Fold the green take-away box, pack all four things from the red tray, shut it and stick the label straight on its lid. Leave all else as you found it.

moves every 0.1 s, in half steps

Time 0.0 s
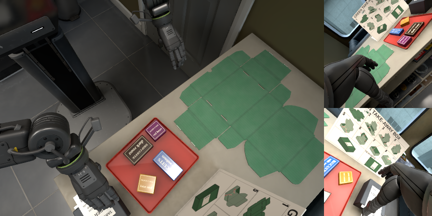C567 R464639257500600500557500417081t513490603i518589604m503590605r489590602l476588586e379576259 L504651362500600500443500582081t513510603i518411604m503410605r489410602l476412586e462631446

R498498500 L498498500
R498494500 L498494500
R496480500e500482500 L498480500e502482500
R496462500e500464500 L496460500e502464500
R496442500e500446500 L496442502e502448500
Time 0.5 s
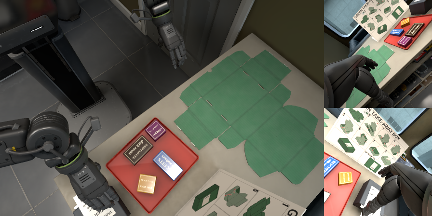C567 R464637257500600500556500417081t513490603i518589604m503590605r489590602l476588586e379574259 L505650362500600500443500582081t513510603i518411604m503410605r489410602l476412586e463629446

R496432502e500440500 L496432502e506440500
R498432502e500440500 L496432502e506440500
R498438500e500442500 L498438500e504442500
R498446500e502446500 L498446500e500444500
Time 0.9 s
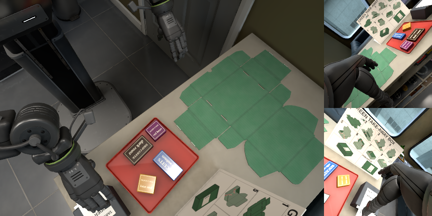C567 R464626257500600500556500417081t513490603i518589604m503590605r489590602l476588586e378565259 L504639362500600500443500582081t513510603i518411604m503410605r489410602l476412586e463620446

R498458500e502452500 L498458500e494450500
hold
hold
hold
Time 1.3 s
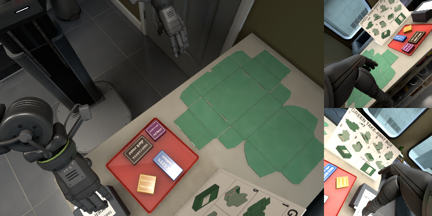C567 R464621257500600500557500418081t513490603i518589604m503590605r489590602l476588586e379559259 L504634362500600500443500582081t513510603i518411604m503410605r489410602l476412586e462614446

hold
hold
L484516461498502498500e538478498
L467536422496506498500e573462489
R496498500 L451552391494508496500e594472466
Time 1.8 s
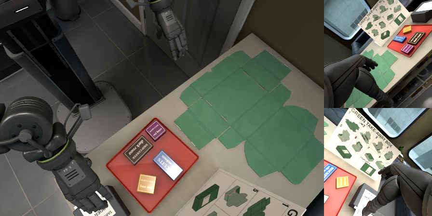C567 R464621257500600500556500417081t513490603i518589604m503590605r489590602l476588586e379558259 L503636358500600499444501583081t513510603i518411604m503410605r489410602l476412586e466612446

L444558379494508496500e588502438
L442560375494508496500e569538416
L442560373492508497500
L442560373492510497500
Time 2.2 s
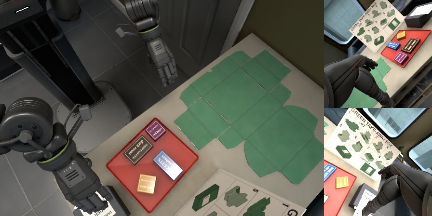C567 R464621257500600500556500417081t513490603i518589604m503590605r489590602l476588586e379558259 L495645339502600497447504585081t513510603i518411604m503410605r489410602l476412586e478615435

L442560371492510497500
L442560369492510495500
L440558368492510495500
L440558366492510495500
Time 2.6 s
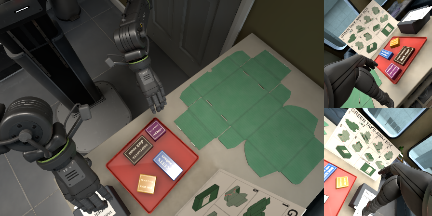C567 R464621257500600500556500417081t513490603i518589604m503590605r489590602l476588586e379558259 L487655320504600493451508587081t513510603i518411604m503410605r489410602l476412586e476628417

L440558368492510497500
L440560368492510497500
L442560369492510497500
L442560369492510497500
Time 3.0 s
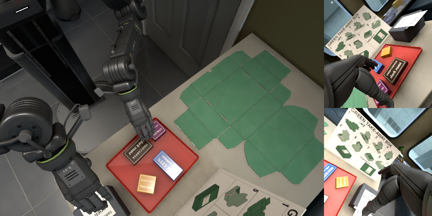C567 R464621257500600500556500417081t513490603i518589604m503590605r489590602l476588586e379558259 L480663302505599490455511589081t513510603i518411604m503410605r489410602l476412586e470637399

L442558369492510495500
L442558369492510495500
L444556375492510497500
L456540407
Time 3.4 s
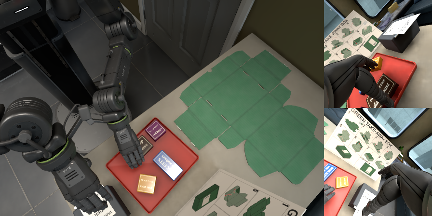C567 R464621257500600500556500417081t513490603i518589604m503590605r489590602l476588586e379558259 L471674280506599486461515591081t513510603i518411604m503410605r489410602l476412586e462641382

L473522446
L487508477496502498500
hold
hold
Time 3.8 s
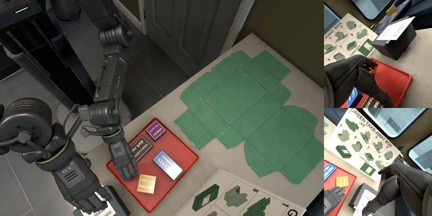C567 R464621257500600500556500417081t513490603i518589604m503590605r489590602l476588586e379558259 L468677273507599484462517591081t513510603i518411604m503410605r489410602l476412586e460641377

hold
hold
B500501501
B500503502
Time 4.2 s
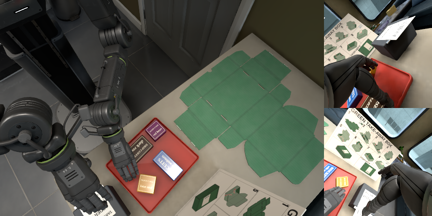C567 R464621257500600500557500418081t513490603i518589604m503590605r489590602l476588586e379558259 L468677273507598484462518591081t513510603i518411604m503410605r489410602l476412586e460641377

B500505503
B500507504
B499508505
B499509506
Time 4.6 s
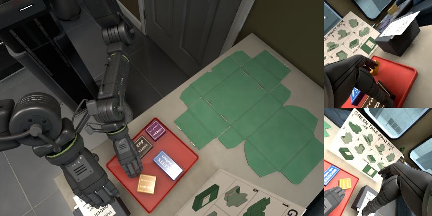C567 R468621260500600500558500418081t513490603i518589604m503590605r489590602l476588586e382558261 L472677276507598484461518590081t513510603i518411604m503410605r489410602l476412586e462641379

B499510507
B500511507
B500510507
B499509506
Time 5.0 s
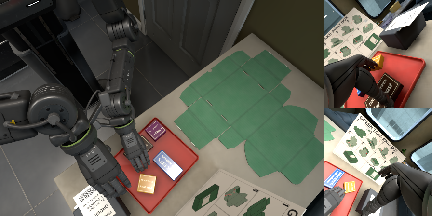C567 R473621264500600500559500419081t513490603i518589604m503590605r489590602l476588586e388558263 L477677280507598484460518590081t513510603i518411604m503410605r489410602l476412586e465641383

B499508505
B500507504
B500505503
hold
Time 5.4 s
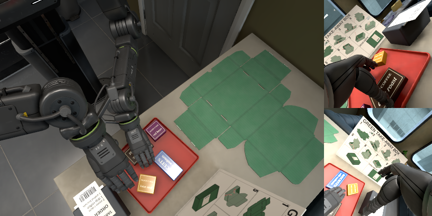C567 R477621267500600500560500420081t513490603i518589604m503590605r489590602l476588586e392558265 L480677283508598484458518589081t513510603i518411604m503410605r489410602l476412586e467641386

hold
hold
B500501501
hold
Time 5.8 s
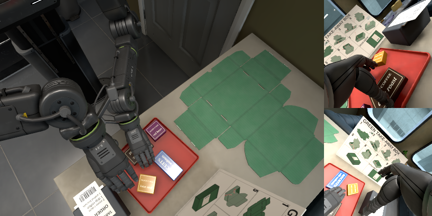C567 R477621267500600500560500420081t513490603i518589604m503590605r489590602l476588586e392558265 L480677283508598484458518589081t513510603i518411604m503410605r489410602l476412586e467641386

B500502501
B500502501
B500502502
B500502502
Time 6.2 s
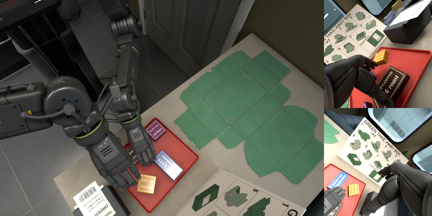C567 R479621268500600500561500420081t513490603i518589604m503590605r489590602l476588586e393558266 L481677284508598484458518589081t513510603i518411604m503410605r489410602l476412586e468641387

B500503502
B500503502
B499504502
B499504502
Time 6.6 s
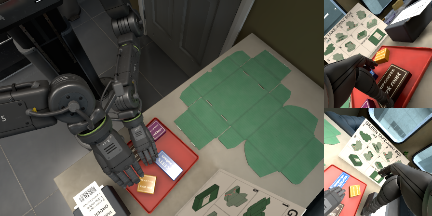C567 R480621269500600500561500421081t513490603i518589604m503590605r489590602l476588586e395558267 L483677285508598484457518589081t513510603i518411604m503410605r489410602l476412586e469641389

B500504503
B500504503
B500505503
B500505503
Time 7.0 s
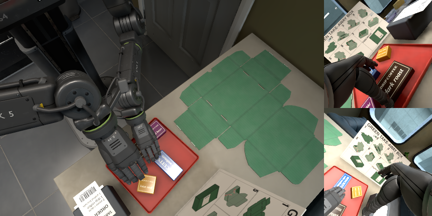C567 R483621271500600500562500421081t513490603i518589604m503590605r489590602l476588586e397558268 L485677287508598484457518588081t513510603i518411604m503410605r489410602l476412586e470641390

B500505503
B499505503
B499505504
B500505504
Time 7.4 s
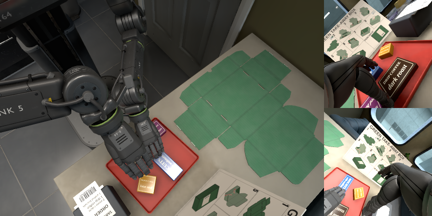C567 R485621274500600500563500422081t513490603i518589604m503590605r489590602l476588586e399558269 L488677290508598484456518588081t513510603i518411604m503410605r489410602l476412586e471641393

B500506504
B500506503
B500506503
B500505504
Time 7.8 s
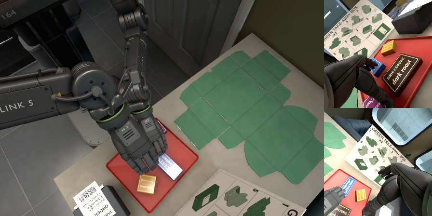C567 R488621276500600500563500422081t513490603i518589604m503590605r489590602l476588586e403558271 L490677292508598484455518588081t513510603i518411604m503410605r489410602l476412586e473641395

B499505504
B499506504
B500506503
B500506504
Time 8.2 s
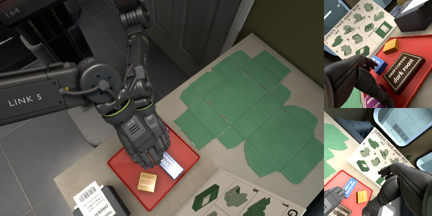C567 R491621279500600500564500423081t513490603i518589604m503590605r489590602l476588586e406558273 L493677295509598484454518587081t514510603i518411604m503410605r489410602l476412586e475641397

B500505504
Lt498501500 B500505504
B500505503
Lt497501500 B499505503
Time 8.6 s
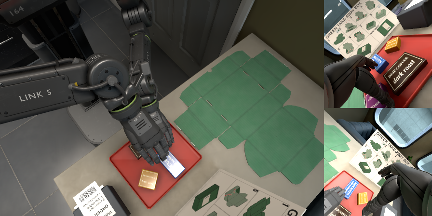C567 R494621281500600500565500424081t513490603i518589604m503590605r489590602l476588586e408558274 L496677297509598485453518586081t514511603i518411604m503410605r489410602l476412586e476641400

B499505503
B500504503
B500504503
Lt498501500 B500504502
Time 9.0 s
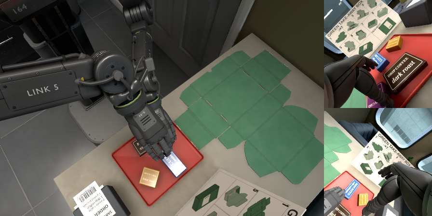C567 R496621284500600500566500425081t513490603i518589604m503590605r489590602l476588586e411558276 L498677299509598485452518586081t513511603i518411604m503410605r489410602l476412586e477641402

B500504502
B500503502
B500503502
B500503502
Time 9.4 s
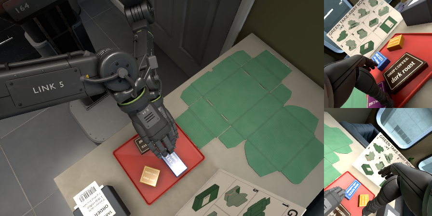C567 R498621285500600500566500425081t513490603i518589604m503590605r489590602l476588586e412558277 L499677301509598485452518586081t513511603i518411604m503410605r489410602l476412586e479641403

hold
Lt497500500 B500502501
B500502501
hold
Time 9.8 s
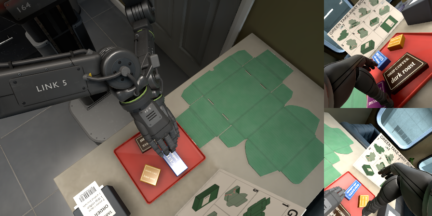C567 R499621286500600500566500425081t513490603i518589604m503590605r489590602l476588586e414558277 L500677302509598485451518586081t512510603i518411604m503410605r489410602l476412586e479641404

hold
hold
Lt499500500 B499503503
B499513509
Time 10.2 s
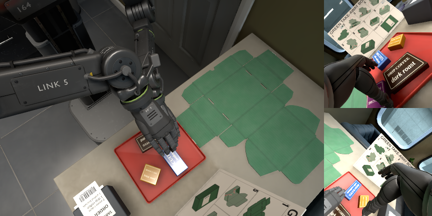C567 R499621286500600500566500425081t513490603i518589604m503590605r489590602l476588586e414558278 L501677302509598485451518585081t512510603i518411604m503410605r489410602l476412586e479641404

Lt500501500 B498527518
B497541526
B496551533
Lt493501499 B495556536
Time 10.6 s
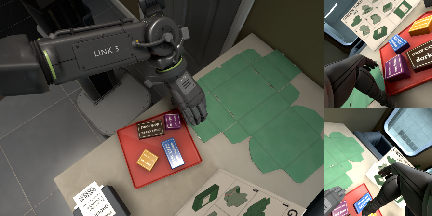C567 R520621308500600500572500431081t513490603i518589604m503590605r489590602l476588586e433558290 L521677324510598486444518581081t513511603i518411604m503410605r489410602l476412586e489641421

Lt499500500 B495556536
B496551533
B497541527
B498527519
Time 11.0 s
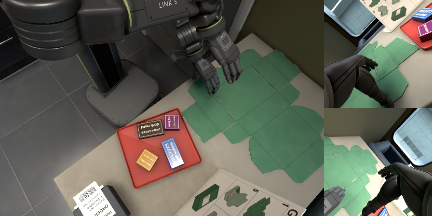C567 R541621334500600500578500438081t513490603i518589604m503590605r489590602l476588586e457558309 L540677350511598486437518576081t512511603i518411604m503410605r489410602l476412586e500641445

B499512509
hold
hold
hold
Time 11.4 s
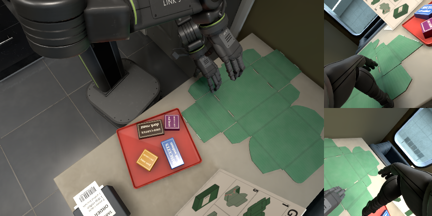C567 R542621335500600500579500438081t513490603i518589604m503590605r489590602l476588586e460558311 L540677351512598487437518575081t512511603i518411604m503410605r489410602l476412586e501641448

hold
hold
L500498504
hold
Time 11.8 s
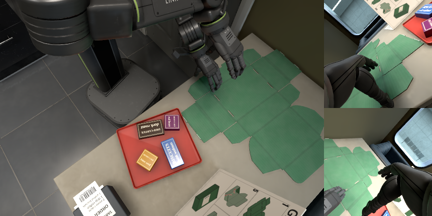C567 R542621336500600500579500439081t513490603i518589604m503590605r489590602l476588586e460558312 L541677352511598487437518575081t512511603i518411604m503410605r489410602l476412586e502641448

hold
hold
hold
hold
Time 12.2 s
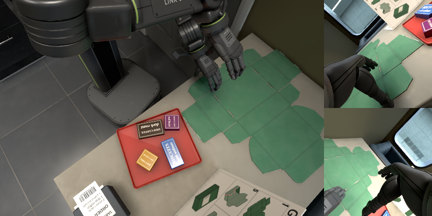C567 R542621336500600500579500438081t513490603i518589604m503590605r489590602l476588586e460558312 L541677351512598487437518575081t512511603i518411604m503410605r489410602l476412586e502641448

hold
R498500506502498500500
R499506518510496501500e498518496
R500514540520490501500e502538496
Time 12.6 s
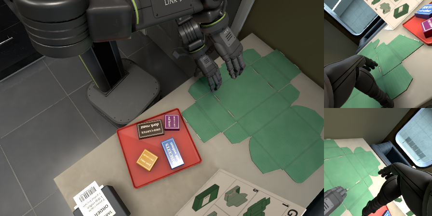C567 R542622336500600501579501439081t513490603i518589604m503590605r489590602l476588586e460559312 L541677352512598487437518575081t512511603i518411604m503410605r489410602l476412586e502641448

R504520562534484502500e495562490
R505520580548478499500e489588489
R505516588562476496500e479612485
R505508586573474489500e469632488
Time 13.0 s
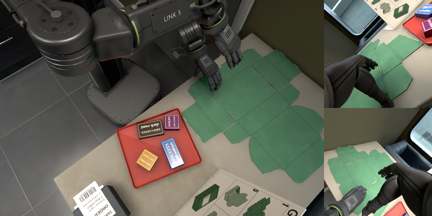C567 R543625350498596527586516451081t513490603i518589604m503590605r489590602l476588586e459570310 L541677352512598487437518575081t512511603i518411604m503410605r489410602l476412586e502642448

R506498568581478481500e455648493
R504490538584484473500e440660500
R502486494584494463500e420666507
R495490444579506457500e403664516
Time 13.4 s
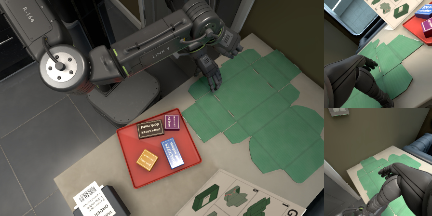C567 R545623357506575566592521468081t513490603i518589604m503590605r489590602l476588586e452593309 L541677352512598487437518575081t512511603i518411604m503410605r489410602l476412586e502641448

R481502395571520451500e387656525
R463520352561534452500e374644536
R441542319547546455500e364628543
R417560301534554460500e363608547
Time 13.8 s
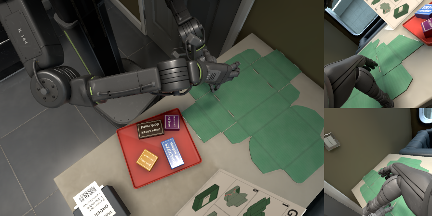C567 R541625336533546582590511458081t513490603i518589604m503590605r489590602l476588586e434615313 L541677351512598487437518575081t512511603i518411604m503410605r489410602l476412586e502641448

R395574298522558467500e365588549
R382578307512558475500e373568548
R377574327503554482500e387548545
R383564357499548488500e406534538
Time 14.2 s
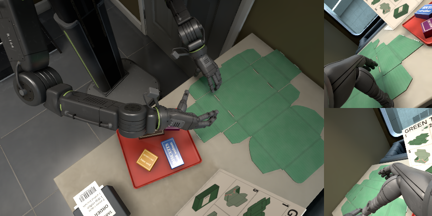C567 R525635307561534571575503434081t513490603i518589604m503590605r489590602l476588586e414627320 L541677351512598487437518575081t512511603i518411604m503410605r489410602l476412586e502641448

R401552390496538494500e426522531
R427536426496526496500
R457520459
R479508481498508500500
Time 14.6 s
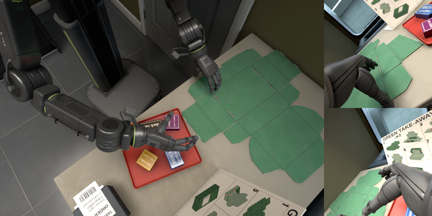C567 R514641294571534562565500424081t513490603i518589604m503590605r489590602l476588586e404630324 L541677351512598487437518575081t512511603i518411604m503410605r489410602l476412586e502641448

hold
hold
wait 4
R500496504
hold
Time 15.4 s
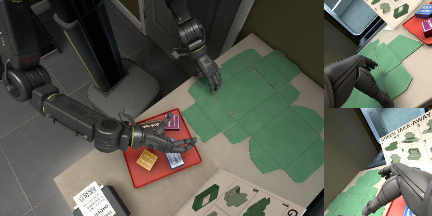C567 R513641294572534561564500424081t513490603i518589604m503590605r489590602l476588586e403630324 L541677351512598487437518575081t512511603i518411604m503410605r489410602l476412586e502641448

hold
R498498504
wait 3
Lt502499501i500499500
Lt523485502i501495498m500495499r500499500
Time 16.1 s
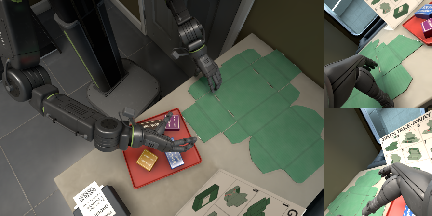C567 R513641294572534561564500424081t513490603i518589604m503590605r489590602l476588586e403630324 L541677351512598487437518575081t512511603i518411604m503410605r489410602l476412586e502641448

Lt546460494i502481490m500484497r499491497l499498498
Lt549435478i504473482m500474491r498479490l496494496
Lt524423462i504476482m500468483r497476485l492488490
Lt494436464m500477484r497482488l491487488
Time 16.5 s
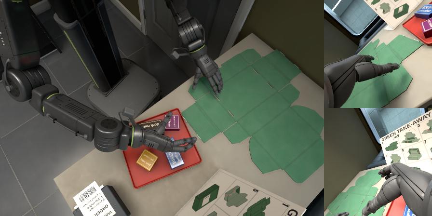C567 R513641294572534561564500424081t513490603i518589604m503590605r489590602l476588586e403630324 L541677351512598487437518575054t567453586i521387589m503385597r488392594l473407583e502641448

Li501495495m500488490r498491492l494491491
Lt484484491i500498497m500495495r498492493
Lt491494497i500498497
Ri500501500 Lt495497499i500498497l499498497
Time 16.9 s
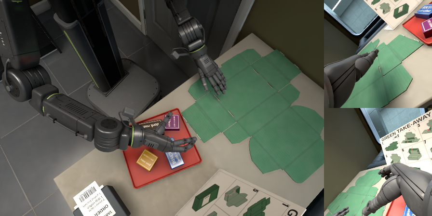C567 R513641294572534561564500424081t513490603i518589604m503590605r489590602l476588586e403630324 L541677351512598487437518575026t549414563i522381583m503372586r485379583l468400575e502641448

Rt500495498i500506497m500503498r500501500
Rt500488494i500512494m500510495r500506497l500503498 Ll500499499
Rt498483490i500518489m500515491r500510494l499508494 Ll499498497
Rt499484489i500518487m500515490r500517488l498514488
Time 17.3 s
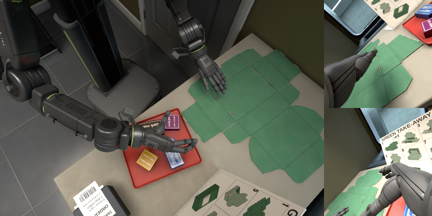C567 R513641294572534561564500424081t512480599i518597601m503598601r489595600l476590584e403630324 L541677351512598487437518575025t547413563i522380581m503371586r485379583l467399575e502641448

Rt500490491r500513491l498515486
Ri500504495m500508494
Rt501498497i500503497m500505496r500506495
Rm500503497l500502497
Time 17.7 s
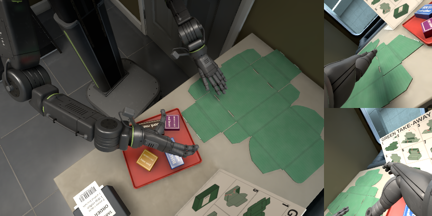C567 R513641294572534561564500424081t512470590i518609591m503609593r489607591l474604571e403630324 L541677351512598487437518575025t547413563i522380581m503371586r485379583l467400575e502641448

R500508502t500503503i500494504m500493504r500494504l502495505 L498502502496500496500
R500536502t500509508i500488509m500487510r500488509l502490510 L498510504487500489500
R500552502t500511509i500486510m500488509r500488509l502489511 L496518504481500485500
R498546504t500510507i500487508m500488508r500488508l500489509 L496526504e483506517
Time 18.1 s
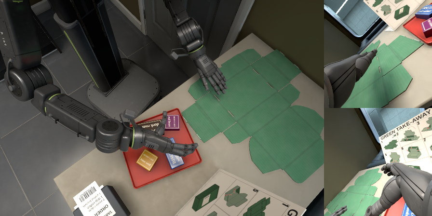C567 R513644294572534561564500424081t513474594i518602597m503602598r489602595l477596579e404631326 L541678351514598484437522575025t547413563i522380581m503371586r485379583l467400575e500642450

Ri500486507m500487506r500488506l500490507 L496530500494500496500e502498506
Rt500504502i500487505m500488504r500488504l500488507 L498534498508500507500e527490488
R500502502t500505502i500489503m500488502r500488502l500491505 L500532496517500515500e535486478
Rt500507503i500492501m500490501r500489501l500491504
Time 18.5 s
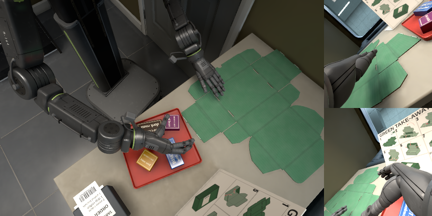C567 R513649294572534561564500424081t513484600i518584605m503586605r489586602l477582589e405632327 L540683351515597483437523574025t547413563i522380581m503371586r485379583l467400575e501641449

Rt500508503i500490500m500487500r500487500l500489503
Rt500511503i500488500m500487500r500488500
Rt500510502i500489500m500489500r500490500l500496501
Ri500495500m500495500r500495500l500499500
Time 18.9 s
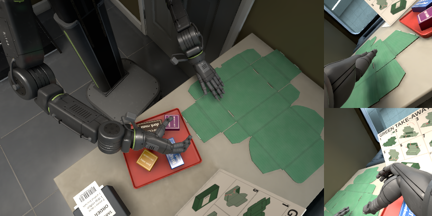C567 R513649294572534561564500424067t513493604i518573605m503573605r489573602l477571592e405632327 L540685351511598486437518575025t547413563i522380581m503371586r485379583l467400575e503641448

Rt500508500i500497500m500497500
Rt500512500i500499500m500499500r500499500
Rt500507501i500497500m500498500
Rt500502500i500499500m500499500 L500498504
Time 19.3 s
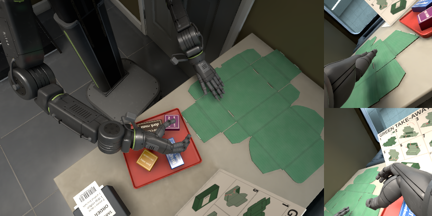C567 R513649294572534561564500424050t513506604i517568605m503569605r490569602l477571592e405632327 L540685351511598486437518575025t547413563i522380581m503371586r485379583l467400575e503641448

Rt500504500i500501500m500500501
Rt501512499i500495499m500498499
Rt500501500i500501500m500501500
Rt500501500
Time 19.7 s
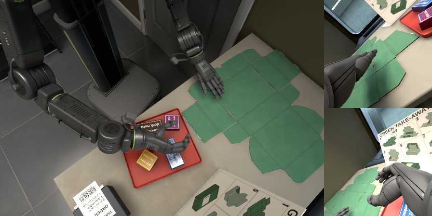C567 R513649294572534561564500424042t513512604i517566605m503567605r490569602l477571592e405632327 L540685351511598486437518575025t547413563i522380581m503371586r485379583l467400575e503641448

hold
L498498502
R498500504498500500500t500502500i500498500m500498500r500498500l500499500
R479510511487506515500t500507500i500492500m500493500r500493500l500494500
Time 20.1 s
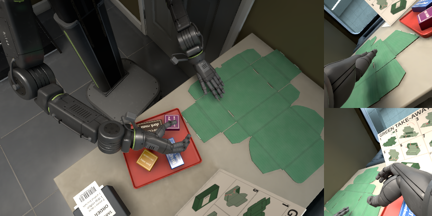C567 R513649294572535560564500423045t513511604i517568605m503568605r490568602l477570592e405632327 L540685351511598486437518575025t547413563i522380581m503371586r485379583l467400575e503641448

R453522521474512532500t500512500i500488500m500488500r500488500l500489500
R430532532461518547500t500506500i500494500m500494500r500494500l500493500e414482499
R418536539455522553500t501511498i500495499m500497499r500494500l500494500e422498527
R416538541451524557500t500501500i500497500m500497500l500499500
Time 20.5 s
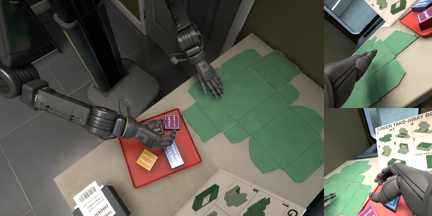C567 R503655298565561545558500418025t513522604i517558605m503560605r490559602l476561592e394630327 L540685351511598487437518575025t547413563i522380581m503371586r485379583l467400575e503641448

R418540537450526559500t500503500m500496500r500496500l500496500
R418542535450528559500t500503500i500497500m500499500r500498500
R418544535450528559500t501518494i500490497m500495498
R416544535450528559500t500499500i500499500m500500501
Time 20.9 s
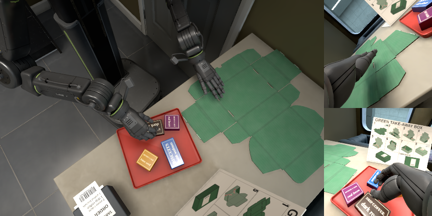C567 R490663303546587518547493412010t513531602i517551604m503556604r490556602l476558592e388634338 L540685351511598486437518575025t547413563i522380581m503371586r485379583l467400575e503640448

R416546535450528559500t500507498i500496499m500497500
R416548537450528561500t499491503i500505501m500501501
R418548537452528561500
R438536532463522546500i500504501e508522564
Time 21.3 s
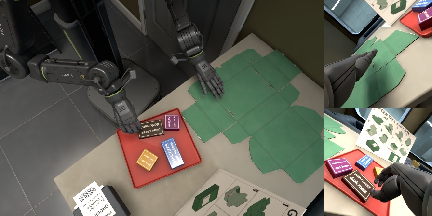C567 R478670307521597492539484409016t513526604i517554605m503555605r490556602l476558592e386638349 L540685351511598486437518575025t547413563i522380581m503371586r485379583l467400575e503640448

R461520520476514530500
hold
R492504504
hold
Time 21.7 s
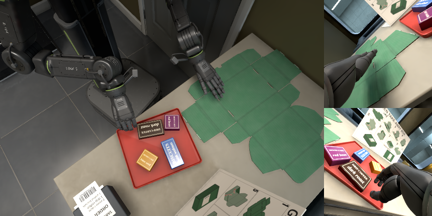C567 R473672309508598481535479409020t512523604i518556605m503556605r490556602l476558592e387640354 L540685351511598486437518575025t547413563i522380581m503371586r485379583l467400575e503641448

hold
R492512500
R484524499
R478536497
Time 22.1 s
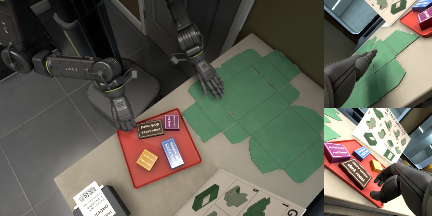C567 R472674309508598481535479409020t512523604i518556605m503556605r490556602l476558592e386640355 L540685351511598486437518575025t547413563i522380581m503371586r485379583l467400575e503641448

R478542497500498500500
R484546499
R492544499
R496532500
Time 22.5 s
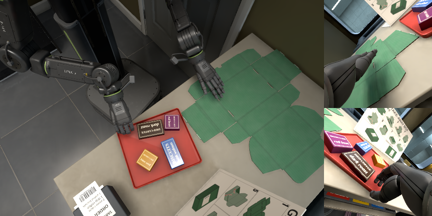C567 R470681308508598481536479409020t512523604i518556605m503556605r490556602l476558592e384639356 L540685351511598486437518575025t547413563i522380581m503371586r485379583l467400575e503641448

R498520502
hold
hold
hold
hold
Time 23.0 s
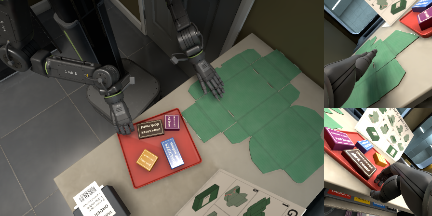C567 R470683308508598481536479409019t512524604i518556605m503556605r490556602l476558592e384639356 L540685351511598486437518575025t547413563i522380581m503371586r485379583l467400575e503641448

Rt500502500i500497500m500497500r500497500l500496500
Rt500504500i500495500m500495500r500495500l500494500
Ri500495500r500495500
Rt500504500i500495500m500495500r500494500l501494500
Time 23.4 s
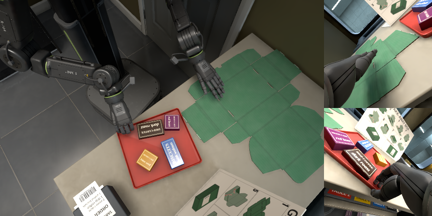C567 R470683308508598481536479409011t512527604i517551605m503551605r490552602l476552592e384639356 L540685351511598486437518575025t547413563i522380581m503371586r485379583l467400575e503641448

Rt500503500i500495500m500495500r500494500l501494500
Rt500498500i500495500m500495500r500494500l500494500
Ri500494500m500495500r500494500l500494500
Ri500494500m500495500r500495500
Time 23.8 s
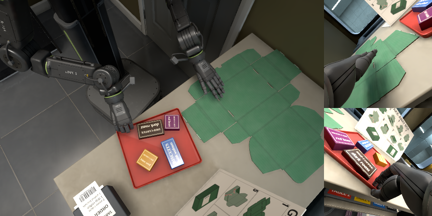C567 R470683308508598481536479409006t512527604i518545606m503546605r489544603l476545592e384639356 L540685351511598486437518575025t547413563i522380581m503371586r485379583l467400575e503641448

Rt501503499i500498499m500499499r500496500l500497499
Rt501513496i500495497m500498498
Rt502522492i499491494m500496497
Rt503522491i499491494
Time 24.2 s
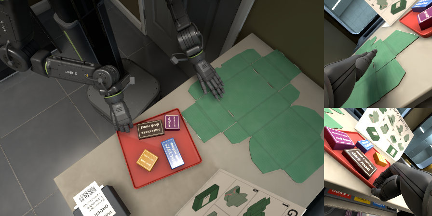C567 R470683308508598481536479409000t513531603i517542604m503543604r489543603l477543591e384639356 L540685351511598486437518575025t547413563i522380581m503371586r485379583l467400575e503641448

Rt503521492i499491495m500496499r501495498l500499500
R500498500t503519492r501493497
Rm501496498
Ri500490496m501496498
R498498498500500500500
R491498485500492500500
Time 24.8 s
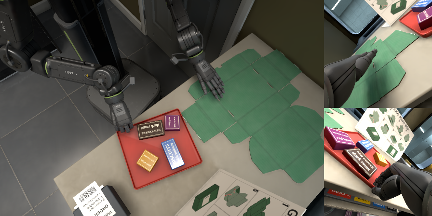C567 R470683308508598481536479409000t513532603i517542604m504543604r489542603l476542591e384639356 L540685351511598486437518575025t547413563i522380581m503371586r485379583l467400575e503641448

R484498467500484500500
R477498453500478500500
R475498445500476500500
R474500443500474500500
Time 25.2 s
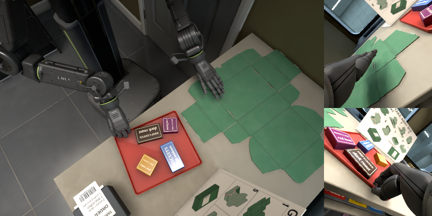C567 R467683302509598482545480413000t513532603i518542605m504543604r489542603l476542591e379636350 L540685351511598486437518575025t547413563i522380581m503371586r485379583l467400575e503641448

R476500441500474500500
R476500441500474500500e467450428
R478500439500474500500
R478500439500474500500
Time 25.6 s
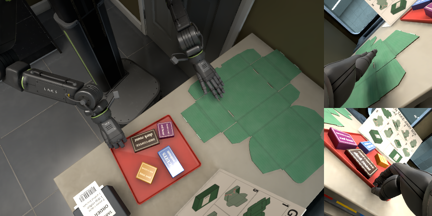C567 R464683293512598483557480420000t513532603i518542605m504542604r489541603l476542591e374629339 L540685351511598486437518575025t547413563i522380581m503371586r485379583l467400575e503641448

R478500439500472500500
R480500439500472500500
R480500441500474500500t501519492
R485498457500482500500
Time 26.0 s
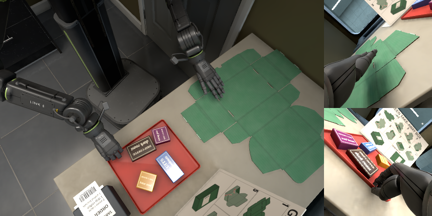C567 R461683284514598486568480430000t514532603i518542605m504542604r489540602l476542591e371620329 L540685351511598486437518575025t547413563i522380581m503371586r485379583l467400575e503641448

R490498473
hold
hold
hold
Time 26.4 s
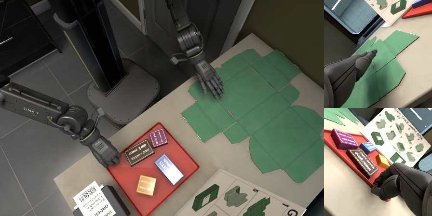C567 R460683281515598486571480433000t514532603i518543605m504542604r489540602l476542591e371617326 L540685351511598486437518575025t547413563i522380581m503371586r485379583l467400575e503641448

hold
Rt500515494i499492496r501496498 L519504511506498506500
Rt500505499i500497499m500499500r500499499 L535512518513498511500
Rt500499500i500501500m500501500r500501500 L539522518513498511500
R500492504t500499500i500501500m500502500r500501500l500502500 L531532514510500507500
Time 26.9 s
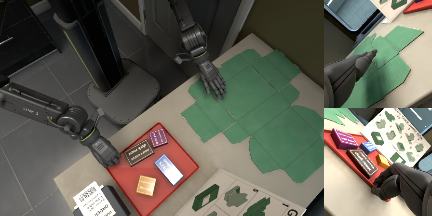C567 R460683280515598486571480433000t513531604i518543605m504543604r489541602l476542591e371617326 L544686353508599491435512575025t547413563i522380581m503371586r485379583l467400575e506639447

R502456504t500499500i500502500m500502500r500502500l500503500 L517540509
R508418505502500498500t500498500i500502500m500503500r500503500l500504500 L504540508502500502500
R529400508513498487500t500495500i500508500m500507501r500507500l500506500 L489530515
R553406515529498476500t500488500i500514500m500514501r500514500l500516500 L472520526500502502500
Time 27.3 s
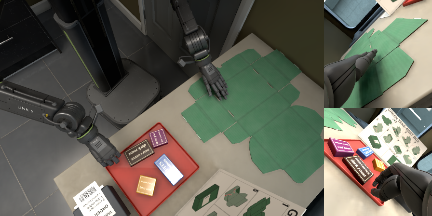C567 R461674281516598488571480432006t513528604i518546605m504546604r489545602l476546591e369612323 L545691354506600493435510576027t547413563i522379580m503369582r485377581l467400575e506639446

R579424519544498465500t500484501i500518501m500513501r500517500l501516501 L452514541502506502500m501503503r501503503
R598438522556498458500t500484501i500518501m500515501r501519500l500517501 L435512552502508502500m501503504r501503503
R608446523559498454500t500490500m500513500l500513500 L424510561502508502500m501506507r501504504
R612450525561498452500r500509500l500509500 L416508567502510504500i501502503m501506508r501505505
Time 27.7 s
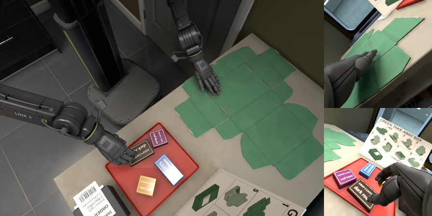C567 R473665284532594509568483429038t513513605i518565606m504561605r489563603l477564592e374609316 L539692359507599492437511577028t547413563i522378579m503367580r485377580l467400575e502641454

R614452525563498450500 L414508569504510504500m501507509r501503502
R616454527563498450500 L414508569504510506500i501503504r501505505e471500574
R616456525563500448500 L414510567504510506500r501502501e470496572
R618456525563500448500 L418510565504508506500i500503504r501505504e472494566
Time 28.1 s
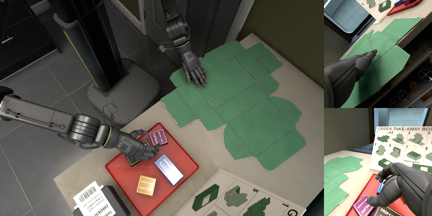C567 R493657290556572541566492425046t513510604i518569606m504569605r489569603l477571592e384610311 L526692369507599491442512580027t547413563i523378580m503368582r485378581l467399575e496642466

R618458525561500450500 L437510550m501507508r501502500
R612460525559500452500 L460510533506504506500i500503504r501505503
R583470521544500463500 Li500505505m502508509r501502499
Lm502509510
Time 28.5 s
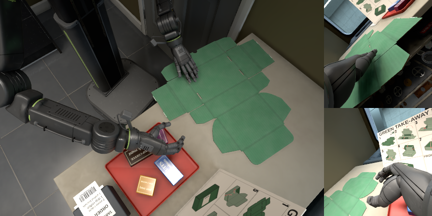C567 R511650294570540559565499424046t513510604i518569606m504569605r489569603l477571592e398621315 L518692375507599490444512582028t547413563i523378580m503368582r485378580l467399575e493641473

R520490507 Lm502510511
Li500504504m502511512
Lr500501502
Li500505505m502512513l500498498
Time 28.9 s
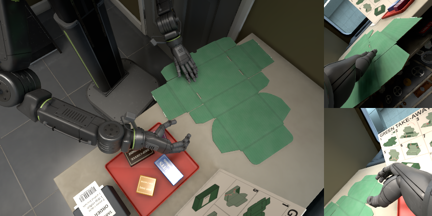C567 R513649294572534561565500424046t513510604i518569606m504569605r489569603l477571592e401623317 L518692375506599491444511582028t547413563i523378580m503368581r486378579l467399574e493641473

Lm502513513r500501503
Re509522519 Lm502514514l500498498
R502498502e519542543 Lm502514514l500498498
Re532560566 Li500505505m502514514r500502503l500498498
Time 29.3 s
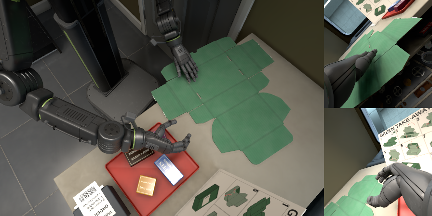C567 R513648294572534561565500424046t513510604i518569606m504569605r489569603l477571592e401626319 L518692375507599490444512582027t547413563i523379580m503369582r486378580l467397572e493641473

Re545564579 Lm502515514l500498498
Re556562587 Li500505505m502515515r500504505
Re568558590 Li500505505m502515515r499502503
Re580550591 Li500505505m502515515r499503503
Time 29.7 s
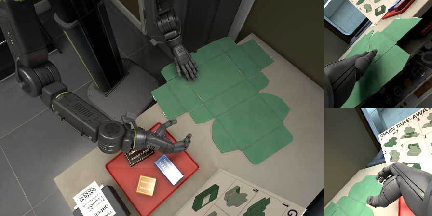C567 R514648294572534561565499424046t513510604i518569606m504569605r489569603l477571592e409635332 L518692375507599490444512582026t547413563i523380581m503369583r486378582l467396570e493641473

Re585538585 Lm502517515r499502502
R498502502 Lm502517516
Re540510536 Lr500502503
Li499504505m502518516
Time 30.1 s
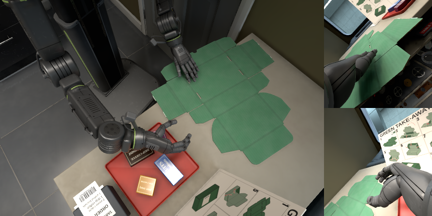C567 R514649294572534561565500424046t513510604i518569606m504569605r489569603l477571592e419640342 L518692375507599490444512582026t547413563i523380581m503370584r485379582l467396571e493641473

hold
Li499504505
Li500503504m502519516r499501501
hold
R506502500508504503500e498498492 L494496506
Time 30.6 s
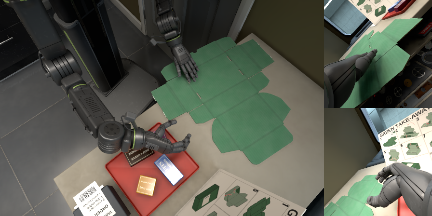C567 R513649294572534561565500424046t513510604i518569606m504569605r489569603l477571592e420640343 L518692375507599490444512582026t547413563i522380582m503370584r485379582l467396571e493641473

R516506497525510510500e495494482 L494468506i500503503m503519517
R526512494541518517500e503492482 L498454528r500501501
R530514492550522523500 L506462566i500500499m502517513r501500499
R534516492554524525500e519490483 L512478603i500497497m500512508r501499499
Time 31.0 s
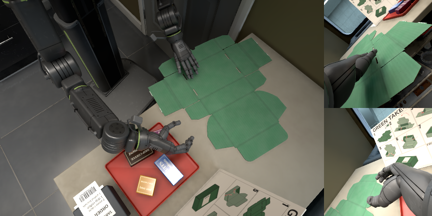C567 R517650293574529561559517421046t513510604i518569606m504569605r489569603l477571592e421639341 L518687378506600492444510582016t547413563i522383585m506385598r485380583l467396571e495640476

R534516494556526525500e519486477 L514490629i500497496
R534518494556526525500e523486479 L511506620m499501501
R534516494556526525500 L507526588i500499499m498497499
R534518492556526525500 L505546550m498495497
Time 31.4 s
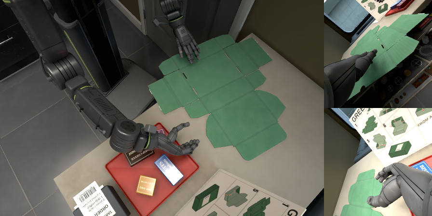C567 R522653292578521559544548424046t513510604i518569606m504569605r489569603l477571592e424637338 L520687396505600492444509582017t547413563i523380581m506387600r485378582l467396571e496632492

R536518492556526525500e537480478 L503560524m497495496
R536518492556526525500e534476472 L501558510m498495496
R534518492556526527500 Lm497496496
R534516492556526527500 L498520502m498497497
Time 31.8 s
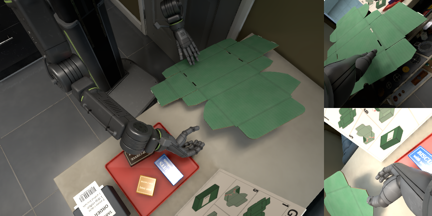C567 R528655291583515553527573438046t513510604i518569606m504569605r489569603l477571592e430634334 L521695398505600493444509582021t547413563i523379582m504380594r485378582l467396571e495632492

R534516494556524527500e544470473 Lm498497497
R528512496547520521500e536472472 Lm499497497
R518508497531514514500e521480479 Lm499496496
Lm499496496
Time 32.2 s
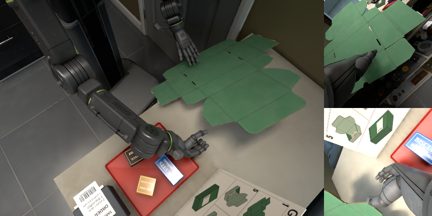C567 R533658290588512547511590457046t513510604i518569606m504569605r489569603l477571592e435630331 L521696399505600493444509582023t547413563i523379582m503376590r485378582l467396571e494633492

Lm499495495
Lm499495495
Lm500495495
Lm500496495
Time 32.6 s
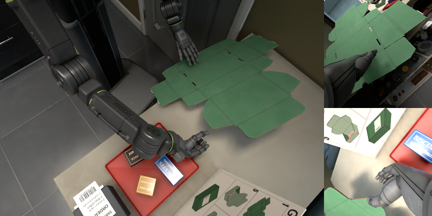C567 R533658289588512546509591459046t513510604i518569606m504569605r489569603l477571592e436630330 L521696399505600493444509582025t547413563i523379582m503371586r485378582l467396571e494633492

Lm500497496
hold
R498500498 Lm501498498
hold
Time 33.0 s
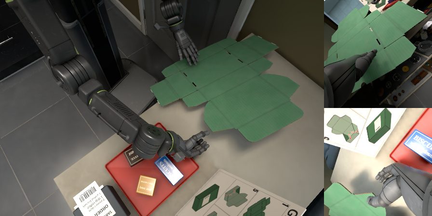C567 R533658289588512546509591459046t513510604i518569606m504569605r489569603l477571592e436630330 L521696399505600493444509582027t547413563i523379582m503368582r485378582l467396571e494633492

hold
hold
R494516524504506500500t500504500i500497499m500498500r500497500l500499500
R491530549506510500500t500506500i500495499m500496500r500495500l500497500e470530532 Lm501501501
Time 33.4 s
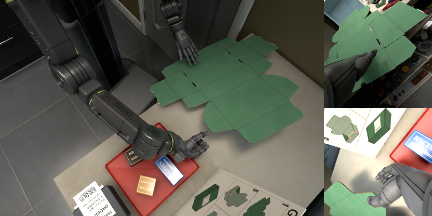C567 R533658289588512546509591459046t513510604i518568606m504568605r489569603l477570592e436630330 L521696398505600493444509582027t547413563i523379582m503368581r485378582l467396571e494633492

R494540568508514500500m500496500e462536538
R505538574508514498500t499505500i500495500m500496500r500495500l500497499e466528530 Lm501501502
R528524568m499496500r500494500l500497499e491512519 Lm501502503
R554510559t500503500i500496500m499496500r500494500l500497500e518496503 Lm501503504
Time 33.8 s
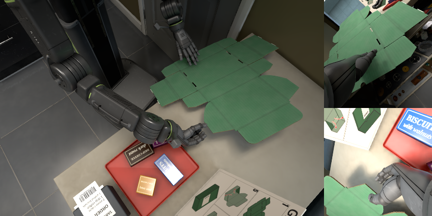C567 R533664298591510540506592462035t513516604i518563605m504564605r489563603l477567592e431635335 L521696399505600493444509582027t547413563i523379582m503368581r485378582l467396571e494632492

R573498552t500503500i500496500m500496500r500494500l500494500e539482488 Lm501505505
R577492545502500500500t500503500i500496500m500496500r500494500l500494500e547474481 Lm501505505
R558492532t500503500i500496500m500496500r500494500e537476484
Rt500503500i500496500m500496500r500494500l500495500
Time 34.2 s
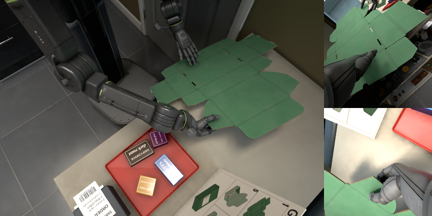C567 R545664307592509539506593463026t513519604i518557605m503559605r489555603l477560592e436632334 L521696398505600493444509582025t547413563i523379582m504371585r485378582l467396571e494633492

Rt500504500i500496500m500496500r500494500l500495500 Lm500503504
Rt500504500i500496500m500496500r500494500l500495500
Rt500504500i500496500m500496500r500494499l500495500
Rt500504500i500496500m500496500r500494499l500495500 Lm499503503
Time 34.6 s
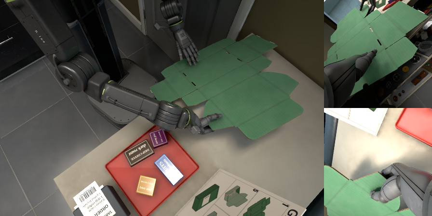C567 R547663308592509539506593464019t513523604i518553605m503554605r489548603l477555592e438631333 L521696398505600493444509582025t547413563i523379582m504371586r485378582l467396571e494632492

Rt500504500i500496500m500496500r500495500l500495500
Rt500504500i500496500m500496500l500495500 L500496500
Rt500505500i500496500m500496500l500495500 L502476498
R500498498t500505500i500495500m500496500l500495500 L508452494m499503503
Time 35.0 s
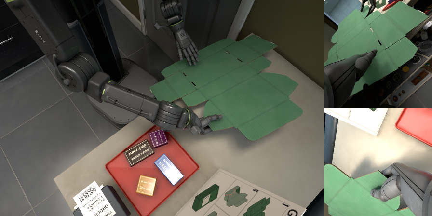C567 R547663308592509539506593463009t513528604i518548605m503549605r489543603l476548592e438631333 L521695398505600493444509582025t547413563i523379582m504372586r485378582l467396571e494632492

R505498492496500502500t500505500i500495500m500495500l501496500 L528430474m499502503
R513494483492502504500t500501500i500495500m500495500 L549422453498498498500m500498499
R518494475490502507500m500495500l501499500 L568438428494490494500m500497497
R520494471491504509500t500506498i500498499m500500499r501497499 L575466413490480493500
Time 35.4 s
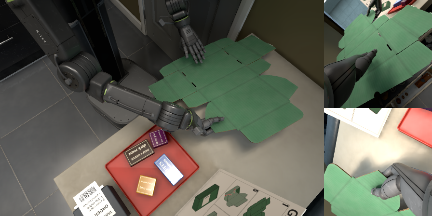C567 R549663306592512538505592461002t513529605i518544606m503544605r489543603l477545592e440629332 L527685393506600492443510581025t547413563i523379582m503372587r485378582l467396571e500632489

R522494469489504509500t501514496i499496498m500500499 L557504424490482493500
R520494471489504509500t502520492i499493496m500499498r501497499l500499500 L535536450492486495500m500501500
Ri499491496r501497498 L516560475m500501500
R507496490t502517493i499489495m501496498r501496498 L505570492m500497496
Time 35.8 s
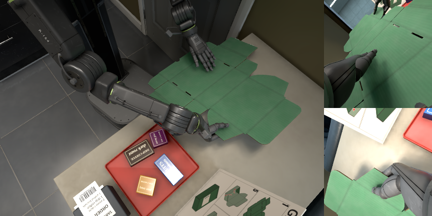C567 R552663301592517536500590456000t512533604i517544605m503544604r490543603l477545592e445626331 L535686383509599489437515576024t547413563i523379582m503374590r485378582l467396571e499638479

Rl501498499 L500556498m500497496
Rt503516494i500491496
Ri501492497 Lm500503504r499500500
L500520500m500504504r500501501
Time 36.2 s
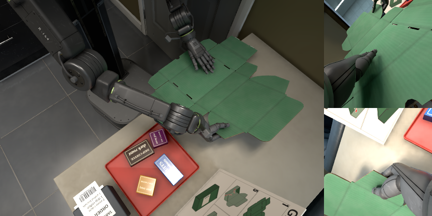C567 R552663301592518536500589454000t512532604i517543605m504544604r490544603l477547592e446625331 L535693382513598485437520575029t547413563i523377579m503367580r485376579l467396571e496639478

Lm500505505e518498495
Li500503503m500506506r500502503
Li500504504m500506507r500504505
Lm500507507
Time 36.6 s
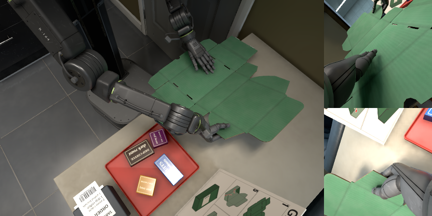C567 R552663301592518536500589454000t512532604i518542605m504544604r490544603l477547592e446625331 L535693382513598484437521575029t547413563i523377578m503366579r485375578l467396571e496639478

Rt504518493i499493497 Lm500508508r500504504
L502514502508502507500i500503503r500504504
R498498496502500502500 L522514501508508507500i500503504m501507507r500506506
R498498492504502502500 L544514499508516507500i500504504m501508508r500505506
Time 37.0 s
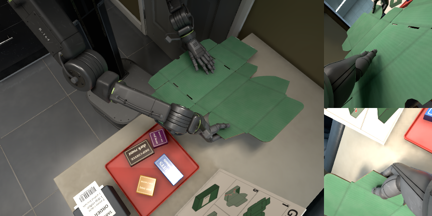C567 R552663301592519536500589455000t512532604i518542605m504544604r490544603l477547592e446625331 L536693382513598484438521575028t547413563i523377578m504367579r485376579l467396571e497639478

R497500490506502504500 L564514496510522507500m500508509r500507508
R497502490 L576514495510524507500i499504505m499509510r499507508
R497502490506502504500t505518493i499495498m499497499r501493496l502494498 L582514495508526507500m498508510r498506506
R497502490506502504500 L582512495508526507500i497504505m498508509r497506506
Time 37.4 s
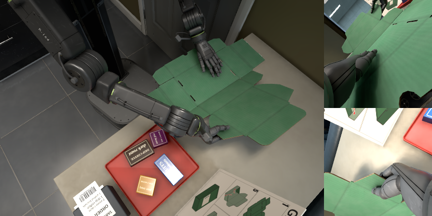C567 R552663299592519535499590456000t512532604i518541605m504544604r490546604l477548593e446624330 L544693381512598484447520582027t547413563i524378579m505370581r487378581l467396571e510634476

R495500490506502504500 L580510497508526507500i497505506m498508509r498506507
R496500492 L576504497508522507500i497505506m498508509r498506507
R496500492504500504500 L560476500508514507500i497505506m496508509r497506506
Rt506518493i499496498 L532448502r497504505
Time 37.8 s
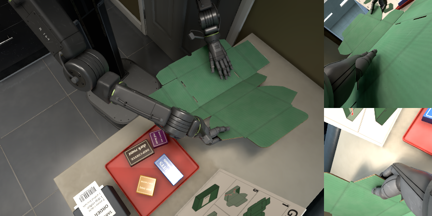C567 R552664298592519534497591458000t512532604i518541605m503544605r490546603l477548593e447624330 L556692379509598483460519590024t547413563i523381583m507372585r487380584l467396571e523626474

Rl502494498 L486446505506490506500i497503504m495508509r496503503
Ri499494497r500494497 L440456508504476504500m495507507r499498498
Ri499491496m501496498r500496498l500499500 L407476512504462504500i500498498m497504504r501499498
Rt504515494l498501500 L393492513502456502500i502496495m499503503r502496495
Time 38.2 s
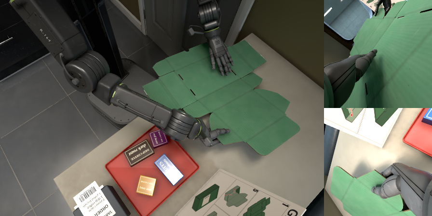C567 R552664297592519535496591459000t514533604i517544605m503544604r489543602l479543591e447624329 L552686380507599486453516587019t547413563i520383586m501379593r484384588l467396571e520627477

L405510512502460500500m500500501
L424530509500468500500m501498499
L448548507m501497498r500496496e437534490
L466560504m502497498e459522487
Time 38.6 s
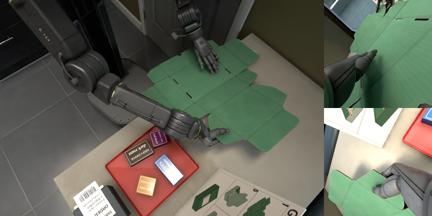C567 R552664297592519535496591459000t513533604i517544605m504544604r489543602l477544591e447623329 L539689381510599487438516577025t547413563i522379581m500373588r485382586l467396571e506636477

L480550503m502500500
Lm503505506r500499498
Rt504517493i500494497r501496498l502498499 Lm504506507r501500500
Lm504506508r500501501
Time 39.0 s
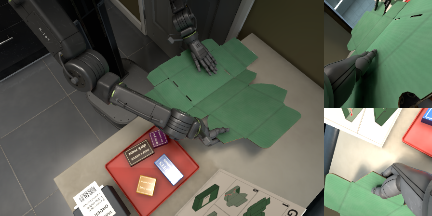C567 R552664297592519535497591459000t512532604i517543605m504544604r489545602l476547592e447623329 L538693381512598485437519575029t547413563i522376577m499367581r485377580l467396571e502637477

Li501504505m505507508r501501501
L492516504m505507508
L492508504i501505506m506508509r501502502
L492472504m506508509
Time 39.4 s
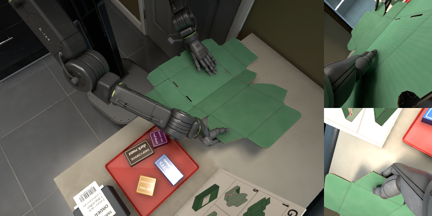C567 R552664297592519535497591459000t512532604i517543604m504544605r489545602l477547592e447623329 L538693381512598485436520575029t547413563i522376577m500367581r485376580l467396571e502637477

R500496498502502500500 L492438504i501506507m507509509r500502502
R498498500502510498500 L490436501i500506507m507510509r499501500
R498500502502518494500t504516494i500493498r500497499l500499500 L488454499i500502503m505505503r499498497
R496502504501524490500 L486476495i499499499m501500498
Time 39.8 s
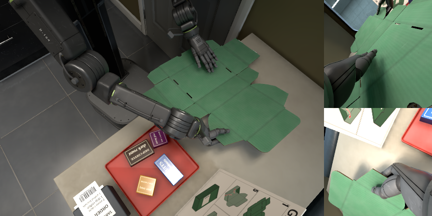C567 R552664297594518531496591459000t514533604i518544605m504544604r489544602l478545591e446624330 L536685381510599487436516576021t547413563i523382584m508378591r485380585l467396571e504636478

R496500504501526488500i499491497l499501501 L484488495i499498497m497494494
R496502504501528488500 L484494493m496496497
R498502504501526490500 L484502495
R498500504501520492500 L488520497i500499499m499498498
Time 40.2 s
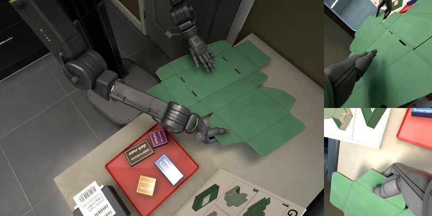C567 R552664297598512517496592460000t514533604i517544606m504544604r489544602l477546592e444628334 L534684380510599488437516576024t547413563i522380581m504373587r485380584l467396571e504636478

L490542499i500499500
L492558500
L492562500
Rl500499499 L494548500
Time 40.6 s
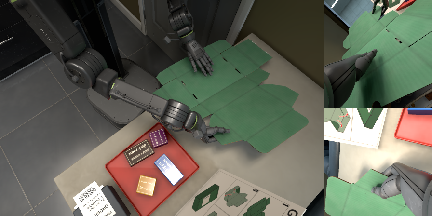C567 R552664297598511514496592461000t513533604i517544605m504544605r489545602l477547592e443629336 L533691380510599487437516576027t547413563i522379581m504369582r485379582l467396571e501638476

L496532502502500500500m500502502r500500499
R500498498 L496522502m500505507
Lm500506508r501504504
Li501504504m500507510
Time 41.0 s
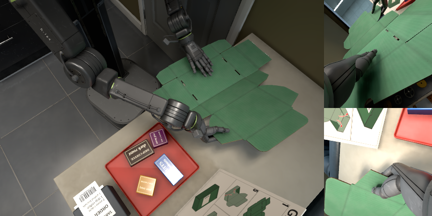C567 R552664297598510514496592460000t512533604i517543605m504544605r489546603l476548592e444629336 L533693380513598485437519575029t547413563i522376578m503366579r485376579l467396571e499639476

Li501504505m501507509r501505505
R498494500498500498500 Li501505505m501506508r501505505
R489478513483494491500e465512490 Lm501508509r501504503
R478458531465488480500e435526492 Li501505505r501506505
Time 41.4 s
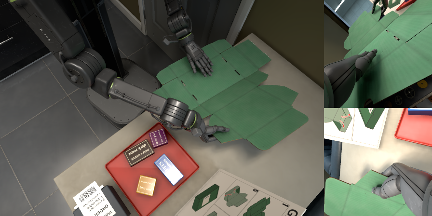C567 R552664298599510514497591458000t512533604i517543605m504544605r489546603l476548592e443630336 L533693379513598485437520575028t547413563i522378579m503367581r485377580l467396571e499639476

R467442548452484473500i500493497m500495497r501495498l502497499e416534499 Li501504504m501508509
R462436561446480467500 Li500506506m501508509r500505503
R460438569444482465500 Li500506507m501509510r500503501
R458444571441484462500 Lm501509510r500503502
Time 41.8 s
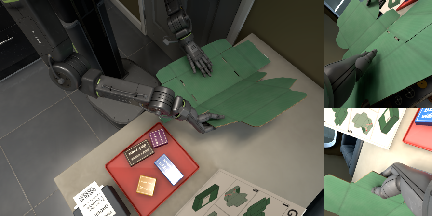C567 R546655305598499521514575436000t513533604i518543605m503545604r489546603l477549592e430635337 L533693379513598485437520575027t547413563i522379580m503369583r485378580l467396571e499639476

R458450573441488462500 Lm501509509
R457454575441492458500 L498512504m501510509
R449462589433494452500 L504512506506504506500i501504505m501509508r501502503
R440470606420496445500 L510512507506506506500m501509508
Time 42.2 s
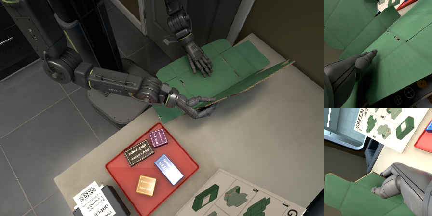C567 R538647318594485530533540415000t513533604i518543605m503545604r489546603l477548592e420641346 L533693379513598485438520576027t547413563i522379581m503369582r485379580l467396571e499639476

R435484618414496445500 L514512507506508506500m501509508
R434500626415498447500 L518512507506508506500m501508507r500503504
R438518626423498455500 L520512507506508506500m500508508
R442536626432498462500 L522512507508508505500m499509509
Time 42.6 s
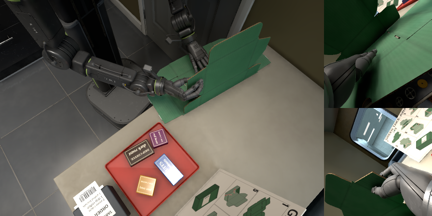C567 R528646337588476540539490408000t512533604i518543605m503545604r489546603l477548592e414645362 L536693380512598484441520578026t547413563i524379581m505370583r486379581l467396571e502637477

R449552619440500468500 L522512507508510505500i498504504m499509509r499503504
R457564613446502471500t504515494i499495498r501493497l501498499 L522512505508510507500m499509510r499503505
R468572600450506475500 L522512505508510507500m499509510r499503504
R477576588455508479500e543498515 L522512505506508508500r499503504
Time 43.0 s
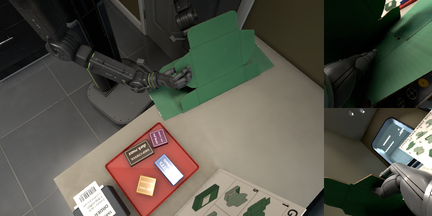C567 R521655354585475546533457416000t512531605i517541604m503544604r489547603l478550592e414646371 L539693380511598484446520582025t547413563i522380582m503371584r485379582l467396571e507635477

R488568569461508482500t505517494i500497499m501496498e550496497 L524514504508508505500m500510510r499502503
R497558550467508486500i500498499e554496493 L522514505508508505500r500502502
R502540532478506493500t506518493i500499499e542498497 Lr500502502
Rt508518493i500501500r502489495 L512514501508504507500m501510510r501505506
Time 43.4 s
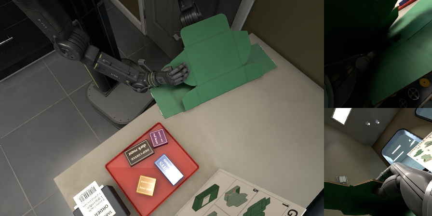C567 R520662361586477546525440424000t510531604i517541604m504545604r488550604l477553593e422645371 L542693381511598483449520584025t547413563i522381582m503371585r485379583l467396571e510633477

R505516510498500500500t504519492i499494497r502493497l500496499 Lr500501501
Rm500495498r502492497 Li499502502m501509510
Rt504518493 Lm500509510
Rt505518493r501492497 Lr500501500
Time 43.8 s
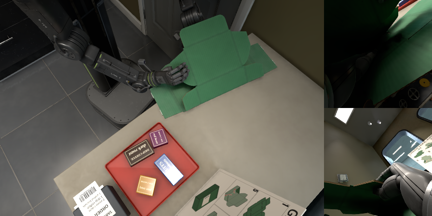C567 R520664362586478546524438425000t509532604i517540604m504546605r489551604l477555593e422645371 L542693381511598483450520584025t547413563i523381582m504371585r485379583l467396571e511633478

Ri500494498 Lm500509510r500502501
R508500498508496500500 Li499502502r500501500
R518474475524498506500 Lr500501501
R529446450545498515500 Lr500502502
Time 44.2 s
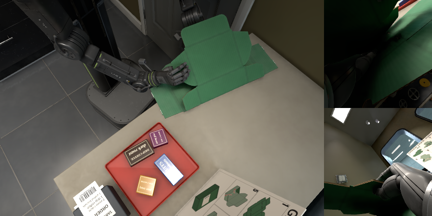C567 R521662361586477545525443422000t510532604i517540604m504545605r489551604l477554593e421645372 L542693381511598483449520584026t547413563i522380582m503370585r485379582l467396571e511633478

R537426424560500522500 Lm501513512
R542422403566502526500 Lm501513512
R545428391568504526500t504518493i500493497r500496498l499497499
R547440385568506526500 Lm501511510
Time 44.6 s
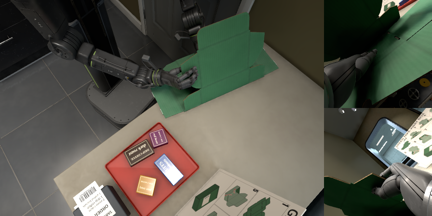C567 R527650347590475537530473408000t512532604i518542605m504545604r489548603l477551592e416646372 L543693381510598483449520584025t547413563i522380582m503370585r485379582l467396571e511632477

R545460387570508528500
R541476393570508530500i499491495m500495498r500498499 Li499502503
R540488397572508532500
R534494406568508530500t502517493i498490495r500499500 Lr500502503
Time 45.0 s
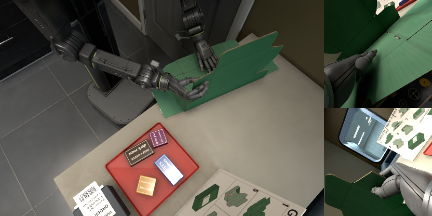C567 R534645333594477526528507404000t512532604i520542605m504545605r489547602l477550591e419645370 L543693381510598483449520584026t547413563i523379581m504370584r485379581l467396571e511632478

R524496430552506523500 Lm500511511
R513498459 Lr500502503
Lm500512512r500501502
hold
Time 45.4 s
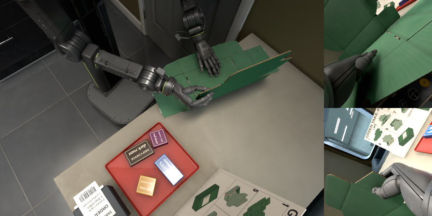C567 R537646324596482519524530408000t511533604i519542605m503545605r489547603l477550591e423645369 L543693381510598483450520584026t547413563i523379581m504370584r486377581l467396571e512632477

Li499502503
R498496498502502500500 Lm499513513
Li498503503r499502502
Li498504505
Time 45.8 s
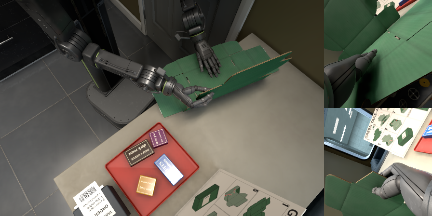C567 R537645324597482518523531408000t511533604i519542605m503545605r489547603l477550591e423645370 L543693381510598483450520584026t547413563i523379581m504370584r486378581l467396571e511632477

R498498498t503516494i498489495m500494497l501500500 Li498504504m499514514
R492500495t502512496i498491497m500496498r500499500 Li498503502r499501501
R459500483t501504499i500497499m500499499r500499500 Li498505505m499515514r499502502
R420500469t501500500i501501500m500501500r500501500l499500500 Li499502501
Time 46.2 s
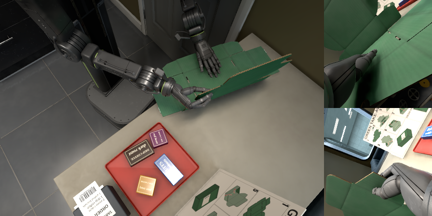C567 R535645323597481518523531408000t510531604i518543605m503545605r489547603l478550591e422645369 L543693380510598483450520584025t547413563i523380583m505370585r485378582l467396571e512632477

R389500459t501499500i501502500m500502500r500502500l499502500 Li498502501m498515514
R377504464t501499499i500502499m500502500r500503500l499503500 Li498501500
R392510503t500498500i500502500m500503500r500503500l500503500 Li498501500
R421518545498498502500t500495500i500507500m500506500r500506500l500506500 Li498501499
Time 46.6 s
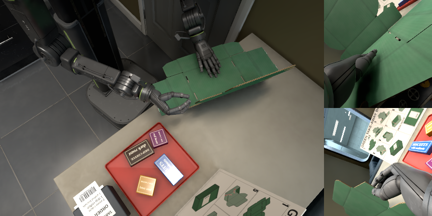C567 R517646319597482518523531408004t510530604i519545605m503548605r489550603l477553591e406645365 L542693380510598483450520584025t547413563i522380583m504371585r484378582l467396571e512632477

R480536561487492519500t501489500i500513500m500511500r500510500l500509500e463498520 Li499501499m498515514r501501501
R540554556474484538500t502491500i500512500r501508499 L498510506i499501498
R581566541463476550500i499508500l500504500 L498488506i499500498
R600570536457470557500 L498462504506498504500i499500497
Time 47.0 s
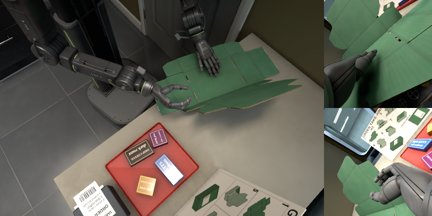C567 R520653327597498525525525406024t512521604i518557605m503557605r490558602l476561591e404645366 L542693381510598484450519584025t547413563i522380581m504371585r485379582l467396571e512632477

R603564538453462557500r500501500 L501446510498498498500i499500498
R597558542451458557500 L501444518488498493500i501499500m498514511r500499500e498484538
R587548547451452553500 L500452526477496485500i501498500m499505504r500499499e473492550
R577542549453448549500e585458386 L500460532469496478500m501492493
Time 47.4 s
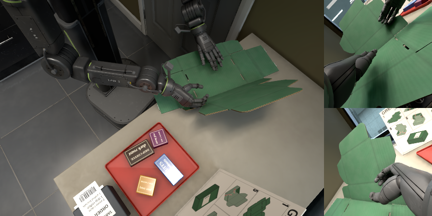C567 R537665335583536542542510410025t512520604i518558605m503558605r490559602l476561591e415643352 L543684383514596478449526582018t547413563i522378580m502386599r485378582l467396571e512630483

R569534552453444545500e589446388 L500468534462494474500i501501502m502488490
R563528552455440543500e596436394 L502472536460494472500m502489490
R555520553454436539500e600426400 L502474536460494472500m501493493
R547516551454434535500e603418409 L502474538460496472500m500495495
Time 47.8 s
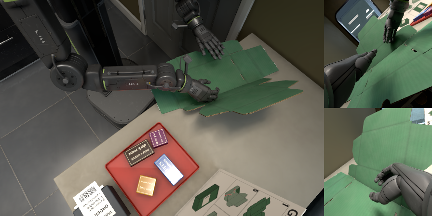C567 R547670344557563552567501425025t512520604i518558605m503558605r490559602l476561591e429635336 L544679387528587459452549573024t547413563i523380581m504373588r485378582l467396571e498633490

R539508550456432531500 L502476540460494472500m500497497
R533502548456430529500 L501478542460494470500
R527496544458430527500 L501480542462494470500
R521496541461432522500 L501480542462494470500
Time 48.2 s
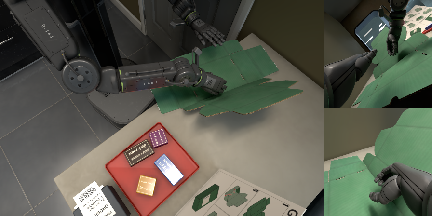C567 R551672352527582551589499454025t512520604i518558605m503558605r490559602l476561591e444622326 L545675392540572443459570559025t547413563i523380582m504371586r485378582l467396571e477638488

R514512529473448516500 L502480540462494472500
R507532518 L502480540460492472500
R502546508 L502480538460492472500
R498550502 L502480536460492472500
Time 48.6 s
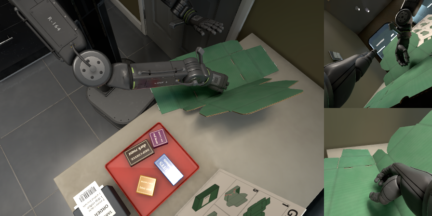C567 R552677355514587547596500471025t512520604i518558605m503558605r490559602l476561591e453616326 L546671398552552432469586542025t547413563i523380582m504371586r485378582l467396571e463640479

R498544502498498500500 L502484526471494480500
R498536500
R498522502
R498512500 L498498502498500498500
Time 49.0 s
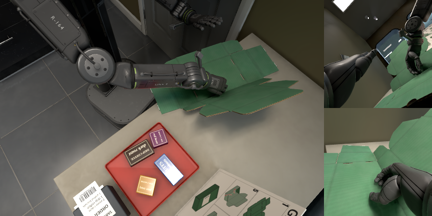C567 R553681354514588546596500471025t512520604i518558605m503558605r490558601l476561591e455617329 L547670400556541428475591532025t547413563i523380582m504371586r485378582l467396571e461642474

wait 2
Rr499501502
hold
Rr498502502
hold
Rr498503502
Rr498503502
Rr498504502
hold
Rr497504502
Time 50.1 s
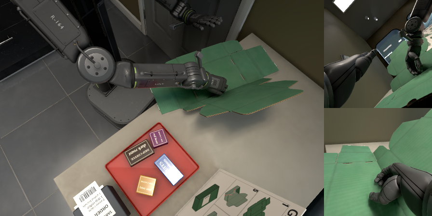C567 R553681354515588546596499471025t512520604i518558605m503558605r490558602l476561591e455617329 L547670400556541428475591532025t547413563i523380582m504371586r485378582l467396571e461642473

Rr497505502
L500500498
hold
Rr498506503 Lt503502500i499500500
Lt520518507i498503502m500503501r500501501
Lt525545521i497506505m500508504r502503502l501499499
Lt508574532i496508507m500511504r503504503l504499499
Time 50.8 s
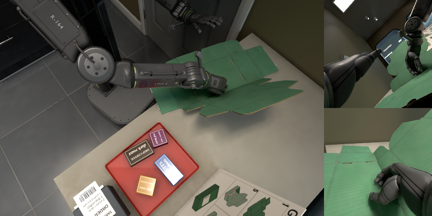C567 R553681354515588546596499471025t512520604i518558605m503558605r489558602l476561591e455617329 L547670400556541428475591532031t556420566i522381583m504373587r485379582l467396571e461642473

Rr498507502 Lt471589527i497507506m500514503r504508504l506499499
Lt444581509r503505503l506499499
Lt453550496
Rr498508502 Lt471525490m500502500r501503501l502500500
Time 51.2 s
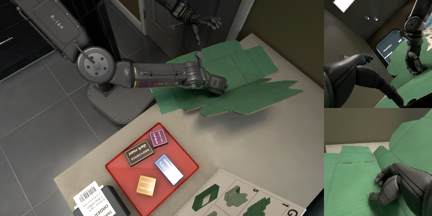C567 R553681354515588546596499471025t512520604i518558605m503558605r490558602l476561591e455617329 L547670400556541428475591532081t524522596i518389590m504389591r489386587l473394569e461642473

Lr500503501
Lt497504496
Rr497508502 Lt498501498
Re493516514
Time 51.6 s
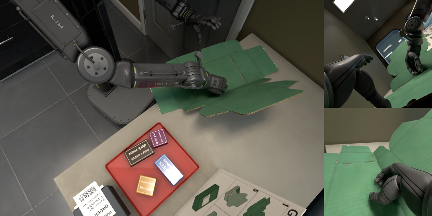C567 R553681354515588546596499471025t512520604i518558605m503558605r490558602l476561591e455617329 L547670400556541428475591532081t514531589i518389590m504389591r490389588l474395570e461642473

R496508502r497509502e486532527
Re480544539
Re481550549
Re484548557
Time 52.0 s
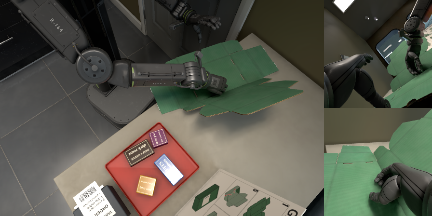C567 R553681355514588546596499471025t512520604i518558605m503558605r489558602l476561591e453622333 L547670400556541428475591532081t513531589i518389590m504389591r489389588l474395570e461642473

Rr498509502e486546561
Re490542567
R496510498r499509502e494534563
Re499524546
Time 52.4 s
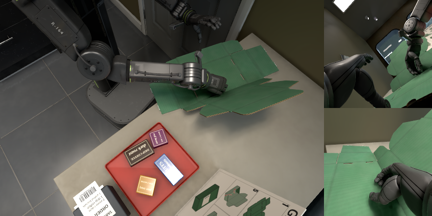C567 R553681355514588546596499471025t512520604i518558605m503558605r489559602l476561591e451629342 L547670400556541428475591532081t512531589i518389590m504389591r489389588l474395570e461642473

hold
hold
hold
hold
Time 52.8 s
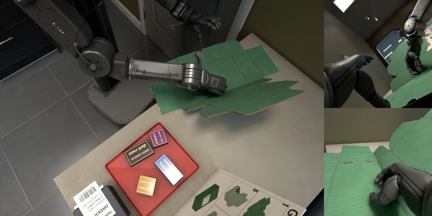C567 R552681354514588546596499471025t512520604i518558605m503558605r490560602l476561591e451630346 L547670400556541428475591532081t512531589i518389590m504389591r489389588l474395570e461642473

Rr498507502
hold
L502510500498502496500t500495505i500507506m500506505r500506505l501504505e514502499
L506530500492506493500t500490508i500513509m500512508r500511509l502508509e536508492
Rr498506502 L512548495485506489500t500489508i500514510m500513509r500512509l502509510e555512481
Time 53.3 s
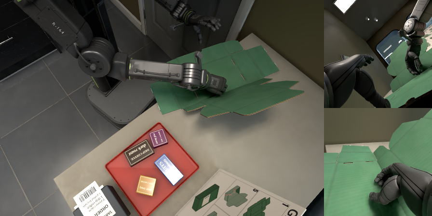C567 R552681354515588546596499471025t512520604i518558605m503558605r490561602l476561591e451630346 L547671400556539427477592531081t512527593i518395595m504394595r490394592l475398574e463642473

L513558485483504489500t500492506i500514509m500513508r500513508l501510509e566516468
Rr498505502 L514550469485502489500t500495503i500512507m500511507r500513507l501511509e563516456
L517534455490500493500t500497502i500507504m500510505r500510505l500509507
Rr498504502 L517510453496500496500t500496502i500506502m500505502r500504502l500504503
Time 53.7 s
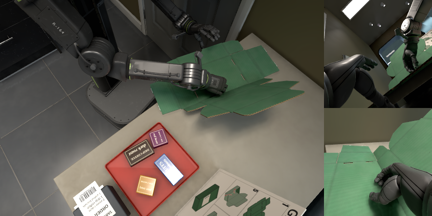C567 R553681354515588545596499471025t512520604i518558605m503558605r490561602l476561591e451630346 L549678396557529423483596524081t512518599i518410604m504409604r490409601l476410585e472644467

L512482467502500500500t500494503m500503501r500503501l500503502e514500501
L507462478510500505500t500492504e496492532
Rr498504501 L505448484517500511500t500497500i500503501m500506500r500504500l500503502
L507446478523500519500t501494501i500505502m500507500r500509500l500507503
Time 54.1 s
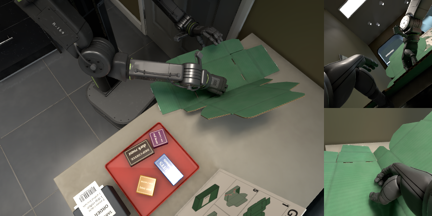C567 R553681354515588545596499471025t512520604i518558605m503558605r490560602l476561591e451630346 L551675392556533424481594527081t512514602i518413605m504413605r490412602l476414587e473644469

Rr498503501 L512450469527500522500
L516456463532500526500t501494502i500505501m500504500r500507500l501505502
Rr498502502 L521460459534500532500r500503500
L527466450534502536500
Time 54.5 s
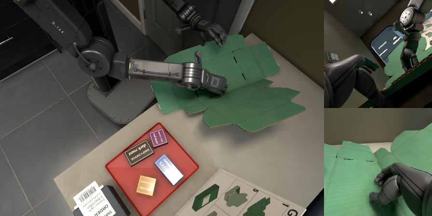C567 R553680354515588545596498471025t512521604i518558605m503558605r489562602l476561591e451630345 L552669389551549429471587539079t511510602i518419607m504419605r490421602l477420589e475642477

Rr498500502 L532470440533502540500t503501501i500493498m500493500r500493500l500494497
Rt500498501r499499502 L538476430533502542500t504498502
L541486423533502542500r500493500
Rr499499502 L543498421535502542500r500496500
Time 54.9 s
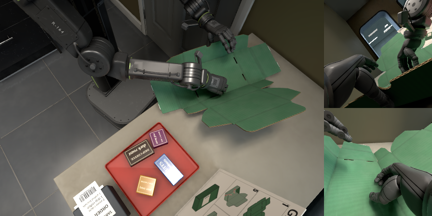C567 R553680354515588545596498471025t512520604i518558605m503558605r489562602l476561591e451630345 L557665380538570439455571554081t512512603i518414605m504413605r490415602l477415587e493639480

Rr499499501 L543512421537504540500t502494502r500497500l500499500
Rr499499501 L539522425536504538500t503490503
Rt500501500r499498501 L536528432534506532500t505486505
L529526448528504524500t505482506
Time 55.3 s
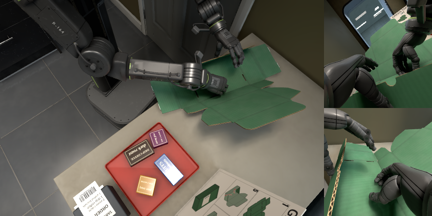C567 R553680354515588545596498471026t512520605i518558605m503558605r489561602l476561591e451630345 L562668368518588455443546568081t510518600i518413605m504412605r490412602l477414587e515632473

Rr500497501 Lt506482506
L509506483t505482505
Rr500497501 Lt504484504
Rr500496500
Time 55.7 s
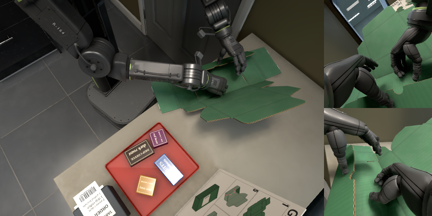C567 R553681354515588545596499471025t512520605i518558605m503558605r489560603l476561591e451630346 L564670365511592462441537572081t513510603i518413605m504412605r490412602l477414587e522629468

L504500496500500498500t503486503
hold
Lt502488502
Rr499497500 Lt502489502
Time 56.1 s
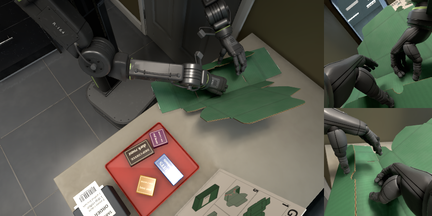C567 R553681354515588545596499471025t512520605i518558605m503558605r490559602l476561591e451630346 L564670365511592463441536572081t514508604i518413605m504412605r490412602l477414587e522629468

hold
Lt501491502
L500498500506502498500t501492502
L495496510518508497500t500493501
L489494519530514496500t500494501
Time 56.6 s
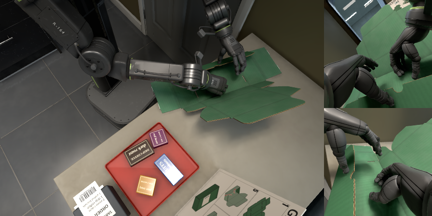C567 R553681354515588545596499471025t512520605i518558605m503558605r489559602l476561591e451630346 L564670366511594467443533575081t515506604i518413605m504412605r490412602l477414587e523628468

L484494525536518498500
L480500525538522502500t498498500
L475508524539524508500
L476524526537522512500
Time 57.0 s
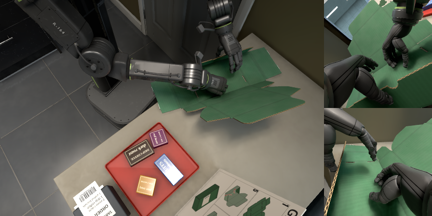C567 R553681354515588545596499471025t512520605i518558605m503558605r489559602l476561591e451630346 L560671370507599485452516586080t513505604i518413605m504412605r490412602l477414587e529622469

L478540529533516514500
L480552537525508512500t500499500
L479556545517504509500
L479554549510502505500
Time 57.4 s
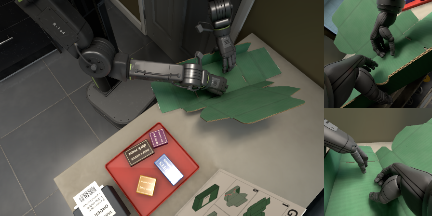C567 R553681354515588545596499471025t512520605i518558605m503558605r489559602l476561591e451630346 L557678375501600498456503590080t513505604i518413605m504412605r490412602l477414587e531620469

Rr500497501 L481548547
R494494502 L486538537
R494468502 L491526523
R486442501498502502500
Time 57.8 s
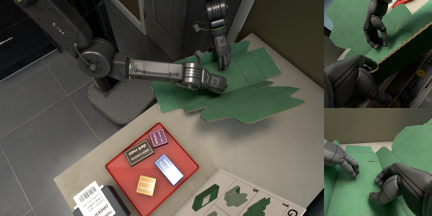C567 R552679355514588546596500471025t512520605i518558605m503558605r489557603l476561591e450630345 L555683382500600499456501590081t513504604i518413605m504410604r490412602l477414587e529620473

R470426496492504502500r500501499 Lm499502501
R441428490480508503500 Lm499504502
R413438485468510504500r500503499e415524459
R389448483458512505500e401524458 Lm498505502
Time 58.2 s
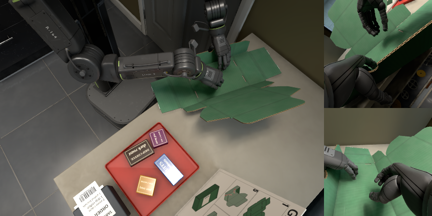C567 R544669353514593535595498468025t512520605i518558605m503558605r489558602l476561591e442633342 L555683382501600498457502590081t513504604i518413605m504409604r490412602l477414587e529620474

R375454482452514503500r500501500e395522462 Lt501500500m498506502
R371456482450514503500 Lm498507502
R369456484450514505500
R382462501454514503500 Lm498508502
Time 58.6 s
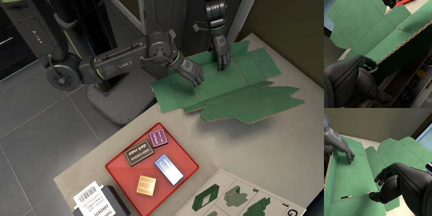C567 R524662349514599509592490462025t512520605i518558605m503558605r489559602l476561591e426637337 L555683382501600498457502590081t513504604i518413605m504409604r490412602l477414587e529620474

R404474532462512500500e434524530
R432486570472510496500 Lm498509503
R457498607481508491500e474536590 Lm499509503
R477502610489506491500e486530589 Lm499510503
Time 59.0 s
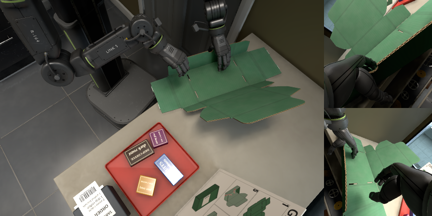C567 R514660359517598493590482460025t512520605i518558605m503558605r489559602l476561591e417641344 L555683381501600498457502590081t513504604i518413605m503410605r490412602l477414587e529620474

R489502579e494520566
Lm499511502
Lt499503500
R498500504 Lt499504500m499512502
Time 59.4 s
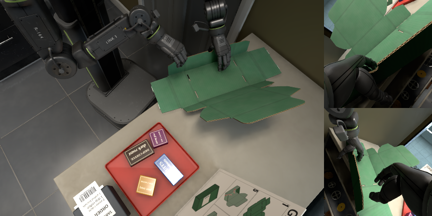C567 R513660366519598492589479459025t512520605i518558605m503558605r489559602l476561591e416643352 L555683381501600498457502590081t513506604i518413605m504410605r490412602l477414587e529620474

Lt499504500
hold
Lm499512501
Le496508494
R500500500 Lm498513501e480522493
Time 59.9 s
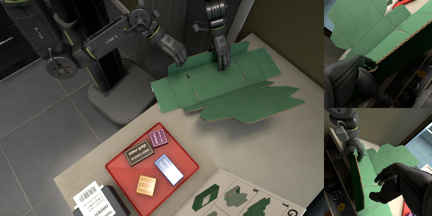C567 R513660366519598492589480459025t512520605i518558605m503558605r489559602l476561591e416643352 L555683381501600498457502590081t512509604i518413605m504411605r490412602l477414587e529620474

Le463536492
Le451548489
Lm499512502e447548487
hold
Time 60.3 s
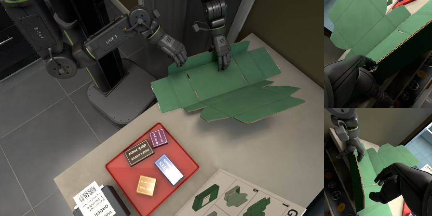C567 R513661366519598492589480459025t512520605i518558605m503558605r489559602l476561591e416643352 L555683381501600498457502590081t512509604i518413605m502413605r490412602l477414587e523626473

hold
Lm500511502
hold
Lt501499500
Lm500511502
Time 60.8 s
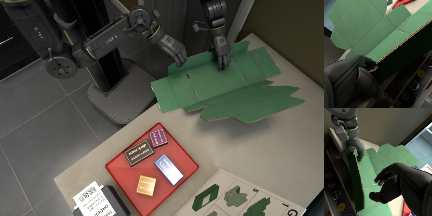C567 R513661366519598492589479459025t512520605i518558605m503558605r489559602l476561591e416643352 L555683381501600498457502590081t512509604i518413605m503413605r490412602l477414587e520628473

hold
hold
R504530502500504500500t500496499i500504500m500504500r500503500l500504500 Lm500511502
R508560505500510500500t500491499i500510500m500510500r500509500l501506500 Lt500500499
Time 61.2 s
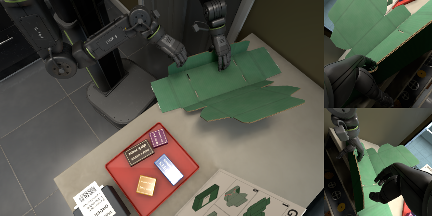C567 R513661366519598492589479459026t512520605i518559605m503559605r489559602l476561591e416643352 L555683381501600498457502590081t513508604i518413605m503413605r490412602l477414587e520628473

R512586507500514500500t500485500i500515501m500515501r500512500l500514500
R514590503500514500500t500483500i500517500m500517500r500514501l501514499 Lt499499499
R516566475t500487500r500513500 Lt500498500
R523536444e512494475 Lt500500501i500506502m500505501r500504500l500503501
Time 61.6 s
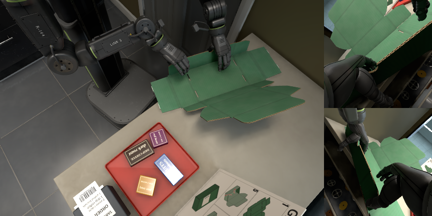C567 R515674366518598490586480453061t512503604i518577605m503576605r489575603l477577591e416644356 L555683382501600498457502590081t513507603i518413605m503412605r490412602l477414587e520628473

R535510424500500500500l500502499e525488454 Lt500494502i500509502r500508500l500505503
R553498421500494500500e541484447 Lt500489502i499511502r500507500
R572492437500486500500l499502499e557480450 Lt500490502i499505502r500498500l500498499
R588492458500476500500 Lt500504500i500495499m500502500
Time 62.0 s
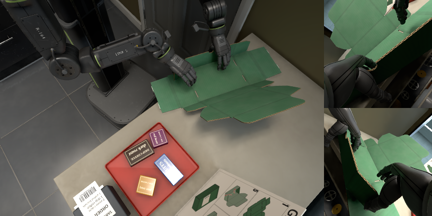C567 R521675357518598491586480453067t513499604i518579605m503578605r489579602l477578590e422642349 L555683382501600498456502590072t513500605i518419606m503412605r490419602l477418589e520629473

R596492490500470498500 Lt500510499i500492498m501501500r500494500l500495498
R595494516500466498500t499502501 Li500491497
R587498543500464498500t499503501 Li500492498m501502502
R574500558500466498500
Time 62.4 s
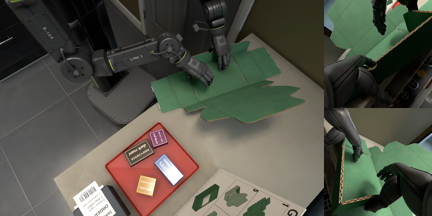C567 R537675356519598494593480469068t512498604i518579605m503578605r489579602l477580589e434638346 L555684382501600498456502590081t513508604i518411604m504411604r490412602l477415587e520629473

R549500549500474498500t501504500 Li500501500m500503502
Rt501503500 Li500503501m500503502
R511498513t502503500
R498498500500500500500 Lm500504502
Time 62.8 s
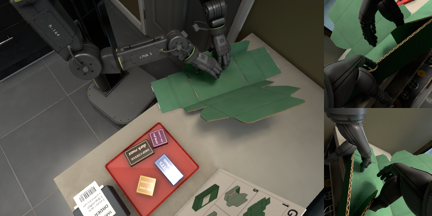C567 R543675362520598496596479480065t512501604i518579605m503578605r489579602l476580589e440636347 L555683382501600498456502590081t513508604i517414605m504411605r490412602l477415587e520629473

R468494474500514500500
R437490446500526500500 Lm500504502
R405494430500534500500t502500500e412520477 Lt500501500
R387502425500534500500
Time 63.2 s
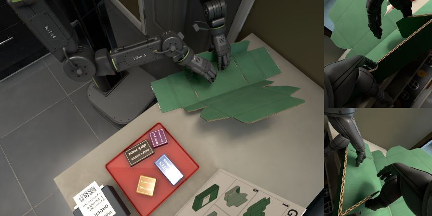C567 R536674356520598494593479471064t513502605i518579605m503578605r489579602l476580589e433638346 L555683382501600498456502590081t513509604i517414605m504411605r490412602l477415587e520629473

R377512428500532500500t500498500 Lm499505503
R374516432500528500500 Lm500505502
R373518430500524500500 Lm500505502
R381516423500520502500
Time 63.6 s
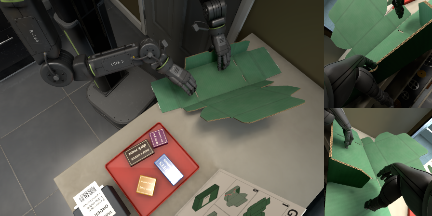C567 R520675347519598492588479458066t513500605i518579605m503579605r489579602l476580589e415640342 L555683382501600498456502590081t513509604i517414605m503411605r490412602l477414587e520629473

R404518408e407478456
R433520396e432470444 Lt500499500m500505501
R473530385498504500500e470468444
R509536387 Lm500506501
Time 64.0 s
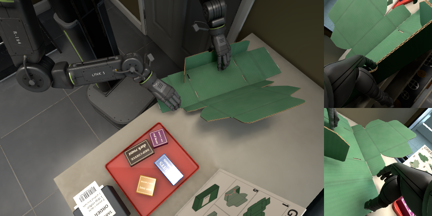C567 R506678333518598490585480452066t513500604i518579605m503578605r489579602l476580589e403637335 L555683382501600498456502590081t513509604i517414605m503411605r490412602l477414587e520629473

R548528427 Lm500506502
R571510480
R558488532
R538468568t500507501
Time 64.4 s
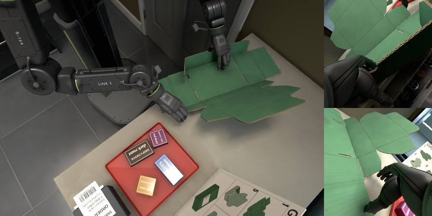C567 R512681323517598490585480451071t511495604i517578605m503579605r489579602l476580589e411636333 L555683382501600498456502590081t513508604i517414605m503411605r490412602l477414587e520628473

R528450588 Lm502507502
R532444596t500501500 L496510502
R556452587
R578466569i502502500e586506535 Lm503508501
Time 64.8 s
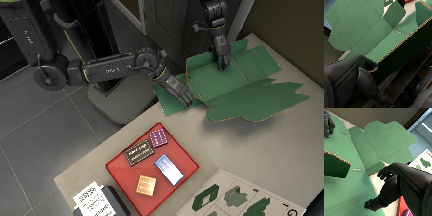C567 R518674336518598490585479451065t512500604i517578605m503579605r489579602l476580589e416639339 L555683382501600498456502590081t513508604i517414605m501411605r490412602l477414587e520628473

R597486542 Lm504509501
R600504522
R577508509i501501500 Lm504509502
R544506503 Lm504509502
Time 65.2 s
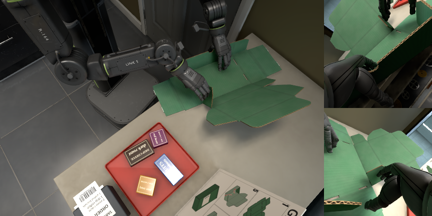C567 R533673341518598490585480451066t512500604i518578605m503579605r489579602l476580589e431638343 L555683382501600498456502590081t513508604i518414605m502411605r490412602l477414587e520629473

hold
R496500502 Lm504510502
R456502509500494496500
R415504519498490494500
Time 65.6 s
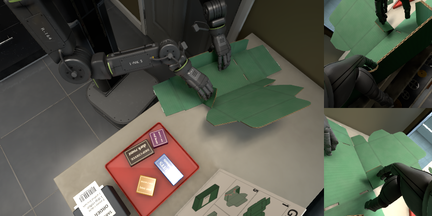C567 R534673342518598490585479452066t512500604i518579605m503579605r489579602l476580589e431638344 L555683382501600498456502590081t513508604i518414605m505413605r490412602l477414587e520629473

R379506528496486492500i500501500
R362506533495484490500e357508481
R356512529495482486500i499500500e342494478 Lm501505502
R353518523495478480500i499499500e332478476 Lm500505502
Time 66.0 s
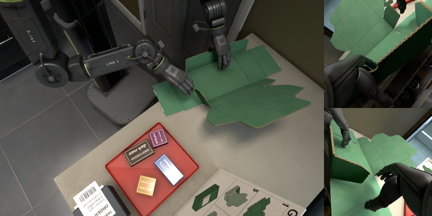C567 R518674345523597489587474458067t512500604i519580605m503579605r489579602l476580589e411640341 L555683382501600498456502590081t513508604i518414605m505415605r490412602l477414587e520629473

R353526513492474472500e322462481 Lm500504502
R350532505492468464500 Lm500503502
R352536501489464459500 Lm499503502
R358536503489462457500 Lm499502502
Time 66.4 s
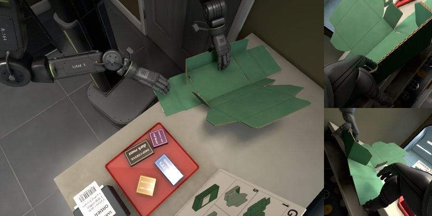C567 R494678347542590489586456473066t512500604i518579605m503579605r489579602l476580589e384634340 L555683382501600498456502590081t513508604i518414605m505415605r490412602l477414587e520628473

R360540505489460459500e367480709
R356550503490462467500e416492754 Lm499501502
R374548502491472479500e459494717 Lm499500501
R410536500493484488500
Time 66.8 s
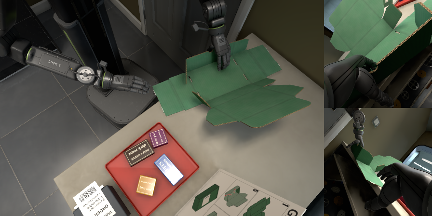C567 R475683347562578495578438492066t512500604i518579605m503579605r489579602l476580589e367632370 L555683382501600498456502590081t513508604i518414605m504414606r490412602l477414587e520629473

Lm499500501
R482510497
Lm499500501
hold
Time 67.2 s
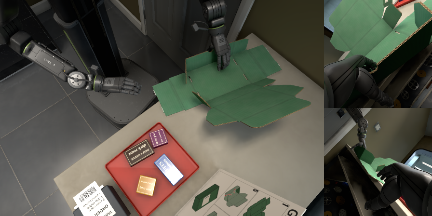C567 R469685347564577496577436496066t512500604i518579605m503579605r489579602l476580589e367631378 L555683382501600498456502590081t513508604i518414605m504414606r490412602l477414587e520628473

Lm499499501
hold
Lm499498501
hold
R504500498
hold
R504502498 Lm499497501
Lm499497500
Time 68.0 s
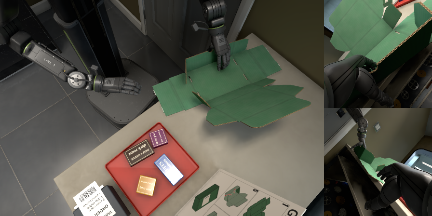C567 R469685347564577496577436495066t512500604i518579605m503579605r489579602l476580589e367631378 L554683382501600498456502590081t513508604i518414605m504414606r490412602l477414587e520628473

hold
hold
R502500498e498498492 Lm499497500
Re486494465 Lm499496501
Re478488439
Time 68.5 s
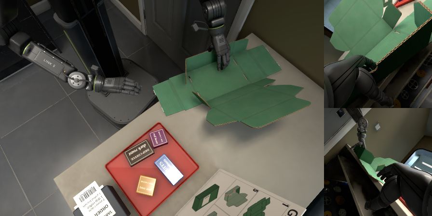C567 R470685347564577496577436495066t512500604i518579605m503579605r489579602l476580589e367631377 L554683382501600498456502590081t513508604i518414605m504413605r490412602l477414587e520628473

R502500500e477486423
Re481484423
Re486484429
Re490486435
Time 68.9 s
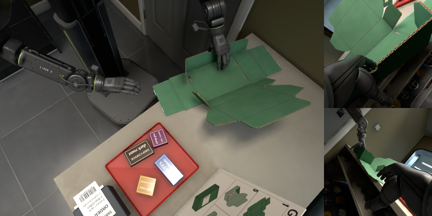C567 R470685347564577496576436496066t512500604i518579605m503579605r489579602l476580589e363629365 L554683382501600498456502590081t513508604i518414605m504413605r490412602l477414587e520629473

Re494486440 Lm498495500
Re496486442
Re501486444
Re502486444
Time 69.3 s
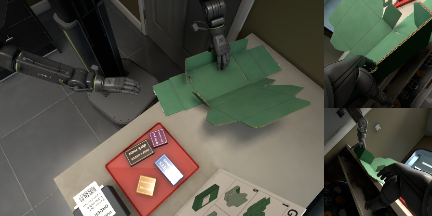C567 R470685347564577496577436496066t512500604i518579605m503579605r489579602l476580589e363627356 L554683382501600498456502590081t513508604i518414605m503413605r490412602l477414587e520628473

Re504486442
Re508484437 Lm499495500
Re512482431
Re517480423
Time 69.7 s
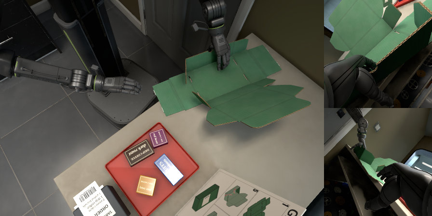C567 R470685347564577496576436496066t512500604i518579605m503579605r489579602l476580589e364624347 L554683382501600498456502590081t513508604i518414605m503413605r490412602l477414587e520628473

Re523478420 Lm499494500
R500504496
hold
Re507496482
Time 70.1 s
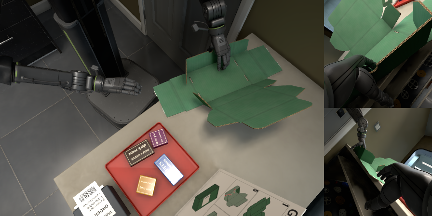C567 R470685347564577496577436496066t512500604i518579605m503579605r489579602l476580589e366622338 L555683382501600498456502590081t513508604i518414605m503410605r490412602l477414587e520628473

Lm499498501
hold
Li500499500m500499501
Lm500500501
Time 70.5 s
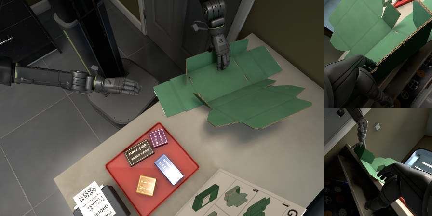C567 R469685347564577496577436495066t512500604i518579605m503579605r489579602l476580589e367622336 L554683382501600498456502590081t513508604i518413605m503410605r490412602l477414587e520629473

R508518496500496492500t500495500i500505500m500505500r500505500l500504498
R517554489501488480500t500489499i500508500m500511501r500509500l500508496 Lm500501501
R531584488500482470500t500485496i500515496m500516498r500514497l500512494
R546600491500478462500t500488496m501513497r500512497l500510494 Lm500502501
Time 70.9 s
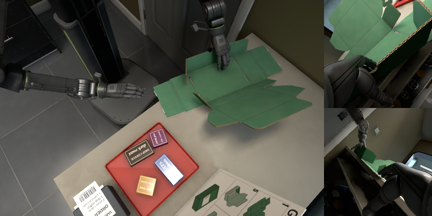C567 R472693345572570499570428499081t512488602i518590604m503591605r489590601l476589585e373625333 L555683382501600498456502590081t513508604i518413605m503410605r490412602l477414587e520629473

R563584506500480464500i500508496r500508497 Lm500503501
R582556525500486472500t500498498i500503498l500503498
R582516531501490486500 Lm500503501
R565476520500492500500
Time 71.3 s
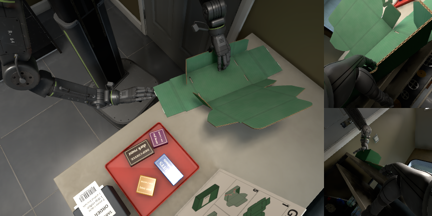C567 R484701349581558505558419504081t512484600i518595601m504596602r489596599l476594582e392635337 L555683382501600498456502590081t513508604i518413605m503410605r490412602l477414587e520629473

R542444505499492510500
R528428496499494518500 Lm500504502
R522420493498494524500m499500499
R524418493498494528500 Lm500505502
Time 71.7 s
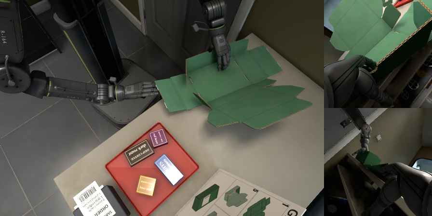C567 R489691348575566507566425506081t512484600i518595601m504595602r489596599l476594582e388632332 L555683382501600498456502590081t513508604i518413605m503410605r490412602l477414587e520629473

R532420492496492532500 Lt499501499
R542422493496490536500
R538436496496490532500 Lt499500499m500506502
R526458498 Lt500499500
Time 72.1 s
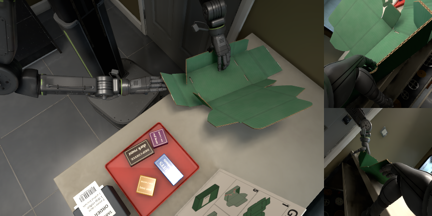C567 R494680347562578509577438511081t512484600i518595601m503595602r489596599l476594582e384628329 L555683382501600498456502590081t512509603i518413605m503411605r490412602l477414587e520629473

R512478499m500501500 Lt501497500
Lt501496501m500506502
Lt501497501
Lt500501501m500507502
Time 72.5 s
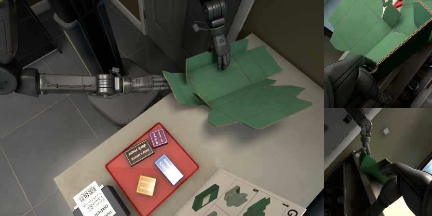C567 R495679347559580509579440512081t512484600i518595601m503595602r489596599l476594582e384628329 L555683382501600498456502590081t513506603i518413605m503411605r490412602l477414587e520629473

Rm500502500
R514494499500500504500t500505503i500495503m500496503r500495503l500491506 L500510498504496504500
R534484496499498512500t500510505i500489505m500490503r500489503l500487508 L501508490504488504500
R554474497497496514500i500488504m500488502r500488503l500488507 L501508486504486504500m500507502
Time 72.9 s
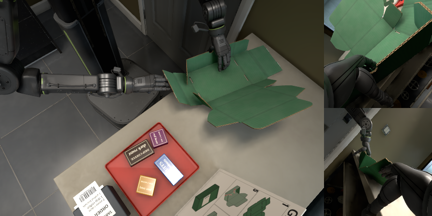C567 R498678347557582509581442513081t512489603i518589604m503588605r489589601l476584588e385629330 L555683381501600498454502589081t513508604i518413605m503413605r490412602l477414587e520629472

R566468500497494512500t500510503i500488502m500489501r500490501l501491504 L503508486
R570468502499492508500t500509501i500490500m500489500r500489500l501496502e556520502 L505510488t501499500
R572466502500490504500i500495500m500495500r500495500l500497501e563512488 L505510490
R572466500500490502500t500507500i500495500m500495500r500495500l500497501 L505512490m500500501
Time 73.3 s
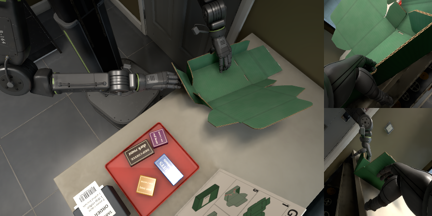C567 R507673347553584510582446516065t512499605i518577605m503576605r489578602l477578590e393632330 L555683379501600498451502587079t513507604i518413605m504419606r490412602l477414587e519630470

R570466502500490500500t500503500i500496500m500497500r500496500 L505512490m500497500
R568468504t500503500 L503512490t500499499m500495500
R564470506t500501500i500499500 L503512492t500498500m500493500
R563468506500496500500t500505500i500497500m500499500 L502510494m501492501
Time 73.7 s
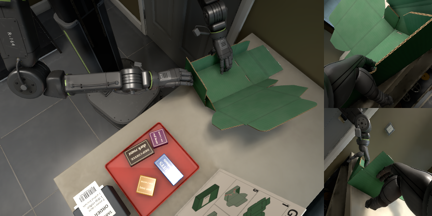C567 R518668348553584513582446520057t512503605i518573605m503572605r489574602l477576591e403633328 L556683378501600498451502587078t513506604i518413605m503419605r490412602l477414587e519630468

R559466506500496500500t501511500i500494500m500498500 L502510496504500502500m501492501
R557466508t501518499i500492500m500496500 Lm501491501
R553472513498498502500t500499500i500504500m500503500l500499501 Lt500502500m501490500
R551480515498498504500m500506500 Lt499503500m501490500
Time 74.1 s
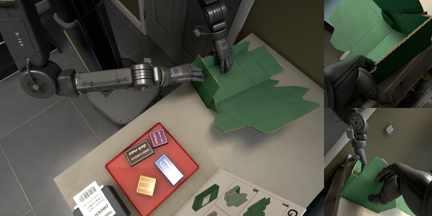C567 R527663349552584513582446521043t513513605i517566605m503570605r489574602l477576591e411634329 L557683377501600499450502587081t513506604i518413605m503414605r490412602l477414587e520631468

R549492517498496506500i500509500m500507500l500500501 Lt499503500m501491500
R545502517499494508500i501510500 Lt500502500
R539510518497494512500i501510500m500501500 L498508500t500501500m503498500
R533516514495494516500i501511500 Lm503501501
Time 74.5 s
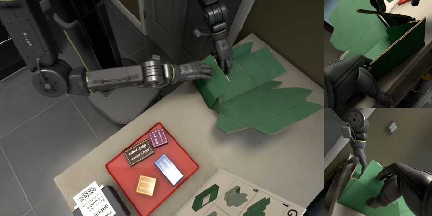C567 R533663351548587514583450524055t512506605i517570605m503575605r489574602l477575591e419634330 L557684377501600499450502587081t513509604i517412605m502405604r490412602l477414587e519631468

R525520510495494518500i501510499m500499500 Lm503503501
R516520507495494516500i501509499 Lm503505502
R510514505 Lm503507502
Lm502508502
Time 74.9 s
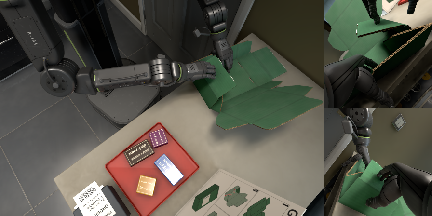C567 R536666352541590513586457527058t512506605i518578605m503574605r489574602l477575591e425633330 L557684377501600499450502587081t513509604i517412605m504404604r490412602l477414587e519631468

Ri500501500 Lm502510502
Rm500499500 Lm501511502
Ri500499501 Lm501512502
Ri500498501 Li501501500m501513502
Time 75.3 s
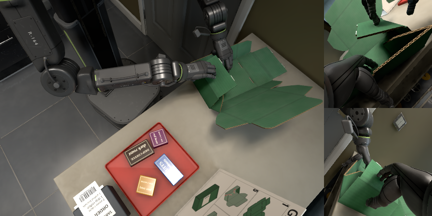C567 R536666352540591513586457528058t512505605i518578605m503574605r489574602l477575591e426633330 L557684377501600499450502587081t513509604i517412605m504408604r490412602l477414587e519631468

R498504500i500497501 L498506500502498504500m501513502
R496504502i500496500 L496506496504494504500
R494504504 L494508494m501512502
R492504506i500495500 L492508497m500512503
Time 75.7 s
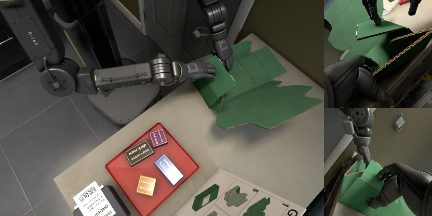C567 R536666353541590513586457528058t512505605i518577605m503573605r489574602l477575591e425633330 L557683377501600499449502586081t513509604i518413605m504412604r490412602l477414587e519631467

R492504506i500495500 L490508499
R492504506i500495501 L490508503i499499500
R494504506i500495501 L490510503504502504500
R494504506i500495501 L488510503m501505502
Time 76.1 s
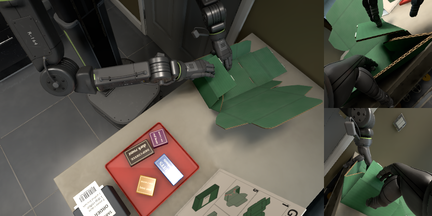C567 R535666354541590513586457528056t512505605i517575606m503573605r489574602l477575591e425634331 L556683376501600499448502586081t512509604i517412605m503416606r490412602l477414587e519631467

R492504506 L488510503
R493504508 L486510503504502504500m502503501
R493504508 L484510503504504504500
R493504508i501497500 L484510505m503503501
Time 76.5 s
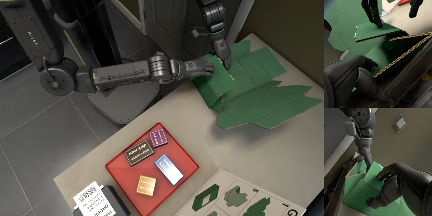C567 R535666355540591513586457528055t512505605i517572606m503573605r489574602l477575591e424634331 L555683377501600499449502586081t512509604i517412605m502414606r490412602l477414587e518631468

R492504506 L484510503
hold
Ri501499499 Lm503504501
L492510500m504504501
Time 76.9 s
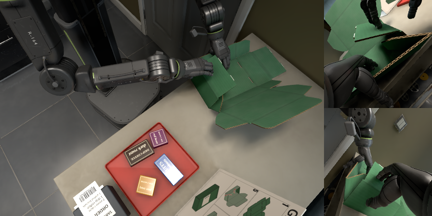C567 R534666355540591513586458528054t512505605i517571605m503573605r489574602l477575591e423635332 L554683377501600499449502586081t512509604i517412605m502412605r490412602l477414587e518631468

Ri501500500 Lt501500500
Ri501501500
Lm504505502
R494498496502498494500 Lm505505502
R487486487505498484500i501501500
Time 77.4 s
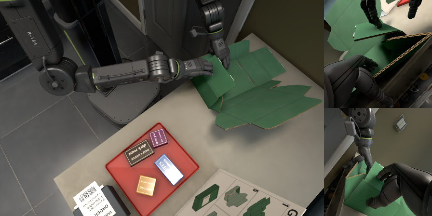C567 R534666355541590513586457528055t512505605i518572605m503573605r489574602l477575591e423634332 L554683377501600499449502586081t513509604i517412605m502412605r490412602l477414587e518631468

R472482476507500478500i501502501
R454490465507504478500
R439506460i500503501 L490510503
R431524458503506492500 L485510509
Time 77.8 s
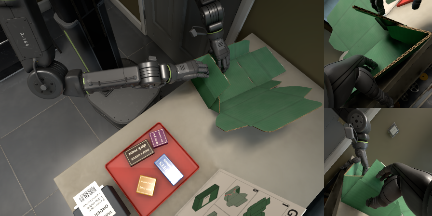C567 R529664351550585516581447526056t512505605i519574606m503573605r489574602l477575591e415633327 L553683377501600499450502586081t513509604i517412605m505412605r490412602l477414587e518632469

R426532465502506496500 L479510515m502505501
R422534475502508498500 L475510518504504502500
R421530483500510500500 L475508522m501508501
R419526491500512500500i499500499 L475508524m501510502
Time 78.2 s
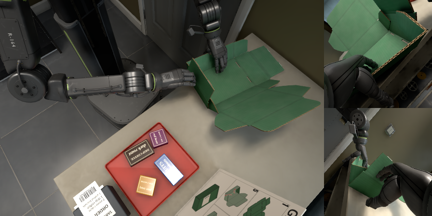C567 R517668346552584514581446522056t512505605i518574606m503573605r489574602l477575591e404630325 L551683379502600499450502587081t513509604i517412605m505408605r490412602l477414587e517632471

R432522494 L479508519502502504500m500511502
R456514497500506500500 L485508515m500512502
Lm500513502
Lm500513502
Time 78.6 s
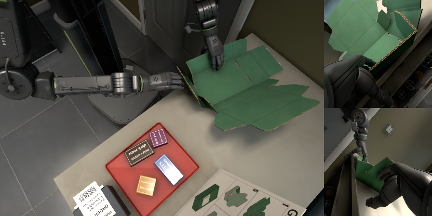C567 R509671345553584512582445519056t512505605i517574605m503573605r489574602l477575591e396630326 L548683381501600498451502587081t513509604i517412605m505409605r490412602l477414587e516631474

Ri500499500 Lm499513502
R498500502 Lm499514502
Lm499514502
Lm499515502
Lm499516502
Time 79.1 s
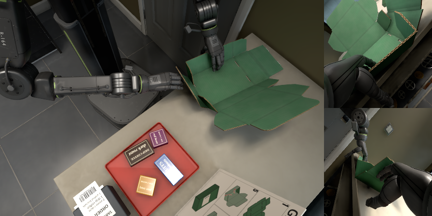C567 R509671345553584512582446518055t512505605i517573605m503573605r489574602l477575591e395630326 L548683381501600498451502587081t513509604i517412605m504410605r490412602l477414587e516631474

hold
hold
Lm499515502
hold
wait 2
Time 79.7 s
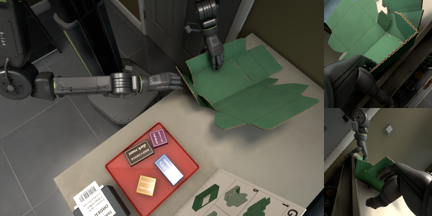C567 R509671345553584512582446519055t512505605i517573605m503573605r489574602l477575591e395630326 L548683381501600498451502587081t513509604i517412605m503412605r490412602l477414587e516631474

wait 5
L502492506500498500500t499495501i500503501m500511501r500501500l500502501
L506476506492498497500t499492501i500506501m500507501r500504500l500504502
L512472507483498491500m500505500l500504502
L518474507477500485500m500503499r500504500l500505502
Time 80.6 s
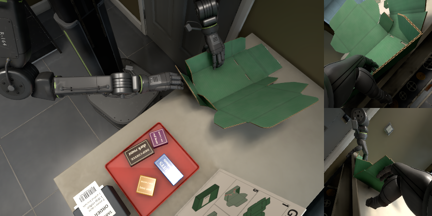C567 R509671345553584512582446519055t512505605i517573605m503573605r489574602l477575591e395630327 L549682382502600496451504587073t512503605i517417606m503420606r490415602l477418589e515631476

L521482511473498484500t500497499i500503499r500504500l500505502
L523490513471498482500t500497500i500503500m500504500r500504500l500505502
L523492511469498482500t500496500i500504500m500505500r500504500l500505501
L523494511469498482500t500495500i500505500m500505500r500504500l500504500
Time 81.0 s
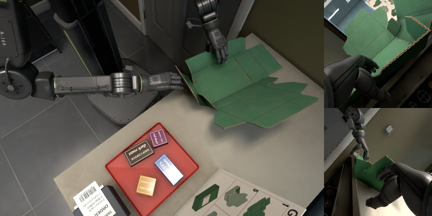C567 R509671345553584512582446519055t512505605i517573605m503573605r489574602l477575591e395630327 L553679382511598482451521585065t512499604i517421605m503423605r490419602l477425592e512631481

L523494513469498482500m500505500r500504500l500504500
L523494511471498484500t500496500i500504500m500505500r500504500l499503500
L516498507479500487500t500496500i500504500m500505500r500504500l499504500
L510502503488500493500t500496500i500505500m500505500r500504500l500504500
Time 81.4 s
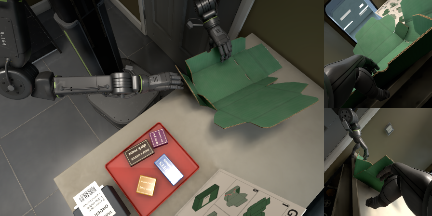C567 R509671345553584512582446519055t512505605i517573605m503573605r489574602l477575591e395630326 L557678384519592467453538580054t512494605i517426605m503430605r490424602l477430592e509631484

L504504500t500496500m500505500r500505500l500504500
L502506498t500496500i501504500m500505500r500505500l500504500
L500506498t500496500i501505500m500505500r500505500l500504500
L500506498t500496500m500505500r500505500l500504500
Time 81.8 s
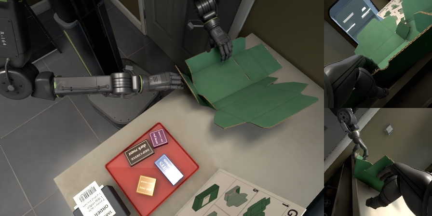C567 R509671345553584512582446519055t512505605i517573605m503573605r489574602l477575591e395630326 L558679383521591464454542578042t512489605i518432605m503436605r490430602l477436592e508632484

L500504498t500496500i500505500m500505500r500505500l500504500
L500504498t500496500i500505500m500505500r500505500l500504500
L500504498t500496500i500505500m500505500r500505500l500505500
L500506498t500496500i500505500m500505500r500505500l500505500
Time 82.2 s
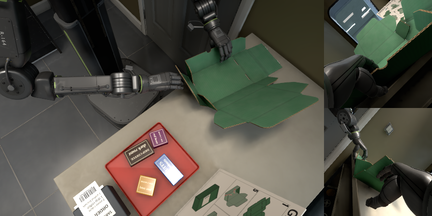C567 R509671345553584512582446519055t512505605i517573605m503573605r489574602l477575591e395630327 L558680383521591464454542578032t512484605i518438605m504442605r490436602l477441592e508632483

L500506496t500495500i500505500m500505500r500505500l500505500
L500506496t500495500i500505500m500505500r500506500l500506500
L500504496t500495500i500505500m500505500r500506500l500506500
L500504498t500495500i500506500m500505500r500506500l501506500
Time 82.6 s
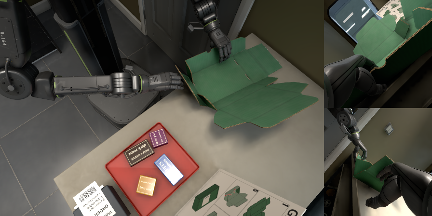C567 R509671345553584512582446519055t512505605i517573605m503573605r489574602l477575591e395630327 L558681382521591464454542578021t512479605i518444605m504448606r490443602l476448592e508633482

Lt500495500i500506500m500506500r500506500l501506500
Lt500495500i500506500m500506500r500506500l500506500
Lt500495500i500506500m500506500r500506500
L498500500502500500500t500495500i500506500m500505500r500506500
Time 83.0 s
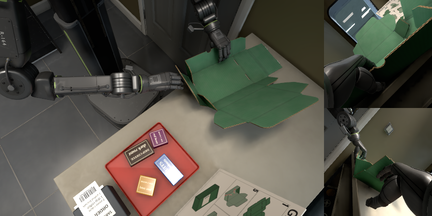C567 R509671345553584512582446519055t512505605i517573605m503573605r489574602l477575591e395630327 L558681382521591464454542578009t513474605i518451606m504455606r490450603l476455592e508633482

L498498500510500505500t500494500i500506500r500506500
L498496498521502513500t500494500i500506500r500506500
L498494498531502518500t501493497i499504498m500503498r500508499l501504500
L498496498535502520500t502483493i499508496m500506496
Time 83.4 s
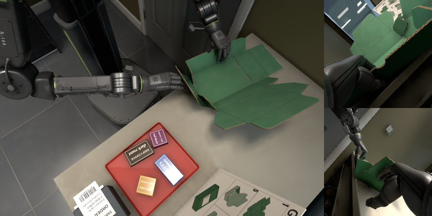C567 R509671345553584512582446519055t512505605i517573605m503573605r489574602l477575591e395630327 L558681382517594471453533582001t512470605i518457606m503457606r490457603l476456592e512631481

L496496500537504522500t503474487i499512493m501510494r501505498
L496496500537504522500t504471485r501505498
L496494500537504522500t504470485i498512493m501510495
L496496498537504522500i495512494r500503498
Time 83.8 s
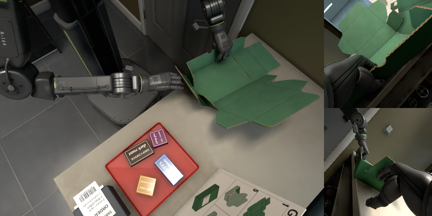C567 R509671345553584512582446519055t512505605i517573605m503573605r489574602l477575591e395630327 L558681382506599490452511587000t514469604i521459604m505459605r490459602l477460592e520627477

L496496498539504522500r501504498
L496498496537504520500i497514494
L498502498527502514500i498516493r500502499
L498506500
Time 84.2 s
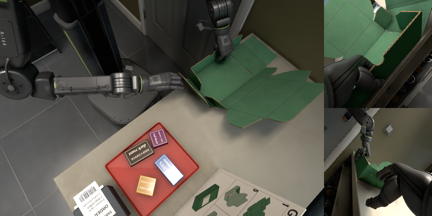C567 R509671345553584512582446519055t512505605i517573605m503573605r489574602l477575591e395630327 L557681382495599509453490588000t514468604i519457606m502460605r490461601l477460592e525626470

hold
hold
hold
Lt502471485i498517491m503509495r501501500
L498504502502500500500
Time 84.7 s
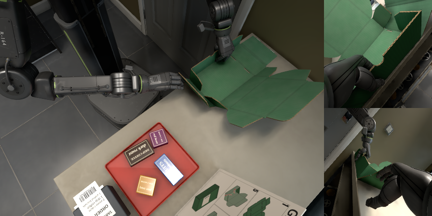C567 R509671345553584512582446519055t512505605i517573605m503573605r489574602l477575591e395630327 L557682382494599512454487588000t513468604i518457605m502460605r490461601l477460592e526625468

hold
L498502502
hold
L498502502500502500500
R490500503 L496502500502514500500t501471486i499516492m503510495
R480500505500502500500 L494502500502528502500
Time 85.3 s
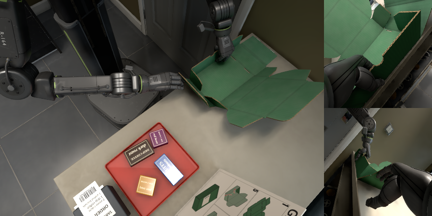C567 R509671345553584512582446519055t512505605i517573605m503573605r489574602l477575591e395630327 L557682382494599512454486588000t513468604i517457605m502460605r490461602l477460592e526625468

R472500508 L494500498504538502500
R470500508 L492500497504544502500r500502499
R478500505 L492500497504548502500
L492500497504546502500
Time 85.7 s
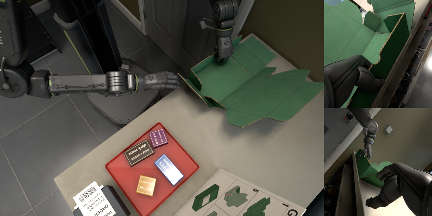C567 R505672346553584512582446518055t512505605i517573605m503573605r489574602l477575591e391630328 L556681382496599516475484595000t514468604i517456606m502461605r490463601l477460592e529623467

L494502498502534500500i499518491m502507496
L496504498502520500500t499472485
hold
Lt497472485m501504497
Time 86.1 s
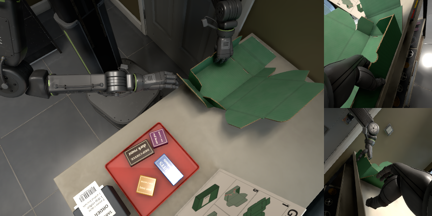C567 R504672346553584512582446518055t512505605i517573605m503573605r489574602l477575591e391630328 L556681382498599517488483598000t516468604i518455606m503463604r490464601l477460592e530622466

hold
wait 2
Lt495472485i498518491m500503498
R496498502
hold
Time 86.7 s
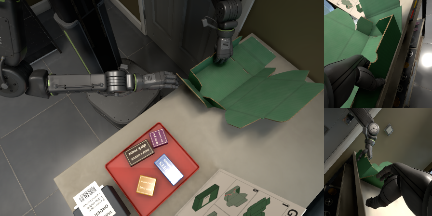C567 R504672346553584512582446518055t512505605i517573605m503573605r489574602l477575591e391630328 L556682382498598517489483598000t515468604i517455606m503462604r490464601l477460592e530622465

hold
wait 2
L498496500t494472485i498519490
L496490500
L498490500500502500500
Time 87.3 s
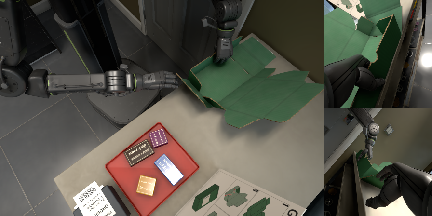C567 R504672347553584512582446518055t512505605i517573605m503573605r489574602l477575591e391630328 L556681382498598517489483598000t515468604i518455606m503462604r490464601l477460592e531622466

L498490502500504500500i498518491
L498494502500506500500t494472485i497520491m501505498
L498496502500508500500
L498498502500508500500
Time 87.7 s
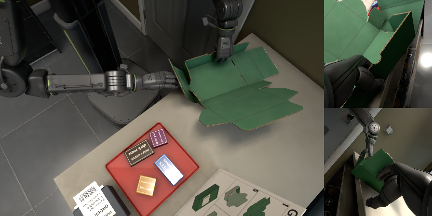C567 R504671347553584512582446518055t512505605i517573605m503573605r489574602l477575591e390630328 L555680382499598517492483598000t513468604i518456606m504459606r490463601l477460592e531621466

L498500502
L498508500500504500500
L498514500
L498514500
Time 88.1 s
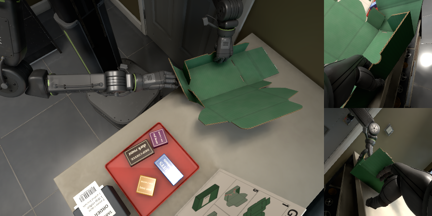C567 R504671347553584512582446518055t512505605i517573605m503573605r489574602l477575591e390630328 L555681382499599517494483598000t513468604i518456606m505460606r490463601l477460592e531621466

hold
hold
hold
R515494511500508500500 L500506500
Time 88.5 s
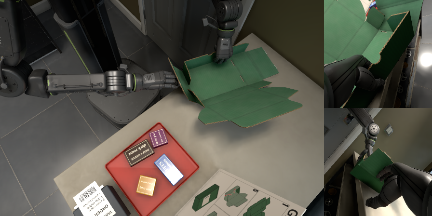C567 R504671347553584512582446518055t512505605i517573605m503573605r489574602l477575591e391630328 L555681382499599517494483598000t513468604i518457606m505460606r490463601l477460592e531621465

R529488518500512500500 L502504498
R539484518 L502504498i498517491m499505497
R543482513 L504504496
R545482507498500500500m500501500 L506504496
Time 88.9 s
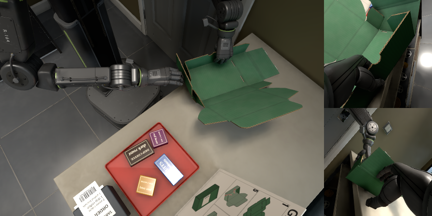C567 R510669349553584509583446514055t512505605i517573605m503573605r489574602l477575591e393636337 L556682381499599517494483598000t512468604i517457605m503461605r490464601l477460592e531621465

R544480505498496500500 L506504494m501506497
R544478503
R546476503
R546474503500496500500
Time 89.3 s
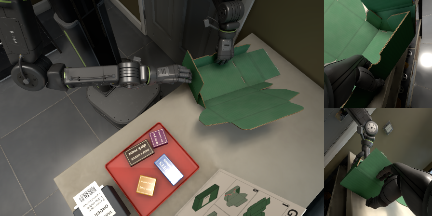C567 R517666349553584510583446516055t512505605i517572605m503574605r489574602l477575591e400638337 L557682380499599517494483598000t512468604i517457605m504460605r490464601l477460592e531621464

R546470503i500502500
R545474507500496502500
R545478509
R545488513500498504500i501503500
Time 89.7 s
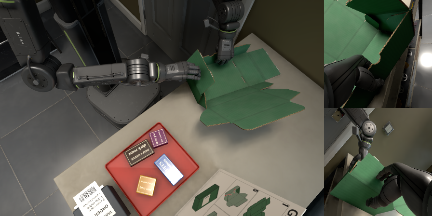C567 R524662350552585511583447517054t512505605i517571605m503574605r489574602l477575591e407638337 L557682380499599517494483598000t512468604i517457605m504460605r490464601l477460592e531621464

R543498515498496506500i501504500e553506515
R541508515497494510500i501505500
R537514514497494514500i500506500
R529520510495494518500
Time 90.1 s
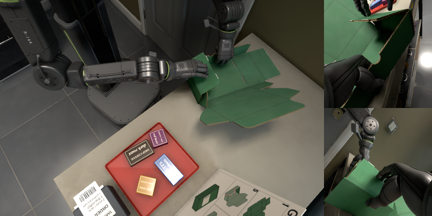C567 R530663352548587511585451520056t512505605i518574605m503574605r489574602l477575591e415639339 L557682380499599517494483598000t512468604i517457605m504460605r490464601l477460592e531621464

R520520507495494518500
R512514505
R506510504i500499501
Ri500497500
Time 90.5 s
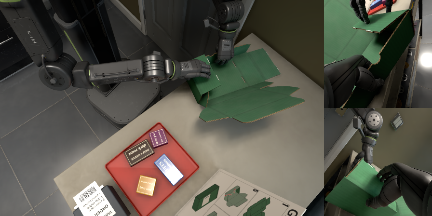C567 R532665353542590511587457523056t512505605i518576606m503571604r489574602l477575591e420638339 L557682380499599517494483598000t512468604i517457605m504460605r490464601l477460592e531621464

Rm501503502
Rm501504502
Ri500497500
Rm501505502
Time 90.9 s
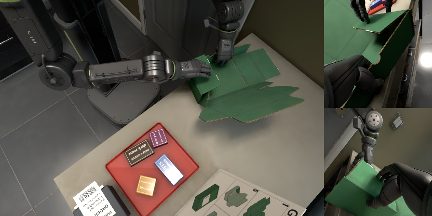C567 R532665353542590511587457523055t512505605i518574605m503571604r489574602l477575591e420638339 L557682380499599517494483598000t512468604i517457605m504460605r490464601l477460592e531621464

Lm500505497r500501500
Rm501506503
hold
Rm501507503 L500500500
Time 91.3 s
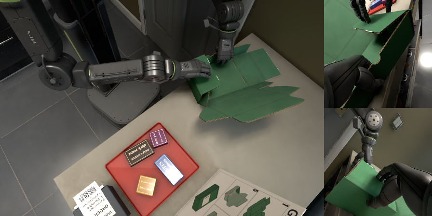C567 R532665353542590511587456522054t512505605i518573605m503571605r489574602l477575591e420638339 L557682380499599517494483598000t512468604i517457605m503460605r490464601l477460592e531621463

Ri500501500
Ri500501500m501508502 Lr501502499
hold
Rm500505501
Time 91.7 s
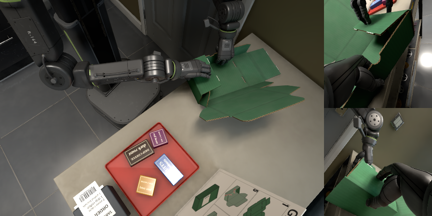C567 R532665353542590511587457523057t512505605i518573605m504576606r489574602l477575591e420638339 L557681380499599517494483598000t512468604i517457605m503460605r490464601l477460592e531621463

Rm500503500
hold
R500504500m500502500
Rm499501500 Lt498479490i499513494m501504498r500501499
Rm499500500 Lt498492497i500505498m500501499r500501500
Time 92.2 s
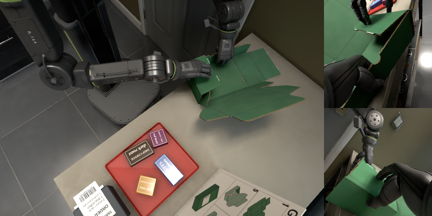C567 R532665353542590511587457523057t512505605i518573605m504577606r489574602l477575591e420638339 L557681380499599517494483598000t512468604i517457605m503460605r490464601l477460592e531621464

Lt500501500i500499500m500499500r500499500
Rm499499500 Lt500501500i500499500m500499500l500498500
R498504500500500502500 Lt500502500i500498500m500498500r500497500l500497500
Rm499498500 Lt499502500i500498500m500497500r500497500l500496500
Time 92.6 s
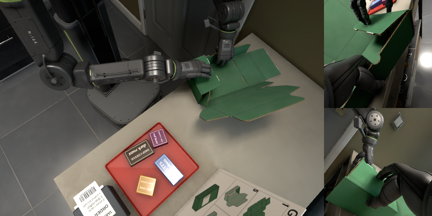C567 R532666353541590511587457523057t512505605i518574605m503576605r489574602l477575591e420638339 L557682380499599517495483598003t513471605i517454606m503458605r490462601l477458592e531621463

Lt499505500i500493500m500492500r500491501l500494500
Rm500497500 L500498502t500510500i500488500m500490500r500481502l499485500
Lt500514500i500486500m500482501r500479502l500481500
Rm500496500 Lt501516500i500483500m500480501r500480500l500483500
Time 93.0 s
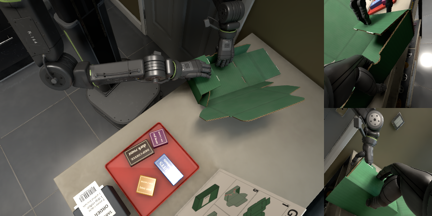C567 R532666353541590511587457523057t512505605i518573605m503576605r489574602l477575591e420638339 L557682380499598517495483598021t512479605i517444606m503448605r490446603l477445592e531621464

Lt500517500i500483500m500479500r499482500l500480499
Rm499495500 Lt500518500i500482500m501485500r499481500l499481498
Lt500519499i500482499m501482499r500485500l500482496
Rm500494500 Lt500516499i501480498m500483500r500485499l500487495
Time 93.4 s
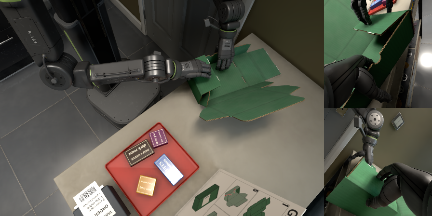C567 R532665353541590511587457523057t512505605i518574605m503576605r489574602l477575591e420638339 L557681380499599517495483598069t512504605i517422606m504423605r490422603l476419590e531621464

Lt500508499i501483497r500490499l500492496
Li501492498m500488499r500492500
Rm500494501 Li500501500m500489499r500495500
Lm500489499
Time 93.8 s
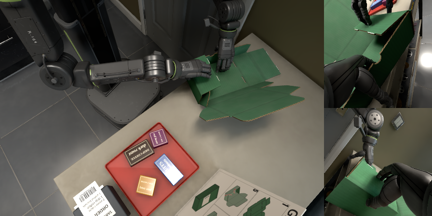C567 R532665353541590511587457523057t512505605i518574605m503575605r489574602l477575591e420638339 L557681380499599517494483598081t512509604i518412605m504415605r490413602l476415587e531621464

Rm500493500 Li500501500m500491499r500499500
hold
L498498498
Rm501493500 L498462496
L498418494i500496499
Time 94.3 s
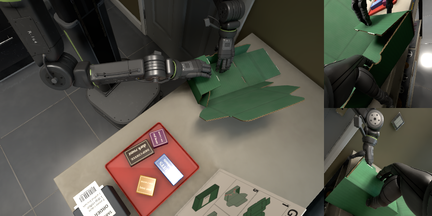C567 R532665353542590511587457523056t512505605i518574605m503575605r489574602l477575591e420638339 L557681380499599517494483598081t512509604i518416606m504408604r490412602l476415587e531621464

L499380490m500503501
Rm500493500 L503366482498500500500m500505501
L507378455486490497500m500505501
Rm500492499 L513398423471480492500m500503500
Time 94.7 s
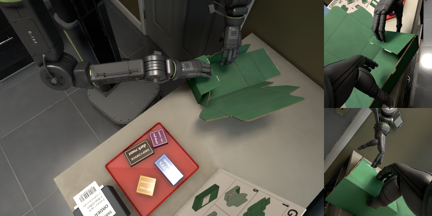C567 R532665353542590511587457523056t512505605i518574605m503575606r489574602l477575591e420638339 L557664378499599516494484599081t512509604i518413605m504410605r490412602l476415587e536616464

L517418395461470488500
L518430379455466487500
L518434373451466485500
Rm500493500 L518436371449464485500
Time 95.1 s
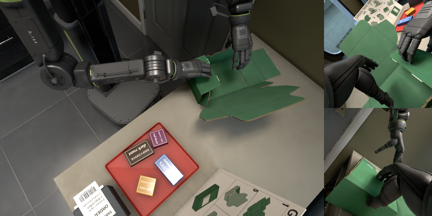C567 R532665353541590511587457523056t512505605i518574605m503573605r489574602l477575591e420638339 L560651363504600498479503598081t512509604i518413605m504412605r490412602l476414587e535618456

L518436371449464483500
L518438371449464483500
L520438371451466483500
L520438371455468485500
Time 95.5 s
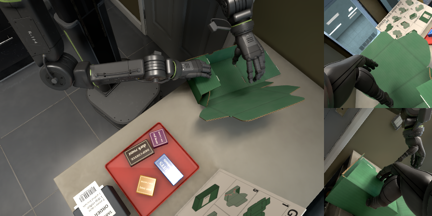C567 R532665353541590511587457523056t512505605i518574605m503573605r489574602l477575591e420638339 L564642342515595474463530588081t512509604i518413605m504412605r490412602l476414587e530622443

L526430372467478490500
L532428376
L540442375
Rm500494500 L542468375
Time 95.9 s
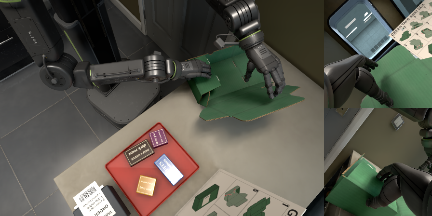C567 R532665353541590511587457523055t512505605i518574605m503573605r489574602l477575591e420638339 L570630320523589460455546577081t512509604i518413605m504412605r490412602l476414587e527618425

L536518398
L524554430
L503552482
R498504500 L488524529500498498500
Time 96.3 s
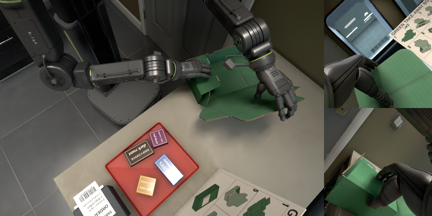C567 R532665353542590511587457523055t512505605i518574605m504573605r489574602l477575591e420638339 L575633307523589460455546576081t512509604i518413605m504412605r490412602l476414587e525610411

L478492560
L473476574
L471470578
Rm500497501 L471468578i500503501
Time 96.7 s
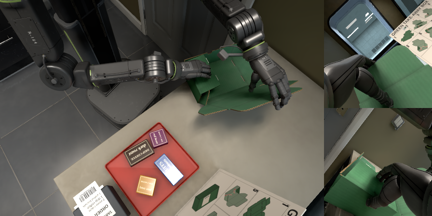C567 R532666353541590511587457523054t512505605i518574605m504570605r489574602l477575591e420638339 L571631315524588459455547576081t512509604i518410604m504412605r490412602l476413586e526617421

Rm500499501 L471468578e513528573
Rm499500501 L469470580i500505502e513524573
Rm499501500 L469474580
Rm499501500 L469478582i500505502
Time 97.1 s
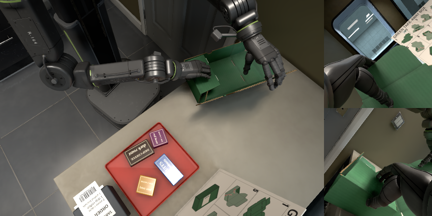C567 R532666353541591511588458523054t512505605i518574605m503570606r489574602l477575591e420638339 L567626327524588459455547576081t512509604i518410604m504412605r490412602l476413586e528622432

Rm500502500 L469482582i500506502
L469486584
Rm500502500 L467490584i499506502l500501500
R500502502498500502500m499503500 L467496586
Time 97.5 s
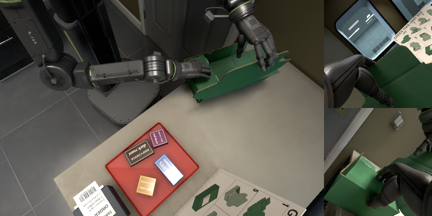C567 R532666353541591511588458523055t512505605i518574605m503571605r489574602l477575591e420638338 L562622340525588459455548575081t512509604i518412605m504412605r490412602l477414587e528625443

R506508504497498514500 L467500586
R512516505494496526500 L469502582
R512524505490494537500m500502500 L478504560
R510528503487494541500 L488504535
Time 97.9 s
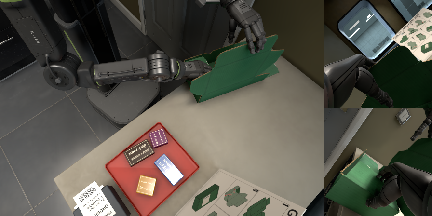C567 R533668353532594509591467525056t512505605i518574605m502574605r489574602l477575591e425638338 L557622352525588459455548576081t512509604i517415606m504412605r490412602l477416588e526627454

R502532500489496541500 Li500501500
R496532498488498537500
R494526498m501500501 Li500499500
R496514498495500514500 Li501496499l499497498
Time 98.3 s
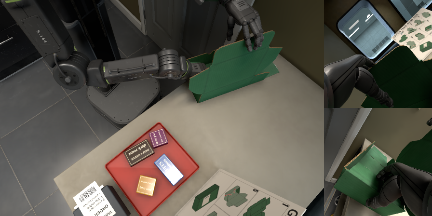C567 R533672353514599504595485528056t512505605i518574605m503575605r489574602l477575591e431636338 L557622354524588460455547576081t512509604i517418606m504412605r490412602l477416588e526627456

Li501495498
Ll499498499
Rm500498500 Ll499498499
Li500497499l499497499
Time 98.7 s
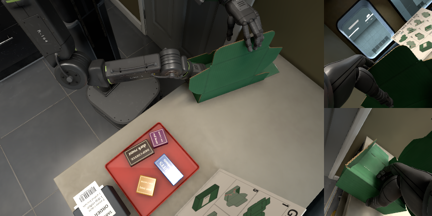C567 R532674353510599503595490528057t512505605i518574605m504575606r489574602l477575591e432635338 L557622354524588460455547576081t512509604i518416606m504412605r490412602l477416588e526627456

R498502500500498502500t500501500m500500499r500497500l500496500 Li500496499
R496506496502496508500t500503500r500495500l500494500 Li500495498
R494510494507494514500r500495500l500494500
R494514498509492519500r500499500l500494500 Li500499500
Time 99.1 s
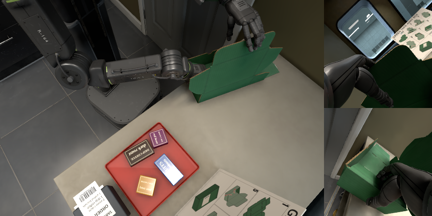C567 R532674353507600504595492530055t513507605i518574605m504575605r489572602l477570591e433635337 L557622354524589460455547576081t512509604i518413605m504412605r490412602l476413586e526627456

R494518502511490521500t500503499l500494500
R496518506511490521500l500494500
R495518508511490521500t500503500m500500501l500494500
R495514508511490521500t500504500l500498500
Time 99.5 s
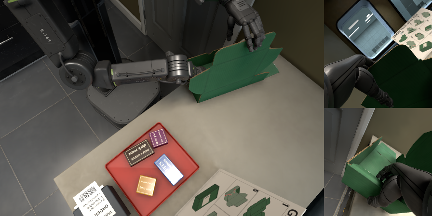C567 R531677353497600509594500534052t513510604i518574605m504575605r489572602l477564591e438633336 L557622354524589460455547576081t512509604i518412605m504412605r490412602l476413586e526627456

R492514506511490519500t500505500l500500501
R492510506513492515500l500501500
R490508507515492511500t500504500e518486493
R490504507517492509500t500500501e513486487
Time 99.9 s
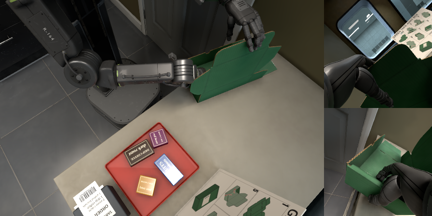C567 R530679354487598515592507539048t513514604i518574605m504575606r489571602l476564592e442631336 L557622354524589460455547576081t512509604i518412605m504412605r490412602l476413586e526627456

R490502505516492507500t501507499i500495500m500498499r500499500l500507500e513484483
R488502505514494507500e511486485 Li499501500
R490500505512494505500t501508499i500495500m500497500l500504500e509486485
R492500504t501509499i500496500m500497500l500499500e507488488
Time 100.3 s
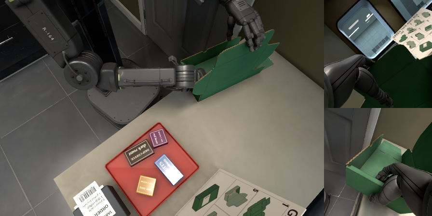C567 R529679355482596523590507544042t513517604i518569605m504573605r489572602l476570592e443629334 L557622354524589460455547576081t512509604i517412605m504412605r490412602l476413586e526627456

R492498502t501509499i500496500m500496500e505490486
R494498500502500502500t501510498i500495500m500496500 Li501501501
R494498498t501511498i500494500m500496500r500497500l500498500
R494496498502500500500t501512497i500493499m500496499
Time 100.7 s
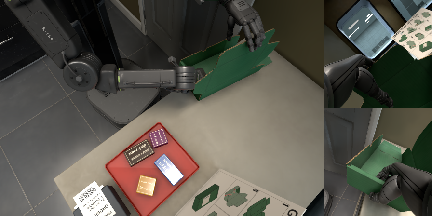C567 R528679356480595525589507545035t513521604i518567605m504570605r489571602l477568592e443628332 L557622354524588460455547576081t512509604i517412604m504412605r490412602l476413586e526627456

R494496498502502498500t501513497i500493499m500496499r500497500
Rt501514497i500492499m500495500l500498500
Rt501513497i500492499m500495500r500498500 Li501502500
R496496500500500498500t501512497i499490499m500494500r500498500l500498500 Li500502500
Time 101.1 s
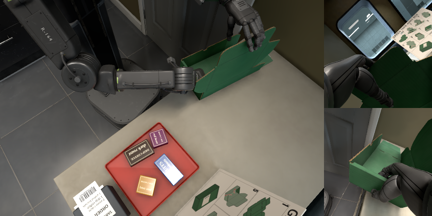C567 R527679355481595525590506544025t513528603i518563605m504566605r489569602l477566592e442628332 L557622354524589460455547576081t512509604i518413605m504412605r490412602l476413586e526627456

Rt501512496i499489498m500494499r500497500l500498500 Li500501500
R498498500t501513496i499488498m500494499 Li500499500
Rt502515494i500488497m500494498r500497500l500498500
Rt502517494i500488497m500494499r500497500l500498500 Li500499500
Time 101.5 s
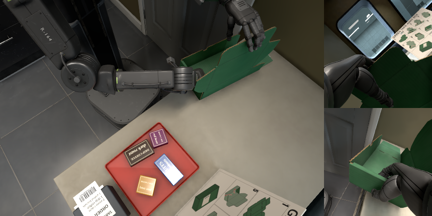C567 R527679355482595525590505544022t512528603i517561605m504564605r489566602l477564591e442628332 L557622354524589460455547576081t512509604i518413605m504412605r490412602l476413586e526627456

Rt502518493i500487497m500493499
Rt502519493r500497500l500498500
Rt503521491i499486496m500493498
Rt503522491i499486496m500493498r500497500l500498500
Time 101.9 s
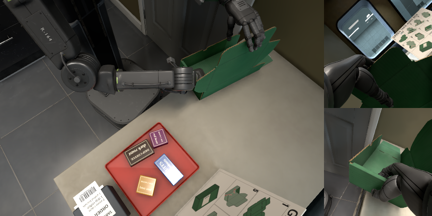C567 R527679355482595525590505544021t512528603i518560605m504563605r489565602l477563591e442628332 L557622354524589460455547576081t512509604i518412605m504412605r490412602l476413586e526627456

Rt503524490i499485496m500492498r500496499 Li499501500
R500498502500500502500
Rt503524489i500484496m500492498r501496499l501498500
R502498502498500502500t503524489i500483495m500491498l500498500
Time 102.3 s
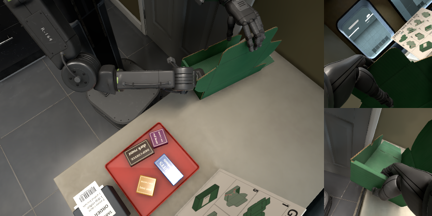C567 R527679355481595525589506544014t513533603i517558605m503560605r489562601l477562591e442628332 L557622354524589460455547576081t512509604i517413605m504412605r490412602l476413586e526627456

Rt503523488i500482494m500491497r500497500l500498500
hold
Rt502522488i499483494m500493497r500497500l500498500 Li501501500
Li501502500
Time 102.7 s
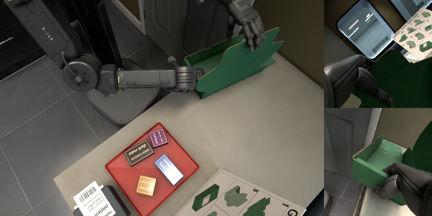C567 R528679356481595524589507544006t514537601i518554604m503556603r489559601l477560592e443628332 L557622354524589460455547576081t512509604i517413604m504412605r490412602l476413586e526627456

Rt502520490m500495499r500497500 Li501503501
R496498500502500500500i500485495l500498500 Li500505502
Rr500498500 Li500507502
Rt502521489i500484494m501494498r500497500 Li500506501
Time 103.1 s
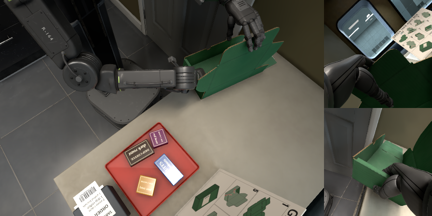C567 R528679356480595525589507545005t513537602i517554604m503555604r490556601l476558592e443627332 L557622354524588460455547576081t512509604i518415605m504412605r490412602l476413586e526627456

Ri500483494l501498500
Li500503501
R501500492502502496500t501516492i500488496m500496499 L504500494i499502501
R507502480505504490500t500512495i499490497m500497500 L513500483
R508506473505506488500t499509496i499492497m500498499 L517500477i499503500
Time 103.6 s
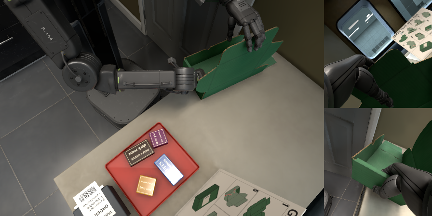C567 R528679355482595526589505544005t513537602i518553605m504555604r490555602l477556592e443628332 L558622353524589460455547576080t512509604i517420607m504412605r490412602l476413586e527627455

R507512478t499508497m500499499 L513498481
R501516486t499507498i499493498r500499500 Li500501500
R498520494t499506498m500500501 Li500501501
R496524498t498506498i500494499m500501501
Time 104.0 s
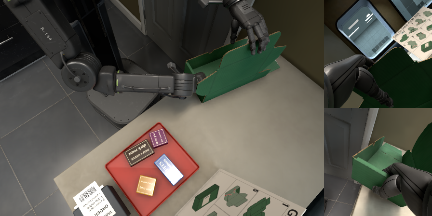C567 R529680352486595527590501543006t513535603i517553605m504554604r490554602l477555592e442628332 L559622351524589460455547576080t512509604i517421607m504412605r490412602l476413586e527626453

R496528498t498505498i500495499 Li499500500
R496528498i500496499 L502480494i500500499
R494528498504502502500t501508497i500497499 L505442486i500498499
R494524498 L507424484i501495499
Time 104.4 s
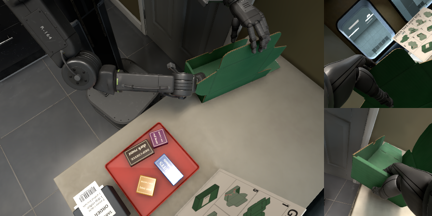C567 R530681352488596525590500543007t513534603i518552604m504555604r490554602l477555592e443628332 L559619350524588460455547576080t512509604i517421606m504412605r490412602l476413586e528625452

L505438488i501493499
Ri499498499 Li500494499
Li500496499
hold
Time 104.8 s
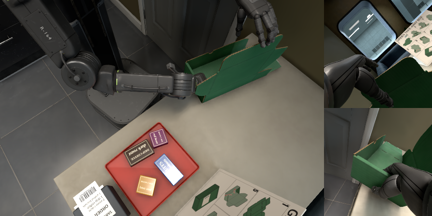C567 R530681352489596525590500543007t514534603i518552604m504555604r490554602l477555592e442628332 L560612349524588460455547576081t512509604i517413605m504412605r490412602l476413586e531622448

hold
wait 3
L502502496
hold
hold
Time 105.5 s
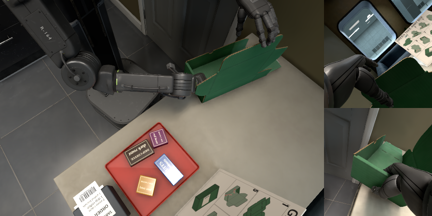C567 R530681352489596525590500543007t514534603i517552604m504555604r490554602l477555592e442628332 L560612349524588460455547576081t512508604i518413605m504412605r490412602l476413586e531622448

hold
hold
R496510500504500504500 L492498537504498502500t500493500i500505500m500506500r500505500l500502501
R496502494500500500500 L485498575508496505500l501506503
R486500471500496500500 L479502606512494507500t500494500i500505500m500506500l501506503
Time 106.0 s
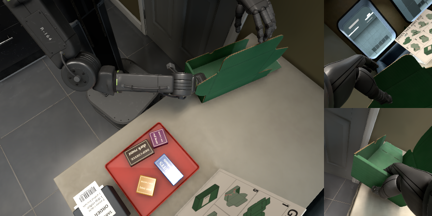C567 R530681351489597523590500544007t515535603i517554604m504555604r490554602l477555592e442628332 L559612355523590462453544576073t512502604i517418605m504417605r490416602l477416588e531622451

R472498444502494500500i500496499 L477510614515492509500i500502500m500501500r500505500l500505503e510482604
R459498418504490502500t499506498i500494499r500499500 L482538595515492509500t500494501i500504501m500503501r500505500e508476602
R450500407504488502500t499505498m500499500 L489570573515492511500t500499500i500503500m500503500r500501500l500499500
R448500403502488502500 L497600550517492511500t500495500i500502500m500502500r500502500l500501500
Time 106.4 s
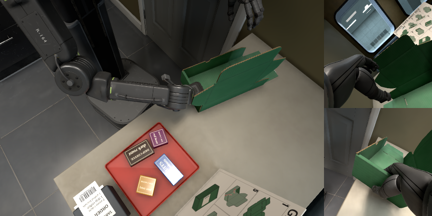C567 R524681340487596523588500548006t514536603i517554605m504555604r490554602l477555592e439627328 L557618369520593469448537577066t512499605i517422606m504420605r490420602l477419590e532620466

R450500401502486502500t499506498 L504618538517492511500t500501500m500502500r500501500
R450500401502486500500 L508628532517492509500
R452500405502488500500 L510632529515492509500l500501501
R464500430t500507497 L510632529515492509500t500501500
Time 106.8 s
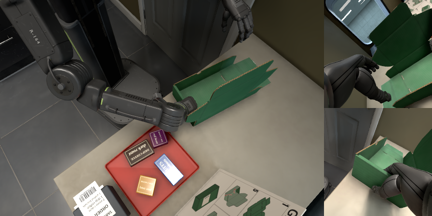C567 R518681325486596523584500554006t514535603i517554605m504555605r490553602l477555592e437624323 L558638374516596478443527577066t512500605i517422605m504422605r490421602l477420590e527623473

Ri500494498 L508626528515492509500
R487500483500498502500 L505592522l500499500
L501554514
Rm500499500 L500522506
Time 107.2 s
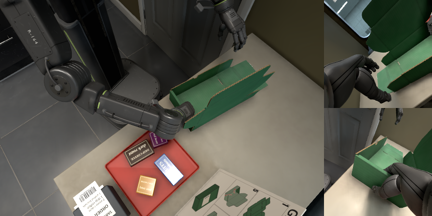C567 R516681322485596522583500555006t514535603i518554605m504555605r490553602l477555592e436622321 L559652378513598483440521577066t512500605i517422605m504422605r490421602l477421590e523626475

hold
hold
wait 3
R498500500502500500500 L496498500
L494496500
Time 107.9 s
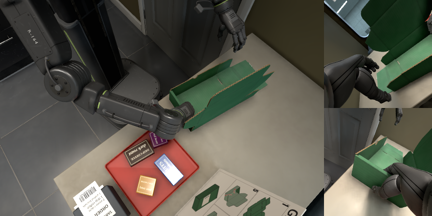C567 R516681322485596522583500555006t514535603i518553605m504554605r490553602l477555592e436622321 L559652378513598484440521577066t512500605i517422605m504422605r490421602l477421590e523626475

hold
L496498502
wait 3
Rt500505499i500495499
Rt500502500i500498500
Rt500499500i500501500m500501500r500501500
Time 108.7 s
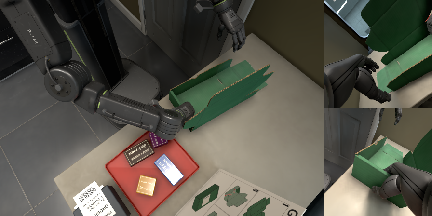C567 R516681322485596522583500556006t514535603i518554605m504554605r490553602l477555592e436622321 L559652378513598484440521577066t512500605i517422605m504422605r490421602l477421590e522626476

Ri500501500m500502500r500502500l500502500
Rt500498499i500502499m500503500r500503500l500503500
Rt500498500i500503500m500503500r500503500l500504500
Rt500491500i500506500m500506500r500506500l500506500
Rt499485501i500510500m500509500r500509500l500509500
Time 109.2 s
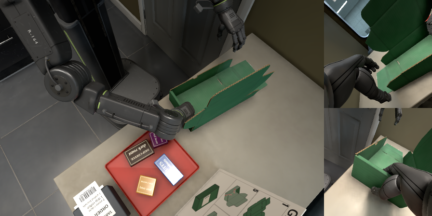C567 R516681322485596522583500555014t514531603i518557605m504558605r490557602l477559592e436622321 L559652378513598484440521577066t512500605i517422605m504422605r490421602l477421590e522626476

Rt499485501i500507500m500507500r500507500l500506500
Ri500503501m500503501
Rt499494500
Ri500499500
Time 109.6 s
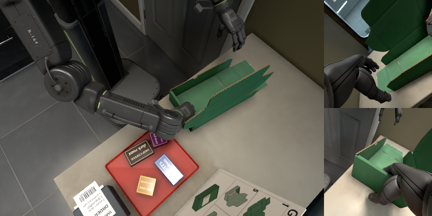C567 R516681322485596522583500555035t513517604i518564605m504565605r489564602l477565592e436622321 L559652378513598484440521577066t512500605i517422605m504422605r490421602l477421590e522626476

Rm500499500
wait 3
R498494502
R498458500500500500500e491484479
R500416502e477462455
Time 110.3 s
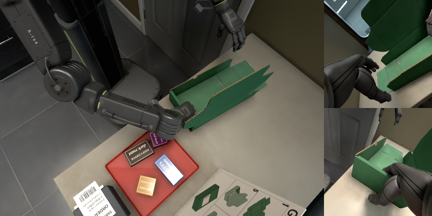C567 R516680322485596523583500555036t513515604i518563605m504564605r489564602l477565592e436622320 L559652378513598484440521577066t512500605i517422605m504422605r490421602l477421590e522626476

R502386506498508498500e464452442 L498498500
R505386514496520494500e459460448
R510412527491540491500
R517442543487558485500
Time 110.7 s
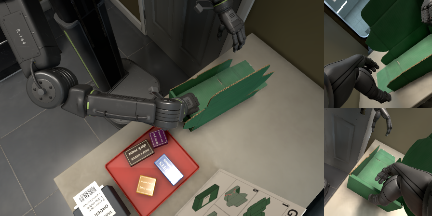C567 R517664323489597520588500548036t513515604i518563605m504564605r489564602l477565592e430616312 L559652378513598484440521577066t512500605i517422605m504422605r490421602l477421590e522626476

R520470559485570481500
R518486571485576479500
R519492577485578477500
R519496581482578475500
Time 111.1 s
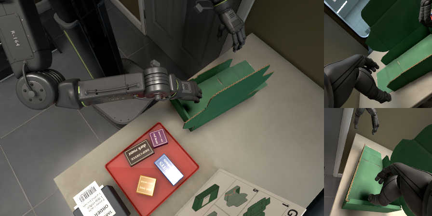C567 R520661332504599512599495512036t513515604i518563605m504564605r489564602l477565592e422621314 L559652378513598484440521577066t512500605i517422605m504422605r490421602l477421590e522626476

R521496579482580475500
R521498577480582475500
R521508573480582475500
R516520565481580477500
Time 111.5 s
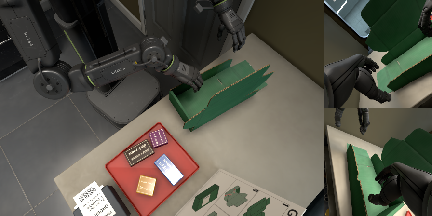C567 R524661343518598498594482472036t513515604i518563605m504564605r489564602l477565592e422633330 L559652378513598484440521577066t512500605i517422605m504422605r490421602l477421590e522626476

R511538547487566487500
R506552526494552496500
R502566508500538504500
R502568500502530506500
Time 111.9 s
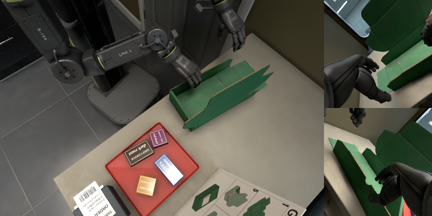C567 R526668349521597487580475446036t513515604i518563605m504564605r489564602l477565592e425641347 L559652378513598484440521577066t512500605i517422605m504422605r490421602l477421590e522626476

R500552498502520506500
hold
hold
hold
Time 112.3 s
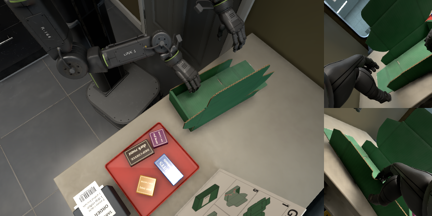C567 R526674348517598486576478439036t513515604i518563605m504564605r489564602l477565592e427641351 L559652378513598484440521577066t512500605i517422605m504422605r490421602l477421590e522626476

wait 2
R498500498t500502500i500498500m500497499r500498500l500497500
Rt500504500i500495500m500495499r500495500l500495500
R498498496m500495500l500495500
Rt500504500i500496500m500496500r500495500l500495500
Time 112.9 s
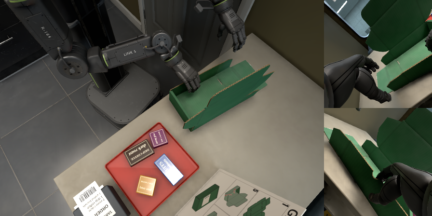C567 R526674348517598486576478439029t513518604i518559605m504560605r490561602l477561592e427641351 L559652378513598484440521577066t512500605i517422605m504422605r490421602l477421590e522626476

R498498498t500503500i500496500m500496500r500496500l500495500
Rt500503500i500496500m500495500r500496500l500495500
Rt500503500i500496500r500496500l500495500
Rt500503500i500496500m500496500r500496500l500495500
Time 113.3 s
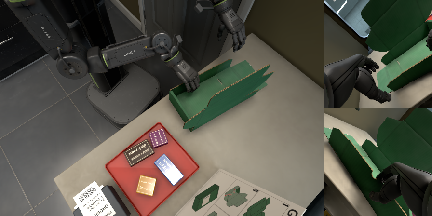C567 R526674348517598486576478439022t513521604i518556605m504555605r490556602l477556592e427641351 L559652378513598484440521577066t512500605i517422605m504422605r490421602l477421590e522626476

Rt500503500i500496500m500495500r500496500l500495500
Rt500504500i500495500r500496500l500495500
Ri500495500m500496500r500496500l500495500
R498500498500498500500t500504500i500495500m500495500r500496500l500495500
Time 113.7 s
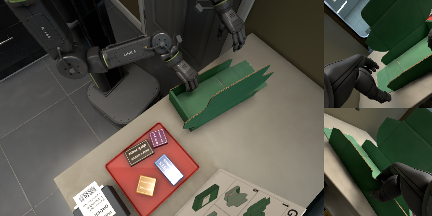C567 R526674348517598486576478439012t513525604i518550605m504550605r490551602l477549592e427641351 L559652378513598484440521577066t512500605i517422605m504422605r490421602l477421590e522626476

R495500488500484500500t499504500i500495500r500496500l500495500
R494498474500470500500t499504500i500495500m500495500r500495500l500496500
R492498464500458498500t499499500i500495500m500495500r500495500
R491498456500452498500t500503499i500498499m500500499r500494500l501497500
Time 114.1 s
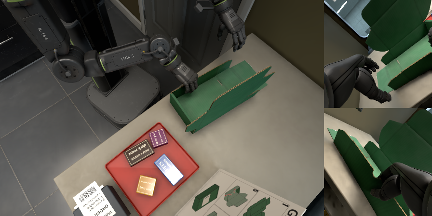C567 R526674345518598488583478448004t513528604i518545606m504544605r489546602l476544592e424640345 L559652378513598483440521577066t512500605i517422605m504422605r490421602l477421590e522626476

R491498456500448498500t501514495i499494496m500498498r500495500
R493498454500448500500t503526489i499489494m500497497 L494500498
R495498454500448500500t503527487i499486493m500495497e486448403 L478502493498496498500
R497496452500448500500t501523489i499483492m500495498 L459506487496494496500
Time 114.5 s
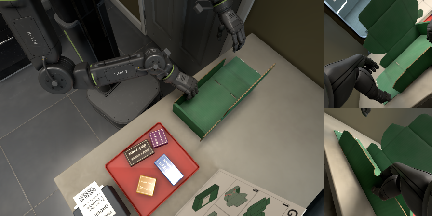C567 R526675340521598493593478469000t514533603i518546605m504542603r489541602l477542592e421635332 L559652378513598484440521577066t512500605i517422605m504422605r490421602l477421590e522626475

R499496450502448500500t501520490i499480491m500495498r500499500l500499500 L445510481494490494500
R501496448502448500500i500481491m501493497 L438512478494488492500
R505498448502448500500t502521490r500498500l500498500 L434512476492488493500
R509498447502448500500i500481491 L434512476492488493500
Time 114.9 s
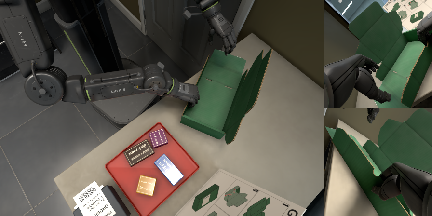C567 R526675332522598500598478500000t514534603i518545605m504541603r489540602l477541592e421624318 L550654374517597481436526573066t512500605i517422605m504422605r490421602l477421590e515632473

R511498447502450500500 L437510478492488493500
R512496443500450500500 L437510478491488491500
R516496441500452500500 L437510478491488491500e444532475
R518494441498454498500e553458487 L435512478491488491500
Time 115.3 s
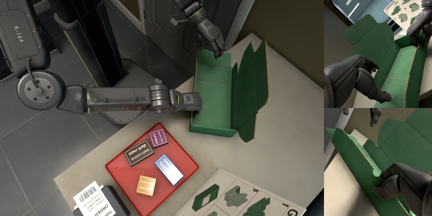C567 R528675324520598506594479526000t514534603i517545605m504541603r489539602l477540592e428611308 L541656370523595478433532567066t512500605i517422605m504422605r490421602l477421590e506637470

R515496459500466496500t499519491i499483492e538486502 L434512476492488493500
R511500479t499516493i499485493m500495497 L434512476492488493500
R504504496t498514494i499486494m500496498 L434512476492488493500
R500508500i497487494 L437512480494488492500
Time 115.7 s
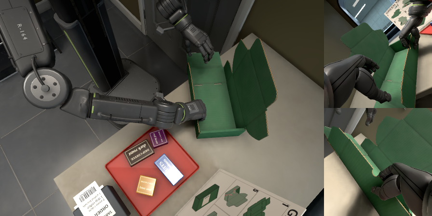C567 R530675319520598509589478539000t515532603i521544605m504541603r489539602l477540592e433609308 L532657367528593476430537562066t512500605i517422605m504422605r490421602l477421590e497642466

Rt497518492i495486494 L453508485496492494500
Rt499520491i498484492m500495497
Rt500522489i500482491m500493496
Rt500522490
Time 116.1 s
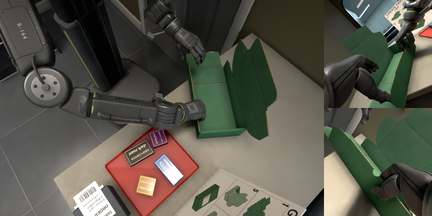C567 R530675319521597509589477540000t514533603i517544605m504541603r489539602l477540592e433610309 L525659365532591475429540558066t512500605i517422605m504422605r490421602l477421590e491644463

hold
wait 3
L502500502
hold
Rt498521490
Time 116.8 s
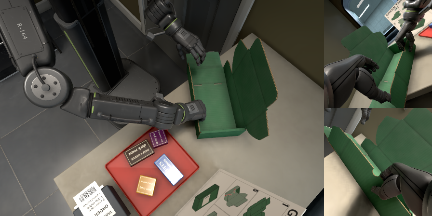C567 R530675319521597509589477540000t515533603i518544605m505541603r489539602l477540592e433610309 L526659365532591475429540558066t512500605i517422605m504422605r490421602l477421590e491644464

hold
hold
L502530494507496510500
L503560486513492519500
L505586478520490527500
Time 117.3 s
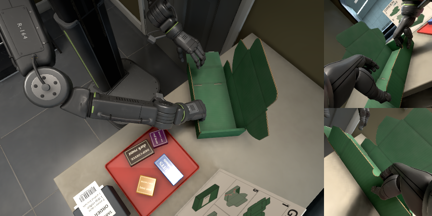C567 R530675319521597509589477540000t515533603i518544605m505541603r489539602l477540592e433610309 L526662364529593478427536558066t512500605i517422605m504422605r490421602l477421590e491644462

L511590477522490527500e505502448
L537570488515492521500e524496462
Rt497521490m499492495 L566544500
L590520496504502506500
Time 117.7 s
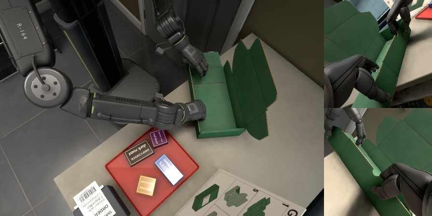C567 R530675319521597509589477540000t515533603i518544605m506541603r489539602l477540592e433609309 L532675362517598488420521557066t512500605i517422605m504422605r490421602l477421590e493644456

L597506482502510502500
L589500454500518500500
L572498429500526500500t500499500
L545498411498530500500
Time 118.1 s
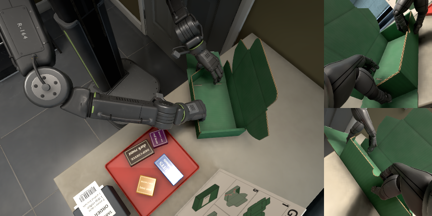C567 R530675319521597509589477540000t515533603i518544605m506541603r489539602l477540592e433609309 L545676355516598487426520564068t512502604i517422605m504422605r490421602l477421590e502641451

L520496401498534500500
L488498401498534500500t500497500
L468496406498532500500
L468498432t501497501
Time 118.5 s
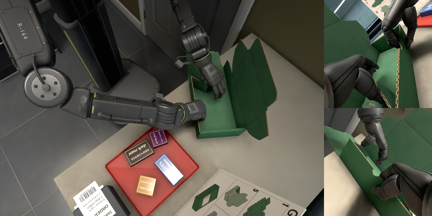C567 R530675319521597509589477540000t515533603i518544605m506541603r489539602l477540592e433609309 L543675339513598484439520576066t512500604i517422605m504422605r490421602l477421590e508637439

L478498461
Rt496520491i498483492m498491495 L489498485500506500500t502499501
hold
hold
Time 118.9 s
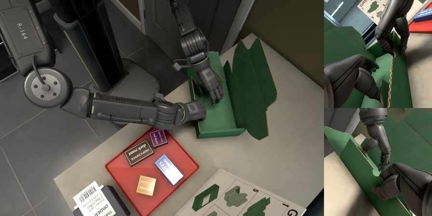C567 R530675319521597509589477540000t514533603i518544606m503540603r489539602l477540592e433609309 L541675336512598484442520579065t513499605i517422605m504422605r490421602l477421590e508636436

Lt501500500
Rt496521490m501493496
hold
Lt501500499
L502498506500498500500
L514496537500488500500t501501499e504506530
L527492574500478500500e502512558
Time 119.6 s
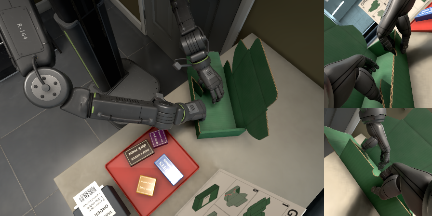C567 R530675319521597509589477539000t514533603i519544606m503540603r489539602l477540592e433609309 L543675339513598484440520577065t513499604i517422605m504422605r490421602l477421590e508636437

L531494606500470500500t500502500
L526496625500470500500
L516504633500470500500
Rt495520491m501492495 L508508636500472498500t499500500
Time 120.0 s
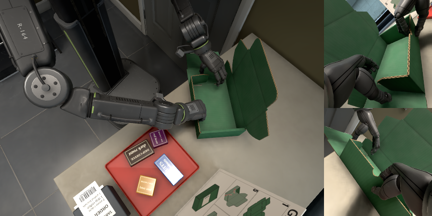C567 R530675319521597509589477539000t514533603i518544606m503540603r489539602l477540592e433610309 L546675357515598486428521567067t513501604i517422605m504422605r490421602l477421590e507639451

L502510636500474500500
L504510636502476500500
L518508631502482500500e489484609
L540508622
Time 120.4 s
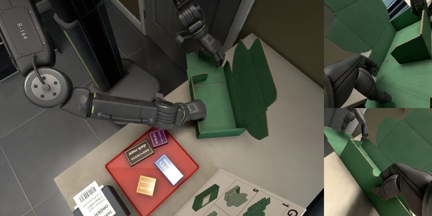C567 R530675319521597509589477539000t514533603i518544606m504540603r489539602l477540592e433610309 L548676377516598488421521558067t512501604i517422605m504422605r490421602l477421590e502640467

L570508594
L592508558
L576506497
L543502447
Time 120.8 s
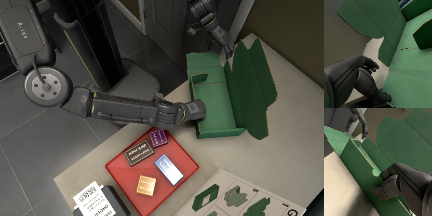C567 R530675319521597509589477539000t514533603i518544606m504540603r489539602l477540592e433609309 L559677386516598488420520557067t512500604i517422605m504422605r490421602l477421590e507635476

L490498435
L446498443
L421496453
L417496451
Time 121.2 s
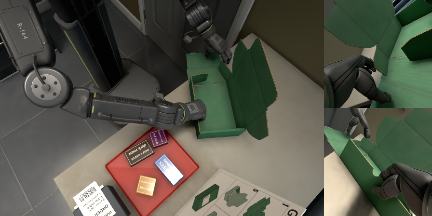C567 R530675319521597509589477539000t514533603i518544606m504540603r489539602l477540592e433609309 L553677376517598489420520557067t512500604i517422605m504422605r490421602l477421590e505638468

L430494436e471520448
L449494421i501500500e482516431
L474494411e497508418
L500492408
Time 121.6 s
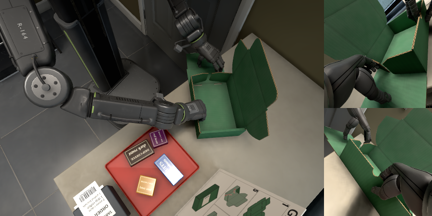C567 R530675319521597509589477539000t514533603i518544606m504540603r489539602l477540592e433609309 L546677365517598489420520556066t512500604i517422605m504422605r490421602l477421590e501641458

L524494410
L541496419i501499500e535482418
L539498443e534482442
Rt494520491m500491494 L524498468i500499500m500498500e526486468
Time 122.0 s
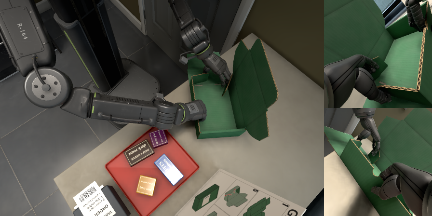C567 R530675319521597509589477539000t514533603i519544606m504540603r489539602l477540592e433609309 L551676353517598489420520557066t512501604i518421605m504423605r490422602l477421590e505640445

L511498487
hold
Lr500498500
hold
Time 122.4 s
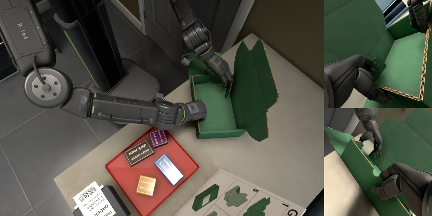C567 R530675319521597509589477539000t514533604i518545606m504540603r489539602l477540592e433609309 L552676352517598488420520557067t512501604i518421605m503421605r490423602l477421590e507639444

Lr500497499
hold
hold
L497498508r499496499
L480496539498504496500
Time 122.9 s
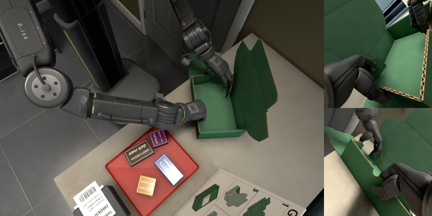C567 R530675319521597509589477539000t514533604i518545606m504540603r489539602l477540592e433609309 L552676352517598488420520557067t512501604i518421605m503421605r490422602l477421590e507639444

L464492570496508494500r499496500
L464494568
L475496548498506498500r500501501
L489498521r501503500
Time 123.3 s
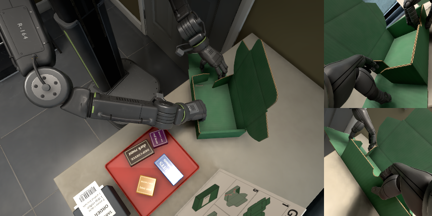C567 R530675319521597509589477539000t514533604i518544606m504540603r489539602l477540592e433609309 L547675361519597486423524559067t512501604i518421605m503421605r489418602l477421590e504640455

hold
hold
hold
L478496539498506498500
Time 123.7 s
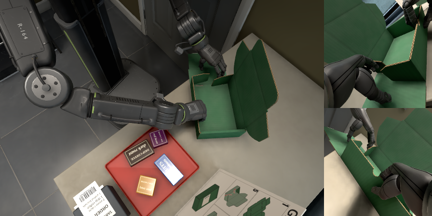C567 R530675319521597509589477539000t514533604i518545606m504540603r489539602l477540592e433609309 L547675362518597486423523559067t512501604i518421605m503421605r490421602l477421590e504640456

L461494577496510494500
L449500611489516489500e479484640
L446506626483522485500e472470660
L450518631477528479500e460454669
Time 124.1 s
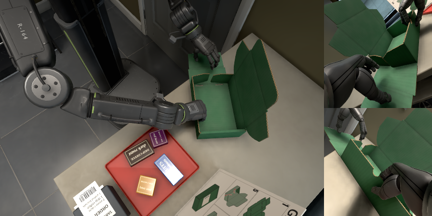C567 R530675319521597509589477539000t514533604i518545606m504540603r489539602l477540592e433609309 L541675375522596480428530563067t512501604i518421605m503421605r490421602l477421590e501639473

L452528633473532478500
L454536633468536474500
L454538633466538472500
L454544635466540472500
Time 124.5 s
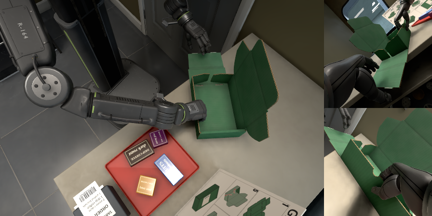C567 R530675319521597509589477539000t514533604i518545606m504540603r489539602l477540592e433609309 L536679394530587460445549567067t512501604i518421605m503421605r490421602l477421590e489632496

L452548635470538474500
L459544611481528483500
L469532574
hold
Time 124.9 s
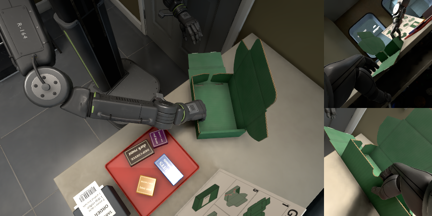C567 R530675319521597509589477539000t514533604i518545606m504540603r489539602l477540592e433610309 L530684410531577444462564567067t512501604i518421605m503421605r490421602l477421590e460632494

L495508514
hold
hold
hold
Rt495519491i497482491 Le504498506
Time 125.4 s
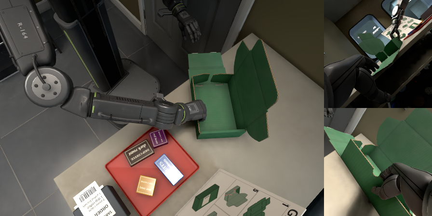C567 R530675319521597509589477539000t514533604i518545606m504540603r489539602l477540592e433609309 L529685412530577444463564567067t512501604i518421605m503421605r490421602l477421590e459632493

L498498500500500498500e521492521
Le538486534
Le551482541
Le553482539
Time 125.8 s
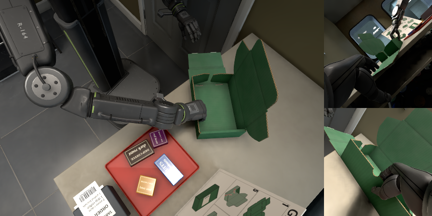C567 R530675319521597509589477539000t514533604i519544606m504540603r489539602l477540592e433609309 L529685411531576443463565567067t512501604i518421605m503421605r490421602l477421590e463630497

Le552482535
Le550482531
Le550484527
Le548484523
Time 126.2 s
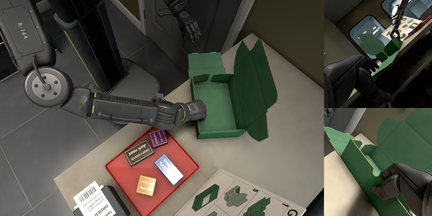C567 R530675319521597509589477539000t514533604i519544606m504540603r489539602l477540592e433610309 L529685411531576444464565567067t512501604i518421605m503421605r490421602l477421590e471628502

Le547484521
Le549482519
Le553482519
Le557480516
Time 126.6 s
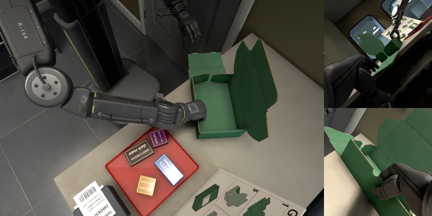C567 R530675319521597509589477539000t514533604i519544606m504540603r489539602l477540592e433609309 L529685411531576443464565567067t512501604i518421605m503421605r490421602l477421590e478625506

Rm500490493 Le561480514
L500502502
hold
hold
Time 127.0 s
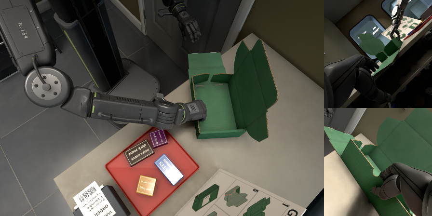C567 R530675319521597509589477539000t514533604i519544606m505540603r489539602l477540592e433609309 L529685411531576443464565567067t512501604i518421605m503421605r490421602l477421590e485623507

hold
hold
hold
L505536492490506495500t500501501i500498500m500499500r500498500l500498499
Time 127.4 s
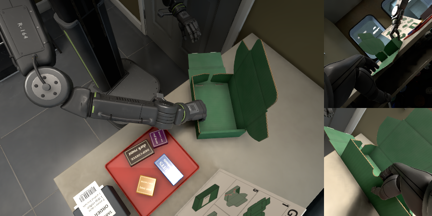C567 R530675319521597509589477539000t514533604i519544606m505540603r489539602l477540592e433610309 L529685412531576444464564567067t512501604i518421605m503421605r490421602l477421590e486623507

L515572483477512489500t500507500i500495500m500493500r500492500l500494497
L520596469467514484500t500512498i500488498m500487499r500490500l499490494
L521596455465514482500t500514495i500486495m500485496r500487497l499487492
L514568429471512486500r500490497
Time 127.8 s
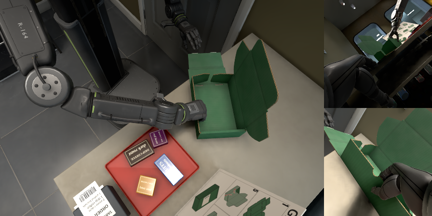C567 R530675319521597509589477539000t514533604i519544606m505540603r489539602l477540592e433609309 L532695408532567434470574560081t512509604i518412605m503412605r490413602l477416588e494630496

L508536411481508489500
L505492424494508496500i500495497l499495497
L507458447504506502500l499495496
L508434469512508505500r500499500l499497498
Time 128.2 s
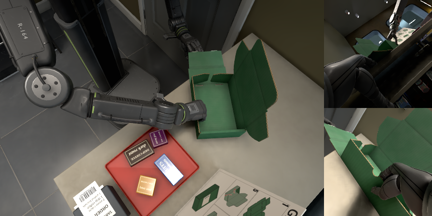C567 R530675319521597509589477539000t514533604i519544606m505540603r489539602l477540592e433609309 L534699395532559426477581554081t512516600i518407602m503405602r490405599l476407582e497636484

L507424482518506507500l500499499
L507418484525508508500
L507418480529508510500m500499500
L510420471533508512500l500498499
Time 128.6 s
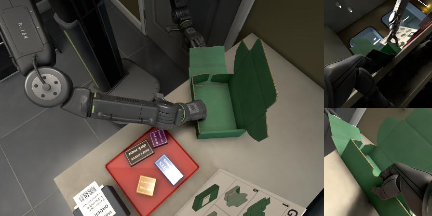C567 R530675319521597509589477539000t514533604i519544606m505540603r489539602l477540592e433609309 L535688393527569432476573564081t512517600i518406602m503405602r490404599l477408583e499630493

L512426465535508514500l499497498
L508446471527508510500l499498498
Lm500499500l500501500
Ll500501501
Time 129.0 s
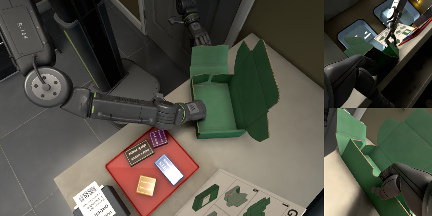C567 R530675319521597509589477539000t514532604i519544606m505540602r489539602l477540592e433610309 L536679389520579443474561575081t512517600i518406602m503405602r490404599l476406581e500628495

hold
Lm500498500
Rt496520491i497482490m500491494
L500498496502500500500t500498502i500506503m500502502r500504502l500506504
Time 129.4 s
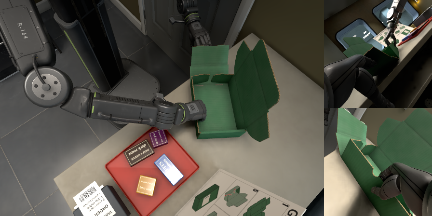C567 R530675319521597509589477539000t514532604i519544606m505540602r489539602l477540592e433609309 L536678388519580443475560576081t512517600i518406602m503405603r490404599l476407582e501628495

L505488482508502501500t500492504i500513503m500509502r500510503l500510506
L512478463514504503500t500489505i500516503m500513502r500513503l501512507
L515470447512506503500t500487503i500510501m500512501r500511502
L516466439508506503500t500490502i500504500m500511501r500510500l500504502
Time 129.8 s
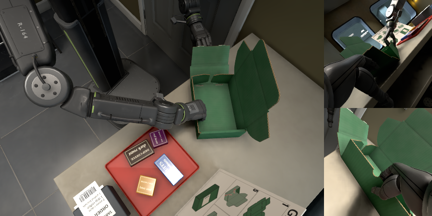C567 R530675319521597509589477539000t514532604i518544605m503540602r489539602l477540592e433610309 L538676384517583447475556579076t512508604i518422606m503417605r490416602l477418589e502630492

L518464437504508502500t501490500i500504500m500505500r500510500l500503501e531514452
L520464437502510500500m500505500r500504500l500504502
L518464437502510500500t500495499i500504500m500504500r500504500l500504501
L516466437500510500500t500503500m500502500
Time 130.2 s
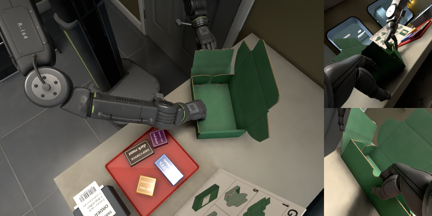C567 R530675319521597509589477539000t514532604i518544605m503540602r489539602l477540592e433609309 L540672376515584448478555581060t513497605i517425606m503425605r490424602l477423591e507631485

L514468439t500490501i500508500m500504500
L514468441t501478499i500513499m500505499
L515468445500502500500t501470496i500515499m500507499
L515466445500504500500t501478495m500504499
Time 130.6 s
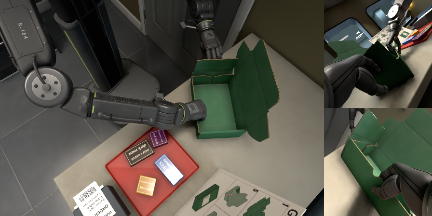C567 R530675319521597509589477539000t514532604i518544605m503540602r489539602l477540592e433609309 L543666366513584447481555582032t513480605i517437605m503433605r490426602l477425591e511633478

L513468447502504500500t499516500i500489501m500492501l500502501
L511472447504502500500m500488501
L507484447506502502500i500487500m500487501
Rt495521491i498481490 L503494450506504502500i501490499m500491500l500499500
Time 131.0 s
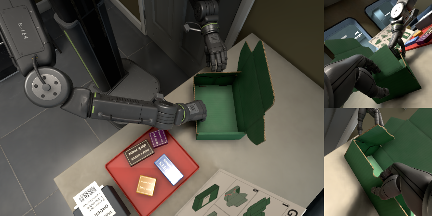C567 R530675319521597509589478539000t514532604i517544605m503539602r489539602l477540592e433609309 L545662359512585448482553583046t513490605i517435606m503428605r490426602l477426592e514633470

R496506506 L501506454510506501500i501489499
L501514460514506503500i501490499
L502520470518506503500i501491500m500499500l500499500
L502522476520506503500m500504500
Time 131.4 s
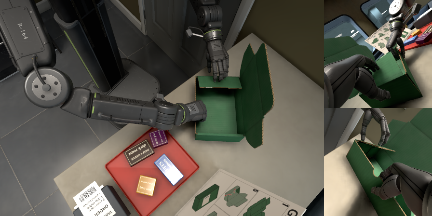C567 R530675318521597509589477539000t514532604i518544605m503538602r489539602l477540592e433609309 L546664351509588453484548586061t512495605i518423605m503422605r490426602l477425592e517633463

L501522480526508504500i500499500m500504500
L503524482534508506500i500504501m501504501
L501526486541508507500i499505501m501504501
L501528492545506507500
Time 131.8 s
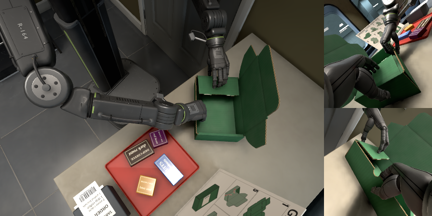C567 R530675319521597509589477539000t514532604i518544605m503539602r489539602l477540592e433609309 L546667349506593465486536592059t512496605i518423605m503425605r490426602l477425592e521631456

L500532500542504505500i500502500
L500532506536502504500
L498524506526500502500
L500516506m500501500
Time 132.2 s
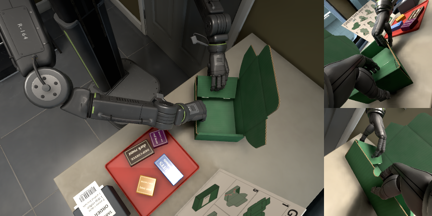C567 R530675319521597509589477539000t514532604i518544605m503539602r489539602l477540592e433609309 L546672349502599487487514598057t512496605i518426606m504427605r490426602l477425592e523629450

hold
hold
Rt494521489m501493495
hold
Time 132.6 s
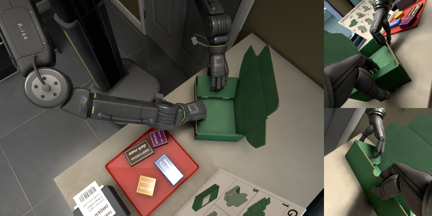C567 R530675319521597509589477539000t514532604i518544605m503539602r489539602l477540592e433609309 L546673350502599490487510599057t512496605i518426606m504426605r490426602l477425592e523629449

L502502500502504502500t500499500i500502500m500501500r500503500l500502500
L520508495506516506500t500497500i500504500m499500500r500505500l500505500
L535512490511528511500i500504500l500504500
L533514488515528515500t500497500i500499500r499500500l499501499
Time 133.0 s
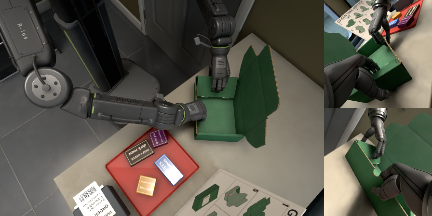C567 R530675319521597509589477539000t514533603i518545605m504539602r489539602l477540592e433609309 L547674349500600491491508599055t512494605i518428606m503426605r490429602l478430593e526627446

L522514493515522517500t500497500l499498499
L504516498517514519500t500497500r500498500l499498498
L496516500515510517500t500497500m501500500r500499500l499493498
L492516502515510517500t500496500
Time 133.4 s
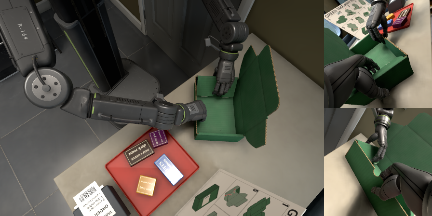C567 R530675319521597509589477539000t514532603i518544605m504539602r489539602l477540592e433609309 L550677348489599502503499600052t512491605i518427605m503426605r489427602l477430593e528623438

L490512503513510517500
L490510505511510517500t500496500
L490506507507508518500t500496500
L490504507503508518500
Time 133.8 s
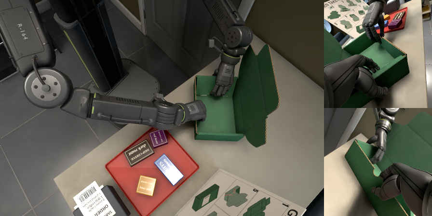C567 R530675319521597509589477539000t514532603i518544605m504539602r489539602l477540592e433609309 L549678349480598508509493599048t513487605i518427605m504426605r489427602l477425591e529621433

L491504509503508518500t500496500
L491502509501508516500t500496500
Rt494521490m501494496 L493500508501506514500
Lt500496500
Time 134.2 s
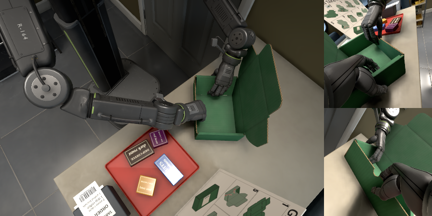C567 R530675319521597509589477539000t514532603i518544605m504539602r489539602l477540592e433609309 L547679350473596510513493599045t513483605i518426605m504425605r489427602l477425591e528620431

L496498506t500496500
Ri498480489m502493495 L498498506t500496500i500499500
L498498506t500496500
L498498506t500496500
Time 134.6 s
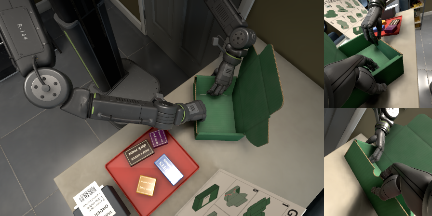C567 R530675319521597509589477539000t514532603i517544605m503539602r489539602l477540592e433609309 L547679350470595510514494599041t513478605i518425605m504425605r489426602l477425591e529620431

L498498506498500500500t500496500m500501500r500501500
Ri498480489m501494496 L498498506
L500498506t500495498i500503500m500502500l500501500
Lt501495498i500504500m500503500
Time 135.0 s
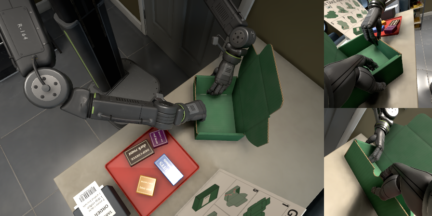C567 R530675319521597509589477539000t514532603i518544605m503539602r489539602l477540592e433609309 L547678351470595509514495599038t513475605i518425605m504424605r489426602l477425591e529621432

L500498504t501494498i500505500m500505500r501502500
Li500505500r501503500l500501500
Lt500493498i500505500r500502500
Lt500492498r500502500l500501500
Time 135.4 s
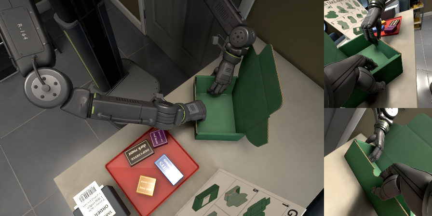C567 R530675319521597509589477539000t514532603i518544605m503539602r489539602l477540592e433609309 L547678351470595509514495599034t513473604i518428605m504427605r490428602l477427592e529621432

Lt500491497i499505500m500504499r500502500l500501500
Lt501490497i499505500l500501500
Lt501489497i500506500m500504500r500502500l500501500
Lt501488496i500506500m500504500r500502500l500501500
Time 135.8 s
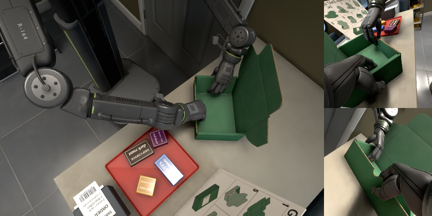C567 R530675319521597509589477539000t514532603i518544605m503539602r489539602l477540592e433609309 L547678351470595509514495599031t513472604i517430605m504429605r490429602l477428592e529621432

L498498498t501487496i500507500r500502500l500501500
L498498496t501485495i500508499m500505499r500503500l500502500
L498498494502500500500t501484494i500508499
Lt502482493i500508499m500505499r500503500
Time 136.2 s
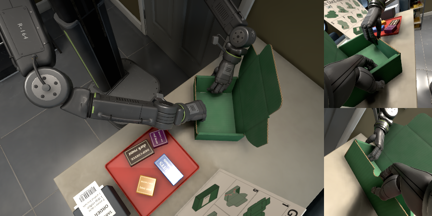C567 R530675319521597509589477539000t514532603i518544605m503539602r489539602l477540592e433609309 L547679352470595510514494599025t512470604i518434605m504433605r490432602l477430592e529621432

Lt502481493i500508499r500503500l500502500
Lt503480492r500503500
Lt503478491i500508498m500504499r500503500
Rt493522490i498481490m501494497 Li500509498r500503500l500502500
Lt503477490
Ri498480489 Lt504476489i499510499r500503500
Lt504475488m500504499l500502500
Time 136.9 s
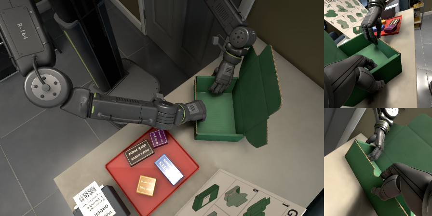C567 R530675319521597509589477539000t513532604i517544605m502539602r489539602l477540592e433609309 L547679351470595510514493599023t512470604i517435605m504434604r490435602l477433592e529620432

Ri499479489m502493496 L498496496t504474487i500511498m500505499r500504499
Lt504473487i500512498l500502500
Lt505472486l500502500
Lt505471485i500512497m500505499
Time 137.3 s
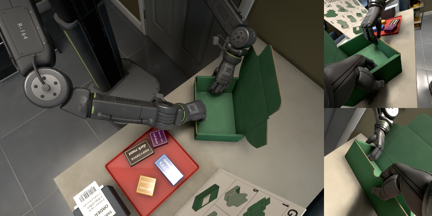C567 R530675319521597509589477539000t513532604i517544605m503539602r489539602l477540592e433609309 L547679351470595510514493599022t512469604i518436605m503435604r490436602l477436592e529620432

Ll499500500
hold
Li499512498r500504500
L496494496l500499500
hold
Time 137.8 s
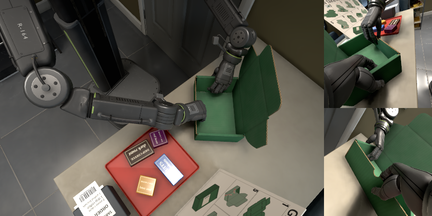C567 R530675318521597509589477539000t513532604i517544605m503538602r489539602l477540592e433609309 L547678351470595510514493599021t512469604i517436605m503435604r489436602l477435592e529620432

Lr500504499
hold
Ll500501500
hold
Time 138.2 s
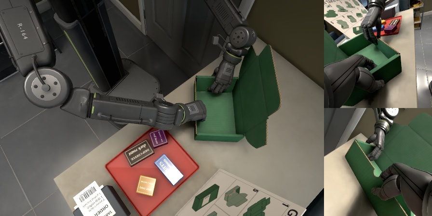C567 R530675318521597509589477539000t513532604i517544605m503538602r489539602l477540592e433609309 L547678351470595510514493599020t512469604i517437605m503436604r489437602l477435592e529620432

Rm501495496
Lt504478490i500509499m500503500r500503500
L498498496t501492498i500503500m500501500r500501500
L498500494t500501500i500499500m500499500r500499500l500499500
Lt500501500i500499500m500498500r500498500l500498500
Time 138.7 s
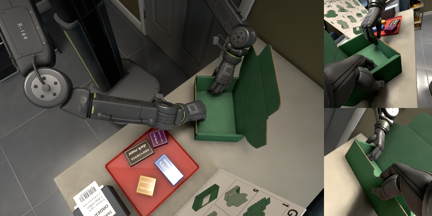C567 R530675318521597509589477539000t513532604i517544605m503539602r489539602l477540592e433609309 L547678351470595510514494599023t512471604i517437605m503436604r489437602l477436592e529620432

L498502494t500500499i500498500
Ll500499500
L498504498m500499500r500499500l500502500
Lt501496499
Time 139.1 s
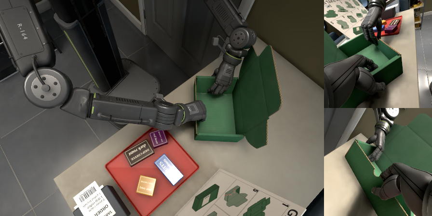C567 R530675318521597509589477539000t513532604i517544605m503539602r489539602l477540592e433609309 L547678350470595510514494599028t511475604i517434605m503434604r489434602l477434592e529620431

Lt501495499
L498502500t501494499l500501500
hold
Lt501493499
Lt501493498i500500499
Lt501499500m500502501r500503500l500503500
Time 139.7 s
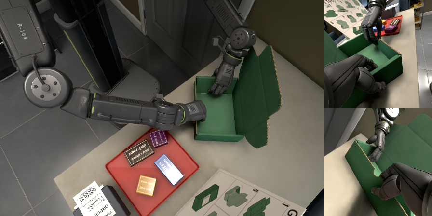C567 R530675318521597509589477539000t513532604i517544605m503539602r489539602l477540592e433609309 L547679350470595510514494599029t512474604i517434605m503433604r489434602l477436592e528620430

L498498500t501501500i501500500m500504501r500505500l500505500
L498496502m500499501r501500500l500502500
L498494504t501487496i500506500m500501499r500501500l500498500
L498492506t503474490i499513499m500504499r500502500
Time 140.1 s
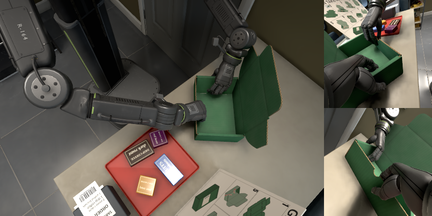C567 R530675318521597509589477539000t513532604i517544605m503539602r489539602l477540592e433609309 L547678350470595510514494599029t512476605i518435605m503433605r490435602l477439592e529620431

Lt504467484i499517497m500508498
Lt504470485m500507498r500504499
Lt505471485i500516495m500508498r500505499l500502500
Lt505472486
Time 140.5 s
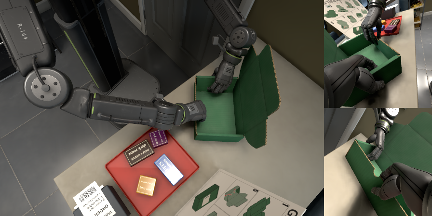C567 R530675318521597509589477539000t513532604i517544605m503539602r489539602l477540592e433609309 L547678351470595510514494599020t512470603i517439605m503438604r489438602l477438592e529620432

Li500516496
Lm501506499
Lt505471485i500514497r501503500
Lm500504499
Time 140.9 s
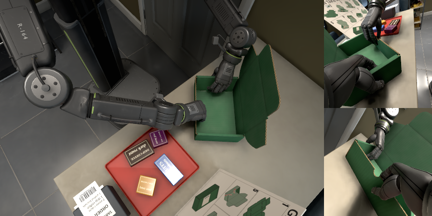C567 R530675318521597509589477539000t513532604i517544605m503539602r489539602l477540592e433609309 L547678351470595510514493599017t512469603i518441605m504440604r490440602l477439592e529620432

L498496496r500503500
hold
L498498496r500503499
Lr500503499
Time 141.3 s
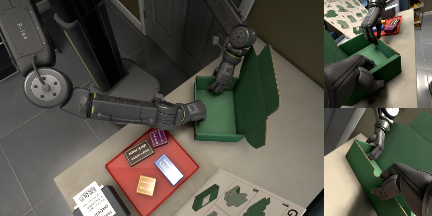C567 R530675318521597509589477539000t513532604i517544605m503539602r489539602l477540592e433609309 L547678351470595510514493599016t512469603i518441605m503440604r489441602l477439592e529620432

L498498496
hold
hold
hold
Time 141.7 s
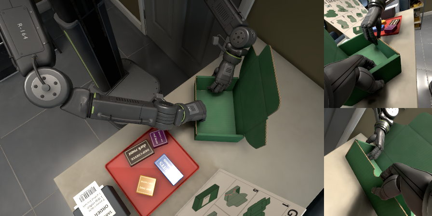C567 R530675318521597509589477539000t513532604i517544605m503539602r489539602l477540592e433609309 L547678351470595510514493599015t512469603i518442605m503441604r489441602l477439592e529620432

Lt505473486
hold
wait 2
Rt493522489m501495498
hold
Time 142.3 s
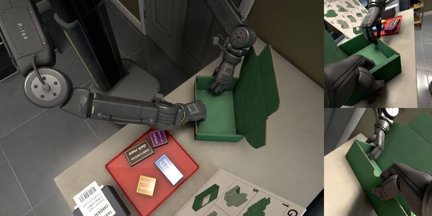C567 R530675318521597509589477539000t513532604i517544605m503539602r489539602l477540592e433609309 L547678351470595510514493599015t512469603i518442605m503441604r489441602l477439592e529620431

hold
hold
Lt502485494i500506498m500501499r500501500
L498498494t500501500i500500501m500499500r500499500
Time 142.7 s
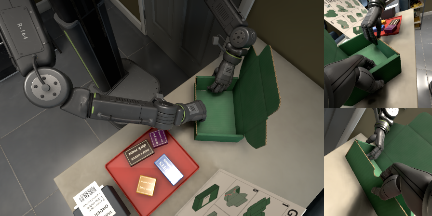C567 R530675318521597509589477539000t513532604i517544605m504539603r489539602l477540592e433609309 L547678351470595510514493599016t512469603i518442605m503441604r489441602l477439592e529620431

L498500494i500499500l500499500
L498500494t500501500i500498500m500498500r500498500l500498500
L498502496t501500499i500498499m500497500r500497500l500497500
L498502496t501499499i500497500m500497500r500497500l500496500
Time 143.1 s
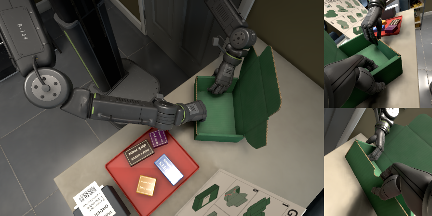C567 R530675318521597509589477539000t513532604i517544605m504539603r489539602l477540592e433609309 L547678350470595510514494599023t511475604i518439605m503439604r489440602l477437592e528620431

Ll500499500
Li500498500l500501500
hold
Lt500495499
hold
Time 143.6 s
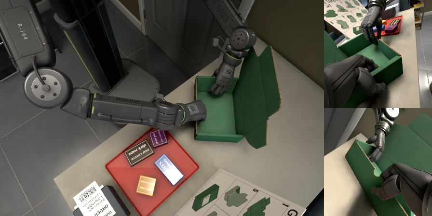C567 R530675318521597509589477539000t513532604i517544605m504539603r489539602l477540592e433609309 L547679350470595510514494599027t512476604i518437605m503437604r489437602l477437592e528620430

Li500501500
Lt501501500m500500501r500499501l500503500
L498498502t501502501i500504501m500503502l500505500
L498496504500502500500t501503500m500503501l500505500
L500494506t501496499i500501500m501500500r500501500l499500500
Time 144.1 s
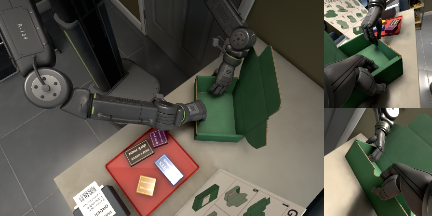C567 R530675318521597509589477539000t513532604i517544605m504539603r489539602l477540592e433609309 L547679350470595510514494599028t512479604i518439606m503438605r489436603l477441592e528620430

L500492508t502483495i499507498m500502499r500503499
Lt503472489i499513496m500506498r500505499l500498500
Lt503471487i499516496m500507498r500505499
L500496500t503473487i500516495m500507498l500501500
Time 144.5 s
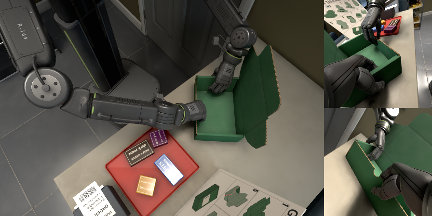C567 R530675319521597509589477539000t513532604i517544605m504539603r489539602l477540592e433609309 L547678351470595511515493599018t512471603i517442604m503441604r489440602l477439592e529620431

L500496498t504474488i500516495m500507498r500503500l500503500
Lr501503500
Lt504473487i499515495m500506498l500503500
Lr500503499
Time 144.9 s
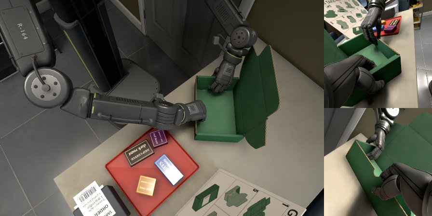C567 R530675318521597509589477539000t513532604i517544605m504539603r489539602l477540592e433609309 L547678351470595511515493599013t512469603i518445604m503444604r490443602l477442592e529620431

hold
L498496496500500500500r500503500
L498498496r500502500
hold
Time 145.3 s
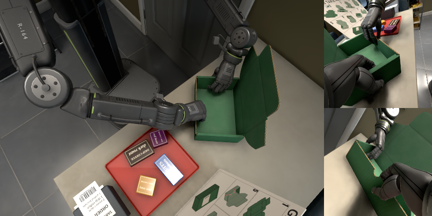C567 R530675318521597509589477539000t513532604i517544605m504539603r489539602l477540592e433609309 L547678351470595511515493599011t512468603i517446604m503445603r490445601l477443592e529620431

L498500496i500513496m501503499r500503499
hold
hold
hold
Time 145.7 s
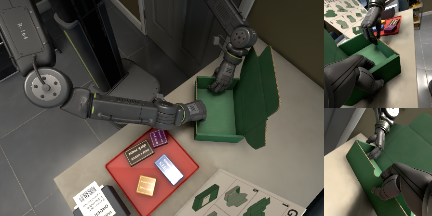C567 R530675318521597509589477539000t513532604i517544605m504539603r489539602l477540592e433609309 L547678351470595511515493599010t512468603i517446604m504445603r490446601l477443592e529620431

hold
L498500500
L498502504498500500500
L499504508
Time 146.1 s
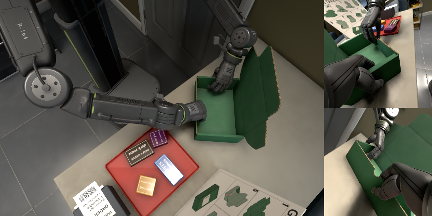C567 R530675318521597509589477539000t513532604i517544605m504539603r489539602l477540592e433609309 L547678351470595511515493599008t512467602i517446604m504446603r490447601l477443592e529620431

L499504510496500500500t504475487i500514495m500505499l500501500
L499504508t504476488i500515495r500502500l500503500
Lm500505499
Lt503479489i499516494r500502500l500503500
Lm500506498r500503499
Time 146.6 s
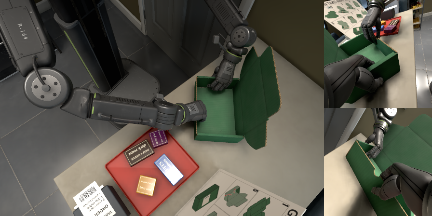C567 R530675318521597509589477539000t513532603i517544605m504539603r489539602l477540592e433609309 L547679352470595509515495599004t513464601i518447604m504447603r489448601l477447592e529621433

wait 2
Rt494521490i499479489m501494496 L496508502496498500500t503484493i499511497m500504499
L496514502490496501500t502488496i499509498m499503500r501502500
L496520502t502490497i499507498m499502500
Ri499480489m498496497 L496524502t501492498m500501500r500501500
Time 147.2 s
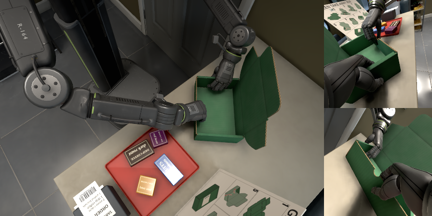C567 R530675318521597509589477539000t513532604i517544605m506540603r489539602l477540592e433609309 L547679352470595505513499599005t513464602i518447605m503447604r490448601l477447592e528622434

L498526500t500493498
L498526500t500494498i500506499m501500500
Rm500494496 L498524502i500504499m500499500
Lt500491496i499503499
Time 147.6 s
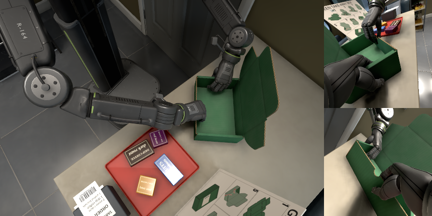C567 R530675318521597509589477539000t513533603i517545606m504540603r489539602l477540592e433610309 L547681352471596504513500599006t514467603i518449604m504447604r489449601l476447592e527622433

Lr500500501
Lt500491496i499502499
Lt499492497
Lr500501500
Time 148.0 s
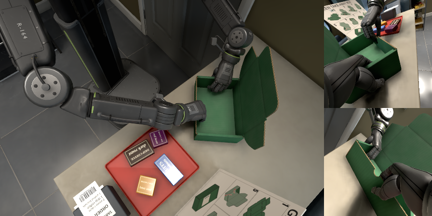C567 R530675318521597509589477539000t513532604i517544605m506540603r489539602l477540592e433610309 L548681352472596504513500599007t515467603i517448604m504446604r489449602l476447592e527622433

hold
L496516504t499494498i500502500
R498502504 L496512504t500498499i500501500
R498498500500500500500 L496506504500500504500t500501500i500499500r500499500l500499500
L498502504500500502500t500501500i500498500m500498500r500498500l500498500
R498498500 L498490504t500502500i500498500m500497500r500497500l500497500
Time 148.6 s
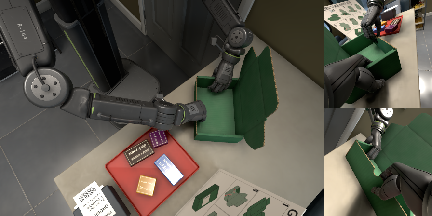C567 R530675318521597509589477539000t513532604i517544605m506540603r489539602l477540592e433609309 L548681352472596503513500599009t515468603i517447604m504446604r489448602l476447592e527623434

L498452504502500502500t500502500i500497500m500496500r500496500l500497500
L498410504500500502500t499508500i500494500m500494500r500492500l501493500
R498498502 L501384512496494498500t499516501i500487501m500488501r500488500l501488500
L504386526490486493500t499520501i500484501m500486501r500484500l501485500
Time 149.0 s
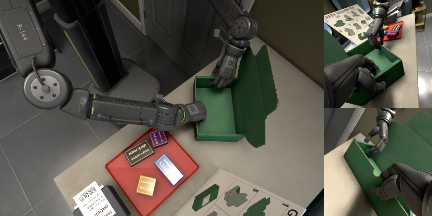C567 R530675318521597509589477539000t513532604i517544605m506540603r489539602l477540592e433609308 L548669352473596503512501599029t514479604i517438605m503436605r489438602l476437592e530622438

Rt494521490i498481490 L511414545481474485500t499516501i500489501m500490501r500489500
R498498504500502500500 L516442563471462480500r500493500
R500498506500516500500 L521462577462454476500t499504500m500499500l500497500
R501496510498530502500i497483491m498492495 L521472583460450472500r500499500
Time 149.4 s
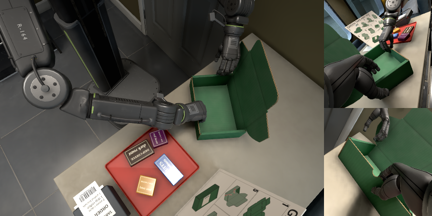C567 R530675318521597508591478535000t513532604i519544605m506541603r489539602l477540592e433609308 L551660361485598484493515599049t513491604i517430605m503429605r489429602l477427592e530624456

R501496514500542502500 L521474585458448473500l500499500
R503494522502546500500t495521490i497484492 L521476585458448471500t500501500
R508494532502550498500r501496498 L521476583458448471500
R512494537502552496500 L519476581458450471500
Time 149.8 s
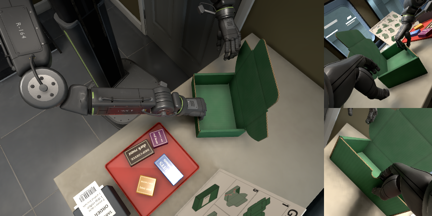C567 R531675322520598503597479513000t511532604i518542605m503541603r489540603l477540592e432607307 L556656372507592462471538588050t513492604i517430605m503429605r489429602l477427592e520628476

R521494541500556496500t498519492i498487494r501494497l501499499 L519476581458448469500
R523494541498554496500t499522490i498485492m501491494 L521478583458448469500
R518494531498542498500 L521480583458446469500
R511496517r502496498 L523484581460448470500
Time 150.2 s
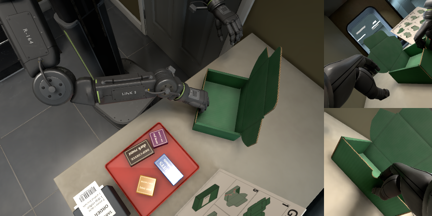C567 R534674327522598498597478490000t512532604i518542605m503541603r488539602l477540591e430620316 L559652382529581449459559570050t513492604i517430605m503429605r489429602l477427592e500635485

L516490561473460478500
Rt498515494i499489495m501493496l499501500 L508496540
hold
Rr501497498l500501500
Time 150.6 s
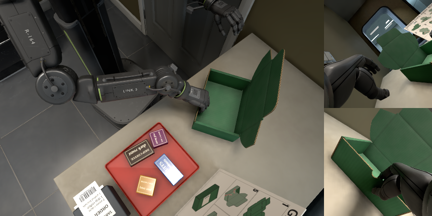C567 R535674328521598497596478485000t512531604i518543605m502541603r490539602l477541591e430622318 L562651390545571446454570555050t513492604i517430605m503429605r489429602l477427592e485639484

Ri498490495
hold
hold
Ri500488494
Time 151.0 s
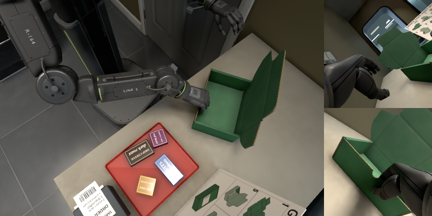C567 R535674328521598497596478485000t511531604i516543605m502541603r490539602l477541591e430622318 L562651390545571446454570554050t513492604i517430605m503429605r489429602l477427592e484639484

hold
L496500500
Rt499515494i502486494m502493495r500498499
L496498500
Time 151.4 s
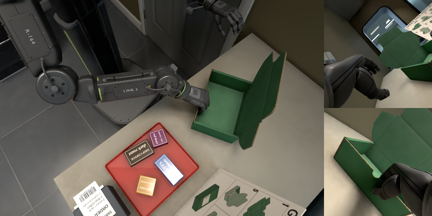C567 R535674328521598497596478485000t511531604i515543605m502541603r490539602l477541591e430622318 L562651390545571446454570554050t513492604i517430605m503429605r489429602l477427592e484639484

hold
Ri501488494
hold
hold
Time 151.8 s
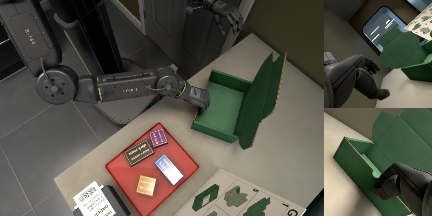C567 R535674328521598497596478485000t511531604i516543605m502540603r489539602l477541591e430622318 L562651390545571446454570554050t513492604i517430605m503429605r489429602l477427592e484639484

Rt499508498i501493498m502496498r500499500
Rt500499500i501500500m500499500r500499500
Ri500501500m500501500r500501500l500501500
Rt500499500i500501500m499502500r500502500l500502500
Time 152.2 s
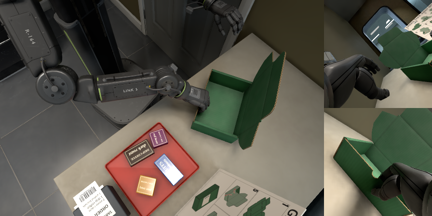C567 R535674328522598497596478485001t512529604i516544605m502541604r489539602l477541591e430622318 L562651390545571446454570554050t513492604i517430605m503429605r489429602l477427592e484639484

Rt499498500i499502500r500503500l500503500
Rt500498500i500503500m499503500r500504500l500504500
Rt500491500i500512500m499511501r500510500l499513500
Rt501487500i501514500m499516501r499519500l499517501
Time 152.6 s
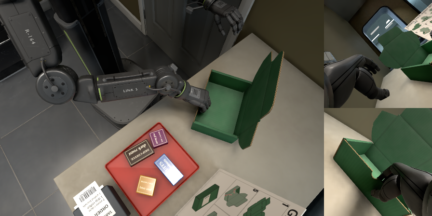C567 R535674328522598496596478485013t512524604i516551605m501548604r489546602l477549591e430622318 L562651390545571446454570554050t513492604i517430605m503429605r489429602l477427592e484639484

Rt501483500i501516500m501516501r500521501l499520501
Rt501481500i501519500m501520501r501521500l500521500
Rt500481500i501520500m502520501r501520500l499518499
Rt500481500i501520500m502519501r501516500l500515497
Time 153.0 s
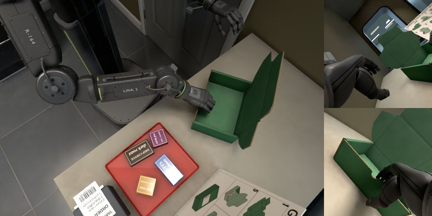C567 R535674328522598496596478485058t512503605i517574606m502572605r489572603l475575592e430622318 L562651390545571446454570554050t513492604i517430605m503429605r489429602l477427592e484639484

Rt500488500i500512500m501516500r500514499l501510497
Ri500508500r500510499l501507497
hold
hold
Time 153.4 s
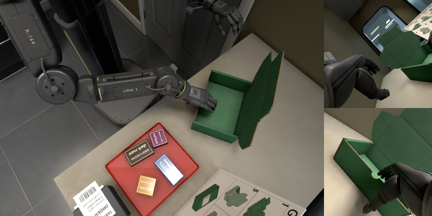C567 R535674328522598496596478485079t513494604i517585606m503585605r489585602l476584588e430622318 L562651390545571446454570554050t513492604i517430605m503429605r489429602l477427592e484639484

hold
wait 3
R498480500
R498446500
R498414500
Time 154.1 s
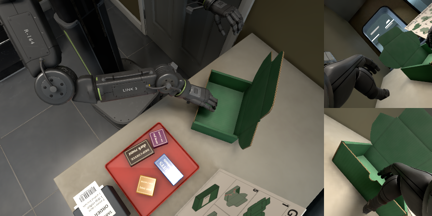C567 R535670328522598496596478485079t513494604i517585606m503585605r489585602l476584588e430622318 L562651390545571446454570554050t513492604i517430605m503429605r489429602l477427592e484639484

R498394500
R481402487500494500500
R451428461500484504500
R422456435499474508500e432428432
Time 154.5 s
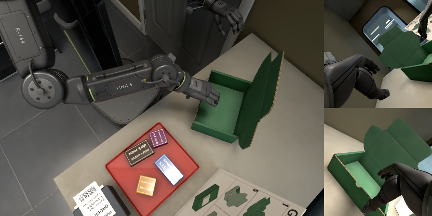C567 R531657325521598497597479489079t513494604i517585606m503585605r489585602l476584588e428616312 L562651390545571446454570554050t513492604i517430605m503429605r489429602l477427592e484639484

R405474418499470510500e418418431
R396480410499466510500
R394482410499466510500
R394482408499466510500
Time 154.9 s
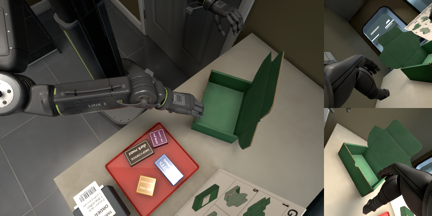C567 R516654312516599499599484507079t513494604i517585606m503585605r490585602l476584588e415604302 L562651390545571446454570554050t513492604i517430605m503429605r489429602l477427592e484639484

R394484408499466510500
R394488410499466510500
R396494410499466510500
R401510416499466510500
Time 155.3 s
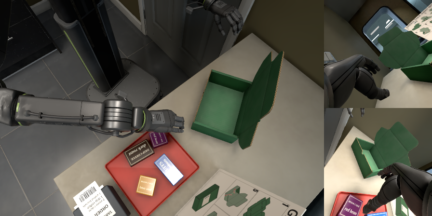C567 R500652298510599500596490525079t513494604i517585606m503585605r490585602l476584588e403594298 L562651390545571446454570554050t513492604i517430605m503429605r489429602l477427592e484639484

R409534420499466510500
R415556427499466510500
R422576433499464510500
R424586437497464510500
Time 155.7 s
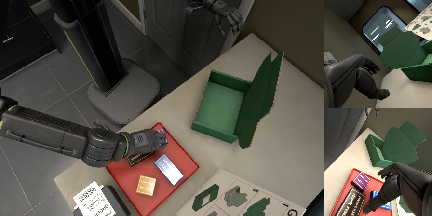C567 R487661286505600501591495542079t513494604i517585606m503585605r490585602l476584588e399594299 L562651390545571446454570555050t513492604i517430605m503429605r489429602l477427592e484639484

R426594438497464510500
R437580450497470508500
R458552469
R477524485
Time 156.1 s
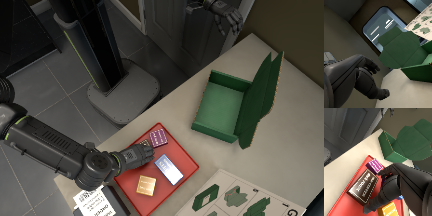C567 R478672279501600501584499555079t513494604i517585606m503585605r490585602l476584588e403600300 L562651390545571446454570555050t513492604i517430605m503429605r489429602l477427592e484639484

hold
hold
hold
hold
B504498504
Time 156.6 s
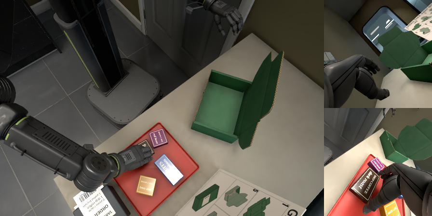C567 R477673278500600500583500556079t513494604i517585606m503585605r490585602l476584588e403600300 L562651390545571446454570554050t513492604i517430605m503429605r489429602l477427592e484639484

B515493515
B529487529
B539483539
B541482541
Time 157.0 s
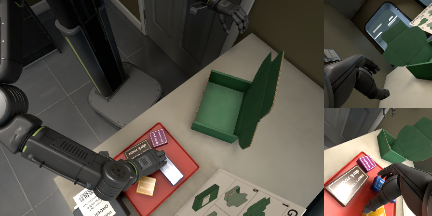C567 R488672274501600500580500560079t513494604i517585606m503585605r490585602l476584588e417600289 L566650391549571449451571551050t513492604i517430605m503429605r489429602l477427592e485639477

R504504496500500502500 B535484535
B522490522
L491494513498500498500
hold
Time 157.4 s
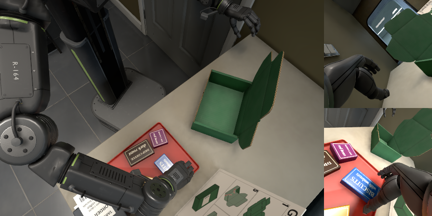C567 R509674266499600501574500567079t513494604i517585606m503585605r490585602l476584588e431600278 L577651388552572454447570548050t513492604i517430605m503429605r489429602l477427592e486639472

hold
hold
hold
hold
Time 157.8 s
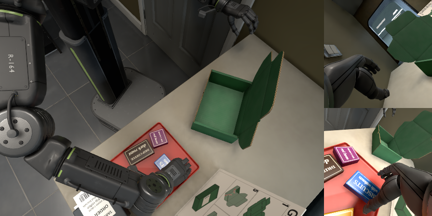C567 R508673267500600500574500567079t513494604i517585606m503585605r490585602l476584588e432600279 L576651390553571453447571547050t513492604i517430605m503429605r489429602l477427592e486639472

hold
hold
hold
hold
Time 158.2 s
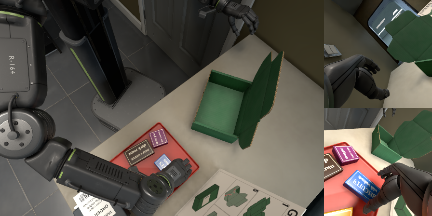C567 R508673267500600500574500567079t513494604i517585606m503585605r490585602l476584588e432600279 L576651390553571453447571547050t513492604i517430605m503429605r489429602l477427592e486639472

hold
R498516502t500502500m500498500r500497500l501498501
R496534504t500505500i500498500m500495500r500494500l501496502
R496548504r500494500
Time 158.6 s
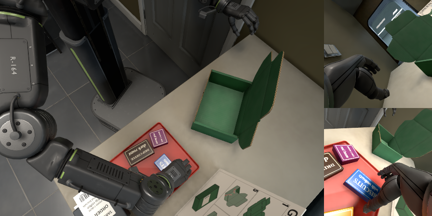C567 R508675267500600500575500567075t513496605i517584606m503583605r490582602l477582589e432601279 L576651390553571453447571547050t513492604i517430605m503429605r489429602l477427592e486639472

R498550504t500504500i500498500m500495500r500494500l500496502
R498538502t500504500i500497500m500495500r500494500l500496502
Rt500504500i500497500m500495500r500494500l500496502
Rt500504500i500497500m500495500r500494500l500496501
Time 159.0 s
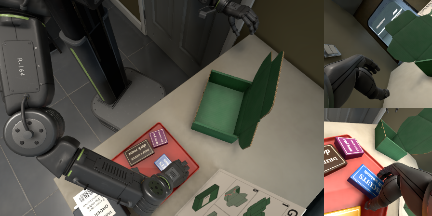C567 R508682267500600500575500567066t513500605i517581606m503577605r490575602l477578591e435605281 L576651390553571453447570547050t513492604i517430605m503429605r489429602l477427592e486639472

Rt500504500i500497500m500495500r500494500l500496501
Rt500504500m500495500r500494500l500495500
Rt500504500i500497500m500495500r500495500l500498499
Rt500504500m500495500r500495500
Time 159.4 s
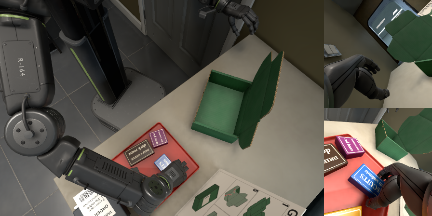C567 R507682267500600500574500567057t513505605i517578606m503571605r490568602l478570593e435605282 L576651390553571453447571547050t513492604i517430605m503429605r489429602l477427592e486639472

Rt500504500i500498500m500495500r500495500
Rt500504500i500498500m500495500r500495500l499498499
Rt500499500i500498500m500495500r500500501l499495500
Ri500498500m500495500r500501500l500494500
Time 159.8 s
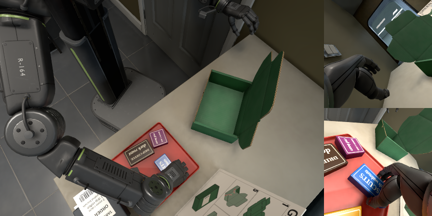C567 R508682267500600500574500567050t513507605i517575606m503565605r489564602l477568591e435605281 L576651390553571453447571547050t513492604i517430605m503429605r489429602l477427592e486639472

Ri500498500m501500500l500494500
Ri501498500m500501500l500494500
Ri501498500l500494500
Ri500497500l500494500
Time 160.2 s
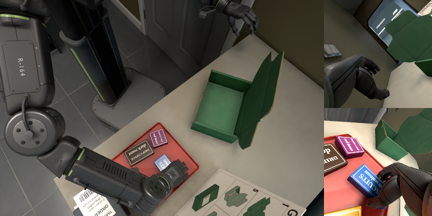C567 R508682267500600500574500567051t513506605i518572606m503565606r489565602l476561592e435605281 L576651390553571453447571547050t513492604i517430605m503429605r489429602l477427592e486639472

Rl501500500
Ri500497500
Ri500497500l501502500
R500498502
Ri500496500
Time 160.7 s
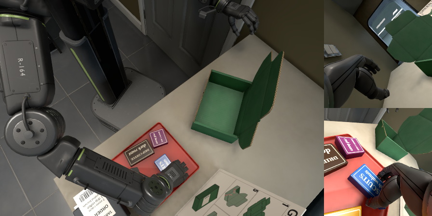C567 R508682267500600500574500567049t513505605i518568606m503565606r489565602l477561592e435605281 L576651390553571453447571547050t513492604i517430605m503429605r489429602l477427592e486639472

Ri500495500
Ri500494500
Ri500494500
Rt500504500i500498499m500498499
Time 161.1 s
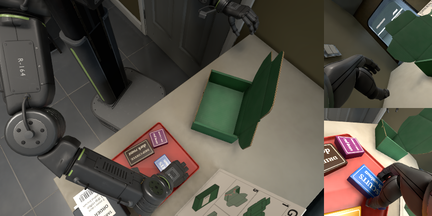C567 R508682267500600500574500567047t513505605i518563606m503565606r489565602l477561592e435605281 L576651390553571453447571547050t513492604i517430605m503429605r489429602l477427592e486639472

Rt500510500i500496499m500497499r500499500
Rt501516499i500494499m500496499
Rt501516499i500493499
Ri500491498m500496499r500499500l500499500
Rt500514498i499489498m500494499r500499500
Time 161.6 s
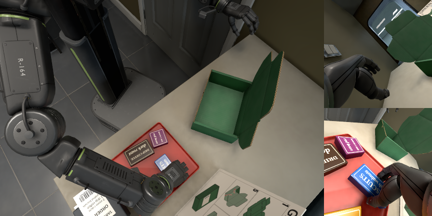C567 R508682267500600500574500567043t513509605i518564606m503564605r490565602l477562592e435605282 L576651390553571453447571547050t513492604i517430605m503429605r489429602l477427592e486639472

hold
Rr500499500
hold
hold
R500476504
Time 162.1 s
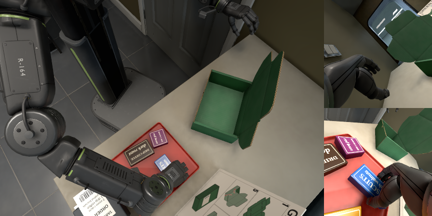C567 R508682267500600500574500567042t513508604i517563605m503562605r490563602l477561592e435605282 L576651390553571453447571547050t513492604i517430605m503429605r489429602l477427592e486639472

R500456504
R498438502
R500430504500502500500
R520418525500518500500
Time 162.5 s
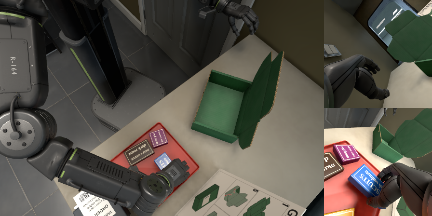C567 R508674268500600500575501566042t513508604i517563605m503562605r490563602l477561592e432601280 L576651390553571453447571547050t513492604i517430605m503429605r489429602l477427592e486639472

R541404548500538500500
R558394566500552498500t501515499i500491499r500499500e475446480
R567394578502560498500
R575412585502564498500
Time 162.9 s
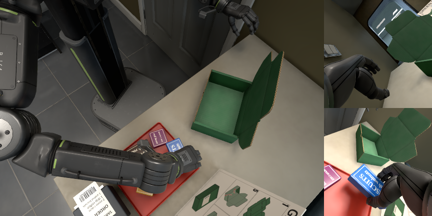C567 R517658277499600499589501545042t513508604i517563606m503562605r490563602l477561592e427594277 L576651390553571453447571547050t513492604i517430605m503429605r489429602l477427592e486639472

R582438593504564498500
R588470601502564498500
R595496608502564498500
R599514612502566498500
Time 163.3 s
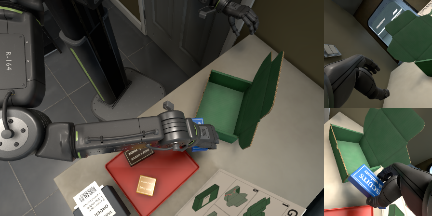C567 R528654290498600500599502517042t513508605i517563606m503562605r490563602l477561592e434594277 L576651390553571453447571547050t513492604i517430605m503429605r489429602l477427592e486639472

R603522612500568496500
R603528610500568496500
R597534606500566496500
R580554589500554498500
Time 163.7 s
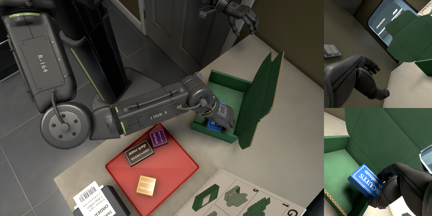C567 R544658306499600500598501482042t513508605i517563606m503562605r490563602l477561592e451605285 L576651390553571453447570547050t513492604i517430605m503429605r489429602l477427592e486639472

R560578568500540498500e579562573
R537604542
R517618521
R503608510500506500500
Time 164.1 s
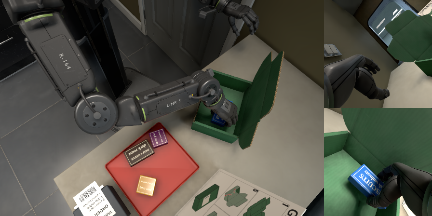C567 R552674315500600500594500466042t513508605i517563606m503562605r490563602l477561592e461614295 L576651390553571453447571547050t513492604i517430605m503429605r489429602l477427592e486639472

R496586502
R494554500
hold
hold
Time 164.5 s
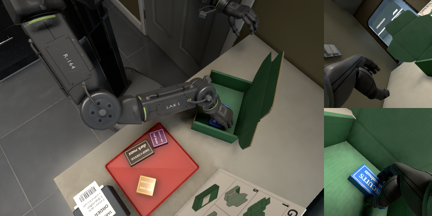C567 R552682316500600501594500465042t513508605i517563606m503562605r490563602l477561592e461618299 L576651390553571453447571547050t513492604i517430605m503429605r489429602l477427592e486639472

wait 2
R498500500
Rt499511499i500493499m501497499r500499500
Rt500504500i500498500m500499500
Rt500499500i500501500m500501500r500501500l500501500
Rt500499500i500501500m500501500r500502500l500502500
Rt500498500i500502500m500502500r500503500l500503500
Rt500498500i500502500m500503500r500503500l500503500
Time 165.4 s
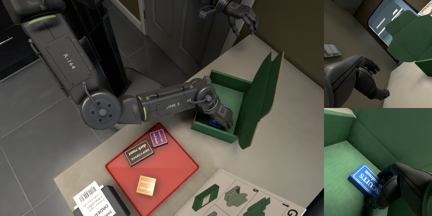C567 R552683315500600500594500465047t513505604i517565606m503565605r490564602l477563592e461618299 L576651390553571453447571547050t513492604i517430605m503429605r489429602l477427592e486639472

Rt500495500i500507500m500507500r500508500l500507500
Rt500491500i500513499m500513500r500513500l500514499
Rt500488499i500516499m500517500r500515500l500516497
Rt500486498i500517499m500518500r500518500l500516495
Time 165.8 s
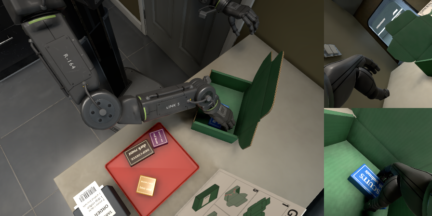C567 R552683315500600500594500465072t513495604i517580605m503579605r489579602l477578590e461618299 L576651390553571453447571547050t513492604i517430605m503429605r489429602l477427592e486639472

Rt500492499
Rt500497500
Rl500502499
Rl500502499
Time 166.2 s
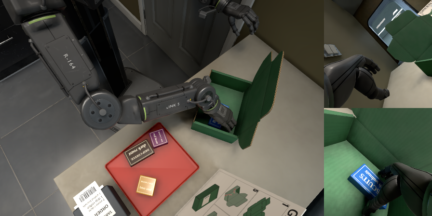C567 R552683315500600500594500465081t513490603i518588604m503588605r489589602l477586587e461618299 L576651390553571453447571547050t513492604i517430605m503429605r489429602l477427592e486639472

hold
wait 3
R498494500
R498466500
R498434500
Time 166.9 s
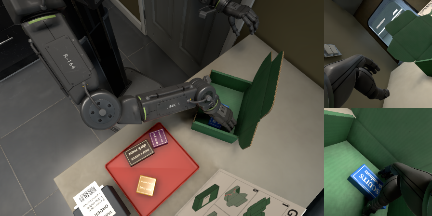C567 R552682315500600500594500465081t513490604i518588604m503588605r489589602l477587586e461618299 L576651390553571453447571547050t513492604i517430605m503429605r489429602l477427592e486639472

R498408500e500464468
R498396500
R498390500
R492396497
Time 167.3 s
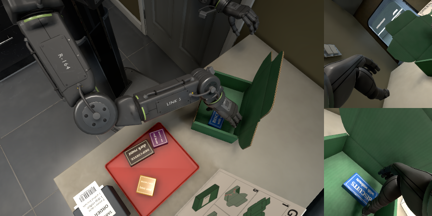C567 R552667315500600500594500465081t513490603i518588604m503588605r489589602l477587586e461613294 L576651390553571453447571547050t513492604i517430605m503429605r489429602l477427592e486639472

R464426472500496500500
R432462442500494500500
R405492416500492500500
R392508405500492500500e386464443
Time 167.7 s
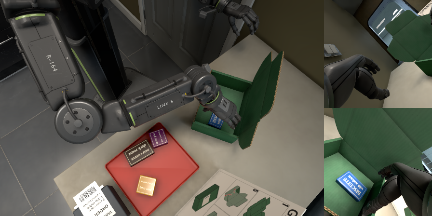C567 R545659309500600500594500467081t513490603i518588604m503588605r489589602l477587586e452608287 L576651390553571453447571547050t513492604i517430605m503429605r489429602l477427592e486639472

R388512401500492500500
R388514401500492502500
R388514401500492502500
R388514401500492500500
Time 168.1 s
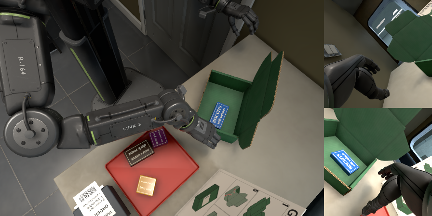C567 R528661293500600500596500471081t513490603i518588604m503588605r489589602l477587586e434602280 L576651390553571453447571547050t513492604i517430605m503429605r489429602l477427592e486639472

R388514401500492500500
R388514401500492500500
R388514401500492500500
R388514401500494500500
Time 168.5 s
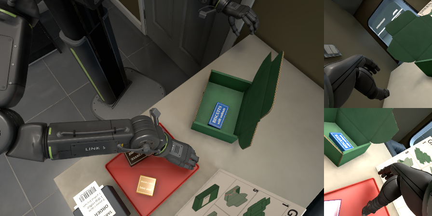C567 R511663278500600500597500476081t513490603i518588604m503588605r489589602l477587586e418593277 L576651390553571453447571547050t513492604i517430605m503429605r489429602l477427592e486639472

R387514399500494500500
R390516403498494500500
R405534416498494500500
R426552434
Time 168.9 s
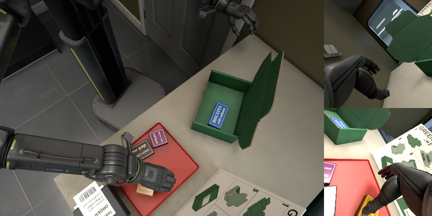C567 R494666263500600500598500479081t513490603i518588604m503588605r489589602l477587586e408585277 L576651390553571453447571547050t513492604i517430605m503429605r489429602l477427592e486639472

R453546457
R474530476
hold
hold
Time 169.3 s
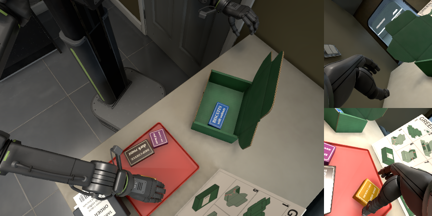C567 R488672257500600500598500480081t513490603i518588604m503588605r489589602l477587586e407585278 L576651390553571453447570547050t513492604i517430605m503429605r489429602l477427592e486639472

hold
hold
R498516504t500501500i500499500m501497500r500497500
R498534502t500503501i500497501m501495500r500495500l500498501
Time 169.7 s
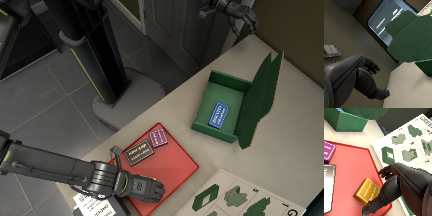C567 R488673257500600500598500480081t513491604i518588605m503588605r489588602l477587586e407586278 L576651390553571453447571547050t513492604i517430605m503429605r489429602l477427592e486639472

R498550502t500507501r500495500
R498554502t500508501i500493501m500495500r500495500e524526501
R498540502i500495500m500495500r500495500
R498524502t500504500i500496500m500495500r500495500l500501500
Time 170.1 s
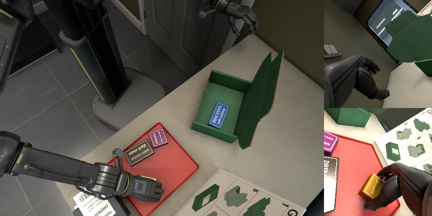C567 R488681257500600500598500480069t513499605i517581606m504581605r490581602l477585587e410589278 L576651390553571453447571547050t513492604i517430605m503429605r489429602l477427592e486639472

Rt500503500i500497500m500495500r500495500l499504498
Rt499504500i500496500m500495500r500495500
Ri500496500m500495500r500495500l500503498
Rt500504500i500496500m500495500r500495500
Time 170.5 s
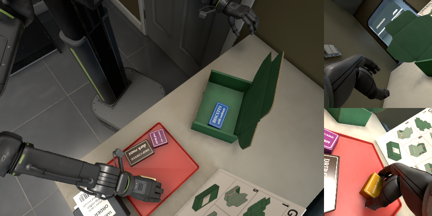C567 R488682257500600500598500480061t512503605i517577606m504575605r490575602l476589585e411590278 L576651390553571453447571547050t513492604i517430605m503429605r489429602l477427592e486639472

Rt500503500i500496500m500495500r500495500
Rt500503500i500496500m500495500r500495500
Rt500503500i500496500m500495500r500495500
Rt500499500i500496500m500498500r500495500
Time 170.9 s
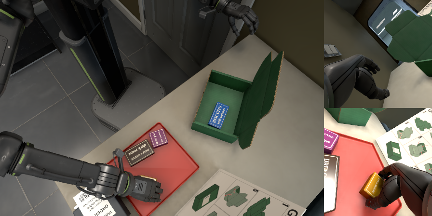C567 R488682257500600500598500480054t513504605i517572606m504570605r490570602l477588586e411590278 L576651390553571453447571547050t513492604i517430605m503429605r489429602l477427592e486639472

Ri500496500m500501500r499500500
Ri500496500r500501500
Rt500499500i500496500
Rt500503500i500499500m500499500r500499500l500499501
Rt500509500i500498500m500497500
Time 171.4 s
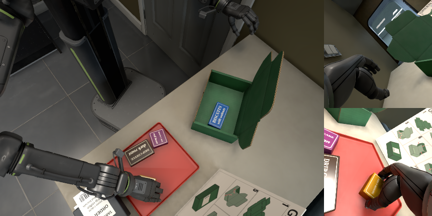C567 R488682257500600500598500480056t513502605i517569606m504571605r490570602l477588585e411590278 L576651390553571453447571547050t513492604i517430605m503429605r489429602l477427592e486639472

Rt501515500i500495500m500495500
Ri500494499m500496499r500498500
Rt500513499i500491499m500495499
R500494502r500497500
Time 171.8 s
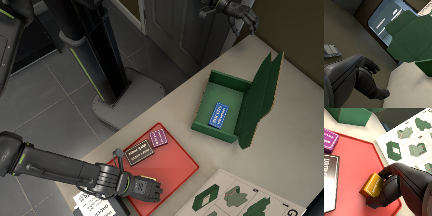C567 R488682257500600500598500480051t513506605i517569605m504569605r489569602l477587586e411590278 L576651390553571453447571547050t513492604i517430605m503429605r489429602l477427592e486639472

R500478502t500513499
R500458502
R498442502
R502432508
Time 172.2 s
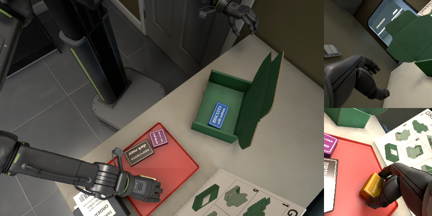C567 R488678257500600500598500480050t513506605i517569605m504569605r489568602l477587586e409587277 L576651390553571453447571547050t513492604i517430605m503429605r489429602l477427592e486639472

R524426531500502500500
R548422557500504500500
R569420580
R578418589500506500500
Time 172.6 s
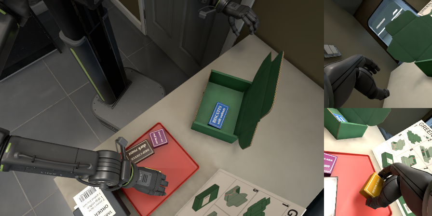C567 R492668262500600500598500479050t513506605i517569605m504569605r489568602l477587586e408584277 L576651390553571453447571547050t513492604i517430605m503429605r489429602l477427592e486639472

R582418593500506500500
R582422595500506500500
R584436599500506500500
R586452601500506498500
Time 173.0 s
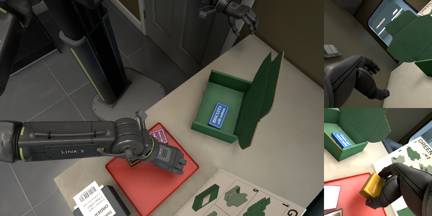C567 R504656276499600500597501476050t513506605i517569605m504569605r489568602l477587586e413587276 L576651390553571453447571547050t513492604i517430605m503429605r489429602l477427592e486639472

R591476605500506498500e588550501
R593494608500506498500
R595506610
R595512612500504500500
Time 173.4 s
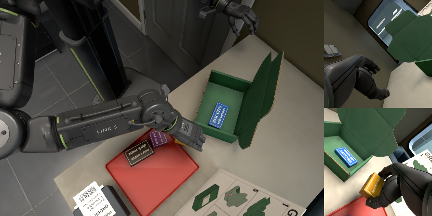C567 R520653294500600500596500473050t513506605i517569605m504569605r489568602l477587586e427595277 L576651390553571453447571547050t513492604i517430605m503429605r489429602l477427592e486639472

R595514612500506500500
R595516612
R595516612500506498500
R595516612500506498500e622548565
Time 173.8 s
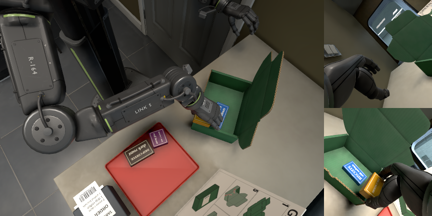C567 R534655308499600500595501470050t513506605i517569605m504569605r489568602l477587586e445606283 L576651390553571453447571547050t513492604i517430605m503429605r489429602l477427592e486639472

R595514612e621540571
R595514612500504498500e617532579
R593518608500504498500e612528585
R587526603500506498500e600524588
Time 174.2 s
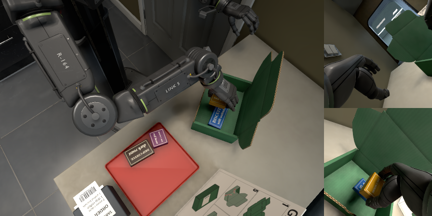C567 R549658325500600500595500468050t513506605i517569605m504569605r489568602l477587586e463611295 L576651390553571453447570547050t513492604i517430605m503429605r489429602l477427592e486639472

R569550584
R550574561
R528598534
R511612517
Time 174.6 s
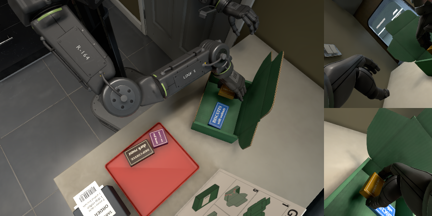C567 R560666338500600500594500465050t513506605i517569605m504569605r489568602l477587586e473616307 L576651390553571453447571547050t513492604i517430605m503429605r489429602l477427592e486639472

R500600504
R496578500500500500500t499513499
R496548498
hold
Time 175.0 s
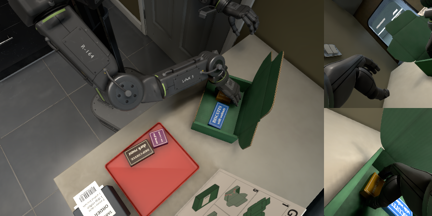C567 R561681340500600500594500465050t513506604i517569605m504569605r489568602l477587586e473620312 L576651390553571453447571547050t513492604i517430605m503429605r489429602l477427592e486639472

hold
hold
hold
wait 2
Re511482489
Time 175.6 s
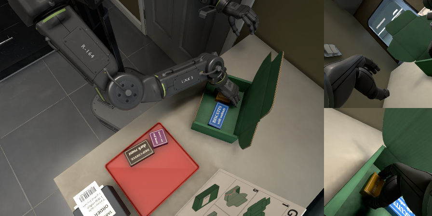C567 R561683339500600500594500465050t512506604i517568605m504569605r489568602l477587586e473621313 L576651390553571453447571547050t513492604i517430605m503429605r489429602l477427592e486639472

R498498500e527460478
Re542436471
Re550422471
R498500498e557414478
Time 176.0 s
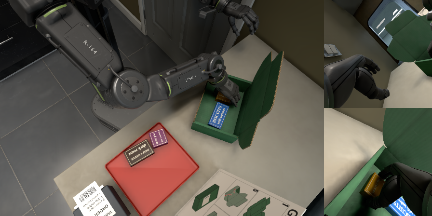C567 R561683340500600500594500466050t512506604i517568605m504569605r489568602l477587586e478613309 L576651390553571453447571547050t513492604i517430605m503429605r489429602l477427592e486639472

Re559410488
Re560408498
Re561408510
Re560410522
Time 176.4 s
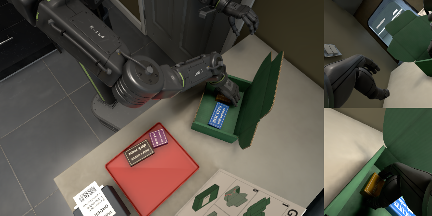C567 R561683340501600500594500465050t512506604i517568605m504569605r489568602l477587586e487600308 L576651390553571453447571547050t513492604i517430605m503429605r489429602l477427592e486639472

Re558412534
Re546430533
R496500494t501513500r501497499
hold
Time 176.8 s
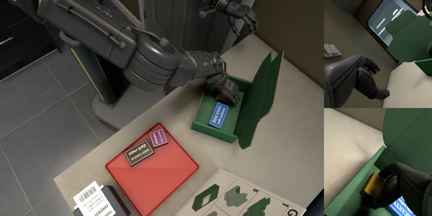C567 R561683340500600500594500465050t512506604i517568605m504569605r489568602l477587586e495588312 L576651390553571453447571547050t513492604i517430605m503429605r489429602l477427592e486639472

hold
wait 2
R498500500
Rt500510500i500495500m500498500r500499500
Rt500503500i500498500m500499500
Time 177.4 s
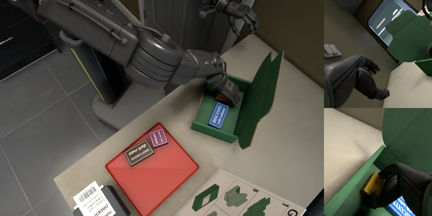C567 R561683339500600500594500465052t514505605i518569605m504569605r490568602l477587586e495587313 L576651390553571453447571547050t513492604i517430605m503429605r489429602l477427592e486639472

Rt500499500i500501500m500501500r500501500
Rt500499500i500501500m500501500r500501500l500502499
Rt500499500i500502500m500502500r500502500l500503498
Rt500498500i500502500m500503500r500503500
Rt500495500i500508500m500507500r500508500l500505496
Rt499489499i500513500m500513500r500514500l500509493
Rt499488499i500512500m500515500r500516500l498512489
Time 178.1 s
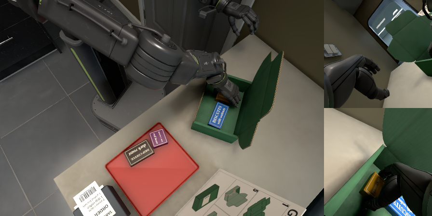C567 R561683339500600500594500465062t513500605i518575606m504574605r490574602l477590584e495587313 L576651390553571453447571547050t513492604i517430605m503429605r489429602l477427592e486639472

Rt499492499r500511500l498510492
Rt500498500i500505499r500506500l499503497
hold
Rl501498502
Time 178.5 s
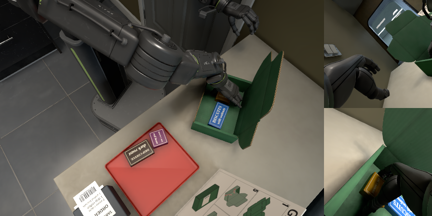C567 R561683339500600500594500465081t513491604i518587605m504587605r490588602l476599577e495587313 L576651390553571453447571547050t513492604i517430605m503429605r489429602l477427592e486639472

Rl501497503
Rl500496503
Rl500496504
R498492500l500496503
R498466500l500496503e495486484
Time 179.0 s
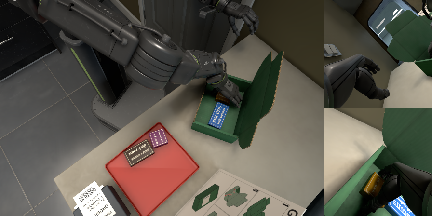C567 R561683339500600500594500465081t513492604i518587605m504587605r490588602l476594581e495587313 L576651390553571453447571547050t513492604i517430605m503429605r489429602l477427592e486639472

R498434500l500496503e486476467
R496408500l500497503e477470451
R496394498e473472448
R496390498l500496503e469476448
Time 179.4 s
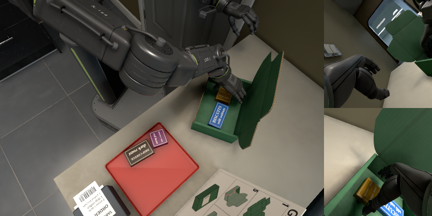C567 R561673340500600500594500465081t513492604i518587605m504587605r490588602l476591584e492583307 L576651390553571453447571547050t513492604i517430605m503429605r489429602l477427592e486639472

R496392492500502500500e471472454
R474412466500512500500l500498501e463468446
R450436435500522500500e450470437
R430456408500532500500e438470430
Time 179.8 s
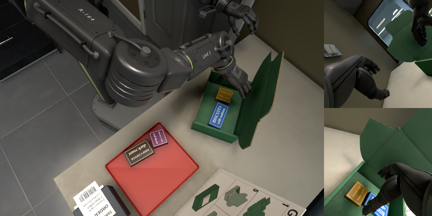C567 R558657336500600500592500461081t513492604i518587605m504587605r490588602l476586587e487579298 L576651390553571453447571547050t513492604i517430605m503429605r489429602l477427592e486639472

R419466397500536500500
R415470391500538500500
R415472391500538500500
R415472391500538502500e420468443
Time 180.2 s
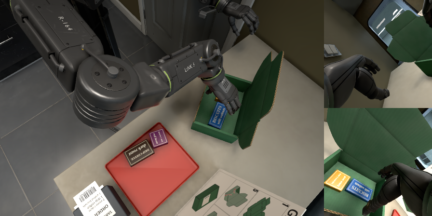C567 R546652320501600500583499444081t513492604i518587605m504587605r490588602l476586586e475575287 L576651390553571453447571547050t513492604i517430605m503429605r489429602l477427592e486639472

R415474391500540502500e423464451
R413476393500540502500e417466453
R412484401500540500500e413480457
R405502422500540500500e420496465
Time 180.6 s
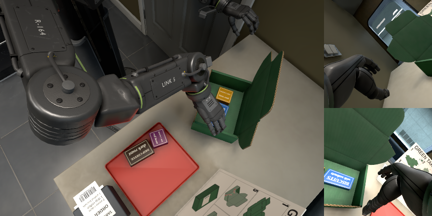C567 R533648303500600500570500428081t513492604i518587605m504587605r490588602l476586586e462570279 L576651390553571453447571547050t513492604i517430605m503429605r489429602l477427592e486639472

R400524446500538500500e432510474
R394546471500538502500
R389564491500538502500
R386574501498540502500
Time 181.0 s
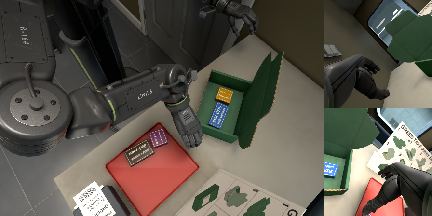C567 R518654296500600501554500416081t513492604i518587605m504587605r490588602l476586586e452573276 L576651390553571453447571547050t513492604i517430605m503429605r489429602l477427592e486639472

R388580507498538500500e472550498
R404590508498532500500e486550503
R426594507500524500500
R454574505
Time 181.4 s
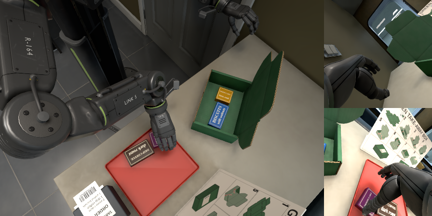C567 R503667297500600500537500407081t513492604i518587605m504587605r490588602l476586586e448581276 L576651390553571453447571547050t513492604i517430605m503429605r489429602l477427592e486639472

R476544503500508502500
hold
R494504502500502500500
hold
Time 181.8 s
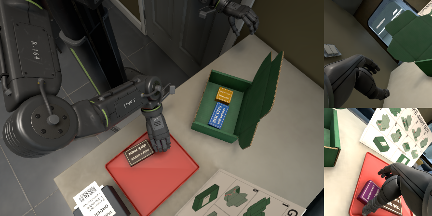C567 R500673297500600500534500406081t513492604i518587605m504587605r490588602l476586586e449585276 L576651390553571453447571547050t513492604i517430605m503429605r489429602l477427592e486639472

hold
R498516500500498500500t500504501i500495501m500497500r500497500l500501500
R498532498t500507501i500493501m500495500r500495500l500500501
R498546498i500493500m500495500r500495500
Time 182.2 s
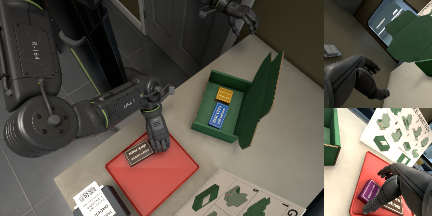C567 R499674297500600500534500406080t513493604i518585605m504586605r490587602l476587586e449586277 L576651390553571453447571547050t513492604i517430605m503429605r489429602l477427592e486639472

R498548498t500504500i500495500m500495500r500495500l500497501
R498536500t500503499i500496500m500495500r500495500l500495502
Rt500503499i500494500m500495500r500495500l500495502
Rt500504500m500495500r500495500l500495502
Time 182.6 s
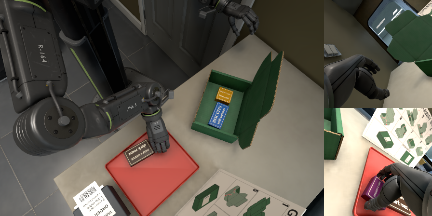C567 R499680297500600500535500406066t513500605i518578605m504580605r490580602l477581589e450589278 L576651390553571453447571547050t513492604i517430605m503429605r489429602l477427592e486639472

Rt500506500i500495500m500495500r500495500l500494502
Rt500506500i500495500m500495500r500495500l499495501
Rt500505500i500495500m500495500r500495500l499496500
Rt500501500i500495500m500495500r500495500l499499499
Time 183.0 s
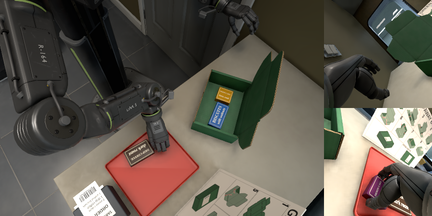C567 R499681297500600500535500406055t513505604i518571605m504573605r490574602l477570593e450589278 L576651390553571453447571547050t513492604i517430605m503429605r489429602l477427592e486639472

Ri500501500m500495500r500495500l500503499
Ri500501500m500495500r499495500l500506498
Ri500499500m499500500r499495500
Rt500507500i500496500m499500500r500495500
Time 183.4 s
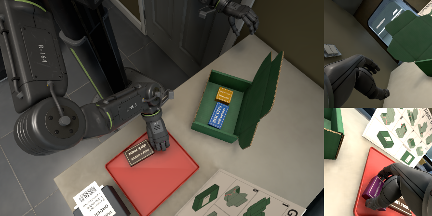C567 R499681297500600500535500406054t513504604i518571605m504569605r489569602l478571593e450589278 L576651390553571453447571547050t513492604i517430605m503429605r489429602l477427592e486639472

Rt500513500i500493500m500499500r500499500l499504499
Rt500517499i500493499m500497499r501499500
hold
Ri500492499m500496499
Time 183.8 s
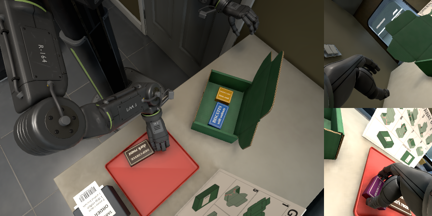C567 R499681297500600500535500406050t513507604i518570605m503570605r490569602l477575592e450589278 L576651390553571453447571547050t513492604i517430605m503429605r489429602l477427592e486639472

hold
Rt499514499
hold
R498496500e506494500
R498478500e500486496
R498458500e493472490
R500442502
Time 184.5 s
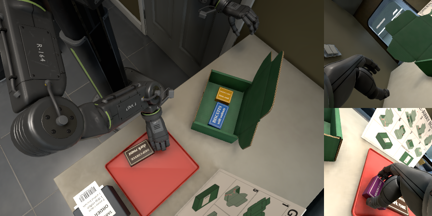C567 R499679297500600500535500406050t513507604i518570605m503570605r490569602l477575592e450588277 L576651390553571453447571547050t513492604i517430605m503429605r489429602l477427592e486639472

R504434506500498500500
R530432524500488500500
R561434546500476500500e540470505
R586436563500466500500e565468514
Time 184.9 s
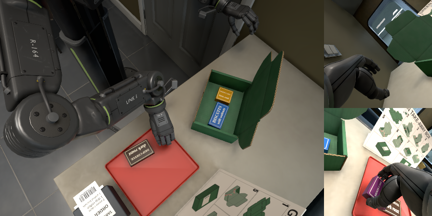C567 R505668301500600500541500409050t513507604i518570605m503570605r490569602l477575592e450583276 L576651390553571453447571547050t513492604i517430605m503429605r489429602l477427592e486639472

R599436572500460500500e577466521
R603434576500458500500
R603434578500458500500
R603434578500458500500
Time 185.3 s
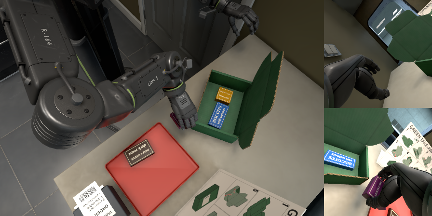C567 R519659310500600500558500418050t513507604i518570605m503570605r490569602l477575592e462578280 L576651390553571453447571547050t513492604i517430605m503429605r489429602l477427592e486639472

R603436578500458500500e577468539
R605438578500458498500e573464540
R605446578500458498500e575466547
R603466576500458498500
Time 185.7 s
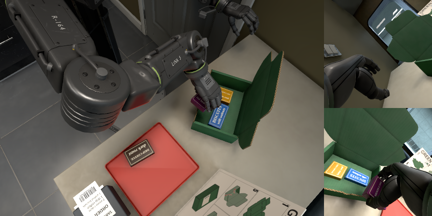C567 R537649324499600500576500435050t513507604i518570605m503570605r490569602l477575592e473573286 L576651390553571453447571547050t513492604i517430605m503429605r489429602l477427592e486639472

R601492576500458498500
R599524574502458498500
R597550572502460500500t501514499i499492500m500496500e566538568
R588572565502462498500e560546568
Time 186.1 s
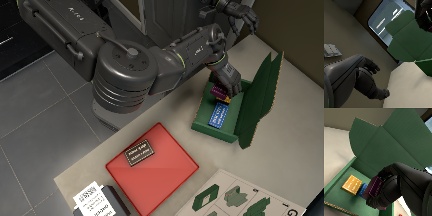C567 R553653335499600500589501454050t513507604i518570605m503570605r490569602l477575592e484574295 L576651390553571453447571547050t513492604i517430605m503429605r489429602l477427592e486639472

R574586558500468498500e550560569
R551602539500478498500e525590555
R527608522e509596544
R508598507e500584532
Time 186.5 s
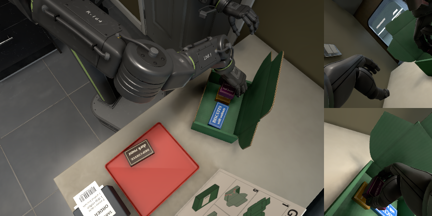C567 R561668341499600500594501465050t513507604i517570605m503569605r490569602l477575592e490585304 L576651390553571453447571547050t513492604i517430605m503429605r489429602l477427592e486639472

R498576502500498498500e495560522
R496548498e497534514
hold
hold
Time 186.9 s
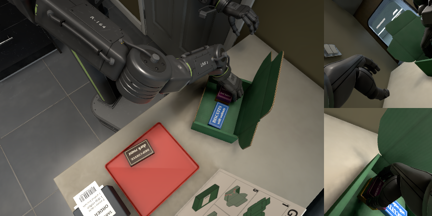C567 R561675341500600500594500465050t513507604i517570605m503569605r490569602l477575592e490592307 L576651390553571453447571547050t513492604i517430605m503429605r489429602l477427592e486639472

hold
hold
hold
Re488522495
Re476544494
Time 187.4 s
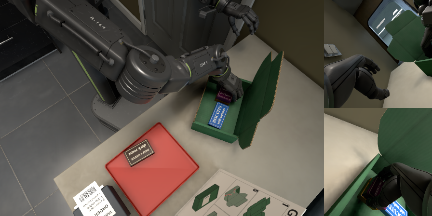C567 R561675342500600500594500465050t513507604i517570605m503569605r490569602l477575592e489593307 L576651390553571453447571547050t513492604i517430605m503429605r489429602l477427592e486639472

R496500500e465560492
Re460568497
Re466558500
hold
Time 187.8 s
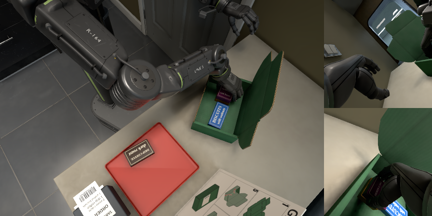C567 R561675342500600500594500465050t513507604i517570605m503569605r490569602l477575592e484602306 L576651390553571453447571547050t513492604i517430605m503429605r489429602l477427592e486639472

Rt499514499r500497500
R498500498
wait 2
Rt499513499
Rt500506500i500497500m500498500r500499500
Rt500499500i500501500m500501500r500501500
Rt500499500l500501500
Rt500499500i500502500m500502500r500502500l500502499
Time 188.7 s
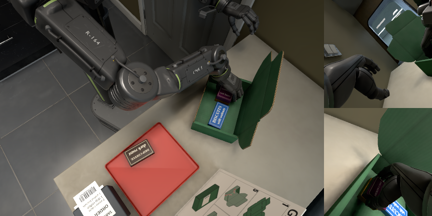C567 R561675341500600500594500465053t513505604i517571605m503570605r489569602l477575592e483604306 L576651390553571453447571547050t513492604i517430605m503429605r489429602l477427592e486639472

Rt500498500i500502500m500503500r500503500l500503499
Rt500497500i500504500m500504500r500504500l500504498
Rt499491500i500509500m500510500r500511500l499509496
Rt499487499i500512500m500514500r500513500l499511495
Rt500484497i500517497m500518498r500516498l499517490
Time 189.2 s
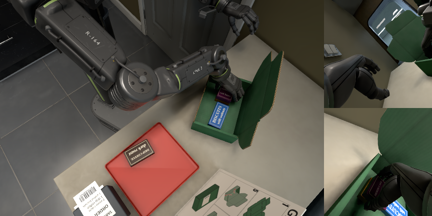C567 R561676341500600500594500465072t513496604i517580606m503580606r489580603l477581589e483604306 L576651390553571453447571547050t513492604i517430605m503429605r489429602l477427592e486639472

Rt500484494i500517494m501516496r500515496l499518488
Rt501483491i500516491m501515493r500519492l498516487
Rt500484489i500514491m500517489r500517491l497514486
Rt497490492i500512491m500513491l498508491
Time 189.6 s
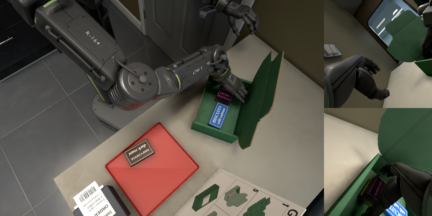C567 R561676341500600500594500465081t513476596i517600598m504600599r489601596l475601575e483604306 L576651390553571453447571547050t513492604i517430605m503429605r489429602l477427592e486639472

Rt499495495r500508494l500503496
Rm500505496
Rm500504497
Rt501498499
Rm500504497
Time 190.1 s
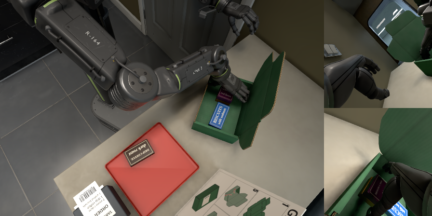C567 R561676341500600500594500465081t512472592i517607592m503606594r489609590l475602574e483604306 L576651390553571453447571547050t513492604i517430605m503429605r489429602l477427592e486639472

Rt501497498m500505497
hold
R496474500
R492438500t501497497m500505497
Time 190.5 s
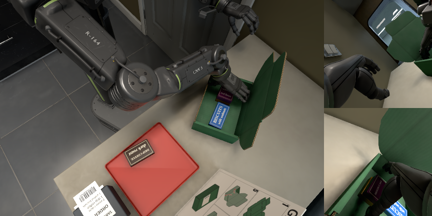C567 R561675341500600500594500465081t512472593i517607592m503607593r489609590l475602574e483604306 L576651390553571453447571547050t513492604i517430605m503429605r489429602l477427592e486639472

R490406503m500504498
R488386503t500500499i500499501m500501500e500446464
R473384490500492500500t500504503i500497502m500497502e487438449
R454388473500484500500t500509506i500496503m500495503
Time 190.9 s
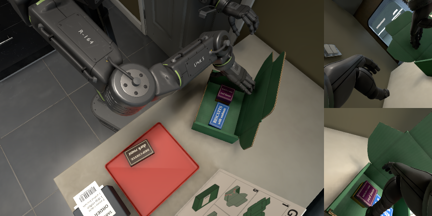C567 R559658341500600500594500466081t513473592i517606593m503608593r489609590l475602573e482597300 L576651390553571453447571547050t513492604i517430605m503429605r489429602l477427592e486639472

R433396456500476500500t500499499i500501499m500499500
R420404445500470500500
R408426436500468502500t500495497m500502499
R399450428500468502500e389450419
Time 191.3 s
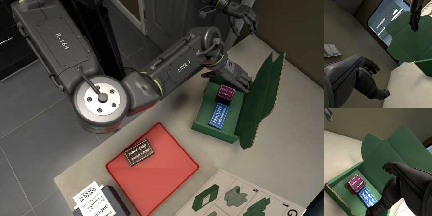C567 R547644333501600500598499481081t513472591i517607592m503608593r489609590l475603573e471588287 L576651390553571453447571547050t513492604i517430605m503429605r489429602l477427592e486639472

R391478425500468502500t500499500e373462426
R385494421500468502500e362466434
R381506419502468502500e354472447
R381510417500468502500e351468457
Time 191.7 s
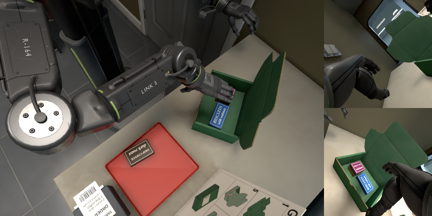C567 R530643321500600500600500498081t513471591i517607592m503609593r489609590l475603573e452583277 L576651390553571453447571547050t513492604i517430605m503429605r489429602l477427592e486639472

R381512417500468500500
R381512417500468500500
R381512417502468500500
R381512417502468500500
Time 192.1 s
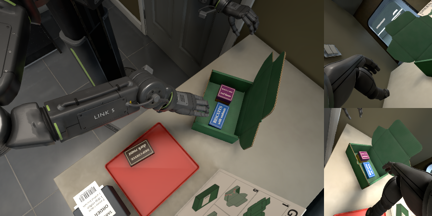C567 R512645308500600500599500515081t513471591i517607591m503609593r489609590l475603573e428578273 L576651390553571453447571547050t513492604i517430605m503429605r489429602l477427592e486639472

R383514417500468500500
R385516417500468500500
R391530423500468500500
R399546428500468500500
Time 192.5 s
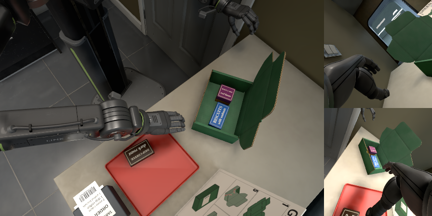C567 R495648295500600500595500532081t513471591i517607591m503609593r489609590l475603573e409574275 L576651390553571453447571547050t513492604i517430605m503429605r489429602l477427592e486639472

R410570435500468500500
R418588441500468500500
R433606452500472500500
R448616463498478500500
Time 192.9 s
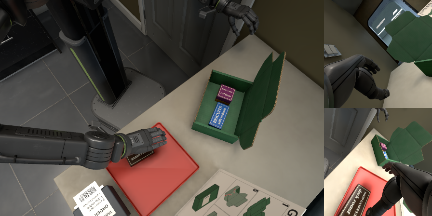C567 R483662286500600501588500547081t513471591i517607591m503609593r489609590l475603573e403575277 L576651390553571453447571547050t513492604i517430605m503429605r489429602l477427592e486639472

R464596476498486500500
R479562487
hold
hold
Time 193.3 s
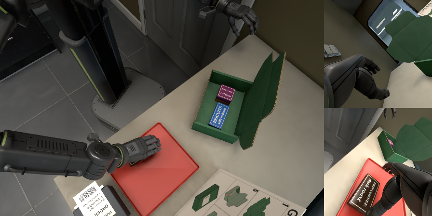C567 R480672284500600501586500551081t513471591i517607591m503609593r489609590l475603573e407578276 L576651390553571453447571547050t513492604i517430605m503429605r489429602l477427592e486639472

hold
hold
R500518504500498500500t500501501m500499501r500499501l501498502
R500538504t500505504i500497503m500495504r500495504l501495505e526514494
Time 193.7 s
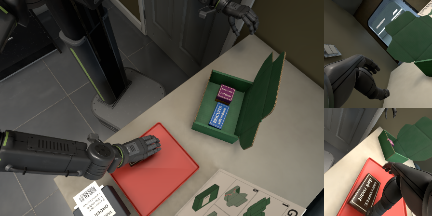C567 R480674284500600500586500551081t513471592i517607592m503608593r489608590l476601575e407579276 L576651390553571453447571547050t513492604i517430605m503429605r489429602l477427592e486639472

R500556504l501495505
R500560502498498500500i500496504m500495504r500495504l500495505
R498546502i500495504m500495504r500495504l500495504
Rt500502501i500494504m500495504r500495504l500493506
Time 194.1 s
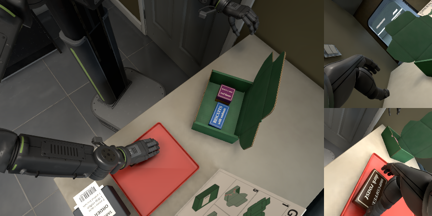C567 R480682284499600500585500552081t513476596i517602596m503602598r489602595l476593582e412583276 L576651390553571453447570547050t513492604i517430605m503429605r489429602l477427592e486639472

Rt500502501i500493504m500494503r500494504l500491506
Rt500503502i500494504m500494503r500494504
Rt500504502i500495503m500494503r500493504l500496503
Rt500504503i500496503m500496503r500494503l500495502
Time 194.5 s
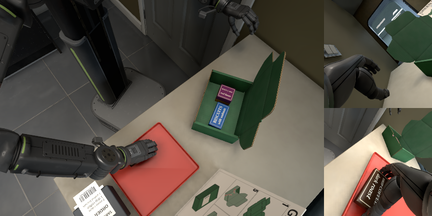C567 R480683284500600500585500552081t513480598i517595601m503595602r489594600l477584588e413583276 L576651390553571453447571547050t513492604i517430605m503429605r489429602l477427592e486639472

Rt500504502i500494503m500496502r500493502l500496502
Rt500504502i500495503m500495502r500494501l500499501
Rt500504502i500494503m500495502l500503499
Rt500501501i500499500r500494501l500498501
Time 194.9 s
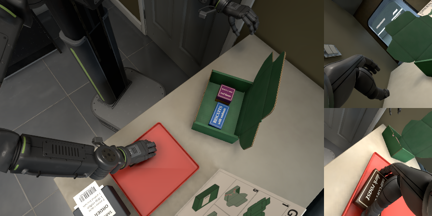C567 R480683284500600500585500552081t513484600i517592603m504590604r490589602l477582589e413583276 L576651390553571453447571547050t513492604i517430605m503429605r489429602l477427592e486639472

Rt500499500m500496501r500499501l500496502
Rm500494500l500496502
Rl500496502
Rt499507502i501497501m500501500l500504498
Rt499513504i500495502m500500501
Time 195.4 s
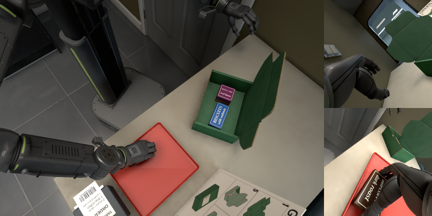C567 R480683284500600500585500552081t514481600i517590604m503587605r489588602l477578591e413583276 L576651390553571453447571547050t513492604i517430605m503429605r489429602l477427592e486639472

Rt499517505i500493503m500498501r500499500
R500500502500500500500i500492503m500495501
Ri500491503
Rt500513503i500490503r500497501
R500498502
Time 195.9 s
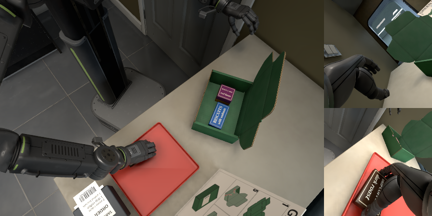C567 R479682284499600500586500552081t513485601i517590604m504588606r489588602l477583588e413583276 L576651390553571453447571547050t513492604i517430605m503429605r489429602l477427592e486639472

R500480502
R500460504
R500442504
R504432506500502498500
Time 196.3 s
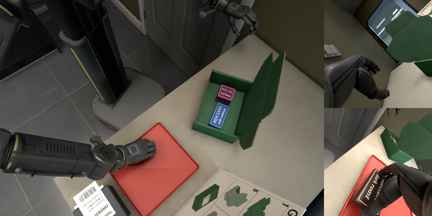C567 R480678284500600500586500552081t514486602i517590604m504588605r489588602l477583588e410581276 L576651390553571453447570547050t513492604i517430605m503429605r489429602l477427592e486639472

R531420518500512498500
R560412530500526500500
R587404543500536500500t499511502m500493500
R599402548500542500500
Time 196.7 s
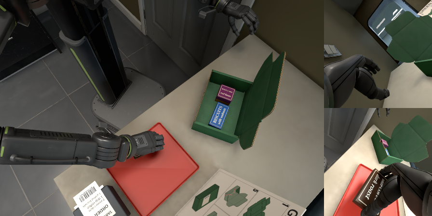C567 R486666287499600500590501543081t514486602i517591604m503588605r489588602l477583588e409576276 L576651390553571453447571547050t513492604i517430605m503429605r489429602l477427592e486639472

R607410551500544498500e549478485
R610424553500546498500e571490486
R618452555500546498500t498510502m500493501
R626478558500546498500
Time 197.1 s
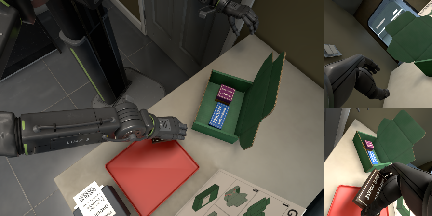C567 R505654296499600500598502519081t514487602i517591604m503588605r489588602l477583588e418574273 L576651390553571453447571547050t513492604i517430605m503429605r489429602l477427592e486639472

R632500562500546498500
R636512564502546496500
R636518566502546496500t497509502r501497501
R634522568500546496500
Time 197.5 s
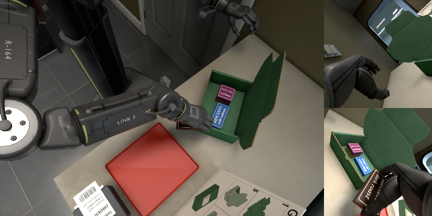C567 R526655305499600500600501495081t514486601i517590604m503588605r490588603l477583588e438581274 L576651390553571453447570547050t513492604i517430605m503429605r489429602l477427592e486639472

R634522568500546498500e649556549
R632526566500544498500e646552561
R622536561500542498500e635550570
R605552552500536498500
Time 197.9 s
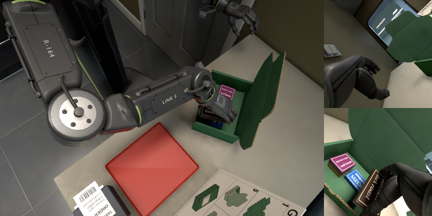C567 R546660315500600500596500473081t513486601i517590604m504588605r490588603l477583588e461589282 L576651390553571453447570547050t513492604i517430605m503429605r489429602l477427592e486639472

R570578538500526500500
R539600522
R515596509
R502580504
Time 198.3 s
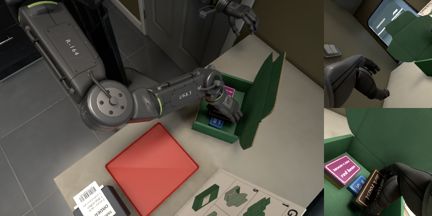C567 R554671318500600500594500465081t513486601i517590604m504588605r490588603l477583588e471598291 L576651390553571453447571547050t513492604i517430605m503429605r489429602l477427592e486639472

R496550500
hold
R496510500
hold
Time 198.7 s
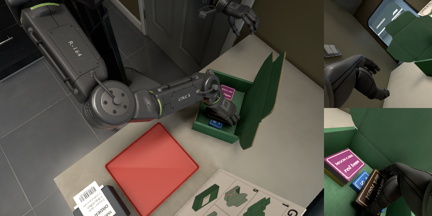C567 R554677319500600500594500465081t513486601i518590604m504588605r490588603l477583588e471602293 L576651390553571453447571547050t513492604i517430605m503429605r489429602l477427592e486639472

hold
Rt499507502i499493503m500495501r500498500
Rt500502501i500498501m500498500r500499500
Rt500499500i500501500m500501500r500501500
Rt500499499i500501499m500502500r500502500l500502499
Rt500499499i500503498m500502500r500503499l500503498
Rt500499499i500505498m500503499r500503498l500504498
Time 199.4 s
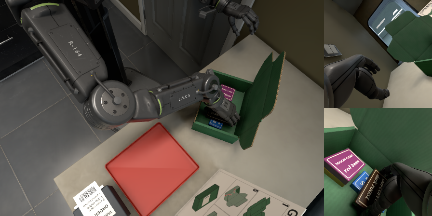C567 R554677319500600500594500465081t513482600i517592603m504590605r490590602l477585587e471602293 L576651390553571453447571547050t513492604i517430605m503429605r489429602l477427592e486639472

Rt500496497i500507496m500507496r500507496l500506496
Rt498495496i500509494m500509495r500508496l500508495
Rt499496498i500508495r500507496l500508494
Rt499500500i501505496
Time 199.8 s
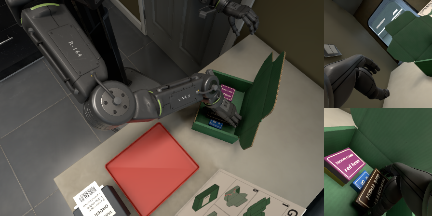C567 R554678319500600500594500465081t512478597i517599600m503599600r490599598l477594582e471602293 L576651390553571453447571547050t513492604i517430605m503429605r489429602l477427592e486639472

Rt502502501m500501499l500503497
Rt501502501
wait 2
R498494500
R498472500i500503498e501482492
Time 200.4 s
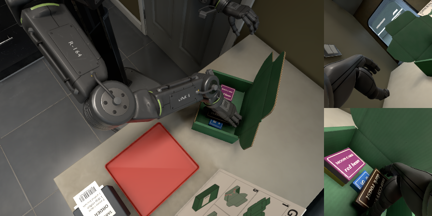C567 R554677319500600500594500465081t513480598i518599600m503599600r490599597l477594582e471602293 L576651390553571453447571547050t513492604i517430605m503429605r489429602l477427592e486639472

R498446500e501468484
R498426500e499458478
R498416500e497456476
R498412500e497454476
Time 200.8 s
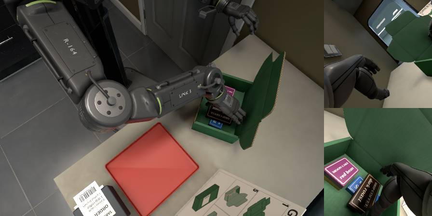C567 R554667318500600500594500465081t513480598i518598600m503599600r490599597l477594581e471597290 L576651390553571453447571547050t513492604i517430605m503429605r489429602l477427592e486639472

R498416500
R498438500
R498462502
hold
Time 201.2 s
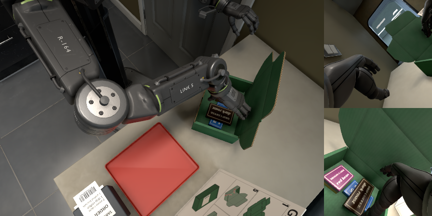C567 R554658319500600500594500465081t513480598i518598600m503599600r490599597l477594581e470591288 L576651390553571453447571547050t513492604i517430605m503429605r489429602l477427592e486639472

hold
R498498500
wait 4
R498500498
hold
hold
hold
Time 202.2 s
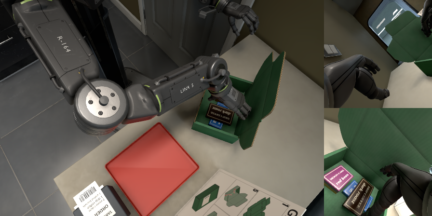C567 R554658318500600500594500465081t513480598i518598600m503599600r490599597l477594581e470591287 L576651390553571453447571547050t513492604i517430605m503429605r489429602l477427592e486639472

hold
R499498510500496498500
R500498536502490496500e500520508
R504498572503480492500e499544518
R507492610505470486500e498572532
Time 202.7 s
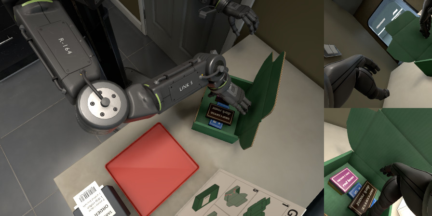C567 R554658324502600501596499470081t513480598i518598600m503599600r490599597l477594581e470593288 L576651390553571453447571547050t513492604i517430605m503429605r489429602l477427592e486639472

R509482638507464478500e491598547
R509466648508462469500e480620561
R506450636508468463500e465636574
R502436604505478458500e447644589
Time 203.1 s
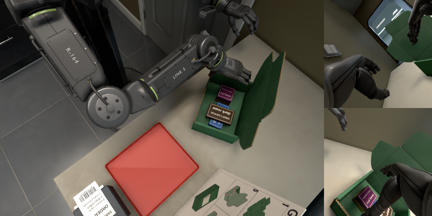C567 R556652347516598507598485489081t513480598i518598600m503599600r490599597l477594581e468609296 L576651390553571453447571547050t513492604i517430605m503429605r489429602l477427592e486639472

R496430556503494458500e428642601
R486436501498510460500e413634610
R473452448492526468500e403618612
R456476407487536477500e399600611
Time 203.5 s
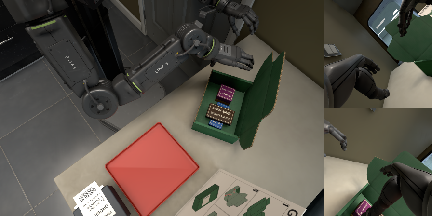C567 R556643350534594507594467488081t513480598i518598600m503599600r490599597l477594581e457630312 L576651390553571453447571547050t513492604i517430605m503429605r489429602l477427592e486639472

R443498385483542487500e400580602
R435514382484540497500e411560590
R438520398484534503500e428540573
R451518427488526505500e451524551
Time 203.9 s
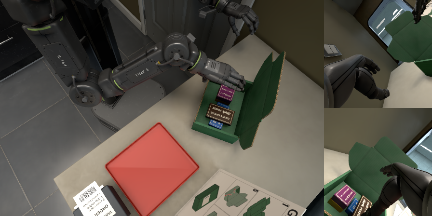C567 R547644331537592491588462471081t513480598i518598600m503599600r490599597l477594581e443641325 L576651390553571453447571547050t513492604i517430605m503429605r489429602l477427592e486639472

R469512458e474512530
hold
hold
hold
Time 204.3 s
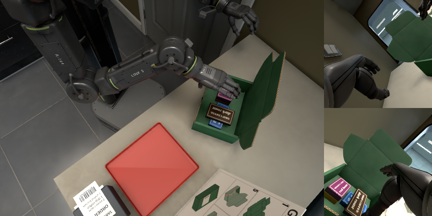C567 R544645327536593487587462468081t513480598i518598600m503599600r490599597l477594581e439642329 L576651390553571453447571547050t513492604i517430605m503429605r489429602l477427592e486639472

hold
hold
B500496505
B500483519
R496498498 B501467536
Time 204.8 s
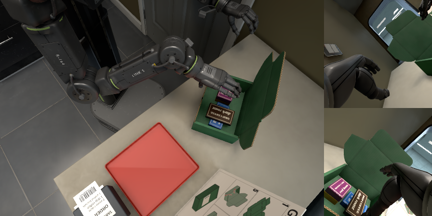C567 R545645328536593487587462470081t513480598i518598600m503599600r490599597l477594581e439642327 L576651392553571454446571546050t513492604i517430605m503429605r489429602l477427592e483639470

B502456548
B502454550
B501462541
B500478524
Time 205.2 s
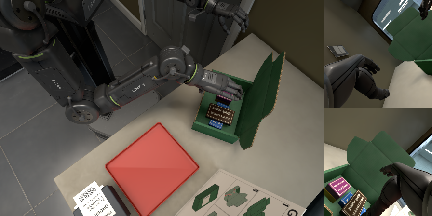C567 R545645324537592493590462480081t513480598i518598600m503599600r490599597l477594581e442642311 L568650391559571461441571540050t513492604i517430605m503429605r489429602l477427592e466639459

hold
hold
hold
hold
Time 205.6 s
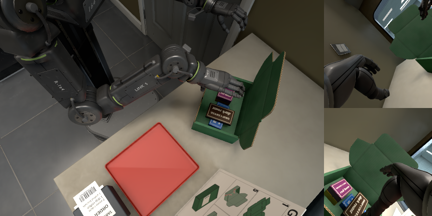C567 R546645327537593493591462483081t513480598i518598600m503599600r490599597l477594581e442642310 L568651394560571462440571537050t513492604i517430605m503429605r489429602l477427592e465639459

hold
hold
hold
hold
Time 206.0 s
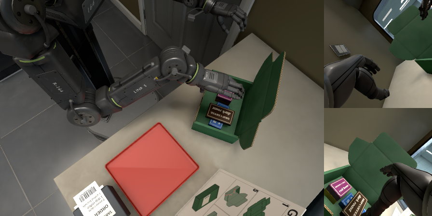C567 R546645325537592493591462482081t513480598i518598600m503599600r490599597l477594581e442642310 L567651393560571463440571538050t513492604i517430605m503429605r489429602l477427592e465639459

R481480515495500482500
R464462526492498466500
R462462526492498466500
hold
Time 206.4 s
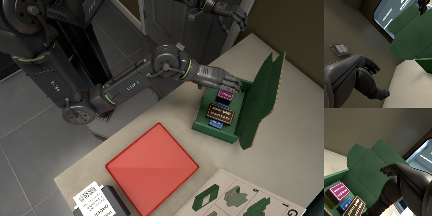C567 R544642328546588491587453484081t513480598i518598600m503599600r490599597l477594581e436643312 L567651393560571463440571538050t513492604i517430605m503429605r489429602l477427592e465639459

R487488509497500488500
R496496502
hold
hold
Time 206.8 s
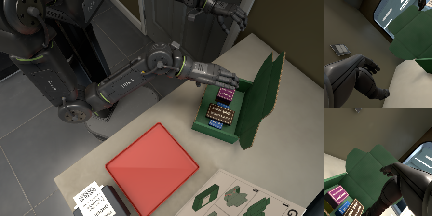C567 R542640329552585490583447485081t513480598i518598600m503599600r490599597l477594581e434644313 L567651393560571463440571538050t513492604i517430605m503429605r489429602l477427592e465639459

Re501498490
Re513488453
R498498500e529472412
Re541456381
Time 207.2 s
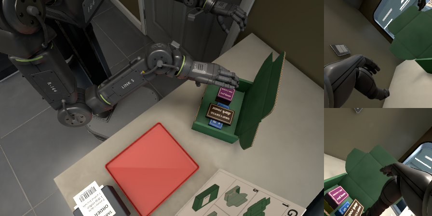C567 R542640329552585490583447485081t513480598i518598600m503599600r490599597l477594581e435643308 L567651393560571463440571538050t513492604i517430605m503429605r489429602l477427592e465639459

Re550440373
Re556430374
Re561422384
Re556428406
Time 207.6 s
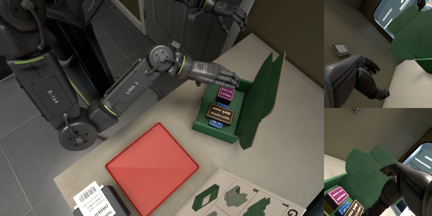C567 R542640330553584490583446485081t513480598i518598600m503599600r490599597l477594581e444633289 L567651393560571463440571538050t513492604i517430605m503429605r489429602l477427592e465639459

hold
hold
R498500498
hold
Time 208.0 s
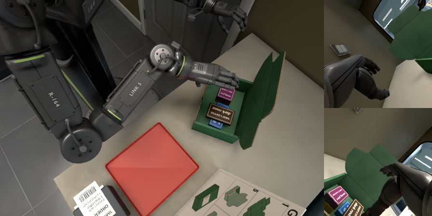C567 R542640329552585490583447485081t513480598i518598600m503599600r490599597l477594581e448627282 L567651393560571463440571538050t513492604i517430605m503429605r489429602l477427592e465639459

hold
hold
R506480468499500486500t500498499i500502498m500502499r500502499 L493498476484512507500t500499500r500503500l500503500
R512460435496500472500t499498499i500502497 L485498453469522514500t500494500i500502500m500501500
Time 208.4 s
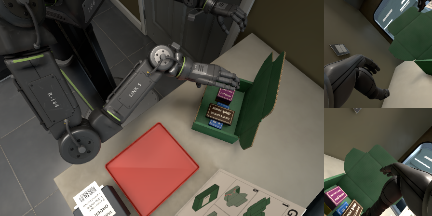C567 R542639327555583489582444485081t513480598i518598600m503600599r490600596l477594581e448627281 L567651391558570459440571537050t513492604i517430605m503429605r489430602l477429592e465639459

R520446411494500460500m500501499e457466449 L480498433455530521500t500497500m500502500r500502500l500502500
R524440408491500454500t500499499e459468454 L477500427451534525500t500497500m500501500r500501500l500501500
R532444438491500450500i500501499 L477500425449536525500t500493500i500504500m500503500
R541448479491500450500l499503498 L477502425447538525500t500499500i500501500m500501500
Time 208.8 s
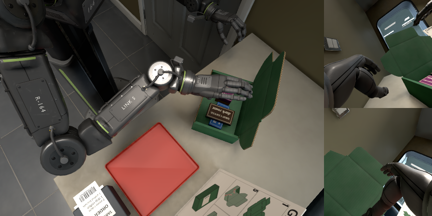C567 R547629314573567486566426487081t513478597i518600597m503600599r490601596l477594581e442622275 L563650378540562433437572530041t513486604i517433606m503431605r489432602l477430592e476634466

R550456529491500450500 L477502427447536525500t500502500m500502500
R562462560491500454500 L480504429448536527500
R575464553492500464500l500502498e568532566 L480504429448536527500
R586464529495500476500 L482508429451536525500t500501500
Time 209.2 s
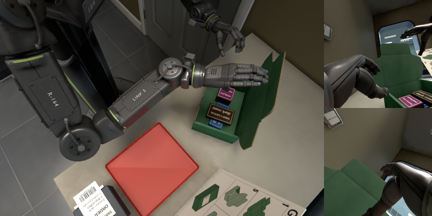C567 R558623321586549484548413491081t513478597i518600598m503600599r490601596l476597579e447628283 L559650366518544412432571521044t513489604i517432605m504432605r489432602l477430592e494627468

R569472508 L492526430465528518500
L504544434
L507540451
hold
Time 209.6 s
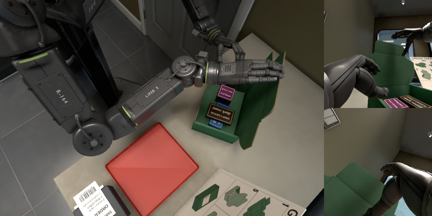C567 R565620321587546483545411492081t513478597i518600598m503600599r490601596l477596580e454628287 L559656356507534406430569520044t513489604i517432605m504433605r489432602l477430592e505627459

hold
L498502496500500500500
hold
hold
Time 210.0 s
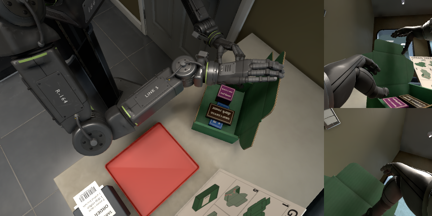C567 R565620321588545483545411492081t513478597i518600598m503600599r490601596l477596579e455628287 L559657356506534406430569520044t513489604i517432605m504433605r489432602l477430592e505627457

R514504493 L498514496
R525508486 L498526494
R533516484 L496534496500502500500
R531522484 L498532498
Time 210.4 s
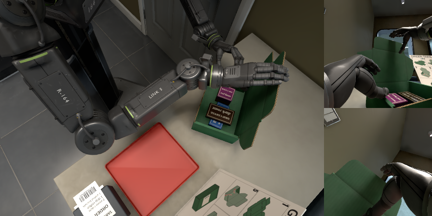C567 R568621320587545483545411492081t513478597i518600598m503600599r490601596l477597579e456628287 L559660355506533406430569520044t513489604i517432605m504433605r489432602l477430592e505628455

R521532489 L498522498
R510538495
R490534503 Lt497503500
R475524510e484508501 Lt495505500
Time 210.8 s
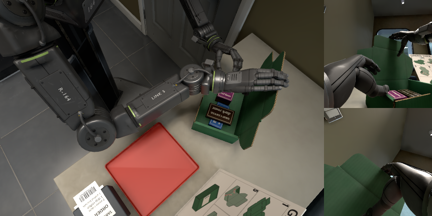C567 R571627319588545483545411492081t513478597i518600598m503600599r490601596l477597579e457629289 L559662355505533406430569520040t516485604i517432605m504433605r489432602l477430592e506629454

R461512512e476508496 Lt494506500
R455506515e474508494 L498504500t494506500
R453506515e470508494 Lt494507500
R453508517i500496502e470508496 L498504500t493508500
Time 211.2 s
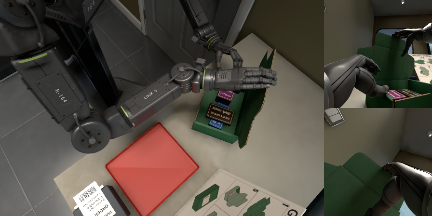C567 R564628321588545483544411492081t513478597i518603596m503600599r490601596l477597579e453630288 L559662355505533406430568520040t516485604i517432605m504433605r489432602l477430592e506629454

R455512517e470508498
R455518517i499494503e470510500 Lt492509500
R459526515e470510502 Lt492510500
R463534514i499492504e472512506 Lt491510500
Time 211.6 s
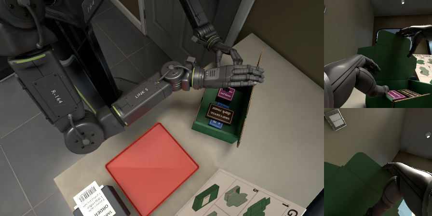C567 R557630324588545483544411492081t513478597i518605595m503600599r490602595l477598578e448632288 L559662355505533406430569520041t515485605i517432605m504433605r489432602l477430592e506629454

R469540512r500499500e474510506 Lt491511499
R473548510i499489505r500498501l499500500e476512507 Lt491512499
R476564507500502498500i500487507r500496502e479512513
R482580505500502494500i500485508 Lt492513499
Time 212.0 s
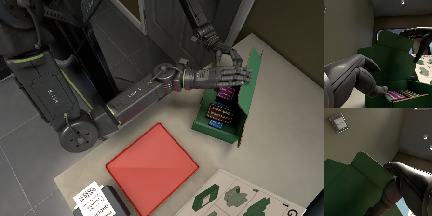C567 R552636326589543482542410492081t513478597i518605594m503601598r490603594l476599577e444633289 L559661355506533406430569520041t513485605i517432605m504433605r489432602l477430592e506629454

R490590503499500486500i499484508r500495503 Lt492514499
R496588502497500480500i499486506r500498501 Lt492514499
R506584500496500474500r500501500l500501499 Lt491515498
R510572499495500476500 L500502504502498498500t490515498
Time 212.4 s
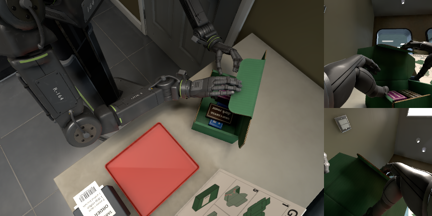C567 R552649326593532481532405494081t513478597i518596599m503601599r490600596l476597579e444635293 L559661355505533406430568520042t514487604i517432605m504433605r489432602l477430592e506629454

R488526507497498488500i499493503r500501499 L509474523500490498500
R457474517500498504500i498495503 L519444549500478498500
R433426524503498518500i498496502 L531418572500458496500
R425402519506500526500 L539406582500440494500
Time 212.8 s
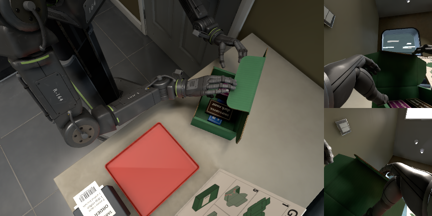C567 R547646328592534482533406494081t513478597i517594601m503601599r490601595l476597579e441636293 L563654361518533407428569511055t505500603i517432605m504433605r489432602l477430592e501629459

R433408480505500524500i499499500 L551402573500426494500t504494501
R446430431503500520500i500503498e441456424 L566404558500420494500t507490502
R459450390503498516500i501506497 L583406543500416494500t507489501
R466462370503500514500i501506497 L588416533502418496500
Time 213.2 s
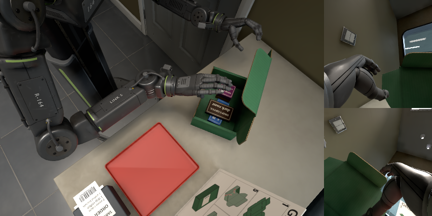C567 R539636321588544483543410492081t513478597i517596599m503601599r490601595l476597579e431631284 L573640369550531419431571485048t511492604i517432605m503433605r489432602l477430592e479642448

R472466366505500512500 L566444524502436500500
R476470371510502507500 Lt501499500
R492478378528504496500e467440446
R511490387547508485500e484468473
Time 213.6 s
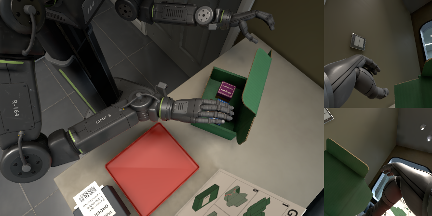C567 R536632298586548486546413484081t513478597i517599598m503601599r490601595l476597579e423619271 L582633372570532436438572468044t512489604i517432605m504433605r489432602l477430592e468645419

R527500390563510476500
R537506391570512472500
R539508391574514469500
R538510399572514469500
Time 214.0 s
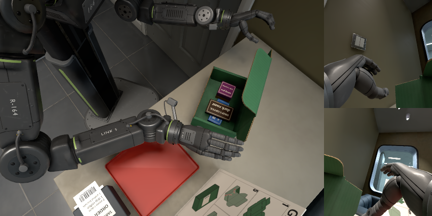C567 R542632281592539498532420450081t513478597i517599598m503601599r490601595l476597579e424619271 L582633372570532436438572468044t512489604i517432605m503433605r489432602l477430592e468645418

R527508426555510477500
R515504459
hold
hold
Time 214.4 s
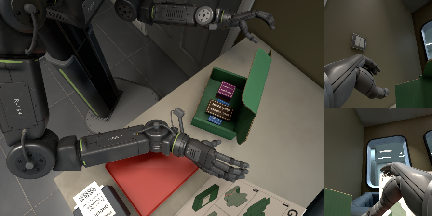C567 R544633274595531501524428435081t513478597i517599598m503601599r490601595l476597579e426622273 L582633372570532436438572468044t512489604i517432605m503433605r489432602l477430592e468645418

hold
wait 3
R500498504 L500498504
R500498506
hold
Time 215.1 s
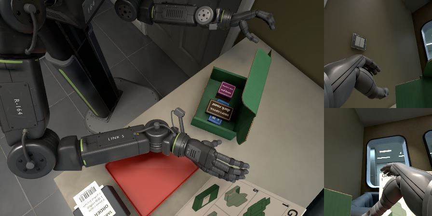C567 R545633274595531501524428435081t513478597i517599598m503601599r490601595l476597579e426622273 L582633372570532436438572468044t512489604i517432605m503433605r489432602l477430592e468645418

hold
hold
hold
Re498506506
Re492526527
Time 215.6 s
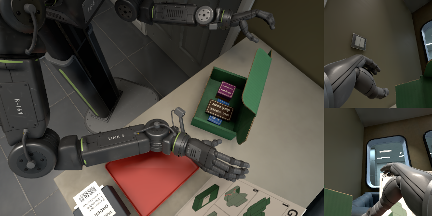C567 R545633274595531501524428435081t513478597i517599598m503601599r490601595l476597579e426622273 L582633372570532436438572468044t512489604i517432605m503433605r489432602l477430592e468645418

Re485546551
Re483562573
R498498502e485566587
Re490566595
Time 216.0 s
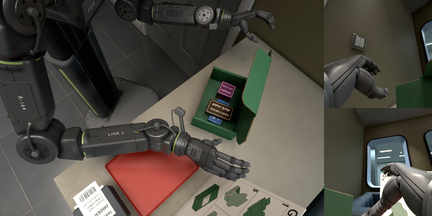C567 R545633275595531501525428435081t513478597i517599598m503601599r490601595l476597579e424630282 L582633372570532436438572468044t512489604i517432605m503433605r489432602l477430592e468645418

Re495550580
R496500500
hold
hold
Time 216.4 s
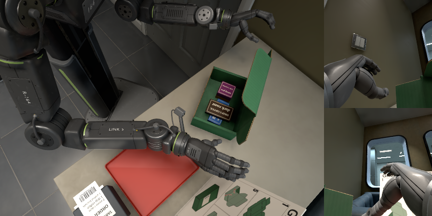C567 R545633275595531501524428435081t513478597i517600598m503601599r490601595l476597579e423636292 L582633372570532436438572468044t512489604i517432605m503433605r489432602l477430592e468645418

hold
hold
R532508496504500504500t500502501i500499501m500497502r500498502l500497502 L538508494498506506500t500503500i500497500m500497500r500497500l500497500
R564518492509500509500t500508505i500493505m500492505r500493505l500492506 L575520481499510510500t500504500i500496500m500496500r500496500l500496500
R590530494511500511500t500512506i500489506m500488506r500489507l500490508 L602532466499512514500
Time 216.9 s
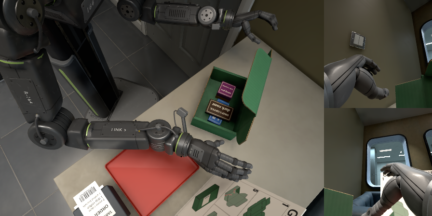C567 R546633274595532501525429434081t513479597i517599598m503599600r490600596l477595580e427636292 L584633372569532435437571468047t512490604i517431606m503431605r489430602l477429592e473645418

R596536502511500509500t500510505i500488506m500488504r500487505l500489507 L601538456499512514500
R569530522t500507503i500487504m500488502r500487502l500490505 L561530456
R534516536t500504502i500490502m500490501r500488501 L514516461
R497506546502498502500t500507502i500491501m500488501r500488500l500491503e501508514 L472506474500502502500
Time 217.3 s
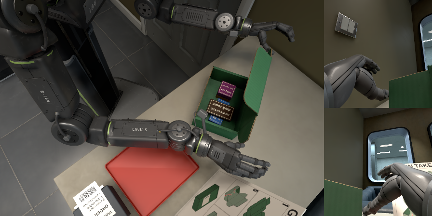C567 R560639275593536503528434431078t511492604i517583605m504583605r490583602l477580590e438638296 L598639364563536431430566472052t512493604i517429605m503429605r489428602l477426592e486642418

R475500550504496500500t502507500i500490500m500489500r500489500e480506507 L449502485498504502500
R467504550510490499500t506505500i500495500m500495500r500495500 L441504486492510506500t504504501
R469504552518482497500t510505500i500496500m500496500r500496500 L441506486487518511500t507507501e470510532
R478506558526472496500t513497501i500498500m500498500 L444506477479528517500t510509501e491506555
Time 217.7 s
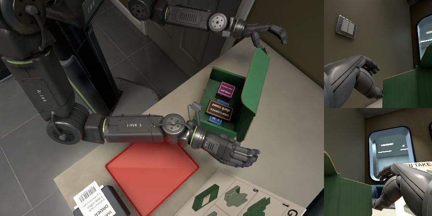C567 R556640282593536507531436430052t498510603i517575605m504574605r490574602l477574591e434638296 L591639363559536428428564473045t505486604i517429605m503429605r489428602l477426592e481644418

R486506561534462498500t514507502i500490500m500494500 L448508471475536522500t512511501
R494508557538456502500t507521498i500484499m500492499 L458508467474544528500t509508500
R501508552540450505500t503523497m500493499 L464510462476550534500
R513508551541446513500t501493500i500505500m500503500 L471510456482554539500t503503499
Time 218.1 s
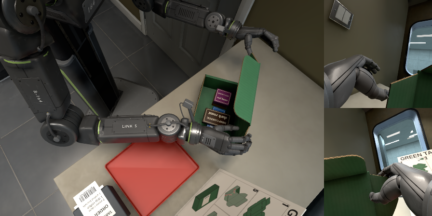C567 R555641291589533533546449427028t513524603i517562605m504566604r490572602l476575591e431637294 L583641357537532413416551483055t516496605i517429605m503429605r489428602l477426592e485643431

R523508551539444522500t500483501i501511500 L479512451489554543500
R531510546536446528500l501498501 L489514451497552546500t499500500
R537510542530452532500i500504500 L497512450503548546500t498500500
R538510536524458533500 L501510448507542542500t497499500
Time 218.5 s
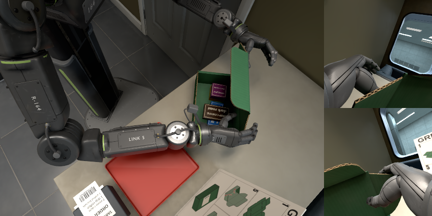C567 R559642300570532563571470436052t513508604i518572605m504571605r490572602l477575591e439627279 L580643348504533406405529506056t517497604i517429605m503429605r489428602l477426592e501636441

R538508532518468529500 L503504448508534534500t497497500
R527504520511478521500 L504502462505524522500t497497500
Lt498499500
Rl499499500
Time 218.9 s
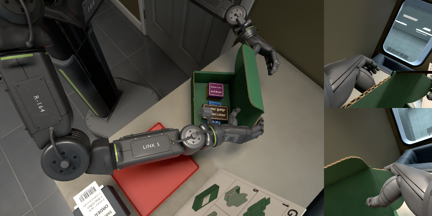C567 R563643304556535575582484445053t513507604i518572605m504572605r490572602l478573592e448616271 L580643343484534407404515522050t512491604i517429605m503429605r489428602l477426592e509631439

Ri500499500l499500500 L499502486t500503500
hold
R503506512i500498500l500501500 Lt501504500
Lt501505500
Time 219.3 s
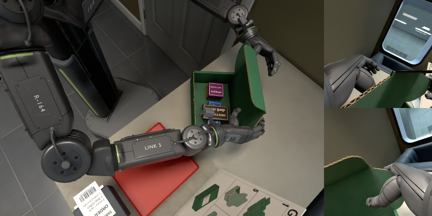C567 R564643303555536575583486446053t513507604i518573605m504572605r490572602l477573592e449615270 L580643343483534408404514523050t512490605i517429605m503429605r489428602l477426592e510631438

Rm499500501 L497504490
L500504502t501505500
Ri500498500 L503502514t501505500
L506502526
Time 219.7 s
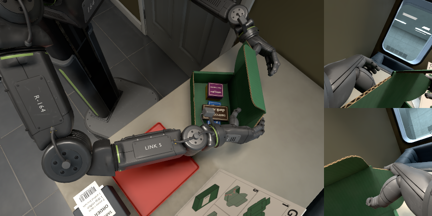C567 R564643304555536575583486446053t513507604i518572605m503572606r490572602l477574592e449615270 L580643343483534408404514523051t512492605i517429605m503429605r489428602l477426592e510631439

L508498536t501505499
Rm501500499 L507498548500496496500
L506496564500492492500t501501500
Rl500502499 L504494590497484484500t500498500
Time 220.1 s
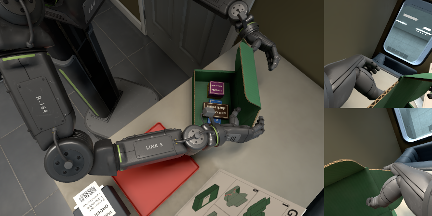C567 R564644305555535576583486446052t513507604i518570605m503572605r490572602l477574592e449616271 L581643349485534407404515521055t513496604i517429605m503429605r489428602l477426592e508631443

L501492612495476476500
Ri499501500l500500499 L492490621496468470500t499497500
Rl500499500 L479490618498460464500
L469488606501454460500
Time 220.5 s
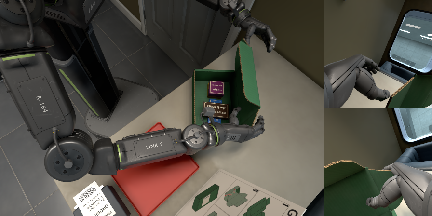C567 R564644305555535576583486446052t513507604i517571605m504572605r490572602l477574591e449616271 L581642366503534406404529507053t513493604i517429605m503429605r489428602l477426592e497634453

R498498500i500501500 L460486591505450456500e377538514
L446486571511448455500e349554457
L431488552515446459500e330558414
L416488531522444463500e316548379
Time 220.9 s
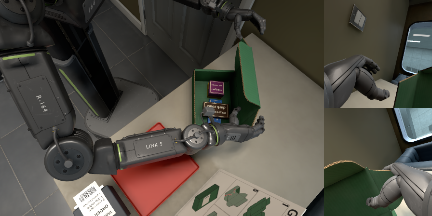C567 R564643305555535576583486446052t513507604i517572605m504572605r490572602l477574591e449616271 L575641379535533412415550485052t512493604i517429605m503429605r489428602l477426592e476641451

L409490516526446466500e326526377
L428490506520460475500
L456494503513476485500
L482498503506488494500
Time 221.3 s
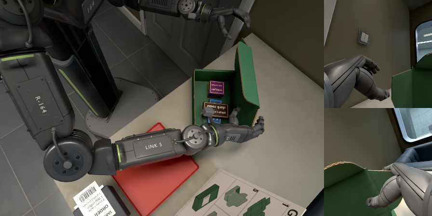C567 R564643305555535576583486446052t513507604i517572605m504572605r490572602l477574591e449616271 L565639381558535426427563474052t512493604i517429605m503429605r489428602l477426592e455644436

hold
hold
hold
L501500480
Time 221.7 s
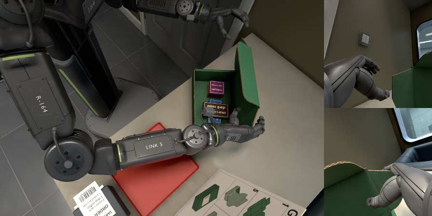C567 R564644305555535576583486446052t513507604i517572605m504572605r490572602l477574591e449616271 L564640381561536429429565472052t512493604i517429605m503429605r489428602l477426592e453644435

L508504461
L513508445
L518510441
Rm500500501 L529506448
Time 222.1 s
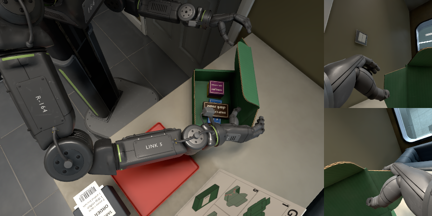C567 R564644305555535576583486446052t513507604i517572605m504572605r490572602l477574591e449616271 L566641374561535429429565472052t512493604i517429605m503429605r489428602l477426592e455645429

L542504461
R496498500 L551502475
R496498498 L553500483
R494498498m499500500 L551498489
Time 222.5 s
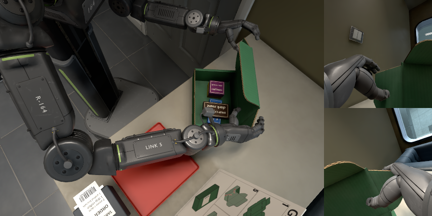C567 R564643304555535576583486446053t513507604i517572605m504572606r490572602l477574591e449616271 L573641369561535429429565472052t512493604i517429605m503429605r489428602l477426592e463645424

R492498497 L552498491
R492498497m500500499 L552498491
R490500499i501500500 L551498489t501499500
R490500501 L551498487
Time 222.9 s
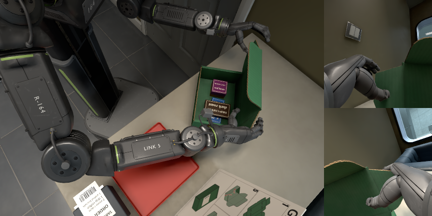C567 R563643304555535576583486446052t513507604i517572605m503572605r490572602l477574591e448616270 L580641367560535429429565472053t512494604i517429605m503429605r489428602l477426592e471645422

R490500501 L551498487
R490498501 L549498485
R490498501i499500500 L549498483
R490498501 L549498481
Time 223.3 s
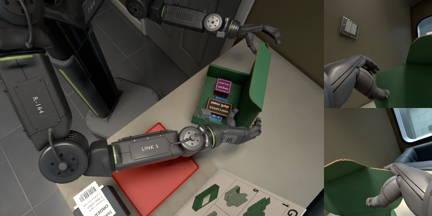C567 R561644303555535576583486446052t513507604i518572605m503572605r490572602l477574591e447616270 L589641364560535429429565472053t513494604i517429605m503429605r489428602l477426592e479644421

R490498503 L545498483t499498501
L533500488
hold
hold
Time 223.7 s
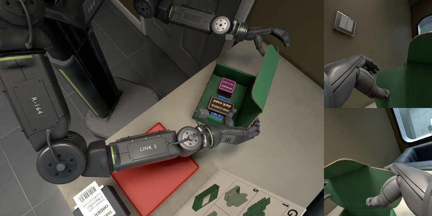C567 R560644303555535576583486446053t513507604i517572605m503572605r490572602l477574591e446616270 L595641361560535429429565472052t513493605i517429605m503429605r489428602l477426592e486643420

hold
Lt499499499
hold
R496498498 L496498502
R486496475498504496500 L485498511502500500500
R475496447496510494500 L473496522504498500500t499500500
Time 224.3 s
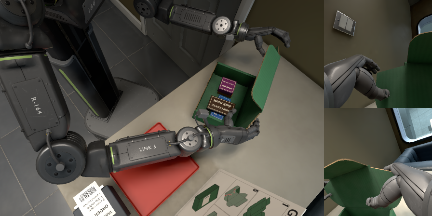C567 R560643303555535575583485446053t513507604i517572605m503572605r490572602l477574591e445616270 L595641362560536429429565472051t513492604i517429605m503429605r489428602l477426592e486643420

R468494432491518489500 L472494534504498500500
R467492428487524485500 L481494541504498500500t500501500
R472490434481534477500 L497492546
R478490443474542474500 L513492549
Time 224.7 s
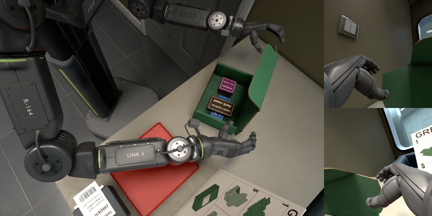C567 R556642292566535567575476439053t513507604i517572605m503572605r490572602l477574591e437621272 L592641367561537430429566473052t512493604i517429605m503429605r489428602l477426592e481644420

R485488451468550470500 L525492545
R491490452464554472500 L530492536
R503490460459556479500 L537494518
R520492467455558489500 L542494499
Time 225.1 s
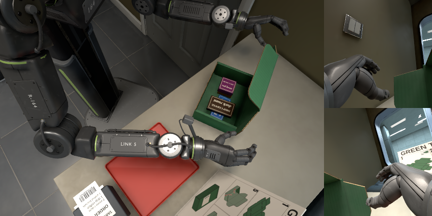C567 R555641285583533545556457429053t513507604i517572605m503572605r490572602l477574591e432634289 L595640372561537430429566473052t512493604i517429605m503429605r489428602l477426592e485643425

R534490474454558495500e550546601 L547496485
R541488479456554499500e562534594 L547498479
R533488488468540500500 L535498484
hold
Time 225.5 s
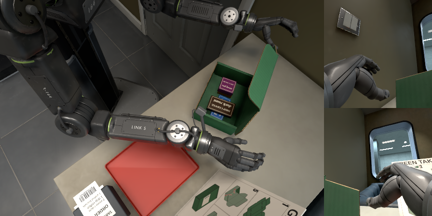C567 R561640278592537508532437429053t513507604i517572605m503572605r490572602l477574591e439641303 L603640370561537430429566473052t512493604i517429605m503429605r489428602l477426592e493641425

hold
hold
R498498502
hold
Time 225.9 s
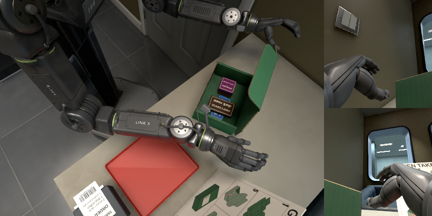C567 R562639278593538502528435430053t513507604i517572605m503572605r490572602l477574591e441641305 L604639369561537430429566473052t512493604i517429605m503429605r489428602l477426592e494640425

hold
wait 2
R498498500
R498498498 L498498498
hold
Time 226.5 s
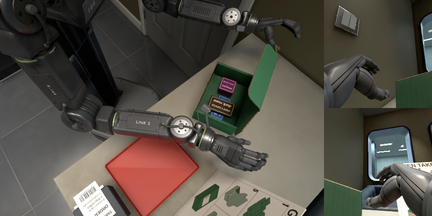C567 R562639278593538502528435430053t513507604i517572605m503572605r490572602l477574591e441641305 L604639369561537430429566473052t512493604i517429605m503429605r489428602l477426592e494640425

hold
hold
hold
R503498510498504500500 L495498490500502500500
R505498518498506500500 L493500480500504500500
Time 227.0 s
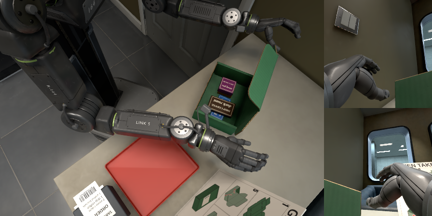C567 R562639278593538502528435430053t513507604i517572605m503572605r490572602l477574591e441641306 L604639369561537430429566473052t512493604i517429605m503429605r489428602l477426592e494640424

R504500528 L487500477500506500500
R498500530 L479500479
R488498533 L469498488
R480498531502500500500 L464498494
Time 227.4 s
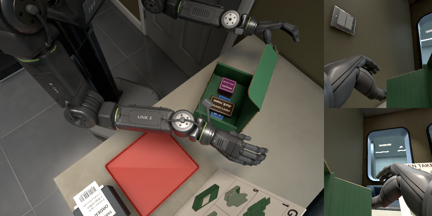C567 R563639282593538500527434430052t513507604i517572605m503572605r490572602l477574591e442642309 L602640366559537429429565475052t512493604i517429605m503429605r489428602l477426592e492641423

R476498528504498498500 L460498500498502502500
R474500528506494498500 L460498500496504502500t502501500
R478500529510490497500 L462500498492508504500t503502500
R480500531512486497500 L464502494490514507500
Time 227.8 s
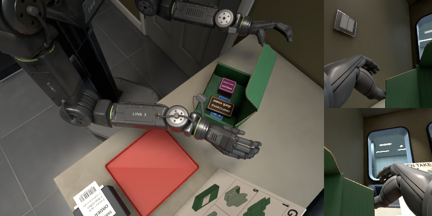C567 R559639286593537503528436429052t511507604i517572605m503572605r490572602l477574591e438643310 L596640366558537427428564475051t510491604i517429605m503429605r489428602l477426592e487643423

R484502533516484497500t502499500 L463502490487518511500t504503500
R486502535518480497500 L465504488485522513500
R490504535522476497500 L467502486483524515500t505503501
R494504532522476499500t502499500 L471502484485526517500
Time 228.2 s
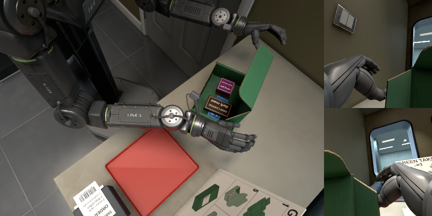C567 R557640292592535515534442426052t512507604i517572605m503572605r490572602l477574591e434643308 L591640364547535419422558479052t511493604i517429605m503429605r489428602l477426592e487643429

R498502524518480499500 L479502487489520513500t505502501
L487502491493512508500t504501500
Rt502499500
hold
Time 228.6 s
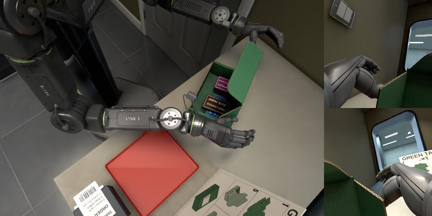C567 R557640295591533526541447425053t513507604i517572605m503572605r490572602l477574591e433642305 L588641362538533414417553483053t515494605i517429605m503429605r489428602l477426592e489642435

Lt500500499
hold
Rt499500500 Lt499499500
R498500502 Lt498500500
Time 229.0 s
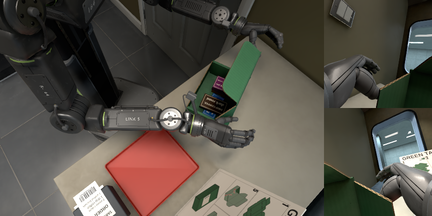C567 R557640295591533526541448425053t514507604i517572605m503572605r490572602l477574591e433642305 L588641362538533413417552483053t515494604i517429605m503429605r489428602l477426592e489641435

Lt498500500
Rt499500500 Lt498500500
hold
R496498500498502500500 L496498500502498498500t499500500
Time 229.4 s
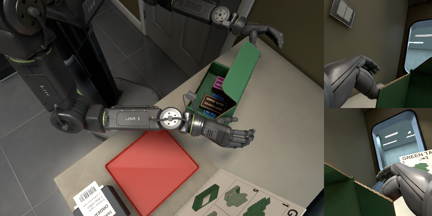C567 R557640295591533526541448425052t513507604i517572605m503572605r490572602l477574591e433642305 L588641362538533413416552483052t513493604i517429605m503429605r489428602l477426592e489641435

R488496497490512501500 L496494504509488489500
R477494491480524501500e490510533 L497492510519476479500
R469492488472536502500e487514549 L499490516528464470500
R465490486468542504500e487512545 L497488518532460468500
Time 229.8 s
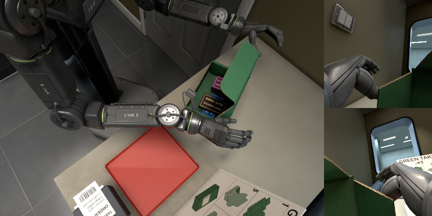C567 R554640294592535515534442426052t513507604i517572605m503572605r490572602l477574591e432643308 L588640363548535420423560480052t512493604i517429605m503429605r489428602l477426592e484643429

R463490486466544504500e488508533 L487490513528464472500
R463490488466542504500e490506527 L476492505521472479500
R468492502472534504500e493502516 L468496496513482485500
R475492518478524501500e494500506 L463496490507488492500
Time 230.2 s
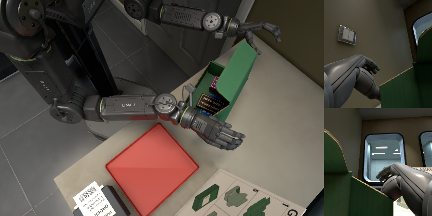C567 R550639291592538491521431430052t513507604i517572605m503572605r490572602l477574591e429644313 L587639365564538433434572477052t512493604i517429605m503429605r489428602l477426592e476645419

R482496533486516501500e496500506 L461498484
R486498539490510501500e499502510 L461498480t501501500
R491498543e500502508 L465500478494508506500
R495498542498502500500e502502508 L470500474487516513500
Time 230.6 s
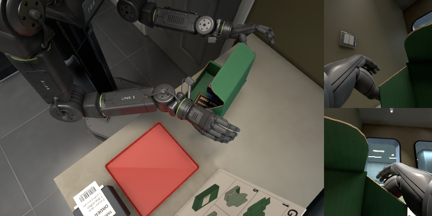C567 R547639295590538479516426435052t513507604i517572605m503572605r490572602l477574591e429644314 L581639362567538436436574477052t511493604i517429605m503429605r489428602l477426592e470645416

R501500544508492498500e502500502 L479502479487518513500t503501500
R506502540518484497500
R508502532518484497500
R505500520514488497500 L496500500498502502500
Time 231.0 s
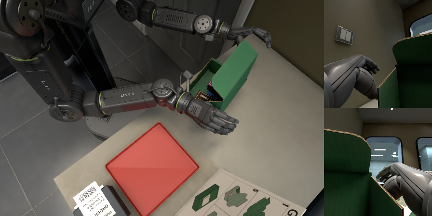C567 R547639301592538486519430432051t511508604i517572605m503572605r490572602l477574591e428644314 L578639359559538429431569478052t513493604i517429605m503429605r489428602l477426592e470645417

Rt502498500
hold
Rt503498500 L498498500
hold
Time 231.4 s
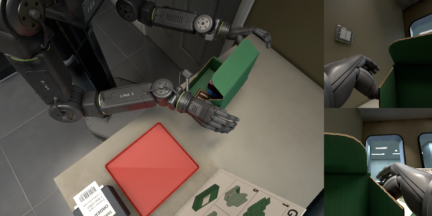C567 R547639302592537490520431430052t511507604i517572605m503572605r490572602l477574591e428644314 L578639359559538429430568478051t513492604i517429605m503429605r489428602l477426592e470645417

Lt502502500
Rt503499500
hold
R494500496506502494500 L498500502496508502500
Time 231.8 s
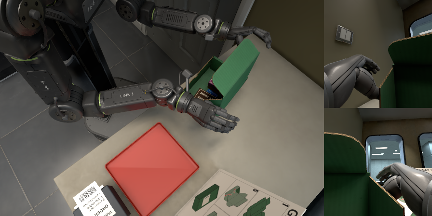C567 R547639302592537490520432430053t512506604i517572605m503572605r490572602l477574591e428644314 L578639359559538429430568478052t513492604i517429605m503429605r489428602l477426592e469645417

R483504487517500483500 L498502502491522509500
R471506484527496478500 L498504502487536515500t502503500
R459508487529488482500 L496504504483546519500
R453508493527480490500t501500500 L494504500481552519500e650444693
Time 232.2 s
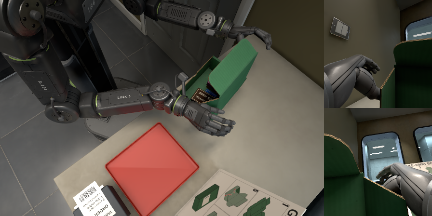C567 R544640300595530496516438423053t514506604i517572605m503572605r490572602l477574591e424644312 L578640359545536419424563485053t513494604i517429605m503429605r489428602l477426592e477645429

R450508499526472496500 L494506502481552521500
R448508503524470501500t500501500 L497516508483552523500t501501501
R446508503524468501500t499501500 L499520518483550523500
R454506509522472501500t498501500 L502518526487542521500
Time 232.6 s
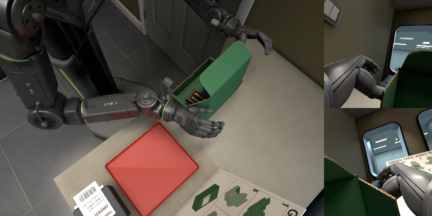C567 R537641301595529514527448419053t514507604i517572605m503572605r490572602l477574591e415641306 L576640356517530406416554502052t514493605i517429605m503429605r489428602l477426592e506628456

R471504516516478501500 Lt500501500
R489502523512484501500
R502502526508488501500 Lt499499499
R510502527506490502500t500499500
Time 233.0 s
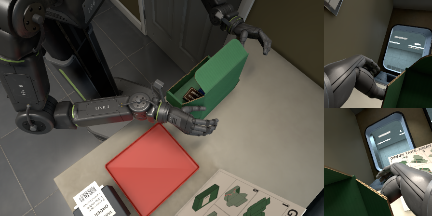C567 R534642304593528526536455419051t512508604i517572605m503572605r490572602l477574591e411639303 L576642359504527404414549510053t513494605i517429605m503429605r489428602l477426592e515618461

R514502527506490502500 L498498500500502500500
R516502527506492504500t501498500
R516500527506492504500
R513500523
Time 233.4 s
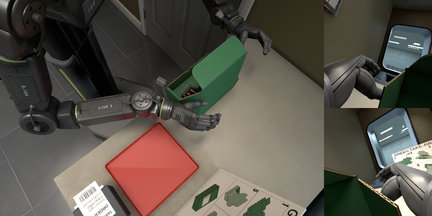C567 R536642308591528531541458419052t512508604i517572605m503572605r490572602l477574591e413639303 L576642359504527404414549511052t513493604i517429605m503429605r489428602l477426592e516617461

R509500515502496502500t501498500
hold
Rt501498500
hold
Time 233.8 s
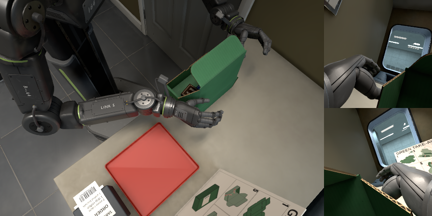C567 R537642310590529533543459419052t513507605i517572605m503572605r490572602l477574591e415640302 L576642359504527404414549511052t513493604i517429605m503429605r489428602l477426592e516617461

R498498500
hold
R481498485e485490489 L511500513
R451502459e453478479 L536502534
R420508437502504502500e423468479 L549512551502502504500
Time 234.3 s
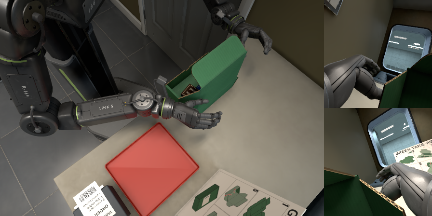C567 R535642308590529533543459419053t513506605i517572605m503572605r490572602l477574591e413638301 L578642361504527404414549511052t513493604i517429605m503429605r489428602l477426592e517616461

R398518432506508506500e401464492 L548526555507504510500
R391532449511518511500t499501500e400472530 L529548548513508519500
R394550475515526517500e408480560 L506570538520512529500
R406572504519534521500e429492583 L486588529524516537500
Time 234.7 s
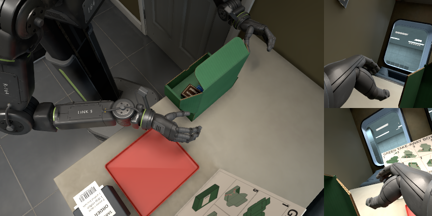C567 R520647299591532528539465415053t513506604i517572605m503572605r490572602l477574591e398634303 L583648368498532405410541516052t513493604i517429605m503429605r489428602l477426592e521610462

R424592531522538525500e452504597 L475596524527518540500
R445602552522538525500e479514608 L465596512526516536500
R466602568519534523500e501520610 L454588497520512529500
R491588579515526517500e522524589 L445572481515508517500
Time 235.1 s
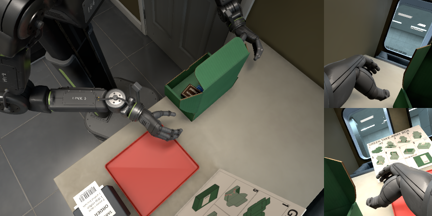C567 R511659304590539516526477406053t512507605i517572605m503572605r490572602l477574591e392635318 L579662371484541410406522527052t513493604i517429605m503429605r489428602l477426592e525607459

R517568581e542526560 L442554472509504509500
R535544572e550526529 L446536467
R538524556502502502500e547522509 L456518469
R528510536e534516498 L468508476
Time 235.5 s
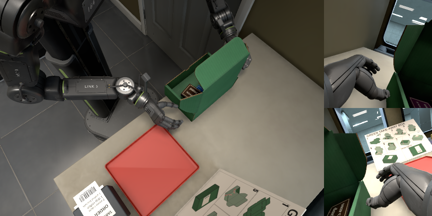C567 R514670316589544510519483403053t512507605i517572605m503572605r490572602l477574591e398639326 L570671366479544413406515530052t513493604i517429605m503429605r489428602l477426592e522611458

R515502521 L481500485
R507500510
Rt501498500
Rt502496500
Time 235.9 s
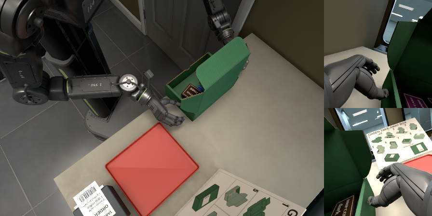C567 R516670319589544510519484403049t511511604i517572605m503572605r490572602l477574591e401640325 L568671365479544413406515531049t511490604i517429605m503429605r489428602l477426592e522612458

Rt503495500 Lt502504500
Rt503494500
R512500493500496500500t503493500 L500500494498496500500t503505501
R529500480500490500500t503492500 L504500494498488500500t503506501
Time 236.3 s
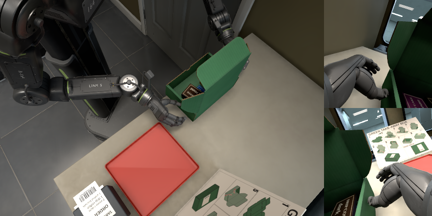C567 R516671318589544511520484403049t511510604i517572605m503572605r490572602l477574591e401640325 L568671365479544413406515530049t511490604i517429605m503429605r489428602l477426592e522612458

R546500467500484500500t504492500 L509500491498482500500
R558500458500480500500t504491501 L511500491500478500500t504507500
R563500454500476500500 L513500489500476500500t504508500
R567498454500476498500t505492501 L513502487500474500500t505509500
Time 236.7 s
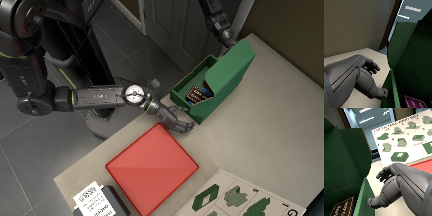C567 R524671312587545521531484406052t510507604i517572605m503572605r490572602l477574591e406641317 L571671364489544411403515520049t510489604i517429605m503429605r489428602l477426592e517616459

R567498456500476498500t506493500e558500428 L511500485498474500500
R569498458500476498500t507493500 L509502485498474500500t506510500
R569498458500478500500t509494500 L509500483498476500500t507511500
R570498460502478500500 L509500485498474500500t508512500
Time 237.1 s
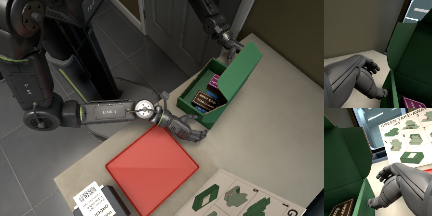C567 R534671306584545532543484411053t509507604i517572605m503572605r490572602l477574591e414640306 L574670363500544410402516508048t509489604i517429605m503429605r489428602l477426592e509625457

R570496462502478500500t510494500 L509500485498474500500t509513500
R570496464502476498500t511493500 L507502488498474500500t511513500
R570496466500476498500t512493500 L507504490500472500500t512514499
R570496468500476498500 L507504490500472500500t513514499e401564396
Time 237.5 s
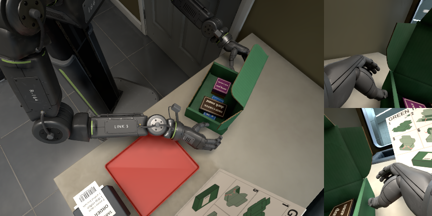C567 R544671299579544543554484417051t509509604i517572605m503572605r490572602l477574591e424638297 L576670362511544411401516496051t509491604i517429605m503429605r489428602l477426592e495636448

R559496474500482500500t513492500 L503506492500476500500t514513499e418548403
R539494484502488500500t514491500 L500506492498482502500t514512499e443530429
L498504494t514511499e469516456
Rt514490500 Lt513510499e484508473
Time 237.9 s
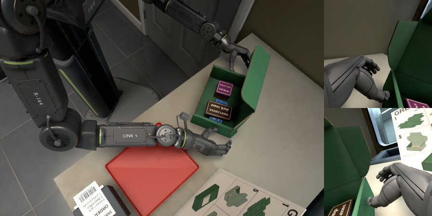C567 R550671296575545548560484421050t512509604i517572605m503572605r490572602l477574591e431636291 L577671362518544412402516488054t512495604i517429605m503429605r489428602l477426592e486642438

hold
Rt513489499 Lt512508499
Rt512488499 Lt512507499
Lt512506499
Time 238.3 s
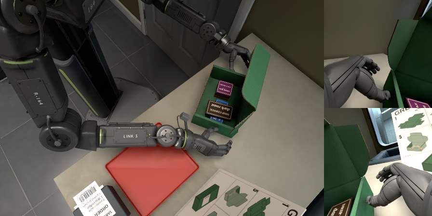C567 R550671296575545548560484421050t514510604i517572605m503572605r490572602l477574591e432636291 L577671362519544412402516487054t513495604i517429605m503429605r489428602l477426592e485642438

Rt511487499 Lt512506499
Rt510487499 Lt511506499
Rt510487499 Lt511506500
Rt509487499
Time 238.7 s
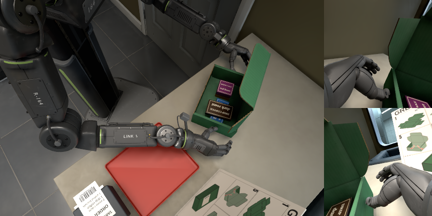C567 R550671296575545548560484421052t514507605i517572605m503572605r490572602l477574591e432636291 L577671362519544412402516487050t514491604i517429605m503429605r489428602l477426592e485642438

Lt510507500
hold
Rt509489499 Lt509510499
Rt509490499
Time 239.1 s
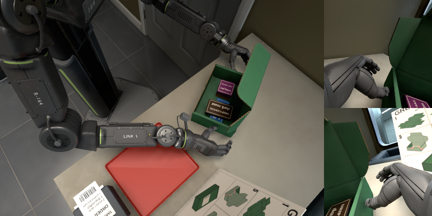C567 R550671296575545548560484421055t514504605i517572605m503572605r490572602l477574591e432636291 L577671362519544412402516487047t515488603i517429605m503429605r489428602l477426592e485642438

Rt508491499 Lt508512500
Rt509492499
Rt509493499 Lt507512500
Rt509494499 Lt507512500
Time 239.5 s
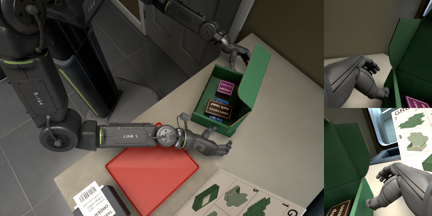C567 R550671296575545548560484421055t512504604i517572605m503572605r490572602l477574591e432635291 L577671362519544412402516487048t514489604i517429605m503429605r489428602l477426592e485642438

Rt509495499 Lt503505501i500502500m500502500r500502500l500502500
R498496498 L498498504t500500501i500501500m500501500r500504500l500504500
R493494482t510495499 L501494518500500498500t500489500i500506500m500503500
R487482451 L497476522499510484500t502477496i500513499m500507499
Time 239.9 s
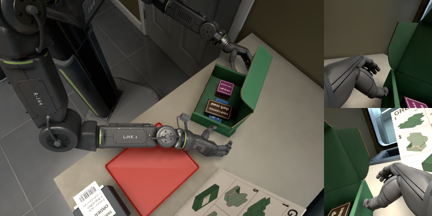C567 R550671295575544549560484421057t517502604i517572605m503572605r490572602l477574591e431635291 L577671362519544412402516487045t512487604i517430605m503430605r489431602l477430592e485642438

R485468419500502498500t504500500 L487458521498522468500t503472493i500516498m500509499
R490448406496500494500t495504501 L477450517497532456500t499508501i500498500m500501500
R496430410493498486500t492506501 L467452516497536450500t499519503m500497501
R508410433487496477500t492505500 L455462511497538448500
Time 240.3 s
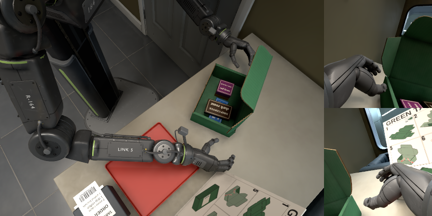C567 R549665283576543548559482422056t517504604i517572605m503572605r490572602l477574591e430631284 L575664363516540410406535499032t513479604i517436605m503434605r489432602l477430592e499633454

R515392455482494467500t495503500 L444470499497540446500
R524384474478492461500 L437474488495542446500
R531388486478492461500e533532550 L435480480495542446500
R539414518482494469500e541530550 L447492483497534458500
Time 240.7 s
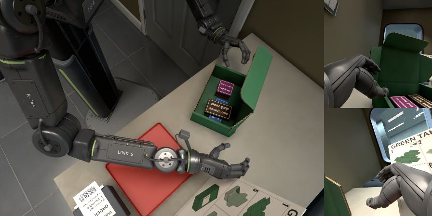C567 R553646277582533547557461428053t512507604i517572605m503572605r490572602l477574591e431633287 L565659362506534406424562517044t513489604i517433605m503433605r489432602l477430592e508625459

R545448545 L463506488498524472500
R537474552 L480516493
L490522497
L494518498
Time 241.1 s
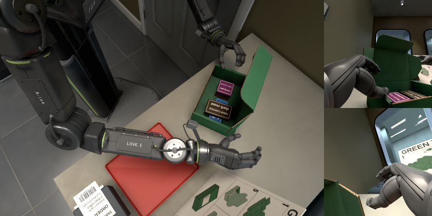C567 R559641283583530547555456429053t512507604i517572605m503572605r490572602l477574591e436636292 L562661361502533406431569522044t513489604i517433605m503433605r489432602l477430592e510624458

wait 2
Lt497505500
L500504498t496507500
Lt495508500
Lt494509500
Lt494510500
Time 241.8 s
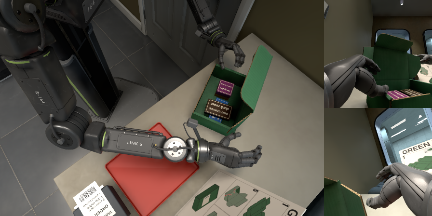C567 R559641284583529547555456429053t512507604i517572605m503572605r490572602l477574591e437636292 L562662361502533406431568523040t516484604i517433605m503433605r489432602l477430592e510624457

Lt493510500
R500500498 Lt492511500
Lt492512500
Lt491512499
Lt491513499
L498506498
Lt490514499
hold
R494500504500502500500 Lt489515499
R485500513500504502500 L498510498t489515498
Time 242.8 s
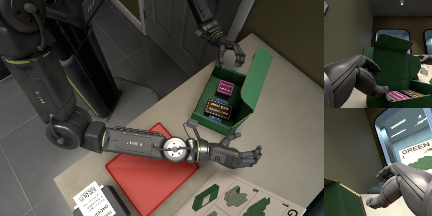C567 R559641284584529546555456429053t512507604i517572605m503572605r490572602l477574591e437636292 L562662361502533406431568523041t514486605i517433605m503433605r489432602l477430592e510624457

R477500521502504502500 Lt489516498
R474502528502502504500 L498512498
R476502532504498502500 Lt488517498
R480502535504496502500
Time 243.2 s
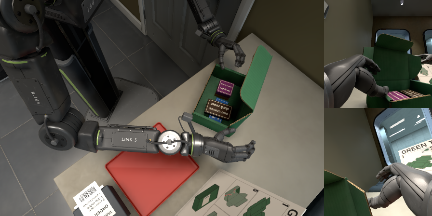C567 R555641288583530546555457428052t512507604i517572605m503572605r490572602l477574591e433636291 L562662361501533406431568523041t514486605i517433605m503433605r489432602l477430592e510624457

R484502537504494502500 Lt487518497
R490500539504492504500t501500500
R497502540504492504500 Lt487519497
R502502540506490506500 Lt486520497
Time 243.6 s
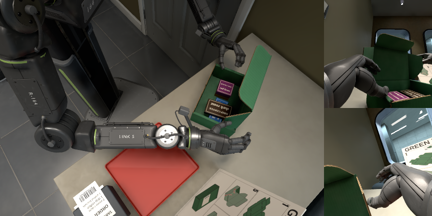C567 R553642294581530550558460429051t511508604i517572605m503572605r490572602l477574591e431635290 L562661361501534406431568523042t514486605i517433605m503433605r489432602l477430592e510624457

R511502541508488507500 Lt486520496
R518502539511484509500t503498500
R524504537513480513500t503497501 Lt486519496
R528504532513478515500t504497501 Lt487516496
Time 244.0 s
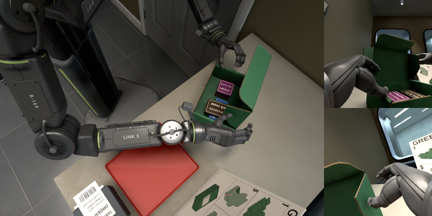C567 R556642300575531558566467433051t511508604i517572605m503572605r490572602l477574591e433632285 L562661361501534406431568523042t514487604i517433605m503433605r489432602l477430592e511624457

R530504528513478519500 Lt487514496
R532506526513476521500 Lt487512496
R532506526513478521500t503498500 Lt487511497
R532506524511480519500 Lt487512497
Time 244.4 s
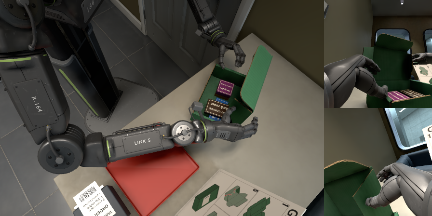C567 R560643305564534569577479439053t513506605i517572605m503572605r490572602l477574591e442623275 L562662361501534406430568523040t514485603i517433605m503433605r489432602l477430592e510624457

R527504520509484515500t502499500
R519502513
Rt501500500 Lt486513498
R504500504
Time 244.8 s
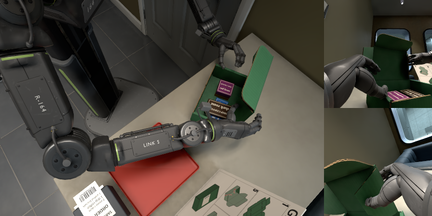C567 R563643307558535574581485443054t514505605i517572605m503572605r490572602l477574591e448618272 L562662361501534406430568524040t514484603i517433605m503433605r489432602l477430592e510624457

Rt500501499
Lt486512497
hold
Rt500501500
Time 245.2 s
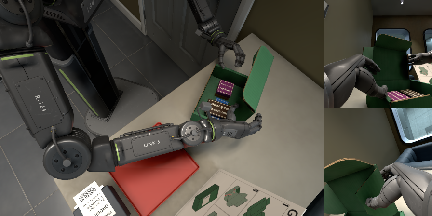C567 R563643307558535574581485443053t514506604i517572605m503572605r490572602l477574591e448617272 L562662361501534406430568524039t514484602i517433605m503433605r489432602l477430592e510624457

L500500500500500500500
hold
Rt500501501
hold
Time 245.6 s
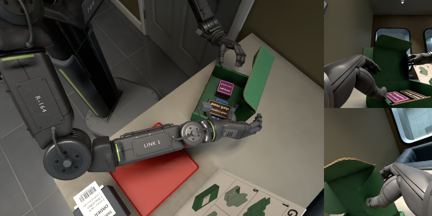C567 R563644307558535574581485443053t514506604i517572605m503572605r490572602l477574591e448617272 L562661361501534406430567524042t511486602i517433605m503433605r489432602l477430592e511623458

Lt490511498
Rt499502500
Rt499501500 L500500502500500500500t492510499
Rt499501500
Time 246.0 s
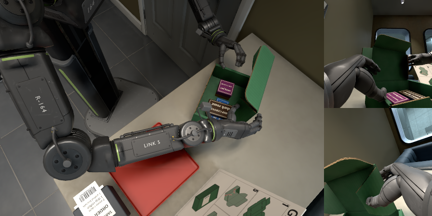C567 R563644307558535574581485443052t513508605i517572605m503572605r490572602l477574591e448617272 L562661360501534406430567524043t509488602i517433605m503433605r489432602l477430592e511623458

Lt493510499
Rt499500500 Lt494509499
Lt495509499
L498498502t496508499
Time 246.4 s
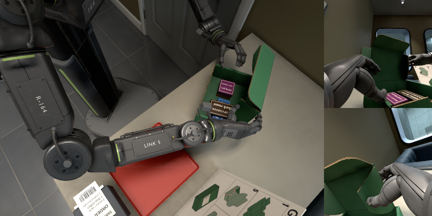C567 R563644307558535574581485443051t512508605i517572605m503572605r490572602l477574591e448617272 L562660360501534406430567524045t509490602i517433605m503433605r489432602l477430592e511623458

Rt500499500 Lt497508499
Rt500498500 Lt498508499
Lt499507499
Rt501498500 Lt500507500
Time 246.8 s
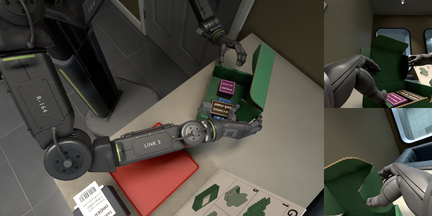C567 R563644307558535574581485443052t512507605i517572605m503572605r490572602l477574591e448617272 L562660361501534406430567524047t509492601i517433605m503433605r489432602l477430592e511623458

R498498504t501504500i500495500m500495500r500495500l500494500 Lt503517501i500498500m500497500r500496500l500496500
R499500508t501509500 Lt503514502i500502500m500499500
R499500510i501499500r500495500l500495500 Lt502503502i500506499m500502499
R497502514t501504500i500498500m500499500r500497500 Lt500493502i500508499r500499500
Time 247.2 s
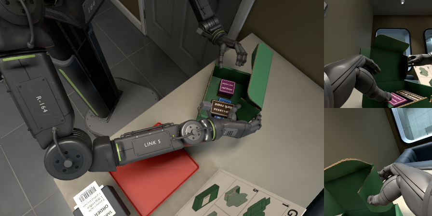C567 R563644308558535574581485443045t512512605i517569605m503569605r490568602l477568592e448617272 L562660361501534406430567524054t514499604i517434605m503432605r489428602l476426592e511623458

R497502516t501510499i500494500m500498500 Lt499487503i500505499
R497502516t502517497i500490499m500496499r500497500l500499500 Lt499495500i500491501m500495501
R497502516 L498496502498500498500t500500499
R497502516t502517495i500486498m500491499r500497500l500496500 L499490508498504496500
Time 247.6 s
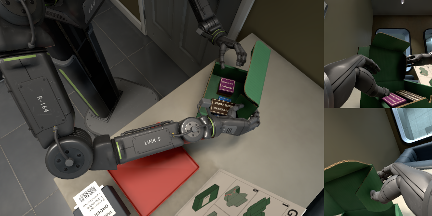C567 R563644310558535574581485443029t513524603i518564605m503566604r490565602l477567592e448618272 L562660361501534406430567524048t513490606i517431606m503430605r489428602l476426592e510623458

R497502514m500491499r500497500l500492500 L505478524498500498500m500498500
Rt501506499l500491500 L523464551496492506500
Rt500499501i499494499m500496500l500493500 L543452571495482516500
Rt500496502i500497500m500498501r500499500l500495500 L555444583495474522500
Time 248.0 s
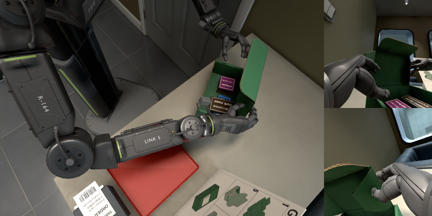C567 R563644311558535574581485443015t513530602i518557604m503558604r490562602l477558592e448619273 L566655368504532405427565519053t513493605i517428606m503428606r489428602l476426592e510621463

Rl500496500 L569442572494472524500
Rt500496502i500499501 L583446545494470524500
Rt500496501l500498500 L597452516494470524500
Rt500496501 L608456491496470524500
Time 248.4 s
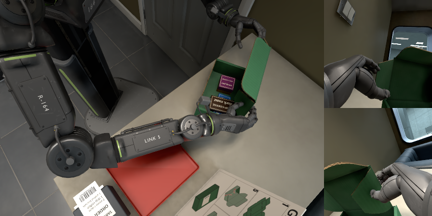C567 R563644311558535574581485443021t513525604i518558606m503558605r490562602l477554592e448619273 L580647375514531406417555505052t513493605i517429606m503428605r489428602l476426592e509618468

L603460474495470522500
Rt500498501i500499500 L581464457495474518500
Rt500498500i500499499 L553474457497480514500
L526484466
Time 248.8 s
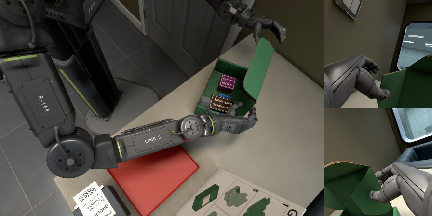C567 R563644311558535574581485443023t513522604i518558605m503558605r490562602l477554592e448619273 L593642369523531408412546493053t513493605i517428606m503428605r489428602l476426592e510623459

hold
hold
hold
hold
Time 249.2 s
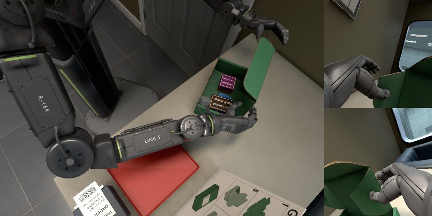C567 R563644311558535574581485443024t513521604i518558605m503557605r490562602l477554592e448619273 L593641368524531408411545492053t513493605i517428606m503428605r489428602l476426592e509625456

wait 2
Rt500499500
R498498502
R498498504
hold
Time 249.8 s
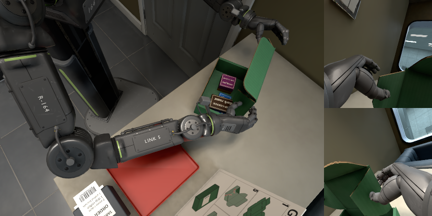C567 R563644311558535574581485443025t512520604i518558605m503557605r490562602l477554592e448619273 L593641368524531408411545492053t513493605i517428606m503428605r489428602l476426592e509626456

hold
L489498521498502500500
L484500539
L489498555500502498500
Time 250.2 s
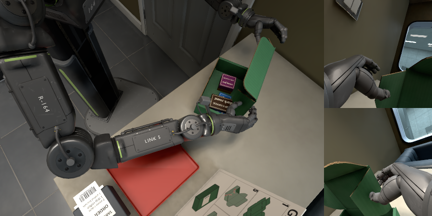C567 R563644311558535574581485443025t512520604i518557605m503557605r490562602l477554592e448619273 L592641371524530408411545492053t513493605i517428606m503428605r489428602l476426592e509624458

L502498558502498496500
L519496547502496494500
L532496530502494494500
L534496504502494496500
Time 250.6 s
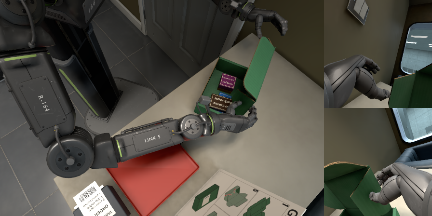C567 R563644312558535574581485443025t512520604i518558605m503557605r490562602l477554592e448619273 L595641377526531408413548491053t513493605i517428606m503428605r489428602l476426592e510621463

L529498482
L519498479502496498500
L509498485
hold
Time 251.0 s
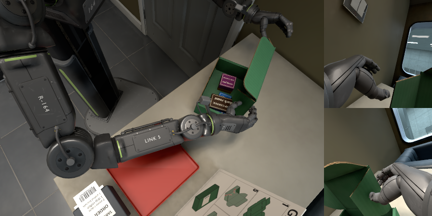C567 R563644311558535574581485443025t512520604i518557605m503557605r490562602l477554592e448619273 L599641375528531409413549490053t513493605i517428606m503428605r489428602l476426592e512621459

hold
hold
L499496490502494496500
L499496482503490492500
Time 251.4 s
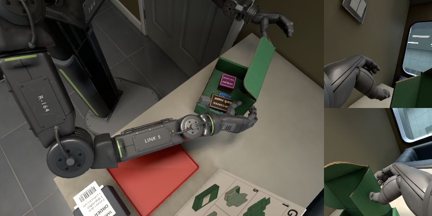C567 R563644312558535574581485443025t512520604i518558605m503557605r490562602l477554592e448619273 L599641374530531410414550489053t513493605i517428606m503428605r489428602l476426592e512622458

L494496474e480536463
L486498475e480530469
L480498475e483522479
L477500477498500500500
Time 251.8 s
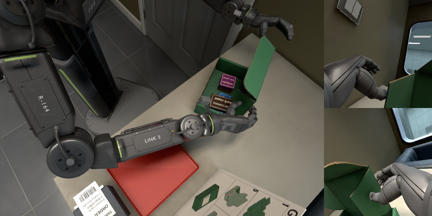C567 R563644312558535574581485443025t512520604i518558605m503557605r490562602l477554592e448619273 L598641370533531411416552487053t513493605i517428606m503428605r489428602l476426592e508627454

L475500478498504502500
L473500480496506504500
L473500480496508506500
L473500478497510508500
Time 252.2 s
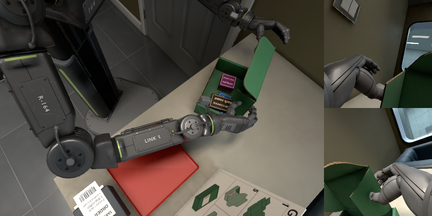C567 R563644312558535574581485443025t512520604i518558605m503557605r490562602l477554592e448619273 L594641367530531410414550488052t513493605i517428606m503428605r489428602l476426592e507629453

L474500476497514510500
L476500475497516510500
L478502475495520512500t501500500
L481504477495520514500t502501500
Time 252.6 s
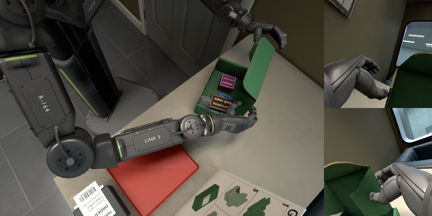C567 R563644312558535574581485443025t512520604i518557605m503557605r490562602l477554592e448619273 L590641363520530407411545495050t511490605i517428606m503428605r489428602l476426592e509626454

Rt500497500i500504500m500505500r500501500l500510500 L487502483497516512500t502503500
Lt503504500
Rt501501500i500499500m500499500r499500500l500498500
Rt501498501i500502500m500502500l500503500 Lt504505500
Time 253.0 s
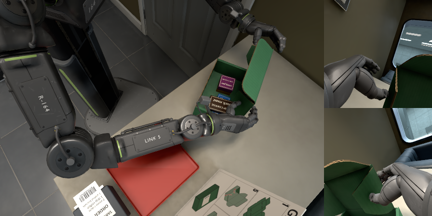C567 R563644312558535574581485443029t512519604i518559605m503560605r489563602l477559592e448619273 L589642361514530406409541500051t511491604i517428606m503428605r489428602l476426592e514621456

Rm500501500
Rt501497501l500506500 Lt504505500
Rr501500500
R498498500t502498500 Lt504504500
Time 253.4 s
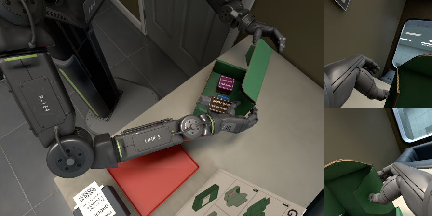C567 R563644312558535574581485443033t512517605i518562605m503562605r489562602l477564592e448619273 L589642361513530406409540500052t512493604i517428606m503428605r489428602l476426592e514621456

L496498498
hold
L496498496
Lt504502500
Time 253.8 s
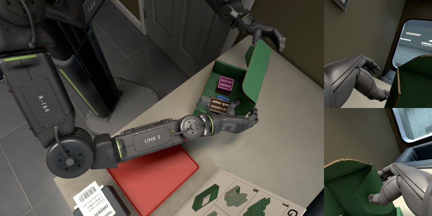C567 R563644311558535574581485443034t512516604i518562605m503562605r490562602l477564592e448619273 L589642361513530406409540500054t512494604i517428606m503428605r489428602l476426592e514621456

Lt504501500
Rt502500501
hold
Lt503500500
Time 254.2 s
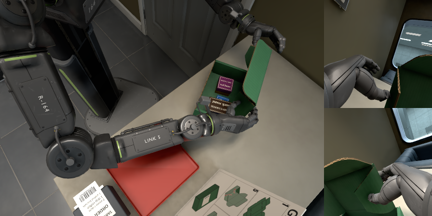C567 R563644311558535574581485443034t513516605i518562605m503562605r490562602l477564592e448619273 L589642361513530406409540500054t513494604i517428606m503428605r489428602l476426592e514622456

hold
Rt501500500
hold
L494498498
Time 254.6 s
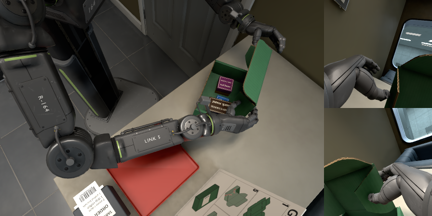C567 R563644311558535574581485443033t513516605i518562605m503562605r490562602l477564592e448619273 L589642361513530406409540500053t513493604i517428606m503428605r489428602l476426592e514622456

L485498491500498504500
L477498485500498508500
L473498480501502512500
Rt501500499 L474500476501508514500
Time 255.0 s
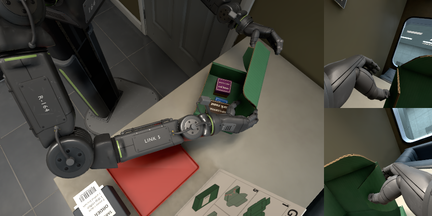C567 R563644311558535574581485443033t513516605i518562605m503562605r490562602l477564592e448619273 L586642359512531406407537500052t513493604i517428606m503428605r489428602l476426592e510625455

L476500471501512514500
L480502467501514516500
L484502467501516518500
L486502465503518518500t503502501
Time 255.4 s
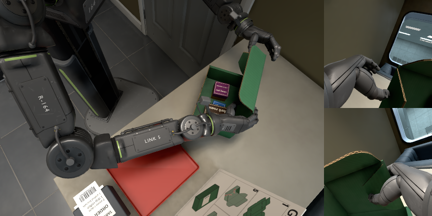C567 R563644311558535574581485443034t513516604i518562605m503562605r490562602l477564592e448619273 L583642355503532405405530507052t513492604i517428606m503428605r489428602l476426592e513623454

L488502465503518518500
Rt500501501 L490502465505518518500
Ri499500501 L490502465505516518500
L492502466505514516500
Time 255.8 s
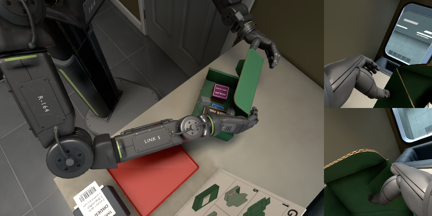C567 R563644311558535574581485443035t513515605i518562605m503562605r490562602l477564592e448619273 L581643349491534406404520517053t512493605i517428606m503428605r489428602l476426592e523614453

Rt500503500 L492502464505512512500
L492500466505508510500
Rt499503500 L493500476502506506500
L495498484t503501500
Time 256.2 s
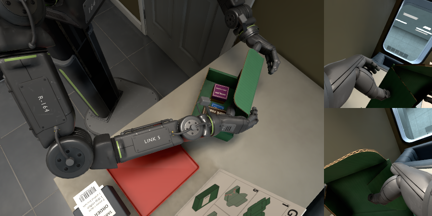C567 R563644311558534574581485443034t513515605i517562606m503562605r490562602l477564592e448619273 L580644345484535408404514523053t513494605i517428606m503428605r489428602l476426592e528608450

Rt499503499i501500499
hold
Rt499503499
Lt503499500
L494500496t501501500i500502500m500504500r500504500l500504500
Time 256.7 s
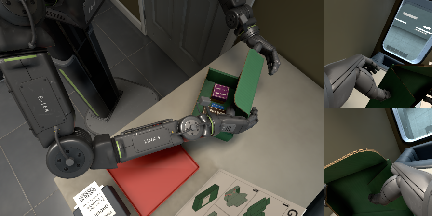C567 R563644311558534574581485443034t513516604i518562605m503562605r490562602l477564592e448619273 L580643344482535408404514524054t513495605i517428606m503428605r489428602l476426592e529607449

L486500493500498498500t500501500i500508500m500505500r500505500l500505500
Rt499504499i500499500 L477500491i500509500m500505500r500505500
L471500490498496496500i500504500m500505500r500505500l500504500
L469500490i500503500m500505500r500505500l500504500
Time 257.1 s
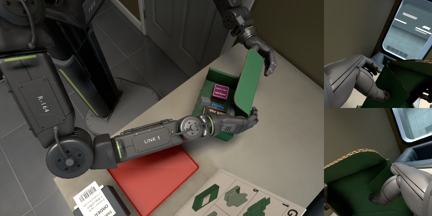C567 R563644311558534574581485443033t513516604i518562605m503562605r490562602l477564592e448619273 L577644343483535408404515523049t511496605i517436606m504434605r489434602l477432592e526611450

Ri500500501 L471500490498496496500t501495500i500502499m500501499r500506500l500506500
Rt499504500 L473498490t501491500i500504499m500500499
L477498487t502490500i500505499m500500499r500504500l500504500
R498500502 L479496485t502492500i500504500m500502500r500504500l500504500
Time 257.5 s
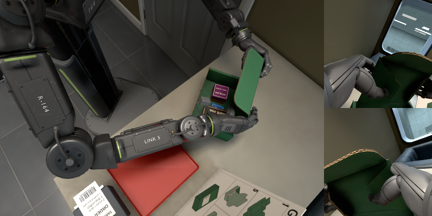C567 R563644311558534574581485443033t513516605i518562606m503562605r490562602l477564592e448619273 L574644341485535407404516522038t511488604i517440605m504436604r489440602l476438592e518621448

R494498498498498500500 L481494481t502494500i500505500m500504500r500505500l500505500
R490496495498496498500 L483494483t502495499i500504499m500505500r500505500l500505500e464540472
R485494491i499500499 L487496487t501499500i500498500m500500501r500502500l500502500e473530478
R483494487498496498500 Lt501498500i501494500r500494500l501494500e483520485
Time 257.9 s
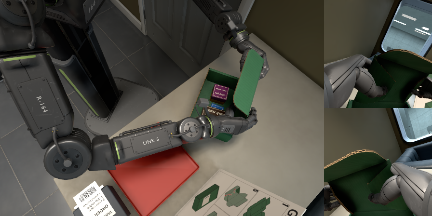C567 R561644310557534575582485445033t513517605i517562605m503562605r490562602l477564592e447618272 L572643338485535407404516521032t512485604i517442605m504439605r489444602l476442592e513627445

R483492487498496498500 Li501493501r500492500l500495500
R483492487498496498500 Li500497501r500493499l501494500
Lt502498501r500498500
Rt500504499i501500500 L498498502
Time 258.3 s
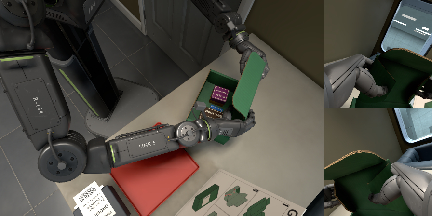C567 R559643309555534576583484447033t512516605i517562605m503562605r490562602l477564592e445618271 L571643338485535407404516521035t512484604i518437606m504437606r489436602l477435592e512628444

R496498498
Lt501498500
hold
Lt501497499i500502499m500501499
R494500502 L494500500498500498500
R482506503498504496500 L484506501498502494500
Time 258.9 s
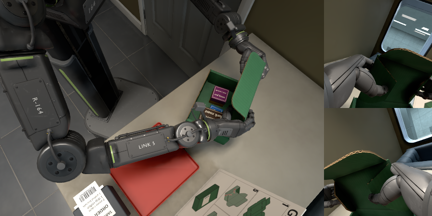C567 R559643308555534576583484447033t512516604i518562605m503562605r490562602l477564592e445618271 L571643338485534407404517521035t513484605i518437605m504437605r489437602l477435592e512628444

R470512508498506492500i500500501 L474514504495506490500
R463516512493506482500 L466520508493506482500t500497499m500501500
R461520516491504477500 L465524514489504477500i500502500l499501500
R463526518486502471500 L465530518486500471500m500502500
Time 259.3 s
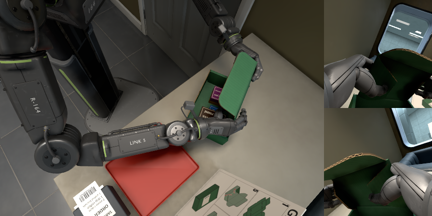C567 R555645310559532574581477446033t512517604i518562606m503562605r490562602l477564592e438625276 L567645338486532406406525523033t513483604i518438605m504437605r489436603l478434592e515624448

R465532516486502467500t500503500 L465532518486500469500r500501499
R465536514484502465500 L465534516486500467500r500502499
R465538512484502463500t500502500i500500499 L465534514486500467500t499499500l499503500
R465538512484502463500 L465536514484500465500m499502500
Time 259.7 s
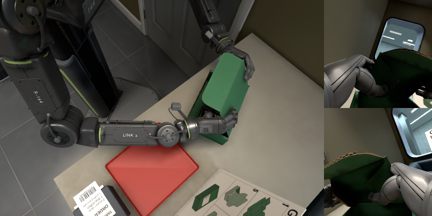C567 R550649312564527571575459448032t513518604i518562606m503562605r490562602l477564592e431638294 L563650341491527404412543520033t513482604i518438605m504437605r490436602l477434592e516623449

R467538512484502463500t499501500 L465538514484502465500r500503500
R467540512484502463500t499501500 L465538512484502465500t499500501m499503500r500504500l499504500
R469536512486502465500e513522583 L467536510486502467500
R479524509490500475500e514512557 L474526506i500499500r500505499
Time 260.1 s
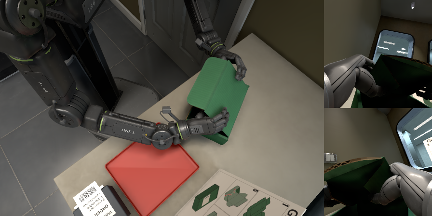C567 R545656314570520569563439453033t513517605i518562605m503562605r490562602l478565592e431643309 L558655343496519402423562515034t511484605i518439605m503438606r490435602l476436592e514626447

Rt499502500l499499500 L482516501493500488500m500502499
R494506502498500494500 Lm501502499r500505499
Lt502497499r500505499
Lt503497499m501501499r499506499
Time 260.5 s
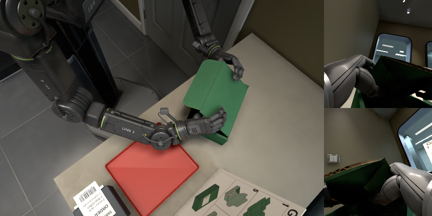C567 R544657314571518568561435454034t512516605i518562605m503562605r490562602l477565592e432644313 L557656344497518402425565514034t511485605i518438605m503439605r490436602l476436592e513627445

R498498500l499498500
Rt501499499i500503500m500504500r500504500l499502500 Ll501502500
Rt501493499i500508500m500509500r500509500l499506500 Lt503497500r500506499
Rt501491499m500508500l499507500
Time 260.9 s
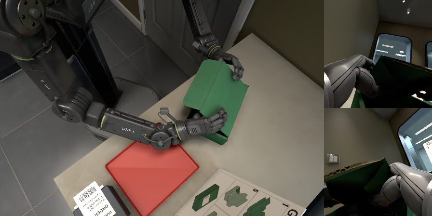C567 R544657314571518568561435454039t512514604i518565605m503566605r490566602l477567592e432644313 L557656344497517402425565514034t512484604i518438605m504439605r489436602l476436592e513627445

Rt501492499l499505500 Lm499500500r500507499
Rt501495500l500503500 Lt503497500
Rl500502500 Ll501502500
R496498494l500502500 Lr500507499
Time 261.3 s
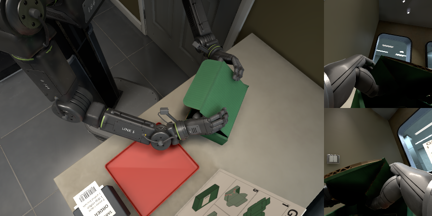C567 R544657314571518568561435454053t513505604i518570605m503570605r490571602l476574591e432644313 L557656344497517402425565514033t513483604i518438605m503438605r490436602l477436592e513627445

R484496473500506496500e491498487
R473496452500510492500t500502500e483496481 Lm500500501r500508499
R464496434500510492500t500503500l500499500e478494475 Ll501502500
R461496424500508494500t500505500l500499500 Lr499508498
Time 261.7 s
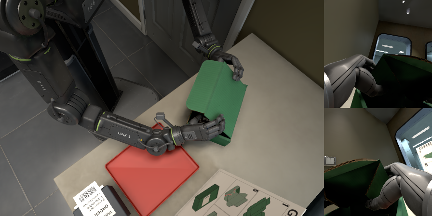C567 R540656307574516565557433452055t512503604i518570605m503571605r490572602l476575591e430644311 L557656343497517402426565514034t515483605i518438605m503436606r490435603l478437592e513627445

R461496422t501506501 Lr499509498
R461488428t501507501l500498500 Lt499498499m501502499l500499500
R461464452t500507501r499497500 Lr500503499l499498500
R463438480t499505500i500498500r499500500l500496500 Lt498501500r500496501
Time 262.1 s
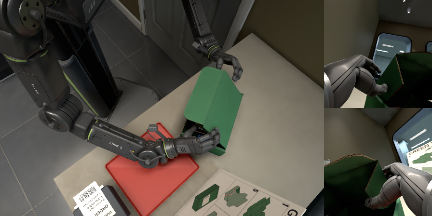C567 R535654297575516564556433451055t514505605i518572605m503572605r489573602l477572591e425642306 L557657343497518402425565514030t514481604i518438605m504439605r489443601l477437592e513627445

R464418500t498511500i500493500m500497500r500499500l500494500 Lt498502501m500499500r500494501
R477408511500502498500t499518499i500489500m500496500r500498500
R515402515502506496500t499524497i500487499m500495499l500498500
R557402518504512494500t499523497i500489499l501498500 Lt500501500
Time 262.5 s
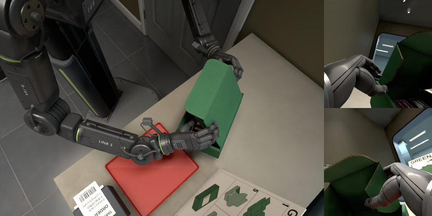C567 R533640298576515563555433450050t514506605i517569605m503568605r489571602l476569591e418640303 L556657343497518402425565514033t512483605i518438605m504438605r489438602l477436592e513627445

R590400524506514496500t498520498i500492500m500498500r500498500l501497500
R602404534506516500500t498514499i501496500m500501500l501497501
R605404544504514506500t498510500i501498501
R604408556503512512500t500506500i501498501m500503500
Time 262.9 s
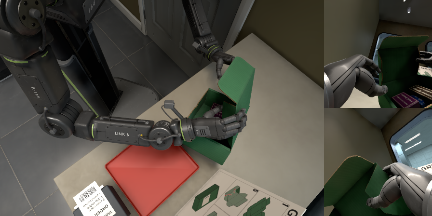C567 R547628302580513558551435444049t512507604i518569605m503568605r489569602l477567592e427640301 L557657343497518402425564514034t512484605i518438605m504438605r489438602l477436592e513627445

R599412574499508522500t501504500l500501500
R592422590496504530500t502503500i500498500m500502500l499502500
R577442609487500545500i500499500e618390362
R555468617477496556500t502503500m500501500e628364366
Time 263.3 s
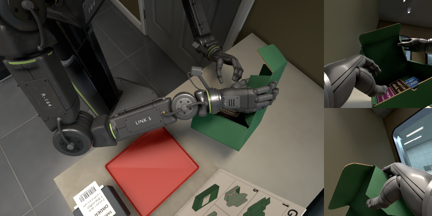C567 R564614318578527556560443444053t511505604i518570605m503570605r489569602l477569592e443632288 L557657343497518402425564514034t512484605i518438605m504438605r489438602l477436592e513627445

R525500613464492566500l500501500e623354386
R496526600454488571500t502506500i500497500e611362419
R471546584448484573500t503511500i499493500m500499500r500499500e593378446
R452556567444482572500t503517500i499489500m500496500e580394465
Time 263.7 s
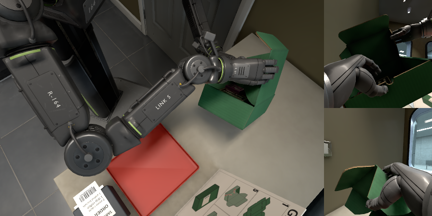C567 R564618333559563550580457458057t511503604i518573605m503573605r489572603l477571592e460613273 L557657343497518402425564514034t513484605i518438605m504438605r489438602l477436592e513627445

R435560548442482570500t504522498i499486499m500493499
R424562531440482568500t505525498i499485499r500496500
R413568513438482568500t506526498m500490499r500496500e548426491 Lt499498500
R410572500438482568500t501519498i499485499m500491500r500497500e544432495 Lt499492499
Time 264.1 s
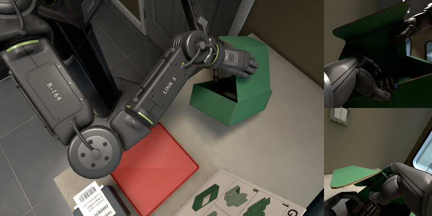C567 R553625337535588532593472474038t515520603i518570605m504571604r490572602l477571592e469600270 L555657343496518402425564515048t512498605i518438605m504438605r489438602l477436592e513627445

R405566482438482566500t498502500i499492500m500496501r500498500e540422494 Lt500482499
R408566474442486564500t497491502i499494501m499496501r500499500e538422496 Lt500473499
R433560480459490551500t499490501m499492500r500499500l500501500e530442500 Lt503468498
R461544488t500493500i501485501m500490500r500499500 Lt513465498
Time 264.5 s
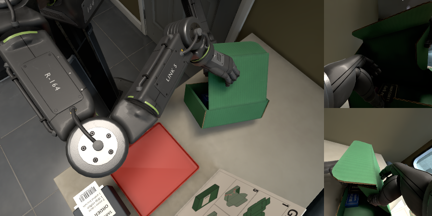C567 R539632331508600502599493486059t513511604i513585603m501580605r490571602l477570592e473588268 L556659345496520402425564516052t493502601i518438605m504438605r489438602l477436592e513627445

Rt500502500i504480502 Lt521463498
Rt500507500m502489500 Lt524462496
Rt499511500i503480502r500499500 Lt507496500
Rt498513499r500498500 Lt499512503
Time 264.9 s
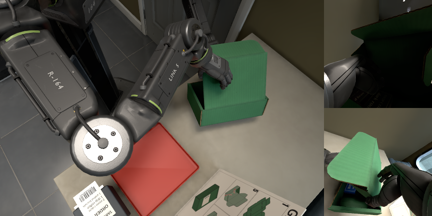C567 R537635331502600500599498487053t515508605i516578605m503569605r490570602l477571592e475587269 L556657343497518402425565514016t516466600i518438605m504438605r489438602l477436592e513627445

R500500504t498512499i502485500m500499500 Lt497517505
R500498502500498504500t499513498i501488499m500497500r500498500
R500498502i500492499m500494500
Rt500504500 Lt499502500
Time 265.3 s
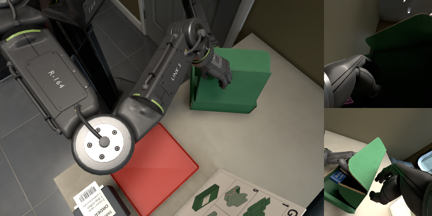C567 R537635332499600500599501488028t514522603i517560605m503565605r490568602l477571592e475586269 L557657343497518402425564514033t513483604i518438605m504438605r489438602l477436592e513627445

Rt499490501i500506500m500501500l500498500
Rt499485502i500511501m500507501r500503500l500502500
R498500500
Rt500493500m500504500
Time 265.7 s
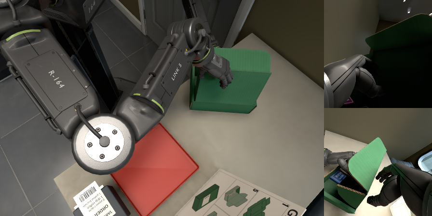C567 R537635332499600500599501488048t512509605i517570605m503570606r490570602l477573592e475586269 L557657343497518402425564514033t513483604i518438605m504438605r489438602l477436592e513627445

Rt500499500i501500500m500499500r500499500l500499500 Lt500502500i500499500m500499500r501498500l500498500
R497482488500500494500t500495500i500504500m500504500r500505500l500501500e493476488 L505496512512510493500t500503500i500498500m500498500r501497500l500497500
R494458472499498486500t500490500i500510500m500510500r500510500l500506498e478448471 L514492525527524482500
R496430466499498480500t500489500i500511500m500512500r500512500l500508498e476420467 L522488539541536475500l500499500
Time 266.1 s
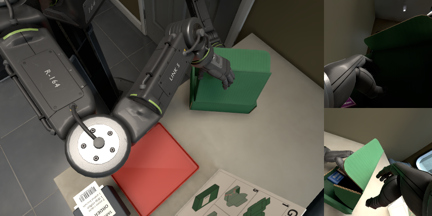C567 R537633330502600500599498488056t512505605i518574606m503574606r490574603l477574592e474584267 L557657344493522403427566520037t513486604i518436605m504436605r490435602l477433592e515625446

R498414474499496478500i500508500l500507498e478408471 L527490546548542471500
R507410486497496476500e489418485 L529490550552544469500
R518414495497496476500l500502499e496438492 L529492550554544469500
R538434502497496476500l500502499 L529496550554544467500
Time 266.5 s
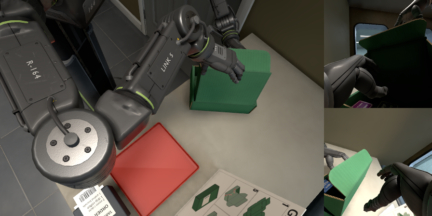C567 R539619327516599499598484490072t512497605i518582606m503582606r490582602l477580590e472571264 L561656352477552418449566556038t513486604i518436605m504436605r490435602l477433592e526610451

R558454504499496476500 L529500546554544467500
R577474507499496476500 L529508544554544467500
R587488509499496476500 L529514540556544468500
R593496508498496474500 L526522534554542469500
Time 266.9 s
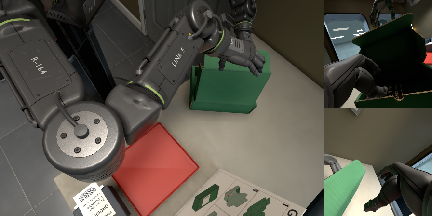C567 R551615328527596498596473493072t512497605i518582606m503582606r490582602l477581589e475570266 L565659360471576442476553581038t513486604i518436605m504436605r490435602l477433592e535596449

R597500510498496474500 L524528529550540471500
R597500508498498474500 L519536521539532478500
R597500508498498474500 L513544513
R577500507499498478500 L506552506512510493500
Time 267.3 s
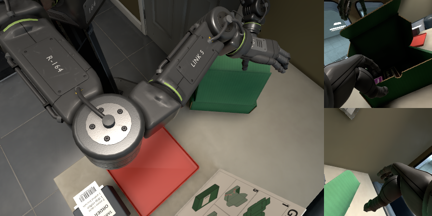C567 R565615329538592498592462494072t512497605i518582606m503582606r490582602l477581589e481574271 L568664363473588462494538592038t513486604i518436605m504436605r490435602l477433592e539590441

L500558500
L496548498
L496530496
hold
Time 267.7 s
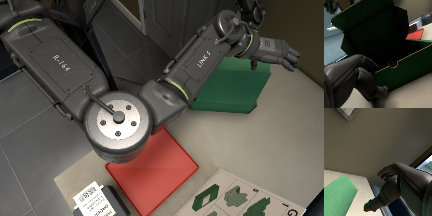C567 R572615330544590498590456495072t512497605i518582606m503582606r490582602l477581589e483576273 L569672363473589464497537593038t513486604i518436605m504436605r490435602l477433592e538595437

hold
hold
hold
L496498500502500500500t500496500i500504500m500504500r500503500l500505500
L496498498t500495500i500505500m500505500r500505500l500506500
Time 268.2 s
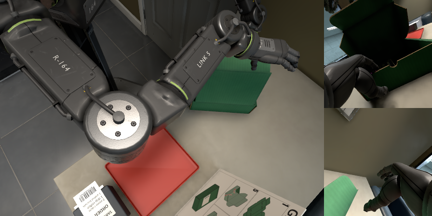C567 R572615330544590498590456495072t512497605i518582606m503582606r490582602l477581589e483576273 L569672363473589464496536593036t513485604i518437605m504437605r490436602l477436592e538596436

R498498500 L494498496504500498500
L494500496504500498500t500496500i500505500m500505500r500504500l500505500
L494500496506500500500t500496500i500504500m500505500r500504500l500505500
L494500498i500505500m500505500r500504500l500505500
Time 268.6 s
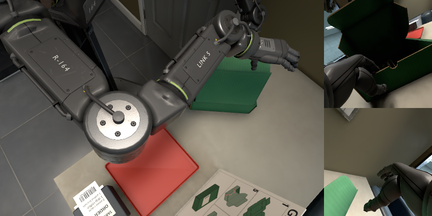C567 R572615330544590498590456495072t512497605i518582606m503582606r490582602l477581589e483576273 L568672362474590466497534594026t513480604i518443605m504440606r490440602l477442592e538595436

Lt500496500i500505500m500506500r500505500l500505500
Lt500496500i500505500l500505500
L496502500t500496500i500505500m500506499r500505500l500505500
Lt500496500i500505500m500507499r500505500l500505500
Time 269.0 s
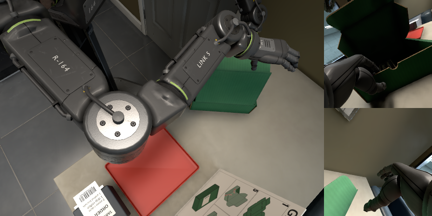C567 R572615329544590498590456495072t512497605i518582606m503582606r490582602l477581589e483576273 L568672362474591467497534594017t513476604i518449605m504443606r490443602l477448592e538594436

Lt500496500i500505500m500507499r500505500l500505500
Lt500496500i500505500m500506499r500506500l500505500
Lt500496500i500505500m500507499r500506499l501500500
Lt500496500i500505500r500507499l501499500
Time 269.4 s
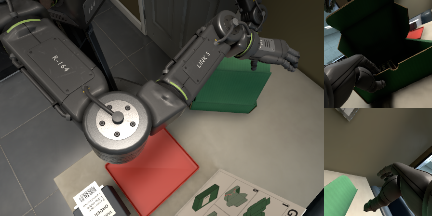C567 R571615329544590498590456495072t512497605i518582606m503582606r490582602l477581589e483576273 L568672362474591466497534594008t513471604i518455606m504448606r490446603l477451592e538594436

Lt500496500i500504500m500506500r500507499
L494506504502498500500t500496500r500507499
L488506505500486500500t500501500i500502499m500507499r500507499
L480508505498470500500i500502499m500508499r500507499
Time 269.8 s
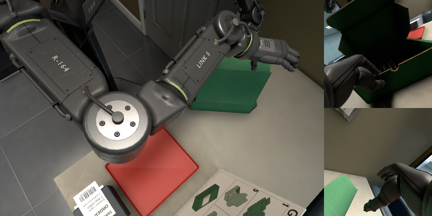C567 R571615329544590498590456495072t512497605i518582606m503582606r490582602l477581589e483576273 L568671362475591466496534594006t513471605i518456606m504449607r489450603l477450592e538593437

L474508506496458502500r500507499
L468508506496452502500m500507499r500507499
L464508504498450502500t502491498i500505499m500503498r500509499l500501500
L460510502498448502500t504481494i499508497m500504497r500508500
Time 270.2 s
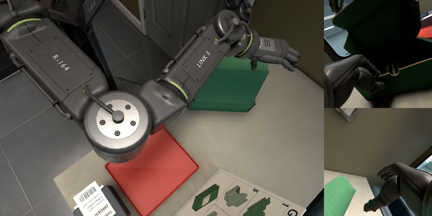C567 R572615330544590498590456495072t512497605i518582606m503582606r490582602l477581589e483576273 L565671362485590458472537589004t509474605i518461605m503455605r488452604l476448592e536594448

L456510499500448502500t507472489i499510495m500506496
L454512495500448504500t507472489i498511495r501510498l501504499
L451512493500448504500
L451512491500448504500i497508496
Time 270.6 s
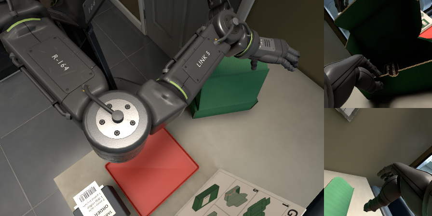C567 R572615330544590498590456495072t512497605i518582606m503582606r490582602l477581589e483576273 L560671361496589455453538580000t507473605i519463604m503458603r487452606l476447593e528603458

L451512491500446504500i497509495
L453512487500446504500
L453512485500444504500
L455512481500444504500
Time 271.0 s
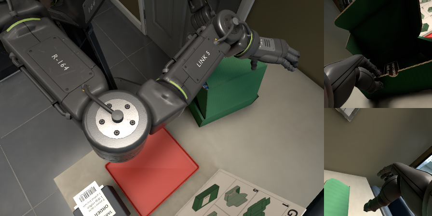C567 R571615330544590498590456495072t512497605i518582606m503582606r490582602l477581589e483576273 L553671359508590456434538565000t507472604i518464603m503458603r487452606l475447593e514618462

L454512477498444506500
L456512473498444504500
L456512471498444504500
L456512467498444504500
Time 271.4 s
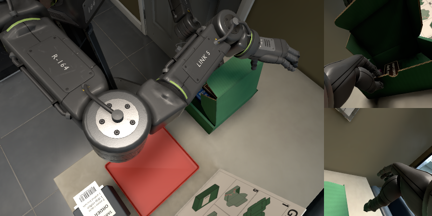C567 R572615330544590498590456495072t512497605i518582606m503582606r490582602l477581589e483576273 L547671355521589461417538541000t507472604i518464603m503458603r487452606l475446593e502631456

L456512465498444504500
L460512462496448504500
L468512472496460504500
hold
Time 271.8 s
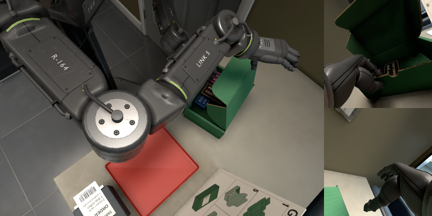C567 R571615330544590498590456495072t512497605i518582606m503582606r490582602l477581589e483576273 L542671350530589466410538520000t507472604i518464603m503458603r487453606l476446593e491640445

hold
L494512496
hold
Li498508496
hold
L496506496
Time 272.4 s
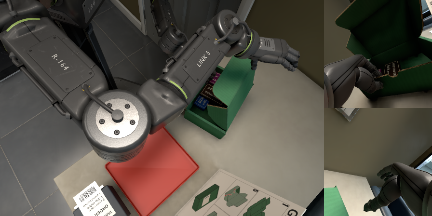C567 R572615330544590498590456495072t512497605i518582606m503582606r490582602l477581589e483576273 L542671350530589467409538518000t507472604i517463603m503458603r487452606l476446593e489641442

L496502496i499509495l501505499
L496502496498494504500
L496502496498490502500
L494502496498486502500i499510495
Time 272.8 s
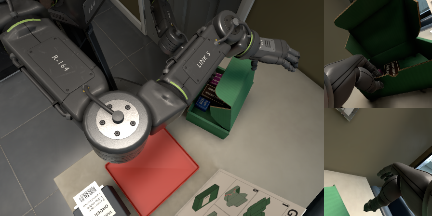C567 R572615329544590498590456495072t512497605i518582606m503582606r490582602l477581589e483576273 L542671349530590468408537516000t507472604i517463603m503458603r487453606l475447592e489641441

L494502494498484502500
L494502494498484502500r503510496
L496502494498484502500
hold
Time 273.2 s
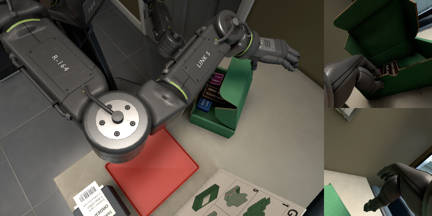C567 R572615329544590498590456495072t512497605i518582606m503582606r490582602l477581589e483576273 L541671348532590470407537509000t508472605i518462604m503458603r488455605l475448592e486642438

Lt506474489r502508497
hold
hold
Lt505480493i499508496r502506498
Lt502493499i499503499m500501500r501502499l500501500
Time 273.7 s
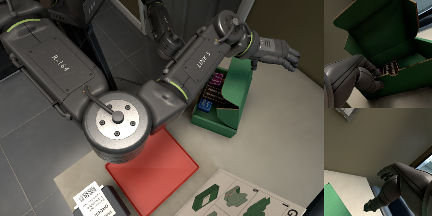C567 R572615329544590498590456495072t512497605i518582606m503582606r490582602l477581589e483576273 L541671348533590471407536507000t508472604i518463604m503458603r487455605l475448592e486643436

Lt500501500i500499500m500499500r500499500l500499500
Lt500501500i502499500m500498500r500498500l500498500
Lt500501500i501498500m500497500r500497500l500498500
Lt501501499i501498500m500497500r500497500l500497500
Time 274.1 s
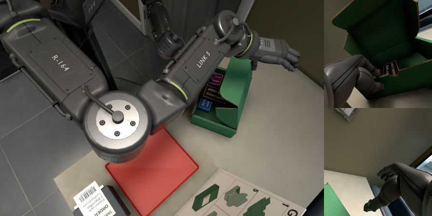C567 R572615330544590498590456495072t512497605i518582606m503582606r490582602l477581589e483576273 L541671348533590471407536506004t507475605i517461604m503456603r488454604l475446592e486643436

Lt502504499i501491500m500494500r500494500l501495500
Lt504509499i501480499m500489501r501486499l501493500
Lt504506500i501479498m500489502r501486498l501494499
Lt503502500i500487500r502489498l501498499
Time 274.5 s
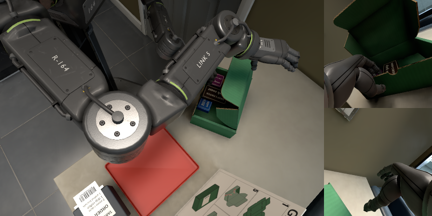C567 R572615329544590498590456495072t512497605i518582606m503582606r490582602l477581589e483576273 L541671348533590471407536506019t510480604i518450604m503448604r488446604l476441592e485643436

Lt502498500i499496501r501497498
Lr500501500
Li500502501m500499500r500503500
L498496500
L498494500
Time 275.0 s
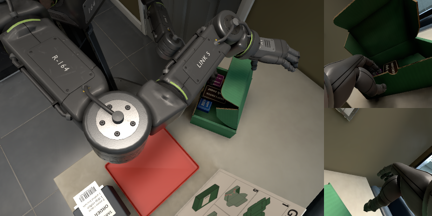C567 R572615329544590498590456495072t512497605i518582606m503582606r490582602l477581589e483576273 L541671348533590470407536506025t512479604i518442605m503443605r489441602l477440591e485643436

L498492500
L500488502
L500476502
L500462504
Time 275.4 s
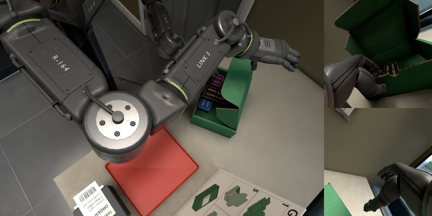C567 R572615329544590498590456495072t512497605i518582606m503582606r490582602l477581589e483576273 L541669348533590470407536506025t512479604i518443605m503442605r490442602l477440591e486643436

L500450504
L500448504e492502495
L500460504e488502493
hold
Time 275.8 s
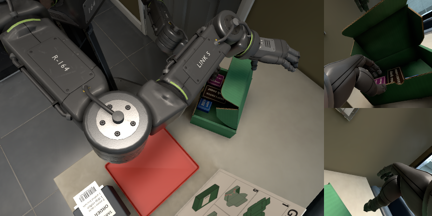C567 R572615329544590498590456495072t512497605i518582606m503582606r490582602l477581589e483576273 L541662348533590470407536506025t512479604i518443605m503442605r490442602l477440591e485643436

hold
hold
hold
L489500487506508504500t500503501i500496500m500497500r500497500l500497500e493504482
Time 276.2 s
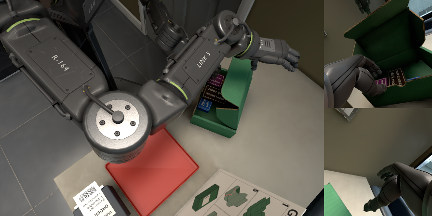C567 R572615329544590498590456495072t512497605i518582606m503582606r490582602l477581589e483576273 L541661349533590470407536506025t512479604i518443605m503442605r490442602l477440591e484643436

L482502471512514507500t500509501i500491500m500491500r500491500l501493500e490506467
L475504457519520511500t500514500i500486500m500486500r500486500l500486500e497504456
L473506452521522513500t500515500i500485500m500485500r500485500l500488500
L471506450521524513500l500492500
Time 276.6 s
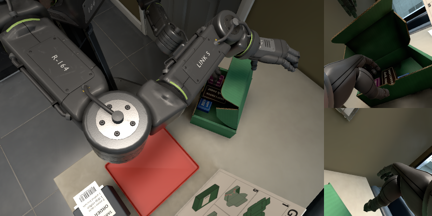C567 R572615329544590498590456495072t512497605i518582606m503582606r490582602l477581589e483576273 L538662344526593475406531517049t512491605i518430606m503430606r490429602l477427592e484643430

L471506452521526513500
L471506452521526513500l500498500
L471506452521524513500l500498499
L471506452523524513500
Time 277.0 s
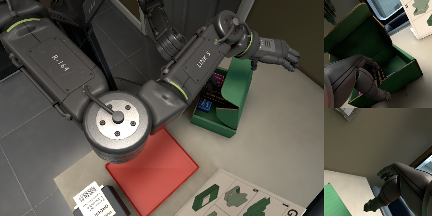C567 R572615329544590498590456495072t512497605i518582606m503582606r490582602l477581589e483576273 L533663335516597484408520534060t512497605i518424606m503425605r490424602l477425592e487643423

L473508454521524513500
L478520467517518511500
L487534481
L492548493e502500498
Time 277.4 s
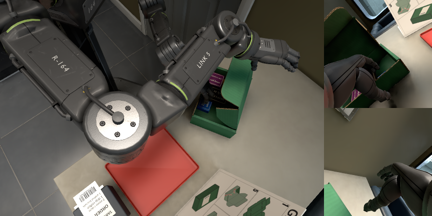C567 R572615329544590498590456495072t512497605i518582606m503582606r490582602l477581589e483576273 L530667330510599492411512543060t512497605i518424606m503425605r490424602l477425592e489641417

L494554498e508498507
L496556502e509500509
L496554502e504500508
L498540502
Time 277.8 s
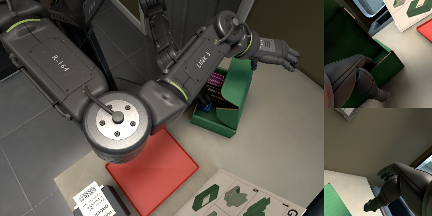C567 R572615329544590498590456495072t512497605i518582606m503582606r490582602l477581589e483576273 L530676330509599492411512544060t512497605i518424606m503425605r490424602l477425592e489641418

hold
L498508502
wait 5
L500500502
hold
hold
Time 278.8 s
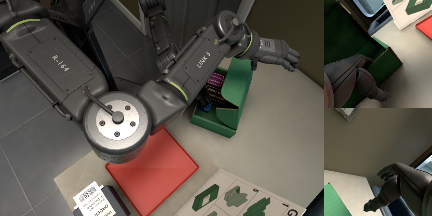C567 R572615329544590498590456495072t512497605i518582606m503582606r490582602l477581589e483576273 L530678330509599492411512544060t512497605i518424606m503425605r490424602l477425592e489642418

L500498502
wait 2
L498500504
L500504506
hold
L500502506l500498499
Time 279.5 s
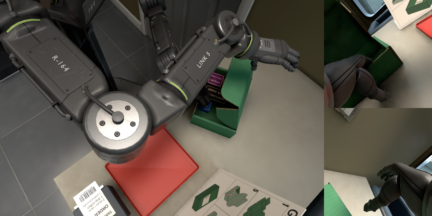C567 R572615329544590498590456495072t512497605i518582606m503582606r490582602l477581589e483576273 L530678330509599492411512544060t512497605i518424606m503425605r490424602l478425592e489642419

Ll499498499
hold
L500500500l498497499
L502502494
L503500488
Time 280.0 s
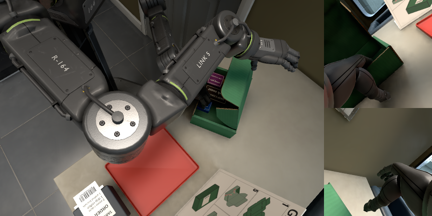C567 R572615329544590498590456495072t512497605i518582606m503582606r490582602l477581589e483576273 L530678330509599492411512544060t512497605i518424606m503425605r490424602l478425592e489642419

L505500486l498496499
L507500484
L507500484l498495498
L505498484
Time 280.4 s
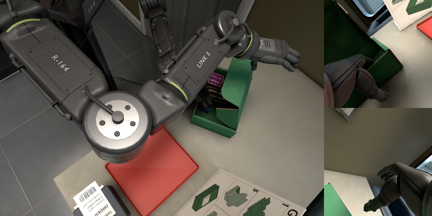C567 R572615329544590498590456495072t512497605i518582606m503582606r490582602l477581589e483576273 L531678328509599492411512544060t512497605i518424606m503425605r490424602l476421590e490641416

L505498484l501500500
L505498484m501499500l501501500
L505500484
L505500486
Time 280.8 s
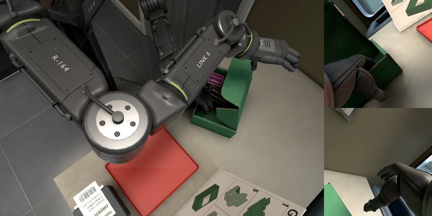C567 R572615329544590498590456495072t512497605i518582606m503582606r490582602l477581589e483576273 L532678325509599492411512544060t512497605i518424606m504424605r490424602l477423591e490640413

hold
hold
hold
hold
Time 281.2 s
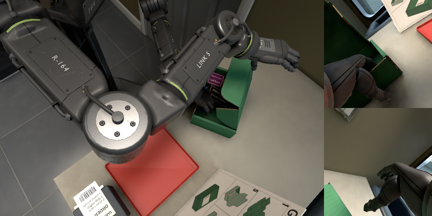C567 R572615329544590498590456495072t512497605i518582606m503582606r490582602l477581589e483576273 L533678324509599492411512544060t512497605i518424606m504424605r490424602l477423591e491640412

hold
Lm499500500
hold
L498498502
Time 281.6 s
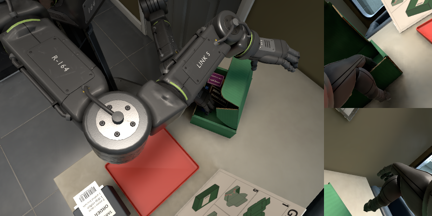C567 R572615329544590498590456495072t512497605i518582606m503582606r490582602l477581589e483576273 L533678324509599492411512544060t512497605i518424606m503424605r490424602l477423591e491640412

L495476508498498498500
L489444519496496496500
L491424545491492491500
L495422572485486483500
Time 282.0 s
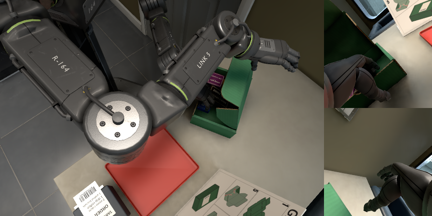C567 R572615329544590498590456495072t512497605i518582606m503582606r490582602l477581589e483576273 L532671327512599490410515541060t512497605i518424606m503424605r490424602l477423591e490641415

L508436596485486481500m501500500
L523456609487490483500
L537470614491494489500e484504601
L545482615495496490500
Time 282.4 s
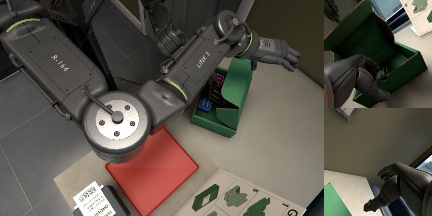C567 R572615329544590498590456495072t512497605i518582606m503582606r490582602l477581589e483576273 L536664343521596483410526535060t512497605i518424606m504424605r490424602l477423591e488643429

L538486592
L524492559
L510494527500500498500
hold
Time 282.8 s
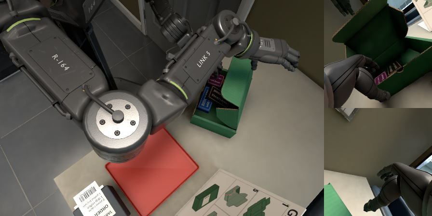C567 R572615330544590498590456495072t512497605i518582606m503582606r490582602l477581589e483576273 L540663352523596483410528534060t512497605i518424606m504424605r490424602l477423591e487642439

hold
hold
hold
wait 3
R476496461502490496500t500503500i500497500m500496500r500496500l500496502 L489500485502500502500
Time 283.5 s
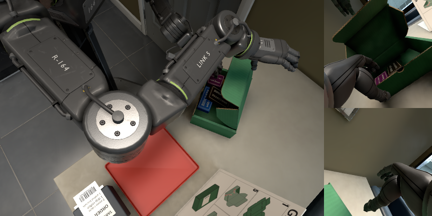C567 R572615330544590498590456495072t512497605i518582606m503582606r490582602l477581589e483576273 L540663352523596483410528534060t512497605i518424606m504424605r490424602l477423591e487642440

R453492421501480492500t500509500i500491500m500491500r500491500l500490502 L478502467504500506500
R433488384503472488500t500510500i500489500m500489500r500489500l500488502e370492406 L469502452506502508500
R424484369505468486500t500510500i500490500m500488500r500489500l499489501e352486409 L464504444506502508500
R421486365505466486500t500509500i500490500m500489500r500489500l499499499e345484422 L464508444507502510500
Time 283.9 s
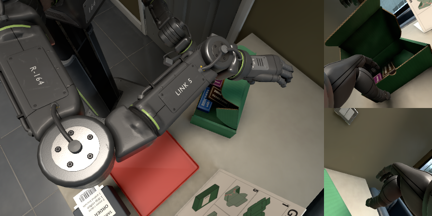C567 R566614318547588503588453503055t513505605i518572606m503573606r490573602l478570593e467576262 L537663348520597485410524535060t512497605i518424606m504424605r490424602l477423591e486643433

R420490371505466486500t500508500i500496500m500495500r500495500l499499499e346484437 L467512446507502510500
R413508389505466486500t500502500i500495500m500496500r500496500l500499500e357490455 L469518450507502512500
R404530410505466484500t500503500l500497500 L471522452507502512500
R395556430507466486500t500502499i500496499m500498499 L475528455507500512500
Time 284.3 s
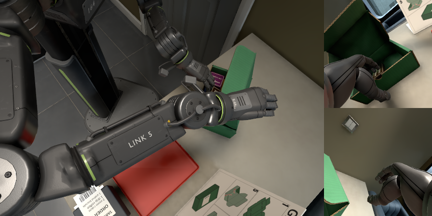C567 R554613299553584514582446517040t513513605i518565606m503565606r490565602l477567592e445574253 L532665339515598489409518537060t512497605i518424606m504424605r490424602l477423591e485643424

R391576449505466486500t501510498i500494499m500497499 L480536463507500512500
R396592474505466486500t500502500i500499500m500499500 L487546477507500510500
R410600500505466486500t500499500i500502500m500501500 L493552488505500510500
R434606534505466486500 L496546498
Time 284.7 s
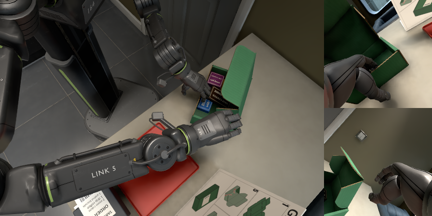C567 R536626292556578528572438531033t513517604i518562605m503563605r490564602l477566592e428583253 L529672333509599493408511538060t512497605i518424606m504424605r490424602l477423591e484643419

R456610563505468486500m500501500 L498536502
R471614584505468486500 L500526502
R480616593505468486500 L500520502
R498616592503474490500 L498512502
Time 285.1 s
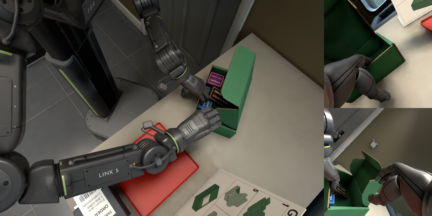C567 R531643303556573540560431541037t513515604i518564605m503564605r490564602l477566592e429597257 L529677333507600493408509538060t512497605i518424606m504424605r490424602l477423591e483643418

R513612585 Ll499498500
R518590563500492496500
R512564537500496498500 Ll500499500
R505544516 Ll500502501
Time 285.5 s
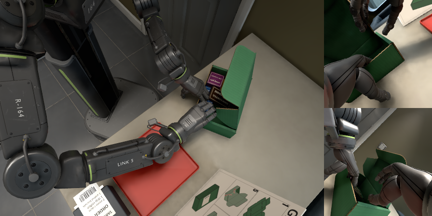C567 R533657313555571545555429544037t513515604i518564605m503564605r490564602l477566592e435609263 L529678333507600493408509538061t512497605i518424606m504424605r490424602l476420590e483643419

R502532506 Ll501503501
Lm499500501l501504501
R500512502
Ll500504501
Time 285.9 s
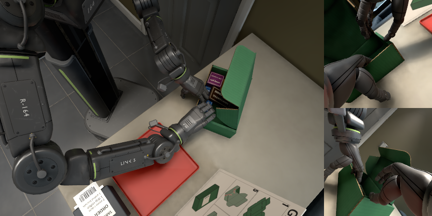C567 R533662314555570545554429545032t513519604i518564605m503564605r490564602l477566592e437611265 L528678333507600493408509538061t512497605i518424606m503424605r490424602l478423591e483643419

Rt499494501 Ll500502501
Lm500501500l499501501
Rt499491501 Ll500502501
Rt499490502 L500502502l500502500
R502506504t499489502 L504504500l500502500
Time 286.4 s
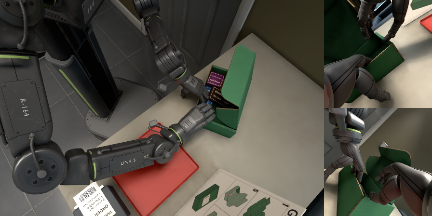C567 R533662314555571545554429545031t513520604i518564605m503564605r490564602l477566592e437611265 L529678333507600493408509538060t512497605i518424606m503424605r490424602l477425591e483643418

Rt499488502 L508504494
R502508504t499487501 L509504489l500501501
Rt499486501 L509502485l500500501
R502510502t499485501 L507502482
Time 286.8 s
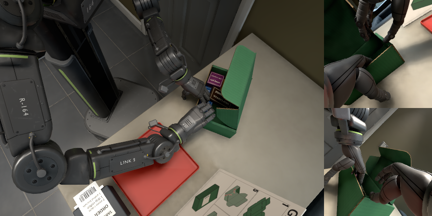C567 R533662314555571545554429545031t513520604i518564605m503564605r490564602l477566592e437611265 L529678332507599493408509537059t512497605i518424606m503426605r490424602l477425592e484643417

Rt499484501 L507502480m501497501l500498499
Rt499483500 L505502480e511494481
Rt499481500 L505502482m501496501
Rt499480500 L503502486l499497499
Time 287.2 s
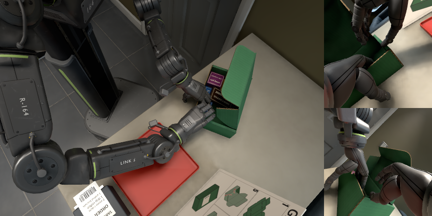C567 R533662314555571545554429545031t513520604i518564605m503564605r490564602l477566592e437611265 L530678329508599493408510537060t512497605i518424606m503426605r490424602l478426592e485642414

R502508502t499479501
Rt500479501
Rt500478500
Rt500477500 Lm501498501
Rt499476500
Lm501498500
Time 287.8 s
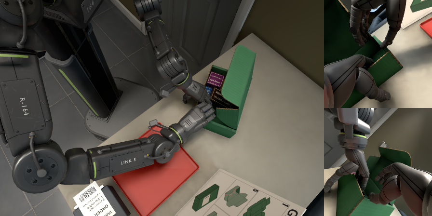C567 R533662314555570545554429545033t513519604i518564605m503564605r490564602l477566592e437611265 L530678328508599493408510537061t512497605i518424606m503424605r490424602l477424591e486642413

Rt499476499 L500498500
Rt500475499 L500468502500502500500m501498500
L502434508498500496500
L514412525496500492500m500501500
L527414548495500488500
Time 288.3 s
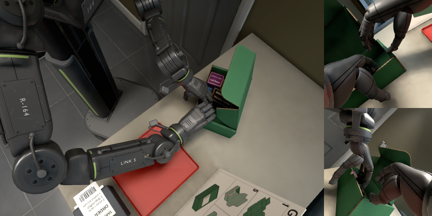C567 R533662314555571545554429545034t513518604i518564605m503564605r490564602l477566592e437611264 L531671329509599492408511538062t512497605i518424606m504422605r490424602l477424591e486642414

L543436571495500490500m499502500
L552460589e527498578
L556480601e528496588
Rt500477499 L554490601
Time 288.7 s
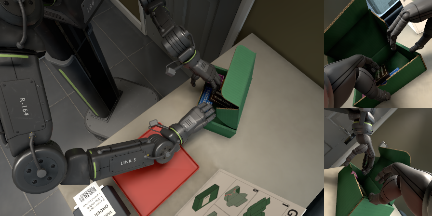C567 R533662314555571545554429545034t513518604i518564605m503564605r490564602l477566592e437611265 L537663339513599490409516537061t512497605i518424606m503424605r490424602l477424591e489642424

L541496576
Rt500478498 L525498545
Rt500479499
Rt500481499
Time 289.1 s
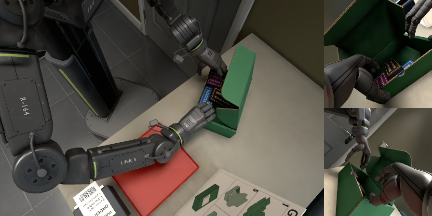C567 R533662314555571545554429545034t513517603i518564605m503564605r490564602l477566592e437611264 L543662350513599490409516537061t512497605i518424606m503424605r490424602l477424591e491641433

Rt501482500 L500500502
Rt501484500
Rt501485500
Rt501486500
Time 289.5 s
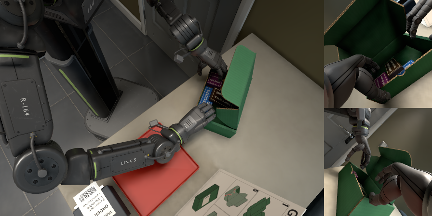C567 R533662314555571545554429545033t514519601i518564605m503564605r490564602l477566592e437611265 L543663350513599490409516537061t512497605i518424606m503424605r490424602l477424591e491641433

hold
hold
hold
hold
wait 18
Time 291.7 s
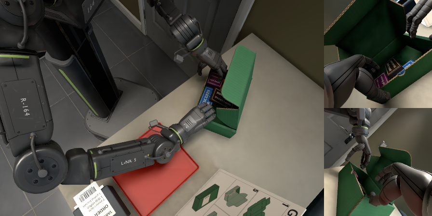C567 R533662314555571545554429545033t513519601i518564605m503564605r490564602l477566592e437611265 L543663350513599490409516537061t512497605i518424606m503424605r490424602l477424591e491641433

Rt500485501
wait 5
Lt501504500i500497500m500497500r500497500l500497499
Lt502510499i499497500m500490499r500492499l501495498
Lt502515498i499497500r499490499l500497499
Lt502515497i500497500m500490499r499490498l498497499
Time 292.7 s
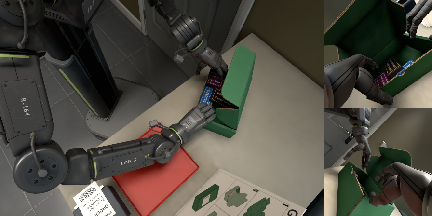C567 R533662314555571545554429545033t513519601i518564605m503564605r490564602l477566592e437611265 L543663350513599490409516537078t514508604i517421606m503415605r489416601l478420590e491641433

Lt501514496i500497500m500494500r499490498l498497499
Lt500513494i500497500m500495500r500490497
Lt500511495i500497500m500496501l499497498
Li500497500m500497500r500494498l499497498
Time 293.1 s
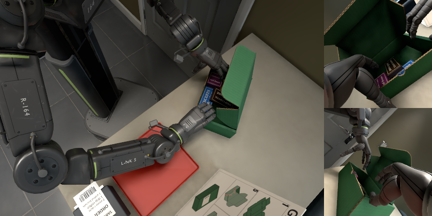C567 R533662314555571545554429545033t513519601i518564605m503564605r490564602l477566592e437611265 L543663350513599490409516537081t515520599i518416606m503408605r489404598l476418589e491641433

Li500497499
Lt499505497i500496499r500497500
Li500496499r500497500
Li500498500
Li500498499r499496499
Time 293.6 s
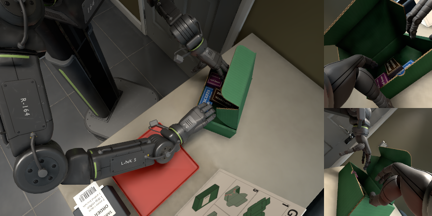C567 R533662314555571545554429545033t513519601i518564605m503564605r490564602l477566592e437611265 L543663350513599490409516537081t514525597i518412604m503408605r489400598l476418589e491641433

Li500497499r499496498
hold
Rt501485501
Ll499497498
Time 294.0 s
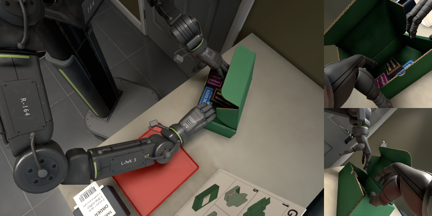C567 R533662314555571545554429545033t514519600i518564605m503564605r490564602l477566592e437611265 L543663350513599490409516537081t514525597i518409603m503408605r488396596l476417589e491641433

hold
hold
hold
hold
hold
hold
hold
Ll499497498
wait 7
Ll499497498
hold
hold
hold
hold
hold
hold
Ll499497498
hold
hold
hold
hold
hold
hold
Ll499497498
hold
hold
hold
hold
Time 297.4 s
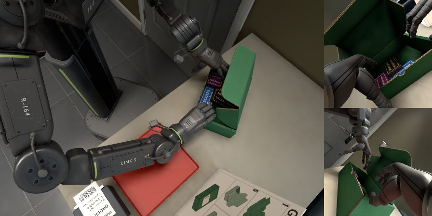C567 R533662314555571545554429545033t514519600i518564605m503564605r490564602l477566592e437611265 L543663350513599490409516537081t514525597i518409603m503408605r488396596l475415587e491641433

hold
hold
Ll499497498
hold
hold
hold
hold
hold
Ll499497498
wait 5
Ll499497498
hold
hold
hold
L483496479500504496500
L465492456501506492500l499497498
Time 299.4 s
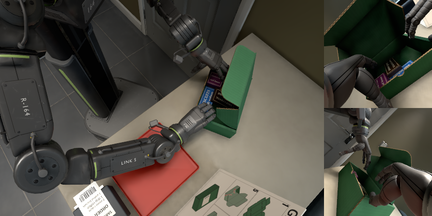C567 R533662314555571545554429545033t514519600i518564605m503564605r490564602l477566592e437611265 L542662349514599490409517538081t514525597i518409603m503408605r488396596l475414587e491641432

L452492435501508488500
L447496425501510488500
L451506423499510488500
L455518425497510490500e487502451
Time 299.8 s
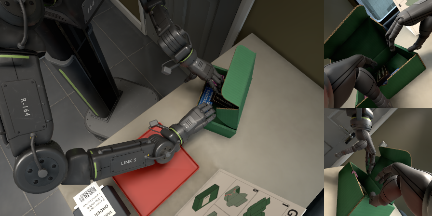C567 R533662314555571545554429545033t514519600i518564605m503564605r490564602l477566592e437611265 L536662339519598490412521542081t514525597i518409603m503408605r488396596l474414587e488642425

L464538440l499497498e488502465
L475558457498506494500
L485574477
L491582491498502498500l499497498
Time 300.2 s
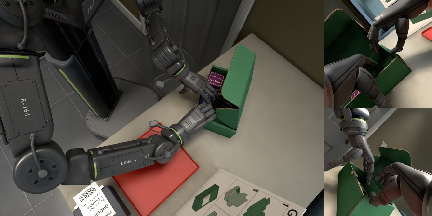C567 R533662314555571545554429545033t514519600i518564605m503564605r490564602l477566592e437611265 L531671330522597489414525545081t514525597i518409603m503408605r488396596l474413587e486643420

L496570498
L498552502
L500534502l499497498
L500526502
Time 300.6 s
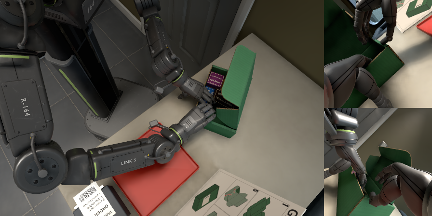C567 R533662314555571545554429545033t514519600i518564605m503564605r490564602l477566592e437611265 L531679330522597488414525545081t514525597i518409603m503408605r488396596l474413586e484643420

Ll499497498
Ll499497498
hold
Ll499497498
Ll499497498
Ll499497498
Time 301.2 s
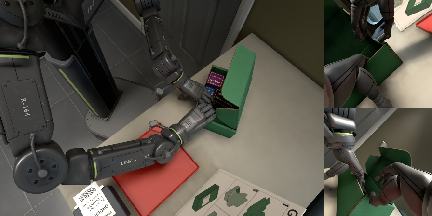C567 R533662314555571545554429545033t514519600i518564605m503564605r490564602l477566592e437611265 L531681330522597488414525545081t514525597i518409603m503408605r488396596l473410585e484643420

Ll499497498
L500500502i501499500l499497498
Ll499497498
Li501499499l499497498
Li500498499l499497498
Li500496498l499497498
Li499496498l499497498
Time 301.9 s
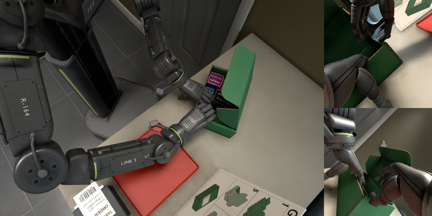C567 R533662314555571545554429545033t514519600i518564605m503564605r490564602l477566592e437611265 L531681330522597488414525545081t514525596i518409603m503408605r488396596l471404580e484643420

Li499496498l499497497
Li499496498
Ll499497497
hold
Li501496498
Li502496498
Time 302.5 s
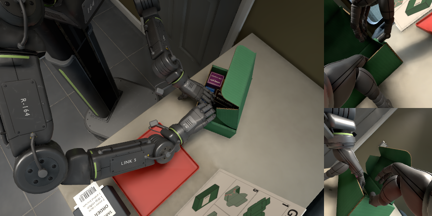C567 R533662314555571545554429545033t514519600i518564605m503564605r490564602l477566592e437611265 L531681330522597488414525545081t514525596i518408603m503408605r488396596l470400576e484643420

Li503496498
hold
Li502496498
Li500496498
Li498496498
Li496496498
Li498500500
Li500502501
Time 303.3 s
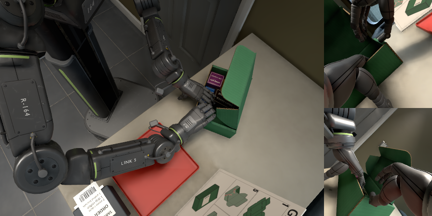C567 R533662314555571545554429545033t514519600i518564605m503564605r490564602l477566592e437611265 L531681330522597488414525545081t514525596i517407602m503408605r488396596l470400576e484643420

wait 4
Li500501500
hold
hold
Li500501501
Li500502501
hold
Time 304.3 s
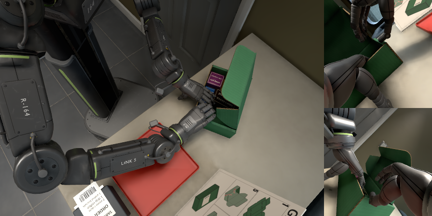C567 R533662314555571545554429545033t514519600i518564605m503564605r490564602l477566592e437611265 L531681330522597488414525545081t514525596i518409603m503408605r488396596l470400576e484643420

Li500499500
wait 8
L500500500512496495500
L502500498522492493500
L502500496523490491500
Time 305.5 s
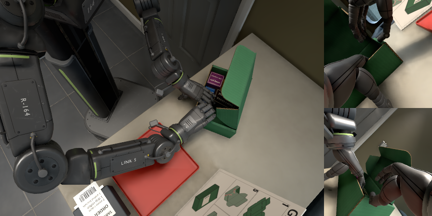C567 R533662314555571545554429545033t514519600i518564605m503564605r490564602l477566592e437611265 L531681330523597491414525545081t514525596i518408603m503408605r488396596l470400576e484643418

L502502496520492493500
hold
hold
hold
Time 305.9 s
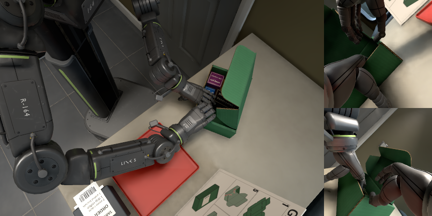C567 R533662314555571545554429545033t514519600i518564605m503564605r490564602l477566592e437611265 L531681330527596502413524543081t514525596i518408603m503408605r488396596l470400576e484643414

Lm501500501
Li501500500
L500500502m501500501
hold
Li500502501
Li500501500
Lm500501499
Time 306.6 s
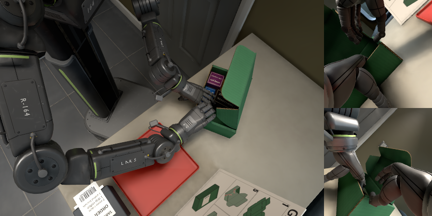C567 R533662314555571545554429545033t514519600i518564605m503564605r490564602l477566592e437611265 L531681330527596502413524543081t514525596i518409604m504407605r488396596l470400576e484643414

Li499500500m499500499
Li499498499m499500498
Li499496498m499500500
L500500502502500498500i499496498
L500502502508500496500m500500501
L502504502513500491500i500496498
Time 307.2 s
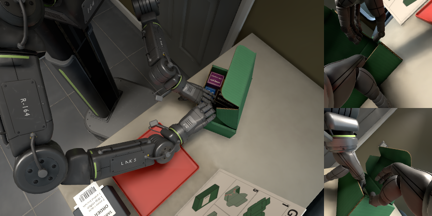C567 R533662314555571545554429545033t514519600i518564605m503564605r490564602l477566592e437611265 L531681330528596502413524544081t514525596i517408603m503407605r488396596l470400576e484643414

L506504500512504493500i501496498m501500500
L510502497508508496500i502496498
L512502495504512498500i503496498m502500500
L511502491500514500500i504496498m502501501
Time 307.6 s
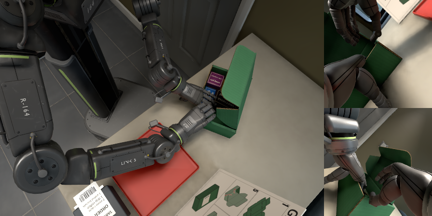C567 R533662314555571545554429545033t514519600i518564605m503564605r490564602l477566592e437611265 L532682329531595507416525548081t514525596i518407603m504407605r488396596l470400576e485642413

L509502489500514500500
L507500488500514502500i502496498m500501501
L505500486500512500500i499498499m499500500e520494499
L505500486500512500500i498501500e518494497
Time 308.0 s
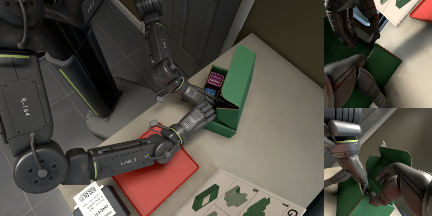C567 R533662314555571545554429545033t514519600i518564605m503564605r490564602l477566592e437611265 L534682328532595505419525553081t514525596i521407603m504408605r488396596l470400576e487641413

Lm499499499e514494497
Li499501500m500498499
Lm501498499
Lm501499500
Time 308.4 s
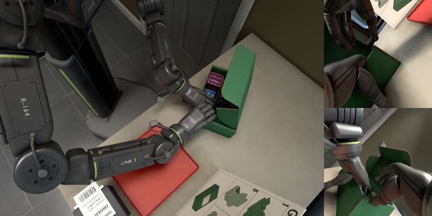C567 R533662314555571545554429545033t514519600i518564605m503564605r490564602l477566592e437611265 L534682326532595503421525556081t514525596i518412605m503407604r488396596l470400576e488641413

Lt501499501m501501501
Lt501498502
Lt502498501
Lt501501499m500501500
Lt501507496
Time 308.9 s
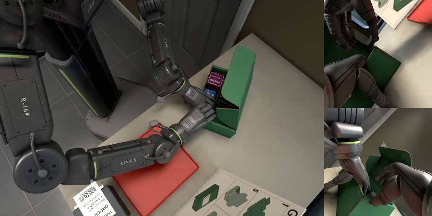C567 R533662314555571545554429545033t514519600i518564605m503564605r490564602l477566592e437611265 L534682326532595503421524556081t515520599i518412605m504407605r488396596l470400576e489641413

Lt499505497
hold
Lt496503498m499501500
Lt500502499
Lt503501500
Lt505501500
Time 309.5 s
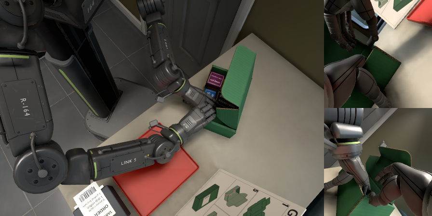C567 R533662314555571545554429545033t514519600i518564605m503564605r490564602l477566592e437611265 L534682326532595503421525556081t514524597i518412605m503408605r488396596l470400576e489641413

Lt504502499m500501500
Lt505506496
Lt506506496m501500500
Lt507505496
hold
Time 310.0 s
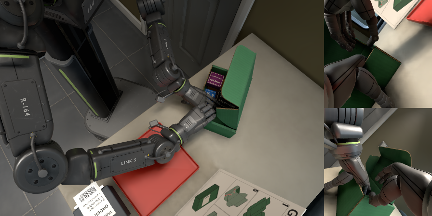C567 R533662314555571545554429545033t514519600i518564605m503564605r490564602l477566592e437611265 L534682326532595503421525556081t520528595i518412604m503408605r488396596l470400576e489641413

L498480502496498504500m501499501
L496444506491494513500t499499501
L499412516485490519500t499498502
L504396530483486521500t500498502m500501500
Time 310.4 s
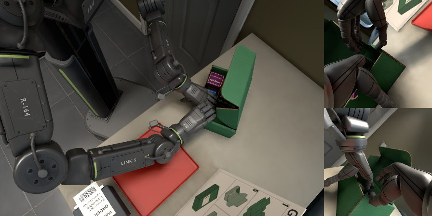C567 R533662314555571545554429545033t514519600i518564605m503564605r490564602l477566592e437611265 L534676326527596501419523554081t522528595i518411604m504407606r488396596l470400576e488641414

L513400547485484521500t501498501m499501499
L522416565487482517500e512502537
L533438582489482515500
L542462598493482510500
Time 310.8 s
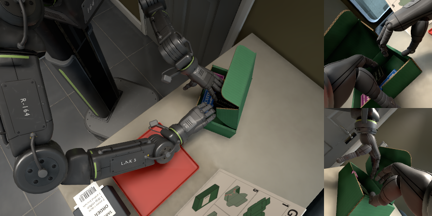C567 R533662314555571545554429545033t514519600i518564605m503564605r490564602l477566592e437611265 L536663333519598495413519546081t523526596i518411604m503408605r488396596l470400576e490641419

L540480590495484508500
L526492563
hold
hold
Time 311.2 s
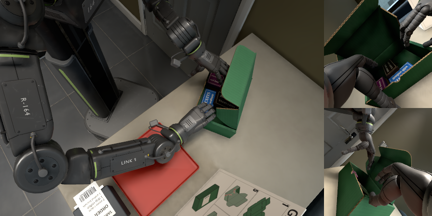C567 R533662314555571545554429545033t514518600i518564605m503564605r490564602l477566592e437611265 L541660346515599493409516538081t523526596i518411604m503408605r488396596l470400576e490642427

hold
hold
hold
hold
hold
L500500502
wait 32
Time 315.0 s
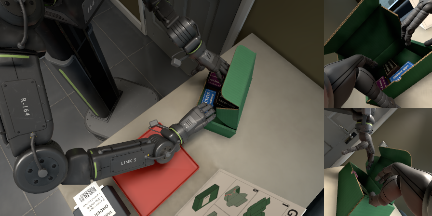C567 R533662314555571545554429545033t514518600i518564605m503564605r490564602l477566592e437611265 L541660346515599494409516538081t523526596i518410604m503408605r488396596l470400576e490642427

L499512508498500494500t494491505i499498499m500500499r502511504l505507506
L495524516497500486500t489494503i499492495m500494496r502504501l506504504
L493534522495500482500i500490495m500494496r502503500
L492538525495500478500i500491495
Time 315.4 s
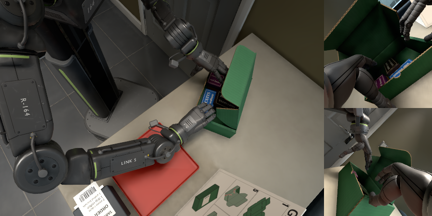C567 R533662314555571545554429545033t514518600i518564605m503564605r490564602l477566592e437611265 L541663348521597492410522537081t513519599i518405602m503403601r490401597l476404580e488642430

L492538527495502478500
L492540527495502478500
L492540525495502480500
L493542520495500484500
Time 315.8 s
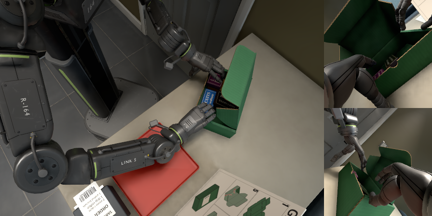C567 R533662314555571545554429545033t514518600i518564605m503564605r490564602l477566592e437611265 L540669352532594489413533537081t512520599i517404601m503402601r490401597l476404580e484643437

L495544514497500488500e485500521
L495544510498500492500
L496536506
L498528504
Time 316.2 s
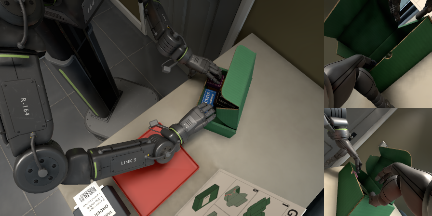C567 R533662314555571545554429545033t514518600i518564605m503564605r490564602l477566592e437611265 L540675353536593488415537537081t512520599i517403601m503402601r490401597l476404580e481643439

L498520502
L500516502
L498512502
hold
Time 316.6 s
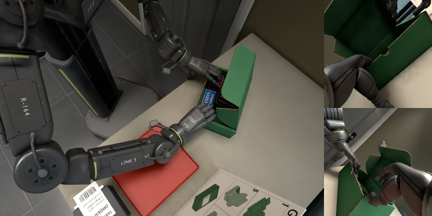C567 R533662314555571545554429545033t514518600i518564605m503564605r490564602l477566592e437611265 L540678353536593488415538537081t512520599i517403601m503402601r490401597l476404580e481643439

Li500497498
Li500497497
L500500500i501497496
Li501496496
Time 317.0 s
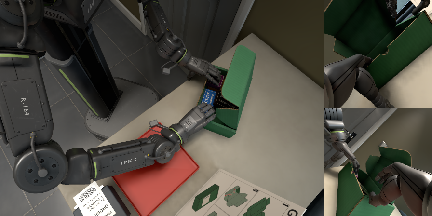C567 R533662314555571545554429545033t514518600i518564605m503564605r490564602l477566592e437611265 L540678353536593488415538537081t512520599i518401599m503401600r490401597l476404580e480643439

hold
Li500501500
Li500503502
hold
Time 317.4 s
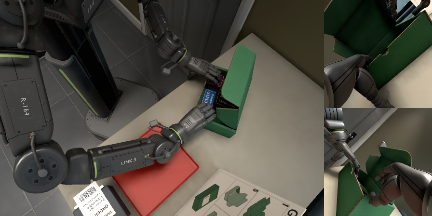C567 R533662314555571545554429545033t514518600i518564605m503564605r490564602l477566592e437611265 L540678353536593488415538537081t512520599i518400598m503401600r490401597l476404580e480643439

Lm501501500
hold
Lt501499500
Lm500501500
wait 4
Lm500501501
hold
hold
hold
L500504502
hold
L504506498
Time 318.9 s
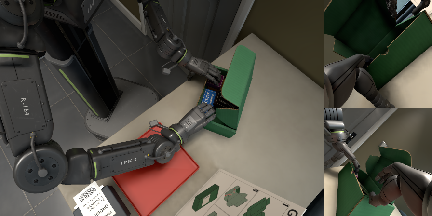C567 R533662314555571545554429545033t514518600i518564605m503564605r490564602l477566592e437611265 L540678353536593488415538537081t513519599i518402599m503401600r490401597l476404580e480643439

L505504492
L509502487500500500500
L511502485i499501501
L511502485
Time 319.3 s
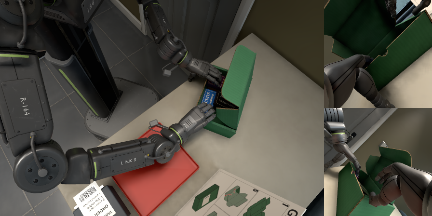C567 R533662314555571545554429545033t514518600i518564605m503564605r490564602l477566592e437611265 L541678352536592488415538537081t513519599i518402599m503401600r490401597l476404580e481643438

L511502485m501502501
hold
L506502494
Lm502502501
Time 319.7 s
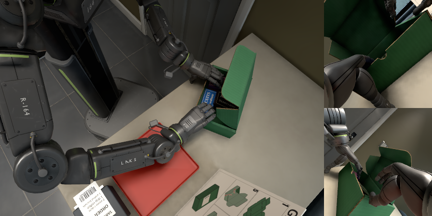C567 R533662314555571545554429545033t514518600i518564605m503564605r490564602l477566592e437611265 L542678350537592488415538537081t513519599i517402599m503402600r490401597l476404580e482643436

hold
Li501501500
hold
hold
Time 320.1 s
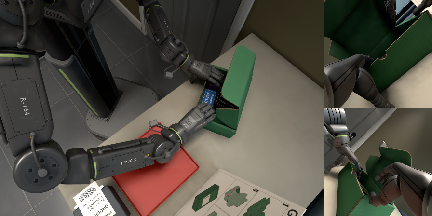C567 R533662314555571545554429545033t514518600i518564605m503564605r490564602l477566592e437611265 L542678350537592488415539537081t513519599i518403599m504402600r490401597l476404580e482643436

hold
hold
L498482500502500504500
L498460500502500506500
L500438496503500516500
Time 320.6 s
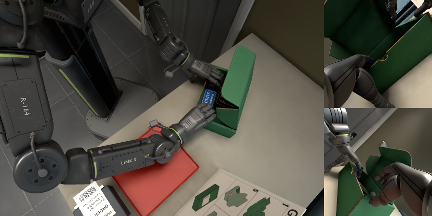C567 R533662314555571545554429545033t514519600i518564605m503564605r490564602l477566592e437611265 L542677350536593489415537537081t513519599i518403599m504403601r490401597l476404580e482643435

L499428490505500524500i500499500m499499499e533494480
L501426486506500530500e540492465
L501430484508500532500e541492457
L499448488506500526500e532494464
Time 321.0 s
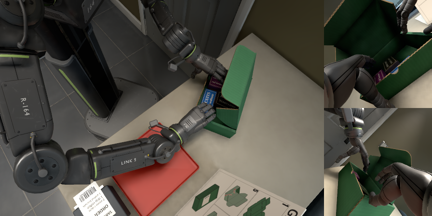C567 R533662314555571545554429545033t514518600i518564605m503564605r490564602l477566592e437611265 L542666348523597491410525537081t513519599i518402599m504402600r490401597l476404580e487642432

hold
L498486498
hold
hold
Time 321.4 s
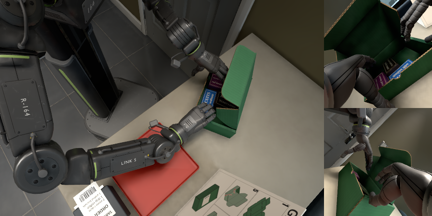C567 R533662314555571545554429545033t514518600i518564605m503564605r490564602l477566592e437611265 L542662347516598493409518538081t513519599i518402599m504402600r490401597l476404580e489642429

hold
hold
hold
L500500502
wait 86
L493518512497500490500
L488536525497500480500
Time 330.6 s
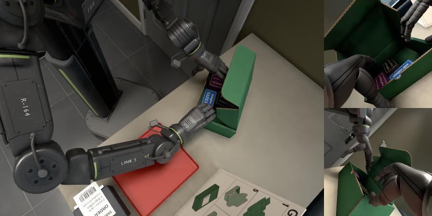C567 R533662314555571545554429545033t514518600i518564605m503564605r490564602l477566592e437611265 L542662347516598493409518538081t513519599i518402599m504402600r490401597l476404580e489642429

L480552533494500472500
L476558538494500468500
L476562534494502474500
L478562527495502480500
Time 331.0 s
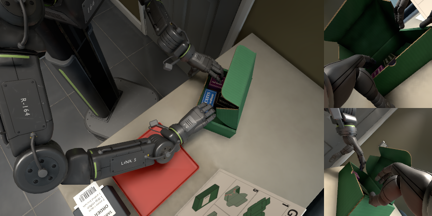C567 R533662314555571545554429545033t514518600i518564605m503564605r490564602l477566592e437611265 L539671352531594490413533537081t513519599i518402599m504402600r490401597l476404580e482643437

L485550519
L491536511
L496524504
L498520502
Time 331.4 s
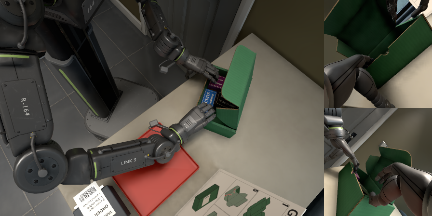C567 R533662314555571545554429545033t514519600i518564605m503564605r490564602l477566592e437611265 L538677354536593488415538537081t513519599i518402599m504402600r490401597l476404580e479644440

L504512498
L512506495
L520504493500500500500
L523504491i500501500m500501501
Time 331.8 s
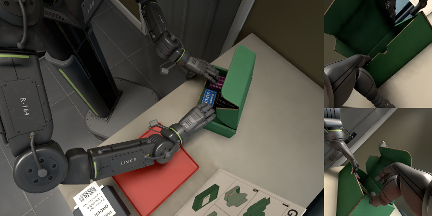C567 R533662314555571545554429545033t514518600i518564605m503564605r490564602l477566592e437611265 L538679354536592488415538537081t513519599i518401599m503401600r490401597l476404580e479644440

L523504491i499502500
L523502491e521496489
L518502493
Li500501501
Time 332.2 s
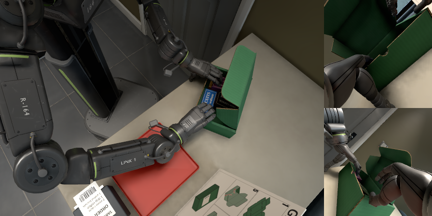C567 R533662314555571545554429545033t514518600i518564605m503564605r490564602l477566592e437611265 L542679352537592488415539537081t513519599i517403599m503401600r490401597l476404580e481643438

Lm500501502
hold
Lm500502502
hold
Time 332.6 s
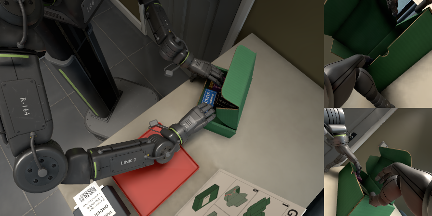C567 R533662314555571545554429545033t514518600i518564605m503564605r490564602l477566592e437611265 L542679352537592488415539537081t513519599i517402599m503401601r490401597l476404580e482643438

Li501501501m501503501
hold
Lm501503500
L502500502
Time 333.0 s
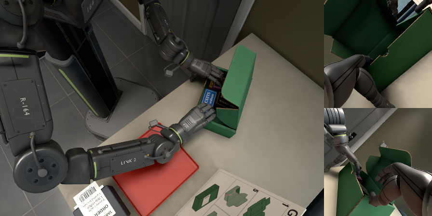C567 R533662314555571545554429545033t514518600i518564605m503564605r490564602l477566592e437611265 L542679352537592488415539536081t513519599i518402600m503402600r490401597l476404580e482643438

L500482500502500504500
L500458500502500508500i500501500
L502438494503500516500
L503428490505500524500i500499499m500499500
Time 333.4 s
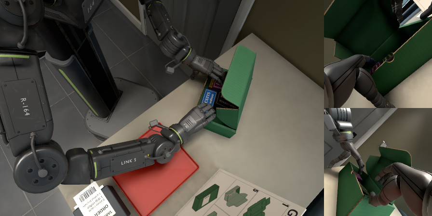C567 R533662314555571545554429545033t514518600i518564605m503564605r490564602l477566592e437611265 L542674351534593489414536537081t513519599i518404600m504404601r490401597l476404580e483643437

L505426484506500530500
L505430480508500532500
L503448484506500526500
hold
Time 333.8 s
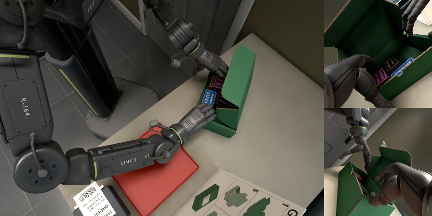C567 R533662314555571545554429545033t514518600i518564605m503564605r490564602l477566592e437611265 L543663349518598492409520537081t513519599i518402599m504402601r490401597l476404580e488642431

hold
L500494500
hold
hold
hold
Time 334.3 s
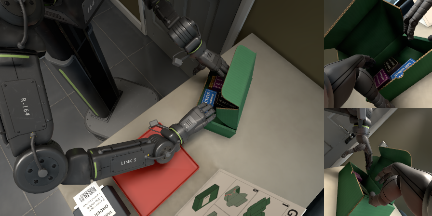C567 R533662314555571545554429545033t514518600i518564605m503564605r490564602l477566592e437611265 L543662348516598493409518538081t513519599i518402599m504402601r490401597l476404580e489642430

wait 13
L496502506m499501501r500501501l500501501
L491506511500500502500t500494504i500506504m499506504r500506504l500506505
L489508515t499489505i500511506m500512504r500512505l500510507
L487510517502500504500i500512506m500513503r500513504l500510507
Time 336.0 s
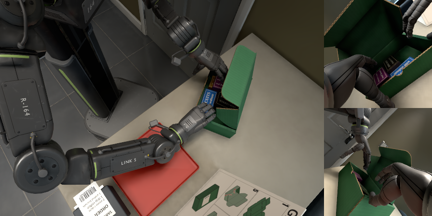C567 R533662314555571545554429545033t514518600i518564605m503564605r490564602l477566592e437611265 L542663350516599493409517538081t513512602i518409603m503410604r490409601l476411585e489642431

L487512517t500488503i500513503m500512501r500512502l501511506
L487512517502500504500t500490501i500511501m500510500r500510501e499500516
L487512515t500494501i500510500m500506501r500506500l501507503
L489514513502500504500i500504500m500505501r500505500l500501501
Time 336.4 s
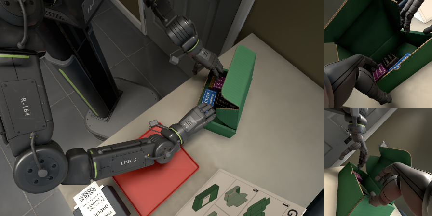C567 R533662314555571545554429545033t514518600i518564605m503564605r490564602l477566592e437611265 L540665352514599494409515538067t512502604i518423605m503422605r490420602l477421590e488642433

L493516510502500504500i500503500r500504500l500503501
L495518508502500506500t500496500m500502500
L496520506
L498520504502500506500t500496500
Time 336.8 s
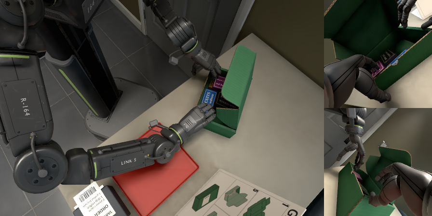C567 R533662314555571545554429545033t514518600i518564605m503564605r490564602l477566592e437611265 L539668353511599495408512538062t512498605i518425605m503424606r490424602l478425592e487642434

L498522502502500506500i500502500m500502499
L498522500502500506500t501492500i500505500m500503499
L498526500t500499500i500499500m500499500
L500526502i500498500m500499501
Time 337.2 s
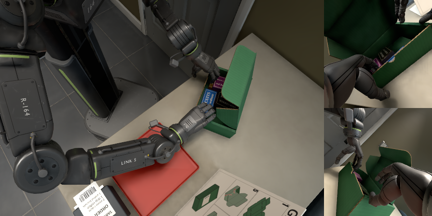C567 R533662314555571545554429545033t514518600i518564605m503564605r490564602l477566592e437611265 L539672353509600496408509538056t513494605i518427605m503425605r490424602l478426592e487642434

L500528502
L500526502t500502500
L498520502
hold
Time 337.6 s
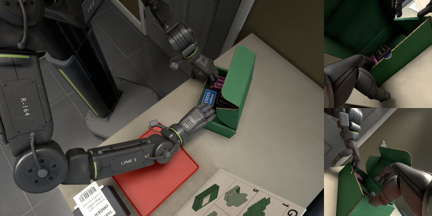C567 R533662314555571545554429545033t514518600i518564605m503564605r490564602l477566592e437611265 L539675353509600496408509538060t512497605i518425605m503425606r490424602l478425592e486643434

Lm500499499
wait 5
Lm500500501
hold
hold
hold
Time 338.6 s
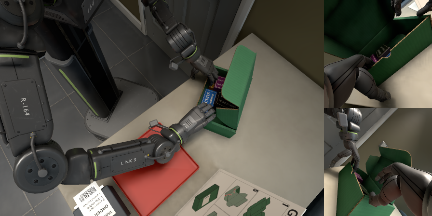C567 R533662314555571545554429545033t514518600i518564605m503564605r490564602l477566592e437611265 L538676353509600496408510538060t513497605i518425605m503425606r490424602l478425592e486643434

Lm500499500
L500500500t500504500i500496500m500495500r499496500l499494498
L502502500t500510500i500490500m500488500r500491500l499492497
L504504500500500498500t500514498i500486498m500482498r500489500l499490495
L506506500t500516495i500484495m500477494r500485496l499487492
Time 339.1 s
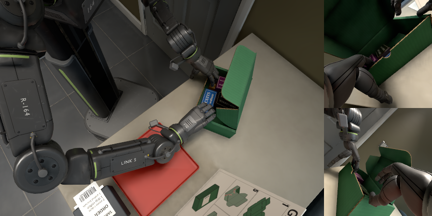C567 R533662314555571545554429545033t514518600i518564605m503564605r490564602l477566592e437611265 L539676353509600496408509538079t512506605i518415605m503414606r490416602l477418589e486643434

L506506500500500496500t499516492i500485492m500484493r500483493l499485490
L506506498500500496500
L506506498500500496500t499507496m500498497
L504506498500500496500t501502499m500500499l500495496
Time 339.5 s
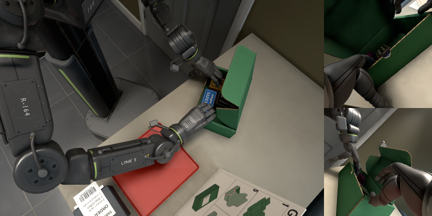C567 R533662314555571545554429545033t514518600i518564605m503564605r490564602l477566592e437611265 L540677353511599496408511538081t512521597i518401598m503399599r490400596l476405581e486643434

L504508500500500496500
L504508500500500496500
L506508500500500496500
L506506500500500496500
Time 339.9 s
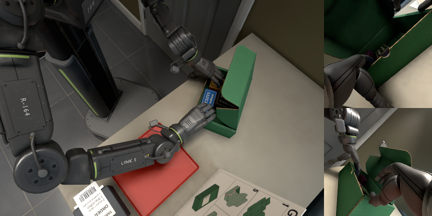C567 R533662314555571545554429545033t514518600i518564605m503564605r490564602l477566592e437611265 L541678352513599496408513538081t513521598i518400597m503399598r490399595l477402578e486643434

L506506500500500496500
L506506500500500496500
L506506498500500496500
L506506498500500496500
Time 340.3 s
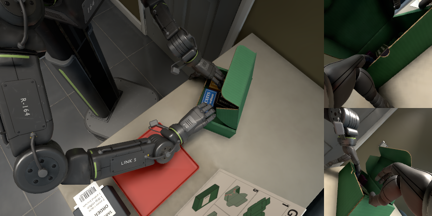C567 R533662314555571545554429545033t514518600i518564605m503564605r490564602l477566592e437611265 L542679352515599496409515538081t513521598i518400597m503399598r490399595l477402578e486643433

L504506500500500496500
L502506500
hold
hold
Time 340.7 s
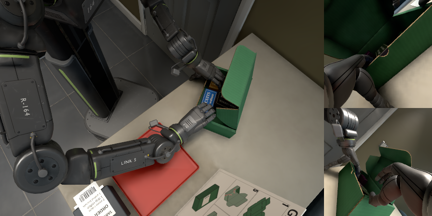C567 R533662314555571545554429545033t514518600i518564605m503564605r490564602l477566592e437611265 L542680352516599496409516538081t513521598i518400597m503399598r490399595l477402578e486643433

hold
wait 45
L498500502502500498500
L496504502
L494506504502500496500
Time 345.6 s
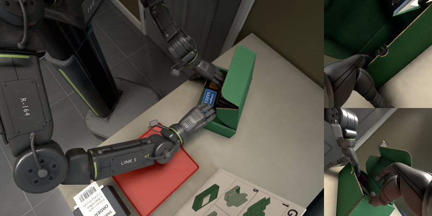C567 R533662314555571545554429545033t514518600i518564605m503564605r490564602l477566592e437611265 L542680352517598497409517538081t513521598i518400597m503399598r490399595l477402578e486643433

L494508504502500498500
L496508502
L498508502
hold
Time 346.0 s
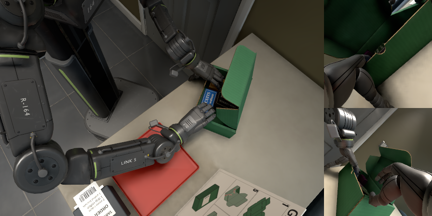C567 R533662314555571545554429545033t514518600i518564605m503564605r490564602l477566592e437611265 L542682352518598498409518538081t513521598i518400597m503399598r490399595l477402578e485643433

L498504502
hold
Lm500501501
hold
Lm500502501
hold
hold
hold
Lm500503502
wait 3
L500500506506500498500m500504501
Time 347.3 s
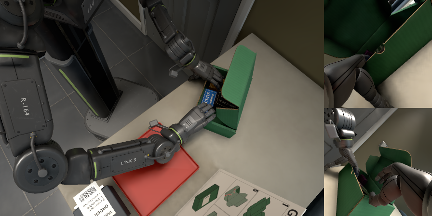C567 R533662314555571545554429545033t514518600i518564605m503564605r490564602l477566592e437611265 L542682352519598497409518538081t513521597i518400597m503398599r490399595l477402578e485643433

L500500508510500495500
L500504508512500493500m500504501
L500508506
L502508496506500498500
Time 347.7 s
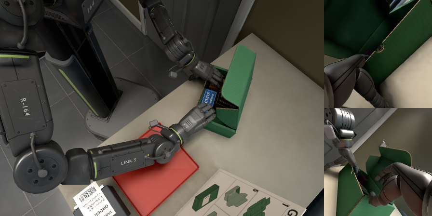C567 R533662314555571545554429545033t514518600i518564605m503564605r490564602l477566592e437611265 L542682353521598502410519539081t513521597i518400597m504399599r490399595l477402578e485643433

L503506488
L505506480
L505504478i500500501
L504504476
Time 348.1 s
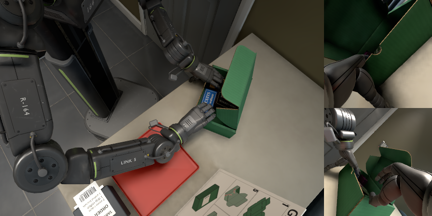C567 R533662314555571545554429545033t514518600i518564605m503564605r490564602l477566592e437611265 L542682351523597503410520539081t513521597i518400597m502400598r490399595l477402578e485643430

L504504476m502502502
L503504482m503502502
L501504488500502502500
hold
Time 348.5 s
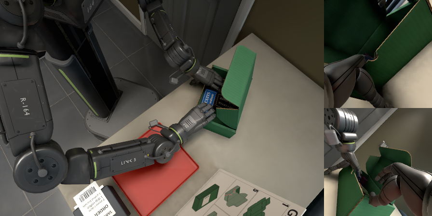C567 R533662314555571545554429545033t514518600i518564605m503564605r490564602l477566592e437611265 L543682348523597503410520539081t513521597i518400598m502398598r490399595l477402578e486643427

L500504498m503504502
hold
Lm502505502
hold
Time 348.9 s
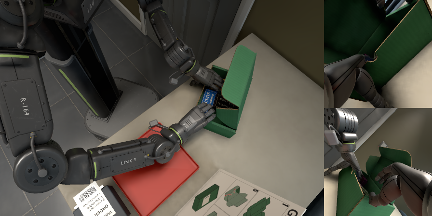C567 R533662314555571545554429545033t514518600i518564605m503564605r490564602l477566592e437611265 L543682347523597503410520540081t513521597i518400598m504398598r490399595l477402578e486643427

hold
hold
L496484504498500504500m501506502e508498505
L494464504496500504500e509498511
L492446504494500506500
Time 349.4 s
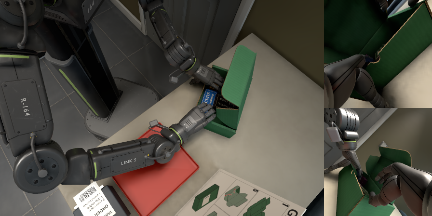C567 R533662314555571545554429545033t514518600i518564605m503564605r490564602l477566592e437611265 L543681348522597502410520539081t513521597i518400598m505402600r490399595l477402578e486643428

L494436504492500506500m499499500
L496434504490500507500m499496499
L500434502490500507500
L502434500488500507500m499497499
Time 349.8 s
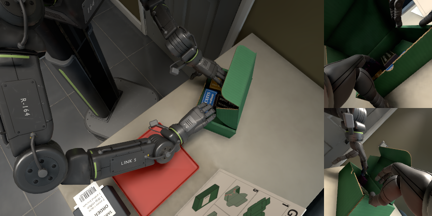C567 R533662314555571545554429545033t514518600i518564605m503564605r490564602l477566592e437611265 L542671348519598498410518539081t513521598i518400598m504400600r490399595l477402578e487643429

L504436498488500507500
L502454498
hold
L500488500
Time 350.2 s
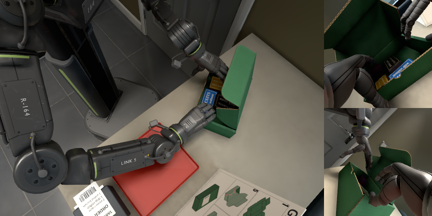C567 R533662314555571545554429545033t514518600i518564605m503564605r490564602l477566592e437611265 L542663347516598493409518538081t513521598i518400598m503399599r490399595l477402578e488642429

hold
hold
hold
L500500502
hold
hold
Rt500486501
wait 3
Rt499486502
hold
hold
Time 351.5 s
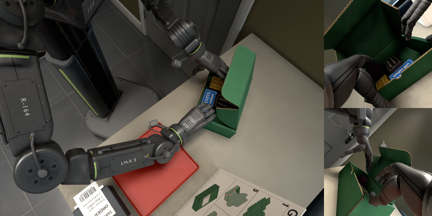C567 R533662314555571545554429545033t514519600i518564605m503564605r490564602l477566592e437611265 L542663347516598493409518538081t513521598i518400598m503399599r490399595l477402578e489642428

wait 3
L503520514510500493500
L508540528521500489500
L508558538531500484500e503498516
L508566540533500484500
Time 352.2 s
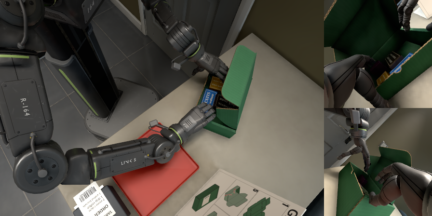C567 R533662314555571545554429545033t514519601i518564605m503564605r490564602l477566592e437611265 L543666350520598499410518539081t513521598i518400598m503399599r490399595l477402578e488642430

L504570534527500484500
L502572528519500489500
L499560518
L499544510
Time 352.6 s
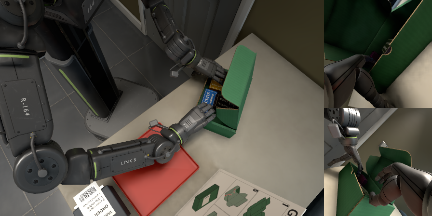C567 R533662314555571545554429545033t514519601i518564605m503564605r490564602l477566592e437611265 L544678355527595513411520541081t513521598i518400598m503399599r490399595l477402578e488642432

L498528504
L498520502
L498514500
hold
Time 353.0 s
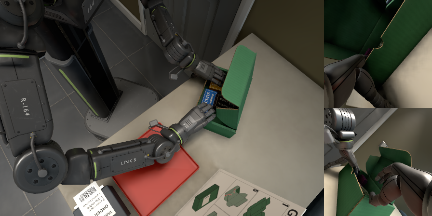C567 R533662314555571545554429545033t514519601i518564605m503564605r490564602l477566592e437611265 L544682356528595514411520542081t513521598i518400598m503399599r490399595l477402578e487643432

hold
Rt500486501 Li500501500
hold
hold
L500500502
Li501502501
hold
hold
Li501502501
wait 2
L502502496502502500500i501502501
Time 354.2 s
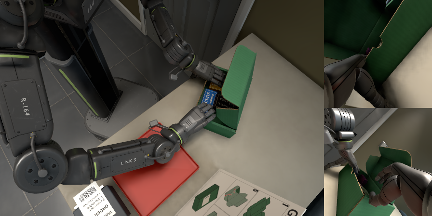C567 R533662314555571545554429545033t514519600i518564605m503564605r490564602l477566592e437611265 L544682356528595514411520542081t513521597i518399597m503399599r490399595l477402578e487643432

L503502490504502498500
L505502484506500498500
L505502480
L505502480504500500500
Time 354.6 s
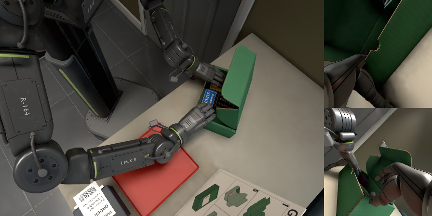C567 R533662314555571545554429545033t514519600i518564605m503564605r490564602l477566592e437611265 L544682354529595515412520542081t513521597i517400598m503399599r490399595l477402578e487643429

L503502480i502501501
hold
Li503501501
L500500496
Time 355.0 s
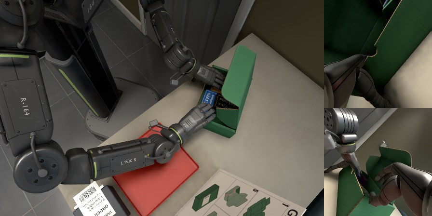C567 R533662314555571545554429545033t514519600i518564605m503564605r490564602l477566592e437611265 L545682351529594516412520542081t513521597i516400598m503399599r490399595l477402578e488643426

Rt500487502
Li504501501
hold
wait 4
L496482500496500502500
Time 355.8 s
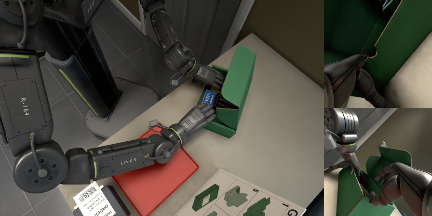C567 R533662314555571545554429545032t514519601i518564605m503564605r490564602l477566592e437611265 L545682351529594516412520542081t513521597i518400598m503399599r490399595l477402578e488643426

Rt500487501 L494462500490500507500i503501500
L492444500485500509500e507498516
L492438499481500511500i499499500
L494436494479500511500i498499500
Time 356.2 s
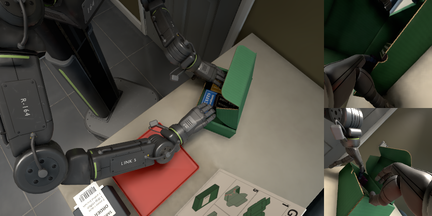C567 R533662314555571545554429545032t514519600i518564605m503564605r490564602l477566592e437611265 L544676350526596510411519541081t513521597i520401598m503399599r490399595l477402578e488642428

Rt499487502 L493436490477500513500i497499500
L493436486475500514500
L493438486475500514500
Rt500488501 L495454490481500509500
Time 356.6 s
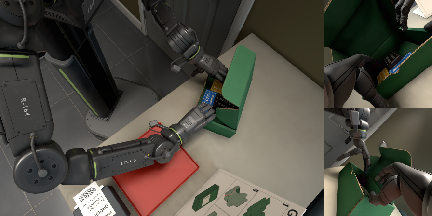C567 R533662314555571545554429545032t514519601i518564605m503564605r490564602l477566592e437611265 L543666348519598498409518538081t513521598i518400598m503399599r490399595l477402578e488642429

hold
hold
hold
Rt499488502
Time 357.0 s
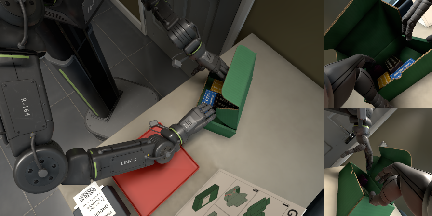C567 R533662314555571545554429545032t514520601i518564605m503564605r490564602l477566592e437611265 L542663347517598493409518538081t513521598i517400598m503399599r490399595l477402578e488642429

Rt499489502
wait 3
Rt499489502
Lt500498501i500506503m500505502r500503502l500503503
L508498500498500498500t500491505i500512507m500510506r500508505l500508507
Rt499489502 L518494499498500496500t500488506i500514507m500513506r500512506l500511508
L526492496498500492500t500490505i500513505m500512504r500512505l500509506
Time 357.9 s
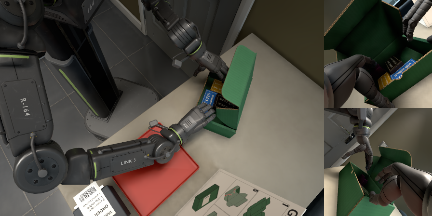C567 R533662314555571545554429545031t514520601i518564605m503564605r490564602l477566592e437611265 L543662347517598492409519537081t513515601i517409603m503407604r490406600l477409584e489642428

L530492496498498492500t500493503i500512502m500512502r500511502l500509505
L530492496495498490500t500491501i500510500m500512500r500510501l500507504
Rt499488502 L530492496496498492500t500490501i500511500m500512500r500512500
L528492496496498492500t500490501i500511500m500512500r500513500
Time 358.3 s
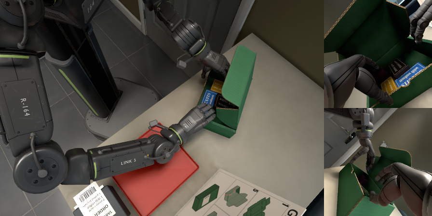C567 R533662314555571545554429545031t514520602i518564605m503564605r490564602l477566592e437611265 L548661346522597491410523536068t513503604i517424605m503422605r490420602l477418589e490642428

Rt499487502 L530492498498498492500t500489500i500505500m500511500r500512500l500505502
L530492498497498490500t500488500i500504500m500505500r500505500l500510502
Rt498486502 L532494496495500490500t500490500i500504500m500504500r500505500l500510502
Rt498485502 L534504496495500488500t500498500l500508501e514494503
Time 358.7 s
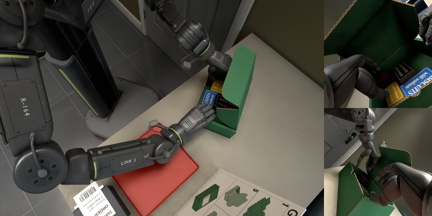C567 R533662314555571545554429545031t514520602i518564605m503564605r490564602l477566592e437611265 L553660345526596490411528535047t513491605i517431605m503432605r490430602l477428591e492641427

L538516496493500484500t501492499i500509499m500505499
Rt498484502 L540524496493500482500t500501500i500501500m500501500
Rt498483502 L542528495493500482500t500491499i500504500m500502500
L538532494493500486500t500501500i500497500m500498500
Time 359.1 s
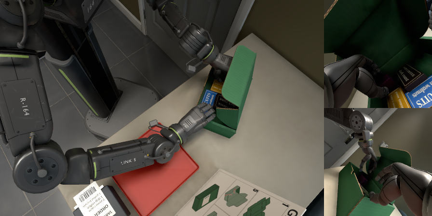C567 R533662314555571545554429545032t514520603i518564605m503564605r490564602l477566592e437611265 L559663344534593487413536534040t513487605i517436605m503434605r490433602l477431592e494640427

Rt497482501 L536536492495500490500t500501500m500499500
Rt497481501 L531540490
L528542492
Rt497480501 L518536495
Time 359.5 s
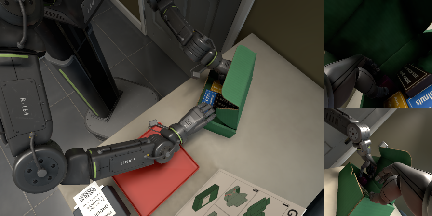C567 R533662314555571545554429545032t514519604i518564605m503564605r490564602l477566592e437611265 L564668343538591485415540533042t513488604i517434605m503434605r490433602l477431592e494640425

Rt497479500 L510530497
L504524500
Rt497478500 L502520500
hold
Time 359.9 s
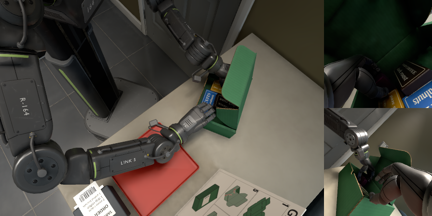C567 R533662314555571545554429545033t514519603i518564605m503564605r490564602l477566592e437611265 L566673342538591485415541533042t513488604i517434605m503434605r490433602l477431592e494640424

Rt497478500
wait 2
Lt500499500
Lt500495500i500505500m500505500r500505500l500504500
hold
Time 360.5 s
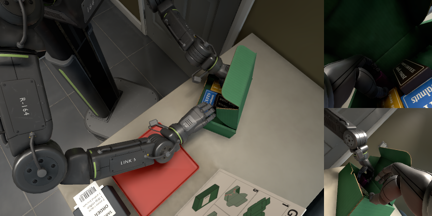C567 R533662314555571545554429545033t513518604i518564605m503564605r490564602l477566592e437611265 L566674342538591485415541533040t513487605i517435605m503434605r490434602l477432592e494640424

Lt500495500m500505500r500505500l500504500
Rt498478499 Lt500496500i500504500m500505500r500505500l500504500
Lt500496500i500504500m500505500r500505500l500504500
Lt500496500i500504500m500505500r500505500l500504500
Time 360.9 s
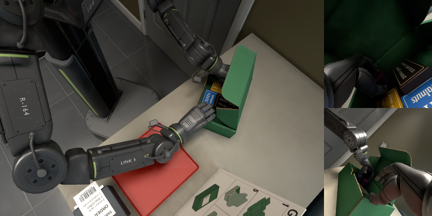C567 R533662314555571545554429545034t513517603i518564605m503564605r490564602l477566592e437611265 L566674342538591485415541533029t513482605i517440605m503441605r490440602l477437592e494640424

Lt500496500i500504500m500505500r500505500l500505500
Rt499480500 Lt500496500i500504500m500505500r500505500l500505500
Lt499500500i500504500m500501500r500505500l500505500
Rt500481500 L500502500t500498500i501500500r499500500l500506500
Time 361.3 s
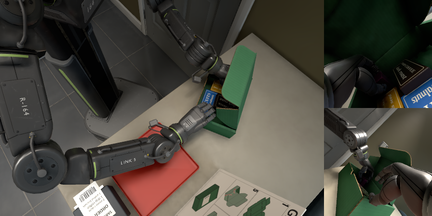C567 R533662314555571545554429545034t513517603i518564605m503564605r490564602l477566592e437611265 L566674342538591485415541533023t513480605i517444605m503445606r490445602l477443592e494640424

Rt500482500 Lt500493498i500501499m500501499r500501500
Lt501487497i500503499m500503499
Rt501483499 Lt501486497i500505499r500502499l500501500
Li500506499r500502499l501502500
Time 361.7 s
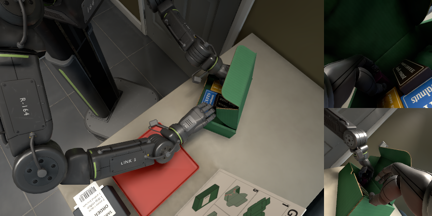C567 R533662314555571545555429545033t514518602i518564605m503564605r490564602l477566592e437611265 L566674342538591485415541534021t513478604i518444605m503445605r490445602l477446592e494640424

Rt501484500 Li500507499m500504499
Rt501485500 Li500507498
Rt501486501
Lt500488497
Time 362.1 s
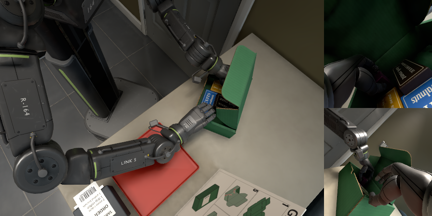C567 R533662314555571545554429545033t514518601i518564605m503564605r490564602l477566592e437611265 L566674342538591485415541534021t514478605i518444605m503445605r489446602l477446592e494640424

hold
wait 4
Rt500485501 L502502500
L500500498
L500498496
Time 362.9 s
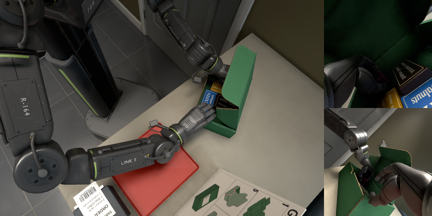C567 R533662314555571545554429545033t514518600i518564605m503564605r490564602l477566592e437611265 L566674342538591485415541533021t513478605i518444605m503445605r489446602l477446592e494640424

L498498492
L495498490
L495500490
L495502490
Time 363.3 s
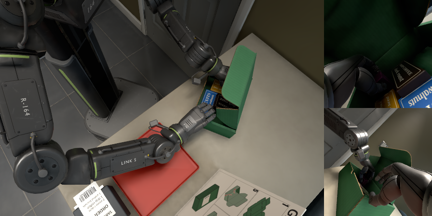C567 R533662314555571545554429545033t514518600i518564605m503564605r490564602l477566592e437611265 L565674341538591485415541533021t513478605i518444605m503446605r489446602l477446592e494640423

hold
hold
L498502498
hold
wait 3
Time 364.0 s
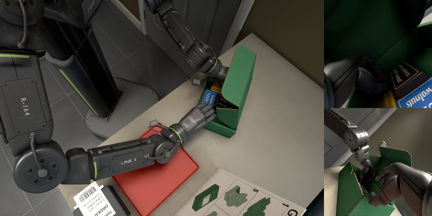C567 R533662314555571545554429545033t514518600i518564605m503564605r490564602l477566592e437611265 L565674340538591485415541533021t513478605i518444605m503446605r489446602l477446592e494640422

Lt499488497r500500501l501502499
hold
hold
Li499506499r500503499l501501500
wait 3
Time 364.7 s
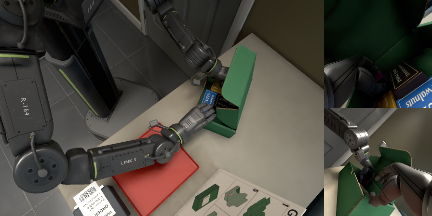C567 R533662314555571545554429545033t514518600i518564605m503564605r490564602l477566592e437611265 L565674340538591485415541533021t513478605i517444605m503446605r489446602l477446592e494640422

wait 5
Lt499490497i500505498r500501500l500501500
Lt500496499i500502499m500501499
Lt500501500i500499500m500499500r500499500l500499500
Lt500501500
Lt500502500i500498500m500498500r500498500l500498500
Lt500502500i500498500m500497500r500497500l500497500
Rt500486501 Lt500505500i500495500m500494500r500493500l501493500
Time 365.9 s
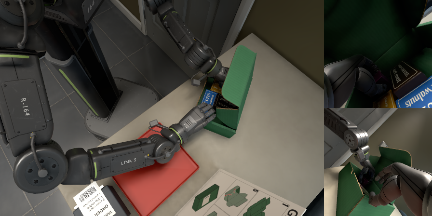C567 R533662314555571545554429545033t514518600i518564605m503564605r490564602l477566592e437611265 L565674340538591485415541533026t513481605i517441605m503443605r489444602l477443592e494640422

Lt500509500i500490500m500489500r500488500l500489500
Ll500489500
Li501494500l500492499
Li501499500
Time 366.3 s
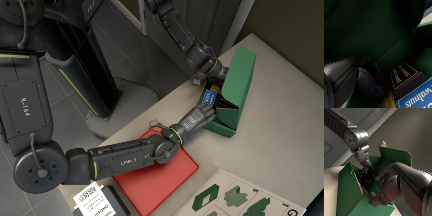C567 R533662314555571545554429545033t514518600i518564605m503564605r490564602l477566592e437611265 L565674340538591485415541533042t513487605i517432605m503433605r489433602l477432592e494640422

Lt500503500
Lt499503500l500499500
Lt499504500
hold
L498498502
Lt499504500
hold
Rt499486501 L498498504
L496486504
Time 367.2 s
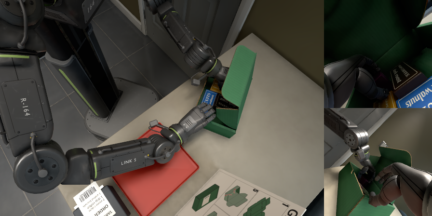C567 R533662314555571545554429545033t514518600i518564605m503564605r490564602l477566592e437611265 L565674340538591485415541533046t512490604i518433605m503432605r489433602l477430592e493640422

Rt499486502 L492472506t500502500e507500512
L489460509t500499500
L483456511
L479456515t501498500
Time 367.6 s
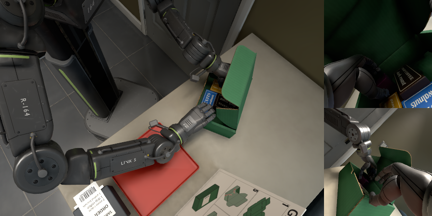C567 R533662314555571545554429545033t514519601i518564605m503564605r490564602l477566592e437611265 L563669341538591485415541533046t512491604i518433605m503432605r489433602l477430592e494640424

L473456518500500498500
L458454531498500494500
L441454546493502488500t500499500
L442462564481508489500
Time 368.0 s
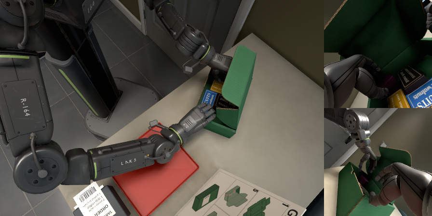C567 R533662314555571545554429545033t514519601i518564605m503564605r490564602l477566592e437611265 L558662345540590484416543533045t513490604i518433605m503432605r489433602l477430592e491642429

L455470575467520492500
L477482584454530499500e481474649
L495490586444538501500e492458657
L509496586436544504500
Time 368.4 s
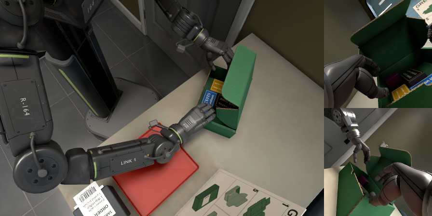C567 R533662314555571545554429545033t514519601i518564605m503564605r490564602l477566592e437611265 L553658357538582457422554534044t513489604i518433605m503432605r489433602l477430592e486640449

L519498581434546506500
L531500572434546506500
L544502563434546506500
L557502553432546506500
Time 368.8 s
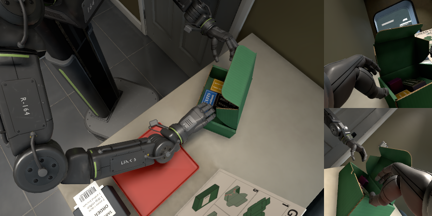C567 R533662314555571545554429545033t514519601i518564605m503564605r490564602l477566592e437611265 L557658366521562424429563532044t513489604i518433605m503432605r489433602l477430592e487633464

L565504544434546504500
L555504521450534503500
Rt500486501 L536506492
L516506467
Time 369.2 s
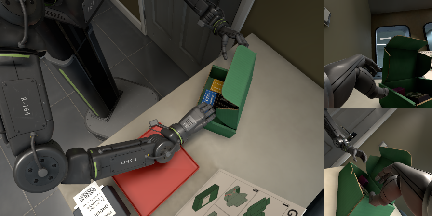C567 R533662314555571545555429545033t514519601i518564605m503564605r490564602l477566592e437611265 L565658369505541409433569527044t513489604i518433605m503432605r489433602l477430592e495632460

L501506454
L491506448
L485504449
L485508459500500500500
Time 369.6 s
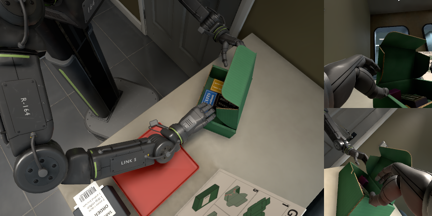C567 R533662314555571545554429545033t514519600i518564605m503564605r490564602l477566592e437611265 L564659361504540408433569527044t513489604i518433605m503432605r489433602l477430592e496634454

L486512469
L491518481
L493520488
L496516494
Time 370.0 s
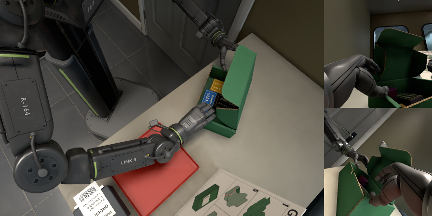C567 R533662314555571545554429545033t514519600i518564605m503564605r490564602l477566592e437611265 L563662358504540408433569527042t514486604i518433605m503432605r489433602l477430592e495636451

L498512498i500499500
Lt497504500
Lt496506500
Lt495507500
Lt494508500i499500500
Lt494509500
Lt493510500
Rt500487501 Lt493511500
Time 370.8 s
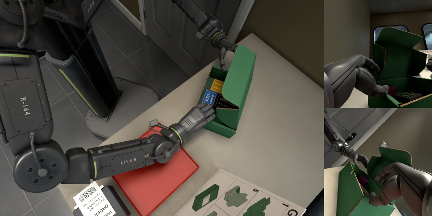C567 R533662314555571545554429545033t514519600i518564605m503564605r490564602l477566592e437611265 L563662358504540408433569527040t515485604i517432605m503432605r489433602l477430592e496636450

Lt492511500
Rt500487502 Lt492512500i501500500
Lt491513499
Lt491513499
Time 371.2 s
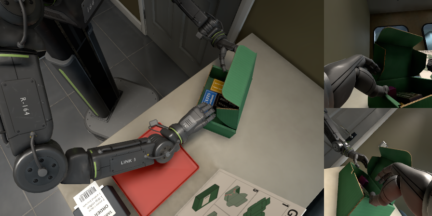C567 R533662314555571545554429545033t514519601i518564605m503564605r490564602l477566592e437611265 L563662358504540408433569527041t515485604i517432605m503432605r489433602l477430592e496636450

Lt490514499
hold
Lt490515499
Lt490516498
Lt489516498
Rt501487501 Lt489516498
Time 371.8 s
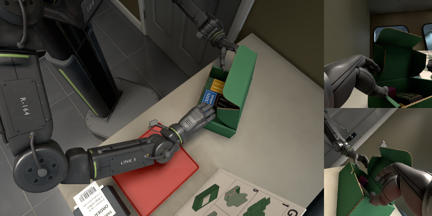C567 R533662314555571545554429545032t514519601i518564605m503564605r490564602l477566592e437611265 L563661358504540408432569527042t514487604i518433605m503432605r489433602l477430592e496636450

Lt495507500i500501500
R500502502 Lt498496500i500505500m501502500
R498492502 L500512500t500486498i500510499m501505499
R498482502 Lt499483497i500510499m500506499
R496474500t501489501 Lt499491498i500504499m500503499
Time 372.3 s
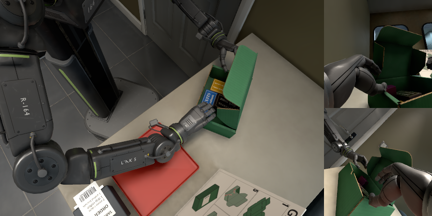C567 R533661314555571545555429545036t514515601i518564605m503564605r490564602l477566592e437611264 L563663358504540409432568527024t514475603i518441604m504436604r489433602l477430592e495636450

R490458493500502500500t501492501 L498500500t499502500i500497500m500499500
R478432471t500498501 Lt499515502i500492501m500497501r500502500l500503500
R475406447500508502500t498505502 Lt499517502i500489501m500495501r500499500l499500500
R481418447498508504500t498507502 Lt499515502i500490501
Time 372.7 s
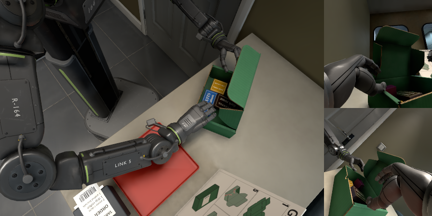C567 R531653311555571544555430544043t514509603i518564605m503564605r490564602l477566592e433605261 L563663358504540408433569527030t514478603i518436605m503435605r489433602l477432592e495636450

R490446463 Lt498515501i500492500l500498500
R495476484500504502500 Lt497516501i500494500
Lt497517500
R500504506500500500500t500501500 L500500502t496518500
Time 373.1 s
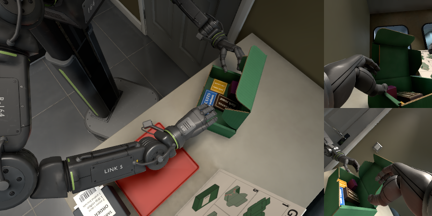C567 R530646306555572542558431543037t513514604i518564605m503564605r490564602l477566592e430599258 L563663358504540408433569527037t515481604i517430605m503432605r489432602l477430592e496636450

L498500502t495519500i501499500
Lt495520500
Lt494520499i501500500
Lt494520499
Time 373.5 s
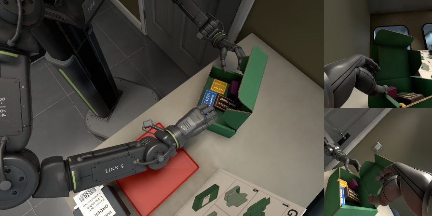C567 R530647306555572542558431543037t513515604i518564605m503564605r490564602l477566592e430600258 L563662357504540408433569527041t515484604i518430605m503432605r489432602l477430592e496636450

R496502506500498498500 L496508502t494520498i500500501
R495510512500496498500 L494514502t493520498
R498494498500500500500 L494516502t493521498i500501500
R504458468498510504500
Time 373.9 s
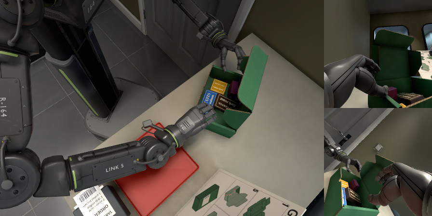C567 R530648307555572543557430544037t513515604i518564605m503564605r490564602l477566592e430601258 L563662358504540408433569527041t515485604i518431606m503432605r489432602l477430592e496636450

R510422437497522508500 Lt492523497
R515398417497528512500 Lt491524497
R525390422495532514500 Lt490525496
R540390441495532514500 Lt490524496
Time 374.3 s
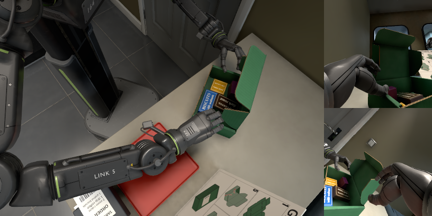C567 R532635296556576534566435538037t513515604i518564605m503564605r490564602l477566592e427590255 L563662358504540408433569527039t516484605i518433605m503432605r489432602l477430592e496636450

R564394472495534514500 Lt490522496
R586398501495534512500 Lt490520497
R600404526495534512500 L494514502500500498500t490518497
R605414546495534512500 Lt490516497i499499500
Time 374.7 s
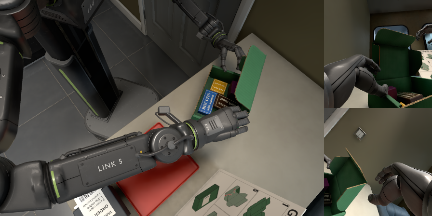C567 R543620294555580523576441526037t513515604i518564605m503564605r490564602l477566592e436578252 L563662358504540408433569527038t515483603i518432605m503432605r489432602l477430592e496636450

R598436568493534514500
R590462595493534514500 Lt489517498
R581486617493534514500
R576500631493534514500
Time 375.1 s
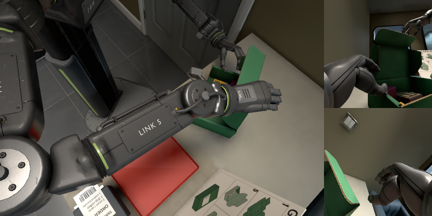C567 R558613305551585511584448513037t513515604i518564605m503564605r490564602l477566592e455572256 L563662358504540408433569527037t515481602i517432605m503432605r489432602l477430592e496636450

R575508638495534514500e657506582 Li501500500
R573512640495534514500 Lt489517498
R562510620495528512500
R539506582 Lt488517498
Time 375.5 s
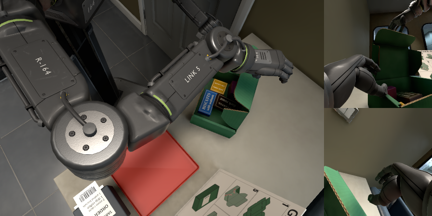C567 R569614324545589500589455499037t513515604i518564605m503564605r490564602l477566592e478573269 L563662358504540408433569527036t515481602i518432605m503432605r489432602l477430592e496636450

R519502545
R505500516500504500500
hold
hold
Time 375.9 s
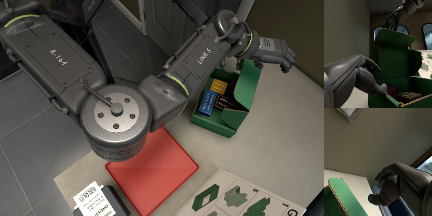C567 R571615330544590497590456496037t513515604i518564605m503564605r490564602l477566592e484573274 L563662358504540408433569527036t514481602i518432605m503432605r489432602l477430592e496636450

hold
L498498504
L499482510500500498500
L501478522
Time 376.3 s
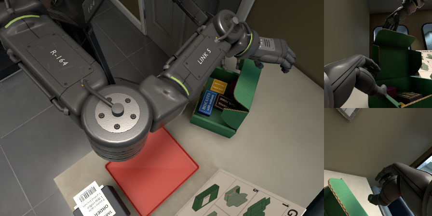C567 R572615330544590498590456496037t513515604i518564605m503564605r490564602l477566592e484573274 L563661358504540409433569527039t512484602i518433605m503432605r489432602l477430592e496636451

L504478532
L504486530t494510499
L501490518t501503501
Lt507494503
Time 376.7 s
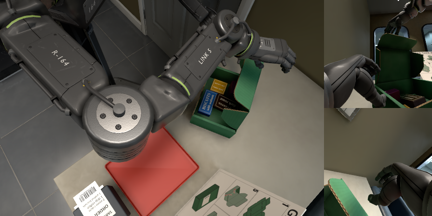C567 R572615330544590498590456496037t513515604i518564605m503564605r490564602l477566592e484573274 L564659362504540408433569527052t503497601i518433605m503432605r489432602l477430592e496634455

Lt508492503
Lt507493502
hold
Lt502498501
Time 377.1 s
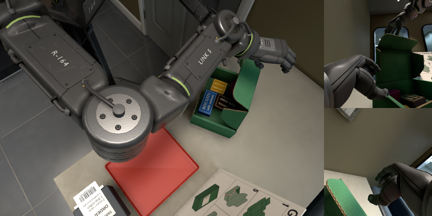C567 R572615330544590498590456496037t513515604i518564605m503564605r490564602l477566592e484573274 L564659362504540408433569527045t512490604i518433605m503432605r489432602l477430592e496634455

hold
hold
L496498498
hold
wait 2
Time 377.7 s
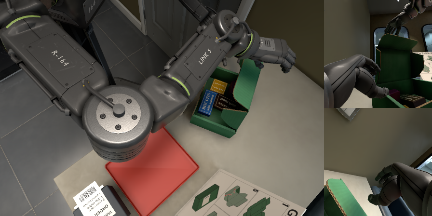C567 R572615330544590498590456496037t513515604i518564605m503564605r490564602l477566592e484573274 L563659362504540408433569527044t513489605i518433605m503432605r489432602l477430592e495634455

Rt500497500i500503500m500503500r500503500l500504500 L501494512t500503500i500496500m500497500r501497500l500498500
Rt500491500i500509500m500509500r500509500l500509500 L503492522500500502500t500509500i500489500m500492500r501492500l500492499
Rt500486500i500514500m500514500r500513500l500513498 L503492524503502512500t500514500i500483500m500486501r500487500l500488497
Rt500485500i500515500m500515500r500515500l500512497 L501496518505504522500t500517499i500483499m500483500r500483500l500487495
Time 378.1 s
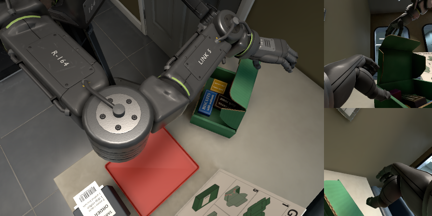C567 R572615330544590498590456496057t513505604i518574605m503574605r490574603l477577591e484573274 L564658365502540409431567528066t513499605i518419606m503422606r490422603l477420590e496633457

L499500510506504532500t500514499i500491500m500486500r500489500l500490495
Rl500505498 L498504506506504536500i500495499r500492499l500494497
L498504504508506538500
L498504504508506538500
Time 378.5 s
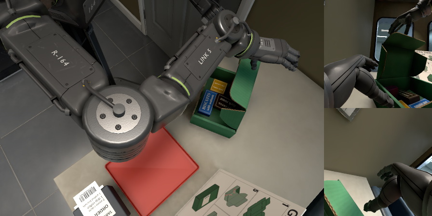C567 R572615330544590498590456496072t513497604i518582605m503581605r490582603l477582589e484573274 L564658366492543410421552532081t513510603i518412605m503411605r489412602l477412586e500628462

L496504504508506540500r500499500
L496504504508506538500
L494504494506504528500
L489504485
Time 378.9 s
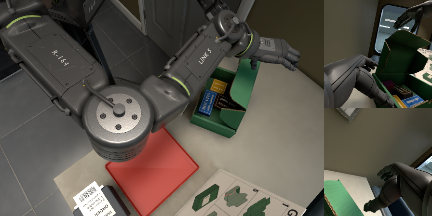C567 R572615330544590498590456496072t513497604i518582605m503582605r490582603l477582589e484573274 L563659366481544412414536536081t513510603i518412604m503411605r489411602l477412586e506622465

L486504475
L484504469
L484504467
L484504467
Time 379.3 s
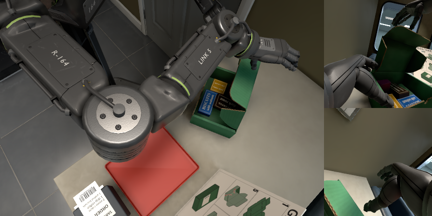C567 R572615330544590498590456496072t513497604i518582605m503582605r490582603l477582589e484573274 L561660361481544412413534536081t513510603i518412604m503411605r489411602l477412586e507623463

L486508475
L491514485
L494518492
L496520496
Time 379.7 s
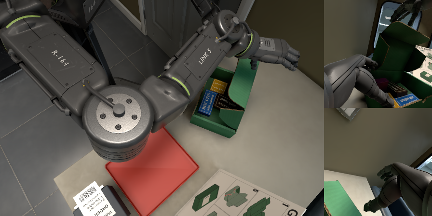C567 R572615330544590498590456496072t513497604i518582605m503582605r490582603l477582589e484573274 L560662359481544412413534536081t515509604i518411604m503411605r489411602l477412586e507625461

hold
L498510500
L498506500t494501499
Lt493502499i499501500
Lt491502499
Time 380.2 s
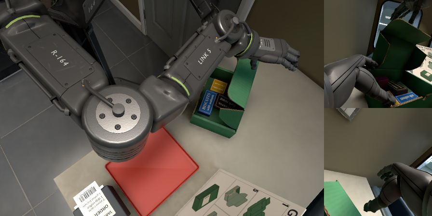C567 R572615330544590498590456496072t513497604i518582605m503582605r490582603l477582589e484573274 L560663359480544412413534536081t518508604i517412604m503411605r489411602l477412586e506626460

Lt490503499
Lt489503498
Lt488503498
Lt487503497i501501500
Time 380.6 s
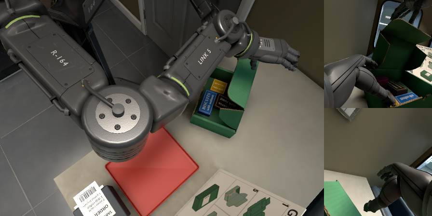C567 R572615330544590498590456496072t513497604i518582605m503582605r490582603l477582589e484573274 L560663359480544412413534536081t517508604i517412604m503411605r489411602l477412586e506625460

R500500498 Li501502501
Lt487503497i501503501
Lt487504497i501505501
Lt488504498
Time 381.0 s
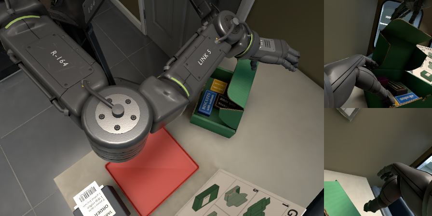C567 R572615330544590498590456496072t513497604i518582605m503582605r490582603l477582589e484573274 L560663359481544412413533536081t516509604i518415605m503411605r489411602l477412586e506626460

Li500504501
Lt487504497i500503501
Lt484504496i500504501
R498506500 Lt483504496i500504501
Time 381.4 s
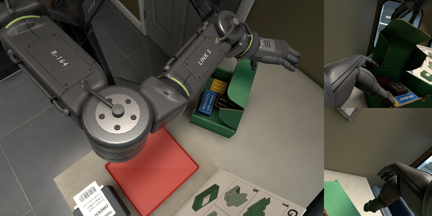C567 R572615330544590498590456496072t513497604i518582605m503582605r490582603l477582589e484573274 L560663359480544412413533536081t516509604i518418606m503411605r489411602l477412586e507625460

R496520498500502500500
R496532498 Lt484504496i500503501
R496542498500504500500 Lt485505496
R492540500e502516504
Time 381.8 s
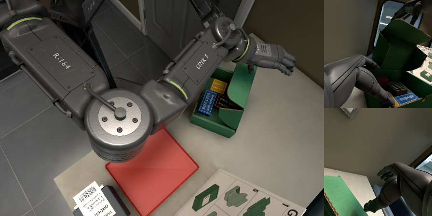C567 R571620329544590497590456495072t513497604i518582605m503582605r490582603l477582589e484576274 L560663359480544412413533536080t515509604i517422607m503411605r489411602l477412586e507625460

R482534505500502504500e500512502 Lt486505496i500501500
R475524510 Lt486505496i500499499
R469520514500500508500 Lt487506496i500497499
R467520514500500508500 Li501497500
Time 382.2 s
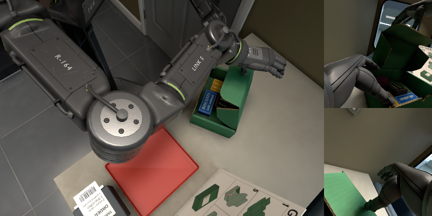C567 R568623330542591497590458494071t513498604i518582605m503582605r490582603l477582589e483578274 L560663359480544412413533536078t515509604i517425607m503411605r489411602l477412586e507625460

R467520516501500510500t500498500 Lt488507496i501495500
R467520516501500510500 Lt489507496
R467522516501500512500 Lt489507496i501497499
R469522514501500512500 L498504502t490507496i500496499
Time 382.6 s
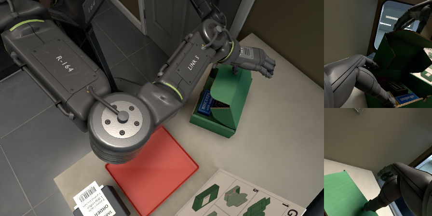C567 R563627333536593498593463494072t513498605i518582605m503582605r490582603l477582589e483579274 L560663359480544412413533536081t516510604i517421607m503411605r489411602l477412586e507625460

R469524514501500514500t500498500 Lt490507496
R475520512 Lt489507496i500498500
Lt491507496i501498499
R490506505500500504500 Lt492507496
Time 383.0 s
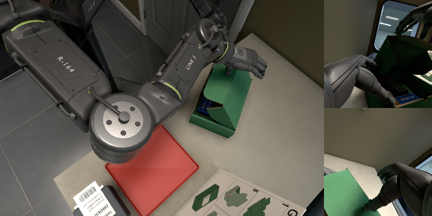C567 R559630334532595498595468494072t513497605i518582605m503582605r490582603l477582589e483580274 L560663359481544412413533536081t517510604i517419606m503411605r489411602l477412586e506626460

Lt493507496
Li501500501
Rt500499499 Lt492507496i500501501
Lt490507496i500502501
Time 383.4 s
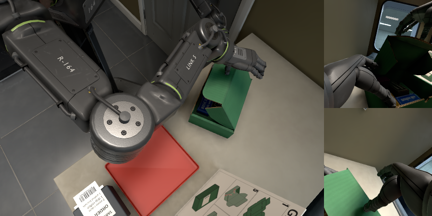C567 R559630335531595498595469494073t513496605i518582605m503582605r490582603l477582589e483580274 L560664359481544412413534536081t517510603i518418606m503411605r489411602l477412586e506626460

Rt500500499 Lt492507497i500500499
Li500499499
Li500498499
L496502504500494498500i500500501
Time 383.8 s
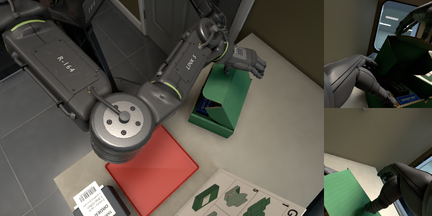C567 R559630335531595498595469494073t512496604i518582605m503582605r490582603l477582589e483580274 L560663359481544412413534536081t517511603i517418606m503411605r489411602l477412586e506626460

R496502500t500501501 L496502506500488498500t491506496i500501501
R488508505500502504500e504498504 L497502508500482498500
R479518509500504508500e506498506 L497504510500480498500i501500500
R471524514501504514500t500501500 L497504512500480498500i501498499
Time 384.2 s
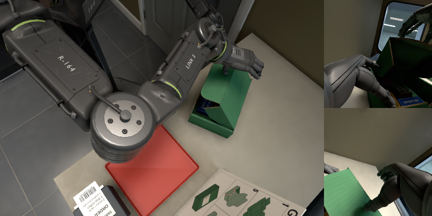C567 R557632335528596498596472493072t512497605i518582605m503582605r490582603l477582589e483580274 L560663360489544411410534528081t516511603i518419606m503411605r489411602l477412586e502628460

R469528516501504516500 L499504512500480498500
R469530514501504518500 Lt492505497i500495499
R469534514501504522500t501499500 Li500495499
R471534514502502526500 Lt492504497i500496499
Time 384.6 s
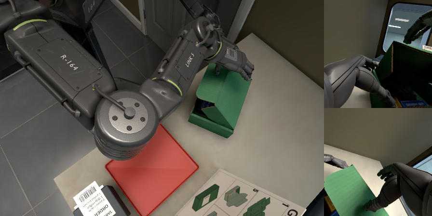C567 R552637337518598498598482490071t512498604i518582605m503582605r490582603l477582589e484580275 L560663360495544410408534521081t516511602i518413605m503411605r489411602l477412586e497631460

R473536514502500528500t501498500 Lt492503498
R475536516504500530500 Lt492502498
R473538516504500530500
R473538516504500530500 L498502504
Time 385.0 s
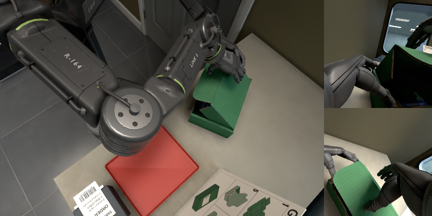C567 R548642340503600500599497490072t513497604i518582605m503582605r490582603l477582589e486581277 L560663360496544410408534521081t517511602i518414605m503411605r489411602l477412586e496631460

R477536513502500526500
R484536507500500506500
R496534500497500482500e494524500
R506536494496500468500
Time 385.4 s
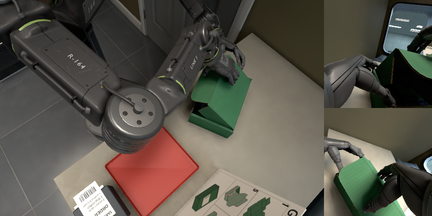C567 R546648341500600500599500490075t514495604i518582605m503582605r490582603l477582589e487584279 L560663361496544410408534521081t517510602i518414605m503411605r489411602l477412586e496632460

R513536491496500466500
R523536487t499502500
R527534486499500488500t499503501i500499501
R523524489t499504501
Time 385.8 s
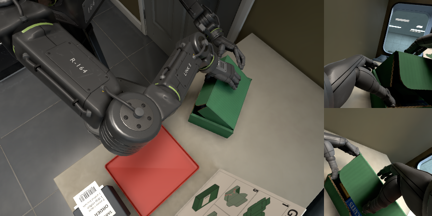C567 R549653339512599499599488490076t514493604i518582605m503582605r490582603l477582589e485588279 L560663361496544410408534521081t516510602i518414605m503411605r489411602l477412586e496632460

Rt498505501i500499500
Rt498506501 Lt491503498
Ri500501500m500499500r500499500l500499501
R500502498500500500500t499509501i500499500m500498500r500495500l500496502
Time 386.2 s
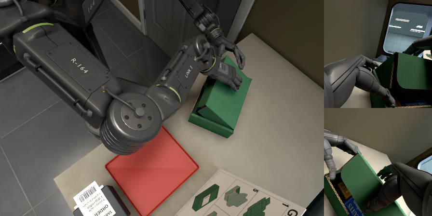C567 R550654338512599499599488490075t513495604i518582605m503581605r490582603l477582589e485589279 L560663361496544410408534521081t516510603i518414605m503411605r489411602l477412586e496632460

Rt499510502i500498501
Rt499502500i500499500m500501500r500501500l500501499
Rt499501500
R500500500
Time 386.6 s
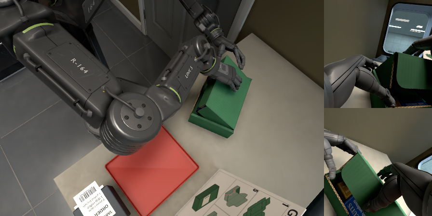C567 R550654338511599499599489490073t513496604i518582606m503581605r490581603l477579590e485589279 L560663361496544410408534521081t516510603i518414605m503411605r489411602l477412586e496631460

hold
Lt491503498
R500502500t498504501
R500506500
R500512500500500500500t498505501
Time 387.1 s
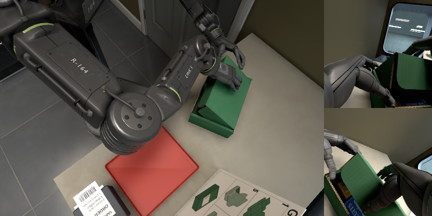C567 R550655338511599499599489490075t513494604i518582605m503582605r490582603l478579590e485589279 L560663361496544410408534521081t516510603i518414605m503411605r489411602l477412586e496631460

R498514502
R498516502500500502500t498506501 Lt490503498
R498518502t497507501
R498518502
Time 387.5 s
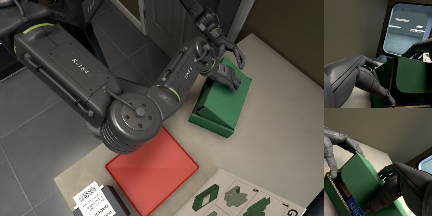C567 R550656339511599499599489490075t513494604i517582605m503582605r490582603l478579590e485591280 L560663361496544410408534521081t516510603i518413605m503411605r489411602l477412586e496631460

R498520502500498504500t497508501i500499500
R498520502i501498500l499503499
R498522502500500508500
R498520502500500508500t498508500i501497500e506500508
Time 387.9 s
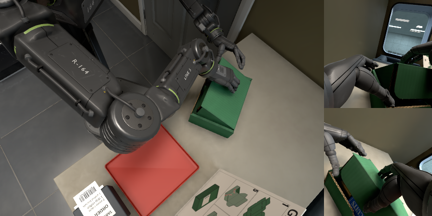C567 R550658339510599499599490490075t513495604i517583605m503583605r490582603l477581589e485592280 L560663361496544410408534521081t515509603i518413605m503411605r489411602l477412586e497631460

Rt498509501i501497501m501498501
hold
Rt498509501
Rm501497501
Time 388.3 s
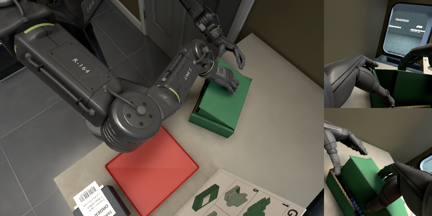C567 R550659339510600499599490490074t513496604i518583605m503584605r490582603l477582589e486592281 L560663361496544410408534521081t515509603i518413605m503411605r489411602l477412586e497631460

Rt498509501
Ri501497501m501496501
L500502504t492504497
R500510502500498506500t498509501i500496501 L500498504
R500512504500498508500m501495500 L500492506
R500514504501498510500t498510501 L502490508
R498516504501498512500t497510501 L503486510
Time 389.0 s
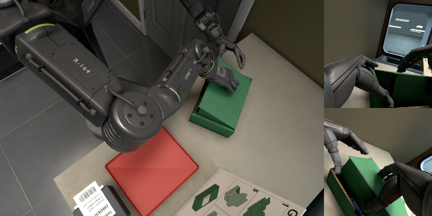C567 R550660339509600499599491490074t513496604i518583605m503584605r490582603l477582589e486592281 L560662361496544410408534521081t512509602i518413605m503411605r489411602l477412586e497631460

R496516504501500512500m501494501 L503486510500500500500
R494516504501500514500i501495502m501493501 L503488512
R494516504501498514500 L505492514t498503498
R494516502501498514500m501491501 L507492514
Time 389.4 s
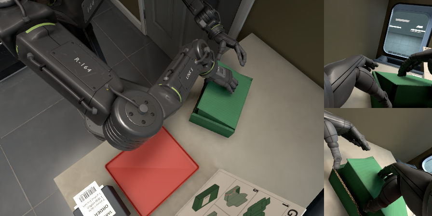C567 R549661340506600499599494490075t513496604i517583605m503585605r490582603l477582589e486592282 L561661363496544410408534521081t508513600i518413605m503411605r489411602l477412586e497630462

Rt497511501i501494501 L507492514t502500501
R496508502501498510500m501490501 L505492514t504498503
Rm501489501 L505494514
Ri501494500 L503496510t503498502
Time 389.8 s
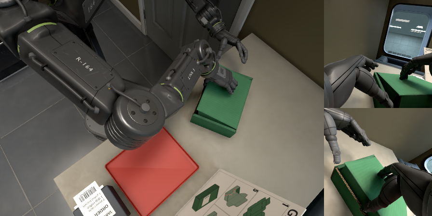C567 R549662340503600499599497490075t513496604i518583605m503585605r490582603l477582589e487592282 L562660365496544410408534521081t511511603i518413605m503411605r489411602l477412586e498628464

Rm502488501 L502496506
hold
Rt497512501i501494501m502487501
Ri500494501m502486501
hold
Rm502485501
R494510502500498508500t497513502i500493502
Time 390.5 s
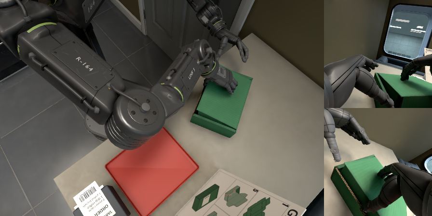C567 R549662340503600499599497490075t513496604i518582605m503585605r490582603l477582589e487592282 L562659366496544410408534521081t513510603i518413605m503411605r489411602l477412586e498628464

R494514504503494510500m502484501
R494518506503494514500
R494522506503494518500m502484501
R494522506503496520500
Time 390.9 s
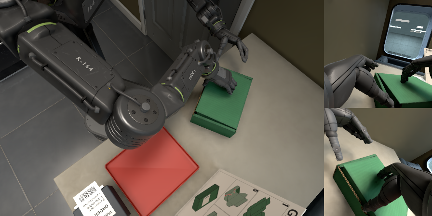C567 R549663340501600500600499491073t513496605i518580606m503582605r490582603l477582589e487592283 L562659365496544410408534521081t513510603i518413605m503411605r489411602l477412586e498628464

Rt497511500i500499500
Rt501496499i500504499m500496500
Rt502490499i500505499m499507500
Rt503489499i501505499m499509500
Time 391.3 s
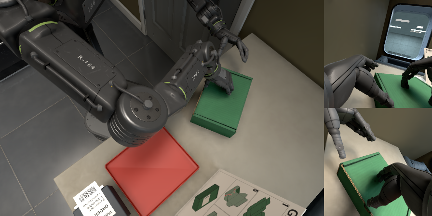C567 R548665341494600501600506493057t511504605i517578606m505569606r490582603l477582589e488592283 L562659366496544410408534521081t513510603i518413605m503411605r489411602l477412586e498628464

Ri501505499m498510500
Ri501505499m498512500
R500498498i501505499m498514500 L498494498502502494500t500497501i500503500m500504500r500505500l500503502
R500482498m499515499 L492476497505508478500t500491501i500509500m500510500r500510500l500507504
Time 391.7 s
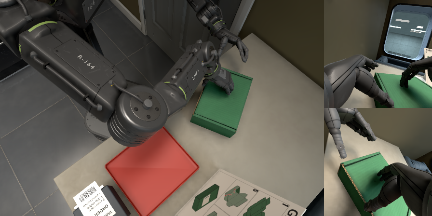C567 R548665341493600501600507493068t513498605i518582605m503573605r490582603l477582589e488592283 L562659366496544410408534521081t513510603i518414605m503411605r489411602l477413586e498628464

R500464498i500499500m499515499e506472494 L484456495506512462500t500489501i500510500m500512500r500512500l500509504
R498448500m500507499e505466492 L480442495507516449500t500488500m500512500r500512500l500510504
R496440500m501497501 L476434496506518443500t500490500i500508499m500512500r500512500l500509503
R496438500m501494501 L476432494506518441500t500490500i500504500m500505500r500505500l500509501
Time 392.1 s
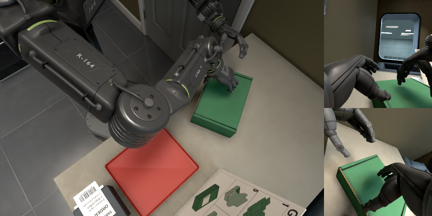C567 R548659341493600501599507493075t513497605i518582605m503588604r490582603l477582589e488587282 L560652365500548412420553529058t513496605i518425605m503426605r490427602l477424591e497627466

R498446500m501494501 L478442493507516449500t500494500i500505500m500505500r500505500
R498464498m500497500 L486460495504512466500t500496500i500504500m500503500l500503500
L492478497503506482500t500495500i500504500
Lt500500499i500501500
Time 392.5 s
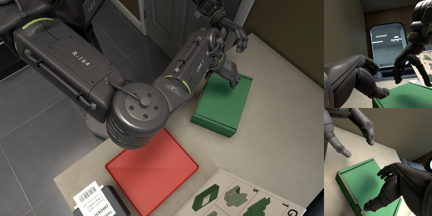C567 R548652341493600501599507493072t513497605i518582605m503582605r490582603l477582589e488584281 L558645364505550413436568536046t513489605i518431605m503432606r490431602l477430592e497626468

R496496500 Lt500494500i500503500m500502500
Lt500501500i500501500m500501500
hold
Rt500504500i500494500m500495500r500497500l500496502 L487508513504498498500i500499500
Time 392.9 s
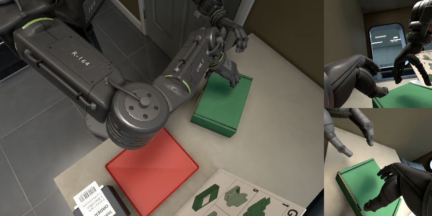C567 R548652341493600501599507493072t513497605i518582605m503582605r490582603l477582589e488584281 L558645364505550413437569536042t513488605i518433605m503433606r490432602l477430592e497626468

Rt500509500i500489500m500490500r500491500l500491503 L463532548516490497500
Rt500511500i500487500m500488500r500489500l500489503 L437556584528480494500
R498498500498500500500t500511500i500487500m500488500r500489500l500490501 L419572609536474492500
Rt500511500i500487500m500488500r500489500l500488500 L409578620540472492500
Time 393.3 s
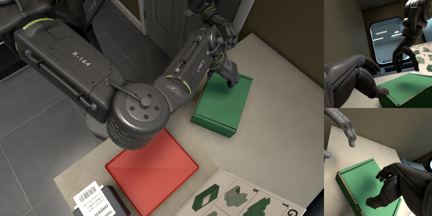C567 R548652341493600501599507493049t513508605i518569605m503570605r490571603l477571592e488584281 L551651374513559420435566538044t513489605i518432605m503433606r490432602l477430592e487625475

Rt500510500i500490500m500489500r500488500l500490500 L407582622540472492500
R498500498500500500500t500509500i500495500m500495500r500495500l500495500 L407584622542472491500
Rt500503500i500497500m500496500r500495499l500497500 L407586622542472491500
Rt500504500 L408588624544470491500
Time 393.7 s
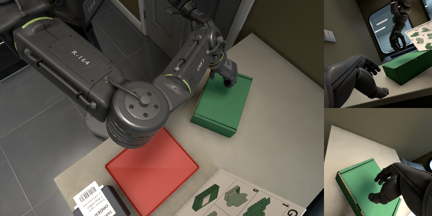C567 R548652341492600500599508493030t513518605i518560605m503561605r490562602l477562592e488584281 L538665393526573437432561541044t513489605i518432605m503433606r490432602l477430592e463623482

Rt500503499i500497500 L406588624542470491500
Rt500501500i499500500 L405590622544470491500
Rt500501500 L405596616544470493500e335488424
Ri500501500 L406602606542472497500e358492415
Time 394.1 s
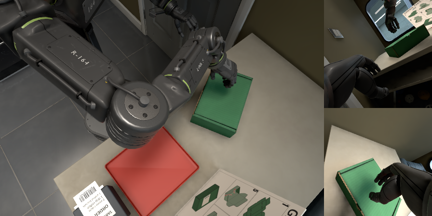C567 R548652341492600501599508493026t513520604i518558605m503559605r490560602l477561592e488584281 L527676410537582456429556543044t513489605i518432605m503433606r490432602l477430592e437620476

L406610594541478511500e404488438
L407620580538486526500
L408628566534492538500
L411634556531496546500
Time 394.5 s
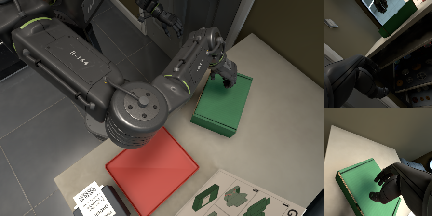C567 R548652341492600501599508493026t513520605i518559605m503559605r490560602l477561592e488584281 L511696426533592480420539546044t513489605i518432605m503433606r490432602l477430592e426619469

L411640548529498550500
L411642544529498552500
L412642542529498552500
L412644540531498552500
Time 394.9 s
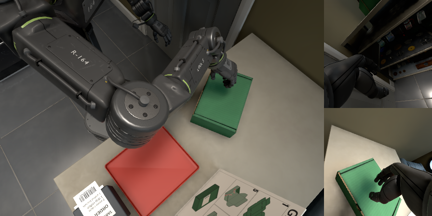C567 R548652341492600501599508493026t513520605i518559605m503559605r490560602l477561592e488584281 L497719433508600494413510548044t513489605i518432605m503433606r490432602l477430592e434621474

L412644540531498552500
L412644540529498552500
L412644542529498552500
L424628539527500546500
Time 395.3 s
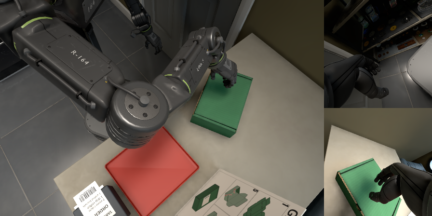C567 R548652341492600500599508493026t513520605i518559605m503559605r490560602l477561592e488584281 L482742440480598509414478546044t513489605i518432605m503433606r490432602l477430592e447628472

L450586527520500531500
L475544516
hold
hold
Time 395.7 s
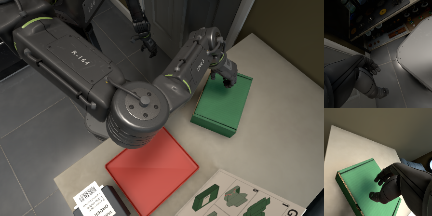C567 R548652341492600501599508493026t513520605i518559605m503559605r490560602l477561592e488584281 L476752444468593517418463543044t513489605i518432605m503433606r490432602l477430592e455633467

hold
hold
B500501498
B500506489
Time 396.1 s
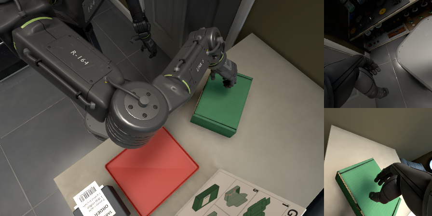C567 R548652341492600501599508493026t513520605i518559605m503559605r490560602l477561592e488584281 L476752443467593518418463543044t513489605i518432605m503433606r490432602l477430592e456633467

B499514475
B499522460
B500529447
B500535437
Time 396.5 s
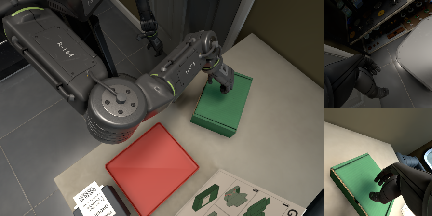C567 R545652336493600502598507480026t513520605i518559605m503559605r490560602l477561592e480584283 L486752447470593522424463554044t513489605i518432605m503433606r490432602l477430592e467633472

B500539430
B500540426
B501541425
B501540427
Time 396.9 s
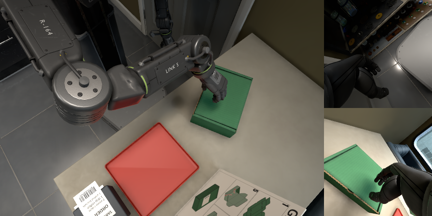C567 R539652329493600503592508462026t513520605i518559605m503559605r490560602l477561592e464584291 L503752449474593527436463567044t513489605i518432605m503433606r490432602l477430592e491633478

B500536433
B500531442
B500525453
B500518466
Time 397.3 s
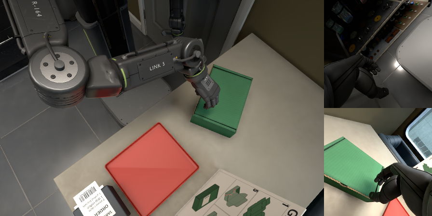C567 R533652324494600504583508445026t513520605i518559605m503559605r490560602l477561592e453584299 L519753448480593531449463578044t513489605i518432605m503433606r490432602l477430592e512633478

B500510482
hold
hold
hold
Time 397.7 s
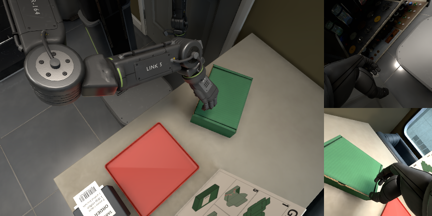C567 R532652323494600504582508444026t513520605i518559605m503559605r490560602l477561592e451584301 L521752448480593532451463579044t513489605i518432605m503433606r490432602l477430592e515633478

hold
hold
R526488530513494483500
R554476555528490464500
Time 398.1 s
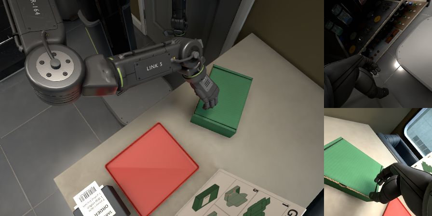C567 R534651325497600507583506445026t513520605i518559605m503559605r490560602l477561592e451584301 L521752448480593531451463579044t513489605i518432605m503433606r490432602l477430592e515633478

R574460567539486445500
R582446561542488435500e480546505
R574436535540494427500e468554506
R564430504537502424500
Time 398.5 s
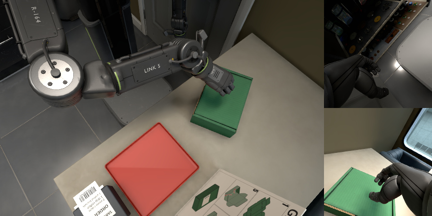C567 R546645333523594525586492450026t513520605i518559605m503559605r490560602l477561592e449590302 L521752448480593531451463579044t513489605i518432605m503433606r490432602l477430592e515633478

R540432461531512422500
R513442423523520424500
R483460393514528433500
R458478376506534441500
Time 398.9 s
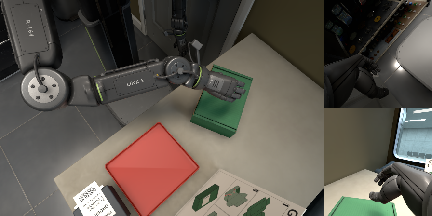C567 R552634323562571533571466439026t513520605i518559605m503559605r490560602l477561592e437603304 L521752448480593531451463579044t513489605i518432605m503433606r490432602l477430592e515633478

R438494372499536452500
R424508372494536460500
R410520379488536471500e406578564
R401528386487534477500e410570568
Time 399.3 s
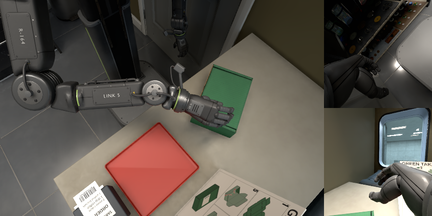C567 R542634304580557519551451429026t513520605i518559605m503559605r490560602l477561592e422617312 L521752448480593531451463579044t513489605i518432605m503433606r490432602l477430592e515633478

R395534396485534483500e416562571
R390536403483532489500e423560577
R386540411482532493500e429556583
R382540415480532495500e437554590
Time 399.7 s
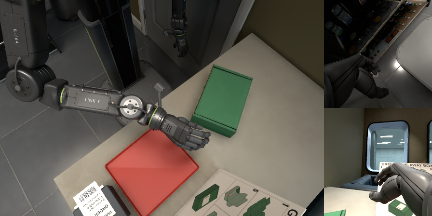C567 R526639289585552501536443426026t513520605i518559605m503559605r490560602l477561592e409626322 L521752448480593532451463579044t513489605i518432605m503433606r490432602l477430592e515633478

R377542424480530499500
R374542432478528501500
R370540438478526503500
R366540442478526507500
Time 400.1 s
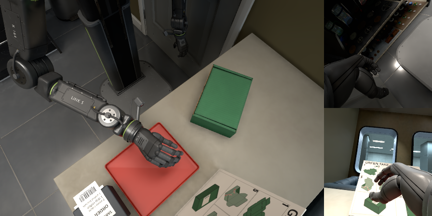C567 R507645277584551483526434429026t513520605i518559605m503559605r490560602l477561592e401633336 L521752448480593532451463579044t513489605i518432605m503433606r490432602l477430592e515633478

R363540450479526509500
R359538457477524513500
R357536463477524513500
R358534465475522516500
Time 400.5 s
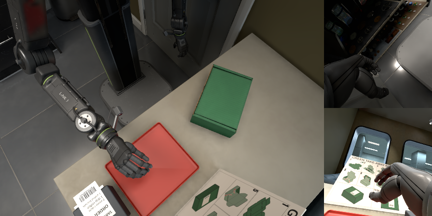C567 R486651270578553467522428434026t513520605i518559605m503559605r490560602l477561592e397638352 L521752448480593531451463579044t513489605i518432605m503433606r490432602l477430592e515633478

R356532471475520518500e501518586
R354528477475518522500e497510574
R353524483475518524500
R353522487475518524500
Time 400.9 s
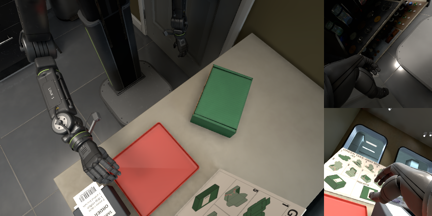C567 R464655266568556453524422442026t513520605i518559605m503559605r490560602l477561592e397640363 L521752448480593531451463579044t513489605i518432605m503433606r490432602l477430592e515633478

R353516493476516526500
R354510497476512528500
R354506501476510530500
R360504503478510529500
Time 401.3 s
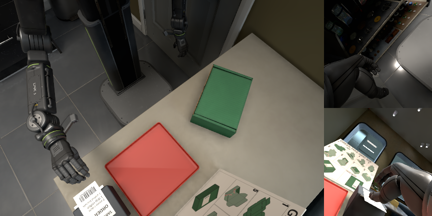C567 R442657265557558442532419450026t513520605i518559605m503559605r490560602l477561592e393639371 L521752448480593531451463579044t513489605i518432605m503433606r490432602l477430592e515633478

R396502502483508523500
hold
R474500502
R492500500
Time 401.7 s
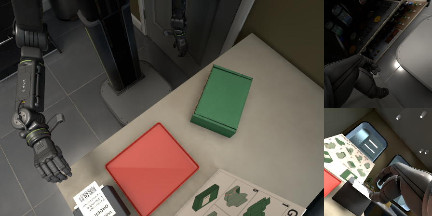C567 R431657265551559437537419454026t513520605i518559605m503559605r490560602l477561592e390638373 L521752448481593531451463579044t513489605i518432605m503433606r490432602l477430592e515633478

L500500500
hold
R502504498498500498500
R515534483489500491500
R532562468479500483500
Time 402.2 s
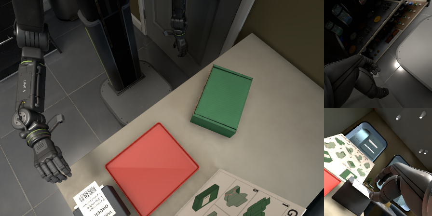C567 R431657265551558437537419455026t513520605i518559605m503559605r490560602l477561592e392639373 L521752448481593531451463579044t513489605i518432605m503433606r490432602l477430592e515633478

R547566455479500483500
R553550451485500487500
R551528449
R543512451e543504447
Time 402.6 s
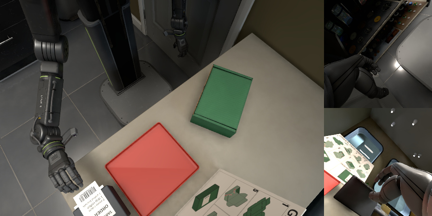C567 R439666257555547431530412463026t513520605i518559605m503559605r490560602l477561592e407643363 L521752448480593532451463579044t513489605i518432605m503433606r490432602l477430592e515633478

R530504466
hold
hold
hold
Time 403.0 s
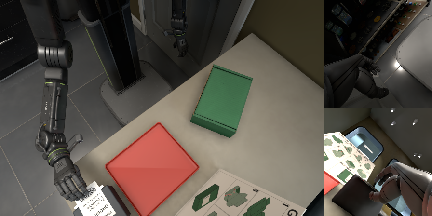C567 R442667253556547431529412463026t513520605i518559605m503559605r490560602l477561592e410643359 L521752448480593532451463579044t513489605i518432605m503433606r490432602l477430592e515634478

hold
Rt500503500i500498500m500497500r500498500l500497500
Rt500506500i500496500m500495500r500496500l500495500
R500500500i500496500m500495500l500495500
Rt500505500i500495500m500495500r500496500l500495500
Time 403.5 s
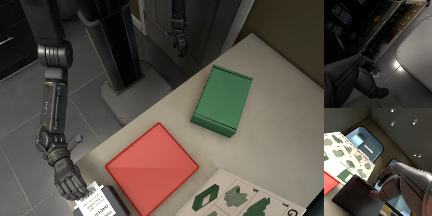C567 R442667253555547431529412463018t513525605i518555605m503555605r490556602l477557592e410643359 L521752448480593531451463579044t513489605i518432605m503433606r490432602l477430592e515634478

Rt500505500i500495500m500495500r500496500l500495500
Rt500505500i500495500m500495500r500496500l500495500
Rt500505500i500495500m500495500r500496500l500495500
Rt500505500i500495500m500495500r500496500l500495500
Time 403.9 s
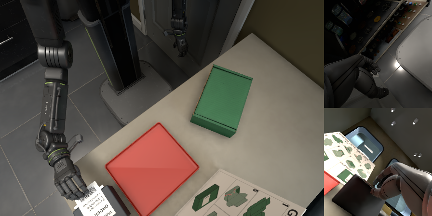C567 R442667253555547431529412463007t513530605i518550605m503549605r490552602l477551592e411643359 L521752448480593531451463579044t513489605i518432605m503433606r490432602l477430592e515634478

Rt500505500i500495500m500495500r500496500l500495500
Rt500505500i500495500m500495500r500496500l500495500
Ri500495500m500499500r500496500l500496500
Rt500509496i499496498m500498498r500492500l500496500
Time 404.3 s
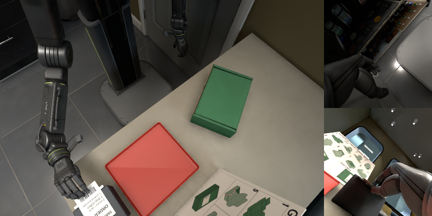C567 R442667253555547431529412463000t513533605i518546606m503546606r490548602l477546592e410643359 L521752448480593531451463579044t513489605i518432605m503433606r490432602l477430592e515634478

Rt501517492i499493496m500496497
R496500504t502523489i499489494m501493496
R491500511t503521490r501496498
R485500517r501495498l500499500
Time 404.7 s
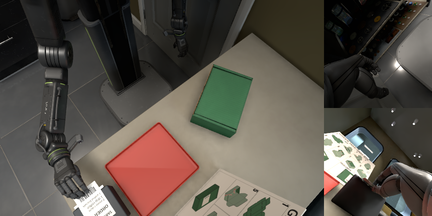C567 R442667253555547431529412464000t513536604i518545605m503546605r489544603l477543592e410643359 L521752448480593532451463579044t513489605i518432605m503433606r490432602l477430592e515634478

R478496527500500500500m500493497
R457480553t502519491m500492496
R437458580498500498500r501494497
R431426584t502519490m500493496r501495498
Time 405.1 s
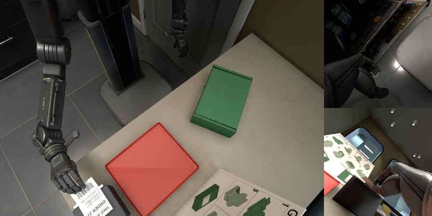C567 R438665258555547431530412464000t513538603i518546605m504545605r490542602l477542592e407643365 L521752447480593532451463579044t513489605i518432605m503433606r490432602l477430592e515633478

R446404567
R470420540
R487450519
hold
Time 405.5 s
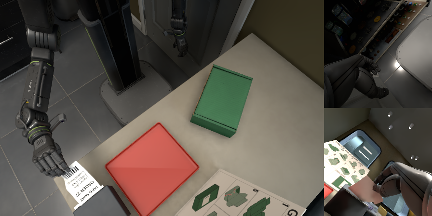C567 R431653267555546431529411464000t513538603i518546605m503545605r490540601l477542592e398641376 L521752448481593531451463579044t513489605i518432605m503433606r490432602l477430592e515634478

hold
hold
hold
R500472500502500500500t502517492i499487494m501494497
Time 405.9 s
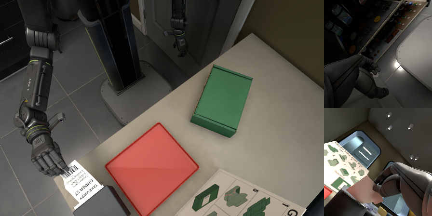C567 R431652267556546431529411464000t513538603i518546605m503545605r490540601l477542592e398641376 L521752448481593531451463579044t513489605i518432605m503433606r490432602l477430592e515634478

R500448500504500502500
R500426500506500504500
R508422500506500504500
R544438493506500496500
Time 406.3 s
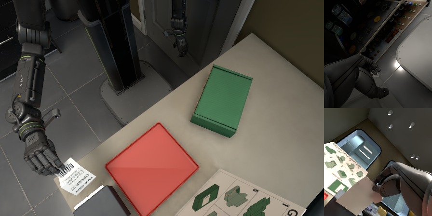C567 R431643267555549432530413462000t513538603i520545605m504546605r490540601l477542592e390638376 L521752448480593531451463579044t513489605i518432605m503433606r490432602l477430592e515634478

R583460489507498486500
R617478485507498478500
R635486486508498475500
R642488489508496475500
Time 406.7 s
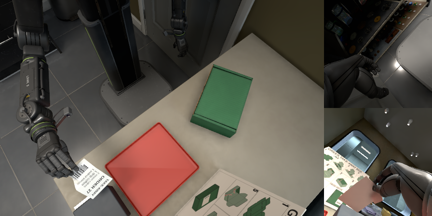C567 R446638265559546434523412459000t513538603i520545605m504546605r490540601l477542592e392639372 L521752448481593531451463579044t513489605i518432605m503433606r490432602l477430592e515634478

R644488495509494477500
R642486499511494481500
R643486505511494483500
R641484511513492485500
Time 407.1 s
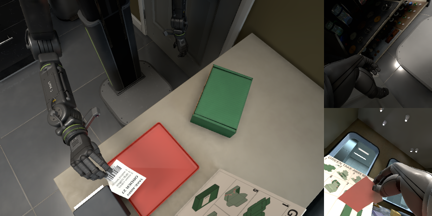C567 R468636264566543438514412454000t513538603i520545605m504546605r490540601l477542592e401642366 L521752448480593531451463579044t513489605i518432605m503433606r490432602l477430592e515634478

R639482517513490487500
R638480525513488491500
R636480532512486493500
R635480540512486497500
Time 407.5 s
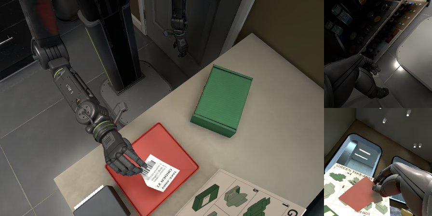C567 R490633267572542445511415449000t513538603i520545605m504546605r490540601l477542592e407642358 L521752448480593532451463579044t513489605i518432605m503433606r490432602l477430592e515634478

R633480544512484499500e521486423
R631480552512484501500e523480418
R628482556512482505500e529478418
R624482562510482507500e537478424
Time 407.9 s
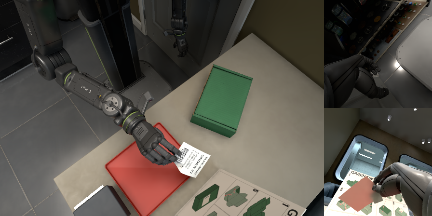C567 R511630275576545453515418445000t513538603i520545605m504546605r490540601l477542592e411640347 L521752448480593532451463579044t513489605i518432605m503433606r490432602l477430592e515633478

R621484571511480509500
R617486579507480514500
R614488585507478518500t503518491i496487494m500493497
R608492593503476522500
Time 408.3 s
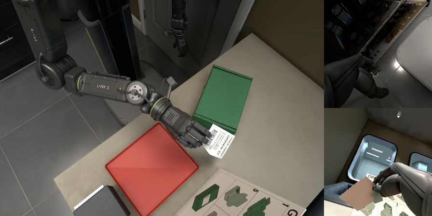C567 R529628286577552463525422443000t513538603i519545605m504546605r490540601l477542592e419638338 L521752448480593532451463579044t513489605i518432605m503433606r490432602l477430592e515634478

R602496600501476524500e561472448
R597502606500474528500i502488495
R589506611498474532500
R579516617494474538500
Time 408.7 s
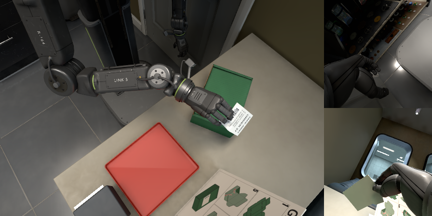C567 R543628300574561472540426446000t513538603i515546605m504545605r490540601l477542592e429634331 L521752448480593532451463579044t513489605i518432605m503433606r490432602l477430592e515633478

R570524622489472543500
R558536625483472549500
R544542620479472553500e567470480
R526534589483478541500t501517492i500487494m500495498e551474485
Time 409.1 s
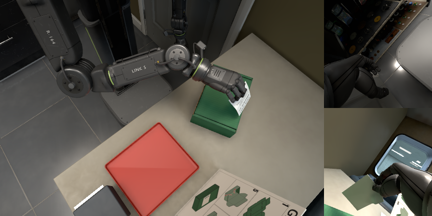C567 R555634320560577477566437459000t514538603i517546605m504545605r490540601l477542592e440630328 L521752448480593532451463579044t513489605i518432605m503433606r490432602l477430592e515634478

R511520553
hold
hold
hold
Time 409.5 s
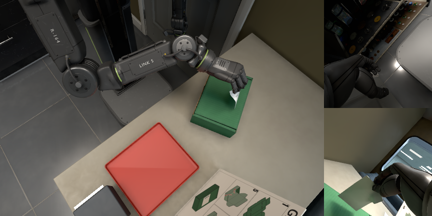C567 R557637327552582476575442466000t514538603i520545605m504546606r490540601l477542592e444628327 L521752448480593531451463579044t513489605i518432605m503433606r490432602l477430592e515633478

hold
L513456477485500491500
L527412454471502484500
L542374435458502475500
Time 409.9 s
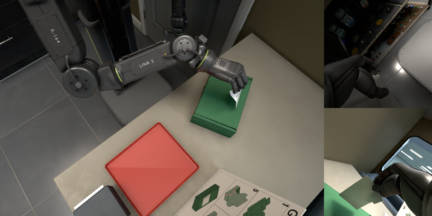C567 R557637327552582476575443467000t514538603i520545605m504546606r490540601l477542592e444628327 L522748445483595527450468581044t513489605i518432605m503433606r490432602l477430592e514631482

L552358429452502471500
L554352427450502469500
L556350426450502469500
L555350424450504469500
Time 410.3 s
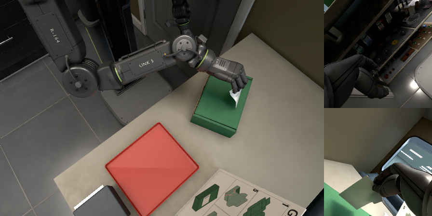C567 R556637327552582476575442467000t514538603i520545605m504546606r490540601l477542592e444628327 L530727433497600502448497585044t513489605i518432605m503433606r490432602l477430592e506622493

L555350424450504469500
L553352425450502467500
R500502500498502502500 L553354425450502467500
R510516495488508507500 L553356423450502469500
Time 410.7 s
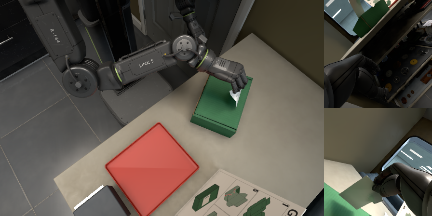C567 R557637327552582476575443466000t514538603i520545605m504546606r490540601l477542592e444628327 L539704420513596476451527583044t513489605i518432605m503433606r490432602l477430592e495618497

R515532491479512511500 L553358419450502469500
R506540496477512511500 L555360414454502473500
R484542505483510511500 L557362410456500475500
R465540516491506509500 L556362406460500476500
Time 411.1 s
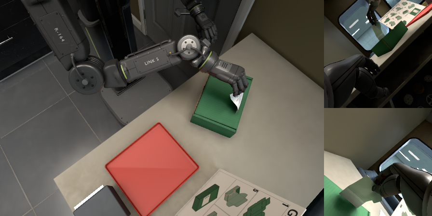C567 R558642326546582465576444468000t514536604i520545605m504546606r490540601l477542592e447629330 L548683407526585454458552574044t513489605i518432605m503433606r490432602l477430592e491619495

R451540521497502508500t501520491m500493497 L554366402463500478500
R447544521500500506500 L552374399465500480500
R449548521502500506500e458516507 L552386395465500482500
R455554519502500506500e462514506 L551402387462502498500
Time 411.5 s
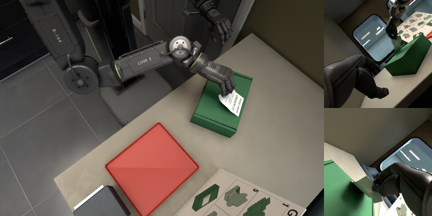C567 R551648329543583464578446468000t514537604i520544605m504545606r490540601l477542592e441632332 L556665393533574441464568564044t513489605i518432605m503433606r490432602l477430592e495625490

R461558518502500506500 L551420379461504518500
R469562514502500506500 L548444369458506539500
R475564512504500506500 L545462361457508551500
R483548509502500506500 L543476355458510559500
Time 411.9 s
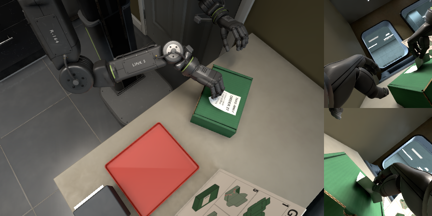C567 R546657331540584465579448467000t514537604i520544605m503545606r490540601l477542592e436635334 L564653374526562426458576550044t513489605i518432605m503433606r490432602l477430592e510633479

L537490353462510559500
Rt500519491i497487494m501492496r500498499 L513520361477508544500
Rt499518491 L490548376491504523500
Rm500494497 L479548413502502508500
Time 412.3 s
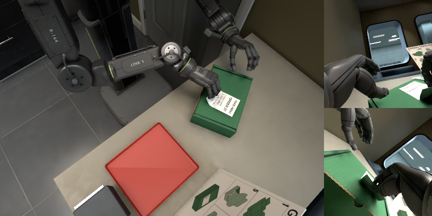C567 R544661333539585465580450467000t515537604i519545605m504545605r490540601l477542592e435635335 L568653349506552415439569538044t513489605i518432605m503433606r490432602l477430592e520640462

R500508494m500495498
L489516479
hold
hold
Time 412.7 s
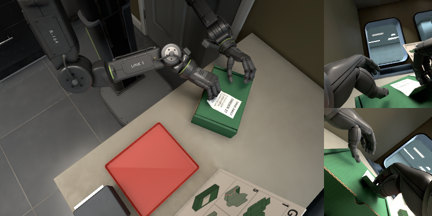C567 R544662332538586465580450467000t514536604i519544604m504544605r490540601l477542592e435635334 L566657343505553416439568540044t513489605i518432605m503433606r490432602l477430592e519642456

hold
R502494500504498498500
R502488498508496496500t499520490i498489495m500497498r501498499
R504482496510494493500
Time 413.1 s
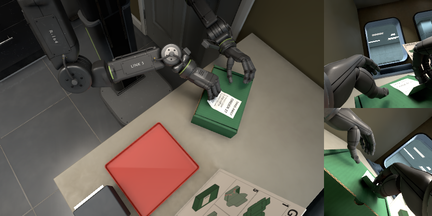C567 R544662332539586467580450467000t514536604i519544604m504544605r490540601l477542592e435635334 L566658343505554416439568540044t513489605i518432605m503433606r490432602l477430592e519642456

R502478496510494493500 L498498502
R502478496510492493500
R502480496512492493500
R500490498510494493500
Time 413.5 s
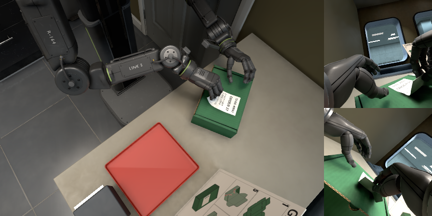C567 R545659331543586473580449467000t514537604i519544604m504546605r491539601l477542592e434634332 L566658343505554416439568540044t513489605i518432605m503433606r490432602l477430592e519642456

R496502500508496496500m500494497r499501500
R492518502506498500500
R490526505
R492524502
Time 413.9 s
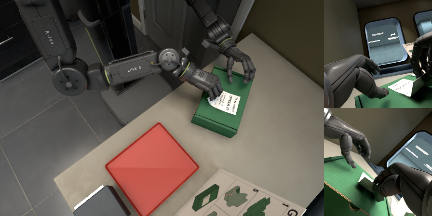C567 R545659331545586477579449467000t513537603i519545605m504546605r490539601l477542592e432634332 L566658343505554416439568540044t513489605i518432605m503433606r490432602l477430592e519642456

hold
hold
hold
hold
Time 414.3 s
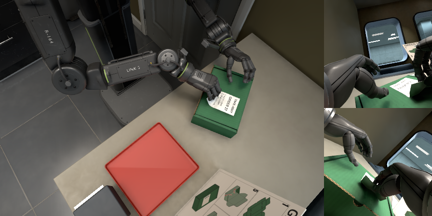C567 R544661332545586477580449467000t514538603i519545605m504546605r489541601l477542592e432634332 L566657343505554416439568540044t513489605i518432605m503433606r490432602l477430592e519642456

Ri497488495r501498499
hold
R500502498500500500500
R500492498
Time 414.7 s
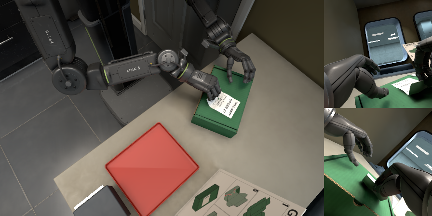C567 R544661332545586477580450467000t513538603i515546605m504545605r490541601l477542592e432634332 L566658343505554416439568540044t513489605i518432605m503433606r490432602l477430592e519642456

R498490500498498498500t500517492i502488496m500495499e499494490
R498490500498496496500
R496492502498494496500
R496494502498494496500i500487494
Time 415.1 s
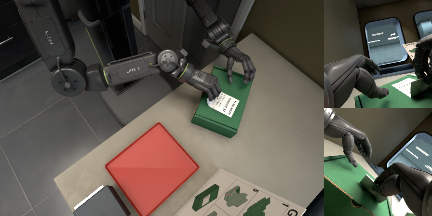C567 R544660332547586477580448468000t513538603i518546606m504545606r490540601l477542592e431634331 L566658343505554416439568540044t513489605i518432605m503433606r490432602l477430592e519642456

R498496500
R498498500500498498500
hold
hold
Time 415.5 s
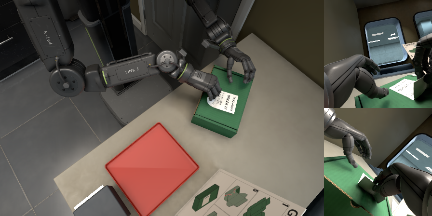C567 R544660332548585478580447470000t513537603i520545605m504546606r490540601l477542592e431633330 L566658343505554416439568540044t513489605i518432605m503433606r490432602l477430592e519642456

hold
L498506500
R498500500500502500500 L498512500
R498500500500504500500m500494496 L498518500
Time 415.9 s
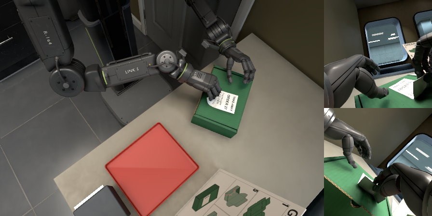C567 R544660332548585478579447470000t513537603i520545605m504546606r490540601l477542592e431633330 L566658343505554416439568540044t513489605i518432605m503433606r490432602l477430592e518642455

R498498502500506500500 L498518500
R500498502500506500500 L498520500
R500498502500506500500 L498518498
L498514500
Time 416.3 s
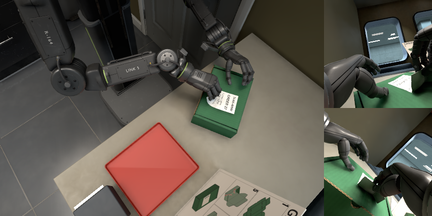C567 R544660332547585477579447467000t513538603i520544605m504546606r490539600l477542592e431634332 L566661343505554416439568540042t514487604i518432605m503433606r490432602l477430592e517643454

Ri497488494r500501501
R498500500 Lt498504500
L498504498t497506500
hold
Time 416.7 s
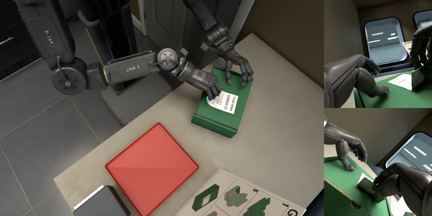C567 R544660332547585476578447466000t513538603i519545605m504546606r490540601l477542592e431634332 L566662343505554416439568540040t515484604i518432605m503433606r490432602l477430592e517643454

Lt496508501
R500500500t500513494i498491496m500495498r500499500 Lt495509501
R504502498507500512500t500505498i499497499m500498499r500499500
R510504495513500523500t500499500i500501500m500501500r500501500l500501500 Lt495510500
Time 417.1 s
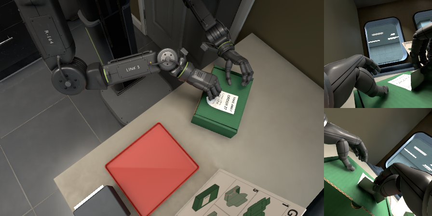C567 R544660332546586476579448466000t513538603i518545605m505547606r490540601l477542592e432634332 L566662343505554416439568540040t514485605i518432605m503433606r490432602l477430592e517643454

R514508493518500533500t500498500i501501500m500501500r500502500l500502500 Lt495511500
R513510491520500539500t500497500i501501499m500502499r500503500l500503500 Lt495512500
R516512493521500541500t500496501i500501500m500502500r500503500l500503500 Lt495513500
R516512493523500541500t500489501i500505499m500505499r500507500l500505500 Lt495513499
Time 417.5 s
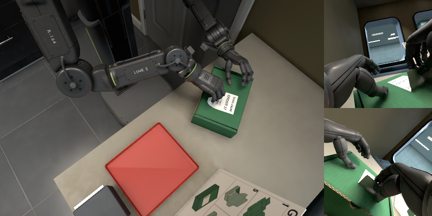C567 R546661331530594485586467462000t513539602i519549605m505550606r490543601l477544592e439630327 L565662343505554416439568540040t514485605i518432605m503433606r490432602l477430592e517643454

R514514495523500541500t500483503i500508500m500507500r500511500l500512500 Lt495514499
R512514495521500543500t500478503i499508499m499506499 Lt494515499
R508514496519500543500t500476505i499503501m499502500r500507501
R506518498519500545500t501475505e562464490 L500506500t494515499
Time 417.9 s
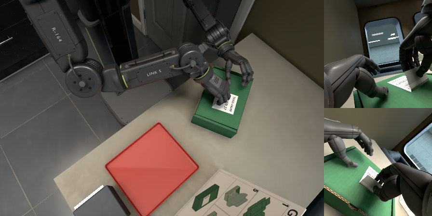C567 R547662330509600496591490459010t512534600i519556605m504556605r490553602l477556592e448625325 L565662343505553416439568540041t513486604i518432605m503433606r490432602l477430592e517643454

R504520498519500543500t501475505e563458488 Lt494516499
R506522498519500541500t501478504r499501500e561452488
R506516496514500529500e548462491 Lt494517499
Rt502500501
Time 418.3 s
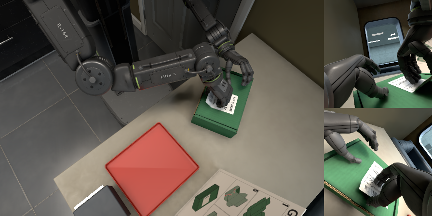C567 R547665330488599505591514460036t512506605i518554606m504555605r489555602l477556592e457618323 L566661342505553416439568540043t513487604i518432605m503433606r490432602l477430592e517643454

Rt502503499i499497499r500499500l500499500
Rt501518498i499493498m500497499r500494500l500494500
R500502500t502527495i499489497m500495498
Rt502529494i500490497m500494498 Lt493515499
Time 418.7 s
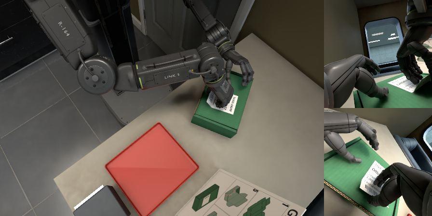C567 R547665330484598507590517460024t513514604i517548604m504553605r489551602l477552592e459617323 L566661343505553416439568540042t513487604i518432605m503433606r490432602l477430592e517643454

Rt502525494i500493497m500495498r500497500l500498500
Rt502518495i500495498m500496499r500497500l500497500 Lt494515498
R502508498t501510498i500498500m500498500r500498500l499498500
R496506500t500495503i500508503m500507502r500507501l499507501e498498494 Lt494514498
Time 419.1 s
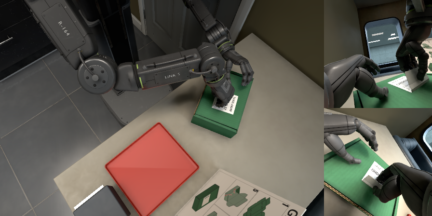C567 R548664330484599507590517460000t514535599i517544603m504547603r489547602l477549592e459617323 L566661342505553416439568540042t513487603i518432605m503433606r490432602l477430592e517643454

R490504505t499480505i500516503m500514502r500518501l499517501e495494490 Lt494513499
R488502505t499475505i500520502m500518502r500522500l500522500e495490486 Lt493512499
R488502505t499472504i500520501m500514501e495488486 Lt493511498
R490500505500500500500t500477501i500514500m500511500r500509499l501509498e497488484
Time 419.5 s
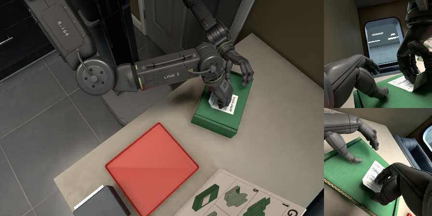C567 R546664330485599507590517460029t513518604i517558605m504561604r489568603l476569593e458616321 L566662342505553416439568540042t514487603i518432605m503433606r490432602l477430592e517643454

R488500505t500480499i500516500m500511500e497486484
R486502505t500481499i500518500m500511501e497488486
R488500505t500495500i500511500m500506501l500501500e497486486
R490500505t500506501i500508500e497486486
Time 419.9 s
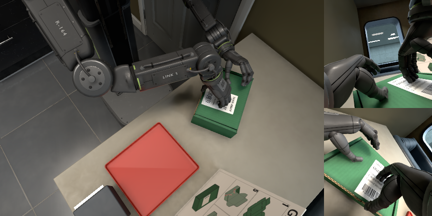C567 R545664331485599507590517460060t513499604i517571605m504572605r489571602l477573591e457614318 L565662342505553416439568540043t513487602i518432605m503433606r490432602l477430592e517643454

R500500506500498502500t500509500e507480488
R525500510500488502500t500507500e530474498
R553500509500478502500i501501500m500499500e551468511
R572500494500466500500i501500500
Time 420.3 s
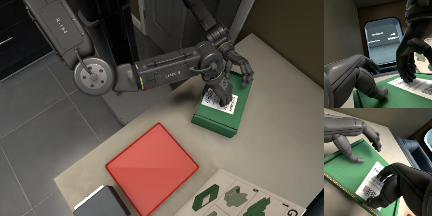C567 R546664332484598506591517462054t513507604i517574605m503572605r489571602l477573592e460610318 L565662342505554416439568540043t513487602i518432605m503433606r490432602l477430592e517643454

R570500472500460500500i501500500m500499500 Lt493511499
R545500447500462500500i501501500
R512500439500468500500
R477502449500478498500i500502501
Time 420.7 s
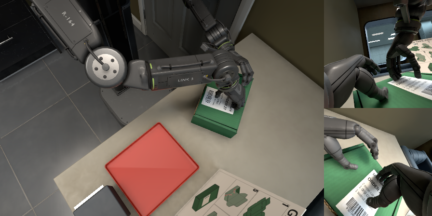C567 R555664327482598503597518483051t513508604i519572605m504571605r489571602l477573592e467606319 L566662342505553416438568540043t513488602i518432605m503433606r490432602l477430592e517643454

R450502469500486498500i499501501
R430504496500492500500
R417506517i499498500
R410506532i499497500
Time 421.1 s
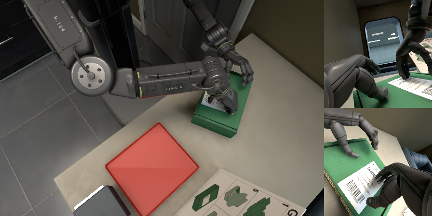C567 R549664323483599502598517489053t513508604i518574606m503571605r489571602l477573592e458607314 L566661342505554416438568540043t513488602i518432605m503433606r490432602l477430592e517643454

R414506541i499496500
R431504550i500496500
R459504555i500496500
R496502556e511506509
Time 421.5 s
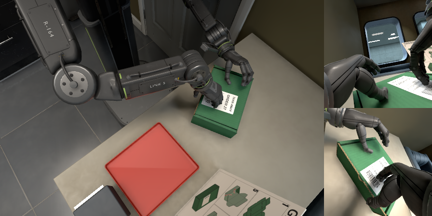C567 R536664330483599501598517489051t513508604i517571605m503571605r489571602l477573592e449610311 L565661342505554416439568540043t513488602i518432605m503433606r490432602l477430592e517643454

R529502544
R555500519i501499500m500499500
R564500496
R549500489i501502500m500501500
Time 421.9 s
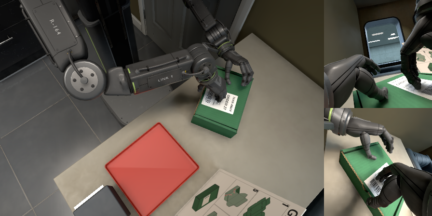C567 R542664334482598502598518490048t513508604i518567605m503569605r489571602l477573592e456609314 L565661342505554416439568540043t513488602i518432605m503433606r490432602l477430592e517643454

Ri500503500
Ri500504500
Ri500505500 Lt492510499
Rm500502501
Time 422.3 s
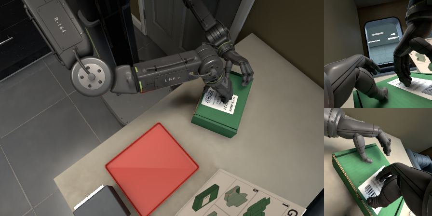C567 R546664333482598502598518490050t513508604i518569605m503570605r489571602l477573592e459609315 L565661342505554416439568540043t513488602i518432605m503433606r490432602l477430592e517643454

Ri500504500
R498500500i500504500
hold
hold
Rm500502500
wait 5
Ri500500501
hold
hold
Ri499500500m500499500
hold
Ri499499500
R502504500
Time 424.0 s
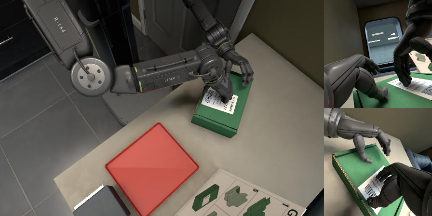C567 R546664333483598502598517490051t513508604i518571606m504571605r489571602l477573592e458609315 L565661342505553416438568540043t513488602i518432605m503433606r490432602l477430592e517643454

R504504500
R508504500i500499499
R510506497
R526504492500504500500i500501499
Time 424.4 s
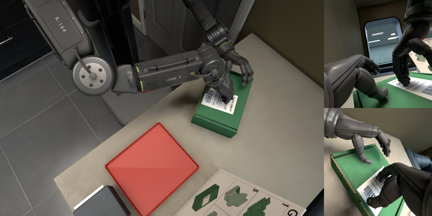C567 R547664333483598502598517490048t513508604i518568605m504569605r489571602l477573592e459609316 L565661342505553416439568540043t513488601i518432605m503433606r490432602l477430592e517643454

R543502483500508500500i500503500
R552502473500510500500
R550502463i500505501m499504501
R529502450500502500500
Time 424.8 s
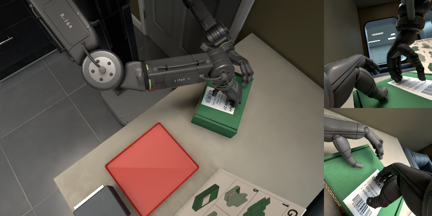C567 R553664330483598503597517486048t513508604i518567605m504568605r489571602l477573592e465607319 L565661342505553416439568540043t513488601i518432605m503433606r490432602l477430592e517643454

R502502442498494500500i499506501m499505501
R473504454498492500500i499506500 L500508502500500500500
R451506479i499505500
R434508504m500502500
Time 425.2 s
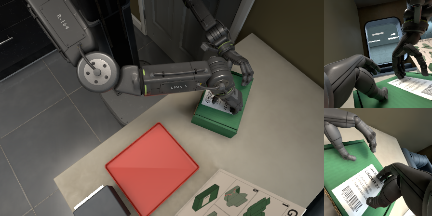C567 R551664323484599501598516489054t513508604i517575605m503573605r489571602l477573592e463607317 L566661342505553416438568539043t513488601i518432605m503433606r490432602l477430592e517643454

R425508521e436512468
R422508529i500497500m501499500
R420508535i500495500
R422508537i500494500m500498500
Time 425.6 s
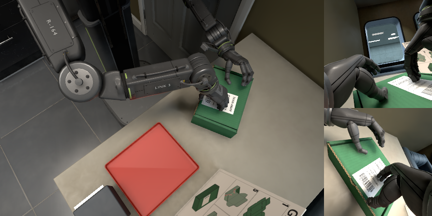C567 R540664327484599501598516489054t513508604i517575605m504573605r489571602l477573592e453609312 L565661342505553416438568540043t513488601i518432605m503433606r490432602l477430592e517643454

R428506541i501493500m500498500
R455506549i501494500
R486506559i501495500m500498500 Lt493510500
R517504551
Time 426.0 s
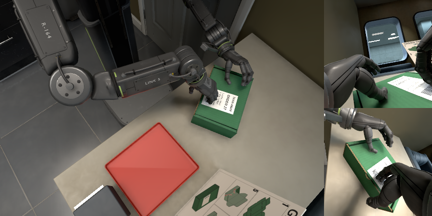C567 R533664333484599501598516489050t513508604i518569605m503571605r489571602l477573592e447611311 L565661342505553416438568540043t512488601i518432605m503433606r490432602l477430592e517643454

R542504531
R559502506i500501501 Lt494511499
R567500488
R555500483i500504501m500503501
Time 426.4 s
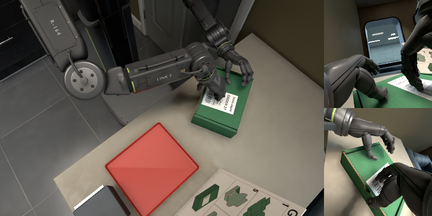C567 R542664335483599501598517489046t513508604i518564605m503568605r489571602l477573592e454611314 L565661342505553416438568540043t512487601i518432605m503433606r490432602l477430592e517643454

Ri500507500m500504501 Lt495511500
Ri500508500
R506502498i500509500m500504501
Ri500508500m500504501
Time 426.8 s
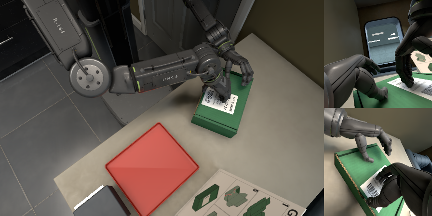C567 R545664334483599501598517489048t513508604i518568605m503569605r489571602l477573592e457610316 L565662342505553416438568540042t513487602i518432605m503433606r490432602l477430592e517643454

Ri500508500m500505501
L500506500
R500482496500498498500 L500494500
R496454492500498492500i500506500e485480477 L500480500
R491440481501496480500i500502500 L500464502
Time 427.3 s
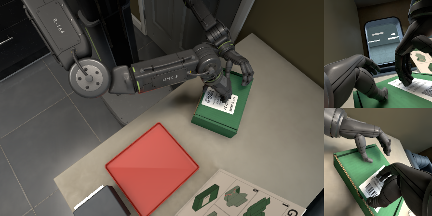C567 R545663334484599501598516490053t513508604i518574605m503573606r489571602l477573592e457609315 L566661342505554416438568540044t512489602i518432605m503433606r490432602l477430592e518643454

R480440471500494470500i500497500m500498499 L496452504
R474450462500490462500i500495500 L496446504t500499501
R471456458497490458500 L494446502t504493502
R473460454497490456500m500499500 L496446500t505491502
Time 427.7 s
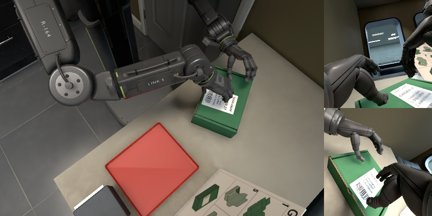C567 R543655329499600501600501493052t513508604i518572605m503572605r489571602l477573592e446608309 L566655343505554416438568540052t508496602i518432605m503433606r490432602l477430592e520642457

R473462454497490456500m500499500 L498448498t504494502
R473464454499490454500 L500448500e531488510
R473464456499490456500 L500448500e533488510
R478472465498492466500 L498458502e527490508
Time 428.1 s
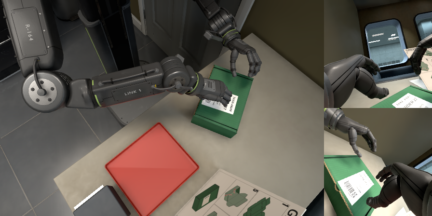C567 R540648321525597500597475499051t513508604i518571605m503571605r489571602l477573592e433608306 L566646342505554416438568540044t513489605i518432605m503433606r490432602l477430592e524640459

Le516494505
R493492490499498490500
hold
hold
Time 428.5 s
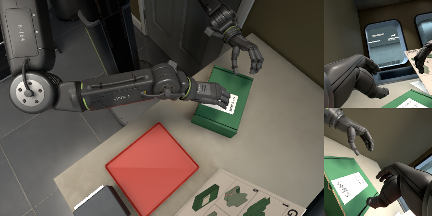C567 R539646318534594500594466501051t513508604i518571605m503571605r489571602l477573592e428608305 L566643342505554416438568540044t513489605i518432605m503433606r490432602l477430592e526639460

hold
hold
hold
hold
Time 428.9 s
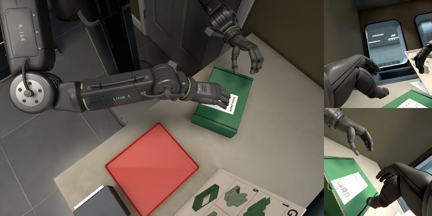C567 R539646318534594500594466501051t513508604i518571605m503571605r489571602l477573592e428608305 L566642342505553416438568540044t513489605i518432605m503433606r490432602l477430592e526639460

hold
hold
hold
hold
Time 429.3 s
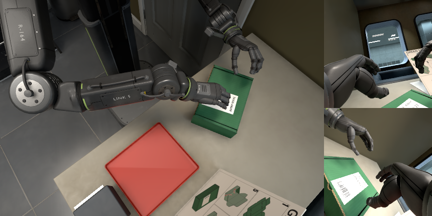C567 R539646318534594500594466501051t513508604i518571605m503571605r489571602l477573592e428608305 L566643342505553416438568540044t513489605i518432605m503433606r490432602l477430592e526639460

done
